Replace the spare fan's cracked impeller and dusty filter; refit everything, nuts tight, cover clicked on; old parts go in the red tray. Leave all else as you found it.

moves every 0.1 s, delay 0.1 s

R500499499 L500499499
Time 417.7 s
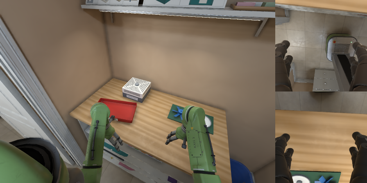C539 R562666335500600500408500538126t518426647i518574647m482574647r482426647e555618260 L459666340500600500592500462126t518574647i518426647m482426647r482574647e460625266 E523538

hold
Re500499501 Le500506502
Lt500498500i500502500m500502500r500498500
R500492498 L500492499t500493500i500507500m500507500r500493500
R500482498 L500482499t500488500i500512500m500512500r500488500
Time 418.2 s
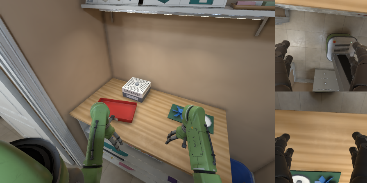C539 R562664335500600500408500538126t518426647i518574647m482574647r482426647e555616260 L459664340500600500592500462126t518573647i518428647m482428647r482572647e460625267 E523538

R500480499 L500480498t500489500i500511500m500511500r500489500
R500483499 L500483498t500492500i500511500m500511500r500489500
R500490499 L501490498t500494500i500511500m500511500r500489500
Lt500495500i500511500m500511500r500489500
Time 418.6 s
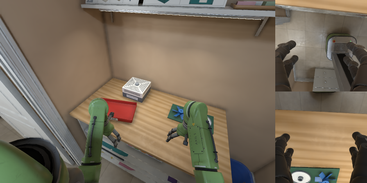C539 R562657335500600500408500538126t518426647i518574647m482574647r482426647e555612261 L459657340500600500592500462101t518559647i518442647m482442647r482558647e460620267 E523538

L500499499t500495500i500511500m500511500r500489500
Lt500493500i500510500m500510500r500490500
Lt500492500i500504500m500504500r500496500
Lt500491500i500503500m500503500r500497500
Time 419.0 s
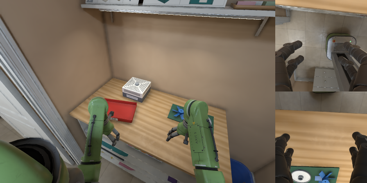C539 R562657335500600500408500538126t518426647i518574647m482574647r482426647e555612260 L459657340500600500592500462080t518551647i518455647m482455647r482545647e460620267 E523538

R501499497 Lt500500499i500506500m500506500r500494500
L501499498t500484498i500530494m500530494r500470494
Lt500499500i500500499m500500499r500500499
Lt500498500i500493500m500493500r500507500
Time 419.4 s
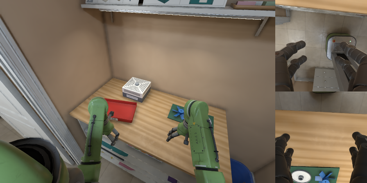C539 R562657335500600500408500538126t518426647i518574647m482574647r482426647e555612260 L460657340500600500592500462052t518540646i518471645m482471645r482529645e460620267 E523538

R500499499 Lt500504501i500485502m500485502r500515502
Lt500501500
B501501498
R500499498 L500499498 B503506491
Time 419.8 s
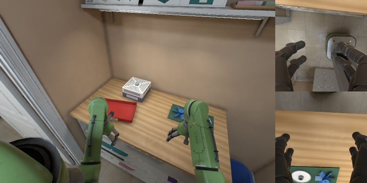C539 R562657335500600500408500538126t518426647i518574647m482574647r482426647e555612260 L460657340500600500592500462069t518543647i518458647m482458647r482542647e460620267 E523538

B506513480
B510521468
B514528457
B517534447
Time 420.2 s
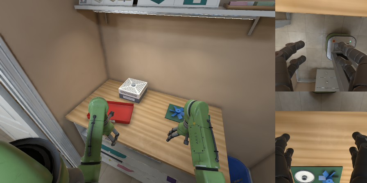C539 R562657336500600500408500538126t518426647i518574647m482574647r482426647e554612262 L459656340500600500592501462069t518543647i518458647m482458647r482542647e459620271 E523538

B520539439
B523544431
B525547426
B526549422
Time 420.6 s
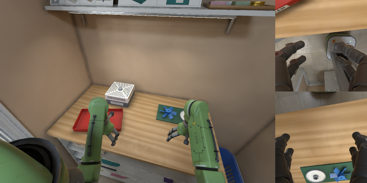C539 R562657335500600500408500538126t518426647i518574647m482574647r482426647e555612261 L460657340500600500592500462069t518543647i518457647m482457647r482542647e460620271 E523538

B527549421
B527549421
B526548423
B524546427
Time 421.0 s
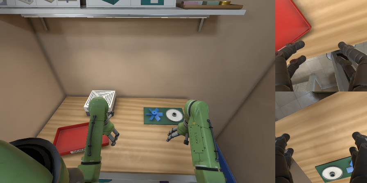C539 R562657335500600500408500538126t518426647i518574647m482574647r482426647e555612261 L460657340500600500592500462069t518543647i518457647m482457647r482542647e460620270 E523538

L501499498 B522542433
B520538440
B517532450
B513526459
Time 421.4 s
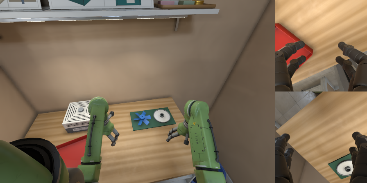C539 R562657334500600500408500538126t518426647i518574647m482574647r482426647e556612260 L460657339500600500592500462069t518543647i518457647m482457647r482542647e461620268 E523538

B509519471
B505511482
hold
hold
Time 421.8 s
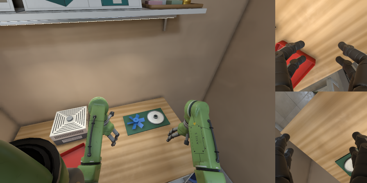C539 R563657334500600500408500538126t518426647i518574647m482574647r482426647e556612259 L460657339500600500592500462069t518543647i518457647m482457647r482542647e461619265 E523538

hold
hold
hold
hold
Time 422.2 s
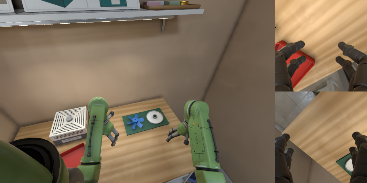C539 R562657335500600500408500538126t518426647i518574647m482574647r482426647e555612261 L459656340500600500592500462069t518543647i518457647m482457647r482543647e460620268 E523538

E513506
E539518
E570532
E590542
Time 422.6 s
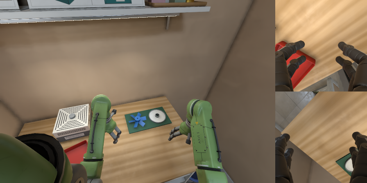C541 R571656330500600500411500546126t518426647i518574647m482574647r482426647e558611255 L469656343500600500589500454069t518543647i518457647m482457647r482542647e464619270 E527541

E589541
E565530
hold
hold
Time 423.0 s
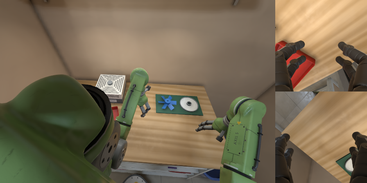C550 R601653302500600500432500573126t518426647i518574647m482574647r482426647e564608237 L509653349500600500568500427069t518543647i518457647m482457647r482543647e480616282 E547550

hold
hold
hold
hold
R508499488 L492499510500504500500
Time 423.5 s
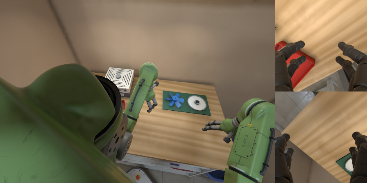C551 R603652299500600500434500575126t518426647i518574647m482574647r482426647e564608235 L513652349500600500566500425069t518543647i518457647m482457647r482542647e482615283 E549551

R518500477 L483498523500509500500
R528500465 L474497535500514500500
R535500458 L469497543501517500500
R535500457 L465497549501519500500
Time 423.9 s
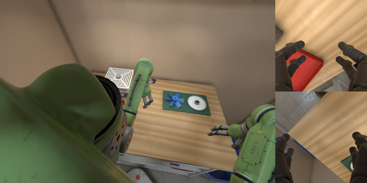C551 R612652289500600500434500575126t518426647i518574647m482574647r482426647e566608228 L505652360500600499554499416069t518543647i518457647m482457647r482543647e483615294 E549551

R531500462e505500491 L463496552501521500500e498492543
R523499471e506496490 L462496553501521500500
R515499480 L463497553501521500500
R507500490 L463497553502521500500
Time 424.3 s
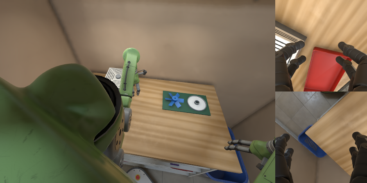C551 R624653274500600500434499575126t518426647i518574647m482574647r482426647e568608223 L490651383501600499527499404069t518543647i518457647m482457647r482543647e481613313 E549551

L463496553502521501500
L464496553502521501500
L465495552502520500500
R500499498 L467495548502519500500
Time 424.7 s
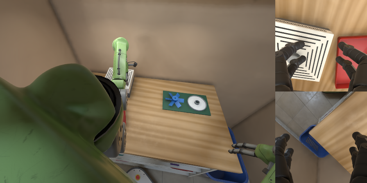C551 R625653273500600500434500575126t518426647i518574647m482574647r482426647e569608223 L474650405500600498496498400069t518543647i518457647m482457647r482543647e475608334 E549551

L471496542502517500500
L479496531502513501500
L486497521502509501500
L494498510
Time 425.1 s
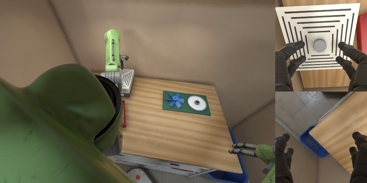C551 R625652272500600500434500575126t518426647i518574647m482574647r482426647e569607222 L463649421500600498474498403069t518543647i518457647m482457647r482543647e470599347 E549551

hold
hold
L500499498
hold
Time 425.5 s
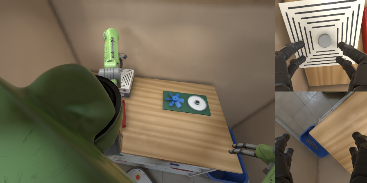C551 R625652273500600500434500575126t518426647i518574647m482574647r482426647e569607223 L462649424500600499472499404069t518543647i518457647m482457647r482543647e470599348 E549551

B498497500
B495495500
B495496500
L500496496501501500500
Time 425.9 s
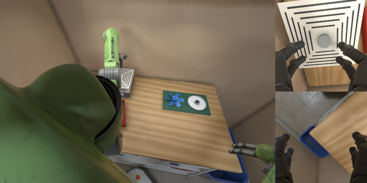C551 R625653272500600499434500575126t518426647i518574647m482574647r482426647e569607221 L462650423500600499472499404069t518543647i518457647m482457647r482543647e470599346 E549551

hold
hold
hold
hold
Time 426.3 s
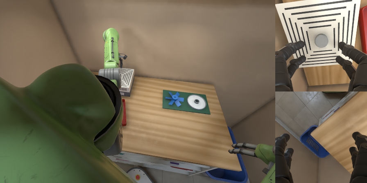C551 R625652273500600500434500575126t518426647i518574647m482574647r482426647e569607223 L462649424500600500472500404069t518543647i518457647m482457647r482543647e470599348 E549551

hold
L500497496
hold
hold
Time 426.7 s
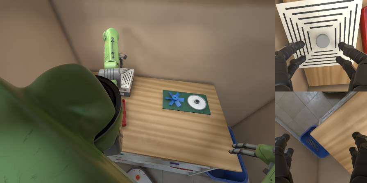C551 R625652273500600500434500575126t518426647i518574647m482574647r482426647e569607223 L462649424500600500472500404069t518543647i518457647m482457647r482543647e470599347 E549551

hold
L497509499t500496500i500503500m500503500r500497500
L493518499t500495500i500505500m500505500r500495500
L493520498t500495500i500505500m500505500r500495500
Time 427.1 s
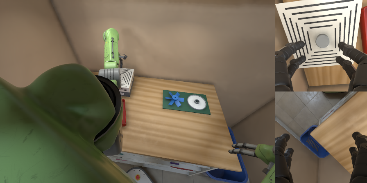C551 R625652273500600500434500575126t518426647i518574647m482574647r482426647e569607223 L461652424500600500472500404066t518541647i518459647m482459647r482541647e469600347 E549551

L495516498t500495500i500505500m500505500r500495500
L498514498t500495500i500505500m500505500r500495500
L499512498t500499500i500502500m500502500r500498500
L500506498t500486497i500520496m500520496r500480496
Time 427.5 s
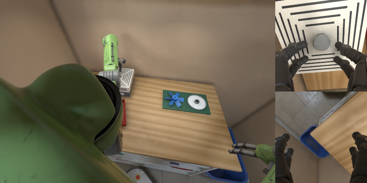C551 R625652273500600500434500575126t518426647i518574647m482574647r482426647e569607223 L460659424500600500472500404054t518535647i518465647m482465647r482535647e469603347 E549551

Lt500498500i500502500m500502500r500498500
Lt500488497i500516496m500516496r500484496
Lt500506501i500492501m500493501r500507501
Li500493501m500493501r500507501
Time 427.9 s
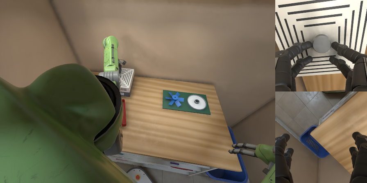C551 R625652273500600500434500575126t518426647i518574647m482574647r482426647e569607223 L460661424500600500472500404036t518527645i518475645m482477645r482523645e469603347 E549551

Lt500507502i500491502
Lt500502501i500496501
L501498498i500499500
hold
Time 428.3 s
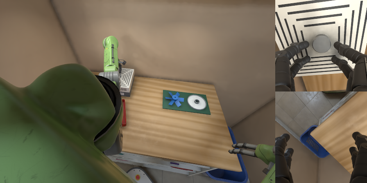C551 R625652273500600500434500575126t518426647i518574647m482574647r482426647e569607223 L460660424500600500472500404051t518534647i518466647m482468646r482532646e469603347 E549551

hold
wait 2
L500500498
L500501498
L500501498
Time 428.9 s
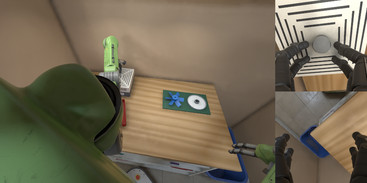C551 R625652273500600500434500575126t518426647i518574647m482574647r482426647e569607223 L460661424500600500472500404051t518533647i518467646m482467646r482533646e469603347 E549551

L500501499
L500502499
L500503498
L500504498
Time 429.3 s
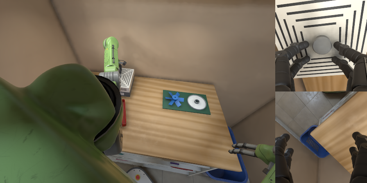C551 R625652273500600500434500575126t518426647i518574647m482574647r482426647e569607223 L460662424500600500472500404051t518533647i518467646m482467646r482533646e469603347 E549551

L500504498
L500499498
hold
hold
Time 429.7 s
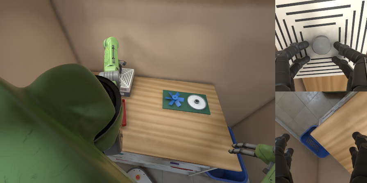C551 R625652273500600500434500575126t518426647i518574647m482574647r482426647e569607223 L460662424500600500472500404051t518533647i518467646m482467646r482533646e469603347 E549551

hold
hold
hold
Lt500495499i500504500m500503500r500497500
L500499498t500490499i500509500m500509500r500491500
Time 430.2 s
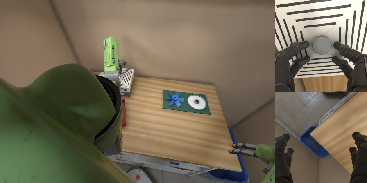C551 R625652273500600500434500575126t518426647i518574647m482574647r482426647e569607223 L460662424500600500472500404050t518533647i518467646m482467646r482533646e469603347 E549551

Lt500488500i500512500m500511500r500489500
Lt500489500i500512500m500511500r500489500
Lt500502500i500512500m500511500r500489500
L500499499i500499499m500511500r500489500
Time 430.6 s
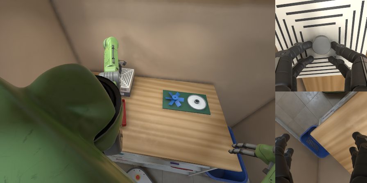C551 R625652273500600500434500575126t518426647i518574647m482574647r482426647e569607223 L460662424500600500472500404035t518526648i518474647m482479646r482522646e469603347 E549551

Lt500482494i500521492m500517493r500483493
Lt500461482i500545474m500537475r500462475
Lt500449467i500559451m500547454r500453454
Lt500450465i500560448m500541460r500459460
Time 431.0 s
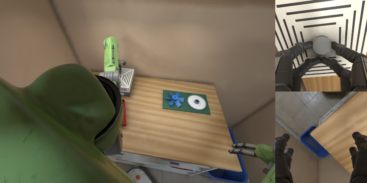C551 R625652273500600500434500575126t518426647i518574647m482574647r482426647e569607223 L460662423500600500472500404032t518524647i518476646m482495640r482505640e469603347 E549551

Lt500450465i500561447m500541462r500459462
hold
hold
L507498497i500561448
L515498495
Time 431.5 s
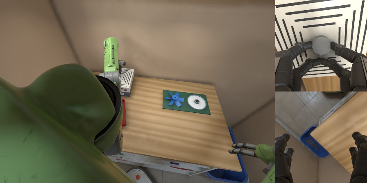C551 R625652273500600500434500575126t518426647i518574647m482574647r482426647e569607223 L460662423500600500472500404032t518524646i518476646m482496639r482505639e469604346 E549551

L528498492500500499500
L538498489
L544498487
L543497487
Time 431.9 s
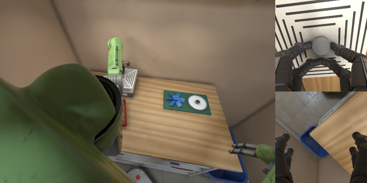C551 R626652272500600500434500575126t518426647i518574647m482574647r482426647e571607222 L471662420500600500472500404032t518523646i518476646m482497639r482504639e477608342 E549551

L542498488
L540498489
L540498489
L540498488
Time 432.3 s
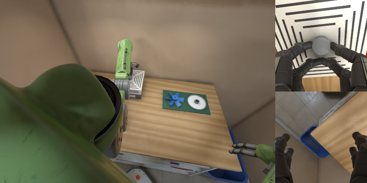C551 R625652272500600500434500575126t518426647i518574647m482574647r482426647e569607223 L486662417499600500472500404032t518523646i518476646m482497639r482505640e483610339 E549551

L542498488
L543497488
L543497488
L541497488
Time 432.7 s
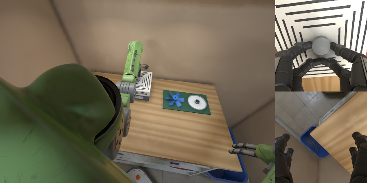C551 R626652272500600500434500575126t518426647i518574647m482574647r482426647e570607222 L502662413499600500472500404032t518523646i518476646m482496639r482505640e490611336 E549551

L539497485
L536497481e515505491
L525497473e509512484
L513497465t501451467i499561447
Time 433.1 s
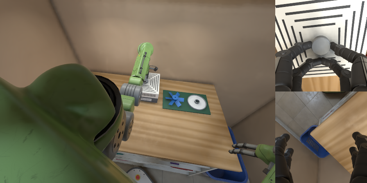C551 R625652272500600500434500575126t518426647i518574647m482574647r482426647e569607222 L515662407500600501472500404032t518523645i518475646m482496639r482505640e495614331 E549551

L502497461
L496497462t501454469i499563447
L494497469
L496497479t499454470i499564446
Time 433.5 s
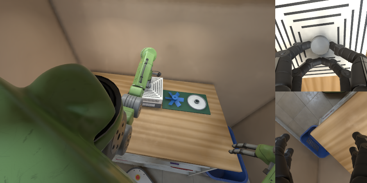C551 R625652272500600500434500575126t518426647i518574647m482574647r482426647e568607222 L516662393500600501472501404032t519521645i518474646m482497639r482505640e492620319 E549551

L498497489
hold
hold
hold
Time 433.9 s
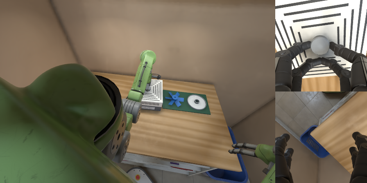C551 R625652273500600500434500575126t518426647i518574647m482574647r482426647e568607222 L515662390500600501473501404032t518522645i518474646m482496639r482505640e492620318 E549551

L499495497
L499494497
L499492497
L499490497
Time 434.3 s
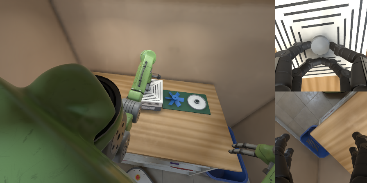C551 R625652272500600500434500575126t518426647i518574647m482574647r482426647e568607222 L515662389500600500473500404032t518522645i518474646m482496639r482505640e492620317 E549551

L499488497
L499486498
hold
L501498500
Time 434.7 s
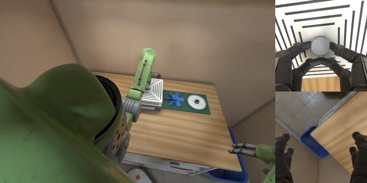C551 R625652273500600500434500575126t518426647i518574647m482574647r482426647e569607223 L515658390500600501472501404032t518522645i518474645m482496639r482505640e492618319 E549551

hold
hold
hold
hold
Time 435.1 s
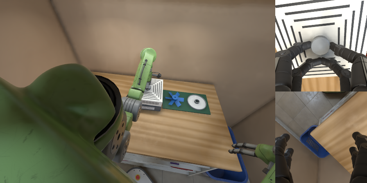C551 R625652273500600500434500575126t518426647i518574647m482574647r482426647e568607223 L515659390500600500472500404032t518522645i518474645m482496639r482505640e492618319 E549551

L499497497
hold
L499498499
hold
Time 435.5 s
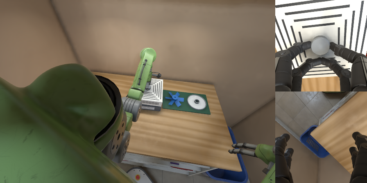C551 R625652273500600500434500575126t518426647i518574647m482574647r482426647e569607223 L515658390500600500472500404032t518522645i518474645m482496639r482505640e492618319 E549551

hold
hold
L500491498
L500484498
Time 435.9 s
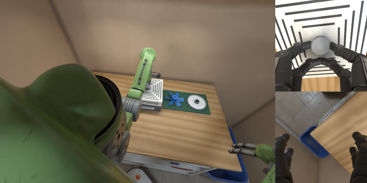C551 R625652273500600500434500575126t518426647i518574647m482574647r482426647e569607223 L515657390500600500472500404032t518522645i518474645m482496639r482505640e492617319 E549551

L499478498
L498476499t501453470i499563446
L494476502
L487479505
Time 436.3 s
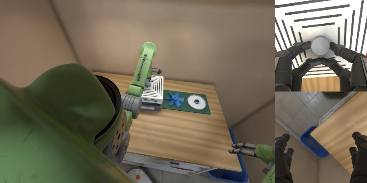C551 R625652273500600500434500575126t518426647i518574647m482574647r482426647e568607223 L514648390500600500472500404032t519522645i518474645m482497639r482505640e492611320 E549551

L475486511
L463493517
L453497522
L448499524
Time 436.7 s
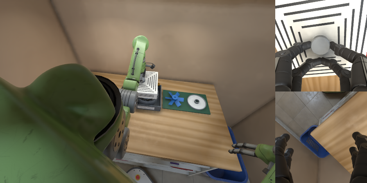C551 R625652273500600500434500575126t518426647i518574647m482574647r482426647e568607223 L500645397500600500472500404032t519522645i518474645m482496639r482505640e486608325 E549551

L446499525
L446499526
L447501525
L448504524
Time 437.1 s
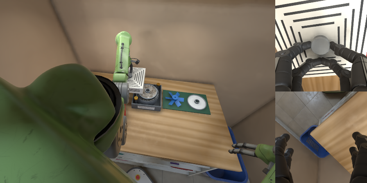C551 R625652273500600500434500575126t518426647i518574647m482574647r482426647e569607223 L477646409501600499472499404032t519522645i518474645m482496639r482505640e477605335 E549551

L452507522
L459511519
L471519513
L483528507
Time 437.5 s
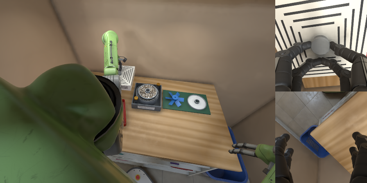C551 R625652273500600500434500575126t518426647i518574647m482574647r482426647e569607223 L460652417501600499472499404032t519522645i518474645m482496639r482505640e469604342 E549551

L493538502
L499545500
L501542498
L501533498
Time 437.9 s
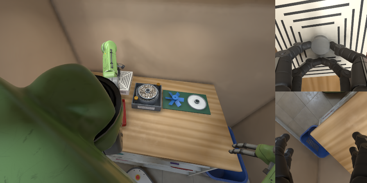C551 R625652273500600500434500575126t518426647i518574647m482574647r482426647e569607223 L457670418500600499472499404032t519522645i518474645m482496639r482505640e468610342 E549551

L501523498
L501514498
L501505498
hold
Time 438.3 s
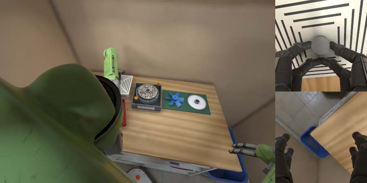C551 R625652273500600500434500575126t518426647i518574647m482574647r482426647e569607223 L458677418500600500472500404032t519522645i518475645m482496639r482505640e468612341 E549551

hold
hold
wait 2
L500499499
hold
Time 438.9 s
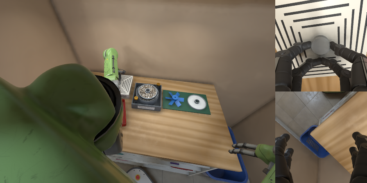C551 R625652273500600500434500575126t518426647i518574647m482574647r482426647e569607223 L458677418500600500472500404032t519522645i518475645m482496639r482505640e468612341 E549551

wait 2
Lt500474489i499541480m500524484r500475484
Lt500499500i500501500m500501500r500499500
Lt500501500i500499500m500500501r500500501
Lt500501499i500499500m500500499r500500499
Lt500501499i500499500m500500499r500500499
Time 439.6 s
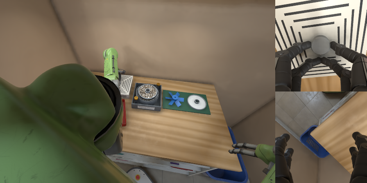C551 R625652273500600500434500575126t518426647i518574647m482574647r482426647e569607223 L458677419500600500472500404037t519525646i518472646m482494641r482507642e468612342 E549551

Lt500501499i500498500m500499499r500501499
Lt500507501i500493501m500486503r500513503
L500497498t500508501i500492501m500480505r500519504
L500491499t500505501i500491501m500481505r500518504
L501484499t499500501i500496501m500487503r500512503
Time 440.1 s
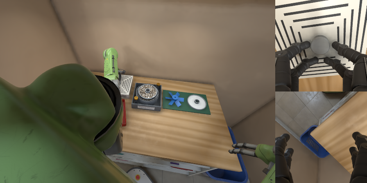C551 R625652273500600500434500575126t518426647i518574647m482574647r482426647e569607223 L458676418500600500472500404050t519532646i518466646m482479644r482521644e468612342 E549551

L501474498i500502500
L503468496500501500500i500505500m500496501r500504501
L512471493500506500500
L522480487500511500500i500503500
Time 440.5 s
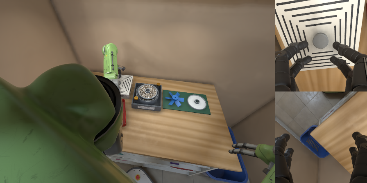C551 R625652273500600500434500575126t518426647i518574647m482574647r482426647e569607223 L459666418500600501470501405048t518531647i518467647m482470647r482530647e469610341 E549551

L534489482499516500500
L543494478499520500500
L549497476500524500500
L552497474500525500500
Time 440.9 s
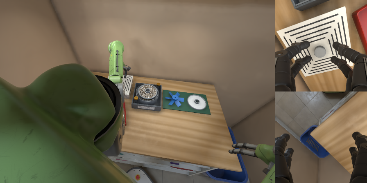C551 R625652273500600500434500575126t518426647i518574647m482574647r482426647e569607223 L474662411500600500447500415047t518531647i518469647m482470647r482531647e477615333 E549551

L553497473499525500500
L553497473499525500500
L552497474499526499500
L552497474499525499500
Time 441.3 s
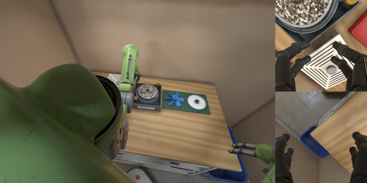C551 R625652273500600500434500575126t518426647i518574647m482574647r482426647e569607223 L497660400499600501420500440047t518531647i518469647m482470647r482531647e486619325 E549551

L548497476499523499500
L541498479500520500500
L530498484500515500500
L520499489499510499500
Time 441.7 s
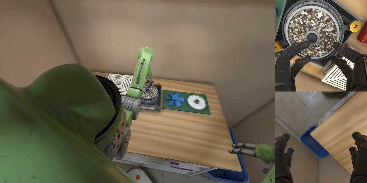C551 R625652273500600500434500575126t518426647i518574647m482574647r482426647e568607223 L515660391499600501405500469047t518531647i518469647m482470647r482531647e493620320 E549551

L510499494499505499500
hold
L500499499
hold
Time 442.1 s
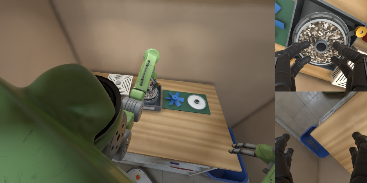C551 R625652273500600500434500575126t518426647i518574647m482574647r482426647e569607223 L519660389500600500403500475047t518531647i518469647m482470647r482531647e494619320 E549551

Le499494498
hold
L499502499t500498500i500502500m500501500r500499500
L499509499t500486497i500520495m500519495r500481495
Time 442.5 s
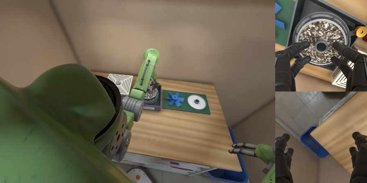C551 R625652273500600500434500575126t518426647i518574647m482574647r482426647e569607223 L519660389500600500403500475046t518531647i518469647m482470647r482531647e494619320 E549551

L499513499501500500500t500498500i500502500m500502500r500498500
L500513499t500491498i500513497m500513497r500487497
L500511499t500504501i500494502m500494502r500506502
L500509499
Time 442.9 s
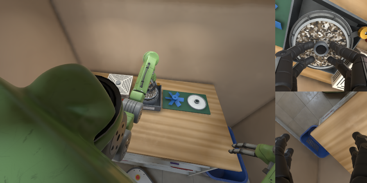C551 R625652273500600500434500575126t518426647i518574647m482574647r482426647e569607223 L519665389500600500403500475026t518522645i518480645m482480645r482520645e494622319 E549551

L499506499
hold
hold
hold
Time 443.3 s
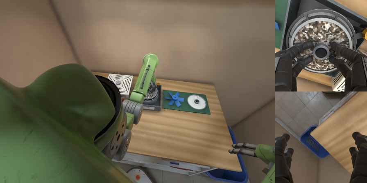C551 R625652273500600500434500575126t518426647i518574647m482574647r482426647e569607223 L519667389500600500403500475037t518527646i518474647m482474647r482526646e493623319 E549551

Lt500495500i500506500m500506500r500495500
Lt500489500i500512500m500511500r500489500
Lt500488500i500512500m500512500r500488500
Lt500489500i500511500m500511500r500489500
Lt500498499i500504498m500504498r500496498
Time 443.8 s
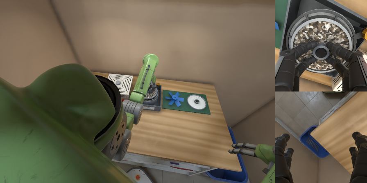C551 R625652273500600500434500575126t518426647i518574647m482574647r482426647e569607223 L519667389500600500403500475016t518516647i518484647m482485647r482516647e493623319 E549551

Lt500496497i500509495m500508496r500492496
Lt500493496i500513494m500512494r500488494
Li500512495m500511495r500489495
hold
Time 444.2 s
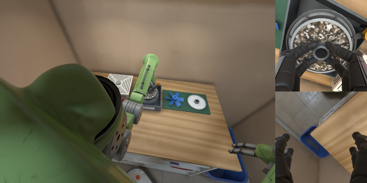C551 R625652273500600500434500575126t518426647i518574647m482574647r482426647e568607223 L519668389500600500403500475013t518515646i518486646m482487645r482515645e493623318 E549551

hold
hold
L500492499
L500484499
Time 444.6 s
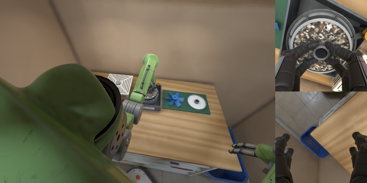C551 R625652273500600500434500575126t518426647i518574647m482574647r482426647e569607223 L519666389500600500403500475013t518515646i518486646m482487645r482515645e493622319 E549551

L500478498
L498476497500501500500
L490480495500503500500
L481485492500506500500
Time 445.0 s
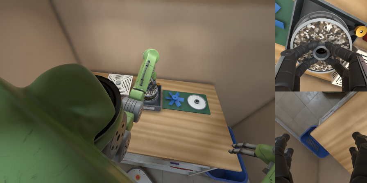C551 R625652273500600500434500575126t518426647i518574647m482574647r482426647e568607223 L518658389500600501403500477013t518515646i518486645m482487645r482515645e493618319 E549551

L469494486499511500500
L458500482500514500500
L449504479500517500500
L445505477500519501500t500493497m500509497
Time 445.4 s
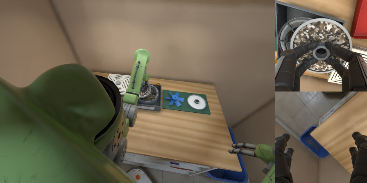C551 R625652273500600500434500575126t518426647i518574647m482574647r482426647e569607223 L501657382501600501400501496013t518515646i518486645m482487645r482515645e485621311 E549551

L443505476499520501500
L443505476499520501500
L443505477500520501500
L443506476500519501500
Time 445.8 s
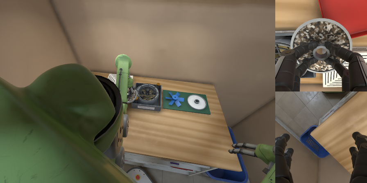C551 R625652273500600500434500575126t518426647i518574647m482574647r482426647e569607223 L477659373501600501403500525013t519514645i518486645m482487645r482515645e478625300 E549551

L443505476499519501500
L443505476499520501500
L443505476500520501500
L443506476500520500500
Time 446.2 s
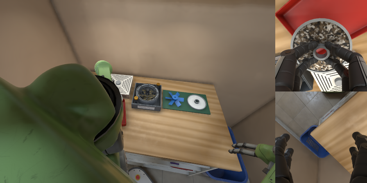C551 R625652273500600500434500575126t518426647i518574647m482574647r482426647e569607223 L453661363501600501414500552013t519514645i518486645m482487645r482515645e473627294 E549551

L443506476500520501500
L444505477500519501500
L448505479500518501500
L455507481500516501500
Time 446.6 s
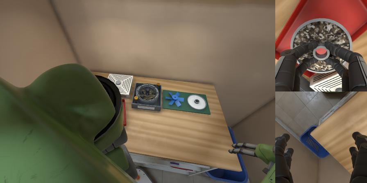C551 R625652273500600500434500575126t518426647i518574647m482574647r482426647e569607223 L430664354501600501432500573013t519514645i518486645m482487645r482514645e467629292 E549551

L467515486500511501500
L479523491500507501500
L490525496
L497521498
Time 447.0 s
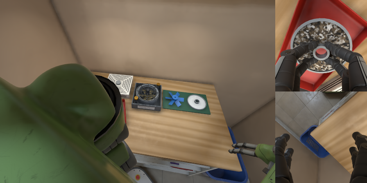C551 R625652273500600500434500575126t518426647i518574647m482574647r482426647e569607223 L421673350501600500441500581013t519514645i518486645m482487645r482515645e464636292 E549551

L500511499500500501500
L500503498
hold
hold
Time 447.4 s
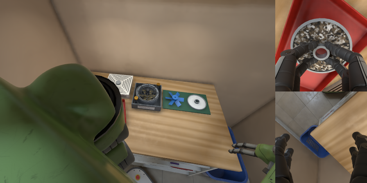C551 R625652273500600500434500575126t518426647i518574647m482574647r482426647e569607223 L420676349500600500442500581013t519514645i518486645m482487645r482514645e465638292 E549551

L498509500
L496519500
L496523500
L498522499
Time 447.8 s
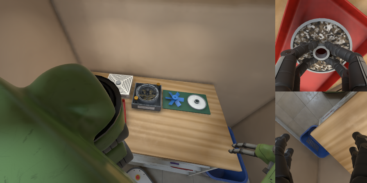C551 R625652273500600500434500575126t518426647i518574647m482574647r482426647e569607223 L419682350500600500441500581013t519514645i518486645m482487645r482514645e465641292 E549551

L500517499
L500511498t499494497i501511495m501509496r501490496
Li501511495m501509496r501490496
Li501511495m501509496r501490496
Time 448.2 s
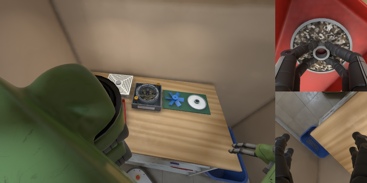C551 R625652273500600500434500575126t518426647i518574647m482574647r482426647e569607223 L419688350500600500441500581013t518515645i518486645m482487645r482515645e465643291 E549551

L500499499i501511496m501509497r501490496
Li501510496m501509497r501490496
Lt500495498i501508497m501507497r501492497
Lt500498499i500503499m500502499r500497499
L500498499t500501500i500499500m500499500r500501500
Lt500501500i500499500m500499500r500501500
Lt500502500i500498500m500499500r500502500
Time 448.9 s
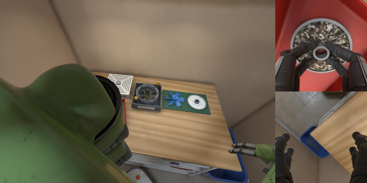C551 R625652273500600500434500575126t518426647i518574647m482574647r482426647e569607223 L419688350500600500441500581016t519516645i518484645m482485646r482516646e465643291 E549551

Lt500503500i500498500m500498500r500502500
L500497499t500506500i500493500m500492500r500506500
L500490499t500509501i500491501m500490501r500509501
L500482499t500506501
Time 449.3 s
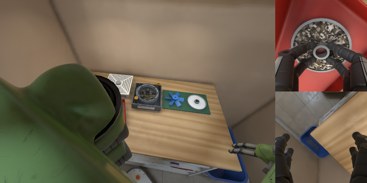C551 R625652273500600500434500575126t518426647i518574647m482574647r482426647e569607223 L419686350500600500441500581028t519523645i518478646m482479646r482522646e465642291 E549551

L500472499
L502464500500501500500m500498500
L511466504500505500500t500501500i500499500
L523474508499510500500i500499500m500499500
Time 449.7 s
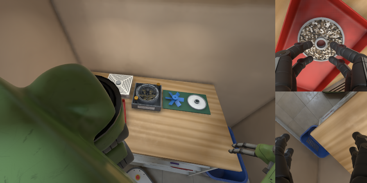C551 R625652273500600500434500575126t518426647i518574647m482574647r482426647e569607223 L421673351500600501444499583035t519526646i518475646m482474646r482526646e465637293 E549551

L537484514499516499500
L548490519500520499500
L555493521500523499500
L557492520500524500500
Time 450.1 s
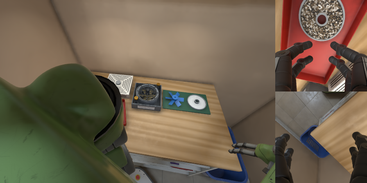C551 R625652273500600500434500575126t518426647i518574647m482574647r482426647e569607223 L440668359500600500469500595036t519526646i518474646m482474646r482526646e470633293 E549551

L558492518500525499500
L559492515501525499500
L560492513501525499500
L560492512500524499500
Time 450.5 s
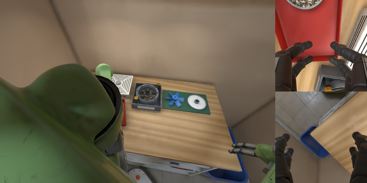C551 R625652273500600500434500575126t518426647i518574647m482574647r482426647e569607223 L465665366499600500505500600036t519526646i518474646m482474646r482526646e475630295 E549551

L560492510500524499500
L560492508500525499500
L556493505500523499500
L549493504501520499500
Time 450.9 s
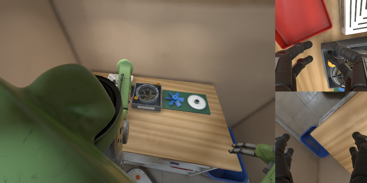C551 R625652273500600500434500575126t518426647i518574647m482574647r482426647e569607223 L490662370499600500539501592036t519526646i518474646m482474646r482526646e481627299 E549551

L537495502501515498500
L525496501500511499500
L513498499
L504498499500502499500
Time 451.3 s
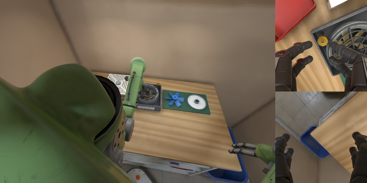C551 R625652273500600500434500575126t518426647i518574647m482574647r482426647e569607223 L502660370499600500555501584036t519526646i518474646m482474646r482526646e484625301 E549551

hold
hold
hold
hold
L499500500
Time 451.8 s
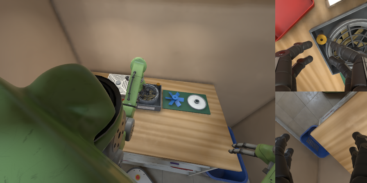C551 R625652273500600500434500575126t518426647i518574647m482574647r482426647e569607223 L502660370500600500555500584036t519526646i518474646m482474646r482526646e484625301 E549551

hold
hold
hold
L499506499i500501500m500501500r500499500
L499512499t500497500i500506499m500506499r500494499e500507498
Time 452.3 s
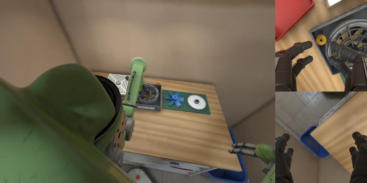C551 R625652273500600500434500575126t518426647i518574647m482574647r482426647e569607223 L502661371500600500555500584036t519526646i518474646m482474646r482526646e484626301 E549551

L500514499t500499500i500502500m500502500r500498500e500505497
L500513499t500499500i500503500m500503500r500497500e500504496
L500510499t500495499i500508498m500508498r500492498
L499508499t500499500i500501500m500501500r500499500
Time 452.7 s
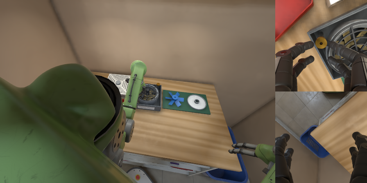C551 R625652273500600500434500575126t518426647i518574647m482574647r482426647e569607223 L502667371500600500555500584031t519525646i518477646m482477646r482522646e484628300 E549551

L499504499t500500501i500497501m500497501r500503501
Lt500502501i500495501
hold
Li500499500
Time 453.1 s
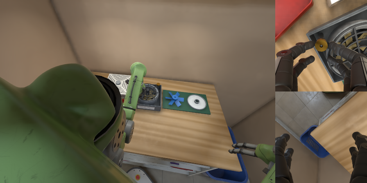C551 R625652273500600500434500575126t518426647i518574647m482574647r482426647e569607223 L502668371500600500555500584032t519524647i518476646m482477647r482523647e484629300 E549551

Lt500497500i500503500m500503500r500497500
L500499499500499500500t500492500i500509500m500509500r500491500
Lt500491500e500497500
L500499499500498500500t500492497i500512496m500512496r500488496
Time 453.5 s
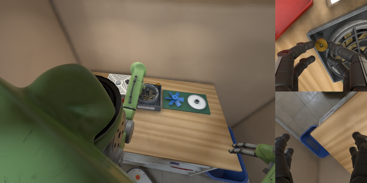C551 R625652273500600500434500575126t518426647i518574647m482574647r482426647e569607223 L502668371500600500554500584021t519518647i518481647m482483647r482517647e484629300 E549551

L500500499501496500500t500483492i500526488m500525488r500475488
L500500500501492500500t500473485i500539477m500535478r500465478
L501499501500487500500t500471484i500540475m500529480r500471480
L501499502500476500500t500470484i500541475m500529481r500471481
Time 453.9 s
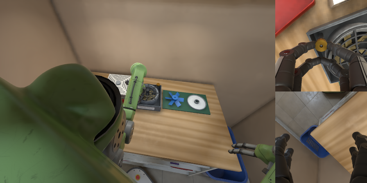C551 R625653273500600500434500575126t518426647i518574647m482574647r482426647e569608223 L502669371500600500544500590017t519516646i518483646m482495641r482505641e484629300 E549551

L501498504500466500500
L501498506500455500500
L499498507500447500500m500528481
L498498507500444500500
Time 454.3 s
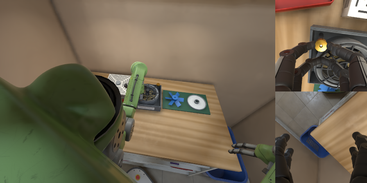C551 R625653273500600500434500575126t518426647i518574647m482574647r482426647e569608223 L503669374500600500483500598017t518516646i518483646m482495642r482505642e484625301 E549551

L496498507501443500500
L495498506501443500500
L493498504500443500500
L492498503500443500500
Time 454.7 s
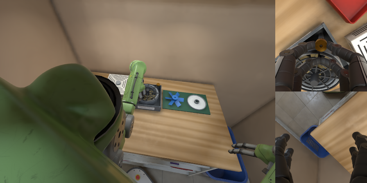C551 R625653273500600500434500575126t518426647i518574647m482574647r482426647e569608223 L501669377500600500415500553017t518516646i518483646m482495642r482505642e484620303 E549551

L492498502500442500500
L491498499500442500500
L491498498500443500500
L492498496500443500500e498496496
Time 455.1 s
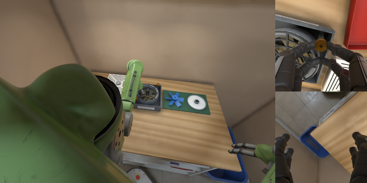C551 R625653273500600500434500575126t518426647i518574647m482574647r482426647e569608223 L497669377500600500404500471017t519516646i518483646m482495642r482505642e483616302 E549551

L492498494500443500500e498498495
L494498493500443500500e498502495
L495498492500443500500e498502494
L496498491500442500500e499503494
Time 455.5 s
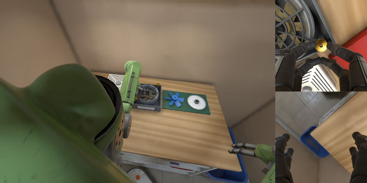C551 R625653273500600500434500575126t518426647i518574647m482574647r482426647e569608223 L494669375500600500457500410017t518516646i518483646m482495642r482505642e482616299 E549551

L498498491500442500500e499502494
L500498491500443500500e499502494
L502498491500443500500e500502494
L503498491500442499500e500502495
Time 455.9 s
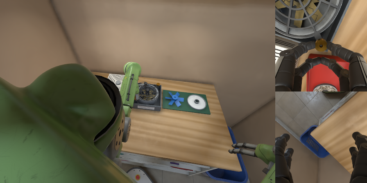C551 R625652273500600500434500575126t518426647i518574647m482574647r482426647e569607223 L494668371499600500539501408017t518516646i518483646m482495642r482505642e481617296 E549551

L505498492500442499500e500501496
L506498494500443500500e501500497
L507498495500444500500e502499499
L506498496500451499500e501498499
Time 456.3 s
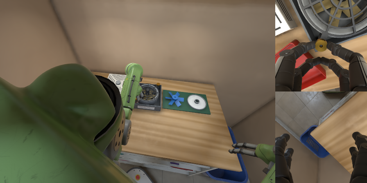C551 R625652273500600500434500575126t518426647i518574647m482574647r482426647e569607223 L497668369499600500595501468017t518516646i518483646m482495642r482505642e482617294 E549551

L505498498500461499500e501498500
L503499498500473500500e501500501
L502498498500483500500
L501498499500492500500
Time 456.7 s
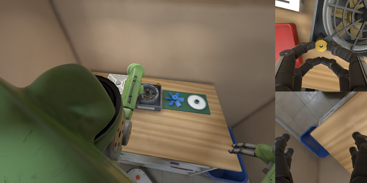C551 R625652273500600500434500575126t518426647i518574647m482574647r482426647e569607223 L499668369500600500599500510017t519516646i518483646m482495642r482505642e482617294 E549551

hold
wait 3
L499498498
hold
hold
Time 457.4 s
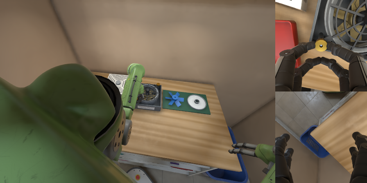C551 R625652273500600500434500575126t518426647i518574647m482574647r482426647e569607223 L499668369500600500599500512017t519516646i518483646m482495642r482505642e482617294 E549551

Lt500484494i500523490m500515492r500484492
L499498498501502500500t500501500i500501500m500501500r500499500
L499498498501506500500i500499500m500499500r500501500
L498498498500511500500t500501500i500499500m500499500
Re501499501 L496499499500522500500t500501499i500499499m500499499r500501499e500507502
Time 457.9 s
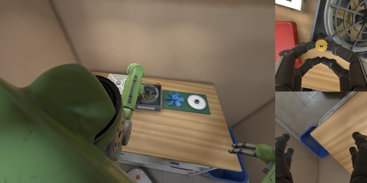C551 R625652273500600500434500575126t518426647i518574647m482574647r482426647e569607223 L499668369500600500600500506022t519519646i518481647m482493643r482507643e482617294 E549551

L494499500500533500500t500502499i500498499m500498499r500502499
L493499501500545500500t500504500i500496500m500491502r500510502
L492499503500553500500t500505500i500495500m500488503r500512503
L493500504500557500500t500503501i500498501m500489504r500511504
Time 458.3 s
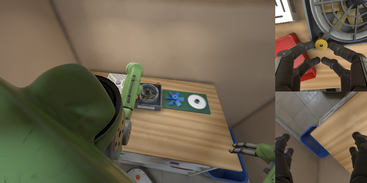C551 R625651273500600500434500575126t518426647i518574647m482574647r482426647e569606223 L496667369500600500589500454028t519522646i518478646m482488643r482512643e482619295 E549551

L494499505500558500500t500500501m500492502r500508502
L495499507500558500500
L497499508500558500500i500501500m500497501r500503501
L499499508501558500500
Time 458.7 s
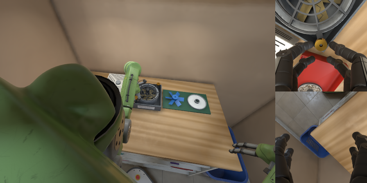C551 R625651273500600500434500575126t518426647i518574647m482574647r482426647e569606223 L494667372500600500524500403031t519523647i518476647m482478646r482522646e482622299 E549551

L500499507501557500500
L502499506500557500500
L504499506500558500500
L506499505500558500500
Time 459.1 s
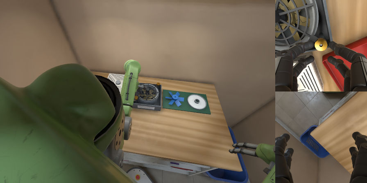C551 R625651273500600500434500575126t518426647i518574647m482574647r482426647e569606223 L495667376500600500443500418030t519523647i518477647m482477647r482523647e482625303 E549551

L507499504500558500500e503501506
Re501498501 L508500502500558500500e503500505
L509499500501557500500e503501503
L509499498501557500500e503500500
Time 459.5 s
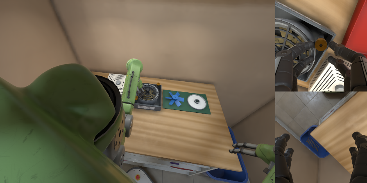C551 R625652273500600500434500575126t518426647i518574647m482574647r482426647e569606223 L498667377500600500401500490030t519523647i518477647m482477647r482523647e484626305 E549551

L508499497500558500500e503499499
L507499495500558500500e502501499
L506500493500558500500e502501496
L505499492500558500500e501499494
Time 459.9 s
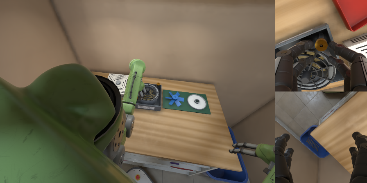C551 R625652273500600500434500575126t518426647i518574647m482574647r482426647e569606223 L501667376500600500427500568030t519523647i518477647m482477647r482523647e485626304 E549551

L504499491500558500500e500499494
L502499490500557500500e500502493
L500499490500556500500e499502493
Re501504501 L499499492500549500500e499500493
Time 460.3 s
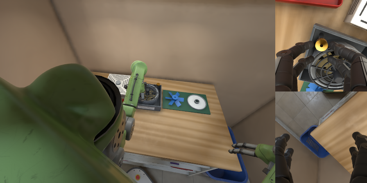C551 R625652273500600500434500575126t518426647i518574647m482574647r482426647e569606223 L503668373500600500502500600030t519523647i518477647m482477647r482523647e484627301 E549551

L498499494500539500500e499500494
L498500495500526500500
L498499497500516500500
L499500498500508500500
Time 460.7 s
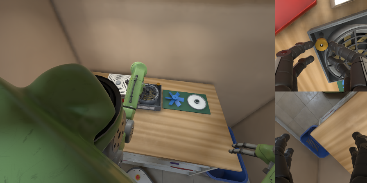C551 R625652273500600500434500575126t518426647i518574647m482574647r482426647e569607223 L502668371500600500551500586030t519523647i518477647m482477647r482523647e484627299 E549551

hold
L500499499
hold
Lt500497500i500503500m500503500r500497500
Lt500491500i500509500m500509500r500491500
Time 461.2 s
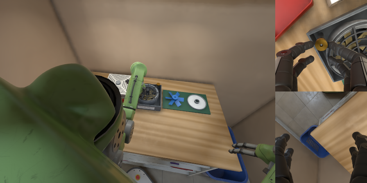C551 R625652273500600500434500575126t518426647i518574647m482574647r482426647e569607223 L502668371500600500555500584030t519523647i518477647m482477647r482523647e484627299 E549551

L499499499500499500500t500497499i500503499m500504499r500496499
L500499499500497500500t500492497i500511496m500511496r500488496
L500499499500496500500t500486494i500520492m500518492r500482492
L500499500500492500500t500482492i500525489m500523489r500478489
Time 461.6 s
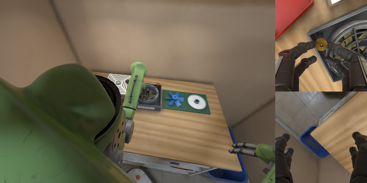C551 R625652273500600500434500575126t518426647i518574647m482574647r482426647e569607223 L502668371500600500552500585020t519518646i518482646m482487644r482513645e484627299 E549551

L500499501501486500500m500516492r500485492
L501499502501476500500t500481492i500525489m500513494r500487494
L501499504500466500500
L500499506500456500500
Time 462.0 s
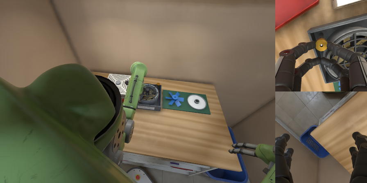C551 R625652273500600500434500575126t518426647i518574647m482574647r482426647e569607223 L503668372500600500527500596018t518517646i518483646m482495641r482505641e484625300 E549551

L499498507500448500500
L497499507500443500500
L495499507500442500500
L494499505501443500500e499493504
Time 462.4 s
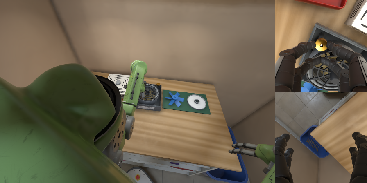C551 R625652273500600500434500575126t518426647i518574647m482574647r482426647e569607223 L502668375500600500453500588018t518517646i518483646m482494642r482505642e484620302 E549551

L493499504501443500500e499495503
L491499503500443500500
L491499501500443500500
L491499499500442500500
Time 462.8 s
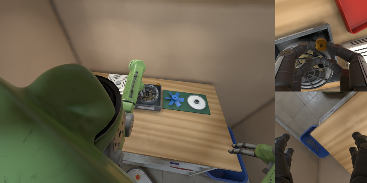C551 R625653273500600500434500575126t518426647i518574647m482574647r482426647e569608223 L499668377500600500403500523018t518517646i518483646m482494642r482505642e483618303 E549551

L491499497500442500500
L491499495500443500500
L492499494500443500500e497498494
L494499492500443500500e498503494
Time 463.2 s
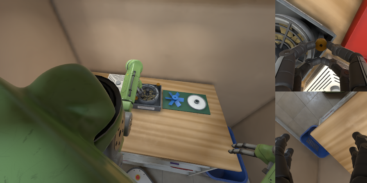C551 R625653273500600500434500575126t518426647i518574647m482574647r482426647e569608223 L496668377500600500418500443018t518517646i518483646m482494642r482505642e482615301 E549551

L495499491500443500500e498503493
L496499491500443500500e499502493
L498499490500443500500e499503493
L500499490500443500500e500504493
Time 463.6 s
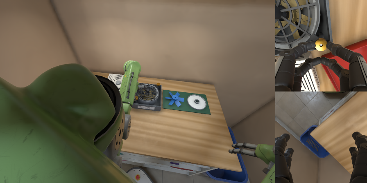C551 R625652273500600500434500575126t518426647i518574647m482574647r482426647e569607223 L494668374500600500488500401018t519517646i518483646m482494642r482505642e481615297 E549551

L502499490500442500500e500503494
L504499491500442500500
L505499492500442499500
L506499493500443499500
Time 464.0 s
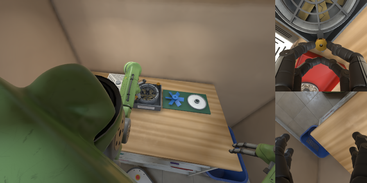C551 R625652273500600500434500575126t518426647i518574647m482574647r482426647e569607223 L495667370500600501567501426018t519517646i518483646m482494642r482505642e481614294 E549551

L507499495499445500500
L507499497499452500500
L505500498500461500500
L503500498500473500500
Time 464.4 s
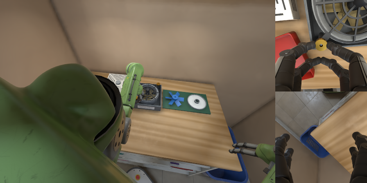C551 R625652273500600500434500575126t518426647i518574647m482574647r482426647e569607223 L498667369500600500600500491018t519517646i518483646m482494642r482505642e482611294 E549551

L502499499500483500500
hold
Le500518501
Le500518501
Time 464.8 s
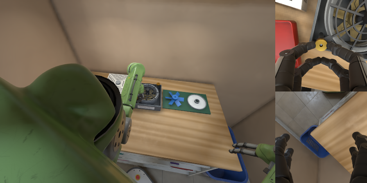C551 R625652273500600500434500575126t518426647i518574647m482574647r482426647e569607223 L499667369500600500599500512018t519517646i518483646m482494642r482505642e482612294 E549551

hold
Le500507500
hold
hold
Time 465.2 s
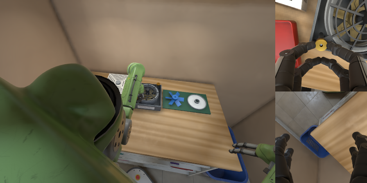C551 R625652273500600500434500575126t518426647i518574647m482574647r482426647e569607223 L499667369500600500599500512018t519517646i518483646m482494642r482505642e482615294 E549551

hold
hold
L499500499
Lt500482493i500526488
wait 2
L499501499t500491496i500514495m500507497r500493497
L499501499500501500500t500500499i500500501m500501500r500499500
L498500499500505500500t500501500i500499500m500499500r500501500
L498500499500511500500t500501500i500498500m500499500r500501500
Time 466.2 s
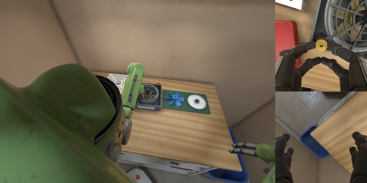C551 R625652273500600500434500575126t518426647i518574647m482574647r482426647e569607223 L499667369500600500599500510021t519519646i518482647m482493642r482506643e482615294 E549551

L496500499500522500500t500501500i500498500m500498500r500502500
L494500500500533499500t500502500i500497500m500498500r500502500
L493499501500545499500t500504500i500497500m500497500r500503500
L492499503501553500500m500497500r500503500
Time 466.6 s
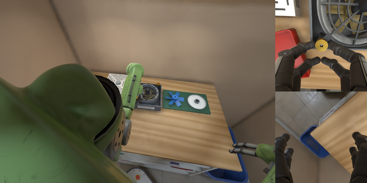C551 R625652273500600500434500575126t518426647i518574647m482574647r482426647e569607223 L497668369500600500596500472026t519521647i518479647m482491642r482509643e481617294 E549551

L493499504501557500500t500501500m500493501r500507501
L494499505500558500500m500491503r500509503
L495499507500558501500m500491503r500509503
L497499508500558500500m500493503r500507503
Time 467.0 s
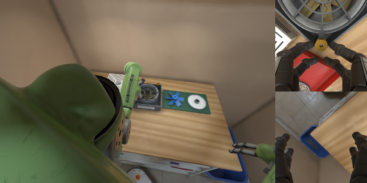C551 R625652273500600500434500575126t518426647i518574647m482574647r482426647e569607223 L494667371500600500544500410029t519523647i518478647m482484644r482516644e482620297 E549551

L499499508500558500500r500505501
L500499507501558500500m500497501r500503501
L502499507501558500500
L504499506500558500500
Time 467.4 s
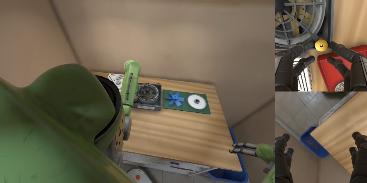C551 R625652273500600500434500575126t518426647i518574647m482574647r482426647e569607223 L494667375500600500461500408029t519523647i518478647m482478647r482522646e482623301 E549551

L506499505500558500500
L507499504500557500500
L508500502500557500500
L509499500501558500500
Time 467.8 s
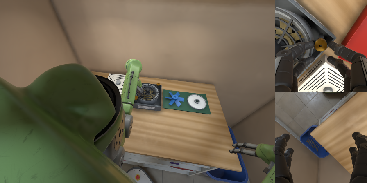C551 R625652273500600500434500575126t518426647i518574647m482574647r482426647e569607223 L497667377500600500405500468029t519523647i518478647m482478647r482523647e483626305 E549551

L509499498501558500500e503502500
L508499496500558500500e503499499
L507499495500557500500e502500498
L506500494500558500500e502502497
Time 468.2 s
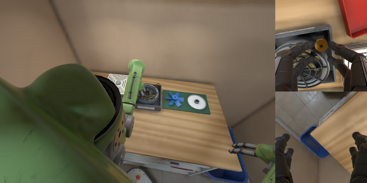C551 R625652273500600500434500575126t518426647i518574647m482574647r482426647e569607223 L500668377500600500414500551029t519523647i518478647m482477647r482523647e484627304 E549551

L505499492500558500500e501501495
L504499491500558500500e500501493
L502499490500558500500e499500493
L500499490501556500500e499500493
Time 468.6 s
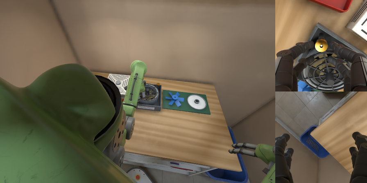C551 R625652273500600500434500575126t518426647i518574647m482574647r482426647e569607223 L503668374500600500482500598029t519523647i518478647m482477647r482523647e484627302 E549551

Re501501501 L498500491500548500500e498499493
L498499493500539500500e499501496
L498499496500527500500e499503498
L499499498500516500500e500502499
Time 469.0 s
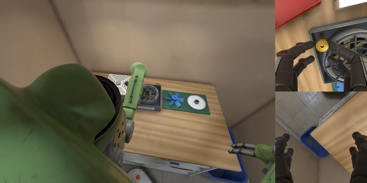C551 R625653273500600500434500575126t518426647i518574647m482574647r482426647e569608223 L502668371500600500546500589029t519523647i518478647m482477647r482523647e484628299 E549551

L499500498500507500500
hold
hold
hold
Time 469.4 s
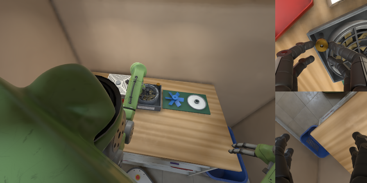C551 R625652273500600500434500575126t518426647i518574647m482574647r482426647e569608223 L502668371500600500554500584029t519523647i518478647m482477647r482523647e484628299 E549551

L500499499t500494500i500506500m500506500r500494500
L501499500500499500500t500489500i500510500m500510500r500489500
L501499500500498500500t500496499i500507498m500507498r500493498
L500499499500496500500t500492496i500514494m500513494r500488494
L500499500500492500500t500486492i500523488m500519490r500482490
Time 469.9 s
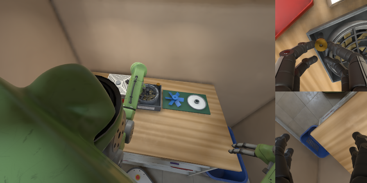C551 R625653273500600500434500575126t518426647i518574647m482574647r482426647e569608223 L502668371500600500551500586021t519519647i518482646m482488644r482512644e484628299 E549551

L501499501500487500500t500484492i500524488m500518491r500483491
L501498503500477500500t500482493i500525489m500513494r500486494
L501498504501466500500m500512495
L501498506501455500500
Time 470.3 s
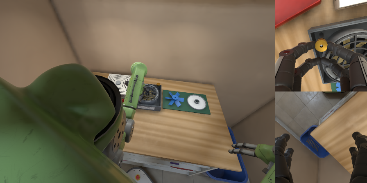C551 R625652273500600500434500575126t518426647i518574647m482574647r482426647e569608223 L503668372500600500521500598019t519517646i518483646m482494642r482505641e484626300 E549551

L499498507500447500500
L497498507500443500500
L496498507500443500500
L494498505500443500500
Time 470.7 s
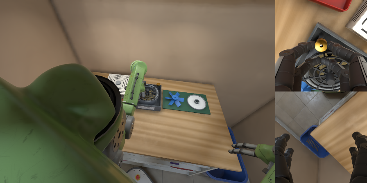C551 R625653273500600500434500575126t518426647i518574647m482574647r482426647e569608223 L502668376500600500444500583019t519517646i518483646m482494642r482505642e484621302 E549551

L493498504500443500500
L492498503500443500500
L491498501500443500500e498494501
L491498499500443500500
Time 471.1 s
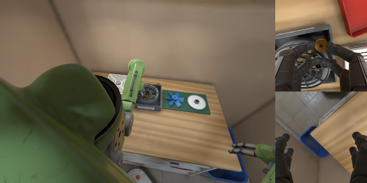C551 R625652273500600500434500575126t518426647i518574647m482574647r482426647e569608223 L499668377500600500401501513019t518517646i518483646m482494642r482505642e483617303 E549551

L491498498500443500500
L492498496500443500500
L493498494500442500500e498496495
L494498492500442500500e498501495
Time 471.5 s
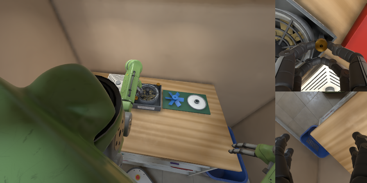C551 R625652273500600500434500575126t518426647i518574647m482574647r482426647e569608223 L496668376500600500425500434018t519517646i518483646m482494642r482505642e482614301 E549551

L495498491500443500500e498502494
L497498491499443500500e499502494
Re501499501 L498498490499443500500e499505494
L500498490500443500500e499504493
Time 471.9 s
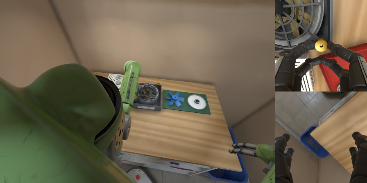C551 R625652273500600500434500575126t518426647i518574647m482574647r482426647e569607223 L494667373500600500499500400019t518517646i518483646m482494642r482505642e482615298 E549551

L502498490500443500500e500501493
L504498491500442500500e500501494
Re501500501 L505498492500442499500e501503495
L507498493500443499500e501501497
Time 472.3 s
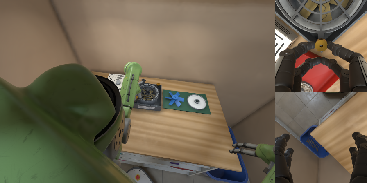C551 R625652273500600500434500575126t518426647i518574647m482574647r482426647e569607223 L496667370500600500574500433019t518517646i518483646m482494642r482505642e481616295 E549551

Re501498501 L507498495500444500500e502501498
L507498496500451500500e502498499
L506498498500461500500e501496500
L504499499500474500500
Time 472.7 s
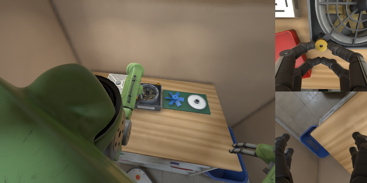C551 R625652273500600500434500575126t518426647i518574647m482574647r482426647e569607223 L498668369500600500600500497018t519517646i518483646m482494642r482505642e482617294 E549551

L502498499500484500500
L501498498500492500500
hold
hold
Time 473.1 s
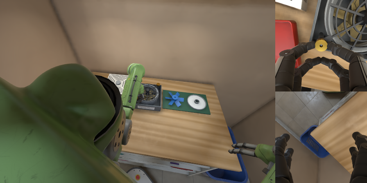C551 R625653273500600500434500575126t518426647i518574647m482574647r482426647e569607223 L499668369500600500599500512018t519517646i518483646m482494642r482505642e482616294 E549551

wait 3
Lt500491497i500514495m500506497r500494497
L499498499501502500500t499500500i500501500m500501500r500499500
L499499499501506500500t500501500i500499500m500499500r500501500e500504500
L498499499500511500500t500501500i500499500m500499500r500501500
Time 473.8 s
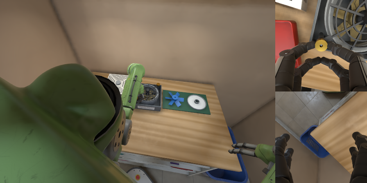C551 R625652273500600500434500575126t518426647i518574647m482574647r482426647e569607223 L499668369500600500599500510021t518519647i518482647m482493642r482506642e482616294 E549551

L496499499500522500500t500502500i500498500m500498500r500502500
L495499500500533499500t500502500i500498500m500498500r500502500
L493500501500543500500t500503500i500496500m500497500r500503500
L492500502500550500500t500501500m500497500
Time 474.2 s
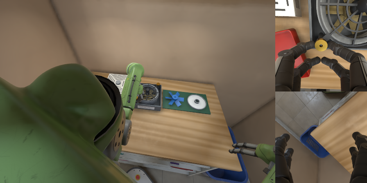C551 R625652273500600500434500575126t518426647i518574647m482574647r482426647e569607223 L497667369500600500596500472026t518521647i518479647m482491643r482509642e482618295 E549551

L493499503500553500500i500499500m500495501r500505501
L494499505501554500500t500501500m500491503r500509503
L495499506501554500500m500491503r500510503
L496499506500553500500m500492503r500508503
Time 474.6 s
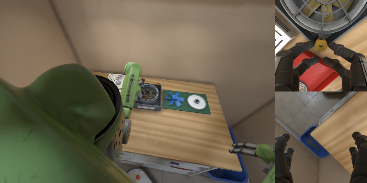C551 R625652273500600500434500575126t518426647i518574647m482574647r482426647e569607223 L495667371500600500549500413029t518522647i518477647m482484644r482516644e482621297 E549551

L498499507500553500500r500505502
L500499507500553500500m500497501r500503501
L502499507500554500500
L503499506501554500500
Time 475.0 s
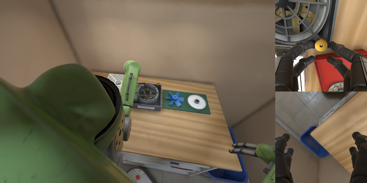C551 R625652273500600500434500575126t518426647i518574647m482574647r482426647e569607223 L494667374500600500473500404030t518523647i518477647m482478647r482522647e482623301 E549551

L504499506501553500500m500499500r500501500
L505499504500553500500
L507499503500554500500
L507500502500552500500
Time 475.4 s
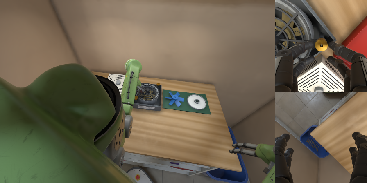C551 R625652273500600500434500575126t518426647i518574647m482574647r482426647e569607223 L496667377500600500413500451030t518523647i518477647m482477647r482523647e483626304 E549551

L507499501501546500500
L506499499501538500500e502500502
L503499498500526500500e501498501
L502499498500516500500
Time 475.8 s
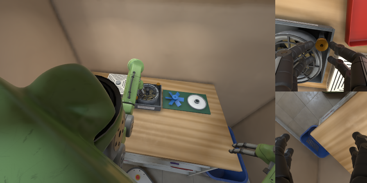C551 R625652273500600500434500575126t518426647i518574647m482574647r482426647e569607223 L499668378500600500401500512030t518523647i518477647m482477647r482523647e484627305 E549551

L501500498500508500500
hold
hold
hold
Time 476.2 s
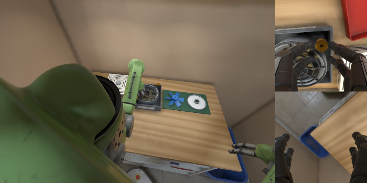C551 R625652273500600500434500575126t518426647i518574647m482574647r482426647e569607223 L500668377500600500403500523030t518523647i518477647m482477647r482523647e484627305 E549551

L499499499500499500500t500494500i500506500m500506500r500494500
Lt500489500i500511500m500511500r500489500
L499499500500498500500t500496499i500506499m500505499r500495499
L499499500500496500500t500493497i500511496m500510496r500490496
L499499499500492500500t500489494i500518491m500513493r500486493
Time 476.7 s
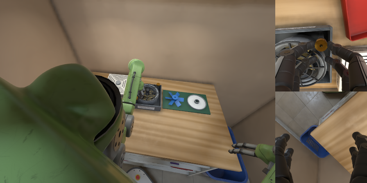C551 R625652273500600500434500575126t518426647i518574647m482574647r482426647e569607223 L499668378500600500402500520021t518518647i518481647m482485646r482515646e484627305 E549551

L498499499501486500500t500488495i500518492m500513494
L496498499501476500500t500486495i500519492m500510496r500490496
L494498499500466500500i500518493m500507498r500494498
L493498498500457500500m500506498
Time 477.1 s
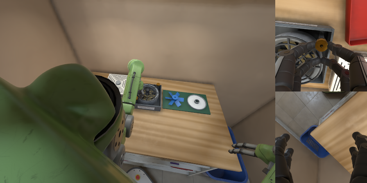C551 R625652273500600500434500575126t518426647i518574647m482574647r482426647e569607223 L498668378500600500400500493019t518517646i518483646m482494642r482506642e483626304 E549551

L493498496500451500500i500519493
L493498495500448500500
L494498494500447499500
L495498493500447499500
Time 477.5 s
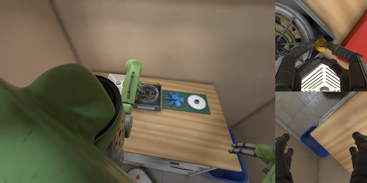C551 R625652273500600500434500575126t518426647i518574647m482574647r482426647e569607223 L495668376500600500430500429019t518517647i518483647m482494642r482506642e482622301 E549551

L496499492500447500500e498495493
L498499491500448500500
L500498491500448500500
L501499491500447500500
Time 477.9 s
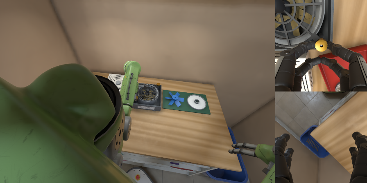C551 R625652273500600500434500575126t518426647i518574647m482574647r482426647e569607223 L494668373500600500500500400019t518517647i518483647m482494642r482506642e482619298 E549551

L502499492500447500500
L504498492500447500500e500497495
L505498493500447500500e501502496
L506497495500447499500e501501498
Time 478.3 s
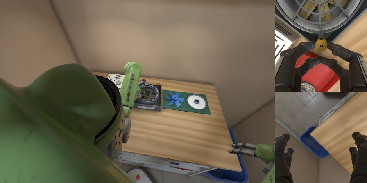C551 R625652273500600500434500575126t518426647i518574647m482574647r482426647e569607223 L495667370500600500570500429019t518517647i518483647m482494642r482506642e482616295 E549551

L507496496500448499500e501500499
L506497496500454500500e502498500
L505498497500462500500e501497500
L504498499500474500500e501497501
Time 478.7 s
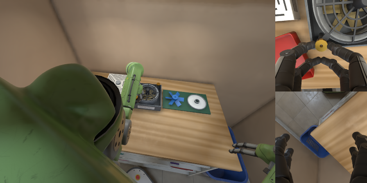C551 R625652273500600500434500575126t518426647i518574647m482574647r482426647e569607223 L498666369500600500600500491019t518517647i518483647m482494642r482506642e482616294 E549551

L502499499500484500500e501500502
L501499499500492500500
hold
hold
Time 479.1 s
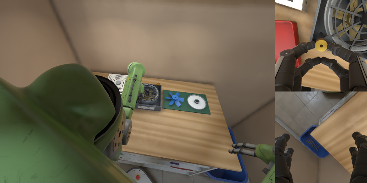C551 R625652273500600500434500575126t518426647i518574647m482574647r482426647e569607223 L499667369500600500599500513019t518517647i518483647m482494642r482506642e482616294 E549551

L499499499
L499498499
L499491499
L498485499500501500500e500496503
L493482502500507500500e500496505
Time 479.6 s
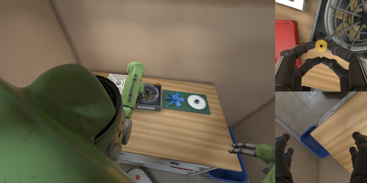C551 R625652273500600500434500575126t518426647i518574647m482574647r482426647e569607223 L499664369500600500599500513019t518517647i518483647m482494642r482506642e482615295 E549551

L486483506500515500500e498497508
L475491511500527500500
L466500515500538500500
L459503520500545500500
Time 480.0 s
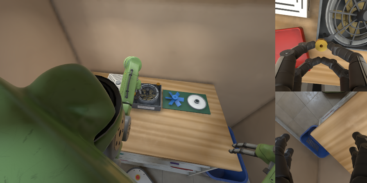C551 R625652273500600500434500575126t518426647i518574647m482574647r482426647e569607223 L491659373500600500599500483019t518517647i518483647m482494642r482506642e480615299 E549551

L456504523501549500500
L455503525501551500500
L456503526501552501500
L458503526501552501500
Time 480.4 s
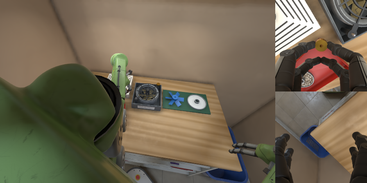C551 R625652273500600500434500575126t518426647i518574647m482574647r482426647e569607223 L473661383501600500563499422019t518517647i518483647m482494642r482506642e475618310 E549551

L459504527501551501500
L461503527501551500500
L462503527501551500500
L464503527501551501500
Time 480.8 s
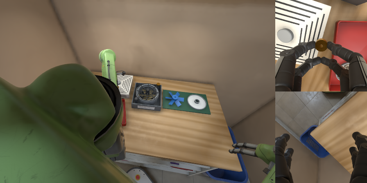C551 R625652273500600500434500575126t518426647i518574647m482574647r482426647e569607223 L456663395501600499492499400019t518517647i518483647m482494642r482506642e468619323 E549551

L467503526501549501500
L474505521502541500500
L480510515502531500500
L489519508501519501500
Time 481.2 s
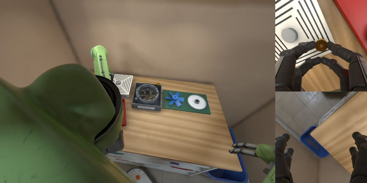C551 R625652273500600500434500575126t518426647i518574647m482574647r482426647e569607223 L443666405501600499434500425019t518517647i518483647m482494642r482506642e462617332 E549551

L496525502501508501500
L501522499
L501515499
L501506499
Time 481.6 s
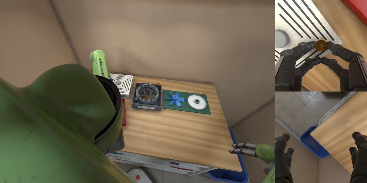C551 R625652273500600500434500575126t518426647i518574647m482574647r482426647e569607223 L441675407500600500425500434019t518517647i518483647m482494642r482506642e461619333 E549551

hold
hold
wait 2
L501499498
hold
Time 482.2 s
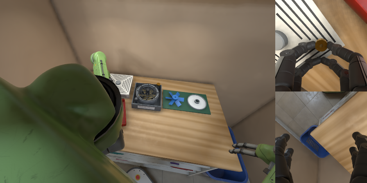C551 R625652273500600500434500575126t518426647i518574647m482574647r482426647e569607223 L441676407500600500425500433019t518517647i518483647m482494642r482506642e462619332 E549551

L501499498
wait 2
L500498499t500490496i499515494m500505498r500495498
Lt500497499i500505499m500502500r500498500
L500498498t500501500i500499500m500499500r500501500
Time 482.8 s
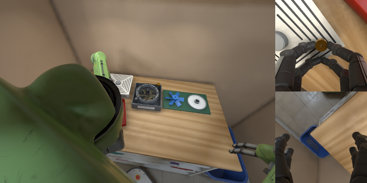C551 R625652273500600500434500575126t518426647i518574647m482574647r482426647e569607223 L441676407500600500425500433019t518518647i518482647m482494642r482506642e462619332 E549551

L500498498t500501500i500499500m500499500r500501500
Lt500501500i500498500m500498500r500502500
L500497499t500502500i500498500m500498500r500502500
L500491499500501500500t500505500i500495500m500492501r500508501
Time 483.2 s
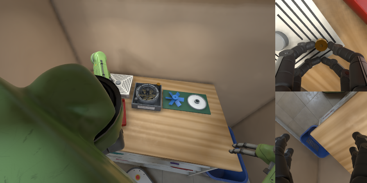C551 R625652273500600500434500575126t518426647i518574647m482574647r482426647e569607223 L441676407500600500425500433024t518520647i518480647m482492643r482508643e462619332 E549551

L503484499500503500500i500496499m500488502r500511502
L513480500500510500500m500488503r500511503
L525480500500520500500m500491502r500508502
L539484501500532500500m500495502r500505502
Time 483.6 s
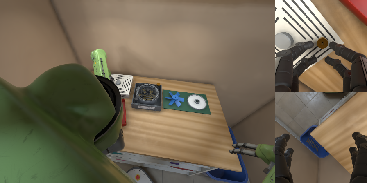C551 R625652273500600500434500575126t518426647i518574647m482574647r482426647e569607223 L445669407500600500419500442032t518524647i518476646m482480645r482519645e464618333 E549551

L550490502500541500500m500497501r500503501
L557492502500546500500
L559492501500548500500r500502500
L560493499500549500500r500501500
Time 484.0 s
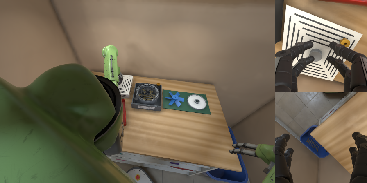C551 R625652273500600500434500575126t518426647i518574647m482574647r482426647e569607223 L466665408500600500400500499033t518524647i518476646m482477646r482523647e474619333 E549551

L560493497500549499500
L559492496500549499500
L558491495500549500500
L557492494500548500500
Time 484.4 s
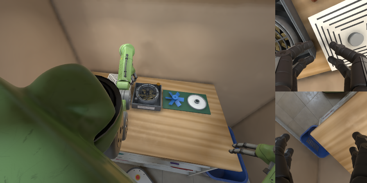C551 R625652273500600500434500575126t518426647i518574647m482574647r482426647e569607223 L492662408500600500425500566033t518524647i518476646m482477646r482524647e485619333 E549551

L556493493500548500500
L555494493500549499500
L554496493500549499500
L552497492500549500500
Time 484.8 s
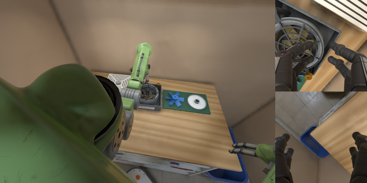C551 R625652273500600500434500575126t518426647i518574647m482574647r482426647e568607223 L516660406500600500488500599033t518524647i518476646m482477646r482524647e496617334 E549551

L550498492500548500500
L545498493500544499500
L539498494500539499500
L529498495501530499500
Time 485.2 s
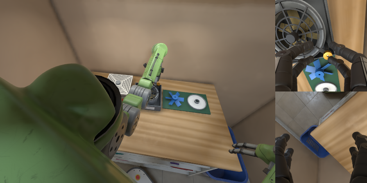C551 R625652273500600500434500575126t518426647i518574647m482574647r482426647e568607223 L536660403500600499552501585033t518524647i518476646m482477646r482524647e506614335 E549551

L519499496501520499500
L508499498500510500500
hold
hold
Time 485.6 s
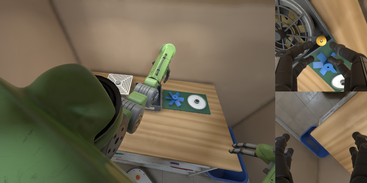C551 R625652273500600500434500575126t518426647i518574647m482574647r482426647e568607223 L543660402500600500572500569033t518524647i518476646m482477646r482524647e509612335 E549551

L499499498
L500500498501500499500
L500506497
L499512497
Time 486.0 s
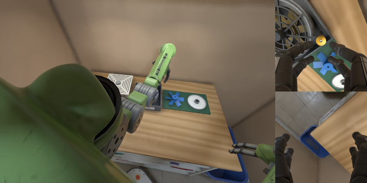C551 R625652273500600500434500575126t518426647i518574647m482574647r482426647e568607223 L544660402501600500573499569033t518524647i518476646m482477646r482524647e508614334 E549551

L499514497
L500513498
L500510499
L500507499
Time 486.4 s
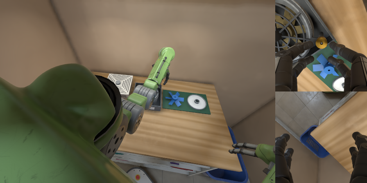C551 R625652273500600500434500575126t518426647i518574647m482574647r482426647e568607223 L544666402501600500572499569033t518524647i518476646m482477646r482524647e508615334 E549551

L499503498
L499500498
hold
hold
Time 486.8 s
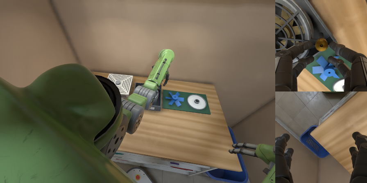C551 R625652273500600500434500575126t518426647i518574647m482574647r482426647e568607223 L543668402501600500572499569033t518524647i518476646m482477646r482524647e508616333 E549551

hold
Lt500496500i500502500m500502500r500497500
L500499499500499500500t500491500i500508500m500508500r500492500
L500499499500498500500t500488500i500511500m500511500r500489500
L500499499500496500500t500494500i500510500m500505500r500495500
L500499499500492500500t500500499i500499500m500505500r500495500
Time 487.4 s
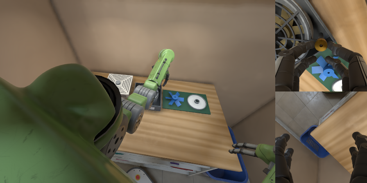C551 R625652273500600500434500575126t518426647i518574647m482574647r482426647e568607223 L544668402500600500570499571021t518518648i518481648m482485647r482515647e508616334 E549551

L501500499500486500500t500486494i500517493m500514494r500486494
L502500501500476500500t500474487i500533483m500529484r500470484
L502499503500466500500t500465481i500542473m500536474r500463474
L501498505500456500500t500467482m500530479r500470479e503493506
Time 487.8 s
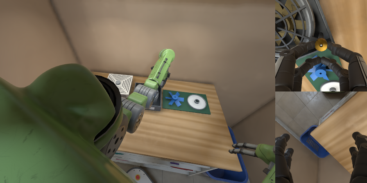C551 R625652273500600500434500575126t518426647i518574647m482574647r482426647e568607223 L544668403500600500543500590017t518516647i518483646m482495642r482505642e509614334 E549551

L500498506500447500500i500542474e503491507
L499498506500443500500t501468482e502490507
L498498506500443500500e501489507
L496498506500442500500e500490506
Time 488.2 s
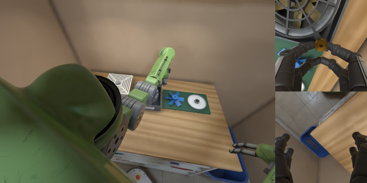C551 R625651273500600500434500575126t518426647i518574647m482574647r482426647e568606222 L544668407500600500465500594017t518516647i518483646m482495642r482505642e509610337 E549551

L494498505500442500500e499491505
L493498503500443499500e498495505
L492498502500443499500e497497504
L491498500500442500500e497499503
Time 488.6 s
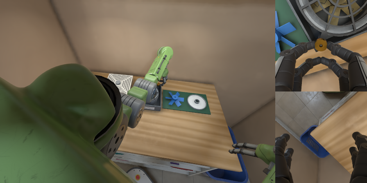C551 R625652273500600500434500575126t518426647i518574647m482574647r482426647e568607222 L542668409501600501407500536017t518516647i518483646m482495642r482505642e508609339 E549551

L491498498499442500500
L491498496499443500500
L492498495500443500500
L493498493500442500500
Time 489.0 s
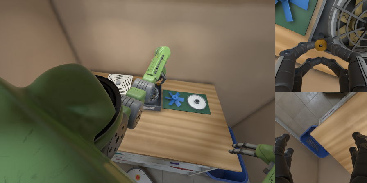C551 R625652273500600500434500575126t518426647i518574647m482574647r482426647e568607222 L538668409500600500411500454017t518516647i518483646m482495642r482505642e506610338 E549551

L494498492500442499500
L495498491500443499500
L497498490500443500500
L499498490500443500500
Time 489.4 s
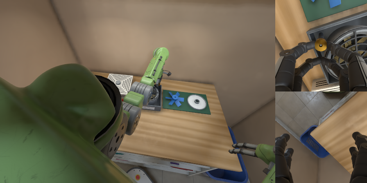C551 R625652273500600500434500575126t518426647i518574647m482574647r482426647e568607223 L536668406500600500475501403017t518516647i518483646m482495642r482505642e504612335 E549551

L501498490500442500500
L502498490500442499500e500501495
L504498491500443499500e501502496
L505498492500443500500
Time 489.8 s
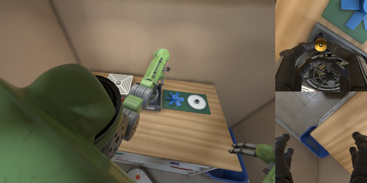C551 R625652273500600500434500575126t518426647i518574647m482574647r482426647e568607223 L537668402500600500555500417017t518516647i518482646m482495642r482505642e504613332 E549551

L506498493500444500500
L506498495500451500500
L505498497500461499500
L503498498500473499500
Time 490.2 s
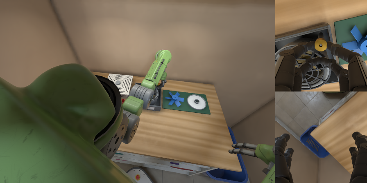C551 R625652273500600500434500575126t518426647i518574647m482574647r482426647e568607223 L539668401500600500596500473017t519516647i518482646m482495642r482505642e505610331 E549551

L502498498500484500500
L500498499500492500500t500473487i500536480m500523487r500477486
Lt500475488i500534482m500521488r500479488
L499498499t500481492i500526488m500514493r500486493
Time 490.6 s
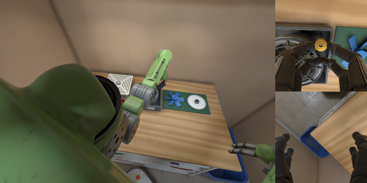C551 R625652273500600500434500575126t518426647i518574647m482574647r482426647e568607223 L540668400501600500599499489017t518516647i518483646m482495642r482505642e505609331 E549551

Lm500514493r500487493
Lt500484493i500522491m500512494r500488494
Lt500494498i500508498m500504498r500496498
L499498499500502500500t500500499i500499500m500500499r500500499
L498498499500506500500t500501500i500499500m500499500r500501500
L498499499501511500500t500501500i500499500m500499500r500501500
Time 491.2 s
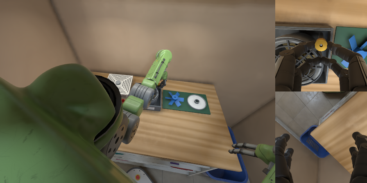C551 R625652273500600500434500575126t518426647i518574647m482574647r482426647e568607223 L540668401501600500599499486022t518518647i518481647m482493643r482507643e505609331 E549551

L496499499501522500500t500501500i500498500m500498500r500502500
L495499500500533500500t500504499i500495499m500492501r500508501
Re501499501 L493499502500545500500t500505499i500494499m500489502r500512502e499506504
L493499504501553500500i500496500m500489503r500512503
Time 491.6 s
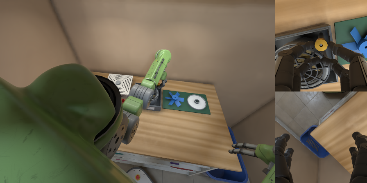C551 R625652273500600500434500575126t518426647i518574647m482574647r482426647e568606223 L538668401501600500587499450028t518522647i518478646m482488643r482511644e504611332 E549551

L494500505501557500500t500501500i500500501m500492502r500508502
L496499506500558501500t500499500i500502500r500505501
L497499507500558501500m500497501r500503501
L499499507501558500500m500498501
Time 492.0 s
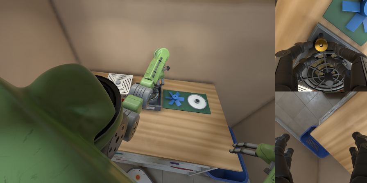C551 R625651273500600500434500575126t518426647i518574647m482574647r482426647e568605223 L536667404500600500521500402031t518523646i518476647m482479646r482522646e504611334 E549551

L501499507501558500500
L503498507500558500500
L505498506500558500500
L505499504501558500500
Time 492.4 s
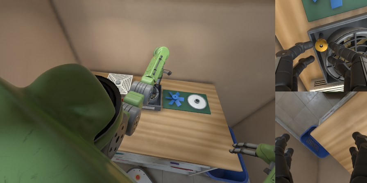C551 R625651273500600500434500575126t518426647i518574647m482574647r482426647e568605223 L537667408500600500440500420030t518523646i518477646m482478647r482523647e505609338 E549551

L506499503501558500500
L508498502501558500500
L509498499501558500500
L509499497500558500500
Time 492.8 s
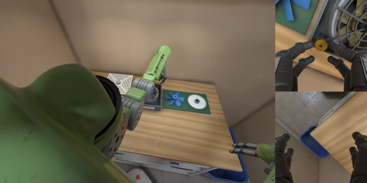C551 R625651273500600500434500575126t518426647i518574647m482574647r482426647e568605223 L540667410500600500400500492030t518523646i518477646m482478647r482523647e507608339 E549551

L508499496500558500500
L507499494501557500500
L506498492501557500500
L505498491501558500500
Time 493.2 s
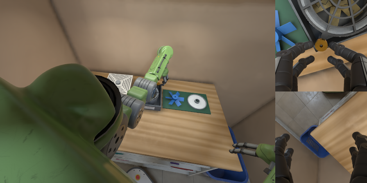C551 R625651273500600500434500575126t518426647i518574647m482574647r482426647e568605223 L543667408501600500428500570030t518523646i518477646m482478647r482523647e509609338 E549551

L503499491500558500500
L501500490500558501500
L500499489501558500500
L498499489501556500500
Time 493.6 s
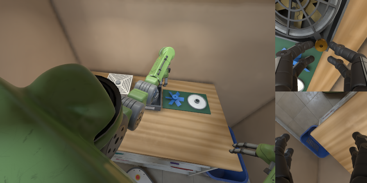C551 R625651273500600500434500575126t518426647i518574647m482574647r482426647e568605223 L545667405500600500506500600030t518523646i518477646m482478647r482523647e509612335 E549551

L496499492500548500500
L497498494500539500500
L497499495500527500500
L498499497500516500500
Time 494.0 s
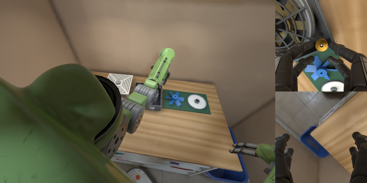C551 R625651273500600500434500575126t518426647i518574647m482574647r482426647e568605223 L544667402501600500566499576030t518523646i518477646m482478647r482523647e508615334 E549551

L498499498500507500500
hold
hold
hold
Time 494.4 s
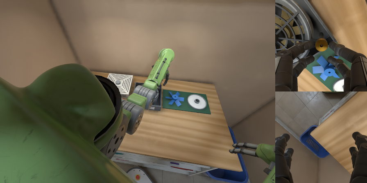C551 R625651273500600500434500575126t518426647i518574647m482574647r482426647e568605223 L543667402501600500572499569030t518523646i518477646m482478647r482523647e508616333 E549551

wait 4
Lt500495500i500505500m500506500r500494500
L500499499500499501500t500489500i500511500m500510500r500489500
L500499499500498501500t500497499i500504499m500505499r500495499
L500499499500496500500t500493497i500511496m500511496r500489496
L500499499500492500500t500487494i500520491m500518491r500483491
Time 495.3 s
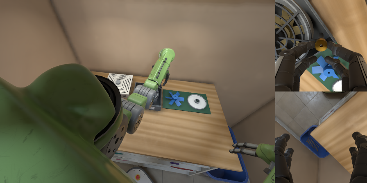C551 R625651273500600500434500575126t518426647i518574647m482574647r482426647e568605223 L543667402500600500571500570021t518519647i518481647m482485646r482515646e508615334 E549551

L501498500500487500500t500483492i500524489m500520489r500480489
L502498502500477500500t500484493i500522490m500513493r500486493
L502498503500466500500t500482492i500524489m500513494r500486494
L502498505501455500500t500482493
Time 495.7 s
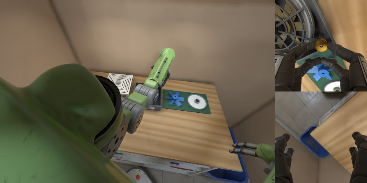C551 R625651273500600500434500575126t518426647i518574647m482574647r482426647e568605223 L544667403500600500550500587018t518517645i518483646m482495641r482506641e509613335 E549551

L501498506501447500500r500487494
L499497507500444500500
L498498507500443500500
L496498506500442500500
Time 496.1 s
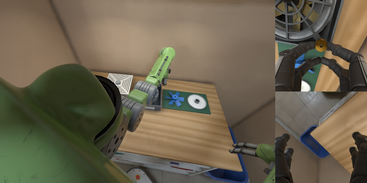C551 R625651273500600500434500575126t518426647i518574647m482574647r482426647e568605223 L544667406500600500475500597018t518517646i518483646m482494642r482505642e509608338 E549551

L494497505501442500500
L493498504500443500500
L492498503500443500500
L491498501500443500500
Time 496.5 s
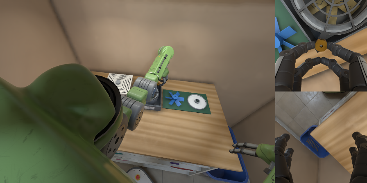C551 R625651273500600500434500575126t518426647i518574647m482574647r482426647e568605222 L542667409500600500411500546018t518517646i518483646m482494642r482505642e508605339 E549551

L491498499500443500500
L491498497500443500500
L491498496500443500500
L492498494500442500500
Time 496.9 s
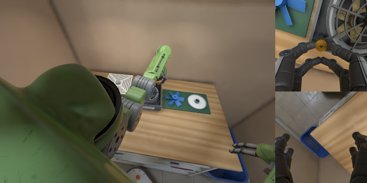C551 R625651273500600500434500575126t518426647i518574647m482574647r482426647e568605222 L539667409500600500407500464018t518517646i518483646m482494642r482505642e506604338 E549551

L493498492500443500500
L494498491500443500500
L495498491500443500500
L497498490500442500500
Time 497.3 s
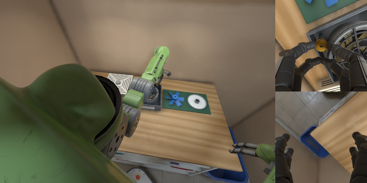C551 R625651273500600500434500575126t518426647i518574647m482574647r482426647e568605222 L536667406500600500465500406018t518517646i518483646m482494642r482505642e504604335 E549551

L499498490500443500500
L501498490500443500500
L503498490500443500500
L505498491500442500500
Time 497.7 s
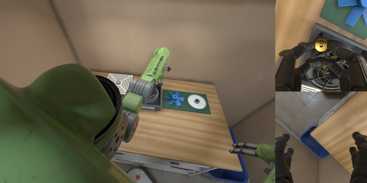C551 R625651273500600500434500575126t518426647i518574647m482574647r482426647e568605223 L536667403500600500546500411018t518517646i518483646m482494642r482505642e504602332 E549551

L506498493500444499500
L505498494500451499500
L505498496500461500500
L503498497500473500500
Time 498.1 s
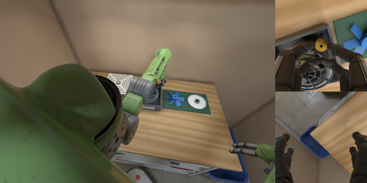C551 R625651273500600500434500575126t518426647i518574647m482574647r482426647e568605223 L539667401500600500595500468018t518517646i518483646m482494642r482505642e505598331 E549551

L501498498500484500500
L500498498500493500500
hold
hold
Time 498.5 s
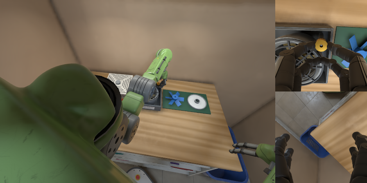C551 R625651273500600500434500575126t518426647i518574647m482574647r482426647e568605222 L540667401500600500599500488018t518517646i518483646m482494642r482505642e505597331 E549551

Lt501487494i499519492m500510495r500490495
L499498498501501500500t500495499i500507498m500504499r500497499e501504500
L498498498501505500500t500501500i500499500m500499500r500501500
L498498499500511500500i500499500m500499500r500501500
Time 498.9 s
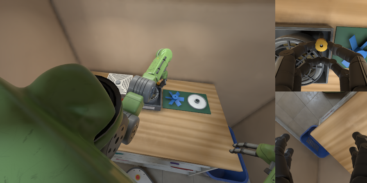C551 R625650273500600500434500575126t518426647i518574647m482574647r482426647e568605223 L539666401500600500599500485020t518519647i518482646m482494643r482507643e505597331 E549551

L496499500500522500500t500501500i500498500m500498500r500501500
L495499501500534500500t500502500i500498500m500498500r500502500
L493499501500545500500t500504500i500496500m500496500r500504500
L493499503500553500500t500504499m500497500r500503500
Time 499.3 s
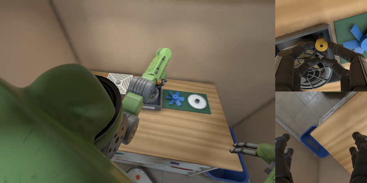C551 R625650273500600500434500575126t518426647i518574647m482574647r482426647e568605223 L538666402500600500581500442026t518522647i518479646m482491643r482509643e504599332 E549551

L494499505500557500500t500502500i500499500m500495501r500505501
L496499507501558500500t500499500m500492502r500509502
L498499507501558500500t500499500m500491503r500510503
L499499507500558500500m500492503r500508503
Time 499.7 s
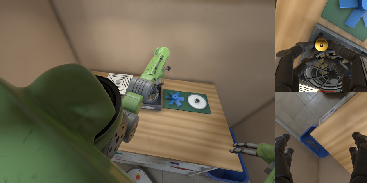C551 R625650273500600500434500575126t518426647i518574647m482574647r482426647e568605223 L536666405500600500510500401029t518523646i518478646m482483644r482517645e504601334 E549551

L501498507500558500500i500499500m500495502r500505502
L502499507500558500500m500497501r500503501
L504499506501558500500
L506499504501558500500
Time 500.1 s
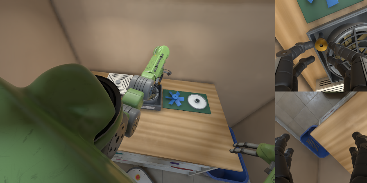C551 R625650273500600500434500575126t518426647i518574647m482574647r482426647e568605223 L537666408500600500432500427030t518523646i518477646m482478646r482522646e505602337 E549551

L507499502500557500500m500499500
L508498501500557500500
L508498500500558500500
L508499498501558500500
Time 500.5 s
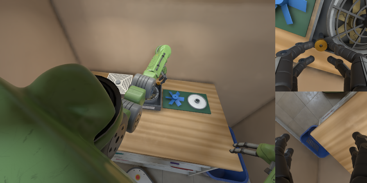C551 R625650273500600500434500575126t518426647i518574647m482574647r482426647e568605223 L540666410500600500400500503030t518523646i518477646m482477646r482522646e508602339 E549551

L508499496501558500500
L508499494500558500500
L506498492500558500500
L505498491500558500500
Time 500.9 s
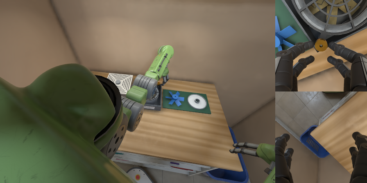C551 R625650273500600500434500575126t518426647i518574647m482574647r482426647e568605223 L544666408500600500437500577030t518523646i518477646m482477646r482522646e509604338 E549551

L503499490500558500500
L502499490500557500500
L499500490500557500500
L498499490500556500500
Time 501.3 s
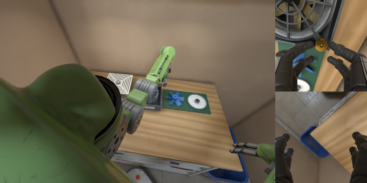C551 R625650273500600500434500575126t518426647i518574647m482574647r482426647e568605223 L545666404500600500516500599030t518523646i518477646m482477646r482522646e509608336 E549551

L496499491500549500500
L497498493500539500500
L497499496500527500500
L498499497500516500500
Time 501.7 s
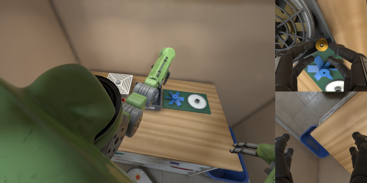C551 R625650273500600500434500575126t518426647i518574647m482574647r482426647e568605223 L544666402500600500568500573030t518523646i518477646m482477646r482522646e508612334 E549551

L498499498500507500500
L499499498
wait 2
L500499499t500498500i500502500m500502500r500497500
L501499499501499500500t500492500i500508500m500508500r500492500
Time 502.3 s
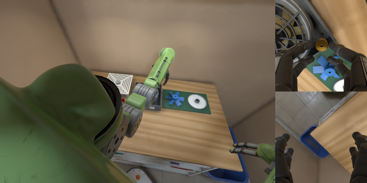C551 R625650273500600500434500575126t518426647i518574647m482574647r482426647e568605223 L543666402500600500573500569029t518522646i518477646m482478646r482522647e508612334 E549551

L501499499501498499500t500497500i500503500m500502500r500498500
L500499498500496499500t500495499i500508498m500509498r500492498
L500499499500492500500t500490495i500517493m500516493r500484493
L501499500500487500500t500483493i500525489m500524489r500476489
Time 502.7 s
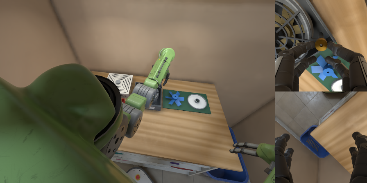C551 R625650273500600500434500575126t518426647i518574647m482574647r482426647e568605223 L544666402500600500568499573020t518518646i518482646m482488644r482512644e508612333 E549551

L502499502500476500500m500518491
L502498503500466500500t500482493i500525489m500513494r500487494
L502498505500455500500
L501498506500447500500
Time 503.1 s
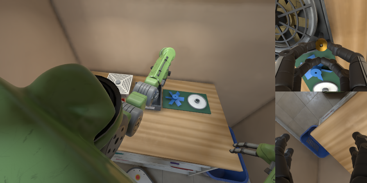C551 R625650273500600500434500575126t518426647i518574647m482574647r482426647e568605223 L545666404500600500527500596018t518517646i518483646m482494642r482505642e509609335 E549551

L499498507500444500500
L498498507500443500500
L496498506500442500500
L495498505500442500500
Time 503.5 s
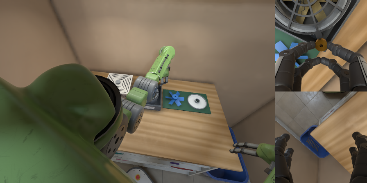C551 R625650273500600500434500575126t518426647i518574647m482574647r482426647e568605223 L544666407500600500446500584018t518517646i518483646m482494642r482505642e509603338 E549551

L493499504500443500500
L492498503500443500500e497495502
L491498501500443500500
L491499499500443500500
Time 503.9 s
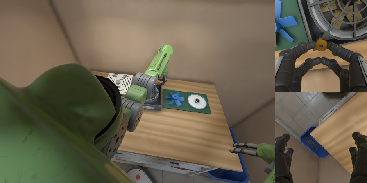C551 R625650273500600500434500575126t518426647i518574647m482574647r482426647e568605223 L541666410500600500401500516018t518517646i518483646m482494642r482505642e508600339 E549551

L491499497500442500500
L491499495500442500500
L492499494500443500500
L493499492500443500500
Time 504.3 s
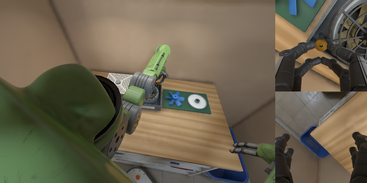C551 R625650273500600500434500575126t518426647i518574647m482574647r482426647e568605223 L538666409500600500422500437018t518517646i518483646m482494642r482505642e506598338 E549551

L495499491500443500500e497500493
L496499490500442500500e497506493
L498499490500442500500e498507493
Re501501501 L500499490500443500500e499502493
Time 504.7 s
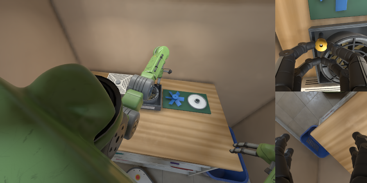C551 R625650273500600500434500575126t518426647i518574647m482574647r482426647e568605223 L536666405500600500496500400018t518517646i518483646m482494642r482505642e504600334 E549551

L502499490500443500500e500503494
L504499491500443500500
L505499492500442500500e502501496
L506499493500444500500e503501497
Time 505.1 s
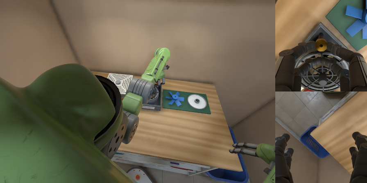C551 R625651273500600500434500575126t518426647i518574647m482574647r482426647e568606223 L537666402500600500572500430018t518517646i518483646m482494642r482505642e504601332 E549551

L506499494500452500500e503499499
L505499496500461500500e503500500
L504499497500473500500e503501501
L502499498500483500500
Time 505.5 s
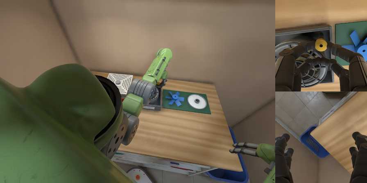C551 R625650273500600500434500575126t518426647i518574647m482574647r482426647e568605223 L540666401500600500598500481018t518517646i518482646m482494642r482505642e505601331 E549551

hold
L500499498500498500500
hold
hold
Lt500491496i500513495m500507497r500493497
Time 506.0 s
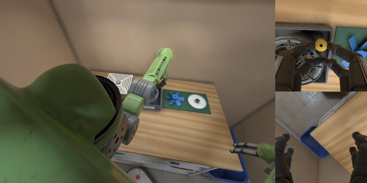C551 R625650273500600500434500575126t518426647i518574647m482574647r482426647e568605223 L540666401500600500599500488018t518517646i518482646m482494642r482505642e506601331 E549551

L499499498500502500500t499500500i500501500m500501500r500499500
L499499499500506500500t500501500i500499500m500499500r500501500
L498499499500511500500t500501500i500499500m500499500r500501500
L496499500500522500500t500502500i500498500m500498500r500502500
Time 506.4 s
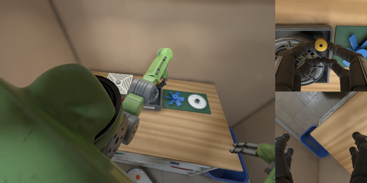C551 R625650273500600500434500575126t518426647i518574647m482574647r482426647e568605223 L540666401500600500598500480022t518519646i518480646m482493642r482507643e505601331 E549551

L494499500500533500500t500503500i500498500m500498500r500502500
L494499502500543500500t500503500i500497500m500497500r500503500
L494499504501550500500i500498500m500492501r500508501
L494499505501553500500m500491502r500509502
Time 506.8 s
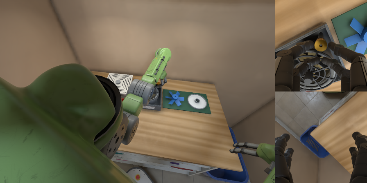C551 R625650273500600500434500575126t518426647i518574647m482574647r482426647e568605223 L537666402500600500569500428028t518522646i518478646m482489643r482511643e504603332 E549551

L495499505500554500500m500491503r500509503
L497499506500554500500t501501500m500493502r500507502
L499498507500554500500m500495502r500505502
L500499507500554500500r500504501
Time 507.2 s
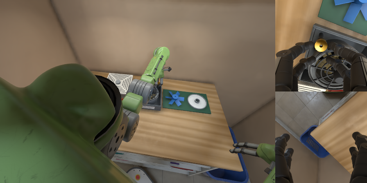C551 R625650273500600500434500575126t518426647i518574647m482574647r482426647e568605223 L536666405500600500497500400029t518523646i518477646m482479645r482520646e504604334 E549551

L502498507500554500500m500498501
L503499505500553500500
L505498505501553500500
L506499504501554500500
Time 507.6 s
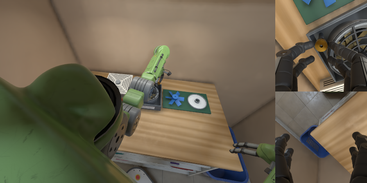C551 R625650273500600500434500575126t518426647i518574647m482574647r482426647e568605223 L537666408500600500427500431030t519523646i518477646m482478646r482523646e506604337 E549551

L507499502500554500500
L507499500500554500500
L507498499501552500500
L506499498501546500500
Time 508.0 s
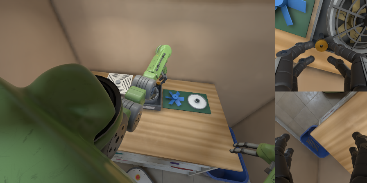C551 R625650273500600500434500575126t518426647i518574647m482574647r482426647e568605223 L540666409500600500400500503030t519523646i518477646m482478646r482523646e508604339 E549551

L506498498500538500500
L504498497500527500500
L502498497500516500500
L500500497500507500500
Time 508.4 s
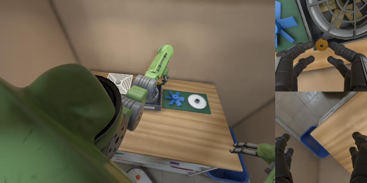C551 R625650273500600500434500575126t518426647i518574647m482574647r482426647e568605223 L542666409500600500410500544030t519523646i518477646m482478646r482523646e509604339 E549551

hold
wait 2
L499499499t500495500i500505500m500505500r500495500
L499499500t500490500i500511500m500510500r500490500
L499498500500498500500t500498499i500504499m500504499r500496499
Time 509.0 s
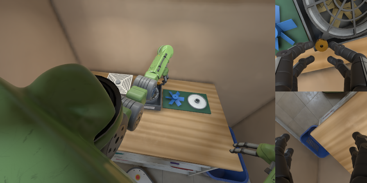C551 R625650273500600500434500575126t518426647i518574647m482574647r482426647e568605223 L542666409500600500411500545025t519520646i518479646m482480646r482520646e509604339 E549551

L499498499500496500500t500495498i500509497m500509497r500492497
L498498499500492500500t500491495i500516493m500513494r500488494
L497498499500486500500t500489496i500517493m500514494r500487495
L496498499500476500500t500488496i500518493m500510496r500490496
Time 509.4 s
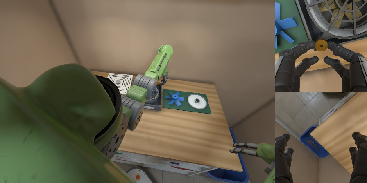C551 R625650273500600500434500575126t518426647i518574647m482574647r482426647e568605223 L542666409500600500407500537020t519518645i518482646m482492642r482509642e508603339 E549551

L494498499500467500500r500494498
L493498499500457500500t500488496
L492498497500451500500r500494498
L492498496500448500500
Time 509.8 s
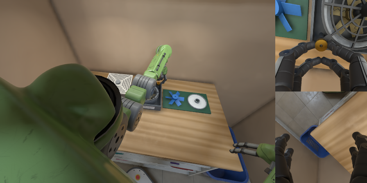C551 R625650273500600500434500575126t518426647i518574647m482574647r482426647e568605223 L540666410500600500401500484019t519517646i518483646m482494642r482507642e507602339 E549551

L493498495500447500500
L494498493500447500500
L495498492500447500500
L496498492500447500500
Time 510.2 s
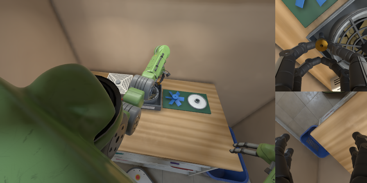C551 R625650273500600500434500575126t518426647i518574647m482574647r482426647e568605223 L537666408500600500440500420019t519518646i518483646m482494642r482506642e505602336 E549551

L497498491500447500500
L499498490500447500500
L501498491500447500500
L502498491500447499500
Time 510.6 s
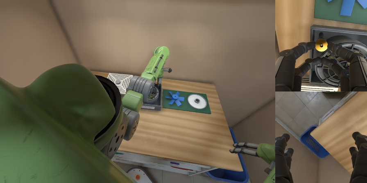C551 R625650273500600500434500575126t518426647i518574647m482574647r482426647e568605223 L536666405500600500514500401019t518518646i518483646m482494642r482506642e504600334 E549551

L503497491500447499500
L505496493500447500500
L506495494500448500500
L506495495500454500500
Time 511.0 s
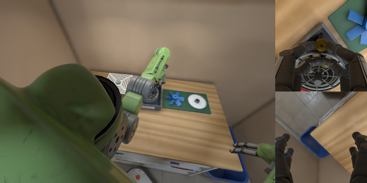C551 R625650273500600500434500575126t518426647i518574647m482574647r482426647e568605223 L538666402500600500579500439019t518518646i518483646m482494642r482506642e505596332 E549551

L505495496500462500500
L503497497500473500500
L502498498500484500500
L501499498500493500500
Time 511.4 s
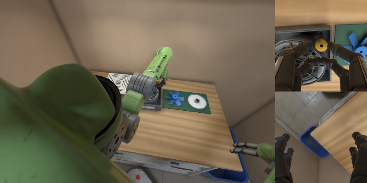C551 R625650273500600500434500575126t518426647i518574647m482574647r482426647e568605223 L540664401500600500599500484019t519518646i518483646m482494642r482506642e505593332 E549551

hold
hold
L499492499e500501500
Re501500501 L500484498e500503499
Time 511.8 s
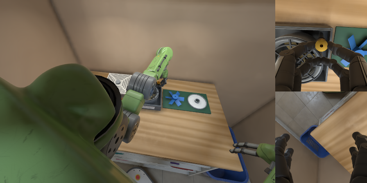C551 R625650273500600500434500575126t518426647i518574647m482574647r482426647e568605223 L540664401500600500599500488019t519518646i518483646m482494642r482506642e505593331 E549551

Re501498501 L503481492500503500500e501506495
L507484484500508500500
L512492473500514500500
L518500463500520500500
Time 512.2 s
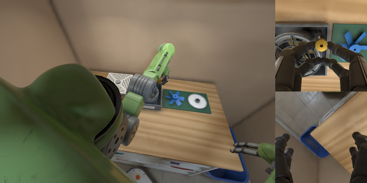C551 R625649273500600500434500575126t518426647i518574647m482574647r482426647e568604223 L542657397501600500598500480019t519518646i518483646m482494642r482506642e506595326 E549551

L523505454500525500500
L526506449500527500500
L526507448500528501500
L527507448499529501500
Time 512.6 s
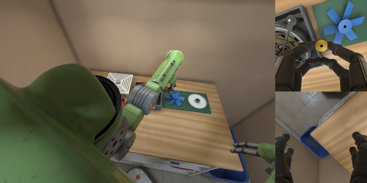C551 R625649273500600500434500575126t518426647i518574647m482574647r482426647e568604223 L552659378501600501584500446019t519518646i518483646m482494642r482506642e506600312 E549551

L527507449499529500500
L528507450499529500500
L528507450499529500500
L528506450499528500500
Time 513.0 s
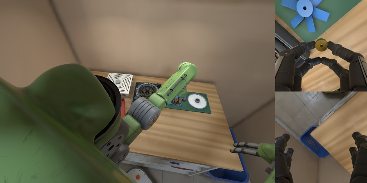C551 R625649273500600500434500575126t518426647i518574647m482574647r482426647e568604223 L564662356500600501554501416019t519518646i518483646m482494642r482506642e508603302 E549551

L528506451500528500500
L527507453500527500500
L523510460499523500500
L518515469499517499500
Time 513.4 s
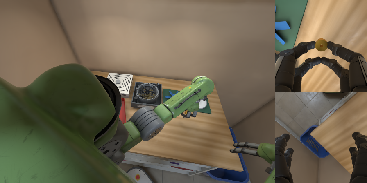C551 R625649273500600500434500575126t518426647i518574647m482574647r482426647e568604223 L576665336500600501517501401019t519518646i518483646m482494642r482506642e511606295 E549551

L511525482499510499500
L504535492499505500500
L500537498
L499534500500500499500
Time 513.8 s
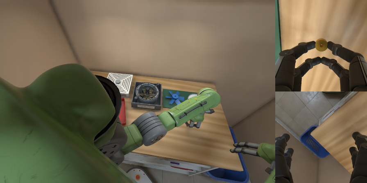C551 R625649273500600500434500575126t518426647i518574647m482574647r482426647e568604223 L580677330499600500503500400019t519518646i518483646m482494642r482506642e512611293 E549551

L499524500
L499515500
L499506499
L498502499
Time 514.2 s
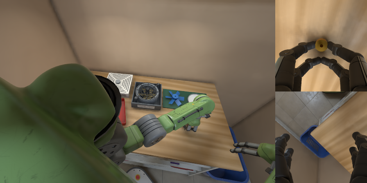C551 R625649273500600500434500575126t518426647i518574647m482574647r482426647e568604223 L580687330500600500503500400019t519518646i518483646m482494642r482506642e513614293 E549551

hold
L499499500
Lt500490496i500513495m500504498r500496498
Lt500497499i500505499m500502500r500499500
L499498499t500501500i500499500m500499500r500501500
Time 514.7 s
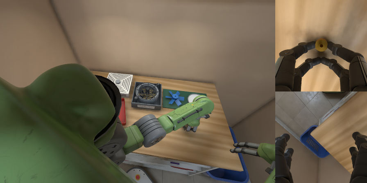C551 R625649273500600500434500575126t518426647i518574647m482574647r482426647e568604223 L580687330500600500503500400019t519518646i518483646m482494642r482506642e512614293 E549551

Lt500501500i500499500m500499500r500501500
Lt500502500i500498500m500498500r500502500
Lt500502500i500498500m500497500r500502500
L499498500t500505500i500496500m500492501r500508501
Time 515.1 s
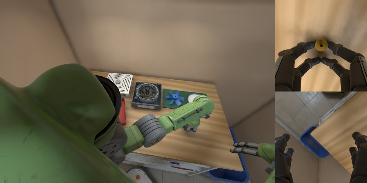C551 R625649273500600500434500575126t518426647i518574647m482574647r482426647e568604223 L580687329500600500503500400024t519520646i518480647m482492643r482508643e512614293 E549551

L499491500t500503500m500489503r500511503
L499482500m500489503r500511503
L498471500m500491502r500508502
L496464502500501500500m500494501r500505501
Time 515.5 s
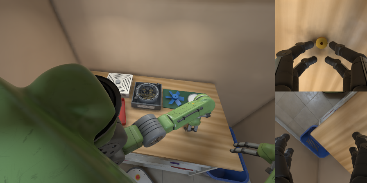C551 R625650273500600500434500575126t518426647i518574647m482574647r482426647e568604223 L580682330500600500503500400031t519524646i518477647m482481645r482519645e512611293 E549551

L488467509500504500500r500503501
L479475519500508500500m500498501r500502501
L468482530500513501500
L461486538500517501500
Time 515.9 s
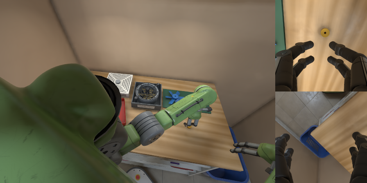C551 R625649273500600500434500575126t518426647i518574647m482574647r482426647e568604223 L574669336501600501495501400031t519524646i518477647m482476646r482523646e507608295 E549551

L456489542500518500500
L454489544500519500500
L454488544500519501500
L454488544501519501500
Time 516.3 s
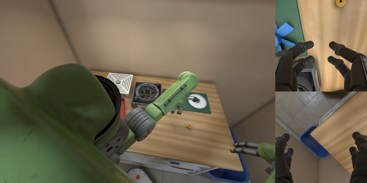C551 R625649273500600500434500575126t518426647i518574647m482574647r482426647e568604223 L556664354501600500468500405031t519524646i518477647m482476647r482523647e501608300 E549551

L455488544501519501500
L455488544501519501500
L455489544501519500500
L455492543500519500500
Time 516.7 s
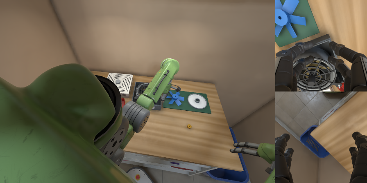C551 R625649273500600500434500575126t518426647i518574647m482574647r482426647e568604223 L536659373500600500443500418031t519524646i518477647m482476647r482523647e496607308 E549551

L459494540500518501500
L464496535501516501500
L472497527501512500500
L481498518501508500500
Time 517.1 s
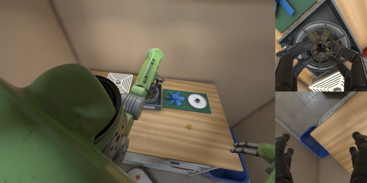C551 R625649273500600500434500575126t518426647i518574647m482574647r482426647e569604223 L520658389501600499424500435031t519524646i518477647m482476647r482523647e493605318 E549551

L491499508
L497499501501501501500
hold
hold
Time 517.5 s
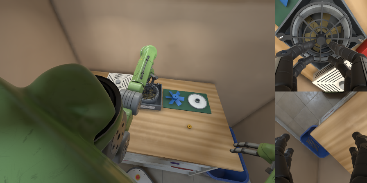C551 R625649273500600500434500575126t518426647i518574647m482574647r482426647e569604223 L516657393500600500421500439031t519524646i518477647m482476647r482523647e492605320 E549551

hold
hold
hold
L501499499
hold
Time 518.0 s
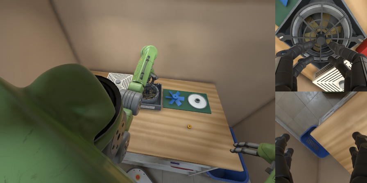C551 R625649273500600500434500575126t518426647i518574647m482574647r482426647e569604223 L517657393500600500421500439031t519524646i518477647m482476647r482523647e493605320 E549551

hold
Le500511501
Le500511501
hold
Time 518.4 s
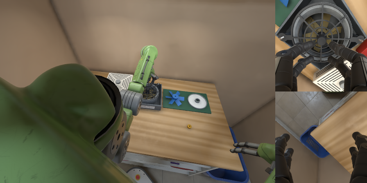C551 R625649273500600500434500575126t518426647i518574647m482574647r482426647e568604223 L517657393500600500421500439031t519524646i518477647m482476647r482523647e493607320 E549551

hold
L499506498
L499513498
L500515498
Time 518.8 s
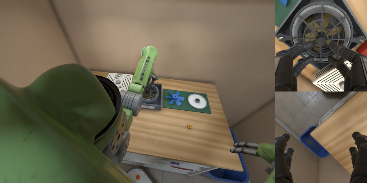C551 R625649273500600500434500575126t518426647i518574647m482574647r482426647e569604223 L517660393500600500421500439031t519524646i518477647m482476647r482523647e493609320 E549551

L500513499
L500510499
L499508499
L499504499
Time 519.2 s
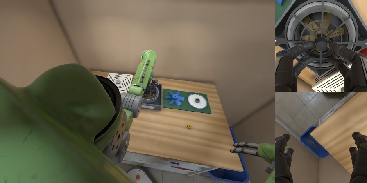C551 R625649273500600500434500575126t518426647i518574647m482574647r482426647e568604223 L517665393500600500421500438031t519524646i518477647m482476647r482523647e492611320 E549551

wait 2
Lt500498500i500503500m500503500r500497500
Lt500492500i500509500m500508500r500492500
Lt500493500i500506500m500506500r500494500
Lt500493497i500511496m500511496r500489496
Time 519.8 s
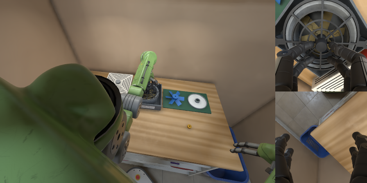C551 R625649273500600500434500575126t518426647i518574647m482574647r482426647e569604223 L516666393500600500421500438022t519519647i518481647m482480647r482519647e492611320 E549551

Lt500484493i500524489m500523490r500477490
Lt500475487i500536479m500533481r500467481
Lt500474487i500536479m500527484r500473484
Lt500478490i500530485m500517491r500483491
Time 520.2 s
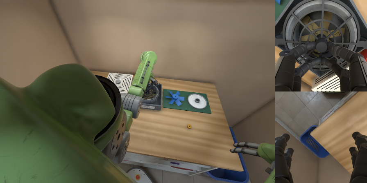C551 R625649273500600500434500575126t518426647i518574647m482574647r482426647e569604223 L516666393500600500421500438017t519517645i518484645m482495641r482505641e492611320 E549551

Lt500485495i500521492m500509497r500491497
Lt500488496i500518493m500505498r500495498
Lm500506498
L500498498
L500491498
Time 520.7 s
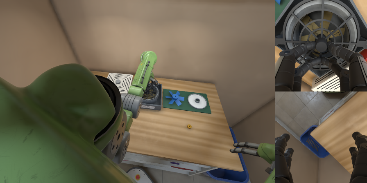C551 R625649273500600500434500575126t518426647i518574647m482574647r482426647e569604223 L517666393500600500421500438018t519517646i518483646m482494642r482506642e492611320 E549551

L500484498
L500478498
L502476495t500486494i500521492m500508496r500492496
L508481486t500483493i500524489m500512494r500488494
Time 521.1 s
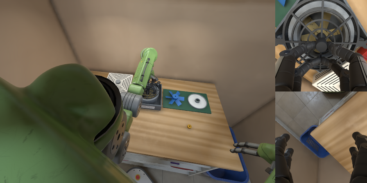C551 R625649273500600500434500575126t518426647i518574647m482574647r482426647e568604223 L517658392500600500421500438018t519517646i518483646m482494642r482506642e493608319 E549551

L515491476t500480492i500528487m500516492r500485492
L523499464t500478489i500531484m500519489r500481489
L529503455t500476488i500535481m500522487r500478487
L532505449t500473486i500538478m500524484r500475484
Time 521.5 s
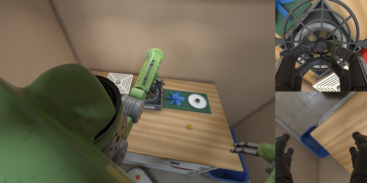C551 R625649273500600500434500575126t518426647i518574647m482574647r482426647e569604223 L526656378500600501421500439017t519516646i518483646m482495642r482505642e494608309 E549551

L534506447t500474486e502508468
L534506446
L533506447m500524485
L531505452
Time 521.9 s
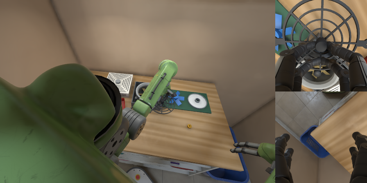C551 R625649273500600500434500575126t518426647i518574647m482574647r482426647e569604223 L540658357500600501421500439017t519516646i518483646m482495642r482505642e494610296 E549551

L526505456
L512505462
L498506468
L489511477
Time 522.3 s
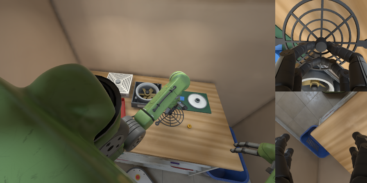C551 R625649273500600500434500575126t518426647i518574647m482574647r482426647e568604223 L546661340500600501421500439017t519516646i518483646m482495642r482505642e491611288 E549551

L486519484t500477488i500535481m500521487r500479487
L490532491t500479490i500532484m500518490r500482490
L496542497t500486494i500523490m500509495r500490495
L499542500t500487495i500521492m500507497r500493497
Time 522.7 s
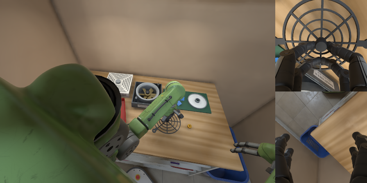C551 R625649273500600500434500575126t518426647i518574647m482574647r482426647e569604224 L543673336500600500421500438017t519516646i518483646m482494642r482505642e487617284 E549551

L500536500t500484493i500525489m500511494r500489494
L499525499t500481492i500528487m500515492r500485492
L499515499t500478490i500532484m500519490r500482490
L499507499t500476488i500535481m500522487r500479487
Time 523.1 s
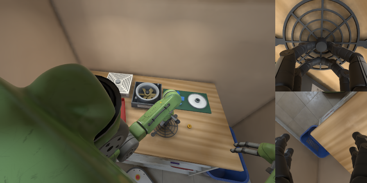C551 R625649273500600500434500575126t518426647i518574647m482574647r482426647e568604223 L543685336500600500421500438017t519517646i518483646m482494642r482505642e486622283 E549551

Lt500481492i500527487m500514493r500486493
Lt500488496i500518493m500505498r500494498
hold
Lt500491497i500514495m500505498r500495498
Lt500496499i500505499m500502499r500498499
L499499499t500500499i500499500m500500499r500500499
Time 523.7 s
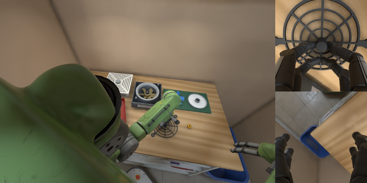C551 R625649273500600500434500575126t518426647i518574647m482574647r482426647e569604223 L543686336500600500421500439021t519518646i518481647m482493643r482507643e487622283 E549551

Lt500501500i500499500m500499500r500501500
Lt500501500i500499500m500499500r500501500
Lt500502500i500498500m500498500r500502500
L499498500t500505500i500494500m500492501r500508501
L499492500t500512500i500487500m500483503r500518503
L499484499t500515500i500484500m500477503r500523503
L500473499t500517500i500483500m500476502r500525502e501494500
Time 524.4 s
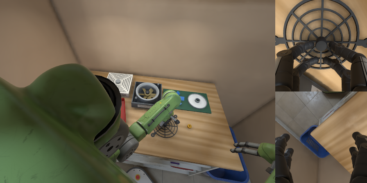C551 R625649273500600500434500575126t518426647i518574647m482574647r482426647e569604223 L543683336500600500421500438039t519528647i518473647m482481645r482519645e486620283 E549551

L500464499t500517500i500483500m500477501r500523501e502495502
L501461501500501500500t500518500i500482500m500479501r500522501e504493504
L503465503500503500500t500518500i500482500m500480500r500520500
L509474510500506500500t500518500i500482500m500481500r500519500
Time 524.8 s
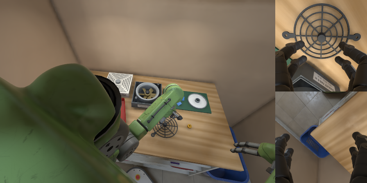C551 R625649273500600500434500575126t518426647i518574647m482574647r482426647e569604223 L543669337500600501420501439083t519550647i518451647m482453647r482547647e488617284 E549551

L513485517500509500500t500517500i500482500m500481500r500519500
L507491523500512500500t500513500i500483499m500482499r500518499
L496494528500514500500t500509499m500488499
L483494534500517500500t500504500
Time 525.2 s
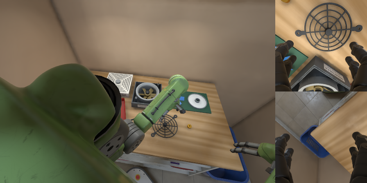C551 R625649273500600500434500575126t518426647i518574647m482574647r482426647e568604223 L547663345500600500412500452126t519571647i518428647m482429647r482571647e493615291 E549551

L474493540500520500500
L469493545501521500500
L469493547501522500500
L469492548501523500500
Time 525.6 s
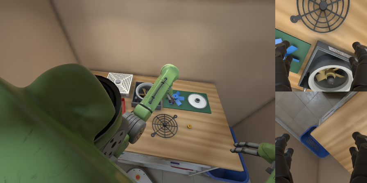C551 R625649273500600500434500575126t518426647i518574647m482574647r482426647e569604223 L536661363501600500402501479126t519574647i518426646m482426646r482574646e494615302 E549551

L469493548501523500500
L472495544501520500500
L475499538501518501500
L481501528502513501500
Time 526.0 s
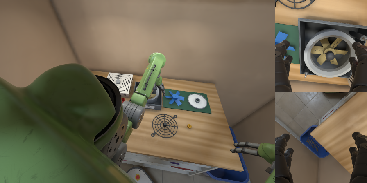C551 R625649273500600500434500575126t518426647i518574647m482574647r482426647e568604223 L524658382501600499401501511126t519574647i518426646m482426646r482574646e494613315 E549551

Re501499501 L487503518502509500500e499507514
L494502508
hold
hold
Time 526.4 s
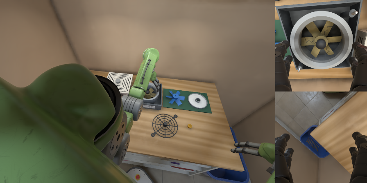C551 R625648273500600500434500575126t518426647i518574647m482574647r482426647e569602223 L519658389501600500403501522126t519574647i518426646m482426646r482574646e493614318 E549551

L501500498500500500500
hold
hold
hold
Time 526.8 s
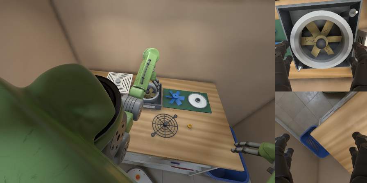C551 R625648273500600500434500575126t518426647i518574647m482574647r482426647e568602223 L519659389501600500403501522126t519574647i518426646m482426646r482574646e493614318 E549551

Lt500505497i500496498m500495498r500505498
Lt500514492i500486493m500486493r500514493
Lt500522485i500477487m500477487r500523487
Lt500521484i500477485m500477485r500523485
Lt500514488i500485488m500485488
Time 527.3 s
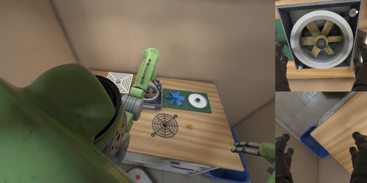C551 R625648273500600500434500575126t518426647i518574647m482574647r482426647e568602223 L519659389501600500403501522126t519592636i518409638m482409637r482591637e493614318 E549551

hold
Lm500497497r500503497
hold
L499501498
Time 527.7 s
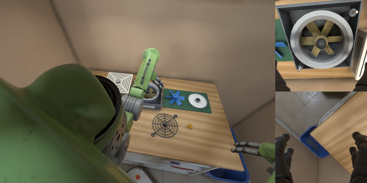C551 R625648273500600500434500575126t518426647i518574647m482574647r482426647e569603223 L519659389501600500403501522126t519601627i518400630m482399629r482602629e493614318 E549551

L499510499
L499521499500500501500
L499523499
L500520499
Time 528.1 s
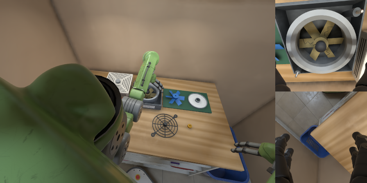C551 R625648273500600500434500575126t518426647i518574647m482574647r482426647e569603223 L519666389500600500403500522126t519601627i518400630m482398629r482602628e493617318 E549551

L500515499
L499512499
L499506499
hold
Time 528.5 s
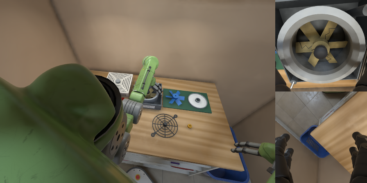C551 R625648273500600500434500575126t518426647i518574647m482574647r482426647e568603223 L519672389500600500403500522126t519601627i518400630m482398629r482602628e493620317 E549551

L500499499
hold
Lt500497502i500503502m500503502r500497502
Lt500491507i500509506m500510506r500490506
Lt500488510i500513509m500513509r500487509
Lt500488509i500512507m500513508r500487508
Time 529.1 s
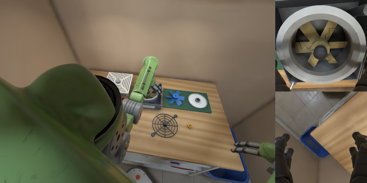C551 R625648273500600500434500575126t518426647i518574647m482574647r482426647e568603223 L519672389500600500403500522126t519596632i518406634m482404633r482596633e493620317 E549551

Lt500488509i500501500m500511507r500489507
Lt500499500i500508504m500506503r500500499
Lt500494503i500519509m500515507r500492504
Lt500487505i500529512m500526511r500482508
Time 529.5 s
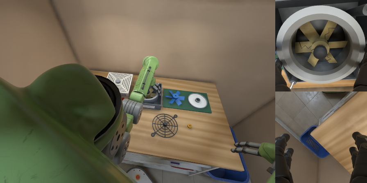C551 R625648273500600500434500575126t518426647i518574647m482574647r482426647e569603223 L519671389500600500403500522126t519590636i518410636m482410637r482591636e493620318 E549551

Lt500484508i500530512m500527511r500477511
Li500528511m500525510
Lt499484507r500477510
hold
Lm500524509
L499499499
L499494499
L499486499
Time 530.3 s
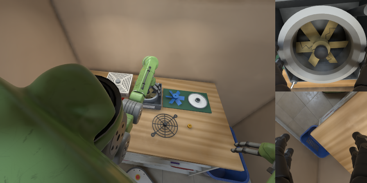C551 R625648273500600500434500575126t518426647i518574647m482574647r482426647e568603223 L519671389500600500403500522126t519590636i518412638m482413638r482591636e493619318 E549551

L498479499m500523509r500476510
L499476498
L500475497
L502475495500501500500
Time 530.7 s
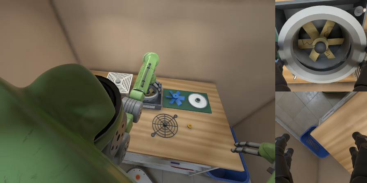C551 R625648273500600500434500575126t518426647i518574647m482574647r482426647e569602223 L519663389500600500403500522126t519590636i518412638m482413638r482591636e493615318 E549551

L506480488500504500500
L511485480500507500500
L518492468500511500500
L523497458500514500500t499483508i500527510m500522509r500475511
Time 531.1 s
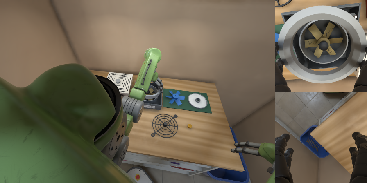C551 R625648273500600500434500575126t518426647i518574647m482574647r482426647e569602223 L523655383500600501404500529126t519590636i518413638m482413638r482591636e494613312 E549551

L526504451499516500500
L528508448499517500500
L526512447499518500500
L523513447499518500500
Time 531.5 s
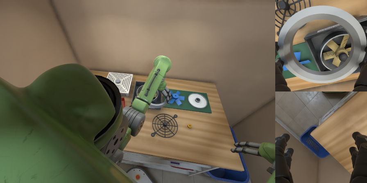C551 R625648273500600500434500575126t518426647i518574647m482574647r482426647e568602223 L534657363500600501414499551126t519590636i518412638m482413638r482591636e494617298 E549551

L521514446499517500500i500526510m500521508r500474511
L520514447499516500500
L516515454499515500500
L513517462499512500500
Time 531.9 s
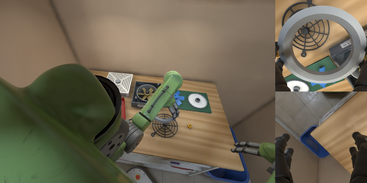C551 R625648273500600500434500575126t518426647i518574647m482574647r482426647e569602223 L543663341499600501429499571126t519590636i518412638m482413638r482590636e490621287 E549551

L509525475499508499500
L504533487499504499500
L501534496
L500530499
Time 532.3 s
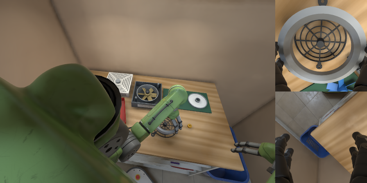C551 R625648273500600500434500575126t518426647i518574647m482574647r482426647e569603224 L546675332500600500437500577126t519590636i518412638m482413638r482590636e488627284 E549551

L499522499m500520509r500473512
L498513499
L499505499
L499501499
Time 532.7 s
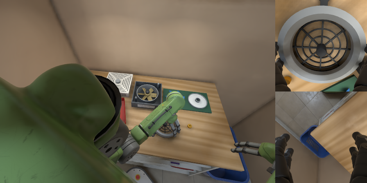C551 R625648273500600500434500575126t518426647i518574647m482574647r482426647e568603223 L546684332500600500437500577126t519589636i518412637m482412638r482590636e487630283 E549551

hold
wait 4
L499500500
hold
hold
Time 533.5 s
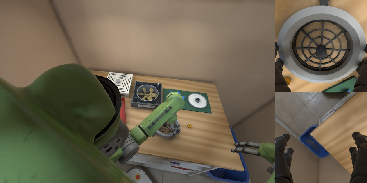C551 R625648273500600500434500575126t518426647i518574647m482574647r482426647e569603223 L546684333500600500437500577126t519589637i518411637m482412637r482590636e487630283 E549551

Lt499483508m500520508
hold
Lt499492505i500513507m500510505r500487507
L499499499t500500499i500500501m500500501r500500501
Lt500501499i500499499m500499499r500501499
Lt500502498i500499499m500499499r500501498
Lt500502498i500499498m500499498r500502498
Lt500503498i500498498m500498498r500503498
L499495500t500508494i500490494m500489494r500509495
L499488500t500508493i500489493m500488493r500509494
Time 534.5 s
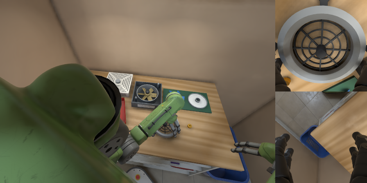C551 R625648273500600500434500575126t518426647i518574647m482574647r482426647e569603223 L546683332500600500437500577126t519593633i518408635m482408635r482594633e487630283 E549551

L499478499i500492495m500492495
L500469499r500503498
L499464503500503500500
L496466508500507501500
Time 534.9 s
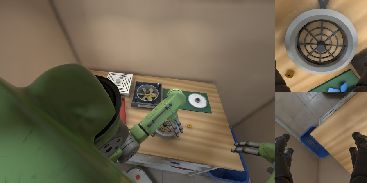C551 R625648273500600500434500575126t518426647i518574647m482574647r482426647e569603223 L546673333501600500437500578126t519600628i518399629m482398629r482602629e488625284 E549551

L492472518500514501500
L488480529500522500500
L485485539500528500500e509490520
L482486544500532500500
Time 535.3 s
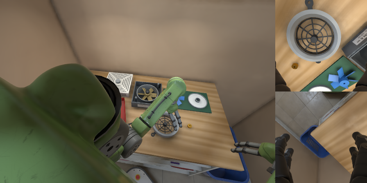C551 R625648273500600500434500575126t518426647i518574647m482574647r482426647e569602224 L542662342500600500459500591126t519600628i518398629m482398629r482603628e491620290 E549551

L480487547500535500500
L479490547501536500500
L478493548501536500500
L477497548501537500500
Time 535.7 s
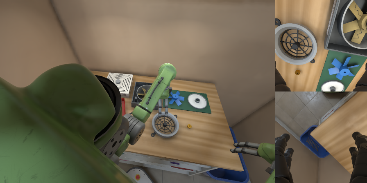C551 R625649273500600500434500575126t518426647i518574647m482574647r482426647e568603223 L534659362500600499509501600126t519600628i518398629m482398629r482603628e494620303 E549551

L478500545501535500500
L479502541502531500500
L483502533502525500500
L487501523501518500500
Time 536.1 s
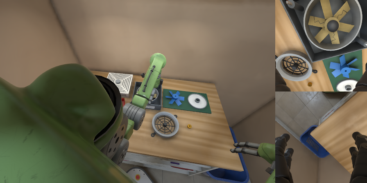C551 R625649273500600500434500575126t518426647i518574647m482574647r482426647e568603223 L525659381500600499555501584126t519600628i518398629m482398629r482603628e495621315 E549551

L492500513501511500500
L497500505
hold
hold
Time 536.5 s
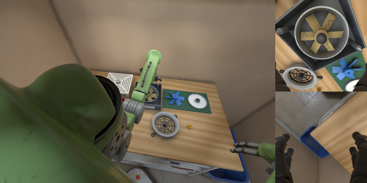C551 R625649273500600500434500575126t518426647i518574647m482574647r482426647e568603223 L522660386500600500566500575126t519600628i518398629m482398629r482603628e495621318 E549551

L500499498
Lt500493507i500505504m500506505r500494505
Lt500487511i500509507m500509507r500491507
Lt500487510i500509507m500509507r500491507
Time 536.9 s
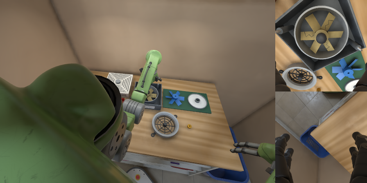C551 R625649273500600500434500575126t518426647i518574647m482574647r482426647e568603223 L523660386500600500566500575126t519596631i518400631m482401631r482600631e495621318 E549551

Lt500486509i500509506m500509506r500491506
Lt500486508i500509506m500509506r500491506
Lt500485508i500510506m500510506r500490506
Lt500485507i500510505m500510505r500490505
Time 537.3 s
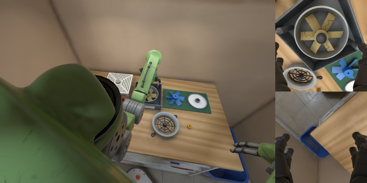C551 R625649273500600500434500575126t518426647i518574647m482574647r482426647e568603223 L523660386500600500566500575126t519578644i518412639m482412639r482589639e495621318 E549551

Lt500487505i500510505m500510505r500490505
Li500510504m500510504r500490504
Lt500495501i500510504m500510504r500490504
Lt500496501i500510504m500510504r500490504
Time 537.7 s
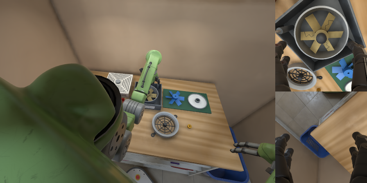C551 R625649273500600500434500575126t518426647i518574647m482574647r482426647e568603223 L523660386500600500566500575122t519563650i518424645m482424645r482577644e495621318 E549551

Lt500495501i500510503m500510503r500490503
Lt500494501i500510503m500510503r500490503
L500505498t500508496i500503499m500503499r500496499
L500515498t500504496i500506499m500505499r500494499
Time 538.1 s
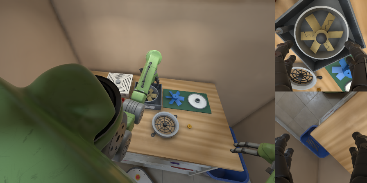C551 R625649273500600500434500575126t518426647i518574647m482574647r482426647e568603223 L523660386500600500566500575105t519557651i518436648m482436649r482565648e495622318 E549551

L500521498t500499496i500507498m500506498r500492498
L500520499t500492499i500509499m500509499r500490499
L500516499t500491499i500510499m500509499r500489499e500504496
L500513499t500492500i500512500m500511500r500488500
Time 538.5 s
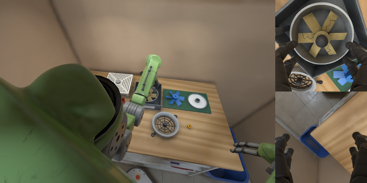C551 R625649273500600500434500575126t518426647i518574647m482574647r482426647e568603223 L523669386500600500566500575095t519556647i518445647m482444647r482555646e495626317 E549551

L500508498501500500500t500494500i500512500m500512500r500487500
Lt500494500i500512500m500512500r500487500
L500499499t500494500i500512500m500512500r500488500
Lt500493500i500512500m500512500r500488500
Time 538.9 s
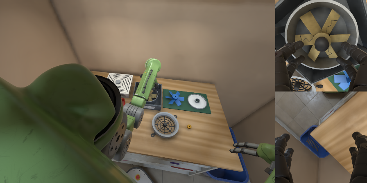C551 R625650273500600500434500575126t518426647i518574647m482574647r482426647e568604223 L523673386500600500566500575072t519547647i518459646m482458647r482540646e494627316 E549551

Lt500492500i500512500m500512500r500488500
Lt500491500i500511500m500512500r500495500
Lt500488500i500512500m500512500r500493500
L500499499500499500500t500488500i500512500m500513500r500489500
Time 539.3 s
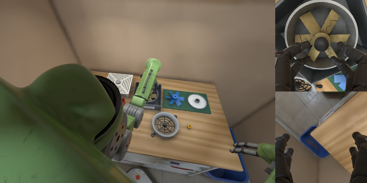C551 R625650273500600500434500575126t518426647i518574647m482574647r482426647e568604223 L523673386500600500566500575048t519537647i518473647m482472647r482529646e494627316 E549551

L500499499500498500500t500488500i500512500m500513500r500489500
L500499499500497500500t500488500i500505500m500506500r500488500
L500499500500493500500t500488500i500499499m500505499r500495500
L501499501500488500500t500490500m500503500r500496500
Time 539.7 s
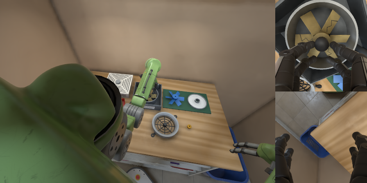C551 R625650273500600500434500575126t518426647i518574647m482574647r482426647e568604223 L523673386500600500563500578026t519522647i518480648m482484647r482516647e495627316 E549551

L501500502500479500500t500492496i500518493m500515494r500488495
L501500503500468500500t500483491i500536484m500529485r500473486
L501499504500457500500t500473484i500548471m500538474r500464475
L500498507500448500500i500545472m500530478r500470479
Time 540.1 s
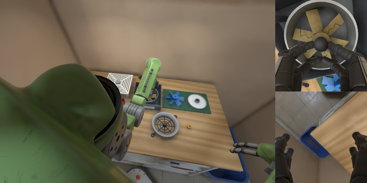C551 R625650273500600500434500575126t518426647i518574647m482574647r482426647e568604223 L524673388500600500530500595022t519520646i518482646m482496643r482506643e495625318 E549551

L499498508500444500500t500470484i500544473m500531478r500469479
L497498508501443500500
L495498507501443500500
L493498506500442500500
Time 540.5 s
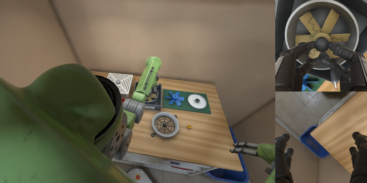C551 R625650273500600500434500575126t518426647i518574647m482574647r482426647e568604223 L523673391500600500451500587021t518519646i518483646m482497642r482506642e495620320 E549551

L492498504500442500500
L491498502500443500500e498495502
L490498500500443500500e497497502
L490498498500443500500
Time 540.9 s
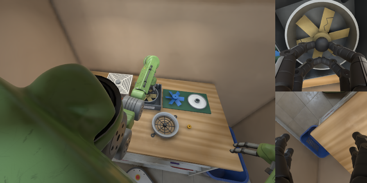C551 R625650273500600500434500575126t518426647i518574647m482574647r482426647e568604222 L520673393501600500402500521021t518519646i518483646m482497642r482506642e494618320 E549551

L490498496500443501500
L491498494500443501500
L492498492500443500500
L493498491500443500500
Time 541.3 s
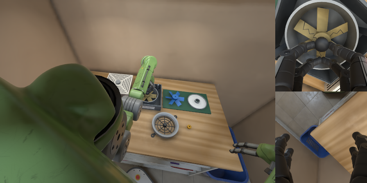C551 R625650273500600500434500575126t518426647i518574647m482574647r482426647e568604222 L517673393500600501419500441021t518519646i518482646m482497642r482506642e492616318 E549551

L495498490499443500500
L497498489499443500500
L499498488500443500500
L501498488500443500500
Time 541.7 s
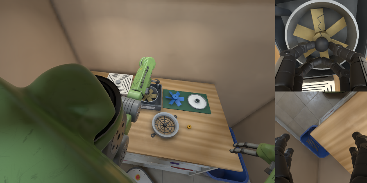C551 R625650273500600500434500575126t518426647i518574647m482574647r482426647e568604222 L515673389500600500491500400021t518519646i518482646m482497642r482506642e491613315 E549551

L503498489500443499500e500496494
L505498490500443499500
L507498491500443499500
L508498493500443499500
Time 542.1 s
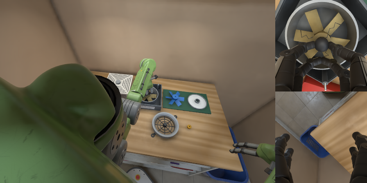C551 R625650273500600500434500575126t518426647i518574647m482574647r482426647e568604223 L516673386500600501568501427021t518519646i518482646m482497642r482506642e491611312 E549551

L508497495500450499500
L507497496500459500500
L505498498500471500500
L503498498500482499500
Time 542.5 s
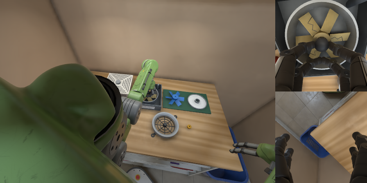C551 R625650273500600500434500575126t518426647i518574647m482574647r482426647e569604223 L519673384499600501599501486021t518519646i518482646m482497642r482506642e492607312 E549551

L502497498500491499500
hold
hold
hold
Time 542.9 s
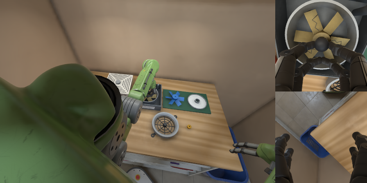C551 R625650273500600500434500575126t518426647i518574647m482574647r482426647e568604223 L519673384499600500600501498021t518519646i518482646m482497642r482506642e492607312 E549551

Lt500481492i499529487m500520489r500480489
L500498499500502500500t500497499i500506499m500504499r500496499
L500498499500506500500t500501500i500499500m500499500r500501500
L499498499501512499500t500501500
L496499499501522499500t500502499i500499499m500499499r500501499
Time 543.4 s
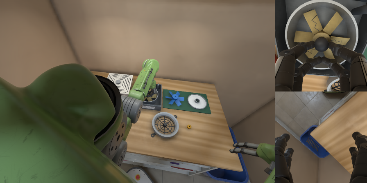C551 R625650273500600500434500575126t518426647i518574647m482574647r482426647e568604223 L519673385499600500600501492026t518521646i518479647m482495643r482508643e492607312 E549551

L494499500500533500500t500503499i500500499m500498499r500502499e498508501
L493499502500545500500t500506500i500496499m500490501r500510501
L493499504500554500500t500505501m500485503r500513503
L494499505500557500500t500502501m500485503r500512503
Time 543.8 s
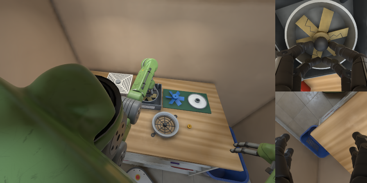C551 R625649273500600500434500575126t518426647i518574647m482574647r482426647e569603223 L517671385500600500581500442033t518525646i518476647m482489643r482514643e491609312 E549551

L495500506500558501500t500499501i500499500m500490502r500508502
L496500507500558500500m500494501
L498499508500558500500m500497501
L500499507500558500500r500502501
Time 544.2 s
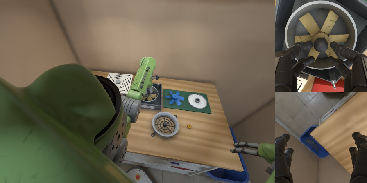C551 R625649273500600500434500575126t518426647i518574647m482574647r482426647e568603223 L515672389500600500510500400035t518526647i518475646m482476646r482524646e491611316 E549551

L502499507501558500500
L503499506501558500500
L505499505500558500500
L507499504500557500500
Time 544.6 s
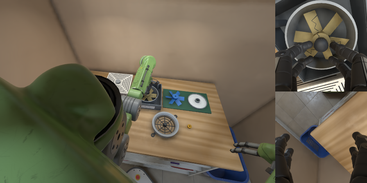C551 R625649273500600500434500575126t518426647i518574647m482574647r482426647e568603223 L516672392500600500431500427035t518525647i518475646m482475646r482525647e492613319 E549551

L508498503500557500500
L508499501501558500500
L508499499501558500500
L508499497500558500500
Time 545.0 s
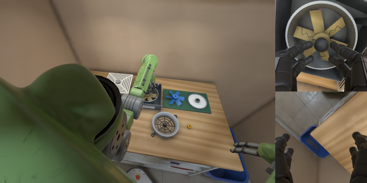C551 R625649273500600500434500575126t518426647i518574647m482574647r482426647e568603223 L520672393500600500400500503035t518525647i518475646m482475646r482525647e494616320 E549551

L508499495500558500500
L507499494500558500500
L505499492500558500500
L504499491501557500500
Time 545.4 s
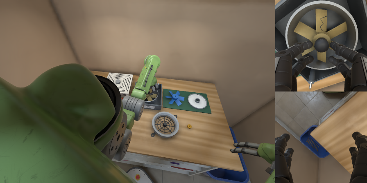C551 R625649273500600500434500575126t518426647i518574647m482574647r482426647e568603223 L523671392500600500437500578035t518525647i518475646m482475646r482525647e495618320 E549551

L503499490501557500500
L501499490500558501500
L499499491500556501500
L497500492500548500500
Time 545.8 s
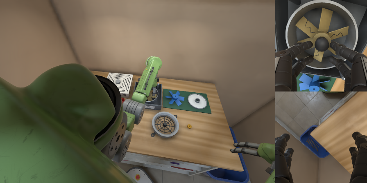C551 R625649273500600500434500575126t518426647i518574647m482574647r482426647e568603223 L524671388499600501517500599035t518525647i518475646m482475646r482525647e495622317 E549551

L497499493500539500500
L497499495500527500500
L498499497500516500500
L499500498500507500500
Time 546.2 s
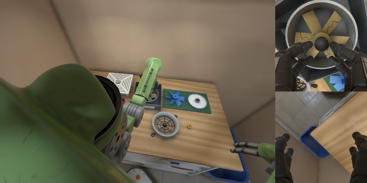C551 R625649273500600500434500575126t518426647i518574647m482574647r482426647e568603223 L523671386500600501563500578035t518525647i518475646m482475646r482525647e494625316 E549551

L500499499500502500500
hold
hold
L499499499t500497500i500502500m500502500r500497500
L499499500500499500500t500491500i500508500m500508500r500491500
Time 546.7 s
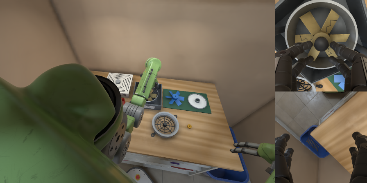C551 R625649273500600500434500575126t518426647i518574647m482574647r482426647e568603223 L523671386500600500566500575035t518525647i518475646m482475646r482525647e494625316 E549551

L499499500500498500500t500488500i500512500m500511500r500488500
L500499500500496500500t500498499i500502499m500502499r500497499
L500499500500492500500t500493496i500510495m500508496r500491495
L500499500500486500500t500487493i500520491m500516492r500484491
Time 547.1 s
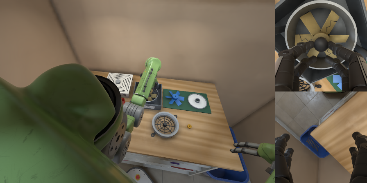C551 R625649273500600500434500575126t518426647i518574647m482574647r482426647e568603223 L523671386500600500562500578025t518520647i518479647m482483646r482516646e494624316 E549551

L501499502500476500500t500483493i500524490m500520491r500480491
L502498504500466500500m500514494r500487494
L501497505500455500500t500481493i500525490m500511496r500489496
L500498507500447500500
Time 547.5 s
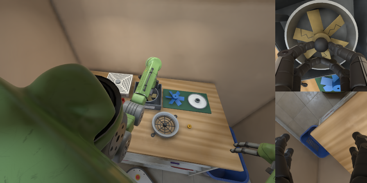C551 R625649273500600500434500575126t518426647i518574647m482574647r482426647e568603223 L524672388500600500526500596022t518519646i518481645m482494641r482505641e495621318 E549551

L498498507500444500500m500511495
L497498507500443500500
L495498506500443500500
L494498505500443500500
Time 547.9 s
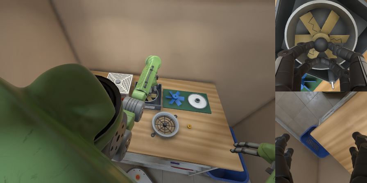C551 R625649273500600500434500575126t518426647i518574647m482574647r482426647e568603223 L523672392500600500447500585022t518518646i518480646m482494642r482505642e495617320 E549551

L493498503500442500500
L492498502500442501500
L491498500500443501500e498495501
L491498499500443500500e497498499
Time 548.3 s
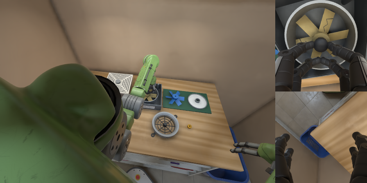C551 R625649273500600500434500575126t518426647i518574647m482574647r482426647e568603223 L520672393500600500401500516022t518518646i518480646m482494642r482505642e494613321 E549551

L491498497500443500500
L492498495500443500500
L493498494500442500500
L494498493500442500500
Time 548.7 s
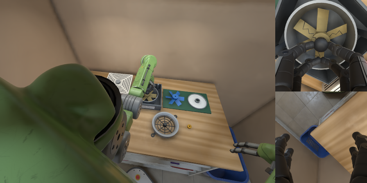C551 R625650273500600500434500575126t518426647i518574647m482574647r482426647e568603223 L516672392500600500422500437022t518518646i518480646m482494642r482505642e492612319 E549551

L495498491500443500500
L497498491500443500500
L499498491500442500500i499526488
L500498490500442500500
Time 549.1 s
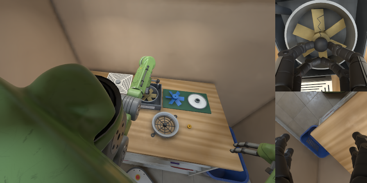C551 R625650273500600500434500575126t518426647i518574647m482574647r482426647e568603223 L515672389500600500495500400022t518518646i518480646m482494642r482505642e491609315 E549551

L502498491500443500500
L504498492500443500500e501495495
L505498493500442500500e502501496
L506498494500444500500e502501498
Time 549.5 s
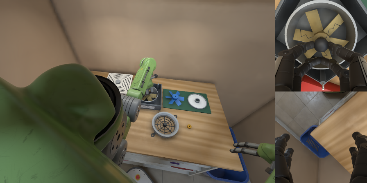C551 R625649273500600500434500575126t518426647i518574647m482574647r482426647e568604223 L516672386500600500571500430022t518518646i518481646m482494642r482505642e491607313 E549551

L506498496500451500500e502500499
L505498497500461500500e502501500
L503498498500473500500i499525489
L501498498500484500500
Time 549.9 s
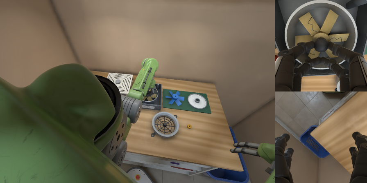C551 R625649273500600500434500575126t518426647i518574647m482574647r482426647e568603223 L519671385500600500599500488022t518518646i518481646m482494642r482505642e492607312 E549551

L500498498501492500500
Li499525489
Li499525489
Li499525489
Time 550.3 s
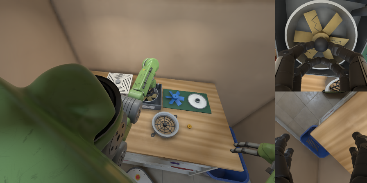C551 R625649273500600500434500575126t518426647i518574647m482574647r482426647e568603223 L519671384500600500600500499022t518518646i518481646m482494642r482505642e492606312 E549551

Lt500486495i499520493m500509496r500492496
L499498499500501500500t500495499i500507498m500503499r500497499
L499498499500502500500t500501500i500499500m500499500r500501500
L498499499500506500500i500499500m500499500r500501500
L497499499500512500500t500501500i500498500m500498500r500502500
L496499499500522500500t500501500i500498500m500498500r500502500
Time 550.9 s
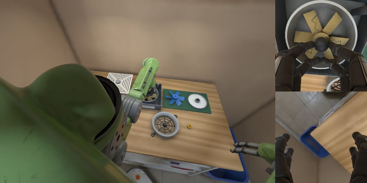C551 R625649273500600500434500575126t518426647i518574647m482574647r482426647e568603223 L519671385500600500600500492027t518521647i518479647m482492643r482507642e492606312 E549551

L495499500500533500500t500505499i500495500m500492501r500508501
L493499501501545500500t500505499m500488503r500513503
L493499503501553500500t500503499i500498500m500488503r500513503
L493500505500557500500t501500500m500491502r500510503
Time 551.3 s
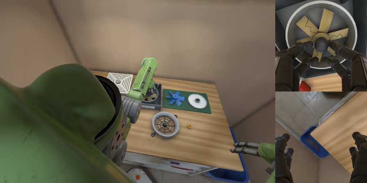C551 R625649273500600500434500575126t518426647i518574647m482574647r482426647e568603223 L517671386500600500581500442036t518526646i518474647m482483644r482516644e491609313 E549551

L495499507500558500500t500499500i500501500m500494501r500506502
L497499507500558500500
L498499507500558500500m500498501
L500499508501558500500r500501500
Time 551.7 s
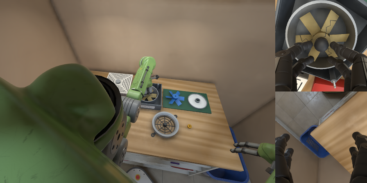C551 R625649273500600500434500575126t518426647i518574647m482574647r482426647e568603223 L515671389500600500510500400034t518525646i518475647m482476646r482524646e491611316 E549551

L502499507501558500500r500501500
L504499506500558500500
L506499505500558500500
L507499504500558500500
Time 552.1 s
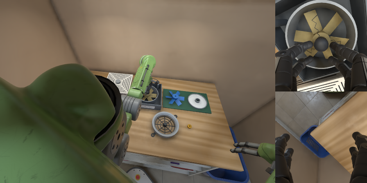C551 R625649273500600500434500575126t518426647i518574647m482574647r482426647e568603223 L516671392500600500432500427034t518525646i518475647m482475647r482524646e492613319 E549551

L507499503500557500500
L508499501501557500500
L508499499501558500500
L508499496500558500500
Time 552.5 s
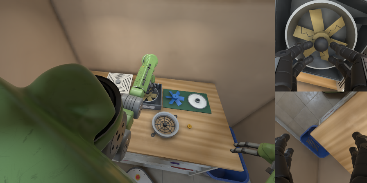C551 R625649273500600500434500575126t518426647i518574647m482574647r482426647e568603223 L519671394500600500400500503034t518525646i518475647m482475647r482525646e494616321 E549551

L508498495500558500500
L507499494500558500500
L506499493500558500500
L504499491500558500500
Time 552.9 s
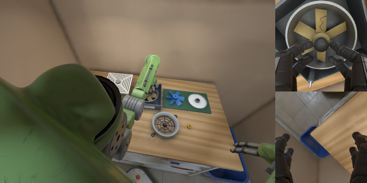C551 R625649273500600500434500575126t518426647i518574647m482574647r482426647e568603223 L523671392500600500437500578034t518525646i518475647m482475647r482525646e495619320 E549551

L502499490500557500500
L500500490500557500500
L499499491500556500500
L498499491500549500500
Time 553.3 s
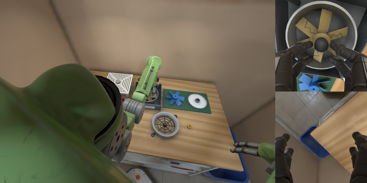C551 R625649273500600500434500575126t518426647i518574647m482574647r482426647e568603223 L524671388500600500516500599034t518525646i518475647m482475647r482525646e495622318 E549551

L497499493500539500500
L497500495500527500500
L498499498500516500500
L499499498500507500500
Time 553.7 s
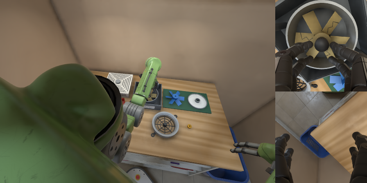C551 R625649273500600500434500575126t518426647i518574647m482574647r482426647e568603223 L523671386500600500563500578034t518525646i518475647m482475647r482525646e494625316 E549551

hold
hold
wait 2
L500499500t500498500i500503500m500503500r500498500
L500499500500499499500t500492500i500508500m500508500r500492500
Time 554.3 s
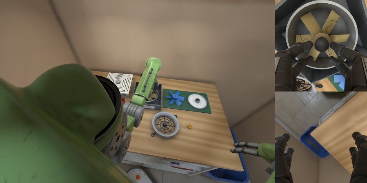C551 R625649273500600500434500575126t518426647i518574647m482574647r482426647e568603223 L523671386500600500565500576034t518525646i518475647m482475647r482525646e494625316 E549551

L500499499500498499500t500489500i500511500m500511500r500489500
L500499499500496500500t500499500i500503499m500503499r500497499
L500499500500492500500t500494497i500512495m500509496r500491496
L501499501500487500500t500487494i500522490m500517492r500484492
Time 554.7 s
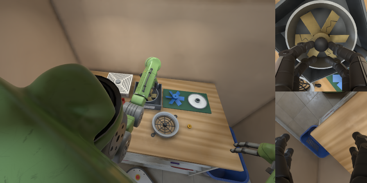C551 R625649273500600500434500575126t518426647i518574647m482574647r482426647e568603223 L523671386500600500562500578026t518521647i518479647m482483646r482517646e494624316 E549551

L502499502500477500500t500483492i500525488m500521490r500480490
L502498504500466500500m500514493r500486493
L501498506500455500500t500482493i500527489m500512495r500488495
L501498507500447500500
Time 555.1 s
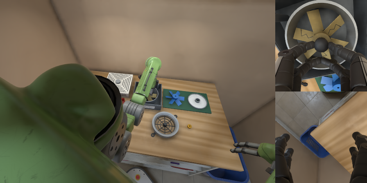C551 R625649273500600500434500575126t518426647i518574647m482574647r482426647e568603223 L524671388500600500526500596022t518519645i518481646m482495641r482506641e495621318 E549551

L499498507500443500500
L497498507500443500500
L495498507500443501500
L494498506500443501500
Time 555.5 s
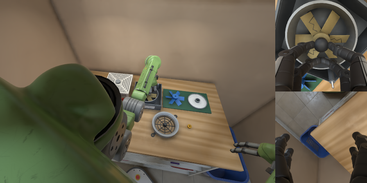C551 R625649273500600500434500575126t518426647i518574647m482574647r482426647e568603223 L523671392501600500447501585022t518519646i518481646m482495642r482506642e495617320 E549551

L493498504500443500500
L492498503500443500500
L491498501500442500500e497496501
L491498499500442500500
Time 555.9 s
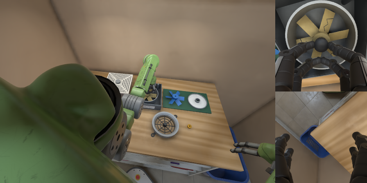C551 R625649273500600500434500575126t518426647i518574647m482574647r482426647e568603223 L520671394500600499401500517022t518519646i518481647m482495642r482506642e494614321 E549551

L491498497500443500500
L491498496500443500500
L492498494500443501500
L494498493500443500500
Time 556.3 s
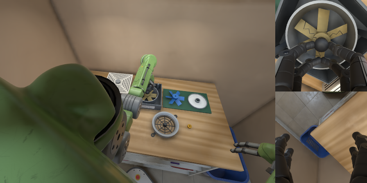C551 R625649273500600500434500575126t518426647i518574647m482574647r482426647e568603223 L517671393501600500422501437022t518519646i518481647m482495642r482506642e492611319 E549551

L495498492500443500500
L496498490499442500500
L499498490499443500500
L500498490500443500500e499495494
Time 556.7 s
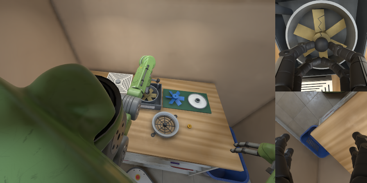C551 R625649273500600500434500575126t518426647i518574647m482574647r482426647e568603223 L515671389500600500495500400022t518519646i518481647m482495642r482506642e491608315 E549551

L502498490500443500500e500497494
L504498491500443500500
L505498492500443500500e502498497
L506498493500444500500e502499498
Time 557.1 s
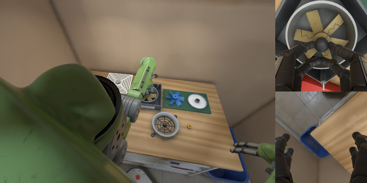C551 R625650273500600500434500575126t518426647i518574647m482574647r482426647e568604223 L516672386500600500571500430022t518520646i518481647m482495642r482506642e491607313 E549551

Re501501501 L506498495500451499500e502497500
L505498497500461499500e502499501
L504498498500473500500e502502501
L502498498500483500500
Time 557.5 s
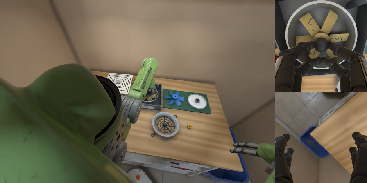C551 R625649273500600500434500575126t518426647i518574647m482574647r482426647e568604223 L519671385500600500599500488022t518520646i518481647m482495642r482506642e492607312 E549551

hold
L500499499500498500500
hold
hold
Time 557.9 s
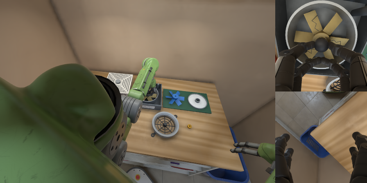C551 R625649273500600500434500575126t518426647i518574647m482574647r482426647e568604223 L519671385500600500600500498022t518519646i518481647m482495642r482506642e492606312 E549551

hold
hold
L500498498
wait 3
Lt501486495i499521492m500509496r500491496
L500498498500501500500t500495499i500507498m500503499r500497499
L499498498500506500500t500501500i500499500m500499500r500501500
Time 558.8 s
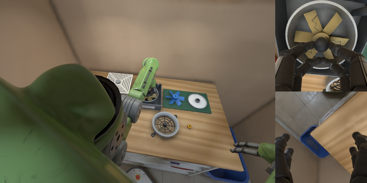C551 R625649273500600500434500575126t518426647i518574647m482574647r482426647e569604223 L519671385500600500600500498023t518520646i518481647m482495642r482506642e492606312 E549551

L498498499501512500500i500499500m500499500r500501500
L496498499501522500500t500502500i500499500m500498500r500502500
L495499500500533500500t500502500i500499500m500498500r500502500
L494499502500543499500t500505500i500496500m500493501r500507501
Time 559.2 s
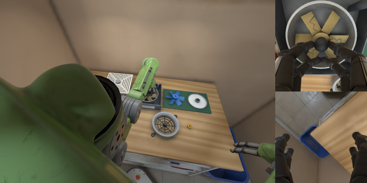C551 R625649273500600500434500575126t518426647i518574647m482574647r482426647e568604223 L518671385500600500596500473028t518522647i518478647m482492643r482508642e491607312 E549551

L493499503500550499500i500496499m500487503r500512503
L493499504500553500500t500501500m500487503r500512503
L495499505501554500500i500499500m500490503r500510503
L496499507501554500500m500494502
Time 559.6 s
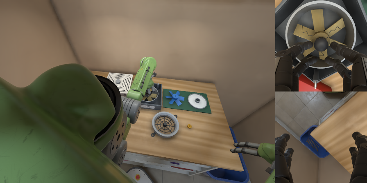C551 R625649273500600500434500575126t518426647i518574647m482574647r482426647e569604223 L516671387500600500554499416035t518526647i518475646m482480645r482520645e491610314 E549551

L498499507500553500500r500504501
L500499507500553500500m500498500
L501499507501554500500
L502498506501554500500
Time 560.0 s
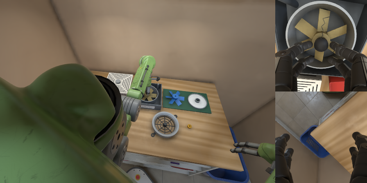C551 R625649273500600500434500575126t518426647i518574647m482574647r482426647e569604223 L515670390500600500478500402035t518525647i518474647m482476647r482524646e491612317 E549551

L504498505500553500500
L506499504500553500500
L507499504501554500500
L507499502501554500500
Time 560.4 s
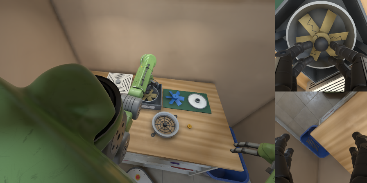C551 R625649273500600500434500575126t518426647i518574647m482574647r482426647e569604223 L517670393500600500415500447034t518525647i518474647m482475646r482525646e493614320 E549551

L507499500500552500500
L506498499500546500500
L505499498500538500500
L504499498500527500500
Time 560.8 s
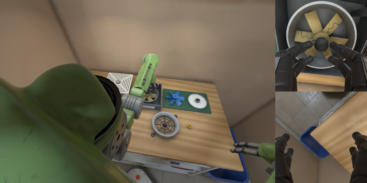C551 R625649273500600500434500575126t518426647i518574647m482574647r482426647e568604223 L520670393500600500401500516034t518525647i518474647m482475646r482525646e494616321 E549551

L503499498500516500500
L501498499501507500500
hold
L499500498500500500500
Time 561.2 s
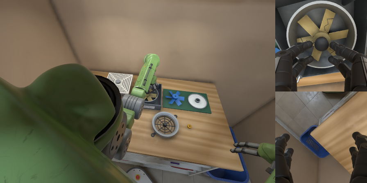C551 R625649273500600500434500575126t518426647i518574647m482574647r482426647e568604223 L521670393500600500407500536034t518525647i518474647m482475646r482525646e495616321 E549551

hold
hold
L500499499
Lt500494500i500507499m500505500r500495500
L500499500500499499500t500489500i500512499m500511500r500489500
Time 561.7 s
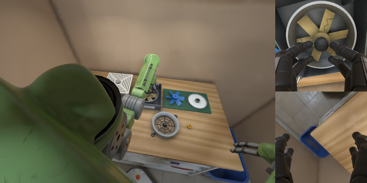C551 R625649273500600500434500575126t518426647i518574647m482574647r482426647e568604223 L521670393500600500407500536032t518524647i518476647m482476646r482524646e495616321 E549551

L500499500500498499500t500498499i500505499m500504499r500496499
L499499499500497500500t500495497i500508497m500507497r500493497
L499499499500495500500t500491496i500515494m500511495r500489495
L498499499500490500500t500488496i500517493m500513495r500487495
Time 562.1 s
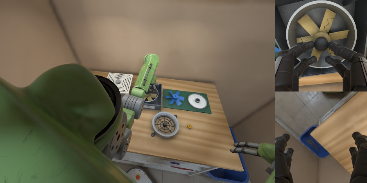C551 R625649273500600500434500575126t518426647i518574647m482574647r482426647e568604223 L521670393500600500405500532025t518521646i518480646m482486644r482514644e494616321 E549551

L497498500500482500500t500487496i500518493m500511496r500489496
L495498500500471500500t500487496i500519494r500494498
L494497499500461500500m500504499
L493497498500453500500
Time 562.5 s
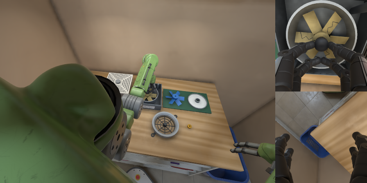C551 R625649273500600500434500575126t518426647i518574647m482574647r482426647e568604223 L519670394501600500400500492024t518520646i518480646m482494642r482506641e494614321 E549551

L492498496500449500500
L493498495500448500500
L494498494500447500500
L495498492500447500500
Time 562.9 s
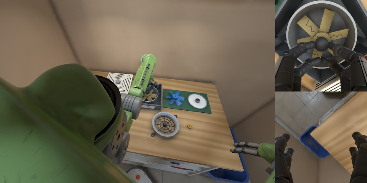C551 R625649273500600500434500575126t518426647i518574647m482574647r482426647e569604223 L516670392500600500434501425024t518521647i518481647m482494642r482507642e492612318 E549551

L496498491499447500500
L497498491499448500500
L499498491500447500500
L501498491500447500500
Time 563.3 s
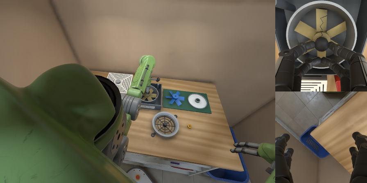C551 R625649273500600500434500575126t518426647i518574647m482574647r482426647e569604223 L515670389500600500505500400023t518520647i518481647m482494642r482507642e491609315 E549551

L503498491500447500500
L504498492500447500500
L505498493500447500500
L506497494500447499500
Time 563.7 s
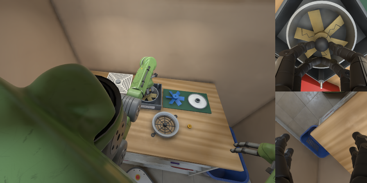C551 R625649273500600500434500575126t518426647i518574647m482574647r482426647e569604223 L517670386500600500574500433023t518520647i518481647m482494642r482507642e491605313 E549551

L507496495500451499500
L506496496499458500500
L504498497499468500500
L502498498500479500500
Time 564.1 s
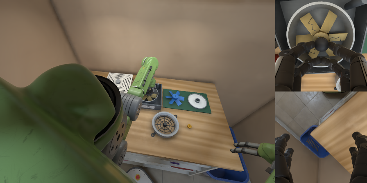C551 R625649273500600500434500575126t518426647i518574647m482574647r482426647e568604223 L519669385500600500599500488023t518520647i518481647m482494642r482507642e492601313 E549551

L501499499500489500500
L500499499500496500500
hold
hold
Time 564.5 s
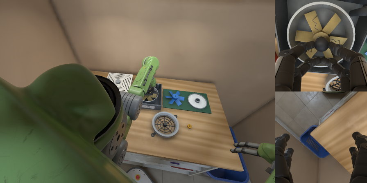C551 R625649273500600500434500575126t518426647i518574647m482574647r482426647e569604223 L519669385500600500600500498023t518520647i518481647m482494642r482507642e492601313 E549551

L499491499e500500500
Re501500501 L497484500500502500500e499502500
L487484502500507500500
L474489505500513500500
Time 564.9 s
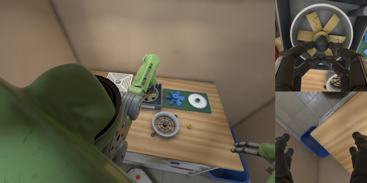C551 R625648273500600500434500575126t518426647i518574647m482574647r482426647e568603223 L517664386500600500600500494023t518520647i518481647m482494642r482507642e491600313 E549551

L458496509500522500500
L445502512500529500500
L437506514500533500500
L436506516501534500500
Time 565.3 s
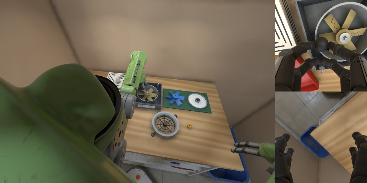C551 R625648273500600500434500575126t518426647i518574647m482574647r482426647e569603223 L496664391501600500590499456023t518520647i518481647m482494642r482507642e484602315 E549551

L442505515501532501500
L451505513501527501500
L467509508500519501500
L481513504500511501500
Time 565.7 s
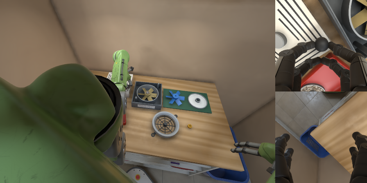C551 R625648273500600500434500575126t518426647i518574647m482574647r482426647e569603223 L475667396501600499566499425023t518520647i518481647m482494642r482507642e477605319 E549551

L492514501501505501500
L498511500
L500506499
hold
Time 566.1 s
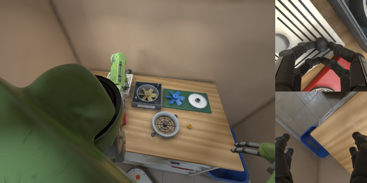C551 R625648273500600500434500575126t518426647i518574647m482574647r482426647e569603223 L473672397500600500563500422023t518520647i518481647m482494642r482507642e476608320 E549551

hold
L500499498
Lt500490497i499514495m500503499r500497499
Lt500497499i500505499m500501500r500499500
L500498499t500501500i500499500m500499500r500501500
Lt500501500m500499500r500501500
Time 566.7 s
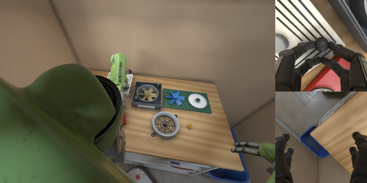C551 R625648273500600500434500575126t518426647i518574647m482574647r482426647e569603223 L473672397500600500563500422025t518521647i518481647m482493642r482507642e476608320 E549551

Lt500501500i500498500m500498500r500502500
Lt500502500i500498500m500497500r500503500
L500497498t500506499i500495499m500491501r500509501
L500492498t500505500m500487503r500512503
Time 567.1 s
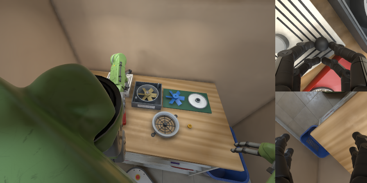C551 R625648273500600500434500575126t518426647i518574647m482574647r482426647e569603223 L473672397500600500563500422030t518524647i518478647m482491642r482510642e476608320 E549551

L500487498t500502500i500497500m500487504r500512504
L500482499t500499500m500490503r500509503
L500481499r500506502
L500487499
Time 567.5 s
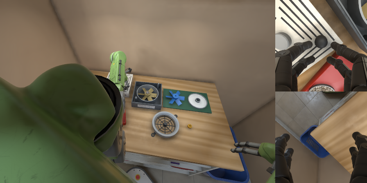C551 R625648273500600500434500575126t518426647i518574647m482574647r482426647e569603223 L473667397500600500563500422037t518527647i518474647m482477646r482523646e476605320 E549551

Lm500498500
Lr500501500
Lr500501500
Lr500501500
Lt500507502i500493502m500493502r500508502
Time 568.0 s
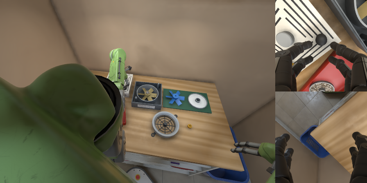C551 R625648273500600500434500575126t518426647i518574647m482574647r482426647e569603223 L473665397500600500563500422036t518526647i518474647m482474646r482526647e476604320 E549551

Lt500522504i500478504m500478504r500523504
Lt500533503i500463502m500462502r500538502
Lt500536498i500461497m500461498r500539497
Lt500526496i500473496m500473496r500527496
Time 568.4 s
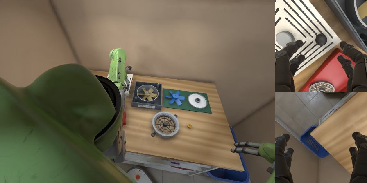C551 R625648273500600500434500575126t518426647i518574647m482574647r482426647e569603223 L473665397500600500563500422104t518560650i518440650m482439650r482561650e476604320 E549551

hold
hold
hold
hold
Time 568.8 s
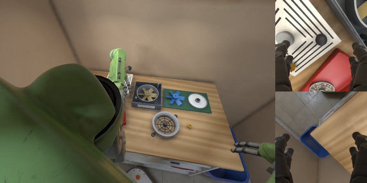C551 R625648273500600500434500575126t518426647i518574647m482574647r482426647e569603223 L473665397500600500563500422126t518573647i518426647m482427647r482574647e476604320 E549551

L511492497t501491500i500504500m500504500r500495500
L524486495t501487500i500510500m500510500r500490500
L538482492t500489500i500511500m500512500r500489500
Re501499501 L549482490t500493499i500510499m500511499r500490499e518498496
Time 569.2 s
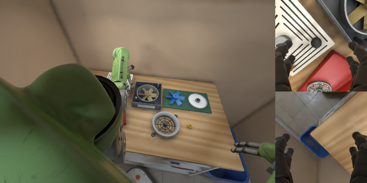C551 R625648273500600500434500575126t518426647i518574647m482574647r482426647e569603223 L482660396500600500563500422110t519561647i518435647m482436647r482565647e480602318 E549551

L557486489t500495499i500510499m500511499r500490499e520500497
L559492489t500496500i500510500m500511500r500489500e521498498
L557496489t500495500i500511500m500513500r500488500
L551501489t500494500i500512499m500513496r500488499
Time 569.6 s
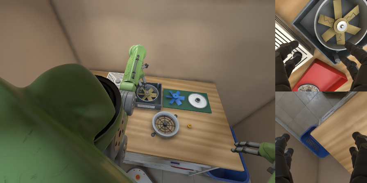C551 R625648273500600500434500575126t518426647i518574647m482574647r482426647e568602223 L507656392499600500563501422092t519555647i518448647m482450647r482551647e488601317 E549551

L539509492t500492500i500511496m500512492r500488494
L527517494t500492500i500512489m500513485r500488488
L513521496t500492498i500513485m500511488r500488486
L504520498t500491494i500511488m500511492r500489490
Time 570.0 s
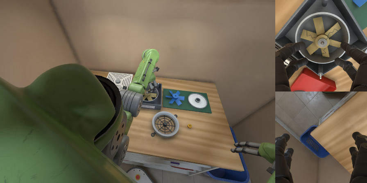C551 R625648273500600500434500575126t518426647i518574647m482574647r482426647e568602223 L519663389499600500563500422064t519545646i518465637m482468633r482534636e493603317 E549551

L500512499t500491491i500510494m500510498r500489495
Lt500490487i500510498m500511499r500490498
L499499499t500489490i500512500m500505500r500489500
Lt500491494i500505500m500505500r500495500
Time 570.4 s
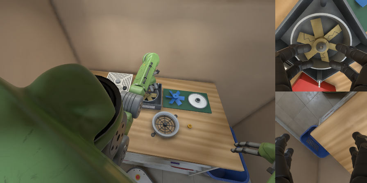C551 R625648273500600500434500575126t518426647i518574647m482574647r482426647e568602223 L519666389500600500563500422038t519532633i518478631m482479630r482522631e493605317 E549551

Lt500493498i500505500m500504500r500495500
Lt500493500i500503500
Lt500494500
Lt500495500
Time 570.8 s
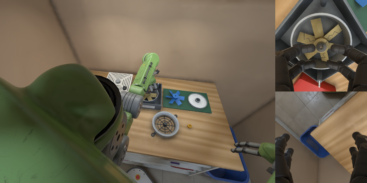C551 R625648273500600500434500575126t518426647i518574647m482574647r482426647e568602223 L519666389500600500563500422024t519522631i518482631m482483630r482517631e493605317 E549551

Lt500495499
Lt500499499i500503499m500503499r500497499
Lt500499500i500501500m500500501r500500499
Lt500498500i500499500m500499500r500501500
L500503499i500499500e500497501
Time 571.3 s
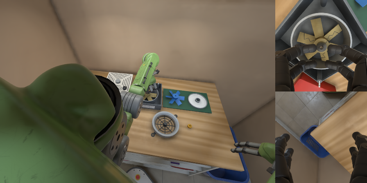C551 R625648273500600500434500575126t518426647i518574647m482574647r482426647e568602223 L519666389500600500563500422019t519519630i518484630m482484631r482516630e493605317 E549551

L500512499
L500519498
L500520498
L500516499
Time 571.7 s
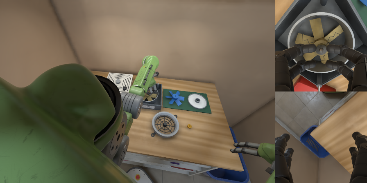C551 R625649273500600500434500575126t518426647i518574647m482574647r482426647e568603223 L520673389500600500563500422017t519517630i518483630m482483630r482517630e493607317 E549551

L499512499
L499508499
L500504499
hold
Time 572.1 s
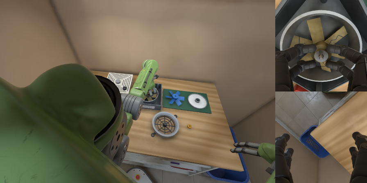C551 R625649273500600500434500575126t518426647i518574647m482574647r482426647e568603223 L519678389500600500563500422017t519517630i518484630m482483630r482517630e493609317 E549551

hold
Lm500500501r500500501
Lt500496501i500504501m500504501r500496501
hold
Lt500496500i500505500m500505500r500495500
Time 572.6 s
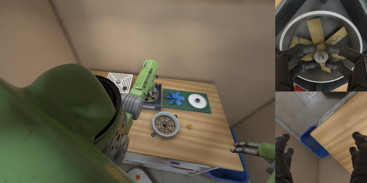C551 R625649273500600500434500575126t518426647i518574647m482574647r482426647e568603223 L520678390500600500563500422012t519514631i518486631m482485631r482514631e493609317 E549551

Lt500496500i500505500m500505500r500495500
Li500505500m500505500r500495500
Lt500497500i500505500m500505500r500495500
Lt500497500i500505500m500505500r500495500
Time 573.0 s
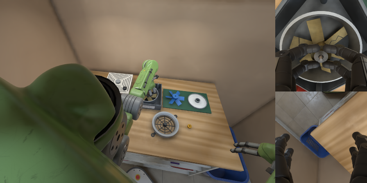C551 R625649273500600500434500575126t518426647i518574647m482574647r482426647e568603223 L520678390500600500563500422002t519510631i518492631m482491630r482509630e493609317 E549551

Lt500496500i500504500m500505500r500495500
Lt500496500
Lt500500499i500502499m500502499r500498499
Lt500498498i500505497m500505497r500495497
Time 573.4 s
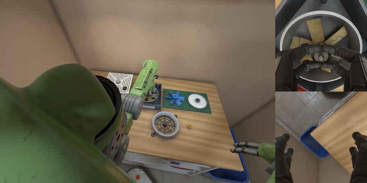C551 R625649273500600500434500575126t518426647i518574647m482574647r482426647e569603223 L520677390500600500563500422000t519507631i518493631m482493631r482507631e493609317 E549551

hold
Li500505498
hold
hold
L499499498
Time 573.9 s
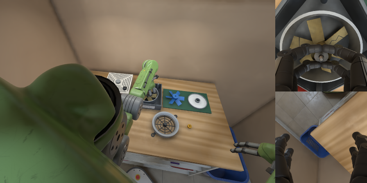C551 R625649273500600500434500575126t518426647i518574647m482574647r482426647e569603223 L520678390500600500563500422000t519507630i518494630m482493630r482506630e493609317 E549551

L499496498
L500493499
L500490499m500504498
L500487499r500496498
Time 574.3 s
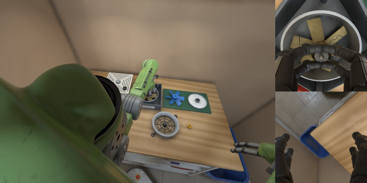C551 R625649273500600500434500575126t518426647i518574647m482574647r482426647e568603223 L519676389500600500563500422000t519507630i518496630m482493630r482506630e493608316 E549551

L500483498500501499500
L503479496500504499500
L508480493500508500500
L519487486500517500500
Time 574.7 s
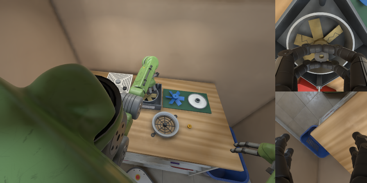C551 R625649273500600500434500575126t518426647i518574647m482574647r482426647e568603223 L521669388501600500560500420000t519507630i518496630m482493630r482506630e493605315 E549551

L529496479500527500500
L540502472500537500500
L547504468500543500500
L550504466500547500500
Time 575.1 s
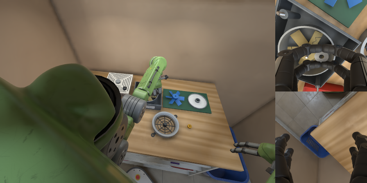C551 R625649273500600500434500575126t518426647i518574647m482574647r482426647e568603223 L534668379501600500520500402000t519507630i518496630m482493630r482506630e498607310 E549551

L551505465500548500500
L551504465500548500500
L551504465500547500500
L551504465500547499500
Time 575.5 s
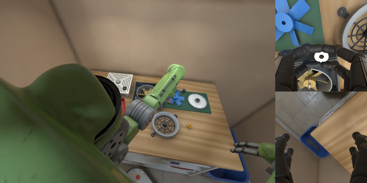C551 R625649273500600500434500575126t518426647i518574647m482574647r482426647e568603223 L556670365500600501451500413000t519507630i518496630m482493630r482506630e507609306 E549551

L549505466499546499500
L543506470499541499500
L536508475500534499500
L524519483500523499500
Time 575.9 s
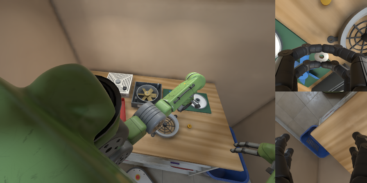C551 R625649273500600500434500575126t518426647i518574647m482574647r482426647e568603223 L576673352500600500409500459000t519507630i518496630m482493630r482506630e516610304 E549551

L512529491500513499500
L504534496500505499500
L500532499
L498525500
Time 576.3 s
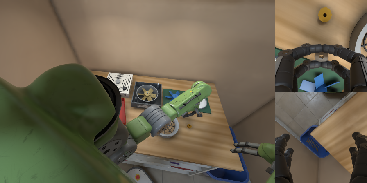C551 R625649273500600500434500575126t518426647i518574647m482574647r482426647e568603223 L582685348500600500403500476000t519507630i518496630m482493630r482506630e519615304 E549551

L499515500
Re501499501 L499506500e500508501
hold
hold
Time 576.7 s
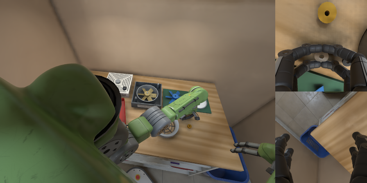C551 R625648273500600500434500575126t518426647i518574647m482574647r482426647e568602223 L582690348500600500403500475000t519507630i518496630m482493630r482506630e519617304 E549551

hold
hold
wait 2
L499500500
hold
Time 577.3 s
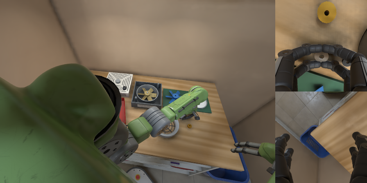C551 R625648273500600500434500575126t518426647i518574647m482574647r482426647e568602223 L582690348501600500403501475000t519507630i518496630m482493630r482506630e519617304 E549551

hold
hold
L499499499t500500499i500501499m500503499r500497499
Lt500504500i500496500m500497500r500503500
L499498499t500508500i500490500m500492500r500508500
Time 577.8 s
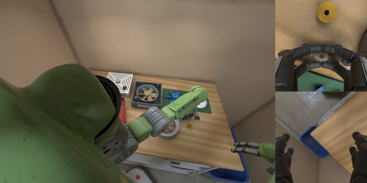C551 R625648273500600500434500575126t518426647i518574647m482574647r482426647e568602223 L582690348501600500403500475000t519508630i518495630m482493630r482507630e519617304 E549551

Lt500509501i500488500m500490500r500510500
Li500489500m500491500r500509500
L499498500i500495500m500496500r500505500
L499491500r500502500
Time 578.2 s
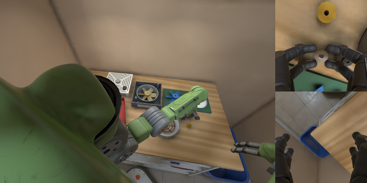C551 R625648273500600500434500575126t518426647i518574647m482574647r482426647e568602223 L582690348501600500403500475018t519517631i518483630m482483630r482517630e518617304 E549551

L499483500
L499472499
L499465499
L498466499
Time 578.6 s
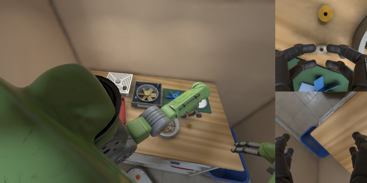C551 R625648273500600500434500575126t518426647i518574647m482574647r482426647e568602223 L582679348501600500403501475018t519517631i518483630m482483630r482517630e518613303 E549551

L499473499
L499485499
L499494500
L499499500
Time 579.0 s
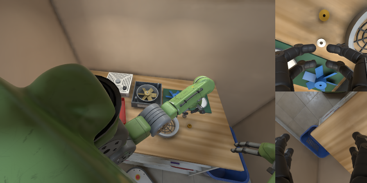C551 R625648273500600500434500575126t518426647i518574647m482574647r482426647e568602223 L581672348501600500403501475018t519517631i518483630m482483630r482517630e518610303 E549551

hold
Li500500501m500500501
Lt500507506i500494506m500493506r500506506
Lt500524516i500477516m500476516r500523516
Lt500541517i500457517m500456517r500543517
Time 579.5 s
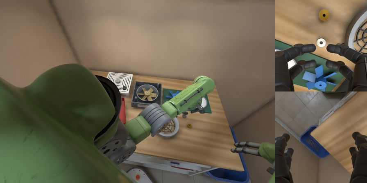C551 R625648273500600500434500575126t518426647i518574647m482574647r482426647e568602223 L581672348501600500403501475026t519521635i518479634m482479635r482521634e518610303 E549551

Lt500545509i500452509m500452509r500548509
Lt500533500i500466500m500467500r500534500
hold
Lm500495498
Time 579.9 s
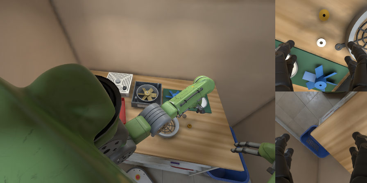C551 R625648273500600500434500575126t518426647i518574647m482574647r482426647e568602223 L581672348501600500403500475126t519571648i518429648m482429648r482571648e518610303 E549551

hold
L497499500t500495500i500502500m500502500r500497500
L488496506t500488500i500508500m500508500r500491500
L477492514t500488500i500512500m500512500r500488500
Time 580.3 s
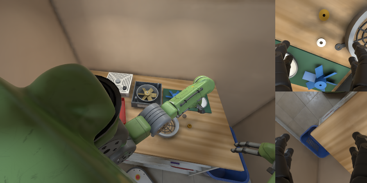C551 R625648273500600500434500575126t518426647i518574647m482574647r482426647e568602223 L581672349500600500403500475126t519570647i518428647m482428647r482571647e517610304 E549551

L465488522t500491500i500511500m500511500r500489500
L456486528t500494500i500511500m500511500r500489500
L450485532t500495500i500511500m500511500r500489500
L449484533t500496500i500511500m500511500r500489500
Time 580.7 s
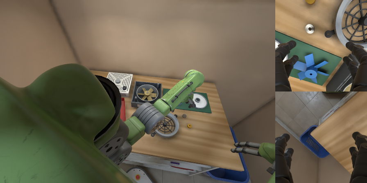C551 R625648273500600500434500575126t518426647i518574647m482574647r482426647e568602223 L565667359501600500403501475099t519558647i518443647m482443647r482556647e508610306 E549551

L449484533t500495500i500511500m500511500r500489500
L449484533t500493500i500511500m500511500r500489500
L448484533t500492500i500511500m500511500r500489500
L449485532t500491500i500511500m500511500r500488500
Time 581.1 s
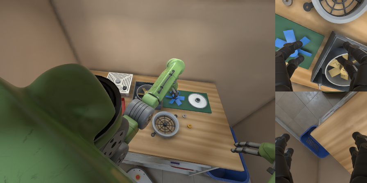C551 R625648273500600500434500575126t518426647i518574647m482574647r482426647e568602223 L544660373501600500403501475078t519551647i518456647m482456647r482543647e500608310 E549551

L451489531t500491500i500511500m500511500r500490500
L455495528t500491500i500505500m500505500r500495500
L465507522t500491500i500505500m500504500r500496500
L476517515t500497499i500502499m500502499
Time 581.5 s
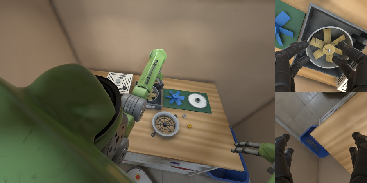C551 R625648273500600500434500575126t518426647i518574647m482574647r482426647e568602223 L524657386501600499403501475057t519539647i518466647m482467647r482533647e494607316 E549551

L488522507t500497498i500509498m500509498r500492498
L496520501t500497500i500501500m500501500r500499500
L500512498t500498500i500501500m500501500r500498500
Lt500495500i500504500m500504500r500496500
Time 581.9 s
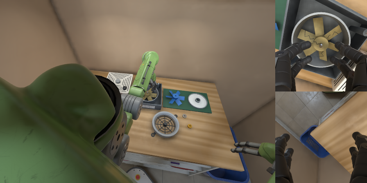C551 R625648273500600500434500575126t518426647i518574647m482574647r482426647e568602223 L519666389501600499403500475047t519534646i518471646m482471646r482529646e493611317 E549551

Lt500497500i500498500m500498500r500502500
hold
hold
hold
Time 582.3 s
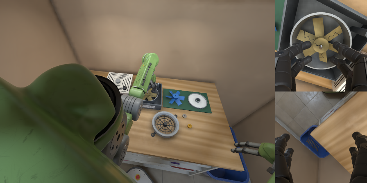C551 R625648273500600500434500575126t518426647i518574647m482574647r482426647e568602223 L519666389501600500403500475045t519531646i518470646m482470646r482530646e493611317 E549551

hold
L501499498
hold
hold
hold
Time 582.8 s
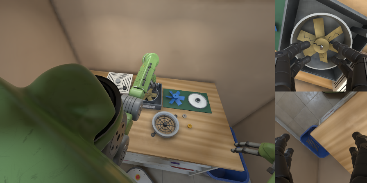C551 R625648273500600500434500575126t518426647i518574647m482574647r482426647e568602223 L520666389500600500403500475046t519531647i518469646m482469646r482530646e493611317 E549551

L499507499e500499500
L499515499
L499516499
L499513499
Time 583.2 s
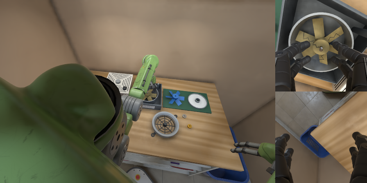C551 R625649273500600500434500575126t518426647i518574647m482574647r482426647e568602223 L519671389500600500403500475046t519531647i518469646m482469646r482530646e493613317 E549551

L500511499
L500509498
L500504499
hold
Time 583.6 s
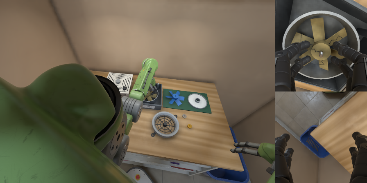C551 R625649273500600500434500575126t518426647i518574647m482574647r482426647e568602223 L519676389500600500403500475046t519531647i518469646m482469646r482530646e493614317 E549551

hold
hold
Lt500495500i500505500m500505500r500495500
Lt500489500i500511500m500511500r500489500
Lt500488500i500511500m500511500r500488500
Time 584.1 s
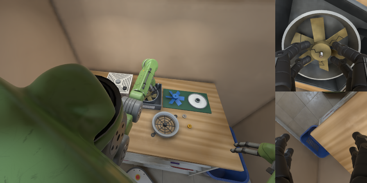C551 R625649273500600500434500575126t518426647i518574647m482574647r482426647e568602223 L519676389500600500403500475036t519526647i518474646m482473646r482526646e493614317 E549551

Lt500488500i500511500m500512500r500488500
Lt500499499i500501499m500502499r500499499
Lt500495497i500508497m500508497r500494497
Lt500491495i500514494m500514494r500487494
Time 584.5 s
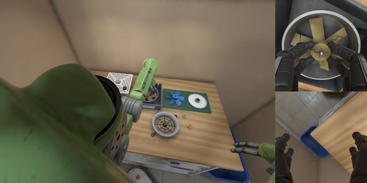C551 R625649273500600500434500575126t518426647i518574647m482574647r482426647e568602223 L519676389501600500403500475027t519521646i518479646m482478646r482520646e493614317 E549551

Li500513496
Lt499492497i500511496m500511496r500489496
Lt499493498i500511497
hold
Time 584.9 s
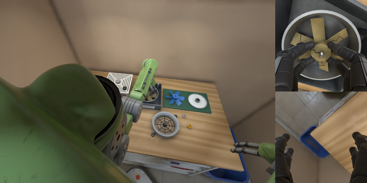C551 R625649273500600500434500575126t518426647i518574647m482574647r482426647e568602223 L519676389500600500403500475024t519520645i518480645m482480646r482519645e493614317 E549551

hold
L500492499
L500485499
L499478498
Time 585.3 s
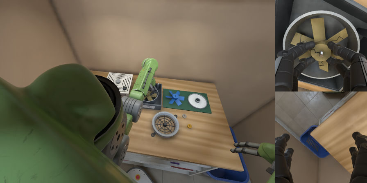C551 R625649273500600500434500575126t518426647i518574647m482574647r482426647e568602223 L519673389501600500403500475024t519520646i518480646m482480645r482519645e493613317 E549551

L499475498
L500474499
L500474499t500491497i500513496m500513496r500487496
L499474499t500490496i500515494m500515495r500485495
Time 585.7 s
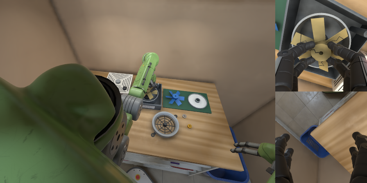C551 R625649273500600500434500575126t518426647i518574647m482574647r482426647e568602223 L519663389501600500403501475024t519520646i518480646m482480645r482519645e493608317 E549551

L498475498t499488496i500517494m500516494r500484494
L492477496
L485480493
L472488487
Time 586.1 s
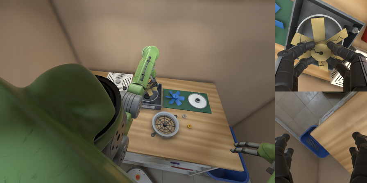C551 R625649273500600500434500575126t518426647i518574647m482574647r482426647e568602223 L516653388501600500403501475023t519519646i518481646m482481645r482519645e491604315 E549551

L461495482
Re501499501 L452498478e481514478
L446499476
L444500474
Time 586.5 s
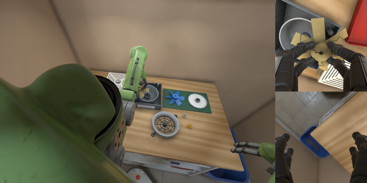C551 R625648273500600500434500575126t518426647i518574647m482574647r482426647e568601223 L497651380501600501403501475023t519519646i518481646m482481645r482519645e483607306 E549551

L445500473
L450503472
L455508471
L458518471500501501500
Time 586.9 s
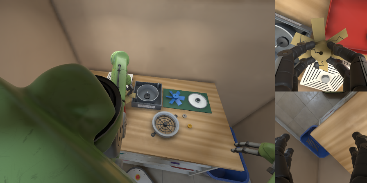C551 R625648273500600500434500575126t518426647i518574647m482574647r482426647e569601223 L476653369501600500403501475023t519519646i518481646m482481645r482519645e477611294 E549551

L459526471
L462528473
L466525476
L474519481
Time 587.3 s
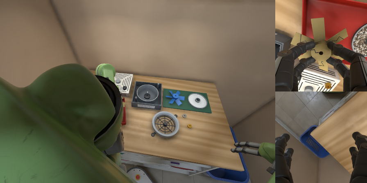C551 R625648273500600500434500575126t518426647i518574647m482574647r482426647e569601223 L460664358501600501403501476023t519519646i518481646m482481645r482519645e476619284 E549551

L483513487
L491506493t500491497i500513495m500513496r500487496
Lt500493498i500510497m500510497r500490497
L500499499
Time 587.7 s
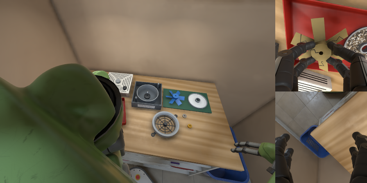C551 R625648273500600500434500575126t518426647i518574647m482574647r482426647e569601223 L455668354500600500403501476023t519520646i518480646m482480645r482519646e476621282 E549551

hold
L500501499e500497500
L500510499
L500520499500499501500
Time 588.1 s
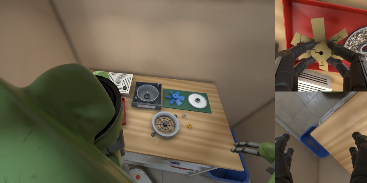C551 R625649273500600500434500575126t518426647i518574647m482574647r482426647e569601223 L455670354500600500403500476023t519520646i518480646m482480645r482520646e476621281 E549551

L500524499
L500521499t499491497i501513495m501512496r501487496
L500516499t499489496i501515494m501514495r501485495
L499510499t499491497i501513495m501512496r501487496
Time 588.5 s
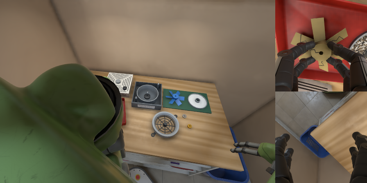C551 R625649273500600500434500575126t518426647i518574647m482574647r482426647e569601223 L455679354499600500403499475023t519519646i518481646m482480645r482519646e476625281 E549551

L499505499t499493497i501510496m501510497r501490497
Lm501510497r501490497
Lm501510497r501489497
Lm501510497r501489497
hold
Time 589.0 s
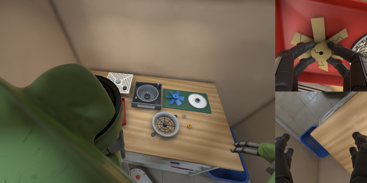C551 R625649273500600500434500575126t518426647i518574647m482574647r482426647e569601223 L455681354499600500403499475023t519520646i518480645m482480646r482519646e476626281 E549551

hold
L500500499
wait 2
L500500499500500499500t500494498i501508498m501508498r501492497
Lt500498499i500503499m500503499r500497499
Lt500501500i500499500m500499500r500501500
L499499499t500501500i500499500m500499500r500501500
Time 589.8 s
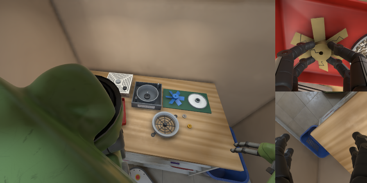C551 R625649273500600500434500575126t518426647i518574647m482574647r482426647e569601223 L455681354500600500403500475025t519520646i518480645m482480646r482520646e476626281 E549551

Lt500502500i500498500m500498500r500502500
L499498499t500502500i500498500m500498500r500502500
L500492500t500506500i500494500m500494500r500507500
L501484501t499508500i500492500m500492500r500509500
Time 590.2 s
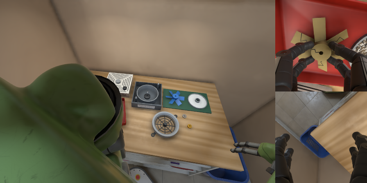C551 R625649273500600500434500575126t518426647i518574647m482574647r482426647e569601223 L455680354500600500403500475030t519523646i518477646m482477646r482523646e476625281 E549551

L507477506t499507501i500493501
L513474512
L523475522m500498501
L532477530
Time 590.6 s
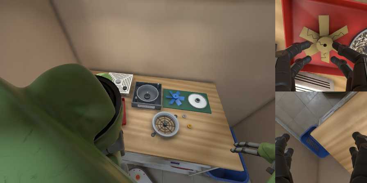C551 R625649273500600500434500575126t518426647i518574647m482574647r482426647e569601223 L459671358500600500403500475045t518531647i518470646m482470646r482531646e476620286 E549551

L537478535
L541478536e505490536
L545479532e509491534
L548481527e513488530
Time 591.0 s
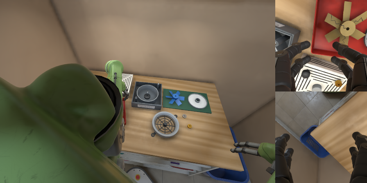C551 R625648273500600500434500575126t518426647i518574647m482574647r482426647e569601223 L476661373500600500403500475046t518531647i518469647m482469647r482531646e478614300 E549551

L551487525e516487529
L554494523e518489528
L556498520e521490526
L557499516
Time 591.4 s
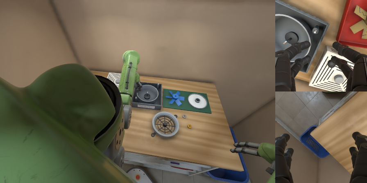C551 R625649273500600500434500575126t518426647i518574647m482574647r482426647e568602223 L498658384499600499403499475046t518531647i518469647m482469647r482531646e486610312 E549551

L557500512
L558500509
L559499507
L559500505
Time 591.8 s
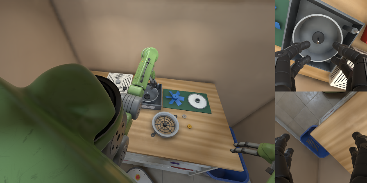C551 R625649273500600500434500575126t518426647i518574647m482574647r482426647e568602223 L523658389500600499403499475046t518531647i518469647m482469647r482531646e497606320 E549551

L558504500
L557509495
L555517491
Re501499501 L553523491e530504507
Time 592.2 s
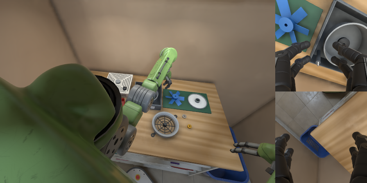C551 R625649273500600500434500575126t518426647i518574647m482574647r482426647e568602222 L548660389499600500403499475046t518531647i518469647m482469647r482531646e509602324 E549551

L548524492e528504507
L541521493
L530516494
L520511496
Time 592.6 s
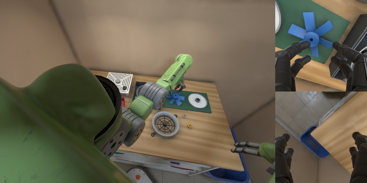C551 R625648273500600500434500575126t518426647i518574647m482574647r482426647e568601222 L568669386499600500403499475046t518531647i518469647m482469647r482531646e520601326 E549551

L509506497
hold
hold
L499500499500500500500
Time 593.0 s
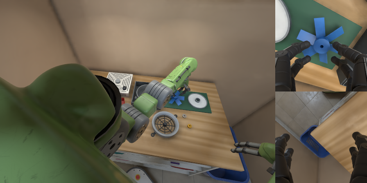C551 R625648273500600500434500575126t518426647i518574647m482574647r482426647e568601223 L572671386500600500403500475046t518531647i518469647m482469647r482531646e522601327 E549551

hold
hold
L498508499e501498502
L498516498
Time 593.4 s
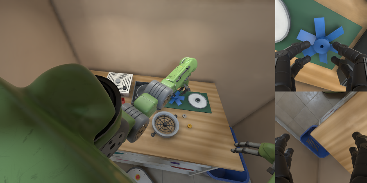C551 R625648273500600500434500575126t518426647i518574647m482574647r482426647e568601223 L572671386500600500403500475046t518531647i518469647m482469647r482531646e522600327 E549551

L498518498
L499514499
L499507499
hold
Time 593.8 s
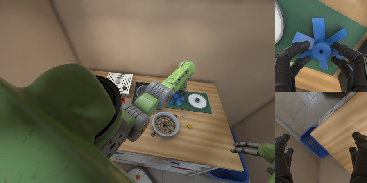C551 R625649273500600500434500575126t518426647i518574647m482574647r482426647e568601223 L572679385500600500403500475046t518531647i518469647m482469647r482531646e522602327 E549551

hold
hold
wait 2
L499498499
hold
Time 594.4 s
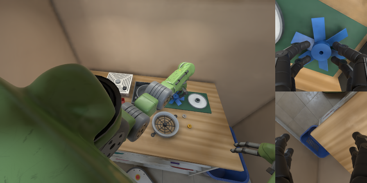C551 R625648273500600500434500575126t518426647i518574647m482574647r482426647e568601223 L572679385500600500403500475046t518531647i518469647m482469647r482531646e522603327 E549551

hold
hold
Lt500494500i500506500m500506500r500495501
Lt500488500i500511500m500512500r500490501
Lt500488500i500512500m500513500r500488500
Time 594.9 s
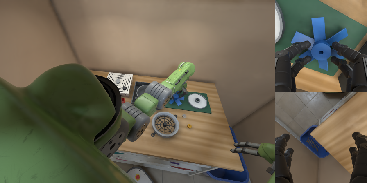C551 R625648273500600500434500575126t518426647i518574647m482574647r482426647e568601223 L572679385500600500403500475035t518525647i518474647m482474647r482527647e522603327 E549551

Lt500488500i500512500m500513500r500487500
Lt500497499i500503499m500504499r500497499
Lt500492496i500510495m500511495r500492496
Lt500488494i500517492m500517492r500486493
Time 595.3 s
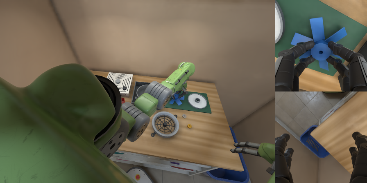C551 R625648273500600500434500575126t518426647i518574647m482574647r482426647e568601223 L572679385500600500403500475026t518521647i518479647m482479647r482520647e522603327 E549551

Lt500490496i500513495m500513495r500489496
Li500511497
Lm500511496
hold
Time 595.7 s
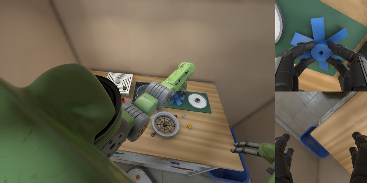C551 R625648273500600500434500575126t518426647i518574647m482574647r482426647e568601222 L572679385500600500403500475024t519520646i518480646m482481646r482519646e522603327 E549551

hold
L499490499
L498481499
L496471499
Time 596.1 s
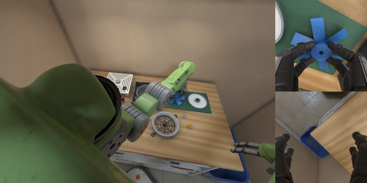C551 R625649273500600500434500575126t518426647i518574647m482574647r482426647e568601222 L571675386500600500403500475024t519520646i518480646m482480646r482519646e522602327 E549551

L491465498i500512495m500513495
L479462500t499489496i500514495m500515495r500487496
L465464501t499488496i500516494m500516494r500485495
L453467502t499487495i500517494m500517493r500484494
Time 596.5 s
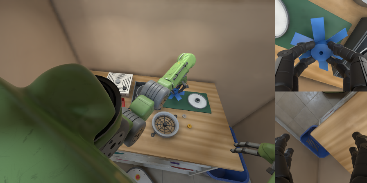C551 R625649273500600500434500575126t518426647i518574647m482574647r482426647e568601223 L563661386500600501403500475023t519520646i518480646m482481646r482519646e515599324 E549551

L445470503
L439480504
L437489504
L439496504
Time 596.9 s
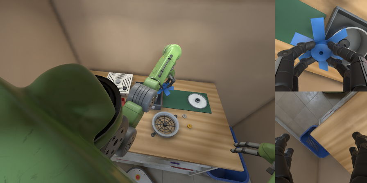C551 R625648273500600500434500575126t518426647i518574647m482574647r482426647e568601223 L539652388501600501403501475023t519520646i518481646m482481646r482519646e502599320 E549551

L444500503
L456509502
Re501499501 L470517501e488516498
L484522500
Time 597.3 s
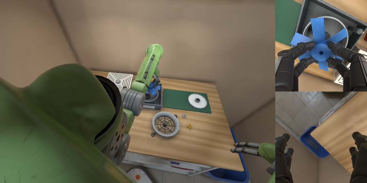C551 R625648273500600500434500575126t518426647i518574647m482574647r482426647e568601223 L521655389500600500403500475023t519520646i518481646m482481646r482519646e494604318 E549551

L495521499
L499513499500500500500t499492497i501511497m501511497r501491497
Li501511497m501511497r501491497
Li501511496m501511496r501491497
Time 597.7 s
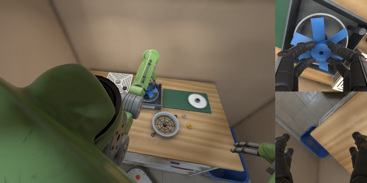C551 R625649273500600500434500575126t518426647i518574647m482574647r482426647e568601223 L519661389500600500403500475024t519520646i518480646m482480646r482519646e493607317 E549551

Li501511496m501512496r501491497
L500499498
L501500498
L501501498
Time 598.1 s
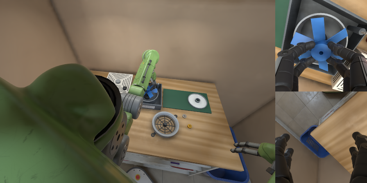C551 R625648273500600500434500575126t518426647i518574647m482574647r482426647e568601223 L519662389500600500403500475024t519520646i518480646m482480646r482519646e493607317 E549551

L501501498
L501501498
L500503498
L500504498
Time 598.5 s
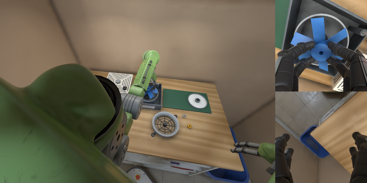C551 R625649273500600500434500575126t518426647i518574647m482574647r482426647e568601223 L519663389500600500403500475024t519520646i518480646m482480646r482519646e493608317 E549551

L499505499
L499505499
L500504499
L500504499
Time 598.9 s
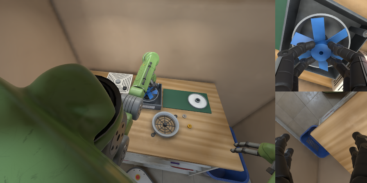C551 R625649273500600500434500575126t518426647i518574647m482574647r482426647e568601223 L519665389500600500403500475024t519520646i518480646m482480646r482519646e493609317 E549551

L500504499
L499505498
L500505498
L500505499
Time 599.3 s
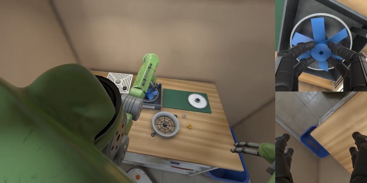C551 R625649273500600500434500575126t518426647i518574647m482574647r482426647e568601223 L519668389500600500403500475024t519520646i518480646m482480646r482519646e493610317 E549551

L500505499
L499504498t499491497i501511496m501511496r501491497
L500504498i501511496m501511496r501491497
L500505499i501511496m501511496r501491497
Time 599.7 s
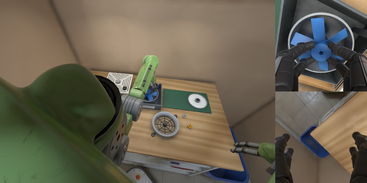C551 R625649273500600500434500575126t518426647i518574647m482574647r482426647e568601223 L519670389500600500403500475024t518520646i518480646m482480646r482520646e493611316 E549551

L500505499i501511496m501511496r501491497
L500504499i501511496m501511496r501491497
L500505498i501511496m501511496r501491497
L500505498i501511496m501511496r501491497
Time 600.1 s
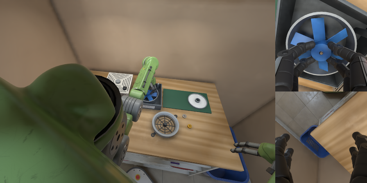C551 R625648273500600500434500575126t518426647i518574647m482574647r482426647e568601223 L520673389500600500403500475024t518520646i518480646m482480646r482520646e493612316 E549551

L500505499i501511496m501511496r501491497
L500504499t500489496i501513496m501513495r501489496
L499504498t500491496i501511496m501511496r501491497
L499504498i501511496m501511496r501491497
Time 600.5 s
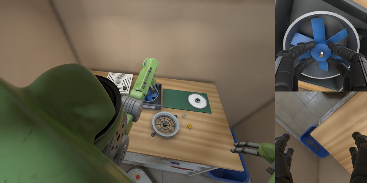C551 R625649273500600500434500575126t518426647i518574647m482574647r482426647e568601223 L519675389500600500403500475023t519520646i518480646m482481646r482520646e493613316 E549551

L500503499i501511496m501511496r501491497
Lt499490496i501513495m501513495r501489496
Lt499488496i501515495m501515495r501487496
Lt499491497i501511496m501511496r501491497
Lt499493498i501508497m501508497r501493498
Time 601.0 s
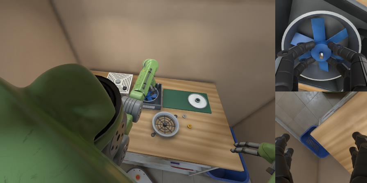C551 R625649273500600500434500575126t518426647i518574647m482574647r482426647e568601223 L520676389500600500403500475024t519520646i518480646m482480646r482520646e493614317 E549551

Lt500498499i500503499m500503499r500498499
L500499498t500501500i500499500m500499500r500501500
Lt500501500i500499500r500501500
L499498499t500502500i500498500m500499500r500502500
Lt500502500i500498500m500498500r500502500
L500497499t500506500i500494500m500493500r500506500
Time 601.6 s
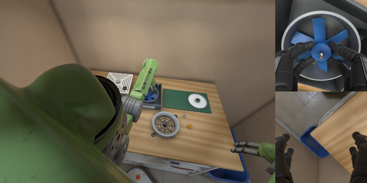C551 R625649273500600500434500575126t518426647i518574647m482574647r482426647e568601223 L519676389500600500403500475029t519523646i518478646m482478646r482522646e493614316 E549551

L500491498t500508500i500492500m500490500r500508500
L500482498i500493501m500493501r500507501
L500472499
L500464499m500499500
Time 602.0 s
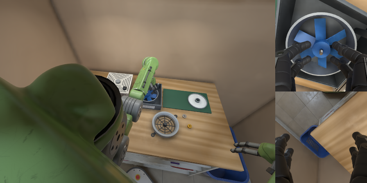C551 R625649273500600500434500575126t518426647i518574647m482574647r482426647e568601223 L520669389500600500403500475045t519531646i518470647m482469647r482530646e493611316 E549551

L499465499t500500501
L499472499
L499484499
L500494499
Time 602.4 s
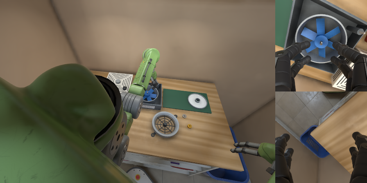C551 R625649273500600500434500575126t518426647i518574647m482574647r482426647e568601223 L519658389500600500403500475045t519531647i518470647m482469646r482530647e493605317 E549551

hold
hold
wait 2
Lt500502501i500497501m500498501r500503501
Lt500513503i500487503m500487503r500513503
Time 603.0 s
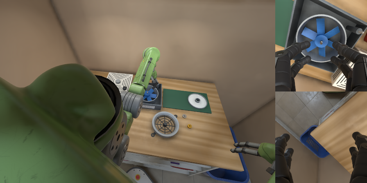C551 R625648273500600500434500575126t518426647i518574647m482574647r482426647e568601223 L520658389500600500403500475046t519531647i518469647m482469647r482531647e493605317 E549551

Lt500528503i500472503m500472503r500528503
Lt500536499i500464499m500464499r500536499
Lt500527497i500470497m500470497r500530497
Lt500516496
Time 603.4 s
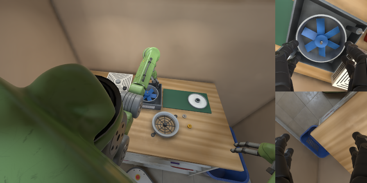C551 R625649273500600500434500575126t518426647i518574647m482574647r482426647e568601223 L520658389500600500403500475118t519568648i518433649m482433648r482566649e493605317 E549551

hold
hold
hold
hold
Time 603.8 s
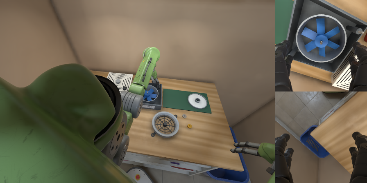C551 R625649273500600500434500575126t518426647i518574647m482574647r482426647e568601223 L520658389500600500403500475126t519574646i518427647m482427647r482573647e493605317 E549551

L511500491t500490501i500505500m500505500r500495500
L524501483t500487501i500511500m500511500r500490500
L536503474t500488500i500510499m500511499r500489499
L545504468t500493499i500509499m500510499r500490499
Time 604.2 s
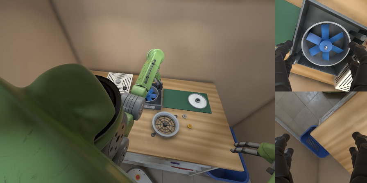C551 R625648273500600500434500575126t518426647i518574647m482574647r482426647e568601223 L529659383500600500403500475109t519562647i518437647m482437647r482564647e496605313 E549551

L551504465t500495499i500510499m500511499r500490499
L552504464t500496500i500511500m500512500r500488500
L553505464t500495500i500512500m500513500r500488500e520502489
L553505464t500493500i500512498m500513495r500487497e521502491
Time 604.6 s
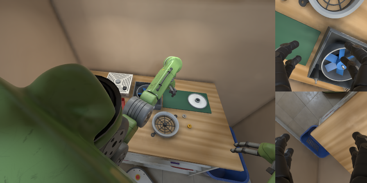C551 R625648273500600500434500575126t518426647i518574647m482574647r482426647e568601223 L551661368500600500403500475090t519555647i518449647m482451646r482550647e503606308 E549551

L552504464t500492500i500512493m500513491r500488492e523500492
L551504465t500492500i500513487m500513485r500487486
L547505467t500492498i500512487m500511489r500488488
L541507472t500491493i500511491m500510493r500489492
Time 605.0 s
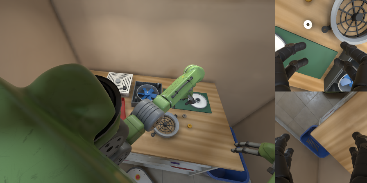C551 R625648273500600500434500575126t518426647i518574647m482574647r482426647e568601223 L573663354499600500403500475062t519545646i518467635m482468633r482532634e513604304 E549551

L528516480t500491490i500510496m500510498r500490497
L517526488t500488487i500509499m500511500r500491499
L506528495t500489491i500508500m500505500
L500523499t500491495m500505500r500495500
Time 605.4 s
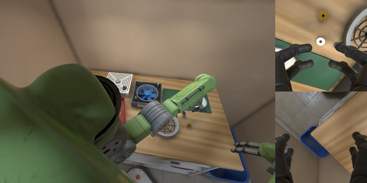C551 R625648273500600500434500575126t518426647i518574647m482574647r482426647e568601223 L581672348499600500403499475037t519530632i518478631m482479631r482522631e518607304 E549551

L498512500t500494499i500505500m500504500r500495500
L498504500t500495500
Lt500493500
Lt500494500
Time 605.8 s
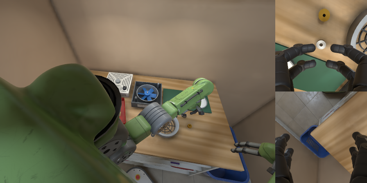C551 R625648273500600500434500575126t518426647i518574647m482574647r482426647e568601223 L581676348500600500403500475024t519523631i518482631m482483631r482517631e518609303 E549551

L499500499t500495499e502495501
L499509499t500499498i500504498m500503498r500497498
L500517500t500498500i500501500m500500499r500500499
L499523500t500499500m500499500r500501500
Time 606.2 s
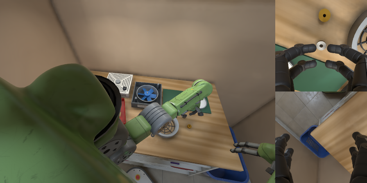C551 R625649273500600500434500575126t518426647i518574647m482574647r482426647e568602223 L581681348500600500403500475018t519518630i518484630m482485630r482516630e519610304 E549551

L500521500
L499519499i500499500
L499515499
L499511499
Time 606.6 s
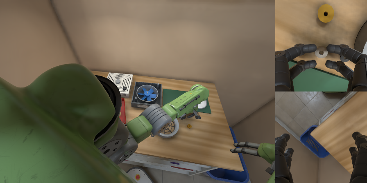C551 R625649273500600500434500575126t518426647i518574647m482574647r482426647e568602223 L582689348500600500403500475018t519517630i518483631m482483630r482517630e519613304 E549551

L499508500
L499504500
hold
hold
Lt500495500i500505500m500505500r500496500
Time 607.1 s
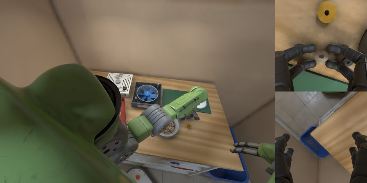C551 R625649273500600500434500575126t518426647i518574647m482574647r482426647e568602223 L582691348500600500403500475018t519517630i518483630m482483630r482517630e519614304 E549551

hold
Li500505500r500496500
Lt500497500i500505500m500505500r500496500
Li500505500r500496500
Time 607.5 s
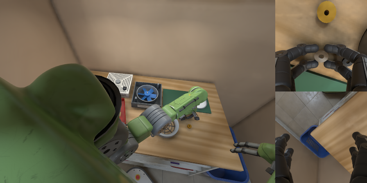C551 R625649273500600500434500575126t518426647i518574647m482574647r482426647e568602223 L582691348500600500403500475007t519512630i518489630m482488630r482513630e519614304 E549551

Lt500497500i500505500m500504500r500496500
Lt500497501i500505501m500504501r500496501
Lt500496501m500504501r500496501
Lt500496500i500503500m500504500r500495500
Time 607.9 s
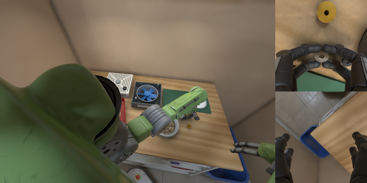C551 R625649273500600500434500575126t518426647i518574647m482574647r482426647e568602223 L582691348500600500403500475000t519508631i518494631m482493631r482509631e519614304 E549551

L499501499t500500499i500501499m500501499r500499499
Lt500498498i500506497m500505497r500496497
hold
hold
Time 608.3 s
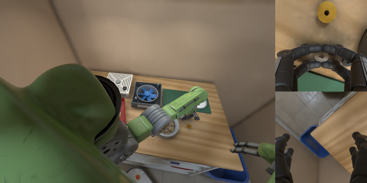C551 R625649273500600500434500575126t518426647i518574647m482574647r482426647e568602223 L582691348500600500403500475000t519508630i518495630m482494630r482507630e519614304 E549551

hold
L499498499
L499496499
L499493499
L499491500
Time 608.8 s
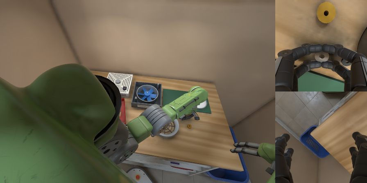C551 R625649273500600500434500575126t518426647i518574647m482574647r482426647e568602223 L581690348500600500403500475000t519508630i518495631m482494630r482507630e519613304 E549551

L499486500
L499480500
L499471499
L497465500
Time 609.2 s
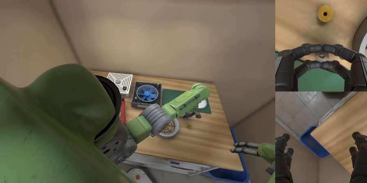C551 R625649273500600500434500575126t518426647i518574647m482574647r482426647e568602223 L581682348500600500403500475000t519508630i518495631m482494630r482507630e518611304 E549551

L490467506
L480475512
L468485520
L457493528
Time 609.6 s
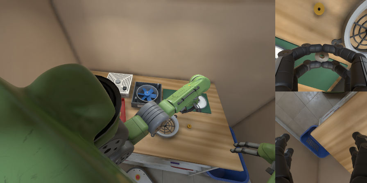C551 R625649273500600500434500575126t518426647i518574647m482574647r482426647e568602223 L574671353501600500403501475000t519508630i518495631m482494630r482507630e513607304 E549551

L450497532
L447497534
L446496535
L447496535
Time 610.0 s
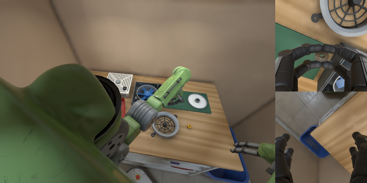C551 R625649273500600500434500575126t518426647i518574647m482574647r482426647e568602223 L552670368501600500403501475000t519508630i518495631m482494630r482507630e503608307 E549551

L447497534
L447498534501500501500
L451500532
L457502528
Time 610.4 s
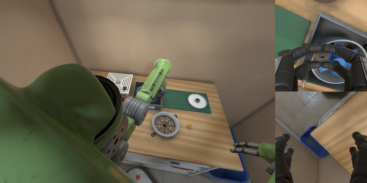C551 R625649273500600500434500575126t518426647i518574647m482574647r482426647e568602223 L530669383501600500403501475000t519508630i518495631m482494630r482507630e496609313 E549551

L467503521
L477503513
L488501506
hold
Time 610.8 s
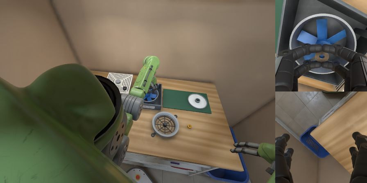C551 R625649273500600500434500575126t518426647i518574647m482574647r482426647e568602222 L520671389500600500403500475000t519508630i518495631m482494630r482507630e493609317 E549551

hold
hold
hold
hold
L500500499
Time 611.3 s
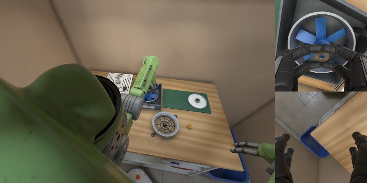C551 R625649273500600500434500575126t518426647i518574647m482574647r482426647e568602223 L520671389500600500403500475000t519508630i518495631m482494630r482507630e493609317 E549551

hold
L500501498
L500501498
L500502498
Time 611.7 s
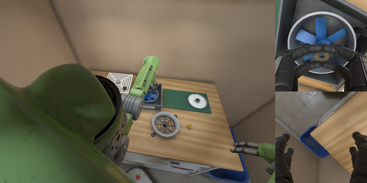C551 R625649273500600500434500575126t518426647i518574647m482574647r482426647e568602223 L520672389500600500403500475000t519508630i518495631m482494630r482507630e493609316 E549551

L500504499
L500505499
L499505499
L499504499
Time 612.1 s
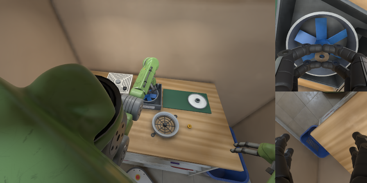C551 R625649273500600500434500575126t518426647i518574647m482574647r482426647e568602223 L520674389500600500403500475000t519508630i518495631m482494630r482507630e493610317 E549551

L500505498
L500505498
L500505499
L500504499
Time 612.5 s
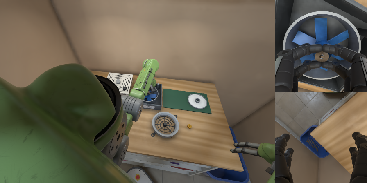C551 R625649273500600500434500575126t518426647i518574647m482574647r482426647e568602223 L520676389500600500403500475000t519508630i518495631m482494630r482507630e493611317 E549551

L500504499
L499504499
hold
L500499498
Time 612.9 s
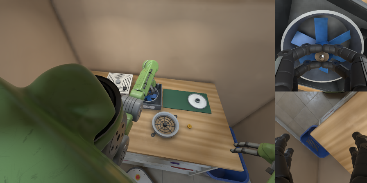C551 R625649273500600500434500575126t518426647i518574647m482574647r482426647e568602223 L520678389500600500403500475000t519508630i518495630m482495630r482507630e493612317 E549551

hold
L500499499
hold
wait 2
Li500504498
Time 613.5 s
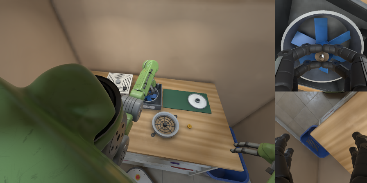C551 R625649273500600500434500575126t518426647i518574647m482574647r482426647e568602223 L520678389500600500403500475000t519508630i518495630m482495630r482507630e493612317 E549551

L499498499t500500499i500500499m500500499r500499499
Lt500505500i500493500m500493500r500505500
Lt500508500i500489500m500489500r500509500
Lt500508501i500489501m500489501r500509501
L500497499i500493500m500494501
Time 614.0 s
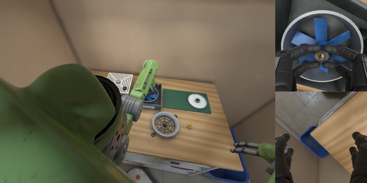C551 R625649273500600500434500575126t518426647i518574647m482574647r482426647e568602223 L520677389500600500403500475010t519514630i518488630m482487630r482513630e493612317 E549551

L500490499
L500481499r500501500
L500470499
L500463498
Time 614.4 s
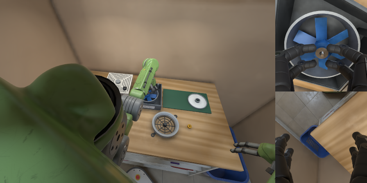C551 R625649273500600500434500575126t518426647i518574647m482574647r482426647e568602223 L520672389500600500403500475018t519517631i518483630m482483631r482517631e493609316 E549551

L499464498
L499471499
L499483499
hold
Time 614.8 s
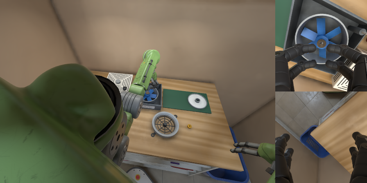C551 R625649273500600500434500575126t518426647i518574647m482574647r482426647e568602223 L520659389500600501403500475018t519517631i518483630m482483631r482517631e493603317 E549551

L500499499
hold
hold
hold
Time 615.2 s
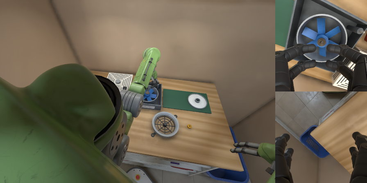C551 R625649273500600500434500575126t518426647i518574647m482574647r482426647e568602223 L520658389500600500403500475019t519517631i518483630m482483631r482517631e493603317 E549551

Lt500502501i500498502m500498502r500502502
Lt500513510i500486511m500486511r500514511
Lt500532517i500466518m500465518r500534518
Lt499544514i500456514m500456514r500544514
Lt499540505i500462505m500461505r500538505
Lt500525498i500474498m500474498r500525498
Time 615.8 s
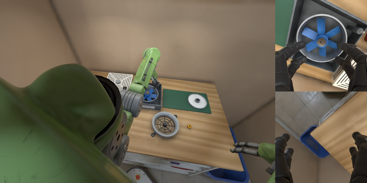C551 R625649273500600500434500575126t518426647i518574647m482574647r482426647e568602223 L520658389500600500403500475096t519556649i518444649m482444649r482556649e493603317 E549551

hold
Lt500504499
hold
Lt500498500i500501500m500501500r500499500
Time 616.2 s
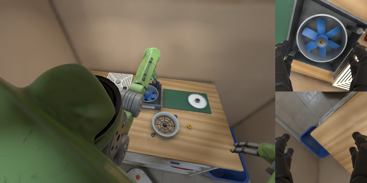C551 R625649273500600500434500575126t518426647i518574647m482574647r482426647e568602223 L520658389500600500403500475126t519574647i518426647m482426647r482573647e493603317 E549551

L491499501500493500500t500488500i500507500m500507500r500494500
L478499504500482500500t500488500i500512500m500512500r500488500
L463499507500470500500t500490500i500511500m500510500r500489500
L451498510500461500500t500493499i500511499m500510499r500490499
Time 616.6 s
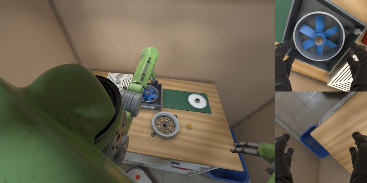C551 R625649273500600500434500575126t518426647i518574647m482574647r482426647e568602223 L514658391500600500409500458110t518562647i518436647m482436647r482564647e490602317 E549551

L444498511500455500500t500495500i500511500m500510500r500490500e481498506
L442499510500452500500t500496500i500512500m500510500r500489500e480501507
L444499509500452500500t500495500i500512500m500511500r500488500e480498507
Re501498501 L447498508500453501500t500493500i500512500m500511500r500489500e481500508
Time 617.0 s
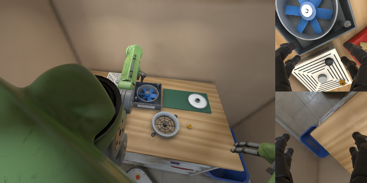C551 R625648273500600500434500575126t518426647i518574647m482574647r482426647e568601223 L491657396501600500455500411090t518556647i518450647m482448647r482551647e481600319 E549551

L455503507500460501500t500492500i500512500m500511500r500489500e484503508
L465510505500468501500t500492500i500512500m500511500r500488500e488505506
L479515502500480501500t500492500i500512500m500511500r500488500
L491517500501491501500t500491500i500512500m500512500r500488500
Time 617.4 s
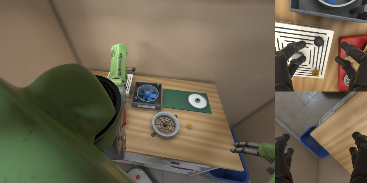C551 R625648273500600500434500575126t518426647i518574647m482574647r482426647e569601223 L473660399500600499508499400066t518546647i518464647m482461647r482537647e476602322 E549551

L498513499t500491500i500505500m500511500r500495500
Lt500488500i500505500m500506500r500494500
Lt500488500m500504500
Lt500498500i500505499m500505499r500494499
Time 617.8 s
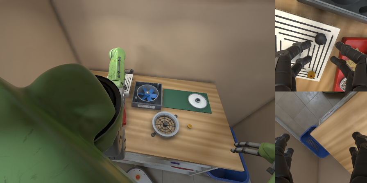C551 R625648273500600500434500575126t518426647i518574647m482574647r482426647e568601223 L472665399500600500512500401044t518533647i518472647m482472647r482528647e475604322 E549551

Lt500499500i500501500m500502500r500499500e500495501
L500504500t500499500i500501500m500502500r500499500
L500510501500500499500t500493499i500505499m500506499r500495499
L501514500t500497500i500499500m500499500r500501500
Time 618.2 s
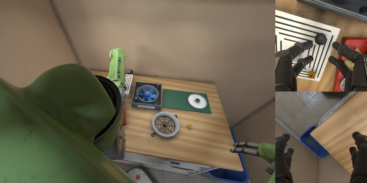C551 R625649273500600500434500575126t518426647i518574647m482574647r482426647e568602223 L472668399500600500512500401038t518529647i518475646m482475647r482525647e475604322 E549551

L501512500t500498500m500498500
L500510498
L500508498
L500505498
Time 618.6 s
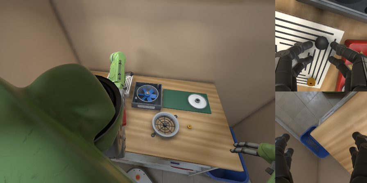C551 R625649273500600500434500575126t518426647i518574647m482574647r482426647e568602222 L472673400500600500512500401036t518526647i518474646m482475647r482526647e475606322 E549551

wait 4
L500500499m500499500
hold
L500500498
hold
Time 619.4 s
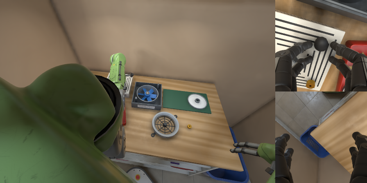C551 R625649273500600500434500575126t518426647i518574647m482574647r482426647e568602223 L472674400500600500512500401036t518526647i518474646m482474646r482526646e475607323 E549551

hold
hold
Lt500497500i500502500m500502500r500498500
Lt500492500i500508500m500508500r500492500
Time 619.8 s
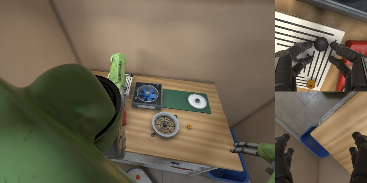C551 R625649273500600500434500575126t518426647i518574647m482574647r482426647e568602223 L472674400500600500512500401035t518525647i518474646m482474646r482526646e475607323 E549551

Lt500488500i500511500m500511500r500488500
Lt500495500i500511500m500511500r500489500
Lt500498499i500504499m500501499r500498499
Lt500494497i500510496m500504497r500496497
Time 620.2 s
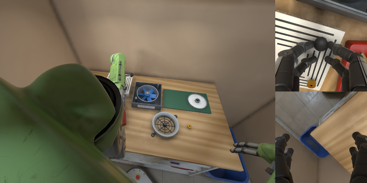C551 R625649273500600500434500575126t518426647i518574647m482574647r482426647e568602223 L472674400500600500512500401026t518521647i518479648m482484646r482515646e475607323 E549551

Lt500488495i500515493m500509495r500491495
Li500516493m500510495r500490495
Lt500487496i500517494m500509497r500491497
hold
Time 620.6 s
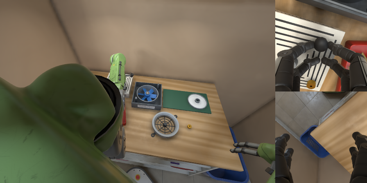C551 R625649273500600500434500575126t518426647i518574647m482574647r482426647e568602223 L472674400501600500512500401023t518519646i518480646m482493641r482506641e475607323 E549551

Lm500503500r500497500
Li500518494
hold
L500498499
L501492498500499500500
L504484497500496500500
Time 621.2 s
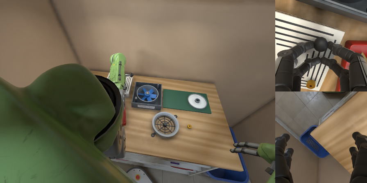C551 R625649273500600500434500575126t518426647i518574647m482574647r482426647e568602223 L472673399501600499512499401023t518519647i518480646m482493642r482506642e475606322 E549551

L515481493500486500500
L528483488500475500500e511494490
L542489483500464501500e516499486
L551494481500455500500e519501485
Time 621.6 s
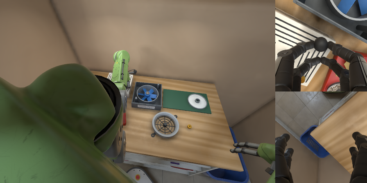C551 R625650273500600500434500575126t518426647i518574647m482574647r482426647e569602223 L483667395500600500544500410023t518519647i518480646m482493642r482506642e480604318 E549551

L557497480500450500500e519502487
L559499480500449500500e520503490
L556501482499452499500e519502493
L549502485500457499500
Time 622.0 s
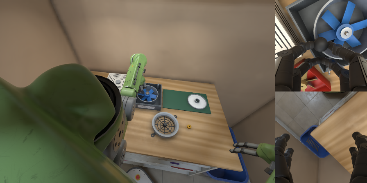C551 R625650273500600500434500575126t518426647i518574647m482574647r482426647e568602223 L508667388500600500592500462023t518519647i518480646m482493642r482506642e488606313 E549551

L538502489500466499500
L526502493500477499500e510499501
L513501496500488499500e505501502
Le502501501
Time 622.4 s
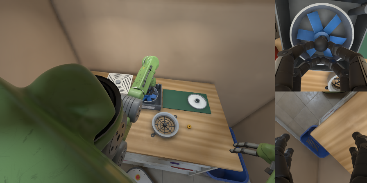C551 R625650273500600500434500575126t518426647i518574647m482574647r482426647e568602223 L520668385500600500600500497023t518519647i518480646m482493642r482506642e492605312 E549551

hold
hold
L499499499
hold
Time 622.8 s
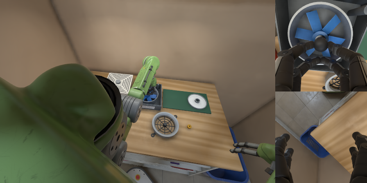C551 R625650273500600500434500575126t518426647i518574647m482574647r482426647e568602223 L520668385500600500600500498023t518519647i518480646m482493642r482506642e492605312 E549551

hold
L499500499
L499501500
L499502500
L499502499
L499503499
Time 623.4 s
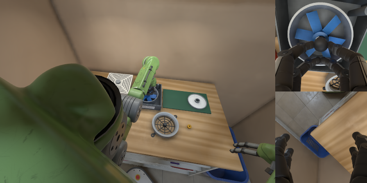C551 R625650273500600500434500575126t518426647i518574647m482574647r482426647e568602223 L520669385500600500600500498023t518519647i518480646m482493642r482506642e492605312 E549551

L499503499
L499503499
L500504499
L500504498
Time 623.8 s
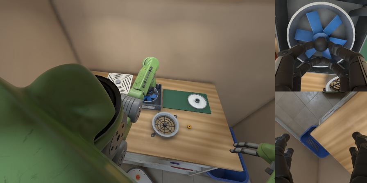C551 R625650273500600500434500575126t518426647i518574647m482574647r482426647e568602223 L519671385500600500600500498023t518519647i518480646m482493642r482506642e492606313 E549551

L500502498
hold
hold
L499500499500503501500
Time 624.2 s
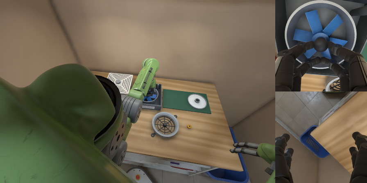C551 R625650273500600500434500575126t518426647i518574647m482574647r482426647e568602223 L520672385501600500600499498023t518518647i518480646m482493642r482506642e492606312 E549551

L498500500500507501500
L497499500500516500500
L495499500500526500500
L494500502500540500500
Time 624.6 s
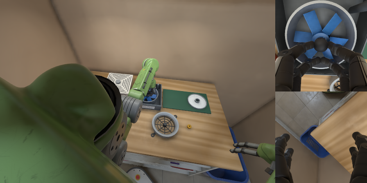C551 R625650273500600500434500575126t518426647i518574647m482574647r482426647e568602223 L519672385500600500598500481023t518518647i518480646m482493642r482506642e491607313 E549551

Re501499501 L493500503500552500500e499511503
L493499505500558500500
L494499507500559500500
L496499508500559500500
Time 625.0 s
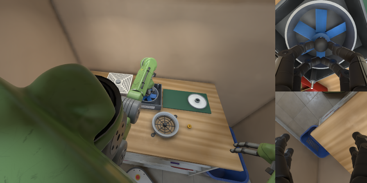C551 R625649273500600500434500575126t518426647i518574647m482574647r482426647e568601223 L516671387500600499558500419022t518518647i518480646m482493642r482506642e491610314 E549551

L498499509501559500500
L500499509501559500500
L502499509501560500500
L504499508500559500500
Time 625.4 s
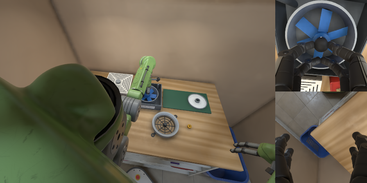C551 R625649273500600500434500575126t518426647i518574647m482574647r482426647e568601223 L515671391500600500475500403022t518519647i518480646m482493642r482506642e492613318 E549551

L506499507500559500500t500487495i500516495
L507499505500559499500
Re501499501 L508499504501559499500e504509506
Re501498501 L509499502501559499500e505510505
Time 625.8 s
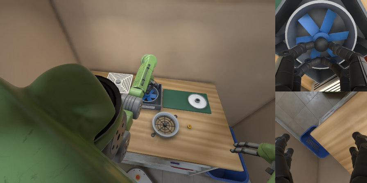C551 R625649273500600500434500575126t518426647i518574647m482574647r482426647e568601223 L518671393500600499410500457023t519519647i518480647m482493642r482506642e493615321 E549551

L510499500501560500500
L510499498500560500500
L509499495500559500500
L508499494500559499500
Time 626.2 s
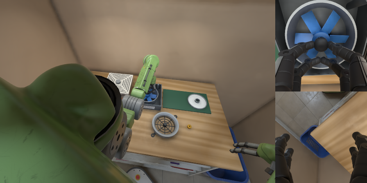C551 R625650273500600500434500575126t518426647i518574647m482574647r482426647e568601223 L521672393500600500409500542023t519519647i518480647m482493642r482506642e495619321 E549551

L507499492500559499500
L505499491500559500500
L503499490500559500500
L501499489500560500500
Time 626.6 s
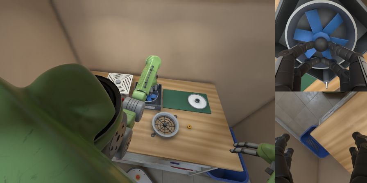C551 R625650273500600500434500575126t518426647i518574647m482574647r482426647e568601222 L524672391500600500473500596023t519518647i518480647m482493642r482506642e496622319 E549551

L499499490500558500500
L498499491500549500500
L497499493500539500500
L498499495500527500500i500518493
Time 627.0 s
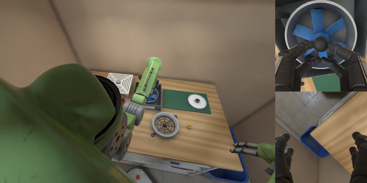C551 R625650273500600500434500575126t518426647i518574647m482574647r482426647e568601222 L523672387500600500548500588023t519518647i518480647m482493642r482506642e495625317 E549551

L498499497500516500500
L499499498500507500500
hold
hold
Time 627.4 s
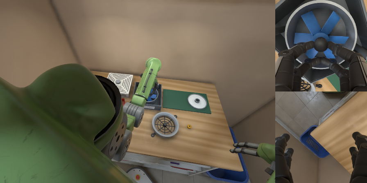C551 R625650273500600500434500575126t518426647i518574647m482574647r482426647e568601223 L523672386500600500566500575022t519518647i518480647m482493642r482506642e495626317 E549551

Lt500491497i500513496m500502499r500498499
L500499499500499500500t500497499i500505499m500501500r500499500
L500499499500495500500t500501500i500499500m500499500r500501500
L500499500500489500500t500501500i500499500
L501499502500477500500t500502500i500499500m500498500r500502500
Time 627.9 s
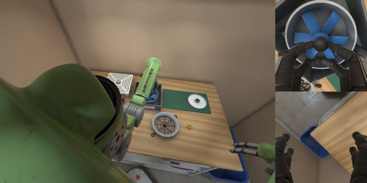C551 R625650273500600500434500575126t518426647i518574647m482574647r482426647e568601223 L523672387500600500562500579026t519520647i518478647m482492643r482507643e495626317 E549551

Re501499501 L502499504500466500500t500502500i500498500m500497500r500503500e502498505
L502499506500455500500t500505499i500495499m500491501r500509501
L501499507500447500500t500505499i500494499m500488502r500513502
L499499507501443500500t500502500i500497500m500489503r500512503
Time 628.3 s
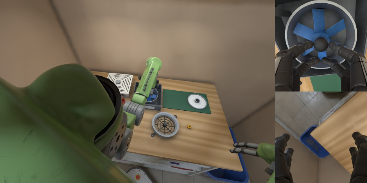C551 R625650273500600500434500575126t518426647i518574647m482574647r482426647e568601222 L524672389500600499511501599033t519524646i518475647m482486643r482513643e496623319 E549551

L498499507501442500500i500501500m500492503r500509503
L496499506500442500500m500495502
L494498506500443500500r500503501
L493499504500443500500
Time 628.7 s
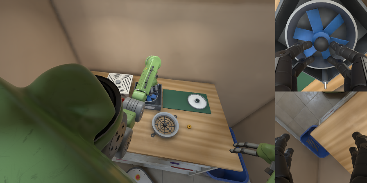C551 R625650273500600500434500575126t518426647i518574647m482574647r482426647e568601222 L523672392500600500433500574035t519525647i518474647m482477646r482523646e495619321 E549551

L492499502500442500500m500499500
L491499501500442500500r500501500
L491498499501442500500e497497499
L491499497500443500500
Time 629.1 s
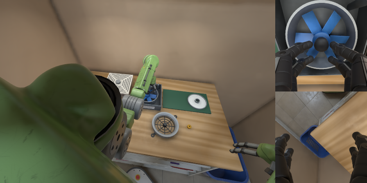C551 R625650273500600500434500575126t518426647i518574647m482574647r482426647e568601222 L519672394500600500400500498034t519525647i518475647m482476646r482524647e494617321 E549551

L492499496500442500500
L493499494500442500500
L493499492500442500500
L495499491500443500500
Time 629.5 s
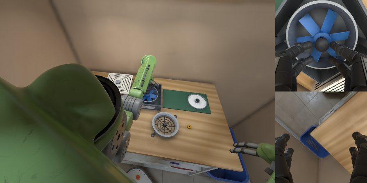C551 R625650273500600500434500575126t518426647i518574647m482574647r482426647e568601222 L516672392500600500436500423034t519525647i518475647m482475646r482525647e492614318 E549551

L497499490500443500500
L499499490500442500500e499497493
L501499490500442500500
L503499491500442500500
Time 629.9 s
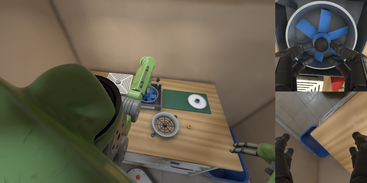C551 R625650273500600500434500575126t518426647i518574647m482574647r482426647e568601223 L515672389500600500515500401034t519525647i518475647m482475646r482525647e491612315 E549551

L504500491499442500500
L505499493500442500500
L506499494500444500500
L506499495500451500500
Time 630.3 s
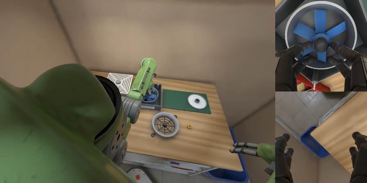C551 R625650273500600500434500575126t518426647i518574647m482574647r482426647e568601223 L517672386500600500584500446034t519525647i518475647m482475646r482525647e491608313 E549551

L505499496500461500500
L504499498500474500500e502498501
L502499499500484500500e502500502
L501499499500492500500
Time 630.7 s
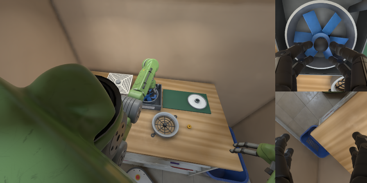C551 R625650273500600500434500575126t518426647i518574647m482574647r482426647e568601223 L519672385500600500600500494034t519525647i518475647m482475646r482525647e492606313 E549551

L500499499
hold
hold
L499499499t500494500i500506500m500505500r500494500
L498499499500501500500t500489500i500511500m500511500r500489500
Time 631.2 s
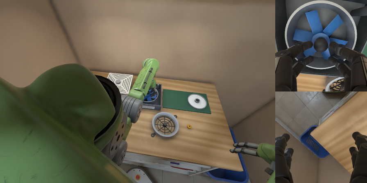C551 R625650273500600500434500575126t518426647i518574647m482574647r482426647e568601223 L520672385500600500600500498032t519524647i518476647m482476646r482524647e492606313 E549551

L498499499500503500500t500498499i500503499m500502499r500497499
L498499498500504500500t500493497i500510496m500509496r500490496
L498499498500508500500t500486494i500520492m500517493r500483493
L497499499500513500500t500481492i500525489m500522490r500478490
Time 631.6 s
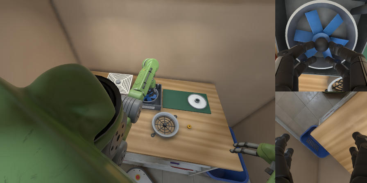C551 R625650273500600500434500575126t518426647i518574647m482574647r482426647e568601222 L519672385500600500600500491023t519520646i518481646m482488643r482511643e492607312 E549551

L496498500501523500500i500524490m500516493r500485493
L495498500501534500500t499480492i500525489m500512495r500489495
L493498502500545500500
L493498504500553500500
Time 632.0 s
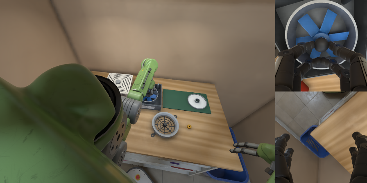C551 R625650273500600500434500575126t518426647i518574647m482574647r482426647e568601222 L517672385500600500585500447022t518519646i518481646m482495641r482506641e491609313 E549551

Re501499501 L493498505500557499500e499510506
L494498506500557499500e500510507
Re501501501 L496498507501557500500e501508508
Re501499501 L498498508501557500500e502507509
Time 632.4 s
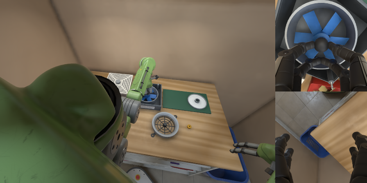C551 R625650273500600500434500575126t518426647i518574647m482574647r482426647e568601222 L515672388500600500517500401022t518519646i518481646m482495641r482506642e491612315 E549551

L500498508501558500500
L502498508500558500500
L504498507500557500500
L505498506500557500500
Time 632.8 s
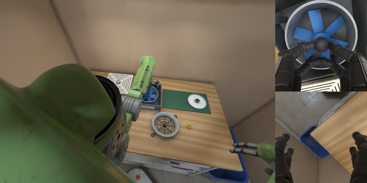C551 R625650273500600500434500575126t518426647i518574647m482574647r482426647e568601222 L516673392500600500437499422022t518519646i518481646m482495641r482506642e492615319 E549551

L506498504501557499500
L507498503501557499500
L508498501500557500500
L508498499500558500500
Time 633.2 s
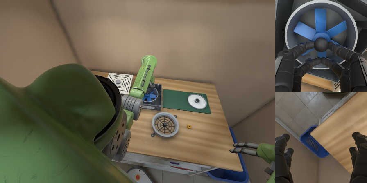C551 R625650273500600500434500575126t518426647i518574647m482574647r482426647e568601222 L519673394500600500400500494022t518518646i518481646m482495641r482506642e494617321 E549551

L508498497500558500500
Re500500501 L508498495500558500500e504510501
L507498494500557500500
L505498493500557500500t501482493i499527489
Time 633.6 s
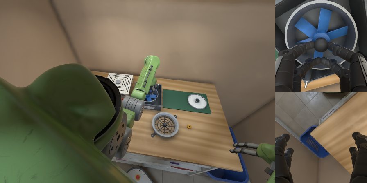C551 R625650273500600500434500575126t518426647i518574647m482574647r482426647e568601222 L522673392500600500430500571022t518518646i518480646m482495641r482506642e495621321 E549551

L504498491500557500500
L502498490500558500500
L500498490500558500500
L498498490500556500500
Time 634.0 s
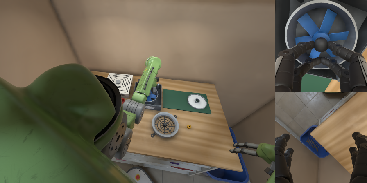C551 R625650273500600500434500575126t518426647i518574647m482574647r482426647e568601222 L524673389500600500507500600022t519518646i518481646m482495641r482506642e495624318 E549551

L497498491500548500500
L497499493500539500500
L497499495500527500500
L498498497500516500500
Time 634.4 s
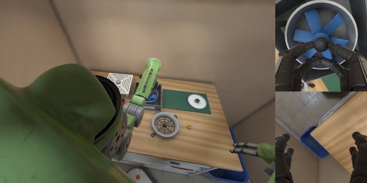C551 R625650273500600500434500575126t518426647i518574647m482574647r482426647e568601222 L523673386500600500561500579022t519519647i518481646m482495641r482506642e494627316 E549551

L498498498500507500500
hold
hold
Lt499485494i499520492m500508496r500491496
L500499499501498500500t500495498i500507498m500503499r500497499
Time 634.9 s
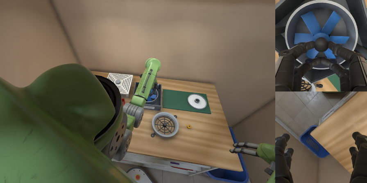C551 R625650273500600500434500575126t518426647i518574647m482574647r482426647e568601222 L522673386500600500566500575022t519519647i518481646m482495641r482506642e494627316 E549551

L500499500501494500500t500501500i500499500m500499500r500501500
L500498500500489500500i500499500m500499500r500501500
L501499502500478500500t500502500i500499500m500498500r500502500
L502499504500467500500t500502500i500498500m500498500r500502500
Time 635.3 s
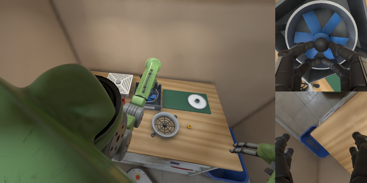C551 R625650273500600500434500575126t518426647i518574647m482574647r482426647e568601223 L523672387500600500556500583026t519521647i518479647m482493642r482508642e495626317 E549551

L502499505500455500500t500505500i500495500m500492501r500508501
L501499507500447500500i500495500m500488503r500512503
L500499507500443500500t500501499m500487503r500512503
L498499507500442500500i500500499m500490503r500509503e501493506
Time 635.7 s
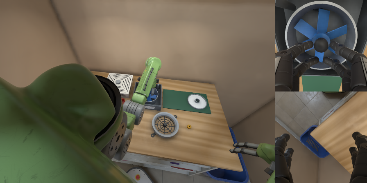C551 R625650273500600500434500575126t518426647i518574647m482574647r482426647e568601222 L524673390500600500491500600036t519526647i518474647m482484644r482517644e495622319 E549551

L496499506500442500500t500499500i500501500m500494502r500506502e500495506
L494499506500442500500
L493499504500442500500
L492499502500443500500m500499500r500501500
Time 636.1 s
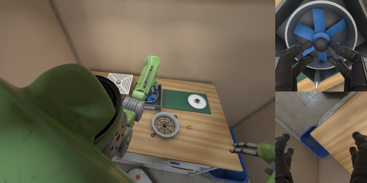C551 R625650273500600500434500575126t518426647i518574647m482574647r482426647e568602222 L522673393500600500418500558034t519525647i518475647m482476646r482524647e495619321 E549551

L491499501500443500500m500499500r500501500
L491498500500442500500
L491499497500442500500
L491499495500442500500
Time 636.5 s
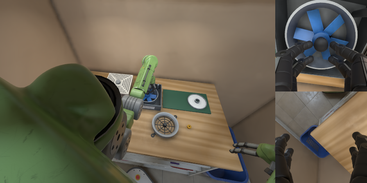C551 R625650273500600500434500575126t518426647i518574647m482574647r482426647e568602222 L518673394500600500403500477034t519525647i518475647m482476646r482525647e493616320 E549551

L493499494500442500500
L494499493500443500500e497498494
L495499491500443500500
L497499490500442500500
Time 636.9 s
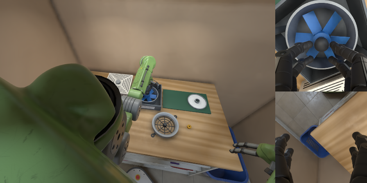C551 R625650273500600500434500575126t518426647i518574647m482574647r482426647e568602222 L515673391500600500453500412034t519525647i518475647m482475646r482525647e491615317 E549551

L499499490500442500500
L501499490500443500500
L502499491499443500500
L504499492499442500500
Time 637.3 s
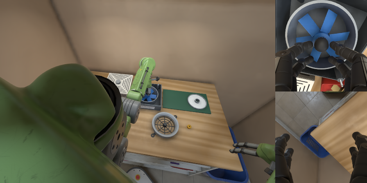C551 R625650273500600500434500575126t518426647i518574647m482574647r482426647e568602223 L515673388500600500535500406034t519525647i518475647m482475646r482525647e491611314 E549551

L506499492500442500500e502495496
L507499493500444500500
L506499495500451500500
L505499497500461500500
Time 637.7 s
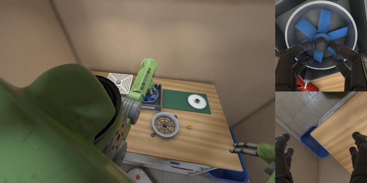C551 R625650273500600500434500575126t518426647i518574647m482574647r482426647e568602223 L518673385500600500593500463034t519525647i518475647m482475646r482525647e491609312 E549551

L503499498500473500500
L502499499500484500500
L501499499500492500500
hold
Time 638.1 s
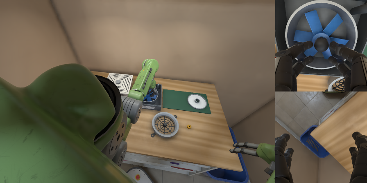C551 R625650273500600500434500575126t518426647i518574647m482574647r482426647e568602223 L519673385500600500600500497034t519525647i518475647m482475646r482525647e492607312 E549551

hold
hold
L499500498500501500500t500494500i500506500m500505500r500494500
Lt500488500i500512500m500511500r500489500
L499499499500502500500t500497499i500505499m500504499r500496499
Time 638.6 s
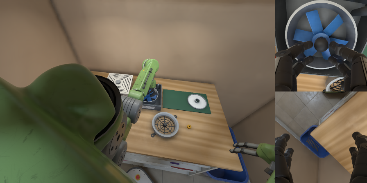C551 R625650273500600500434500575126t518426647i518574647m482574647r482426647e568602223 L519673385500600500600500498028t519522647i518478647m482478646r482522647e492607312 E549551

L498499499500504500500t500493496i500512495m500510496r500490496
L498499499500508500500t500486493i500521490m500517492r500483492
L497499499500514500500t500482492i500525489m500520491r500479490
L496498500501524500500i500523490m500514494r500486494
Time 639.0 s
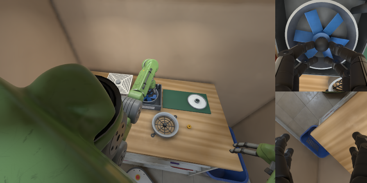C551 R625650273500600500434500575126t518426647i518574647m482574647r482426647e568602222 L519673385500600500599500489023t519520646i518481646m482493641r482507641e492608312 E549551

L495498501501534500500t499480493i500525490m500511496r500489496
L494498502500544500500i500525489
Re501500501 L493498504500552500500t500481493r500489495e499510505
L493498506500557500500
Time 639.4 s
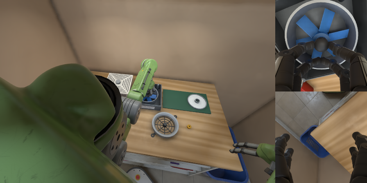C551 R625650273500600500434500575126t518426647i518574647m482574647r482426647e568602223 L517673386500600500579500439022t518519646i518481646m482494642r482506642e491610313 E549551

L495498507501558500500
L497498507501557499500
L498498508500557499500
L501498508500558500500
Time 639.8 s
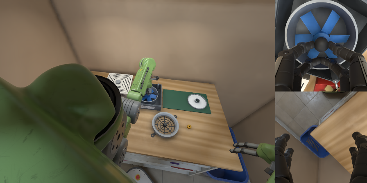C551 R625650273500600500434500575126t518426647i518574647m482574647r482426647e568601222 L515673389500600500507500400022t519519646i518481646m482494642r482506642e491613316 E549551

L503498507501558500500
L504498506501557500500
L505498505500557500500
Re501500501 L507498503500557500500e505508508
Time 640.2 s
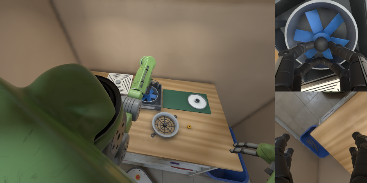C551 R625650273500600500434500575126t518426647i518574647m482574647r482426647e568601222 L516673392500600500430500429022t519519646i518481646m482494642r482506642e492615319 E549551

L508498502500557500500
L508498500500558500500
L508498498500558499500
L508498496500557499500
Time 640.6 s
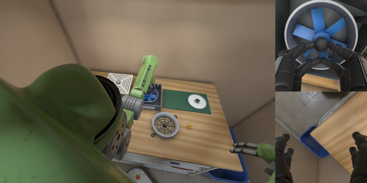C551 R625650273500600500434500575126t518426647i518574647m482574647r482426647e568601222 L520673393500600500400500506022t519519646i518481646m482494642r482506642e494618321 E549551

L507498494500557500500
L506498493501558500500
L505498492501558500500
L503498490500557500500
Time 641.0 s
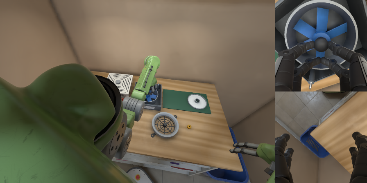C551 R625650273500600500434500575126t518426647i518574647m482574647r482426647e568601222 L523673392500600500438500579022t519519646i518480646m482494642r482506642e495621319 E549551

L502499490500557500500
L500499490500557500500
L498498490500556500500
L497499491500548501500
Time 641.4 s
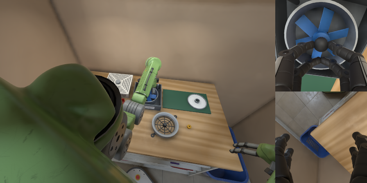C551 R625650273500600500434500575126t518426647i518574647m482574647r482426647e568601222 L524673388501600500517500599022t519519646i518481646m482494642r482506642e495625317 E549551

L496499493500539501500
L496499495500527500500
L497498497500516500500e500505499
L498498498500507500500
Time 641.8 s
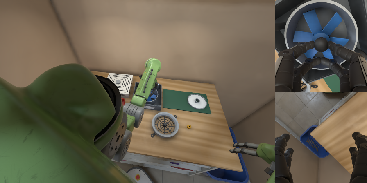C551 R625650273500600500434500575126t518426647i518574647m482574647r482426647e568602222 L523673386500600500563500577022t519519646i518481646m482494642r482506642e494627316 E549551

hold
hold
hold
Lt500491496i500514495m500505497r500494497
L499499499500498500500t500499500i500501500m500501500r500499500
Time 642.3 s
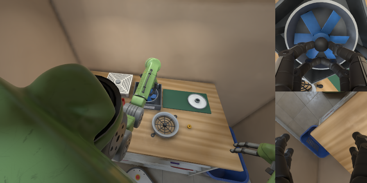C551 R625649273500600500434500575126t518426647i518574647m482574647r482426647e568601222 L523672386500600500566500575023t519519646i518481646m482494642r482506642e494627316 E549551

L500498500500494500500t500501500i500499500m500499500r500501500
L500499501500488500500t500501500i500498500m500499500r500502500
L501499502500477500500t500501500i500498500m500498500r500502500
L502499503500466500500t500502500i500498500m500497500r500502500
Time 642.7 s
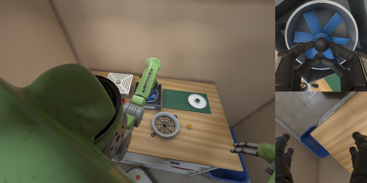C551 R625649273500600500434500575126t518426647i518574647m482574647r482426647e568601223 L523672387500600500551500586027t519522647i518478647m482492642r482508642e495626317 E549551

L502499505500456500500t500505499i500496500m500489502r500511502
L501499506500450500500i500497500m500487503r500513503
L500499507500446500500t500502500m500488503r500513503
L498499507500445500500t500499500m500492502r500508502
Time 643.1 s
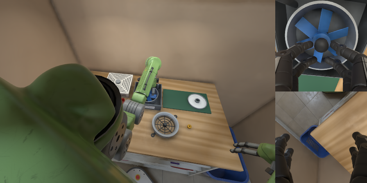C551 R625650273500600500434500575126t518426647i518574647m482574647r482426647e568601223 L524672390500600500483500599035t519526646i518475647m482480645r482520645e495622319 E549551

Re501499501 L496499506500446500500e500495506
L495499505500446500500m500497501r500503501
L494499505500445500500
L493499503500445500500
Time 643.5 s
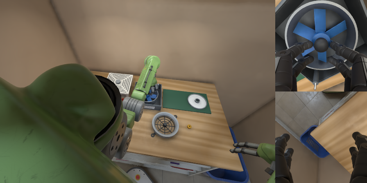C551 R625650273500600500434500575126t518426647i518574647m482574647r482426647e568601222 L522673393500600500417501556034t519525646i518475647m482476646r482524646e495619321 E549551

L492498501500446500500
L491499500500446501500
L492499498500446500500
L492499497500445500500
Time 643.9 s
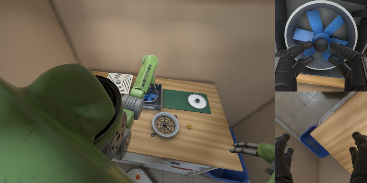C551 R625650273500600500434500575126t518426647i518574647m482574647r482426647e568601222 L518672393500600500402500480034t519525646i518475647m482475646r482525647e493616320 E549551

L492499495500445500500
L493499494500446500500e497497495
L494499493500446500500e497500494
L496499492500445500500
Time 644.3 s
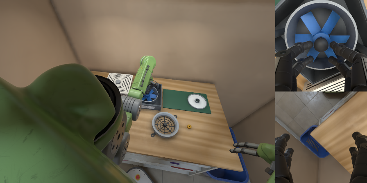C551 R625650273500600500434500575126t518426647i518574647m482574647r482426647e568601223 L516673392500600500447500415034t519525646i518475647m482475646r482525647e492615318 E549551

L497499491500445500500
L499499490500446500500
L501499490500446500500
L502499491500446500500
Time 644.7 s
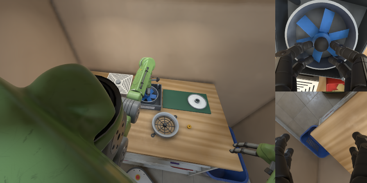C551 R625650273500600500434500575126t518426647i518574647m482574647r482426647e568602223 L515673388500600500524500403034t519525646i518475647m482475646r482525647e491613314 E549551

L503499492500445500500
L505499492500446500500
L505499494500453500500
L504499496500462500500
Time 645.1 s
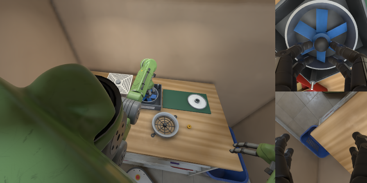C551 R625650273500600500434500575126t518426647i518574647m482574647r482426647e568602223 L517673385500600500585500447034t519525646i518475647m482475646r482525647e491609312 E549551

L504499497500474500500
L502499498500484500500e501500501
L501499499500492500500
hold
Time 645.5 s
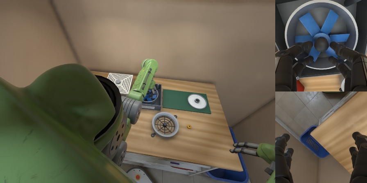C551 R625650273500600500434500575126t518426647i518574647m482574647r482426647e568601223 L518672385500600500596500472034t519525646i518475647m482475646r482525647e491608312 E549551

hold
hold
L499499498500501499500t500495500i500506500m500505500r500495500
L499499498500502499500t500490500i500511500m500511500r500489500
L499499499500502500500t500489500i500511500m500511500r500489500
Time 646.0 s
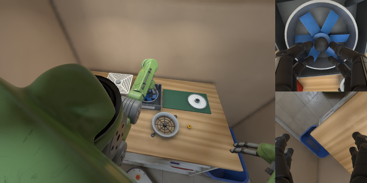C551 R625650273500600500434500575126t518426647i518574647m482574647r482426647e568601223 L518672385500600500596500471026t519521647i518479647m482479647r482521647e491608312 E549551

L499499499500504500500t500492497i500514495m500512495r500487495
L498500499500508500500t500479489i500532482m500527484r500473484
L497500500500513500500t500468480i500547467m500537472r500462472
L497499501500523500500t499467480m500530478r500470478
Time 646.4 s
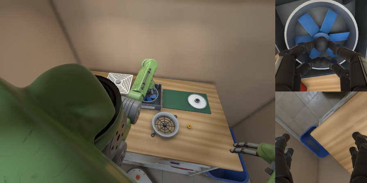C551 R625650273500600500434500575126t518426647i518574647m482574647r482426647e568601222 L517673385500600500592500460021t519519646i518482646m482495640r482505640e491609312 E549551

L496498502501533500500t499465480i500547468m500531479r500469479
L495498503501542500500
L495498504500547500500
L496498506500549500500r500469478
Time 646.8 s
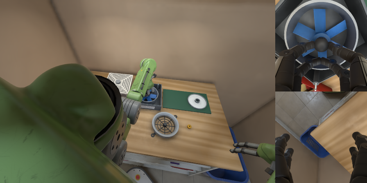C551 R625650273500600500434500575126t518426647i518574647m482574647r482426647e568601222 L516673387500600500555500416021t518518645i518481646m482495640r482505641e491611313 E549551

Re501499501 L497498506500549499500e500509507
L498498506501549499500
L500498506501550500500
L501498506500550500500
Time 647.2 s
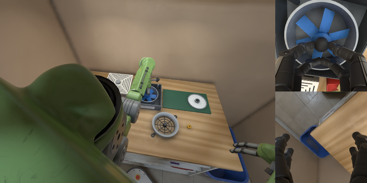C551 R625650273500600500434500575126t518426647i518574647m482574647r482426647e568601222 L515673390500600500486500401021t518518645i518481646m482495640r482505641e491614316 E549551

L503498506500550500500
L504498505500549500500
L505498504500549500500
L506498503500550499500
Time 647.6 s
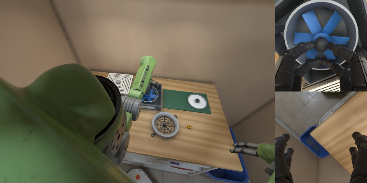C551 R625650273500600500434500575126t518426647i518574647m482574647r482426647e568601222 L516673393500600500424500436021t518518645i518481646m482495640r482505641e492615319 E549551

L506498501501550499500
L507498500501549500500
L507498499500548500500
L506498498500541500500
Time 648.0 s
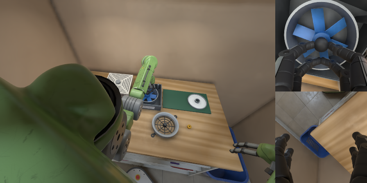C551 R625650273500600500434500575126t518426647i518574647m482574647r482426647e568601222 L519673394500600500400500502021t518518645i518481646m482495640r482505641e494617321 E549551

L504498497500532500500
Re500500501 L503498497500524500500e502506501
L502498497500518500500
L501498497500515500500
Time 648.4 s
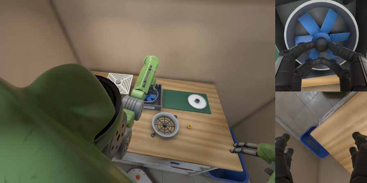C551 R625650273500600500434500575126t518426647i518574647m482574647r482426647e568601222 L521673393500600500408500540021t518518645i518481646m482495640r482505641e494619321 E549551

L501498497500515500500
L501498497500515500500
L501498497500515500500
L501498497500514500500
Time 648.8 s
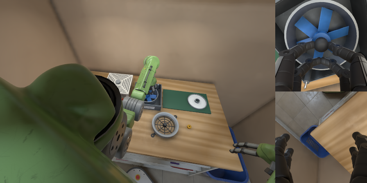C551 R625650273500600500434500575126t518426647i518574647m482574647r482426647e568601222 L522673393501600500419501559021t518518645i518481646m482495640r482505641e495620321 E549551

L501498497500514500500
L501498496501515500500
L501498496501515500500
L501498497500515500500
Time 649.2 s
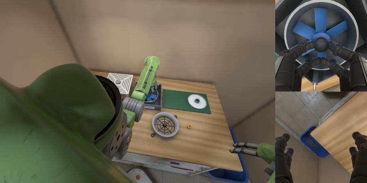C551 R625650273500600500434500575126t518426647i518574647m482574647r482426647e568601222 L523673392501600500433500574021t518518645i518482646m482495640r482505641e495621320 E549551

L501498497500515500500
L501498496500515500500t500466481i499548468
L501498496500515501500i499548468
L500498496500516501500i499547468
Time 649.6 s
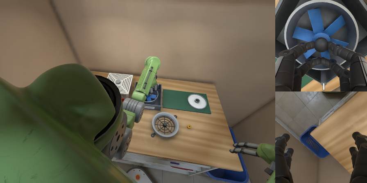C551 R625650273500600500434500575126t518426647i518574647m482574647r482426647e568601222 L523673391500600500451500587021t519518645i518482646m482495640r482505641e495622320 E549551

L500497496500516500500
L500497496500515500500
L500498496500515500500
L501498496500515500500
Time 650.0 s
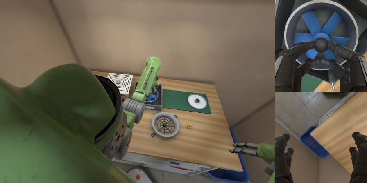C551 R625650273500600500434500575126t518426647i518574647m482574647r482426647e568601222 L523673390500600500471500596020t520518645i518482646m482495640r482505641e495623319 E549551

L501497496500515500500
L500497497501512500500
L500498497501508500500
L500498497500506500500
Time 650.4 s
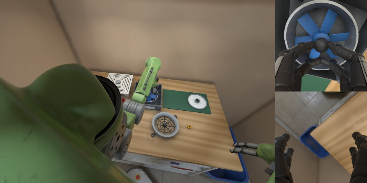C551 R625650273500600500434500575126t518426647i518574647m482574647r482426647e568601222 L524673389501600500487500599020t520518645i518482646m482495640r482505641e495623318 E549551

L500498498500506500500
L500498498500506501500
L500498497500506501500
L500498498501506500500
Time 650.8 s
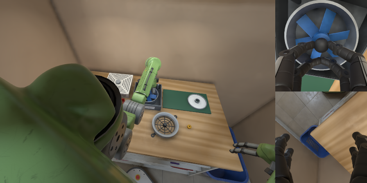C551 R625650273500600500434500575126t518426647i518574647m482574647r482426647e568601222 L524673389500600499494501600020t520518645i518482646m482495640r482505641e495623319 E549551

L500497498501506500500
L500497497500506500500
L500498498500506500500
L500498498500506500500
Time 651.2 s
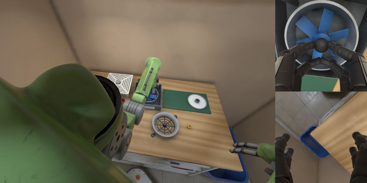C551 R625650273500600500434500575126t518426647i518574647m482574647r482426647e568601222 L524673389501600499501501600020t520518645i518481646m482495640r482505641e495624318 E549551

L500497497501507501500
L500498497501510501500
L500498496501514500500
L500497496500516500500
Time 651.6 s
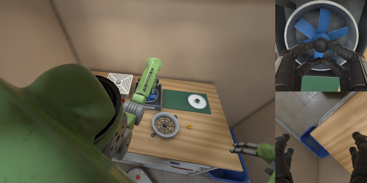C551 R625650273500600500434500575126t518426647i518574647m482574647r482426647e568601222 L524673388500600500514500599021t521518645i518482646m482495640r482505641e495625317 E549551

L500499499500495500500
hold
hold
hold
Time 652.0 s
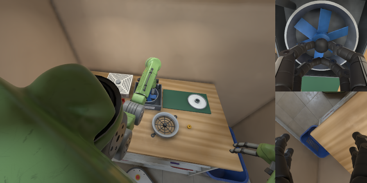C551 R625650273500600500434500575126t518426647i518574647m482574647r482426647e568601222 L524673389500600500509500600020t520518645i518482646m482495640r482505641e495624318 E549551

hold
L500498498t499480491i501530486m500519489r500481489
L500498498500501501500t500498499i500503499m500502499r500498499
Lt500501500i500499500m500499500r500501500
Lt500501500i500499500m500499500r500501500
L500498498t500501500i500499500m500499500r500501500
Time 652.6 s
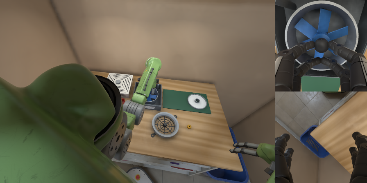C551 R625650273500600500434500575126t518426647i518574647m482574647r482426647e568601222 L524673389500600500509500600026t520522646i518479647m482493641r482507642e495624318 E549551

Lt500501500i500498500m500499500r500501500
L500498499t499508500i500492500m500487502r500513502
L500497499t499516500i500487500m500478504r500522504
L500490499t499519500i500484500m500473504r500527504
L499482498t499518500i500482500m500474503r500526503
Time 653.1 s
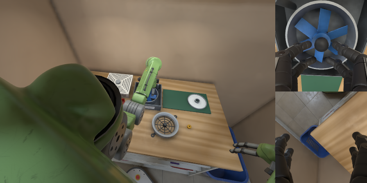C551 R625650273500600500434500575126t518426647i518574647m482574647r482426647e568601222 L524671389500600500509500600053t519537646i518468647m482473645r482527646e495623318 E549551

L499473498t499516500i500482500m500477501r500523501
L500468497500499500500t500516500i500481500m500479500r500521500
L504473490500496500500t500517500i500482500m500480500r500520500
L509485480500493500500t500517500i500482500m500480500r500520500
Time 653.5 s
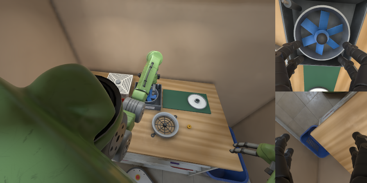C551 R625650273500600500434500575126t518426647i518574647m482574647r482426647e568601222 L524660387500600500507500600097t519558647i518445647m482446647r482554647e496618318 E549551

L515497467500488500500t500514501i500482500m500481500r500519500
L520505456500483500500t500510500i500487499m500487499r500513499
L524509448500479500500m500493500
L525511443499478500500m500498500
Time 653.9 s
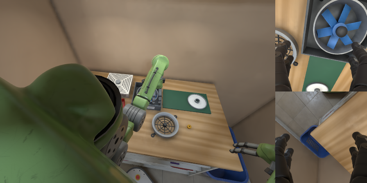C551 R625650273500600500434500575126t518426647i518574647m482574647r482426647e568601222 L532661370499600501484499599126t518574647i518427647m482426646r482573647e495620305 E549551

L523512441499477500500r500501500
L521512441499477500500
L519511442499478499500e490505469
L516512446499480499500e489506473
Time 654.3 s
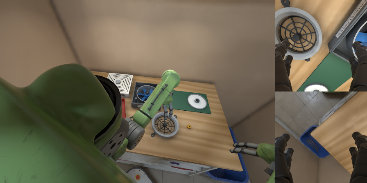C551 R625650273500600500434500575126t518426647i518574647m482574647r482426647e568601223 L542666346499600501452499588126t518574647i518426646m482426647r482574646e491622290 E549551

L512517456499484500500
L508522469499489500500
L504525483499494500500
L501522494
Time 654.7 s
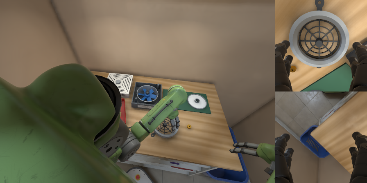C551 R625650273500600500434500575126t518426647i518574647m482574647r482426647e568602223 L545675332499600501438499578126t518574647i518426646m482426647r482574646e488625283 E549551

L500513499
L500504500500500499500
hold
L499499499
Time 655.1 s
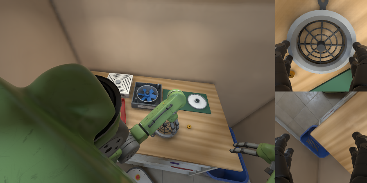C551 R625650273500600500434500575126t518426647i518574647m482574647r482426647e568601223 L546678332499600500437499578126t518574647i518426646m482426647r482574646e487626283 E549551

hold
hold
hold
L499500500
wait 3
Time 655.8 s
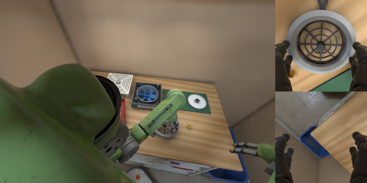C551 R625650273500600500434500575126t518426647i518574647m482574647r482426647e568601223 L546678332500600500437500578126t518574647i518426646m482426647r482574646e487626283 E549551

Lt500502499i500498499m500498499r500502499
Lt500509495i500491496m500491496r500509496
Lt500518488i500481489m500481489r500519489
Lt500522484i500476485m500476485r500524485
Lt500518486i500480486m500480486r500520486
hold
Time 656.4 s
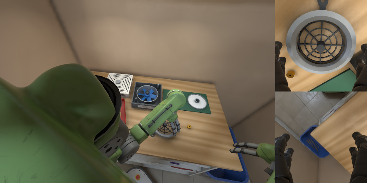C551 R625650273500600500434500575126t518426647i518574647m482574647r482426647e568601223 L545678332499600500437500578126t518595633i518406635m482405635r482595635e487626283 E549551

hold
hold
hold
L500506500e500497500
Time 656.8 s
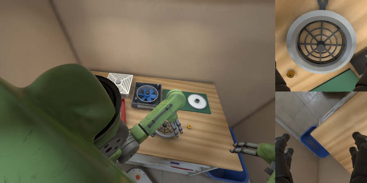C551 R625650273500600500434500575126t518426647i518574647m482574647r482426647e568601223 L546678332499600500437500578126t518601627i518399629m482398629r482602629e487626283 E549551

L500512501
L500514501
L499514500
L499511499
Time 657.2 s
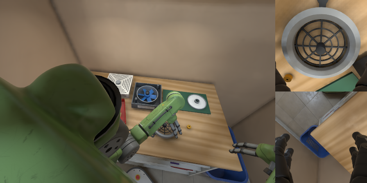C551 R625651273500600500434500575126t518426647i518574647m482574647r482426647e568602223 L546685333499600500437500578126t518601627i518399629m482398629r482602629e487628283 E549551

L499508499
L500504499
hold
hold
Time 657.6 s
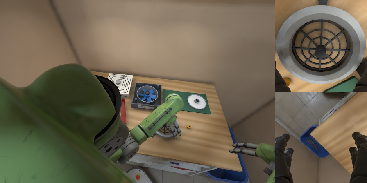C551 R625651273500600500434500575126t518426647i518574647m482574647r482426647e568602223 L546687333499600500437499578126t518601627i518399629m482398629r482602629e487629283 E549551

L499499500
Lt500497502i500503502m500503502r500497502
Lt500491507i500510506m500510506r500490506
Lt500488510i500513509m500513508r500487508
Lt500489509i500513508m500512507r500488507
Lt500488509i500510507m500510507r500490507
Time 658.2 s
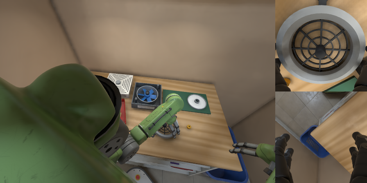C551 R625651273500600500434500575126t518426647i518574647m482574647r482426647e568602223 L546687333500600500437500578126t518591636i518409636m482409636r482591636e487629283 E549551

Lt500498501i500505503m500503502r500497502
Lt500493503i500513507m500511506r500489506
Lt500487505i500524510m500522509r500479509
Lt500482508i500530512m500528511r500472511
Li500529511
Lm500525510
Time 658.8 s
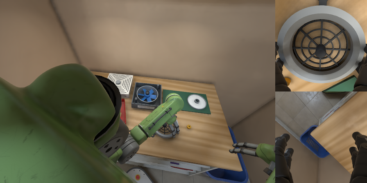C551 R625651273500600500434500575126t518426647i518574647m482574647r482426647e568602223 L546687333500600500437500578126t519589637i518411638m482412638r482589637e487629283 E549551

L499501499500500500500
hold
L499500499
L499493499
L499484499
L499473500
L499465500
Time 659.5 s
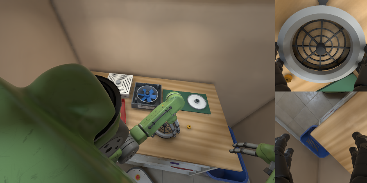C551 R625651273500600500434500575126t518426647i518574647m482574647r482426647e568602223 L546681332500600500438500578126t519589637i518411638m482412638r482589637e487626283 E549551

L499461502
L497464506
L494473518
L491482532
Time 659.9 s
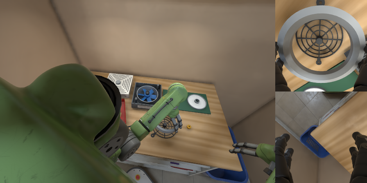C551 R625651273500600500434500575126t518426647i518574647m482574647r482426647e568602223 L545666336500600500437500578126t519589637i518411638m482412638r482589637e489620285 E549551

L488488545
L484491553
L480492556
L476491556
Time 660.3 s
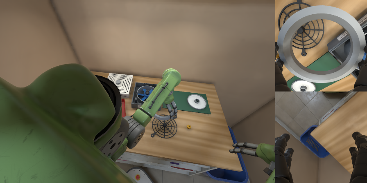C551 R625651273500600500434500575126t518426647i518574647m482574647r482426647e568602223 L538662357500600499438501578126t519589637i518411638m482412638r482589637e494617297 E549551

L471490554
L468491551
Re501499501 L469493546e499497533
L472496541
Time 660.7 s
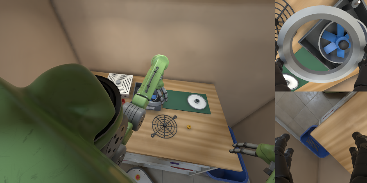C551 R625651273500600500434500575126t518426647i518574647m482574647r482426647e568602222 L526659379500600499438501578126t519589637i518411638m482412638r482589637e495614312 E549551

L479500531t499482507m501524509
L486503520
L493503508
hold
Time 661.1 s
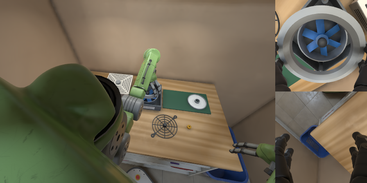C551 R625651273500600500434500575126t518426647i518574647m482574647r482426647e568601222 L520660389500600499438501578126t519588637i518411637m482412637r482589637e494613318 E549551

hold
L500499499
hold
hold
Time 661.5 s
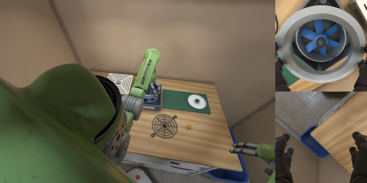C551 R625651273500600500434500575126t518426647i518574647m482574647r482426647e568601223 L519660390500600500438500578126t519588637i518411637m482412637r482589637e494613319 E549551

hold
L500500498
hold
L500501498
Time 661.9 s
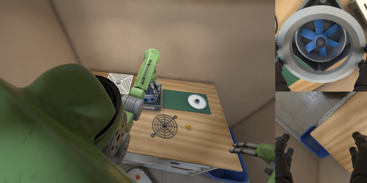C551 R625651273500600500434500575126t518426647i518574647m482574647r482426647e568601222 L520660389500600500437500578126t519588637i518411637m482412637r482589637e494614318 E549551

L500502498
L500503498
L499503499
L499504499
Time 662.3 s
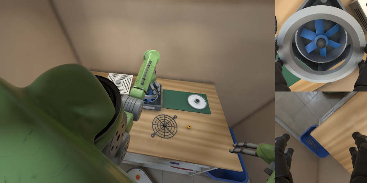C551 R625651273500600500434500575126t518426647i518574647m482574647r482426647e568601222 L520662389500600500437500578126t519588637i518411637m482412637r482589637e494615318 E549551

L499504499
L500505498
L500504498t498482508i501528511m501523509r501473510
L500504499
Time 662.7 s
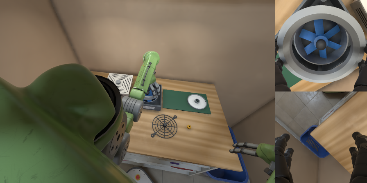C551 R625651273500600500434500575126t518426647i518574647m482574647r482426647e568601222 L520664389500600500437500578126t519588637i518411637m482412637r482589637e493616318 E549551

L500504499
L499505499
L499505499
L499504499
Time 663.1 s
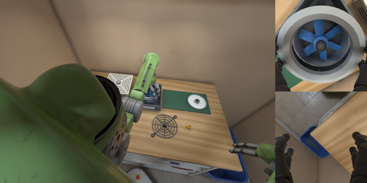C551 R625651273500600500434500575126t518426647i518574647m482574647r482426647e568601222 L519667389500600500438500578126t518588637i518411637m482412637r482589637e493617318 E549551

L500504498
L500504498
L500504498
L500504499
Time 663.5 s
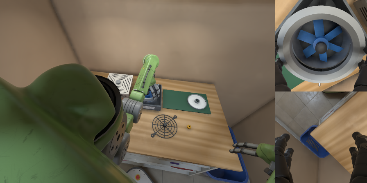C551 R625651273500600500434500575126t518426647i518574647m482574647r482426647e568601222 L520669389500600500437500578126t518588637i518411637m482412637r482589637e493618317 E549551

L500505499
L500504499
L500504499
L499504499
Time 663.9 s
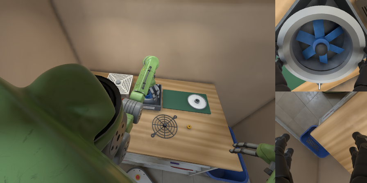C551 R625651273500600500434500575126t518426647i518574647m482574647r482426647e568601222 L520671389500600500437500578126t518588637i518411637m482412637r482589637e493619317 E549551

L499504499
L500504499
L500504499
hold
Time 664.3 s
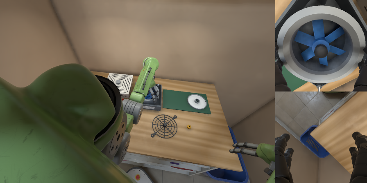C551 R625651273500600500434500575126t518426647i518574647m482574647r482426647e568601222 L520674389500600500438500578126t518588637i518411637m482412637r482589637e493620317 E549551

hold
hold
hold
L500499498
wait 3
Lt500491505i500514507m500511506r500487507
L500498498t500499500i500500501m500500501r500500501
Lt500501499i500499499m500499499r500501499
Lt500502499i500499499m500499499r500501499
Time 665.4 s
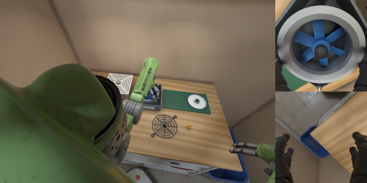C551 R625651273500600500434500575126t518426647i518574647m482574647r482426647e568601222 L520674389500600500437500578126t519589636i518409637m482410637r482591636e493620317 E549551

Lt500502498i500499498m500499498r500501498
L499497499t500502498i500498498m500497498r500503498
L499491499t500508493i500490493m500490494r500510494
L500484499t500509493i500489493m500489494r500510494
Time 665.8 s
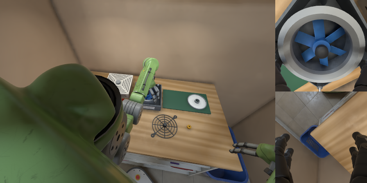C551 R625651273500600500434500575126t518426647i518574647m482574647r482426647e568601222 L520673389500600500437500578126t519592634i518407635m482408635r482593634e493619317 E549551

L500475498500499500500m500492495
L502469496500497500500r500503498
L507472489500492500500
L513481481500485500500
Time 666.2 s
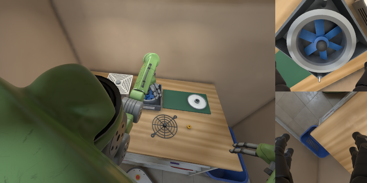C551 R625651273500600500434500575126t518426647i518574647m482574647r482426647e568601222 L520662388500600500435500576126t519600627i518398629m482398629r482602629e494614316 E549551

L520490471499476500500
L525497464499469500500
L529500459500466500500
L530503456500464499500e502500473
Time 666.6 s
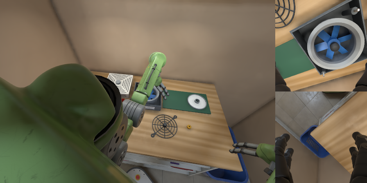C551 R625651273500600500434500575126t518426647i518574647m482574647r482426647e568601222 L529659376500600500411499546126t519601627i518398629m482398629r482603628e495612307 E549551

L529506454499463499500e501502474
L529509454499463499500
L528510455499465500500e501504479
L526510457499467500500e501507482
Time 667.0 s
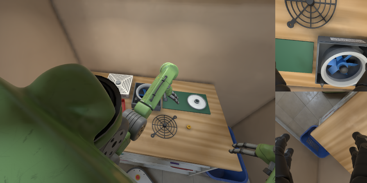C551 R625652273500600500434500575126t518426647i518574647m482574647r482426647e568602223 L542663357500600501400500494126t519601627i518398629m482398629r482603628e495614296 E549551

L519508462499471499500e498507484
L510507467499474499500e495507485
L495507472499477499500e488508484
Re501500501 L484507477499480500500e483510483
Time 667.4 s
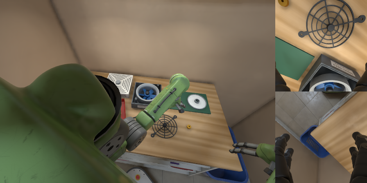C551 R625651273500600500434500575126t518426647i518574647m482574647r482426647e568602223 L549665342500600501411500454126t519601627i518398629m482398629r482602628e492616288 E549551

L483510484500486500500e486509487
L489512491500492500500e491507492
L495509496
hold
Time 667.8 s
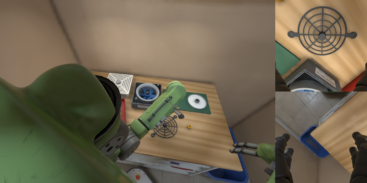C551 R625650273500600500434500575126t518426647i518574647m482574647r482426647e568601223 L544669336500600501421501439126t519601627i518398629m482398629r482602628e488619284 E549551

hold
hold
hold
hold
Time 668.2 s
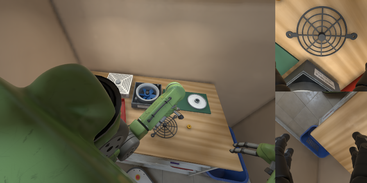C551 R625650273500600500434500575126t518426647i518574647m482574647r482426647e568601223 L543670336500600500421500439126t519601627i518398629m482398629r482602628e487619284 E549551

hold
L499500500
hold
hold
hold
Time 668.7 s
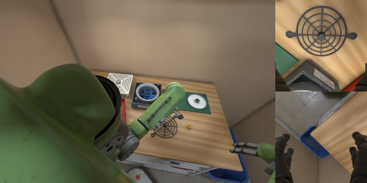C551 R625650273500600500434500575126t518426647i518574647m482574647r482426647e568601223 L543670336500600500421500439126t519601627i518398629m482398629r482602628e487619284 E549551

Lt500492508i500505505m500507506r500494505
Lt500487511i500509507m500509507r500491507
Lt500487510i500509507m500509507r500491507
Lt500486509i500509506m500509506r500491506
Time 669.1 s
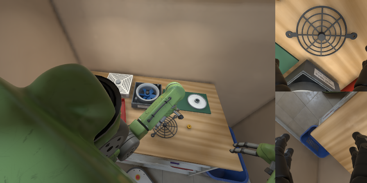C551 R625650273500600500434500575126t518426647i518574647m482574647r482426647e568601223 L543670336500600500421500439126t519589637i518405635m482405635r482595634e487619284 E549551

Lt500486509i500509506m500509506r500491506
Lt500485508i500510506m500510506r500490506
Lt500485507i500510505m500510505r500490505
Lt500487505i500510505m500510505r500490505
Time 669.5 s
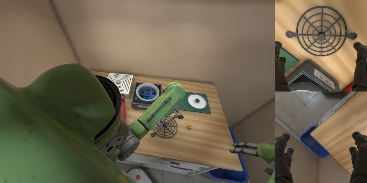C551 R625650273500600500434500575126t518426647i518574647m482574647r482426647e568601223 L543670336500600500421500439126t519571648i518416641m482417642r482584641e487619284 E549551

Lt500491504i500510505m500510505r500490505
Lt500494502i500510504m500510504r500490504
Li500510504m500510504r500490504
Lt500498501i500510504m500510504r500490504
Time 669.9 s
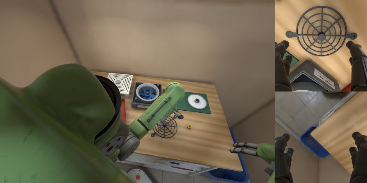C551 R625650273500600500434500575126t518426647i518574647m482574647r482426647e568601223 L543670336500600500421500439117t519561651i518428647m482429647r482572647e487619284 E549551

L499501499t500512495i500503500m500502500r500497500e500495500
L499510499t500506495i500505499m500504498r500494499
L499520499t500499496i500507498m500506498r500493498
L498527499t500491498i500509499m500509499r500491499
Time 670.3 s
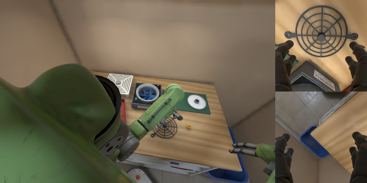C551 R625652273500600500434500575126t518426647i518574647m482574647r482426647e568602223 L543675336500600500421500439113t519566647i518437647m482436647r482563647e487621284 E549551

L499526500t500490499i500510499m500510499r500489499
L500522500t500491500i500511500m500511500r500488500
L499517499t500493500i500512500m500511500r500488500
L499513499t500494500i500512500m500512500r500487500
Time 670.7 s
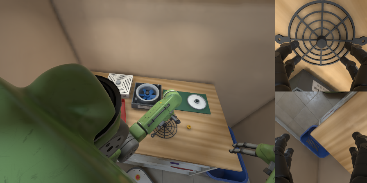C551 R625652273500600500434500575126t518426647i518574647m482574647r482426647e568602223 L543685336500600500421500439088t518554647i518450647m482449647r482549647e487625283 E549551

L499509499t500494500i500512500m500512500r500488500
L499505499t500493500i500512500m500512500r500488500
Lt500492500i500512500m500512500r500488500
Lt500491500i500512500m500512500r500488500
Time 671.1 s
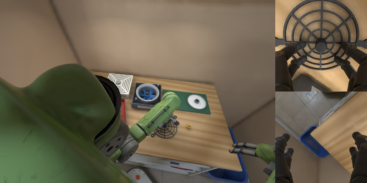C551 R625652273500600500434500575126t518426647i518574647m482574647r482426647e568602223 L543688336500600500421500439065t518545647i518464647m482463647r482535647e486626283 E549551

Lt500491500i500512500m500512500r500489500
Lt500488500i500505500m500505500r500495500
Lt500488500i500506500m500507500r500493500
Lt500488500i500510500m500510500r500490500
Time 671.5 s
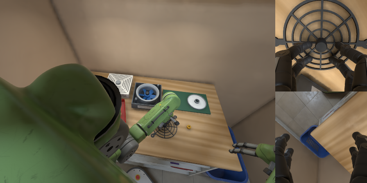C551 R625652273500600500434500575126t518426647i518574647m482574647r482426647e568602223 L543688336500600500421500439041t518531647i518474647m482473647r482525647e486626283 E549551

Lt500488500i500512500m500512500r500488500
Lt500488500i500511500m500511500r500495500
Lt500488500i500506500m500506500r500495500
Lt500498499i500504499m500503499r500496499
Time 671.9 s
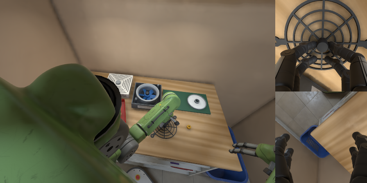C551 R625652273500600500434500575126t518426647i518574647m482574647r482426647e568602223 L543688336500600500421500439020t518519648i518483648m482486647r482515647e486626283 E549551

Lt500489494i500521490m500517492r500481492
Lt500479489i500535480m500529483r500470483
Lt500473486i500539475m500531479r500468479
Li500537477m500527482r500473482
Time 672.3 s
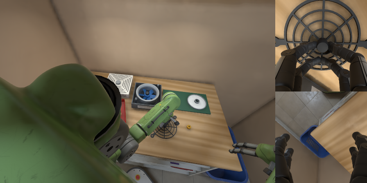C551 R625652273500600500434500575126t518426647i518574647m482574647r482426647e568602223 L543688336500600500421500439017t518519646i518485646m482495642r482504642e486626283 E549551

Lt500472486i500538477m500528482r500472482
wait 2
L500491500
L500482500
L500472499
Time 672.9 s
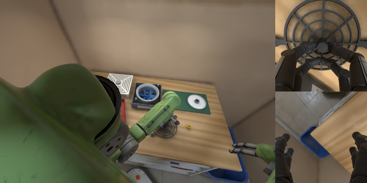C551 R625652273500600500434500575126t518426647i518574647m482574647r482426647e568602223 L543685336500600501421500439017t518519646i518485646m482494643r482504642e486624283 E549551

L499465499
L500462500
L503464503
L510473510
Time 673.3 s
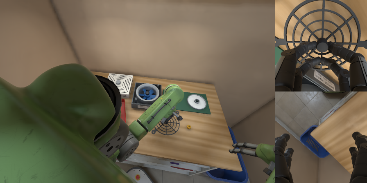C551 R625652273500600500434500575126t518426647i518574647m482574647r482426647e568602223 L544670337500600501421501439017t518519646i518485646m482494643r482504642e488618284 E549551

L515482518
L508489525
L496492531
L482492538
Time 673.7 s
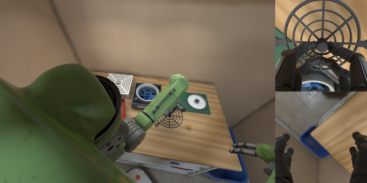C551 R625652273500600500434500575126t518426647i518574647m482574647r482426647e568602223 L546664347500600500421500439017t518518646i518485646m482494643r482504642e494614292 E549551

L472490544
L467489548
L466490550500500500500
L465493551
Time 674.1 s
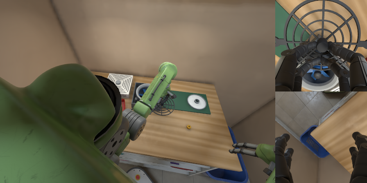C551 R625651273500600500434500575126t518426647i518574647m482574647r482426647e568602223 L534660367500600499421500439017t518518646i518485646m482494643r482504642e495612303 E549551

L466497551
L468501547
L471503542
L478503531
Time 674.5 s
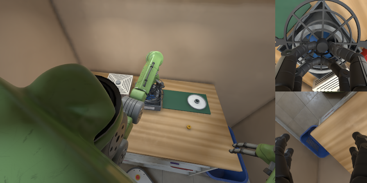C551 R625652273500600500434500575126t518426647i518574647m482574647r482426647e568602222 L521661387500600498421499439017t518518646i518485646m482494643r482504642e493609316 E549551

L485501520
L493500509
hold
L500499499
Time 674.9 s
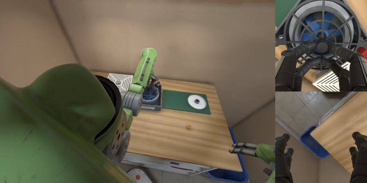C551 R625651273500600500434500575126t518426647i518574647m482574647r482426647e568602222 L517661393500600499421500439017t518518646i518485646m482494643r482504642e493609321 E549551

hold
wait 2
L500499498
L501499498
hold
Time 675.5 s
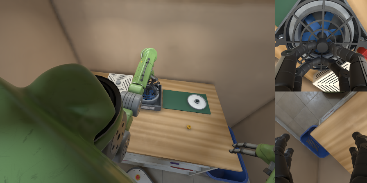C551 R625651273500600500434500575126t518426647i518574647m482574647r482426647e568602222 L517661393500600500421500439017t518518646i518485646m482494643r482504642e493609320 E549551

hold
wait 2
L500500498
L500501498
L499502498
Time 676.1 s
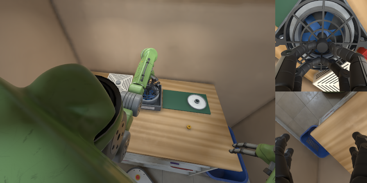C551 R625651273500600500434500575126t518426647i518574647m482574647r482426647e568602222 L517662393500600500421500439017t518518646i518485646m482494643r482504642e493609320 E549551

L499502499
L499503499
L500504499
L500505498
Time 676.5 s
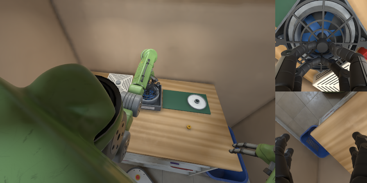C551 R625651273500600500434500575126t518426647i518574647m482574647r482426647e568602222 L517663393500600500421500439017t518518646i518485646m482494643r482504642e493610320 E549551

L500504498501500500500
L500504499
L500504499
L500504499
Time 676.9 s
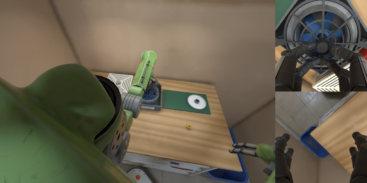C551 R625651273500600500434500575126t518426647i518574647m482574647r482426647e568602222 L517666393500600500421500439017t518518646i518485646m482494643r482504642e493611320 E549551

L499505498
L499504499
L499503499
hold
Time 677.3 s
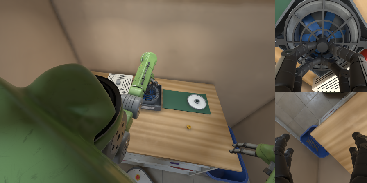C551 R625651273500600500434500575126t518426647i518574647m482574647r482426647e568602222 L517668393500600500421500439017t518518646i518485646m482494643r482504642e493612320 E549551

L500500498
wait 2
Lt500486494i500521490m500515492r500485492
L500499499t500501500i500501500m500501500r500499500
Li500499500m500499500r500501500
Lt500501500i500499500m500499500r500501500
L499499499t500501500i500498500m500499500r500501500
Lt500502500i500498500m500498500r500502500
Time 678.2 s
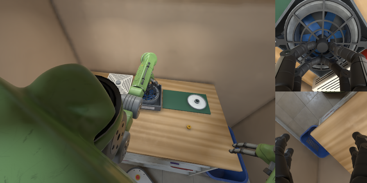C551 R625651273500600500434500575126t518426647i518574647m482574647r482426647e568602222 L517668393500600500421500439023t518521646i518483646m482492644r482507643e493612320 E549551

Lt500506500i500493500m500489501r500512501
L500497499t500505500i500492500m500487502r500514502
L500491499t500502500i500494500m500489502r500513502
L499484499t500498500i500498500m500493502r500508502
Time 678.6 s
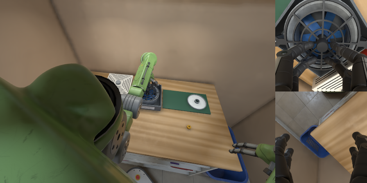C551 R625651273500600500434500575126t518426647i518574647m482574647r482426647e568602222 L517667393500600500421500439035t518526646i518476646m482480645r482519645e493612320 E549551

L493477499500497500500
L484475500500493500500
L471483502500486500500m500499500
L459493504500481500500m500499500r500501500
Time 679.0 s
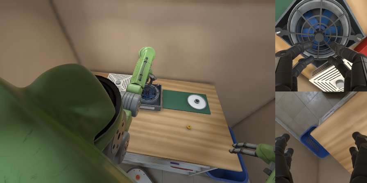C551 R625652273500600500434500575126t518426647i518574647m482574647r482426647e568602222 L510658394500600501428500431033t518524646i518475646m482477646r482523646e490607320 E549551

L448500505500476500500
L441503506500473500500
L439507506499471500500
L440509506500471500500
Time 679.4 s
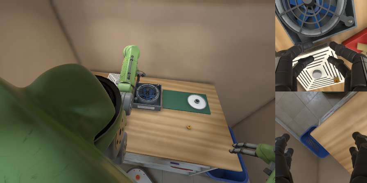C551 R625651273500600500434500575126t518426647i518574647m482574647r482426647e568602222 L487660397501600500460500409033t518524646i518475646m482476646r482524646e481607320 E549551

L442509506500472501500
L442509505500472501500
L442508505501472500500
L443508505501472501500
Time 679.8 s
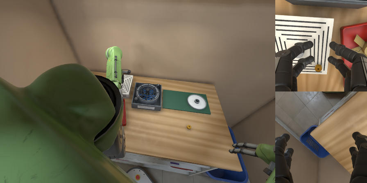C551 R625651273500600500434500575126t518426647i518574647m482574647r482426647e568602222 L462664399501600500501500400033t518524646i518475646m482476646r482524646e471606323 E549551

L448508504500474501500
L455507504500478501500
L467505503501483501500
L478502501501488501500
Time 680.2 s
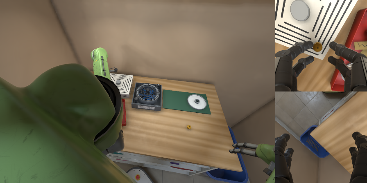C551 R625651273500600500434500575126t518426647i518574647m482574647r482426647e569602222 L443667402501600499533499406033t518524646i518475646m482476646r482524646e463605327 E549551

L489500500
L497499499
hold
hold
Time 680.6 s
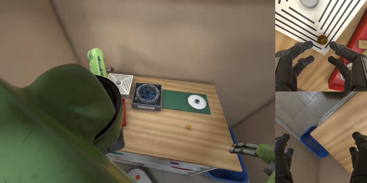C551 R625651273500600500434500575126t518426647i518574647m482574647r482426647e568602222 L440668402500600500538500407033t518524646i518475646m482476646r482524646e462605328 E549551

hold
hold
L500505498
L501511497
L501514497
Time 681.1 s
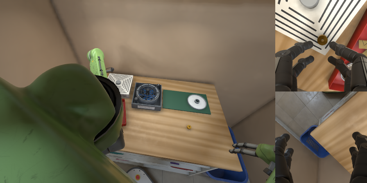C551 R625651273500600500434500575126t518426647i518574647m482574647r482426647e568602222 L440670402500600500538500407033t518524646i518475646m482476646r482524646e462606328 E549551

L501512498
L500510499
L500507499
L500504498
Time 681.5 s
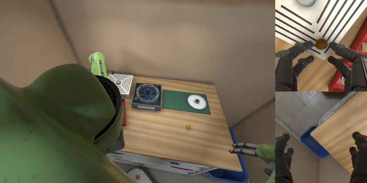C551 R625651273500600500434500575126t518426647i518574647m482574647r482426647e568602222 L440675402500600500538500407033t518524646i518475646m482476646r482524646e462608328 E549551

hold
hold
hold
Lt500498500i500502500m500502500r500498500
L500499499t500492500i500508500m500508500r500492500
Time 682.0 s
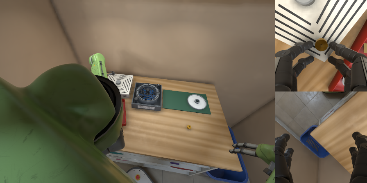C551 R625651273500600500434500575126t518426647i518574647m482574647r482426647e568602222 L440676401500600500538500407032t518524646i518476646m482477646r482523646e462608327 E549551

Lt500489500i500512500m500511500r500489500
Lt500499500i500502500m500502500r500498500
Lt500497498i500507497m500506498r500495498
Lt500492496i500514494m500510495r500490495
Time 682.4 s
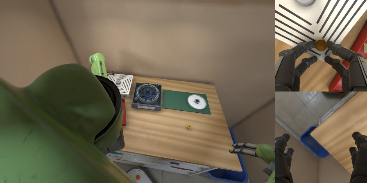C551 R625651273500600500434500575126t518426647i518574647m482574647r482426647e568602222 L440676401500600500538500407023t518520647i518480647m482484646r482516646e462608327 E549551

Lt500489495i500516493m500513494r500487494
Lt500489496i500514495m500509496r500491496
Lt500488496i500515495m500506498r500494498
Lm500504499
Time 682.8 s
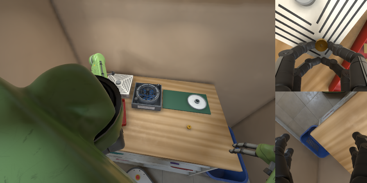C551 R625651273500600500434500575126t518426647i518574647m482574647r482426647e568602222 L440676401500600500538500407020t519518646i518482646m482494642r482507642e462608327 E549551

hold
L500497499500499500500
L501491498
L505484496500497500500
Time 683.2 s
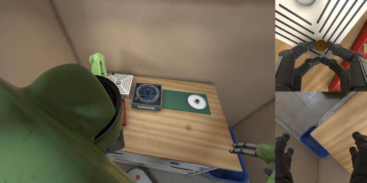C551 R625651273500600500434500575126t518426647i518574647m482574647r482426647e568602222 L440674401500600500538500408020t519517646i518481646m482494642r482506642e462607327 E549551

L516482489500490500500
L527483481500482500500
L540485473500474499500
L551485468500468499500
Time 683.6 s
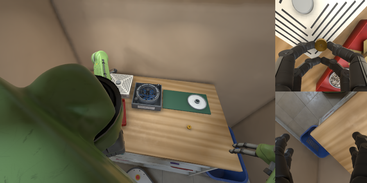C551 R625651273500600500434500575126t518426647i518574647m482574647r482426647e569602222 L451668395500600501560500420020t519517646i518481646m482494642r482506642e468606319 E549551

Re500499501 L557485466499464500500e524504465
L558486466499463500500e522510468
Re501500501 L559489466499463499500e519513470
L559492467499463499500e516511473
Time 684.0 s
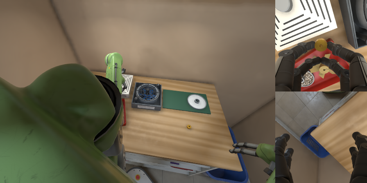C551 R625651273500600500434500575126t518426647i518574647m482574647r482426647e568601223 L475661381499600501592501461020t519517646i518481646m482494642r482506642e477609304 E549551

Re501500500 L555496470499465499500i500517494e514511477
L549500473499469499500e511510483
Re501500500 L538502479499476499500e507508488
Re501499500 L526503486499483499500e505507494
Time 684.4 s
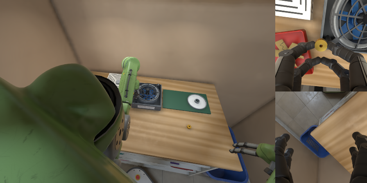C551 R625651273500600500434500575126t518426647i518574647m482574647r482426647e568601223 L496660371499600501600501504020t519517646i518482646m482494642r482506642e482613296 E549551

L513502493499491499500
L504501497
hold
hold
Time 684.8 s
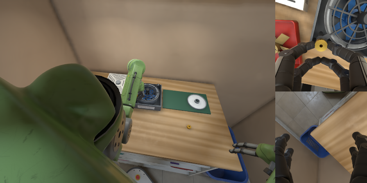C551 R625651273500600500434500575126t518426647i518574647m482574647r482426647e568602223 L499662369500600500599500512020t519517646i518482646m482494642r482506642e482614295 E549551

hold
L500500499
L500501499
L500502499
L499502499
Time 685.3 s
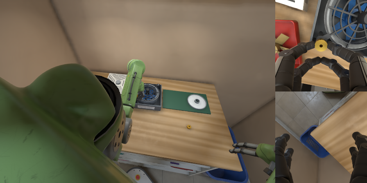C551 R625651273500600500434500575126t518426647i518574647m482574647r482426647e568602223 L499662369500600500599500512020t519517646i518482646m482494642r482506642e482614295 E549551

L499502499
L500503498
L500504498
L500505499
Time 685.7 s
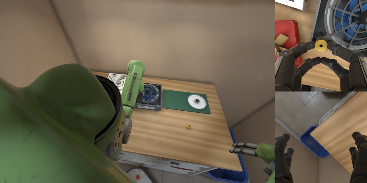C551 R625651273500600500434500575126t518426647i518574647m482574647r482426647e568602223 L499664369500600500599500512020t519517646i518482646m482494642r482506642e482615295 E549551

L499505499
L499505499
L500505499
L500504499
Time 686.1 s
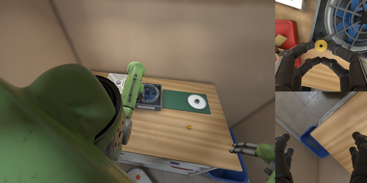C551 R625651273500600500434500575126t518426647i518574647m482574647r482426647e568602223 L499666369500600500599500512020t519517646i518482646m482494642r482506642e482616295 E549551

hold
hold
L500501499500503500500
L499501499500507500500
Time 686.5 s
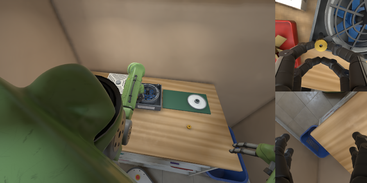C551 R625651273500600500434500575126t518426647i518574647m482574647r482426647e568602223 L499667369500600500599500512020t519517646i518481646m482494642r482506642e482617295 E549551

L497500499500515499500
L496500499500525499500
L494500500500539500500
Re500499500 L493500502501549500500e499512504
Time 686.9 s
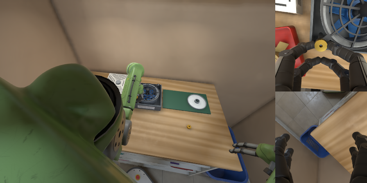C551 R625651273500600500434500575126t518426647i518574647m482574647r482426647e568602223 L498667369501600500599499483019t519517646i518481646m482494642r482506642e482618295 E549551

L493500503501554500500e500512506
Re501501501 L493500504500555500500e500511507
L495500506500555500500
L496500507500554500500
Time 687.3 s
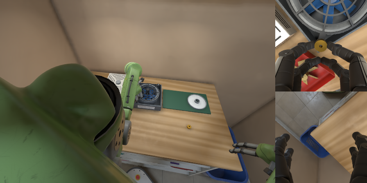C551 R625651273500600500434500575126t518426647i518574647m482574647r482426647e568601223 L495667371501600500558500418019t519517646i518482646m482494642r482506642e482623297 E549551

L498500507501554501500
L499500507501554501500
L501500507500554500500
L503500507500555500500
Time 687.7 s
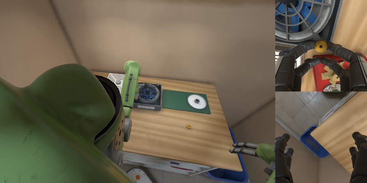C551 R625651273500600500434500575126t518426647i518574647m482574647r482426647e568602223 L494667374500600500482500402019t519517646i518482646m482494642r482506642e482626301 E549551

L504500507501555500500e502501508
L506500506501554500500
L507500504500554500500
L508500503500554500500e503501506
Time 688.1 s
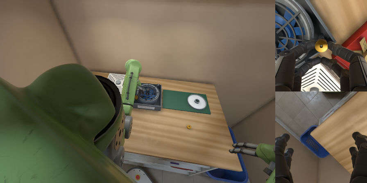C551 R625652273500600500434500575126t518426647i518574647m482574647r482426647e568602223 L496668377500600500417501444019t519518646i518483646m482494642r482506642e483627305 E549551

L508500501501554500500e503500502
L509499499501554500500e503500500
L509499497501554500500e503501500
L508500496501554500500e502501499
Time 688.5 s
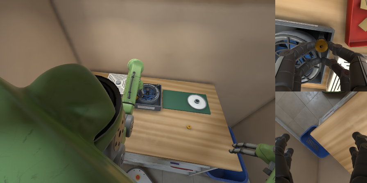C551 R625652273500600500434500575126t518426647i518574647m482574647r482426647e568602223 L500668377500600500402500521019t519518646i518483646m482494642r482506642e484627305 E549551

L507500495501554500500e502501498
L507499493500554500500e501500497
L505499492500554500500e501501496
L504500492501555500500e500501494
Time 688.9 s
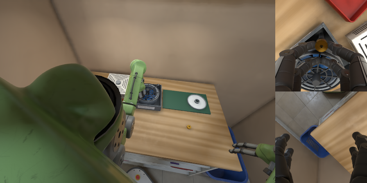C551 R625652273500600500434500575126t518426647i518574647m482574647r482426647e568602223 L502668376500600500447500585019t519518646i518483646m482494642r482506642e485627304 E549551

Re500501500 L502500491501555500500e499499492
L501499490500553500500
L499499492500546500500
L499500493500538500500
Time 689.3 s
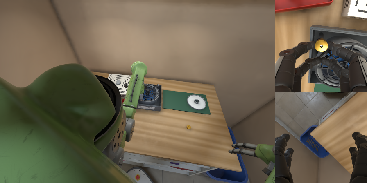C551 R625652273500600500434500575126t518426647i518574647m482574647r482426647e568603223 L503668372500600500522500598019t519518646i518483646m482494642r482506642e484629301 E549551

L499499495500527500500
L499499496500516499500
L500499498500508499500
Li501515494
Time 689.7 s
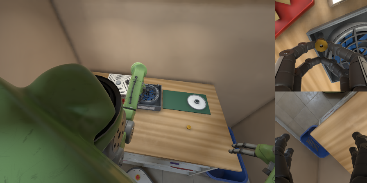C551 R625652273500600500434500575126t518426647i518574647m482574647r482426647e568603223 L502668371501600500554499584019t519518646i518483646m482494642r482506642e484630300 E549551

Li501516494
Li501516494
L500500499500499500500t500492497i501512496m500503499r500497499
Lt500497499i500504499m500501500r500499500
L501499499500498500500t500501500i500499500m500499500r500501500
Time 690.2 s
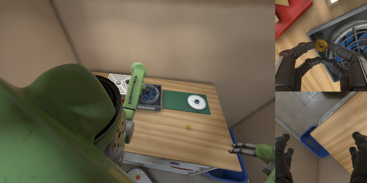C551 R625652273500600500434500575126t518426647i518574647m482574647r482426647e568603223 L502668371500600500555500584020t519518646i518482646m482493643r482507642e484630300 E549551

L501499499500494500500t500501500i500499500m500499500r500501500
L501500500500488500500t500502500i500499500m500498500r500502500
L501500502500477500500t500502500i500498500m500497500r500503500
L501499504500467500500t500504500i500497500m500496500r500504500
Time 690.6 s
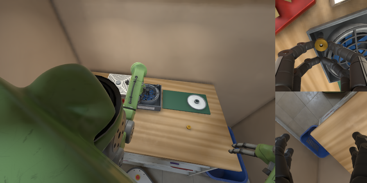C551 R625652273500600500434500575126t518426647i518574647m482574647r482426647e568603223 L503669371500600500538500593025t519520646i518479647m482491643r482509643e484629300 E549551

L500498506500455500500r500503500
L499499507500447500500t500501500i500499500m500495501r500505501
L498499507500443500500m500492502r500508502
L497499507500442500500m500491503r500509503
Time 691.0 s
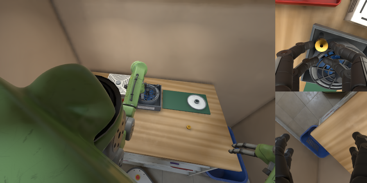C551 R625652273500600500434500575126t518426647i518574647m482574647r482426647e568603223 L503668375500600500466500594029t519523646i518477647m482485644r482514643e484625302 E549551

L495499506500442500500m500493503r500507503
L493499505500443500500m500495502r500505502
L491499503500442500500t499501500
L491498502500442500500
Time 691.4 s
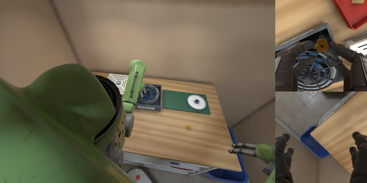C551 R625652273500600500434500575126t518426647i518574647m482574647r482426647e568603222 L500668377500600500407500536029t519523646i518477647m482478646r482522646e484620303 E549551

L491498500500443500500
L491499498500443500500r500501500
L492499496500442500500
L492499494500442500500
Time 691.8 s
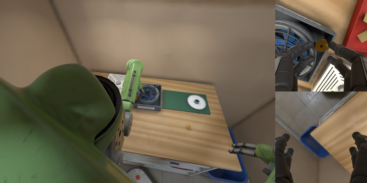C551 R625652273500600500434500575126t518426647i518574647m482574647r482426647e568603223 L497668377500600500411500454030t518523646i518477647m482478647r482523646e483616302 E549551

L494499493500443500500e498497493
L495499492500442500500e498501493
L496499491500442500500e499504493
L497499490500442500500
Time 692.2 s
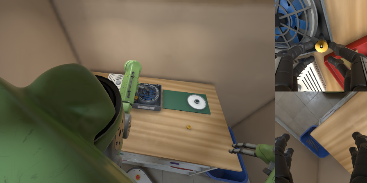C551 R625652273500600500434500575126t518426647i518574647m482574647r482426647e568602223 L495668374500600500476501403030t518523646i518477647m482478647r482523646e482615298 E549551

L500499490500442500500
L502499491499442500500
L503499491499443500500
L505499492500443500500
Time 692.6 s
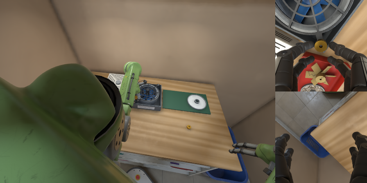C551 R625652273500600500434500575126t518426647i518574647m482574647r482426647e568602223 L495667371500600500558500418030t518523646i518477647m482478647r482523646e481610295 E549551

L507499494500442500500
L507499495500443499500
L506499496500451499500
L505500498500461500500
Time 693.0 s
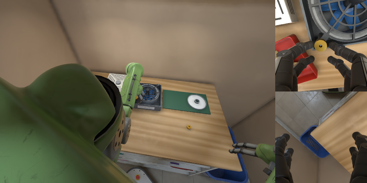C551 R625652273500600500434500575126t518426647i518574647m482574647r482426647e568602223 L498667369501600500599499484030t518523646i518477647m482478647r482523646e482611293 E549551

L504499499500474500500
L503499499500484500500
L501499499500492500500
hold
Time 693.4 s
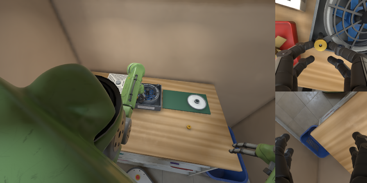C551 R625652273500600500434500575126t518426647i518574647m482574647r482426647e568602223 L499667369500600500599500512030t518523646i518477647m482478647r482523646e482611294 E549551

hold
Re501499501 L498500498500501500500t500498500i500503500m500503500r500498500e500505501
L498500498500502500500t500493500i500509500m500508500r500492500e500506501
Re501499501 L498499499500502500500i500505500m500505500r500495500e500506501
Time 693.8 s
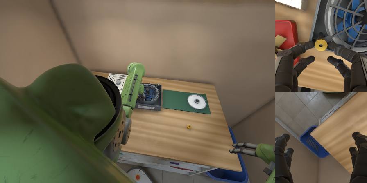C551 R625651273500600500434500575126t518426647i518574647m482574647r482426647e568601223 L499667369500600500599500511024t518521646i518480647m482480647r482521646e482611293 E549551

L498499499500504500500t500496499i500508498m500508498r500493498e500505502
Re501500501 L498499499500508500500t500491496i500516493m500514494r500486494e500508502
L498499499500513500500t500484492i500524488m500522489r500478489
Re501499500 L496499500500523500500t500484493i500524488r500482491e500509502
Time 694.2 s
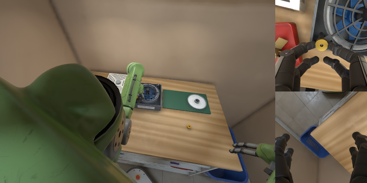C551 R625651273500600500434500575126t518426647i518574647m482574647r482426647e568601223 L498667369500600500600500500019t518518646i518483646m482494642r482507642e482614294 E549551

L494499500500534500500t500482493i500526488m500513494r500486494
L493498501501545500500
L493499503501553500500r500487495
L493499505500557500500
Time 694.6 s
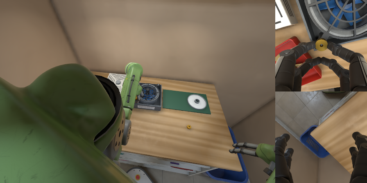C551 R625651273500600500434500575126t518426647i518574647m482574647r482426647e568602223 L496667369500600500581500442018t518517646i518483646m482495642r482506642e481618295 E549551

L494499506500558500500
L496499507501558500500
L498499507501557500500
L500499507500557500500
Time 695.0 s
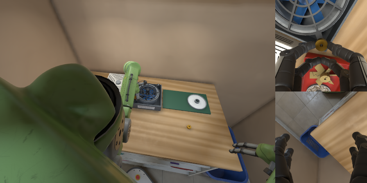C551 R625651273500600500434500575126t518426647i518574647m482574647r482426647e568602223 L494667373500600500510500401018t518517646i518483646m482494642r482505642e482621298 E549551

Re501499501 L501499507500557500500e502510512
Re501498501 L503499507500558500500e502512512
L505499506501558500500
L506499504501558500500
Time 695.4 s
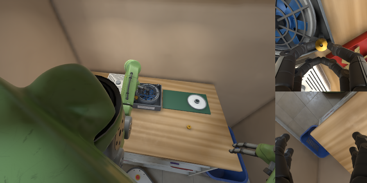C551 R625652273500600500434500575126t518426647i518574647m482574647r482426647e568602222 L495668376500600500432500427018t518517646i518483646m482494642r482505642e482626303 E549551

L507499503500557500500e503503507
L508499501500557500500e503499506
L508499499500557500500e503499502
L508499497500557500500e503499500
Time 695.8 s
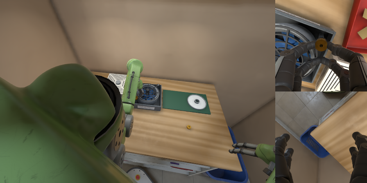C551 R625652273500600500434500575126t518426647i518574647m482574647r482426647e568602222 L498668378500600500400500502018t518517646i518483646m482494642r482505642e484627305 E549551

L508499495500557500500e503500499
L507499494500558500500e502501497
L506499492501558500500e502501497
L504499491501557500500e501501495
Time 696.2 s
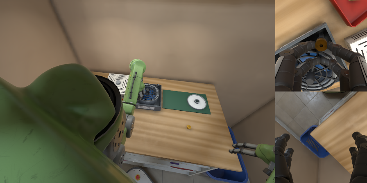C551 R625652273500600500434500575126t518426647i518574647m482574647r482426647e568602222 L502668376500600500435500576018t518517646i518483646m482494642r482505642e484627304 E549551

L502499490500557500500e500500494
Re501500501 L501499490500558500500e499498493
L499499490500556500500e499499492
L498499491500548500500
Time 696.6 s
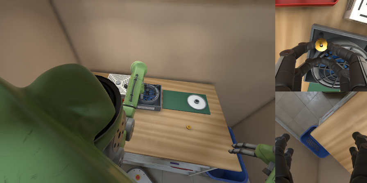C551 R625653273500600500434500575126t518426647i518574647m482574647r482426647e568603222 L503669372500600500513500599018t518517646i518483646m482494642r482505642e484628301 E549551

L497499493500539500500
L497499495500527500500
L498499497500516500500
L498499498500507500500
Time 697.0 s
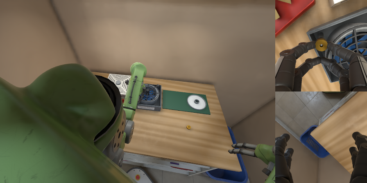C551 R625653273500600500434500575126t518426647i518574647m482574647r482426647e568603222 L502669371500600500553500585018t518517646i518483646m482494642r482505642e484629299 E549551

hold
hold
Lt500487494i500520492m500510495r500490495
L499499499500498500500t500495499i500507498m500504499r500497499
L500499500500494500500t500501500i500499500m500499500r500501500
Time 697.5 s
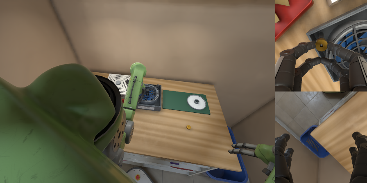C551 R625653273500600500434500575126t518426647i518574647m482574647r482426647e568603222 L502669371501600500554500584019t518518646i518483646m482494643r482506642e484629299 E549551

L500499501500488500500t500501500i500499500m500499500r500501500
L501500502500478500500t500501500i500498500m500498500r500501500
L501500504500467500500t500502500i500498500m500498500r500502500
L501499506500455500500t500504500i500496500m500496500r500504500
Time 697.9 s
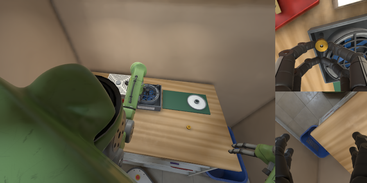C551 R625653273500600500434500575126t518426647i518574647m482574647r482426647e568603223 L503669372501600500526500597024t518520647i518480647m482492643r482508643e484628300 E549551

L499499507500446500500m500497500
L498499507500443500500t500501499m500497500r500503500
L497499507500442500500t500499500m500492502r500508502
L495499506500442500500m500491503r500509503
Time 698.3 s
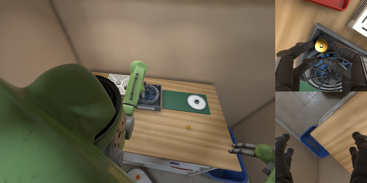C551 R625653273500600500434500575126t518426647i518574647m482574647r482426647e568603223 L502669375500600500447500585030t518523646i518477647m482487643r482513643e484623302 E549551

L493499505500442500500m500491503r500509503
L492499503500442500500t501500500m500494502r500506502
L491499501500443500500
L491499500500443500500t500501500
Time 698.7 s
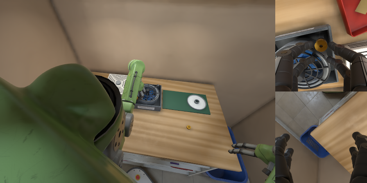C551 R625653273500600500434500575126t518426647i518574647m482574647r482426647e568603222 L499669377500600500401500516029t519522646i518477647m482478646r482521646e483618303 E549551

L491499499500442500500m500499500r500501500
L492499496500442500500
L493499494500442500500r500501500e498499495
L493499493500442500500e498504495
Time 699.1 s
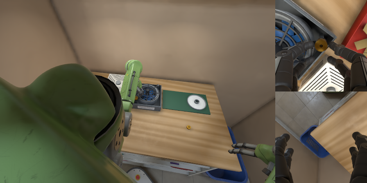C551 R625652273500600500434500575126t518426647i518574647m482574647r482426647e568602223 L496668376500600500423500436030t518523646i518477647m482478646r482522646e482615301 E549551

L494499492500443500500e498503494
L496499491500443500500e499502493
L498500490499442500500e499503493
L500500490499442500500e500504494
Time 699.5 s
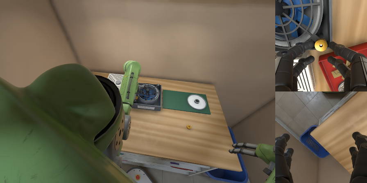C551 R625652273500600500434500575126t518426647i518574647m482574647r482426647e568602223 L494668373500600500497500400030t518523646i518477647m482477646r482523646e481616298 E549551

L502499491500442500500e500502493
L504499491500442500500e500502494
L505499492500442500500e501502495
Re501500501 L506499493500442500500e501504497
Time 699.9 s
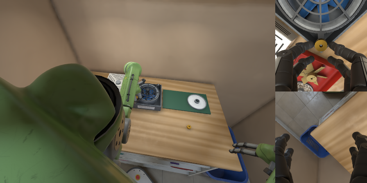C551 R625651273500600500434500575126t518426647i518574647m482574647r482426647e568602223 L495667370500600500573500432030t518523646i518477647m482477646r482523646e481616295 E549551

L507499495500444500500e501500498
L506500496500451500500e501498499
L505500498500461500500e501499501
L503500499500473500500e501501502
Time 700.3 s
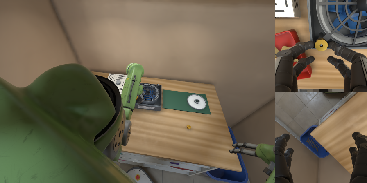C551 R625652273500600500434500575126t518426647i518574647m482574647r482426647e568602223 L498668369500600500600500497030t518523646i518477647m482477646r482523646e482617294 E549551

L502499499500484499500
L501499499500493499500
L500499499500498500500
hold
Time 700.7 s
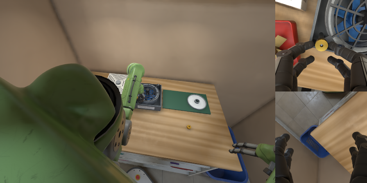C551 R625652273500600500434500575126t518426647i518574647m482574647r482426647e568602223 L499667369500600500599500512030t518523646i518477647m482477646r482523646e482616294 E549551

hold
Lt500497500i500503500m500502500r500498500
L500500499500501500500t500492500i500509500m500508500r500492500
L499500499500502500500t500496500i500503500m500502500r500497500
L499499499500504500500t500495498i500509497m500509497r500491497
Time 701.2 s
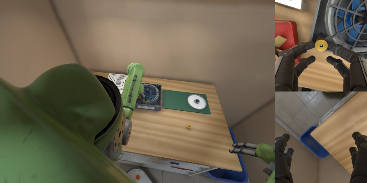C551 R625652273500600500434500575126t518426647i518574647m482574647r482426647e568602223 L499667369500600500599500510022t518519647i518481647m482482646r482518646e482616294 E549551

L498499498500508500500t500489495i500518492m500516493r500484493
L497499499500514500500t500482492i500526488m500524489r500476489
L496499499500524500500m500518492r500483492
L495499500500534500500t500482493i500526489r500488495
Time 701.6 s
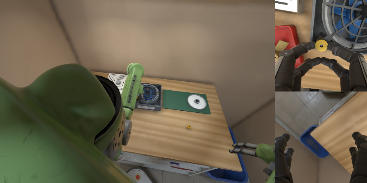C551 R625652273500600500434500575126t518426647i518574647m482574647r482426647e568602222 L498668369500600500599500489019t518518646i518483646m482495641r482506641e482617294 E549551

Re501499501 L493499501501544500500m500512495e499510504
L492499503501552500500e499512505
Re501502501 L493499504500557500500e500511507
Re501500501 L494499506500558500500e500510509
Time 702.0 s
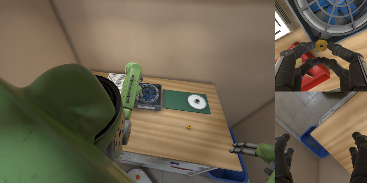C551 R625651273500600500434500575126t518426647i518574647m482574647r482426647e568601223 L495667370500600500567500425018t518517646i518483646m482495642r482506642e482621296 E549551

Re501498501 L496499507500557500500e501509510
Re501498501 L498499507500557500500e501509511
Re499499500 L500499507500557500500e502509511
L501499507500558500500e502505510
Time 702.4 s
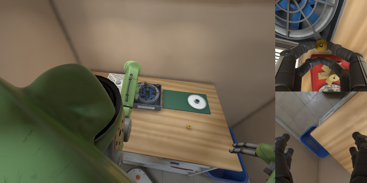C551 R625652273500600500434500575126t518426647i518574647m482574647r482426647e568602222 L494668374500600500489500401018t518517646i518483647m482495642r482506642e482626300 E549551

L503499507500558500500e502502508
L505499506500557500500e502500507
L506499504500557500500
L507499503500557500500
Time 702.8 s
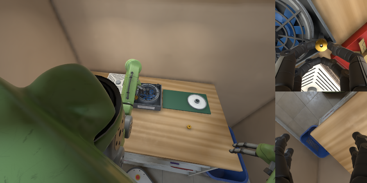C551 R625651273500600500434500575126t518426647i518574647m482574647r482426647e568601222 L496667377500600500418500442018t518517646i518483647m482495642r482506642e483626304 E549551

L508499501500557500500e503501504
L508499499500557499500e503498501
L508499498500558499500e503499500
L508499496501558500500e503500499
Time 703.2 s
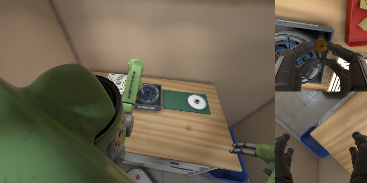C551 R625652273500600500434500575126t518426647i518574647m482574647r482426647e568602222 L499668377500600500403500523018t518517646i518483647m482495642r482506642e484627305 E549551

L507499494501557500500e502501497
L506499493500557500500e502501496
L505499491500557500500e501501496
L503499490500557500500e500501494
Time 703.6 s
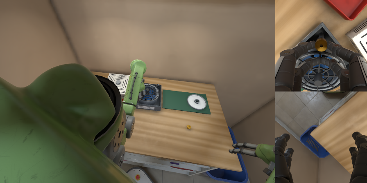C551 R625652273500600500434500575126t518426647i518574647m482574647r482426647e568602222 L502668375500600500452500588018t518517646i518483647m482495642r482506642e485627303 E549551

L501499490500558500500e499501494
L500499490500556500500e499500493
L498499491500548500500
L498499493500539500500
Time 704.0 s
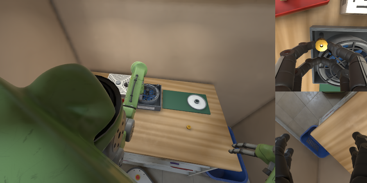C551 R625652273500600500434500575126t518426647i518574647m482574647r482426647e568602222 L503669372500600500529500596018t518518646i518483647m482495642r482506642e484628300 E549551

L498499495500527500500
L498499497500516500500
L499499498500507500500
hold
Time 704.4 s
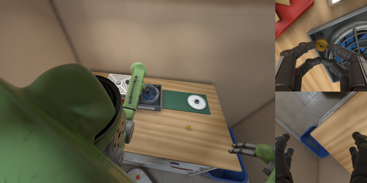C551 R625652273500600500434500575126t518426647i518574647m482574647r482426647e568602222 L502669371500600500555500584018t518517646i518483647m482495642r482506642e484630300 E549551

Le499496498
hold
hold
Lt500486495i500520492m500509496r500491496
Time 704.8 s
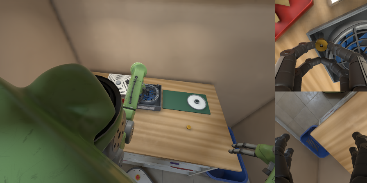C551 R625652273500600500434500575126t518426647i518574647m482574647r482426647e568602222 L502669371500600500554500584018t518517646i518483647m482495642r482506642e484629299 E549551

L500499499500499500500t500495499i500507498m500503499r500497499
L500499500500495500500t500501500i500499500m500499500r500501500
L500500500500489500500t500501500i500499500m500499500r500501500
L501500502500477500500t500502500i500499500m500498500r500502500
L501499504500466500500t500502500i500498500m500498500r500502500
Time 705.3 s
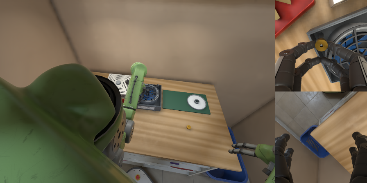C551 R625652273500600500434500575126t518426647i518574647m482574647r482426647e568602223 L502669371500600500544500590022t518520647i518481647m482493643r482508642e484628300 E549551

L501499506501456500500t500504500i500496500m500493501r500507501
L500499507501450500500m500489502r500510502
L498499507500447500500t500502500m500489503r500511503
L497499506500446500500t500500499m500492503r500508503
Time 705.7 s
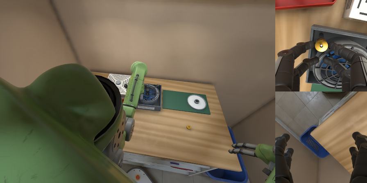C551 R625652273500600500434500575126t518426647i518574647m482574647r482426647e568602222 L503669374500600500479500598030t518524647i518478647m482485644r482515644e484624302 E549551

L496499506500445500500t500499500m500495502r500505502
L494499505501445500500m500497501r500503501
L493499504501446500500
L492499502500446500500
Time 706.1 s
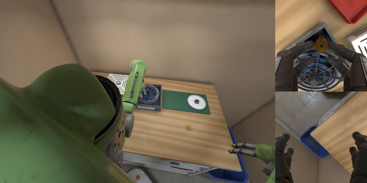C551 R625652273500600500434500575126t518426647i518574647m482574647r482426647e568602222 L501669377500600500415500552030t518523647i518477647m482478646r482522646e484619303 E549551

L491499500500446500500m500499500
L491499499500446500500r500501500
L492499497500445500500
L493499495500445500500e497496495
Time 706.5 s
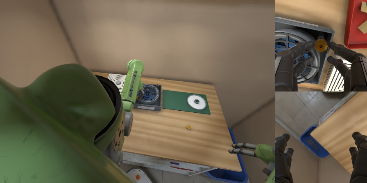C551 R625652273500600500434500575126t518426647i518574647m482574647r482426647e568602222 L497669377500600500403500476029t518523647i518477647m482477646r482523646e483615302 E549551

L493499494500446500500e498502495
L493499494500446500500e498504494
L495499493500445500500e498502494
L497499491500445500500e499502493
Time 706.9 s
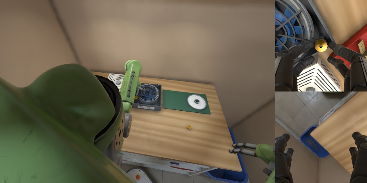C551 R625652273500600500434500575126t518426647i518574647m482574647r482426647e568602223 L495668375500600500451500413029t518523647i518477647m482477646r482523646e482615300 E549551

L498499491500446500500e499503493
L500500490500446500500e499503493
L502499491500446500500e500502493
L503499492500445500500e500502495
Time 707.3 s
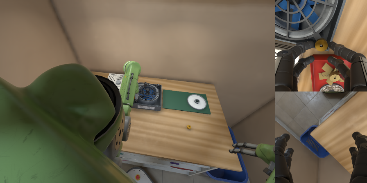C551 R625652273500600500434500575126t518426647i518574647m482574647r482426647e568602223 L494668372500600500528500404029t518523647i518477647m482477646r482523646e481616296 E549551

L504500492500445500500e501502496
L505500493500447500500e501501496
L506499495500453500500e501501498
L505499496500462500500e501501500
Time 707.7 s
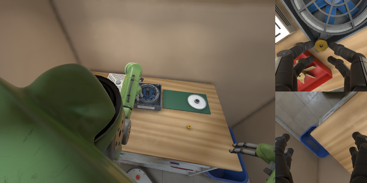C551 R625651273500600500434500575126t518426647i518574647m482574647r482426647e568602223 L496667369500600500588500452029t518523647i518477647m482477646r482523646e482617294 E549551

L503500498500474500500e501500501
L502499499500484500500
L501499499500492500500
hold
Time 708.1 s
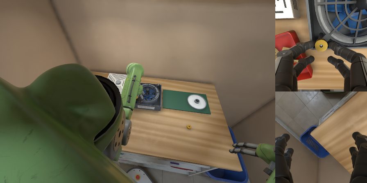C551 R625651273500600500434500575126t518426647i518574647m482574647r482426647e568602223 L498667369500600500599500485029t518523647i518477647m482477646r482523646e482616294 E549551

hold
Lt500496499i500504499m500502500r500498500
L499499499500501499500t500494499i500506499m500508500r500492500
L499499499500502499500t500495500i500506500m500510500r500489500
L499499499500504500500t500501500i500500501m500505500r500495500
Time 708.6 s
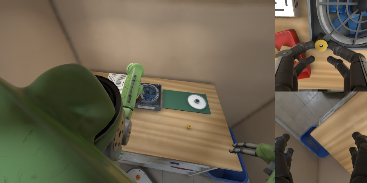C551 R625651273500600500434500575126t518426647i518574647m482574647r482426647e568602223 L498667369500600500599500485023t518519646i518480647m482481647r482519647e482616294 E549551

L498499499500508500500t500501500i500499500m500505500r500495500
L497500499500514500500t500486495i500520492m500517493r500483493
L496500500500524500500t500472487i500538479m500534480r500466480
L495499501500533500500t500465479i500548466m500541468r500459468
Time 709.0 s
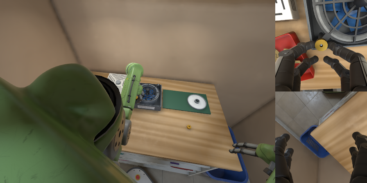C551 R625651273500600500434500575126t518426647i518574647m482574647r482426647e568602223 L497667369500600500595500469019t518517646i518482646m482494644r482506644e482617294 E549551

Re501499501 L494499503501541500500i500547467m500535472r500465472e500510505
Re501498501 L494499504501547500500t500466480i500548467m500535473r500465473e500512506
L495499505500549500500i500547467e500509508
Re501501501 L496499506500549500500e501507509
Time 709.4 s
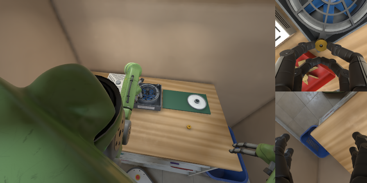C551 R625651273500600500434500575126t518426647i518574647m482574647r482426647e568602223 L495668370500600500559500419017t518516646i518483646m482495642r482505642e481621297 E549551

Re501499501 L498498507500549500500e501508509
L499498507501549500500
L500499507501549499500
L502498506500549499500
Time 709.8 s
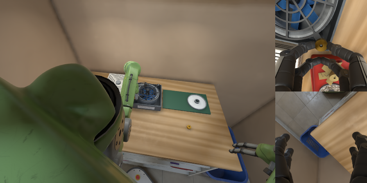C551 R625652273500600500434500575126t518426647i518574647m482574647r482426647e568602223 L494668373500600500491500400017t518516646i518483646m482495642r482505642e482625300 E549551

L503498506500550500500
L505499505501550500500
L506498504501549500500
L506498503500549500500
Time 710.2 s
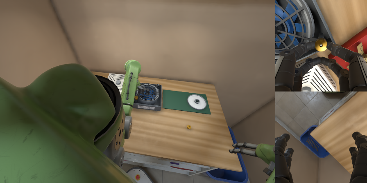C551 R625652273500600500434500575126t518426647i518574647m482574647r482426647e568602222 L495668376500600500426500432017t518516646i518483646m482495642r482505642e483627303 E549551

L507498502500549500500e503501506
L507498500500548500500e503499503
L506498499501541500500e502498501
L505498498500532500500
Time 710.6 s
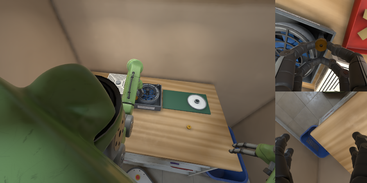C551 R625652273500600500434500575126t518426647i518574647m482574647r482426647e568602222 L498668377500600500400500496017t518516646i518483646m482495642r482505642e484627305 E549551

L504498497500523499500
L503498498500518499500
Re501501501 L502498498500515500500e501497500
L502498497500514500500
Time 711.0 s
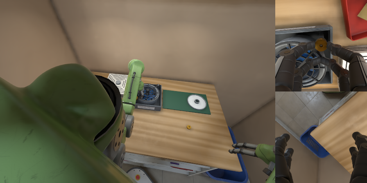C551 R625652273500600500434500575126t518426647i518574647m482574647r482426647e568602222 L500668377501600500404501529017t518516645i518483646m482495642r482505642e484627305 E549551

L502498497500514500500
L502498497500515500500
L502498497500515500500
L502498497500515500500
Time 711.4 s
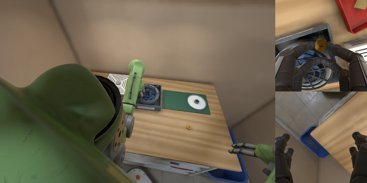C551 R625653273500600500434500575126t518426647i518574647m482574647r482426647e568603222 L501669377500600500413500549017t518516646i518483646m482495642r482505642e484628304 E549551

L502498497500515500500
L502498497500514500500
L501498496500514500500
L501498496500515500500
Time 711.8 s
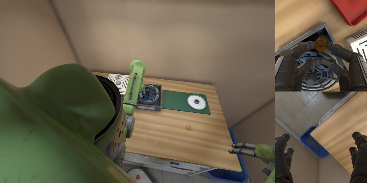C551 R625653273500600500434500575126t518426647i518574647m482574647r482426647e568603222 L501669376500600500425500566017t518516646i518483646m482495642r482505642e485629304 E549551

L501498496500515500500
L501498496500515500500
L501498496500515500500
L501498496500515500500
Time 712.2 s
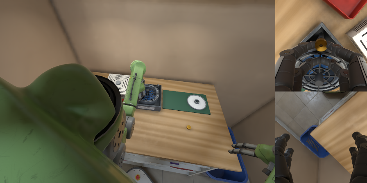C551 R625653273500600500434500575126t518426647i518574647m482574647r482426647e568603222 L502669376500600500442500581017t518516646i518483646m482495642r482505642e485630304 E549551

L501498496500515500500
L501498496500515500500
L501498496500514500500
L500498496500514500500
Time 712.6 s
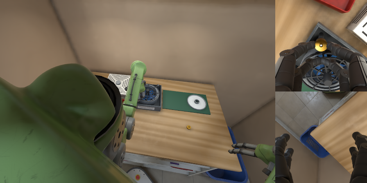C551 R625653273500600500434500575126t518426647i518574647m482574647r482426647e568603222 L503669375501600500461500592017t519516646i518483646m482495642r482505642e485631304 E549551

L500498496500511500500
L500498497500507500500
L500499497500506500500
L500498497500505501500
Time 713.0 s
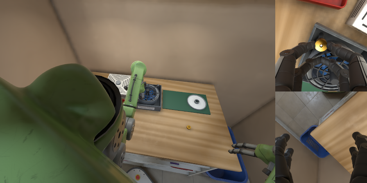C551 R625653273500600500434500575126t518426647i518574647m482574647r482426647e568603222 L503669374501600500474501597017t519516646i518483646m482495642r482505642e485631303 E549551

L500498497500505501500
L500499497500506500500
L500498497500510500500
L500498496500513500500
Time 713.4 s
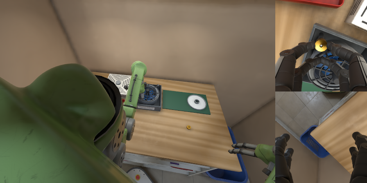C551 R625653273500600500434500575126t518426647i518574647m482574647r482426647e568603222 L503669374501600500482500598017t519516646i518483646m482495642r482505642e485632303 E549551

L500498496501515500500
L500498496501515500500
L500498496500512500500
L500499497500508500500
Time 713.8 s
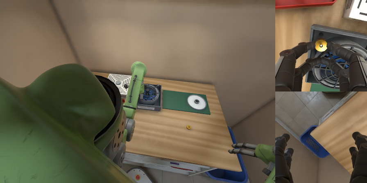C551 R625653273500600500434500575126t518426647i518574647m482574647r482426647e568603222 L503669373500600500502500600017t519516646i518483646m482495642r482505642e485633302 E549551

L500499498500506500500
L500498497500505500500i501547468
L500499499500500500500i501547468
L500499499t498465479i501547468
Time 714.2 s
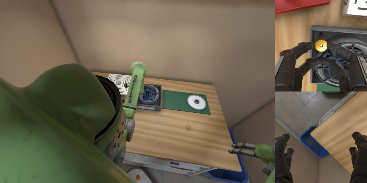C551 R625653273500600500434500575126t518426647i518574647m482574647r482426647e568603222 L503669373501600500509500600017t520516646i518483646m482495642r482505642e485633302 E549551

Li502547468
Li502547467
Li502547468
Lt499467481i502545470m500534475r500466475
Lt499483493i501525489m500518490r500482490
Lt500501500i500501500m500501500r500499500
L500498498501501501500i500499500m500499500r500501500
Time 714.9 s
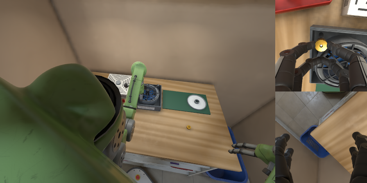C551 R625653273500600500434500575126t518426647i518574647m482574647r482426647e568603222 L503669373501600500507500600019t519517646i518482646m482494643r482505643e485633303 E549551

Lt500501500i500499500m500499500r500501500
Lt500501499i500499499m500499499r500501499e501495500
Lt500502499i500497499m500498499r500502499
Re501501501 L499498499t499506500i500494500m500488502r500512502e500494500
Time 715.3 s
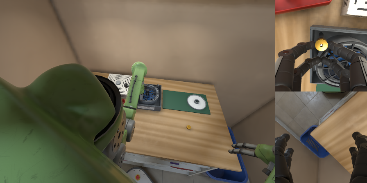C551 R625653273500600500434500575126t518426647i518574647m482574647r482426647e568603222 L503669373500600500508500600024t519520646i518480646m482492643r482508643e485632302 E549551

Lt499506501m500487503r500514503
L500494499t499503501i500498501m500488503r500512503
L501488498500499500500t500499501m500493502r500507502
L507483496500494500500m500496501r500504501
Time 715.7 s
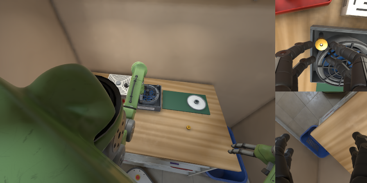C551 R625654273500600500434500575126t518426647i518574647m482574647r482426647e568604223 L503667373500600501507499600033t518525647i518476647m482479646r482521646e485630302 E549551

L516482493500488500500t500499500
L527487488500479500500
L537493483500470499500m500499500
L544499480500464499500
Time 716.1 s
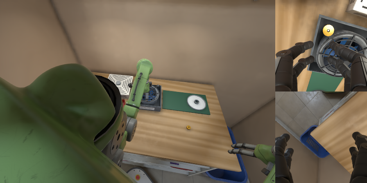C551 R625653273500600500434500575126t518426647i518574647m482574647r482426647e568604223 L514662368500600501478499597031t518524647i518476647m482477646r482523646e488625300 E549551

L548502479500461500500
L548503478499459500500
L548502477500459499500
L547502476500459499500
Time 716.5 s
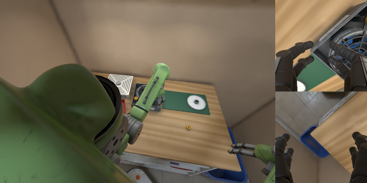C551 R625654273500600500434500575126t518426647i518574647m482574647r482426647e568604223 L535663359499600501427499569031t518524647i518476647m482476646r482523646e493620297 E549551

L546503475500459499500
L546503475500459499500
L546502474500459499500
L545502473500459499500
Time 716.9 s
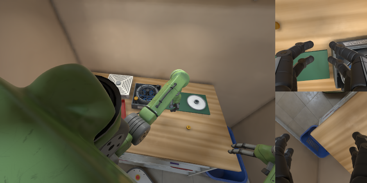C551 R625654273500600500434500575126t518426647i518574647m482574647r482426647e568604223 L555665349499600500401499515031t518524647i518476647m482476646r482523646e500616296 E549551

L545502473500459499500
L544503472500460499500
L542503473500462499500
L535506477500468499500
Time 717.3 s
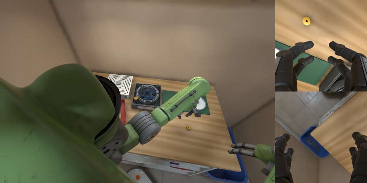C551 R625654273500600500434500575126t518426647i518574647m482574647r482426647e568604223 L574666337499600500409499458031t518524647i518476647m482476646r482523646e510611295 E549551

L526513482500476499500
L515523489500485499500
Re501501501 L505532495500493499500e503508500
L500532499
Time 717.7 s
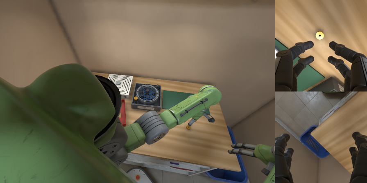C551 R625654273500600500434500575126t518426647i518574647m482574647r482426647e567604223 L582676332499600500423499437031t518524647i518476647m482476646r482523646e514611295 E549551

L498526500
L498516500
hold
L499500500
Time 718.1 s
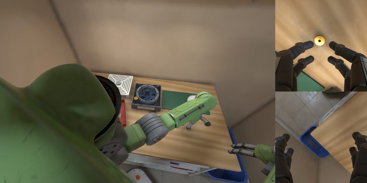C551 R625654273500600500434500575126t518426647i518574647m482574647r482426647e568604223 L582683332499600500422500437031t518524647i518476647m482476646r482523646e514614295 E549551

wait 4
L499499500
hold
L499499500
hold
hold
L499506501
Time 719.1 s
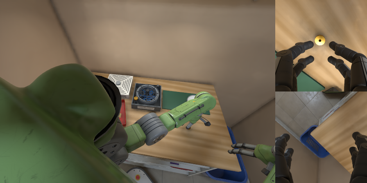C551 R625654273500600500434500575126t518426647i518574647m482574647r482426647e568604223 L581683333500600500422500437031t518524647i518476647m482476646r482523646e514614295 E549551

L500512502500500499500
L500514501
L500512500
L500510500
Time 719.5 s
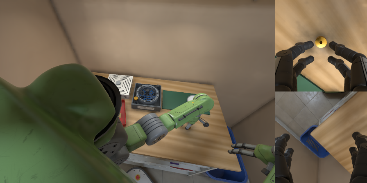C551 R625654273500600500434500575126t518426647i518574647m482574647r482426647e568604223 L582689333500600500422500437031t518524647i518476647m482476646r482523646e515616296 E549551

L499508500
L499504499
hold
L499500499
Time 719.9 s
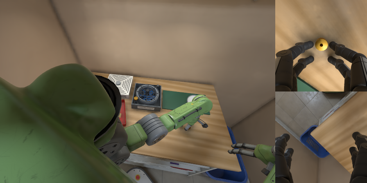C551 R625654273500600500434500575126t518426647i518574647m482574647r482426647e568604223 L582691333500600500422500437031t518524647i518476647m482476646r482523646e515617296 E549551

hold
Lt500497500i500503500m500502500r500498500
Lt500491500i500509500m500508500r500492500
Lt500493500i500506500m500506500r500494500
Lt500495499i500507498m500507499r500494499
Lt500493496i500512495m500510496r500490496
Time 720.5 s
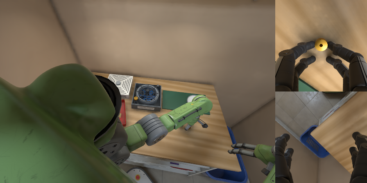C551 R625654273500600500434500575126t518426647i518574647m482574647r482426647e568604223 L582691333500600500422500437022t518518647i518480647m482482646r482518646e515617296 E549551

Lt500489495i500517493m500514494r500486494
Lm500510495
Lt500488496i500517494m500507498r500493498
hold
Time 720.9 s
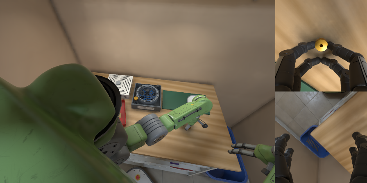C551 R625654273500600500434500575126t518426647i518574647m482574647r482426647e568604223 L582691333500600500422500437019t518518646i518482646m482493642r482506642e515617296 E549551

hold
hold
L499492500
L499483500
L499473499
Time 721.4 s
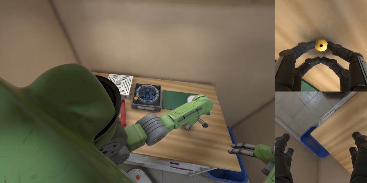C551 R625654273500600500434500575126t518426647i518574647m482574647r482426647e568604223 L582688333500600500422500437019t518517646i518482646m482494643r482506643e514616295 E549551

L499466500500499500500
L497464502500497500500
L494466507500493500500
L486475516500484501500
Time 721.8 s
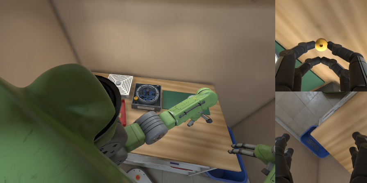C551 R625654273500600500434500575126t518426647i518574647m482574647r482426647e568604223 L581674335501600501426501433019t518517646i518482646m482494643r482506643e513610296 E549551

L479484526499474501500
L473490535499465500500
L469491541500458500500
L467492544500455500500
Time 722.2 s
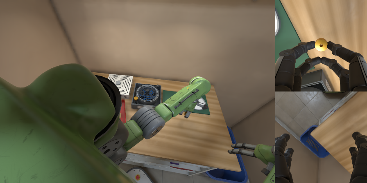C551 R625654273500600500434500575126t518426647i518574647m482574647r482426647e568604223 L570669349500600500466500406019t518517646i518482646m482494643r482506643e510606300 E549551

L468491544500455500500e493497519
Re501498501 L469491543501455500500e495501521
L470492543501455501500e496499522
L472491544500454501500e498494526
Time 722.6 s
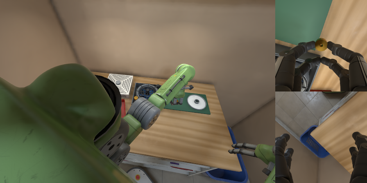C551 R625652273500600500434500575126t518426647i518574647m482574647r482426647e568603222 L557664368500600500532500405019t518517646i518482646m482494643r482506643e507604309 E549551

Re501500501 L473492544500454500500e498495528
Re501498501 L474493545501454500500e498495529
Re501497501 L475495545501455500500e499497531
L477498542501459500500e499494531
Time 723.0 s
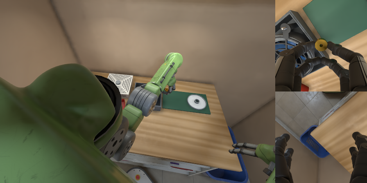C551 R625652273500600500434500575126t518426647i518574647m482574647r482426647e568602222 L546661387500600499584499446019t518517646i518482646m482494643r482506643e506601321 E549551

Re501499501 L481501538501464500500e500494528
Re501498501 L486502528501472500500e500498522
Re502501502 L491501519501481500500e500498515
L495501508501491500500e501499508
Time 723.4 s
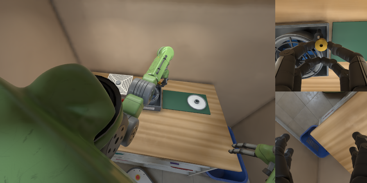C551 R625652273500600500434500575126t518426647i518574647m482574647r482426647e568602222 L540663400500600499599499486019t518517646i518482646m482494643r482506643e505599331 E549551

L499500501501497500500e501500502
Le501500500
hold
hold
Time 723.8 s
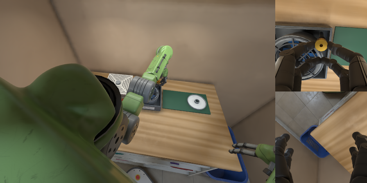C551 R625652273500600500434500575126t518426647i518574647m482574647r482426647e568602222 L540662401500600500599500489019t518517646i518482646m482494643r482506643e505599331 E549551

hold
L500499498
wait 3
L500499498
L500500498
L500501498
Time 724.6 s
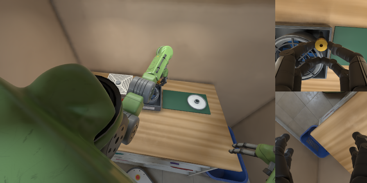C551 R625652273500600500434500575126t518426647i518574647m482574647r482426647e568602222 L540663401500600500599500489019t518517646i518482646m482494643r482506643e505599331 E549551

L500501497
L499502497
L499503498
L500503499
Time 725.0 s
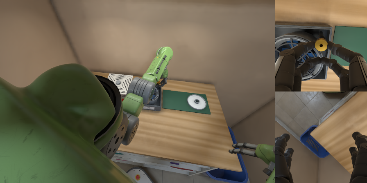C551 R625652273500600500434500575126t518426647i518574647m482574647r482426647e568602222 L540664400500600500599500489019t518517646i518482646m482494643r482506643e505600331 E549551

L500503499
L500504499
L499505498
L499504499
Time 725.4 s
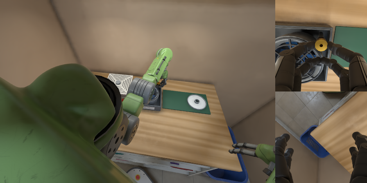C551 R625652273500600500434500575126t518426647i518574647m482574647r482426647e568602222 L540666400500600500599500489019t518517646i518482646m482494643r482506643e505600331 E549551

L499503499
L500502499
hold
hold
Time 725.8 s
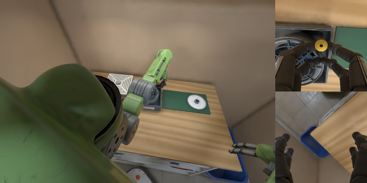C551 R625652273500600500434500575126t518426647i518574647m482574647r482426647e568602222 L540668401500600500599500489019t518517646i518482646m482494643r482506643e505601331 E549551

L499500499500503500500
L499499499500507500500
L497499499500516500500
L496500500500526500500
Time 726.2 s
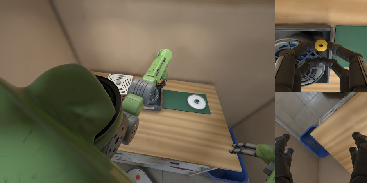C551 R625652273500600500434500575126t518426647i518574647m482574647r482426647e568602222 L539668401500600500597500477019t518517646i518482646m482494643r482506643e505601331 E549551

L494500501500538500500
L493499503500548500500
Re501499501 L494499504500553500500e499509505
L495499505501555500500
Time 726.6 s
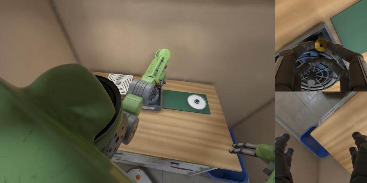C551 R625652273500600500434500575126t518426647i518574647m482574647r482426647e568602222 L537668402500600500563500423019t518517646i518482646m482494643r482506643e504604332 E549551

L497500506501555500500
L498499507500555500500
L500499507500554500500
L502499506500554500500
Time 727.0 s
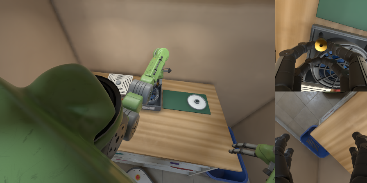C551 R625652273500600500434500575126t518426647i518574647m482574647r482426647e568602222 L536668406500600500488500401019t518517646i518482646m482494643r482506643e504606335 E549551

L504499506501554500500
L505499505501555500500
L506499504500555500500
L507499502500555500500
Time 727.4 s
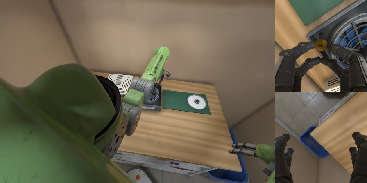C551 R625652273500600500434500575126t518426647i518574647m482574647r482426647e568602222 L538668409500600500420500439019t518517646i518482646m482494643r482506643e506605338 E549551

L508499501501554500500
L508499499501554500500
L508499497500555500500
L508499496500555500500
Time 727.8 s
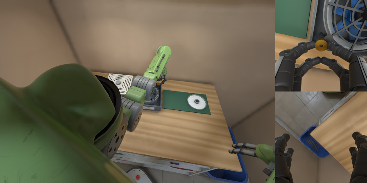C551 R625652273500600500434500575126t518426647i518574647m482574647r482426647e567602222 L541668410500600500401500515019t518517646i518482646m482494643r482506643e508604339 E549551

L508499494501554500500
L507499492501554500500
L505499491500554500500
L504499490500554500500
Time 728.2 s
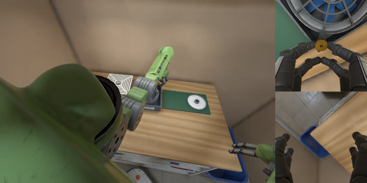C551 R625652273500600500434500575126t518426647i518574647m482574647r482426647e567602222 L544668408500600500442500581019t518518647i518482646m482494643r482506643e509606338 E549551

L502499490500555500500
L501499489500555501500
L499499489500554500500
L497499490500553500500
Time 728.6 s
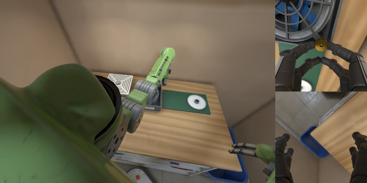C551 R625652273500600500434500575126t518426647i518574647m482574647r482426647e567602222 L545668404500600500518500598019t519518647i518483646m482494643r482506643e509610335 E549551

L496499492500547500500
L496499493500538500500
L497499495500526500500
L498499497500516500500
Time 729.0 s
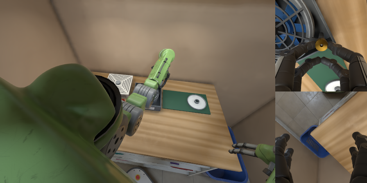C551 R625652273500600500434500575126t518426647i518574647m482574647r482426647e567602222 L544668402500600500568500573019t519518647i518483646m482494643r482506643e508614333 E549551

L499499498500507500500
L499499498500502500500
hold
hold
Lt500494498i500508497m500502499r500498499
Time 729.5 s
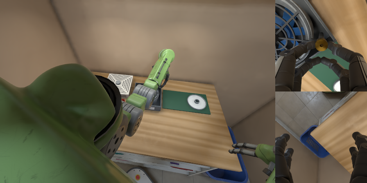C551 R625652273500600500434500575126t518426647i518574647m482574647r482426647e567602222 L543668402500600500573500568019t519518647i518483646m482494643r482506643e508614333 E549551

L500499499500498500500t500501500i500501500m500501500r500499500
L500499499500494500500i500499500m500499500r500501500
L501499500500489500500t500502500i500499500m500498500r500502500
L502499501500478500500t500502500i500498500m500497500r500503500
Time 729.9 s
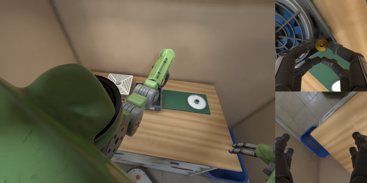C551 R625652273500600500434500575126t518426647i518574647m482574647r482426647e568602222 L544668402500600500567500574023t518520647i518481647m482492643r482508643e508613334 E549551

Re501499501 L502499503500467500500t500502500i500497500m500497500r500503500e503496505
L502499505500455500500t500503500i500496500m500491502r500509502
L501498507501447500500t500502500i500497500m500489503r500511503
L500498507501443500500m500490503r500510503
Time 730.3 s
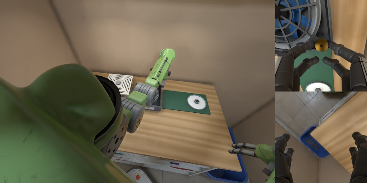C551 R625652273500600500434500575126t518426647i518574647m482574647r482426647e567602222 L545668404500600500511500599030t518523647i518477647m482485644r482516644e509611336 E549551

L498498507500442500500m500493502r500507502
L497498507500442500500
L495498506500442500500
L493498504500442500500
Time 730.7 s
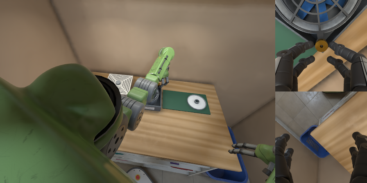C551 R625652273500600500434500575126t518426647i518574647m482574647r482426647e567602222 L544668408500600500432500573030t518523647i518477647m482478646r482522646e509606339 E549551

L492499503500442500500m500499500
L491499501501443500500r500501500e497499500
L491498500501443500500e496502500
L491499497500442500500
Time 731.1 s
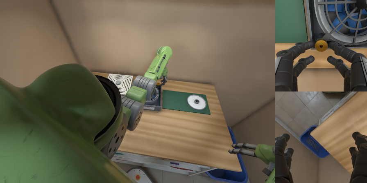C551 R625653273500600500434500575126t518426647i518574647m482574647r482426647e567602222 L540668409500600500400500498030t518523647i518477647m482477646r482523646e507606339 E549551

L491499496500442500500
L492499494500442500500
L493498493500442500500
L494499491500443500500
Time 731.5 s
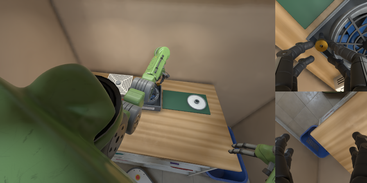C551 R625653273500600500434500575126t518426647i518574647m482574647r482426647e567602222 L537668408500600500436500423030t518523647i518477647m482477646r482523646e505606337 E549551

L496499490500443500500
L498499490500442500500e498502493
L500499490500442500500
L502499490500442500500
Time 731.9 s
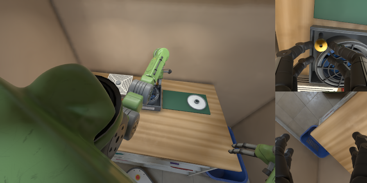C551 R625652273500600500434500575126t518426647i518574647m482574647r482426647e568602222 L536668404500600500516500401030t518523647i518477647m482477646r482523646e504606334 E549551

L503499490500442500500
L505498491500442500500
L506498493500444500500
L506499495500451499500e503495499
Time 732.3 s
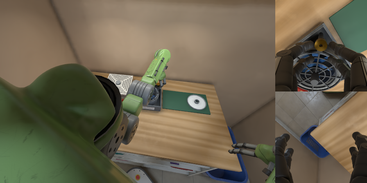C551 R625652273500600500434500575126t518426647i518574647m482574647r482426647e568602222 L538668401500600500584500446030t518523647i518477647m482477646r482523646e505603331 E549551

L505499496500461500500e503498500
L503499497500474500500e503498501
L502499498500484500500
L501499499500492500500
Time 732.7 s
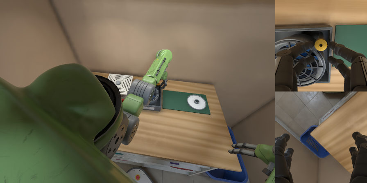C551 R625653273500600500434500575126t518426647i518574647m482574647r482426647e567602222 L540668400500600500599500486030t518523647i518477647m482477646r482523646e505603331 E549551

L500499499
hold
L499499498
Lt500496500i500503500m500502500r500498500
Lt500491500i500509500m500508500r500492500
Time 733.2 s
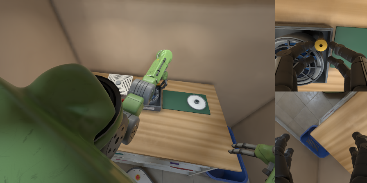C551 R625653273500600500434500575126t518426647i518574647m482574647r482426647e567602222 L540668401500600500599500488030t518523647i518477647m482477646r482523646e506602331 E549551

L498499499500501500500t500496500i500503500m500503500r500497500
L498499499500502500500t500494498i500509497m500508498r500492498
L498499499500504500500t500488494i500518492m500515493r500484493
L498499499501508500500t500481491i500526488m500524489r500476489
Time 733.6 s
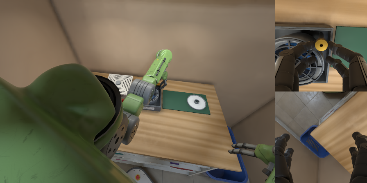C551 R625653273500600500434500575126t518426647i518574647m482574647r482426647e567602222 L540668401500600500599500486021t519519647i518481647m482484645r482516645e505602331 E549551

L497499499501514500500m500518492r500482492
L496498500500524500500t500481492i500526489m500512495r500488495
L494498501500534500500m500512495
L493498503500544500500
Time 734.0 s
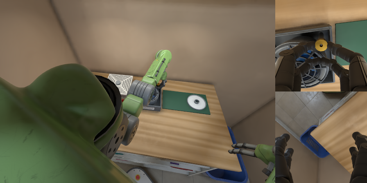C551 R625653273500600500434500575126t518426647i518574647m482574647r482426647e567602222 L538668401500600500591500459019t519517646i518483646m482494642r482506642e504604331 E549551

L493498504500552500500
L494498506500557500500
L496499507501557499500
Re502500501 L498499507501557499500e501506508
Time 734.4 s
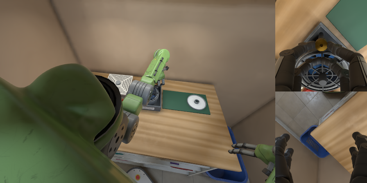C551 R625653273500600500434500575126t518426647i518574647m482574647r482426647e567602222 L536668403500600500538500407019t519518646i518483646m482495642r482506642e504606333 E549551

L499498507500558500500e503503508
Re502502502 L501498507500558500500e504500510
L503499506500557500500
L505498505501557500500
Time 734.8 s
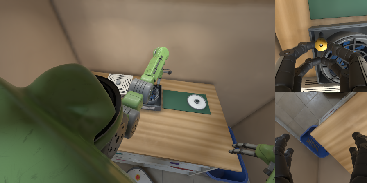C551 R625652273500600500434500575126t518426647i518574647m482574647r482426647e567601222 L536668407500600500456500410019t519517646i518482646m482495642r482506642e505606336 E549551

L506498504501558500500
L507498502500558500500
L508498501500557500500
L508499499501557500500
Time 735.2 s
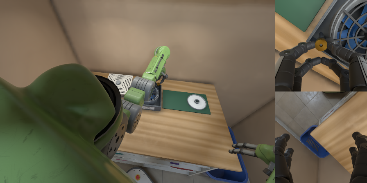C551 R625652273500600500434500575126t518426647i518574647m482574647r482426647e567602222 L539668409500600500404500473019t519517646i518482647m482495642r482506642e507605339 E549551

L508498497501558500500
L508499495500558500500
L507499493500557500500
L506498492500557500500
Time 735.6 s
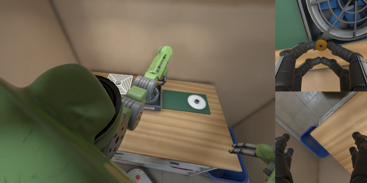C551 R625652273500600500434500575126t518426647i518574647m482574647r482426647e567602222 L543668409500600500416500554019t519517646i518482646m482495642r482506642e509606339 E549551

L504499490501557500500
L502499489501558500500
L501499489500558500500
L499499489500557501500
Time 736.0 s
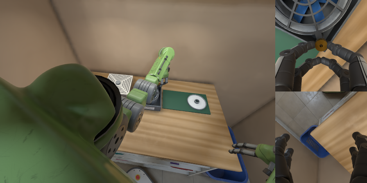C551 R625652273500600500434500575126t518426647i518574647m482574647r482426647e567602222 L545668406500600501485500599019t518517646i518482646m482495642r482506642e509609336 E549551

L497499490500555500500
L496499491500548500500
L496499493500539500500
L496499495500527500500
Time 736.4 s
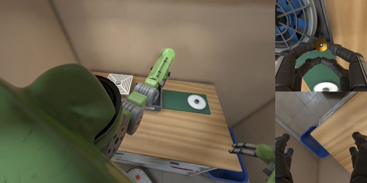C551 R625652273500600500434500575126t518426647i518574647m482574647r482426647e567602222 L544668402500600500557500582019t518517646i518483646m482495642r482506642e508613334 E549551

L497499496500516500500
L498499498500507500500
hold
hold
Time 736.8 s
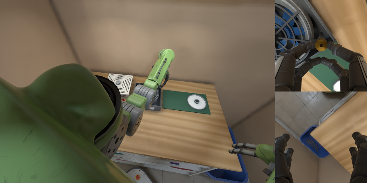C551 R625652273500600500434500575126t518426647i518574647m482574647r482426647e567602222 L543668402500600500573500568019t519517646i518483646m482495642r482506642e508614333 E549551

Lt500486495i500520492m500509496r500491496
L499499499501498500500t500495499i500507498m500503499r500497499
L499499499501494500500t500501500i500499500m500499500r500501500
L500499500500489500500m500499500r500501500
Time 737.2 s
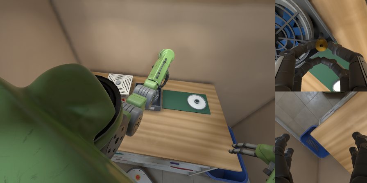C551 R625652273500600500434500575126t518426647i518574647m482574647r482426647e567602222 L543668402500600501570499571021t518519647i518482647m482494643r482507643e508614333 E549551

L502499502499478500500t500501499i500498500m500498500r500502500
L503499503500466500500t500501499i500497500m500498500r500502500
L502499505500455500500t500504500i500496500m500493501r500507501
Re501499501 L502498506500447500500t500504500m500489502r500510502e503492507
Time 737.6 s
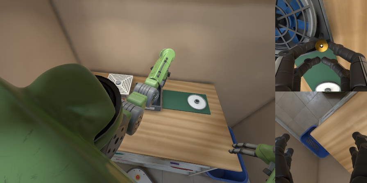C551 R625652273500600500434500575126t518426647i518574647m482574647r482426647e567602222 L544668404500600500531500595026t518521646i518479647m482490643r482510643e509611335 E549551

L500498507500443500500m500489503r500511503
L498498507501442500500t500499500m500492503r500508503
L496499506500442500500t500499500m500495502r500505502
L495498506500443500500m500497501r500503501
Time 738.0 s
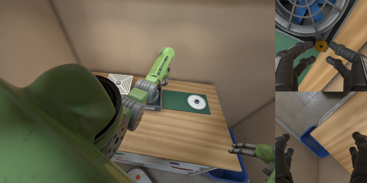C551 R625652273500600500434500575126t518426647i518574647m482574647r482426647e567602222 L544668407500600500449500586030t518523646i518477647m482479646r482521646e509608338 E549551

L494498505500443500500
L492498503501442500500
L491499501500442500500m500499500r500501500
L491499499500442500500
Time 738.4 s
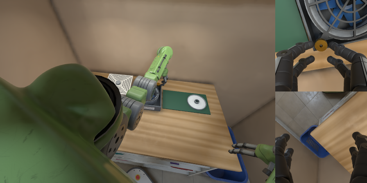C551 R625652273500600500434500575126t518426647i518574647m482574647r482426647e567602222 L541668409500600500402500519030t518523646i518477647m482478646r482522646e508605339 E549551

L491499497500442500500e496501497
L491500495500442500500e495505496
L492499495500442500500
L493498493500442500500
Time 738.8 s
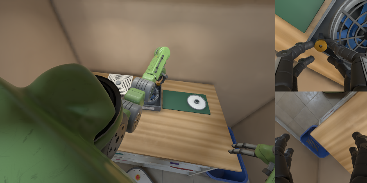C551 R625653273500600500434500575126t518426647i518574647m482574647r482426647e567602222 L538669409500600500421500438030t518523646i518477647m482477646r482523646e506606338 E549551

L494499491500442500500
L496499490500443500500
L498499490500443500500
L500499490500442500500
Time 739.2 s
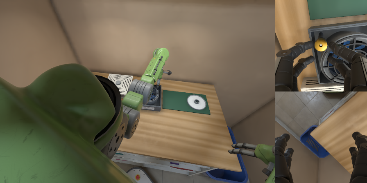C551 R625653273500600500434500575126t518426647i518574647m482574647r482426647e568602222 L536669405500600500494500400030t518523646i518477647m482477646r482523646e504606334 E549551

L502499490500442500500
L503499490500442500500e501499496
L505499492500442500500
L506499493500444500500
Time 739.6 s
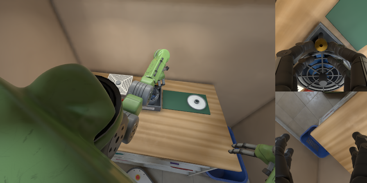C551 R625653273500600500434500575126t518426647i518574647m482574647r482426647e568602222 L537668402500600500572500430030t518523646i518477647m482477646r482523646e504605332 E549551

L506499494500451500500
L505499496500461500500
L503498498500473500500
L501498498500484500500
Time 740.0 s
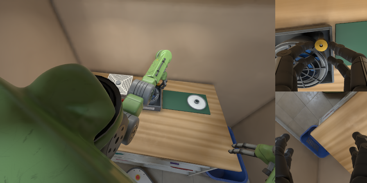C551 R625653273500600500434500575126t518426647i518574647m482574647r482426647e567602222 L539668401500600500598500482030t518523646i518477647m482477646r482523646e505602331 E549551

L500499498500493500500
hold
L500499499
hold
Lt500498500i500503500m500502500r500498500
Lt500492500i500509500m500508500r500492500
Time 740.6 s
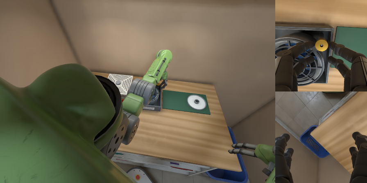C551 R625653273500600500434500575126t518426647i518574647m482574647r482426647e567602222 L540668401500600500599500488030t518523646i518477647m482477646r482523646e505602331 E549551

L500499498t500498500i500503500m500502500r500498500
L500499498500502499500t500493498i500510497m500510497r500490497
L499499499500504499500t500487494i500520491m500518492r500482492
L498499499501508500500t500486494i500523490m500519492r500480492
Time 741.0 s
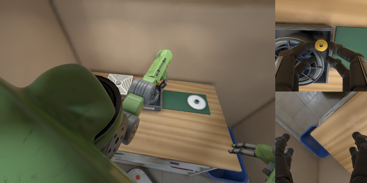C551 R625653273500600500434500575126t518426647i518574647m482574647r482426647e567602222 L540669401500600500599499486022t518519646i518481647m482485645r482515645e505602331 E549551

L498498499501513500500t500492497i500513495m500505498r500495498
L497498500500524500500t500495498i500510496m500497501r500503501
L495498501500534500500m500497501r500503501
Re501500500 L494498503501545500500e499509503
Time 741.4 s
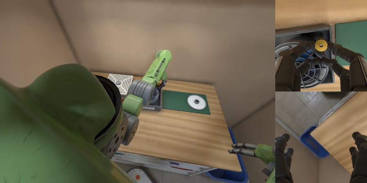C551 R625653273500600500434500575126t518426647i518574647m482574647r482426647e568602222 L539669401500600500592500460021t518518646i518481646m482492642r482508642e505603331 E549551

L494499504501553500500t500494498e499508504
Re502500501 L495498505500557500500t500493498i500512496m500501500r500499500e500506506
L496498506500557500500t500491497i500514495m500504499r500496499
L498498507501557500500t500489496i500517493m500506497r500494497
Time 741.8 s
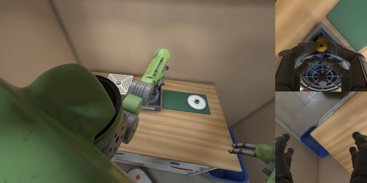C551 R625652273500600500434500575126t518426647i518574647m482574647r482426647e568602222 L536668403500600500538500407021t518518646i518482646m482491642r482508642e504606333 E549551

L500498507501558500500t500487495i500520492m500508497r500493497
L502498507501558500500t500486494i500522491m500509496r500491496
L504498506500557500500t500484493i500524489m500511495r500489495
L505498505500557500500m500510495
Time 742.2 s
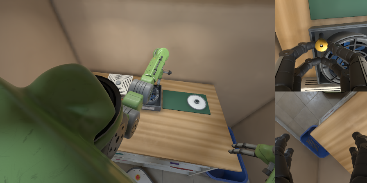C551 R625652273500600500434500575126t518426647i518574647m482574647r482426647e568602222 L537669407500600500456500410019t518518646i518483646m482494641r482506642e505606336 E549551

L506498504501558500500r500490495
L507498502501558500500
L508498501501557500500
L509498499500557500500
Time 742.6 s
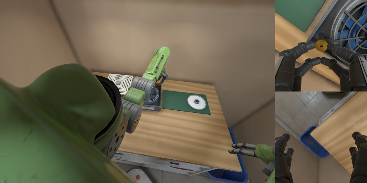C551 R625653273500600500434500575126t518426647i518574647m482574647r482426647e567602222 L539669409500600500404500474019t518518646i518483646m482494641r482506642e507605339 E549551

L509498497500557500500
L508498495500557500500
L507498494501557500500
L506498492501558500500
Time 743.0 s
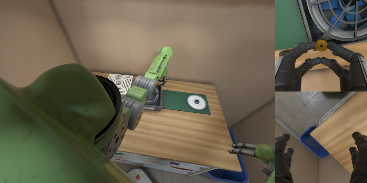C551 R625652273500600500434500575126t518426647i518574647m482574647r482426647e567602222 L543669409500600500416500554019t518518646i518483646m482494641r482506642e509606338 E549551

L505498491500558500500
L503499490500557500500
Re502500500 L501498490500557500500e501512495
L499498490500557500500
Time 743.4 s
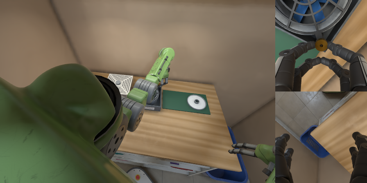C551 R625653273500600500434500575126t518426647i518574647m482574647r482426647e567602222 L545669406500600500484500599019t518518646i518483646m482494641r482506642e509610336 E549551

L498498490500556500500
L497499491500549500500
L497499493500539500500
L497498495500526500500
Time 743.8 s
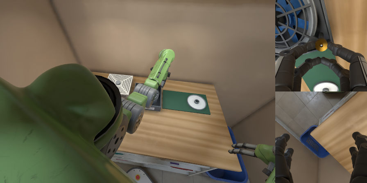C551 R625653273500600500434500575126t518426647i518574647m482574647r482426647e567602222 L544669402500600500557500582019t518518646i518483646m482494641r482506642e508614334 E549551

L498498497500516500500
L499499498501508500500
hold
hold
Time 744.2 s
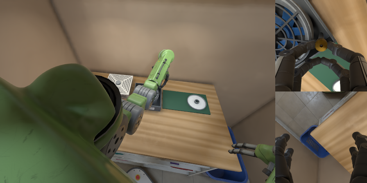C551 R625653273500600500434500575126t518426647i518574647m482574647r482426647e567602222 L544669402501600501573499569019t518518645i518483646m482494641r482506642e508616333 E549551

hold
Lt500488496i500518493m500508497r500493497
L500498499500498500500t500496499i500506498m500503499r500497499
L501498499500494500500t500501500i500499500m500499500r500501500
L501499500500489500500t500501500i500499500m500499500r500501500
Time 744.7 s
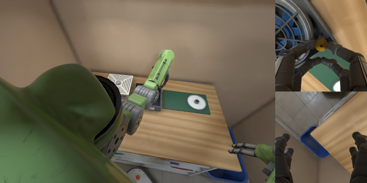C551 R625653273500600500434500575126t518426647i518574647m482574647r482426647e568602222 L544669402501600500571499570021t518518646i518482646m482494642r482506642e508615333 E549551

L502499501500478500500t500502500i500499500m500498500r500502500
L502499503500467500500t500502500i500499500m500498500r500502500
L502499505500456500500t500502500i500498500m500498500r500502500
L501498506500449500500t500500499
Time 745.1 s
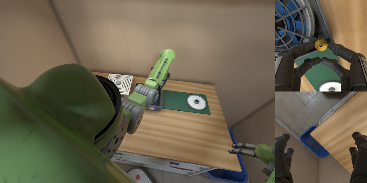C551 R625653273500600500434500575126t518426647i518574647m482574647r482426647e567602222 L545669403500600500540500592025t518521646i518480646m482491642r482508642e509612335 E549551

L500498506500446500500t500499500
L498499507500446500500t500500501m500494501r500506501
L497499506500446499500t500501501m500491503r500509503
L496499505500445499500t500502500i500499500m500490503r500510503
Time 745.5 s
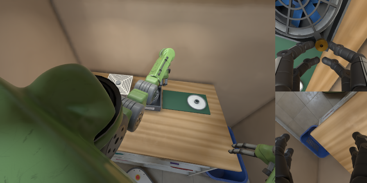C551 R625653273500600500434500575126t518426647i518574647m482574647r482426647e567602222 L544669407500600500463500593026t518521646i518478646m482488643r482512643e509608338 E549551

L494498504500446500500t500502500m500492503r500508503
L493498504500446500500e499494504
L492498502500445500500m500497501r500503501e498498503
L491499500500445500500e497500503
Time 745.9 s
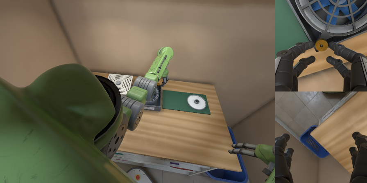C551 R625652273500600500434500575126t518426647i518574647m482574647r482426647e567602222 L542669409500600500407500538029t518523646i518477646m482479646r482521646e508606339 E549551

L491499499500446500500
L492499497500446500500r500501500
L492499495500445500500
L492498494500445500500
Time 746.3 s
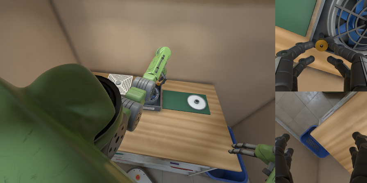C551 R625653273500600500434500575126t518426647i518574647m482574647r482426647e567602222 L539669409500600501409500460029t518523646i518477646m482478646r482522646e506606338 E549551

L493499492500446499500
L495499492500446499500
L497500491499445500500
L498499491499445500500
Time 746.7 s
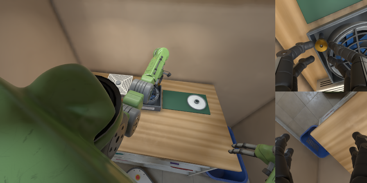C551 R625653273500600500434500575126t518426647i518574647m482574647r482426647e568602222 L536669407501600501466501406029t518523646i518477646m482478646r482523646e504606335 E549551

L500499490500445500500e499501494
Re502505502 L501499490500445500500
L503498491500446500500
L504499491500447500500
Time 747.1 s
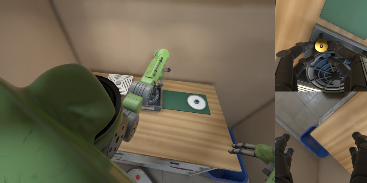C551 R625653273500600500434500575126t518426647i518574647m482574647r482426647e568603222 L537669403500600500544500410029t518523646i518477646m482478646r482523646e504606332 E549551

L505499493500453500500
L504499495500462500500
L503499497500474500500
L502499497500484500500
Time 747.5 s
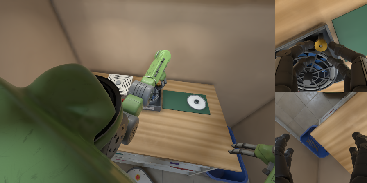C551 R625653273500600500434500575126t518426647i518574647m482574647r482426647e568603222 L538669401500600501589500454029t518523646i518477646m482478646r482523646e505604331 E549551

L501499498500492500500
hold
hold
hold
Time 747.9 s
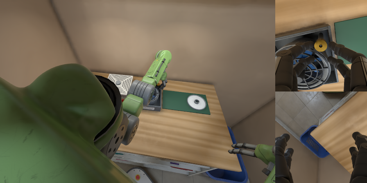C551 R625653273500600500434500575126t518426647i518574647m482574647r482426647e568603222 L539669401500600500593500463029t518523646i518477646m482478646r482523646e505604331 E549551

L498498499t500495500i500505500m500505500r500495500
L498498499500501499500t500489500i500511500m500510500r500489500
L498499499500503499500t500492497i500512496m500512496r500488496
L498499499500504500500t500481491i500528486m500527487r500473487
L498500499500508500500t500470482i500542472m500537474r500463474
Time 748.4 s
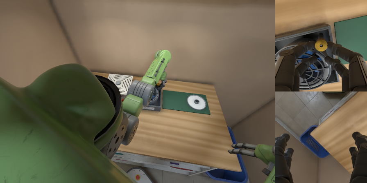C551 R625653273500600500434500575126t518426647i518574647m482574647r482426647e568603222 L538669401501600500592499461020t518518646i518482646m482489644r482511644e504604331 E549551

L498499499500513500500t500467480i500544469m500533476r500468476
L496498500500523500500t500466480i500545469m500532477r500468477
Re501499501 L495498502500533500500r500468478e500506504
L495498503501542500500m500531478
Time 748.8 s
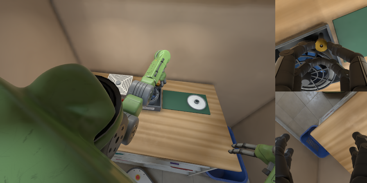C551 R625653273500600500434500575126t518426647i518574647m482574647r482426647e567603222 L537669401500600500579499438017t519517645i518484645m482496640r482505640e504605332 E549551

L495498504501547500500
L496498506500549500500
L497498506500549500500
L499498506501549500500
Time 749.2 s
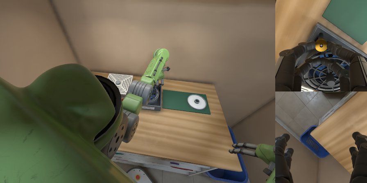C551 R625652273500600500434500575126t518426647i518574647m482574647r482426647e568602222 L536668404500600499521499402017t519517645i518484645m482495641r482504641e504606334 E549551

L500498506501549500500
L501498506500550499500
L502498505500550499500
L504498504501549500500
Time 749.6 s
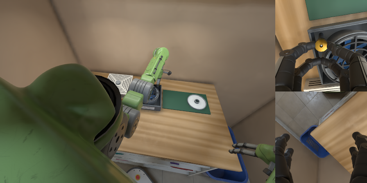C551 R625652273500600500434500575126t518426647i518574647m482574647r482426647e567602222 L536668407501600499451500413017t519516645i518483645m482495641r482504641e505605337 E549551

L505497503501549500500
L506497502501550500500
L506498501500550500500
L507497500500549500500
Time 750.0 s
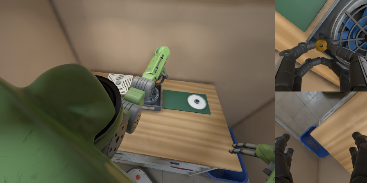C551 R625652273500600500434500575126t518426647i518574647m482574647r482426647e567602222 L539668409500600500405500468017t519516645i518483645m482495641r482504641e507605339 E549551

L507497498501548500500
L505497497501541499500
L504498497500532499500
L503498497500524500500
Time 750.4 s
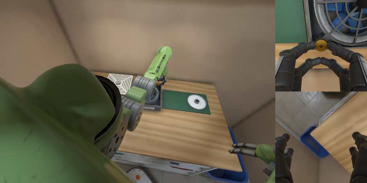C551 R625652273500600500434500575126t518426647i518574647m482574647r482426647e567602222 L541668409501600500405501530017t519516645i518483645m482495641r482504641e508605339 E549551

L502497497500518500500
L501497497500515500500
L501498497500515500500
L501498497500515500500
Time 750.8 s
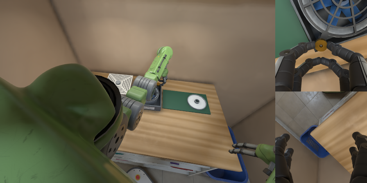C551 R625652273500600500434500575126t518426647i518574647m482574647r482426647e567602222 L543668409501600500416501555017t519516645i518483645m482495641r482504641e508605339 E549551

L501497496500515500500
L501497496500515500500
L501498497500515500500
L501498496500515500500
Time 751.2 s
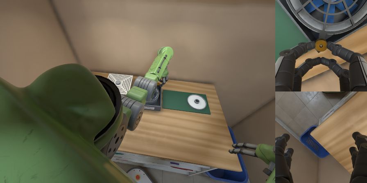C551 R625652273500600500434500575126t518426647i518574647m482574647r482426647e567602222 L543668408501600500430501572017t519516645i518483645m482495641r482504641e509606338 E549551

L501497496501515500500
L500498496501515500500
L500498496500515500500
L500498496500515501500t499468481i501546468m500532477
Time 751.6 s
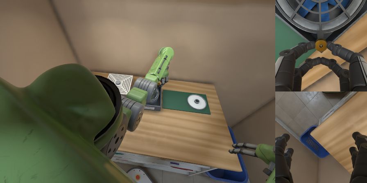C551 R625652273500600500434500575126t518426647i518574647m482574647r482426647e567602222 L544668407501600500447500585017t519516645i518483645m482495641r482504641e509607338 E549551

L500498496500515501500
L500498496500515500500
L500498496500516500500
L500497496500516500500
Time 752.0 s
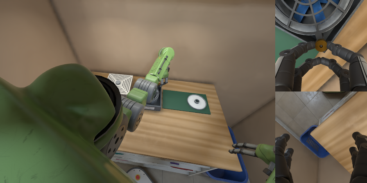C551 R625652273500600500434500575126t518426647i518574647m482574647r482426647e567602222 L544668407501600500467500594017t519516645i518483645m482495641r482505641e509608337 E549551

L500498496500515500500
L500498497500511500500
L500498497500508500500i501546468
L500498497501506500500i501546468
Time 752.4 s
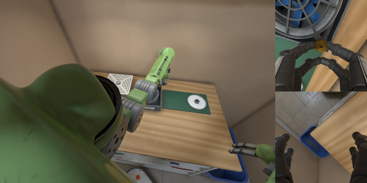C551 R625652273500600500434500575126t518426647i518574647m482574647r482426647e567602222 L545668406500600500484500599017t519516645i518483645m482495641r482505641e509608337 E549551

L500498497501506500500i501546468
L500498497500506500500i502546468
L499498498500506500500i502546468
L499498498500506500500i502546468
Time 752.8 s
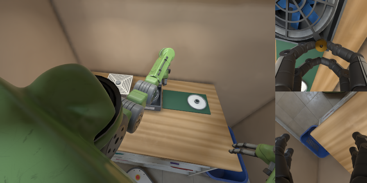C551 R625652273500600500434500575126t518426647i518574647m482574647r482426647e568602222 L545668405501600500492500600017t520516645i518483645m482495641r482505641e509609336 E549551

L499498497500506500500i502546468
L499498497500506500500i502546468
L500498497500506500500i502546468
L499499498500498500500i502546468
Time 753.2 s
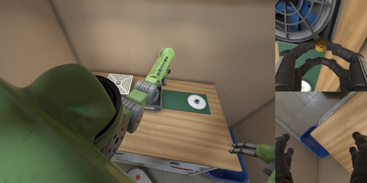C551 R625652273500600500434500575126t518426647i518574647m482574647r482426647e567602222 L545668405501600500499500600017t520516645i518483645m482495641r482505641e509610336 E549551

Li502546468
Li502546468
Li502546468
Li502546468
L500498498t499479491i502531485m500521488r500479488
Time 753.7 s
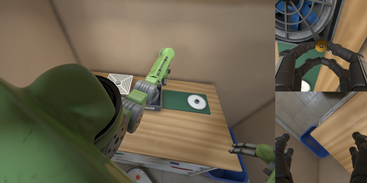C551 R625652273500600500434500575126t518426647i518574647m482574647r482426647e567602222 L544668405501600500495500600017t519516645i518483645m482495641r482505641e509609336 E549551

L500498498500501501500t500496499i500506499m500504499r500496499
Lt500501500i500499500m500499500r500501500
L499498498t500501500
Lt500501499i500499499m500499499r500501499
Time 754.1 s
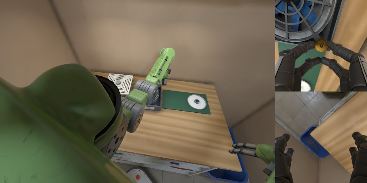C551 R625652273500600500434500575126t518426647i518574647m482574647r482426647e568602222 L544668405500600500496500600022t520519646i518481646m482493642r482507642e509609336 E549551

L500498499t500501499i500498499m500499499r500501499
Lt499507500i500493500m500489502r500512502
Lt499508501i500492501m500485504r500515504
L500495498t499505501i500495501m500486504r500515504
L500489498m500490503
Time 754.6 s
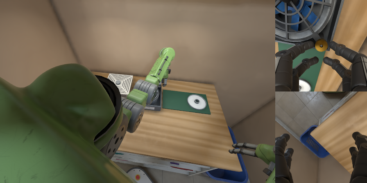C551 R625652273500600500434500575126t518426647i518574647m482574647r482426647e568602222 L545668405500600500496500600036t519526646i518474646m482482644r482518644e509609336 E549551

L502484495r500505501
L507481490m500497501r500503501
L515482482m500498500
L524487474
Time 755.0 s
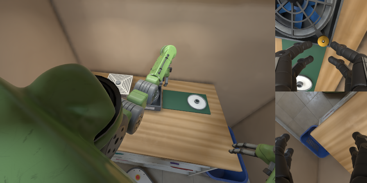C551 R625652273500600500434500575126t518426647i518574647m482574647r482426647e568602222 L547661403500600500496500600037t519527646i518474646m482475646r482525646e511608334 E549551

L529493468m500499500r500501500
L530496467
L526496471
L519497478
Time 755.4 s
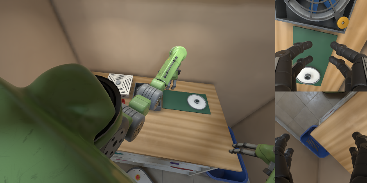C551 R625652273500600500434500575126t518426647i518574647m482574647r482426647e567602222 L559659390500600500496500600037t519527646i518474646m482474646r482526646e515610327 E549551

L512498486500500500500
L505498493
hold
L499500499
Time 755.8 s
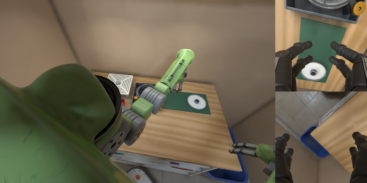C551 R625652273500600500434500575126t518426647i518574647m482574647r482426647e567602222 L564658386500600500496500600037t519527646i518474646m482474646r482526646e517610325 E549551

hold
B502498499
B509492495
B521483490
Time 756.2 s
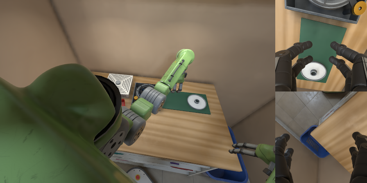C551 R625652273500600500434500575126t518426647i518574647m482574647r482426647e569602222 L564658386500600500496500600037t519527646i518474646m482474646r482526646e519610325 E549551

B532473485
B540467482
B542464480
B540467481
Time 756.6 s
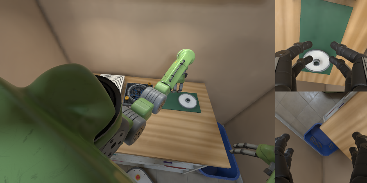C551 R626652273500600500434500575126t518426647i518574647m482574647r482426647e572602222 L565658385500600500496500600037t519527646i518474646m482474646r482526646e523610325 E549551

B533472484
B522481490
B509492495
hold
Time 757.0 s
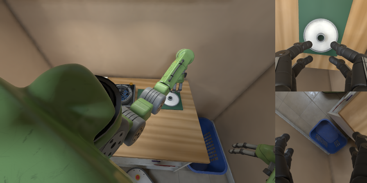C551 R623653272499600500434499575126t518426647i518574647m482574647r482426647e563602222 L561659385499600500496500600037t519527646i518474646m482474646r482526646e513610325 E549551

hold
hold
hold
hold
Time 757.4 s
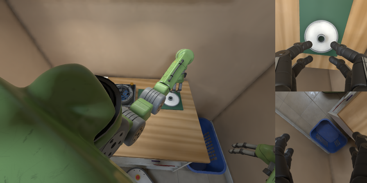C551 R626651273500600500434500575126t518426647i518574647m482574647r482426647e570602222 L564658386500600500496500600037t519527646i518474646m482474646r482526646e519610326 E549551

hold
hold
hold
hold
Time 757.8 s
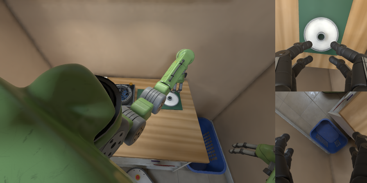C551 R624652273500600500434500575126t518426647i518574647m482574647r482426647e566602222 L563658386500600500496500600037t519527646i518474646m482474646r482526646e516610325 E549551

hold
L500498500500489500500
L501497500500476500500
L500495500500465500500
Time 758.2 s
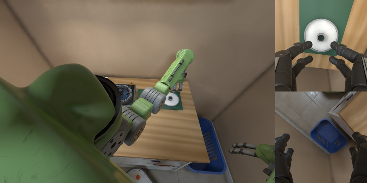C551 R625652273500600500434500575126t518426647i518574647m482574647r482426647e568602222 L564658386500600500485500599037t519527646i518474646m482474646r482526646e517609326 E549551

L498496499500460500500
L498508499500465500500
L498522499500474500500
L499537499500486499500
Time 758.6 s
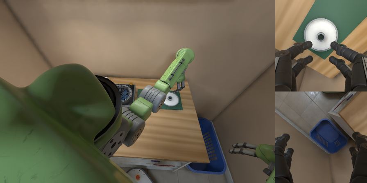C551 R625652273500600500434500575126t518426647i518574647m482574647r482426647e567602222 L563660386500600500438500579037t519527646i518474646m482474646r482526646e516609325 E549551

L500543500500495499500
L500538500
L499526499
L499514498
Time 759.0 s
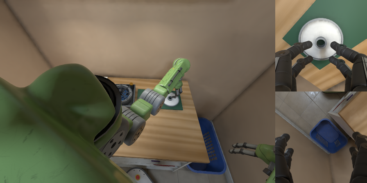C551 R625652273500600500434500575126t518426647i518574647m482574647r482426647e567602222 L563676386500600499432501573037t519527646i518474646m482474646r482526646e516614325 E549551

hold
hold
hold
L499505498
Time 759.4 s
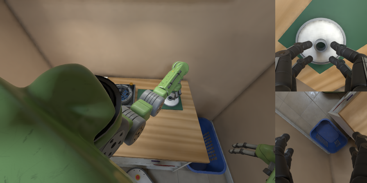C551 R625652273500600500434500575126t518426647i518574647m482574647r482426647e568602222 L563678386500600500432500573037t519527646i518474646m482474646r482526646e516614325 E549551

L500512498
L500514498
L499512498
L499509499501500500500
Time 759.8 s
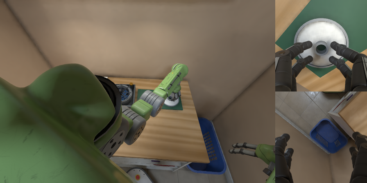C551 R625652273500600500434500575126t518426647i518574647m482574647r482426647e567602222 L563683386500600500432500573037t519527646i518474646m482474646r482526646e516615325 E549551

L499508499
hold
hold
hold
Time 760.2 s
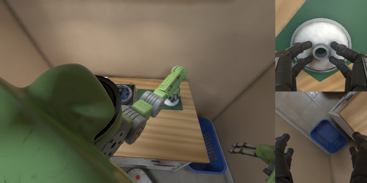C551 R625652273500600500434500575126t518426647i518574647m482574647r482426647e567602222 L563686386500600500432500573037t519527646i518474646m482474646r482526646e516616325 E549551

Lt500495500i500505500m500505500r500495500
Lt500489500i500511500m500511500r500489500
Lt500489500i500512500m500512500r500488500
Lt500489500i500512500m500511500r500488500
Lt500498499i500504498m500504498r500496498
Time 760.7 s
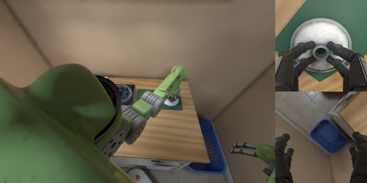C551 R625652273500600500434500575126t518426647i518574647m482574647r482426647e567602222 L563686386500600500432500573017t519516647i518483647m482483647r482517647e516616325 E549551

Lt500495497i500509496m500508496r500492496
Lt500492495i500514493m500513493r500487493
Lt500494497i500510496m500509496r500490496
Lt499495498i500508497m500507498r500492497
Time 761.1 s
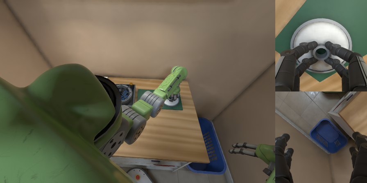C551 R625652273500600500434500575126t518426647i518574647m482574647r482426647e567602222 L563686386500600500432500573012t519514645i518486645m482486645r482514645e516616325 E549551

Lt499495499r500492498
hold
hold
hold
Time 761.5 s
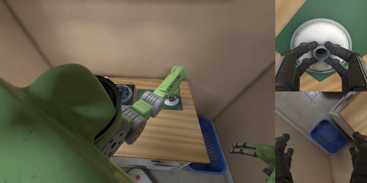C551 R625652273500600500434500575126t518426647i518574647m482574647r482426647e567602222 L563686386500600500432500573012t519514646i518486645m482486645r482515646e516616325 E549551

L498491499
L495483499
L484476500
L471472501
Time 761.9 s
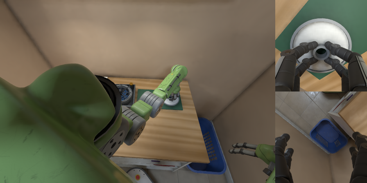C551 R625652273500600500434500575126t518426647i518574647m482574647r482426647e567602222 L562682386500600501432500574012t519514646i518486645m482486645r482514646e514616323 E549551

L458468503
L449466504t500493497i500510497m500509497r500489496
L445466504t500492497i500511496m500511496r500488495
L445466504499500501500i500512496m500512496r500487495e477497500
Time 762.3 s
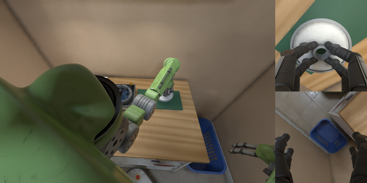C551 R625652273500600500434500575126t518426647i518574647m482574647r482426647e568602222 L544669388501600501432500573012t519514646i518486646m482486645r482514646e503618321 E549551

L449468504t499491497i500513495r500487495
L454471504
L465477502
L476484501
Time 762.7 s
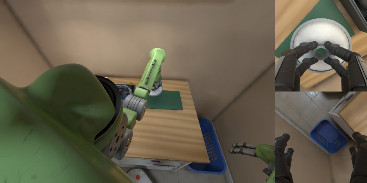C551 R625652273500600500434500575126t518426647i518574647m482574647r482426647e568602222 L524656390501600501432500573011t519513646i518486646m482487646r482513646e495615320 E549551

Re501501501 L487492500e496491500
L495497499
hold
hold
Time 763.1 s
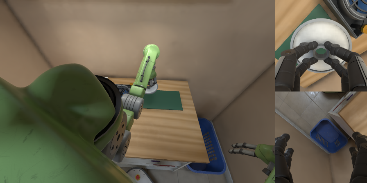C551 R625653273500600500434500575126t518426647i518574647m482574647r482426647e568603222 L519654390500600500432500573011t519513646i518486646m482487646r482513646e494614320 E549551

hold
B493505503
B482514509
B469524516
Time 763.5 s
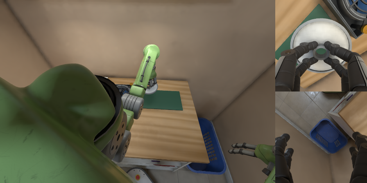C551 R624654273499600500434500575126t518426647i518574647m482574647r482426647e564603222 L518654390499600500432500573011t519513646i518486646m482487646r482513646e489614320 E549551

B460531520
B456534522
B458532521
B464527518
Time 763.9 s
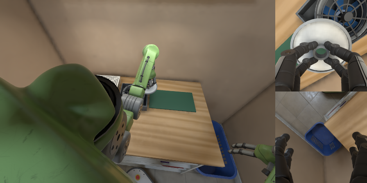C551 R625652273500600500434500575126t518426647i518574647m482574647r482426647e566603222 L519654390500600500432500573011t519513646i518486646m482487646r482513646e491614319 E549551

B475519513
B489509506
hold
hold
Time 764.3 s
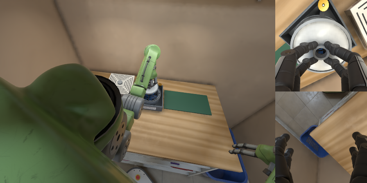C551 R627652272501600500434501575126t518426647i518574647m482574647r482426647e572603222 L521654390501600500432500574011t519513646i518486646m482487646r482513646e498614320 E549551

hold
hold
hold
hold
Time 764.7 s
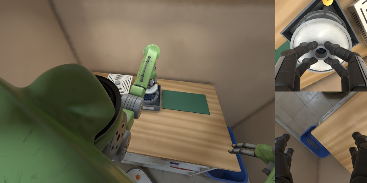C551 R624653273500600500434500575126t518426647i518574647m482574647r482426647e566603222 L518654390500600500432500573011t519513646i518486646m482487646r482513646e492614320 E549551

hold
hold
Li501514495m501512495r501488495
hold
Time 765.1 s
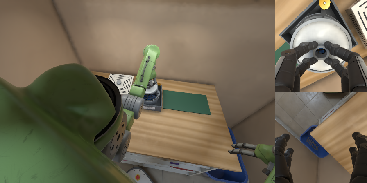C551 R625653273500600500434500575126t518426647i518574647m482574647r482426647e568603223 L519654390500600500432500573011t519513646i518486646m482487646r482513646e495614320 E549551

L499501498500501500500
L499507497500504500500
L500512497500506500500
L502513497500506500500
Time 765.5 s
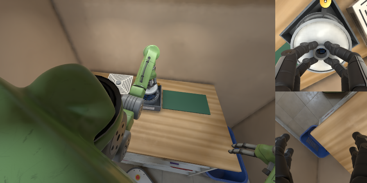C551 R625653273500600500434500575126t518426647i518574647m482574647r482426647e568603222 L519656389500600500435500576011t519513646i518486646m482487646r482513646e494616320 E549551

L503509498501505500500
L501504498t499491496i501513494m501512495r501488495
Li501513495m501512496r501488496
Li501513494m501512495r501488495
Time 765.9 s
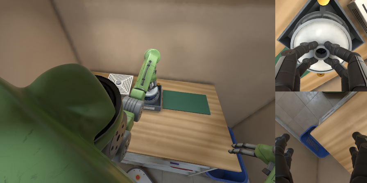C551 R625653273500600500434500575126t518426647i518574647m482574647r482426647e568603222 L520660389500600500439499580011t519513646i518486646m482487646r482513646e494618319 E549551

Li501513495m501512495r501488495
hold
hold
L500500499
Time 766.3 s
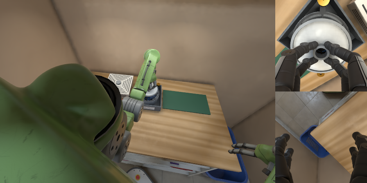C551 R625653273500600500434500575126t518426647i518574647m482574647r482426647e568603222 L520660389500600500439499579011t519513646i518486646m482487646r482514646e494618319 E549551

L500501500
L499501500499500499500
L498501499
L499503499500500500500
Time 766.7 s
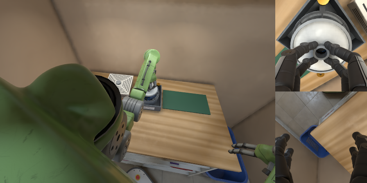C551 R625653273500600500434500575126t518426647i518574647m482574647r482426647e568603222 L520661389500600499439501579011t519513646i518486646m482487646r482514646e494618320 E549551

L500504499
L500504499
L500505499
L499505498
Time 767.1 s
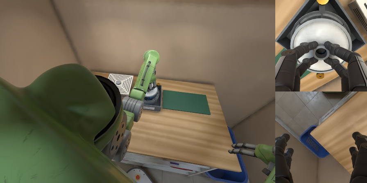C551 R625653273500600500434500575126t518426647i518574647m482574647r482426647e568603222 L520663390500600500439500579011t519513646i518486646m482487646r482514646e494619319 E549551

L499505498
L500504499
L500504499
L500505499
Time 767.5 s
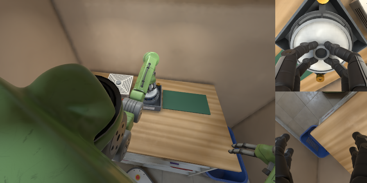C551 R625653273500600500434500575126t518426647i518574647m482574647r482426647e568603222 L520665390500600500439500579011t519513646i518486646m482487646r482514646e494620319 E549551

L500505498
L500504499
L499504499
L499503499
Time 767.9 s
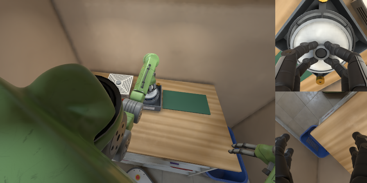C551 R625653273500600500434500575126t518426647i518574647m482574647r482426647e568603222 L520668390500600500439500579011t519513646i518486646m482487646r482514646e494621319 E549551

hold
hold
Lt499494497i500512495m500511495r500489495
L500499498t499502499i500502498m500502498r500498498
Lt499512501i500489501m500489501r500511501
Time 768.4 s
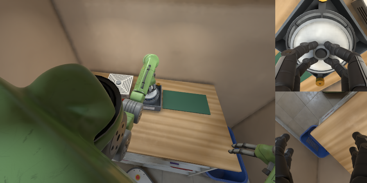C551 R625653273500600500434500575126t518426647i518574647m482574647r482426647e568603222 L520668390500600500439500579011t519513646i518486646m482487645r482514646e494621319 E549551

Lt499517501i500483501m500483501r500516501
L499498499t500516501i500483501m500482501r500517501
L499498499i500486500m500489500r500513500
L499492499t500502500i500494500m500496500r500506500
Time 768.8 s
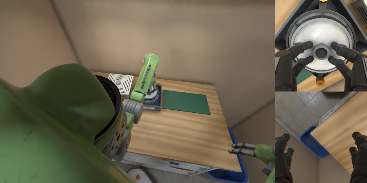C551 R625653273500600500434500575126t518426647i518574647m482574647r482426647e568603222 L520668389500600500439500579045t518531646i518470647m482470646r482529646e494621319 E549551

L499485500i500499500r500501500
L493480503i500502500r500498500
L486478507
L476485513i500502500m500501500
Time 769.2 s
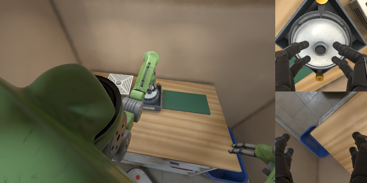C551 R625653273500600500434500575126t518426647i518574647m482574647r482426647e568603222 L518662391500600500439500579048t518531646i518467646m482468646r482532646e493618320 E549551

L466494519
L458502524
L453506527
L451509528
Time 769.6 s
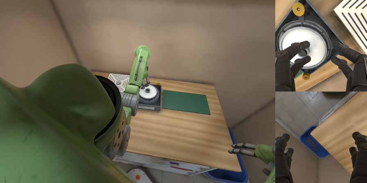C551 R625653273500600500434500575126t518426647i518574647m482574647r482426647e568603222 L503660400500600499439501579047t518531646i518469646m482469646r482531646e487616328 E549551

L452510528
L452511527
L453510526
L457510524
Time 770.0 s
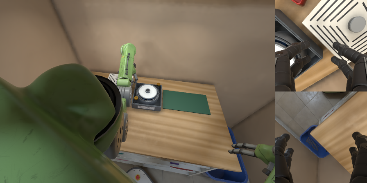C551 R625653273500600500434500575126t518426647i518574647m482574647r482426647e568603222 L482665412501600499439501579047t518531646i518469646m482469646r482531646e478613337 E549551

L463508521
L472506515
L482503510
L491501504
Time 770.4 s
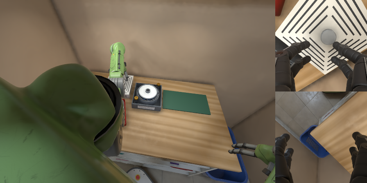C551 R625653273500600500434500575126t518426647i518574647m482574647r482426647e568603222 L468669420501600499439501579047t518531646i518469646m482469646r482531646e473607344 E549551

hold
L500499498
hold
L500501499
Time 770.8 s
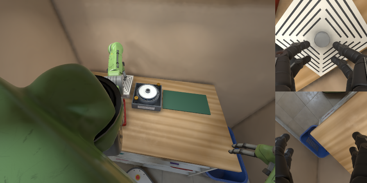C551 R625653273500600500434500575126t518426647i518574647m482574647r482426647e568603222 L467669421500600500439500579047t518531646i518469646m482469646r482531646e472607344 E549551

L499508499
L499515499501500500500
L499517499
L499513499
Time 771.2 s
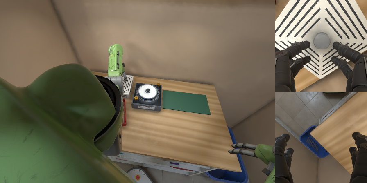C551 R625653273500600500434500575126t518426647i518574647m482574647r482426647e568603222 L466674421500600500439500580047t518531646i518469646m482469646r482531646e472608344 E549551

L499507498
L500502498
hold
hold
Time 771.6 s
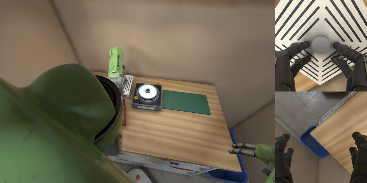C551 R625653273500600500434500575126t518426647i518574647m482574647r482426647e568603222 L466677422500600500439500580046t518531646i518469646m482469646r482531646e472609344 E549551

Lt500498500i500503500m500502500r500498500
Lt500492500i500508500m500508500r500492500
Lt500488500i500512500m500511500r500489500
Lt500488500i500512500m500511500r500489500
Lt500501499i500499499m500511500r500489500
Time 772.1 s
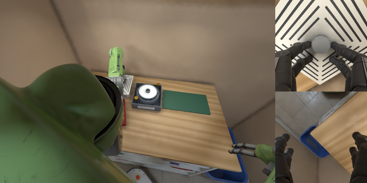C551 R625653273500600500434500575126t518426647i518574647m482574647r482426647e568603222 L466677422500600500439500580036t518525647i518473647m482477646r482523646e472609344 E549551

Lt500486494i500521492m500515494r500485494
Lt500473488i500539481m500530484r500470484
Lt500463481i500550470m500537473r500463473
L500498498i500549471m500527481r500473481
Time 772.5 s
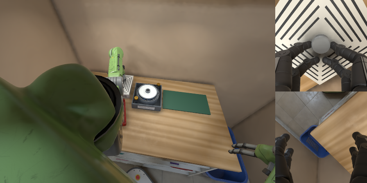C551 R625653273500600500434500575126t518426647i518574647m482574647r482426647e568603222 L466677422500600500439500580033t518524646i518475646m482495640r482505640e472609344 E549551

Lt500465483i500548473m500525484r500475484
Lt500472488i500541480m500517491r500483491
Lt500478492i500533487m500509496r500491496
Lt500482494i500528490m500505498r500495498
hold
Lr500494498
hold
L500497498
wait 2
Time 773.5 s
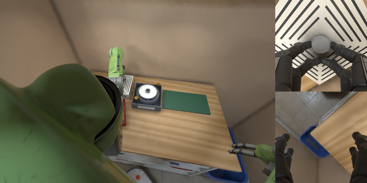C551 R625653273500600500434500575126t518426647i518574647m482574647r482426647e568603222 L466677421500600500439500579034t518524646i518475646m482494641r482506641e472609344 E549551

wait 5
L499491498
L499482498
L500472498
L500466498t501479493i500530489m500509496r500491496e500492502
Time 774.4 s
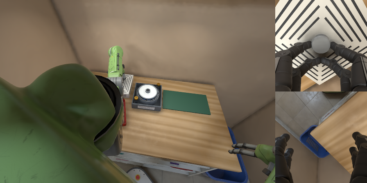C551 R625653273500600500434500575126t518426647i518574647m482574647r482426647e568603222 L466672421500600501439500579034t518524646i518475646m482494641r482506641e472608343 E549551

L500462498t501475490i499535485m500513493r500487493e500491504
L500461498t500472488i499539481m500517490r500483490
L504462497t500469486i500544478m500521487r500479487
L509465494t500466483i500547473m500525484r500475484
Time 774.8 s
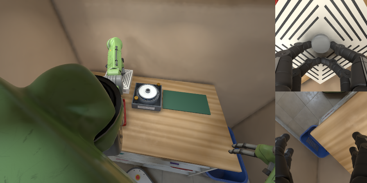C551 R625653273500600500434500575126t518426647i518574647m482574647r482426647e568603222 L466657421500600501439499579033t518524646i518475646m482495640r482505641e472604344 E549551

L519473488t500463481i500551470m500528481r500472481
L531481482
L542487477i500551469
L549489474
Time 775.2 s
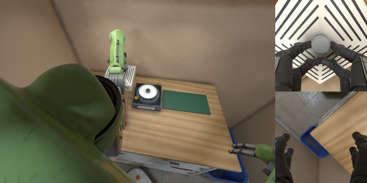C551 R625653273500600500434500575126t518426647i518574647m482574647r482426647e568603222 L476647416500600501439499579032t518523646i518475646m482495640r482505640e478604339 E549551

L552493472
L553496471
L553498471
L553499471
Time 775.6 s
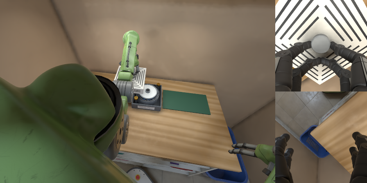C551 R625653273500600500434500575126t518426647i518574647m482574647r482426647e568603222 L498645405500600501439499579032t518523646i518475646m482495640r482505640e487605330 E549551

L550500473
L546501475
Re501501501 L537507480499499499500e514496488
L526515485
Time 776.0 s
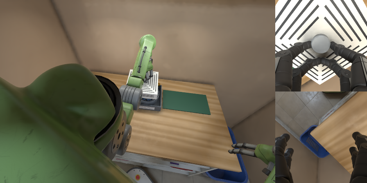C551 R625653273500600500434500575126t518426647i518574647m482574647r482426647e568603222 L518645395500600501439499579032t518523646i518475646m482495640r482505640e495605324 E549551

L514523491
L505529496
L500524498
L499515499
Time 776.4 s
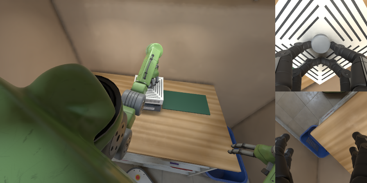C551 R625654273500600500434500575126t518426647i518574647m482574647r482426647e568604222 L523657392500600500439500579032t518523646i518475646m482495640r482505640e496611322 E549551

hold
L500500498
hold
hold
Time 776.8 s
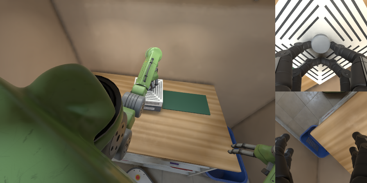C551 R625654273500600500434500575126t518426647i518574647m482574647r482426647e568604222 L523660392501600500439500579032t518523646i518475646m482495640r482505640e496612321 E549551

hold
L500499499500500501500
L500500500500501501500
L500501500
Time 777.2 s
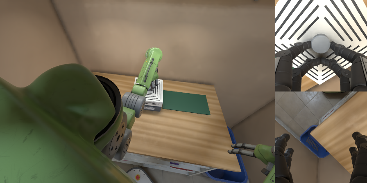C551 R625654273500600500434500575126t518426647i518574647m482574647r482426647e568604222 L523660392500600500439500579032t518523646i518475646m482495640r482505640e496612322 E549551

L499501500
L499501499
L500502498
L500503498
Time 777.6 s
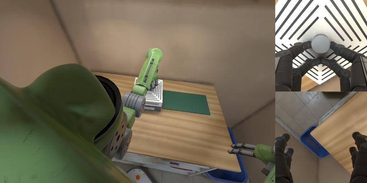C551 R625654273500600500434500575126t518426647i518574647m482574647r482426647e568604222 L523662393500600500439500579032t518523646i518475646m482495640r482505640e496613322 E549551

L500503498
L500501499
hold
L499499499
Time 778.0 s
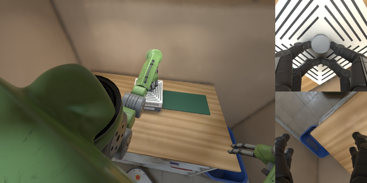C551 R625654273500600500434500575126t518426647i518574647m482574647r482426647e568604222 L523663393500600500439500579032t518523646i518475646m482495640r482505640e496614322 E549551

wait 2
L499502499
L499504499
L499506498
L499509499
L499511499
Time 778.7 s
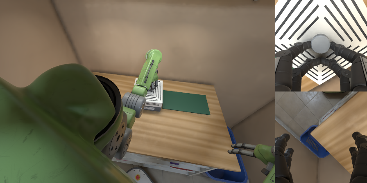C551 R625654273500600500434500575126t518426647i518574647m482574647r482426647e568604223 L524663394500600501439499579032t518523646i518475646m482495640r482505640e496614323 E549551

L499513499
L499516499
L499518499
L499520499
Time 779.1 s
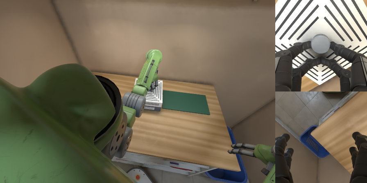C551 R625654274500600500434500575126t518426647i518574647m482574647r482426647e568604224 L524663395500600500439499579032t518523646i518474646m482495640r482505640e497614325 E549551

L498522499i500551471
L499501502
hold
hold
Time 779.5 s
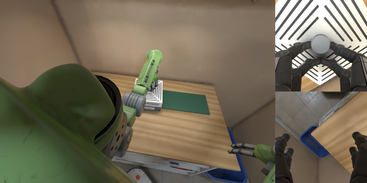C551 R625654273500600500434500575126t518426647i518574647m482574647r482426647e568604224 L524663394499600499439500580032t518521646i518473646m482495640r482505640e497613324 E549551

hold
hold
L500502501
L499501504
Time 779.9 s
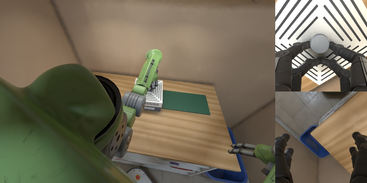C551 R625654273500600500434500575126t518426647i518574647m482574647r482426647e568604223 L524663394500600500439500579032t519521646i518473646m482495640r482505640e496613324 E549551

L496501510
L492500520
L488500532
L484500539
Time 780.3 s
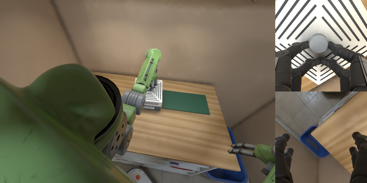C551 R625654274500600500434500575126t518426647i518574647m482574647r482426647e568604224 L522663399500600499439501579032t519519645i518470647m482495640r482505640e496611330 E549551

R498500502 L481500541
L479500539
L477500537
L473500533
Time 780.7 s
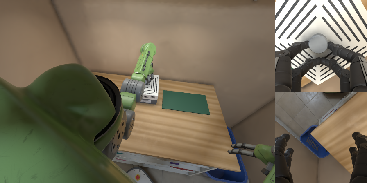C551 R625654273500600500434500575126t518426647i518574647m482574647r482426647e567604223 L515663413500600498439501579032t518518645i518470647m482495640r482505640e494603342 E549551

L465500525t500469483i500555469
L459500517
L455500510
L454500506502501501500
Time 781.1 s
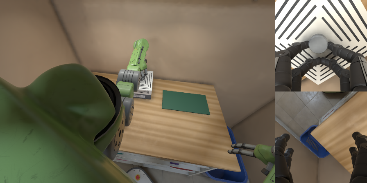C551 R624654273500600500434500575126t518426647i518574647m482574647r482426647e567604222 L503663422501600499439501579032t518518645i518470647m482495640r482505640e487599346 E549551

L453500505
L453500505
L454500505
L455500505
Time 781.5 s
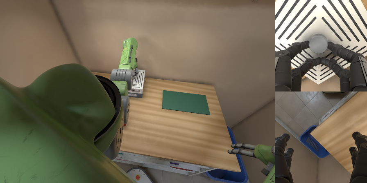C551 R625654273500600500434500575126t518426647i518574647m482574647r482426647e567604222 L486663425501600500439501579032t518518646i518470647m482495640r482505640e480599348 E549551

L456500505
L460500504
L468500502
L478500501
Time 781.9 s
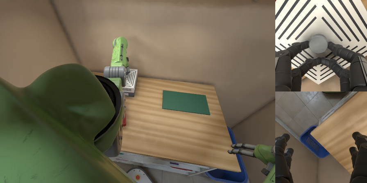C551 R625654273500600500434500575126t518426647i518574647m482574647r482426647e567604222 L471663427501600500439501579032t518519646i518470647m482495640r482505640e473596350 E549551

L487500500
hold
hold
Lt500480491i500537486m500518490r500482490
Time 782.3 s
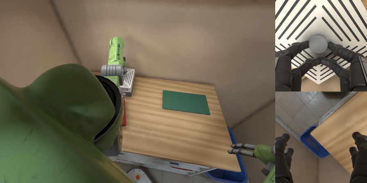C551 R625654273500600500434500575126t518426647i518574647m482574647r482426647e567604222 L469663427501600500439501579032t518519646i518470647m482495640r482505640e472596351 E549551

Lt500496499i500507499m500503499r500497499
L494499499t500501500i500500501m500499500r500501500
Lt500502500i500499500
Lt500503500m500499500r500501500
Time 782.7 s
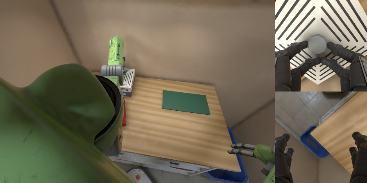C551 R625654273500600500434500575126t518426647i518574647m482574647r482426647e568604222 L468663428500600500439500579039t518519646i518465648m482493641r482507641e472596350 E549551

Lt500503500i500502500m500498500r500502500
Lt500508500i500498499m500487502r500513502
L500498498t500513501i500493499m500477504r500523504
L500492498t500517500i500486498m500472504r500527504
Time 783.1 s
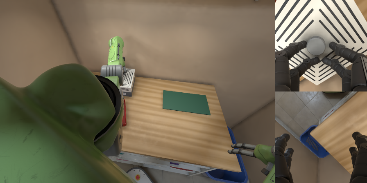C551 R625654273500600500434500575126t518426647i518574647m482574647r482426647e568604222 L468663427500600500439500579051t518528646i518462647m482482643r482518644e473596350 E549551

L500483498t500514500i500487499m500476503r500523503
L500472496t500509500i500494500r500515501
L501464492i500501501
L502465481i500504500m500497500
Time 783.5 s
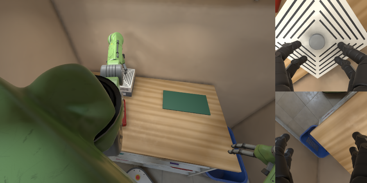C551 R625654273500600500434500575126t518426647i518574647m482574647r482426647e568604222 L468653426500600501439499580075t518543646i518451646m482459646r482541646e473594348 E549551

L503470468i500505500m500498500r500502500
L504478455i500504500
L505482448i500503500
L505486448
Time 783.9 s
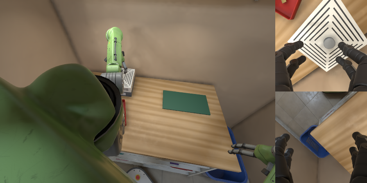C551 R625654273500600500434500575126t518426647i518574647m482574647r482426647e568604222 L469642410500600502439498580071t518543646i518456647m482457646r482543646e474599334 E549551

L504488455
L502492467
L501495478
Re501501501 L501499488e501491491
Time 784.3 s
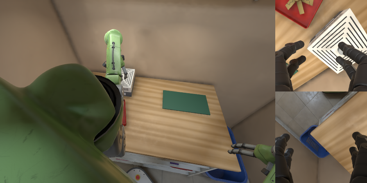C551 R625654273500600500434500575126t518426647i518574647m482574647r482426647e568604223 L471638396500600502439498580070t518543646i518457646m482457646r482543646e475600322 E549551

hold
hold
hold
hold
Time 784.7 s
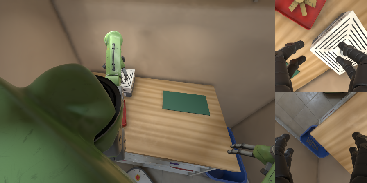C551 R625655273500600500434500575126t518426647i518574647m482574647r482426647e568606222 L471640395500600501439499580070t518543646i518457646m482457646r482543646e475599320 E549551

hold
hold
hold
hold
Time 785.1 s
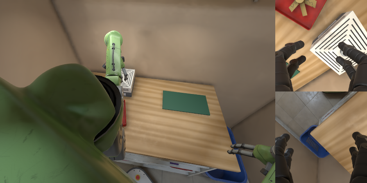C551 R625655273500600500434500575126t518426647i518574647m482574647r482426647e568606222 L471640395500600500439500580070t518543646i518457646m482457646r482543646e475599321 E549551

hold
hold
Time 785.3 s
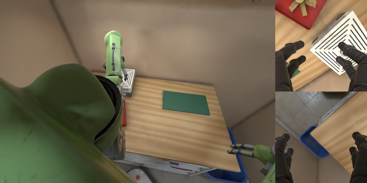C551 R625655273500600500434500575126t518426647i518574647m482574647r482426647e568606222 L471640395500600500439500580070t518543646i518457646m482457646r482543646e475599321 E549551

L500499498
done
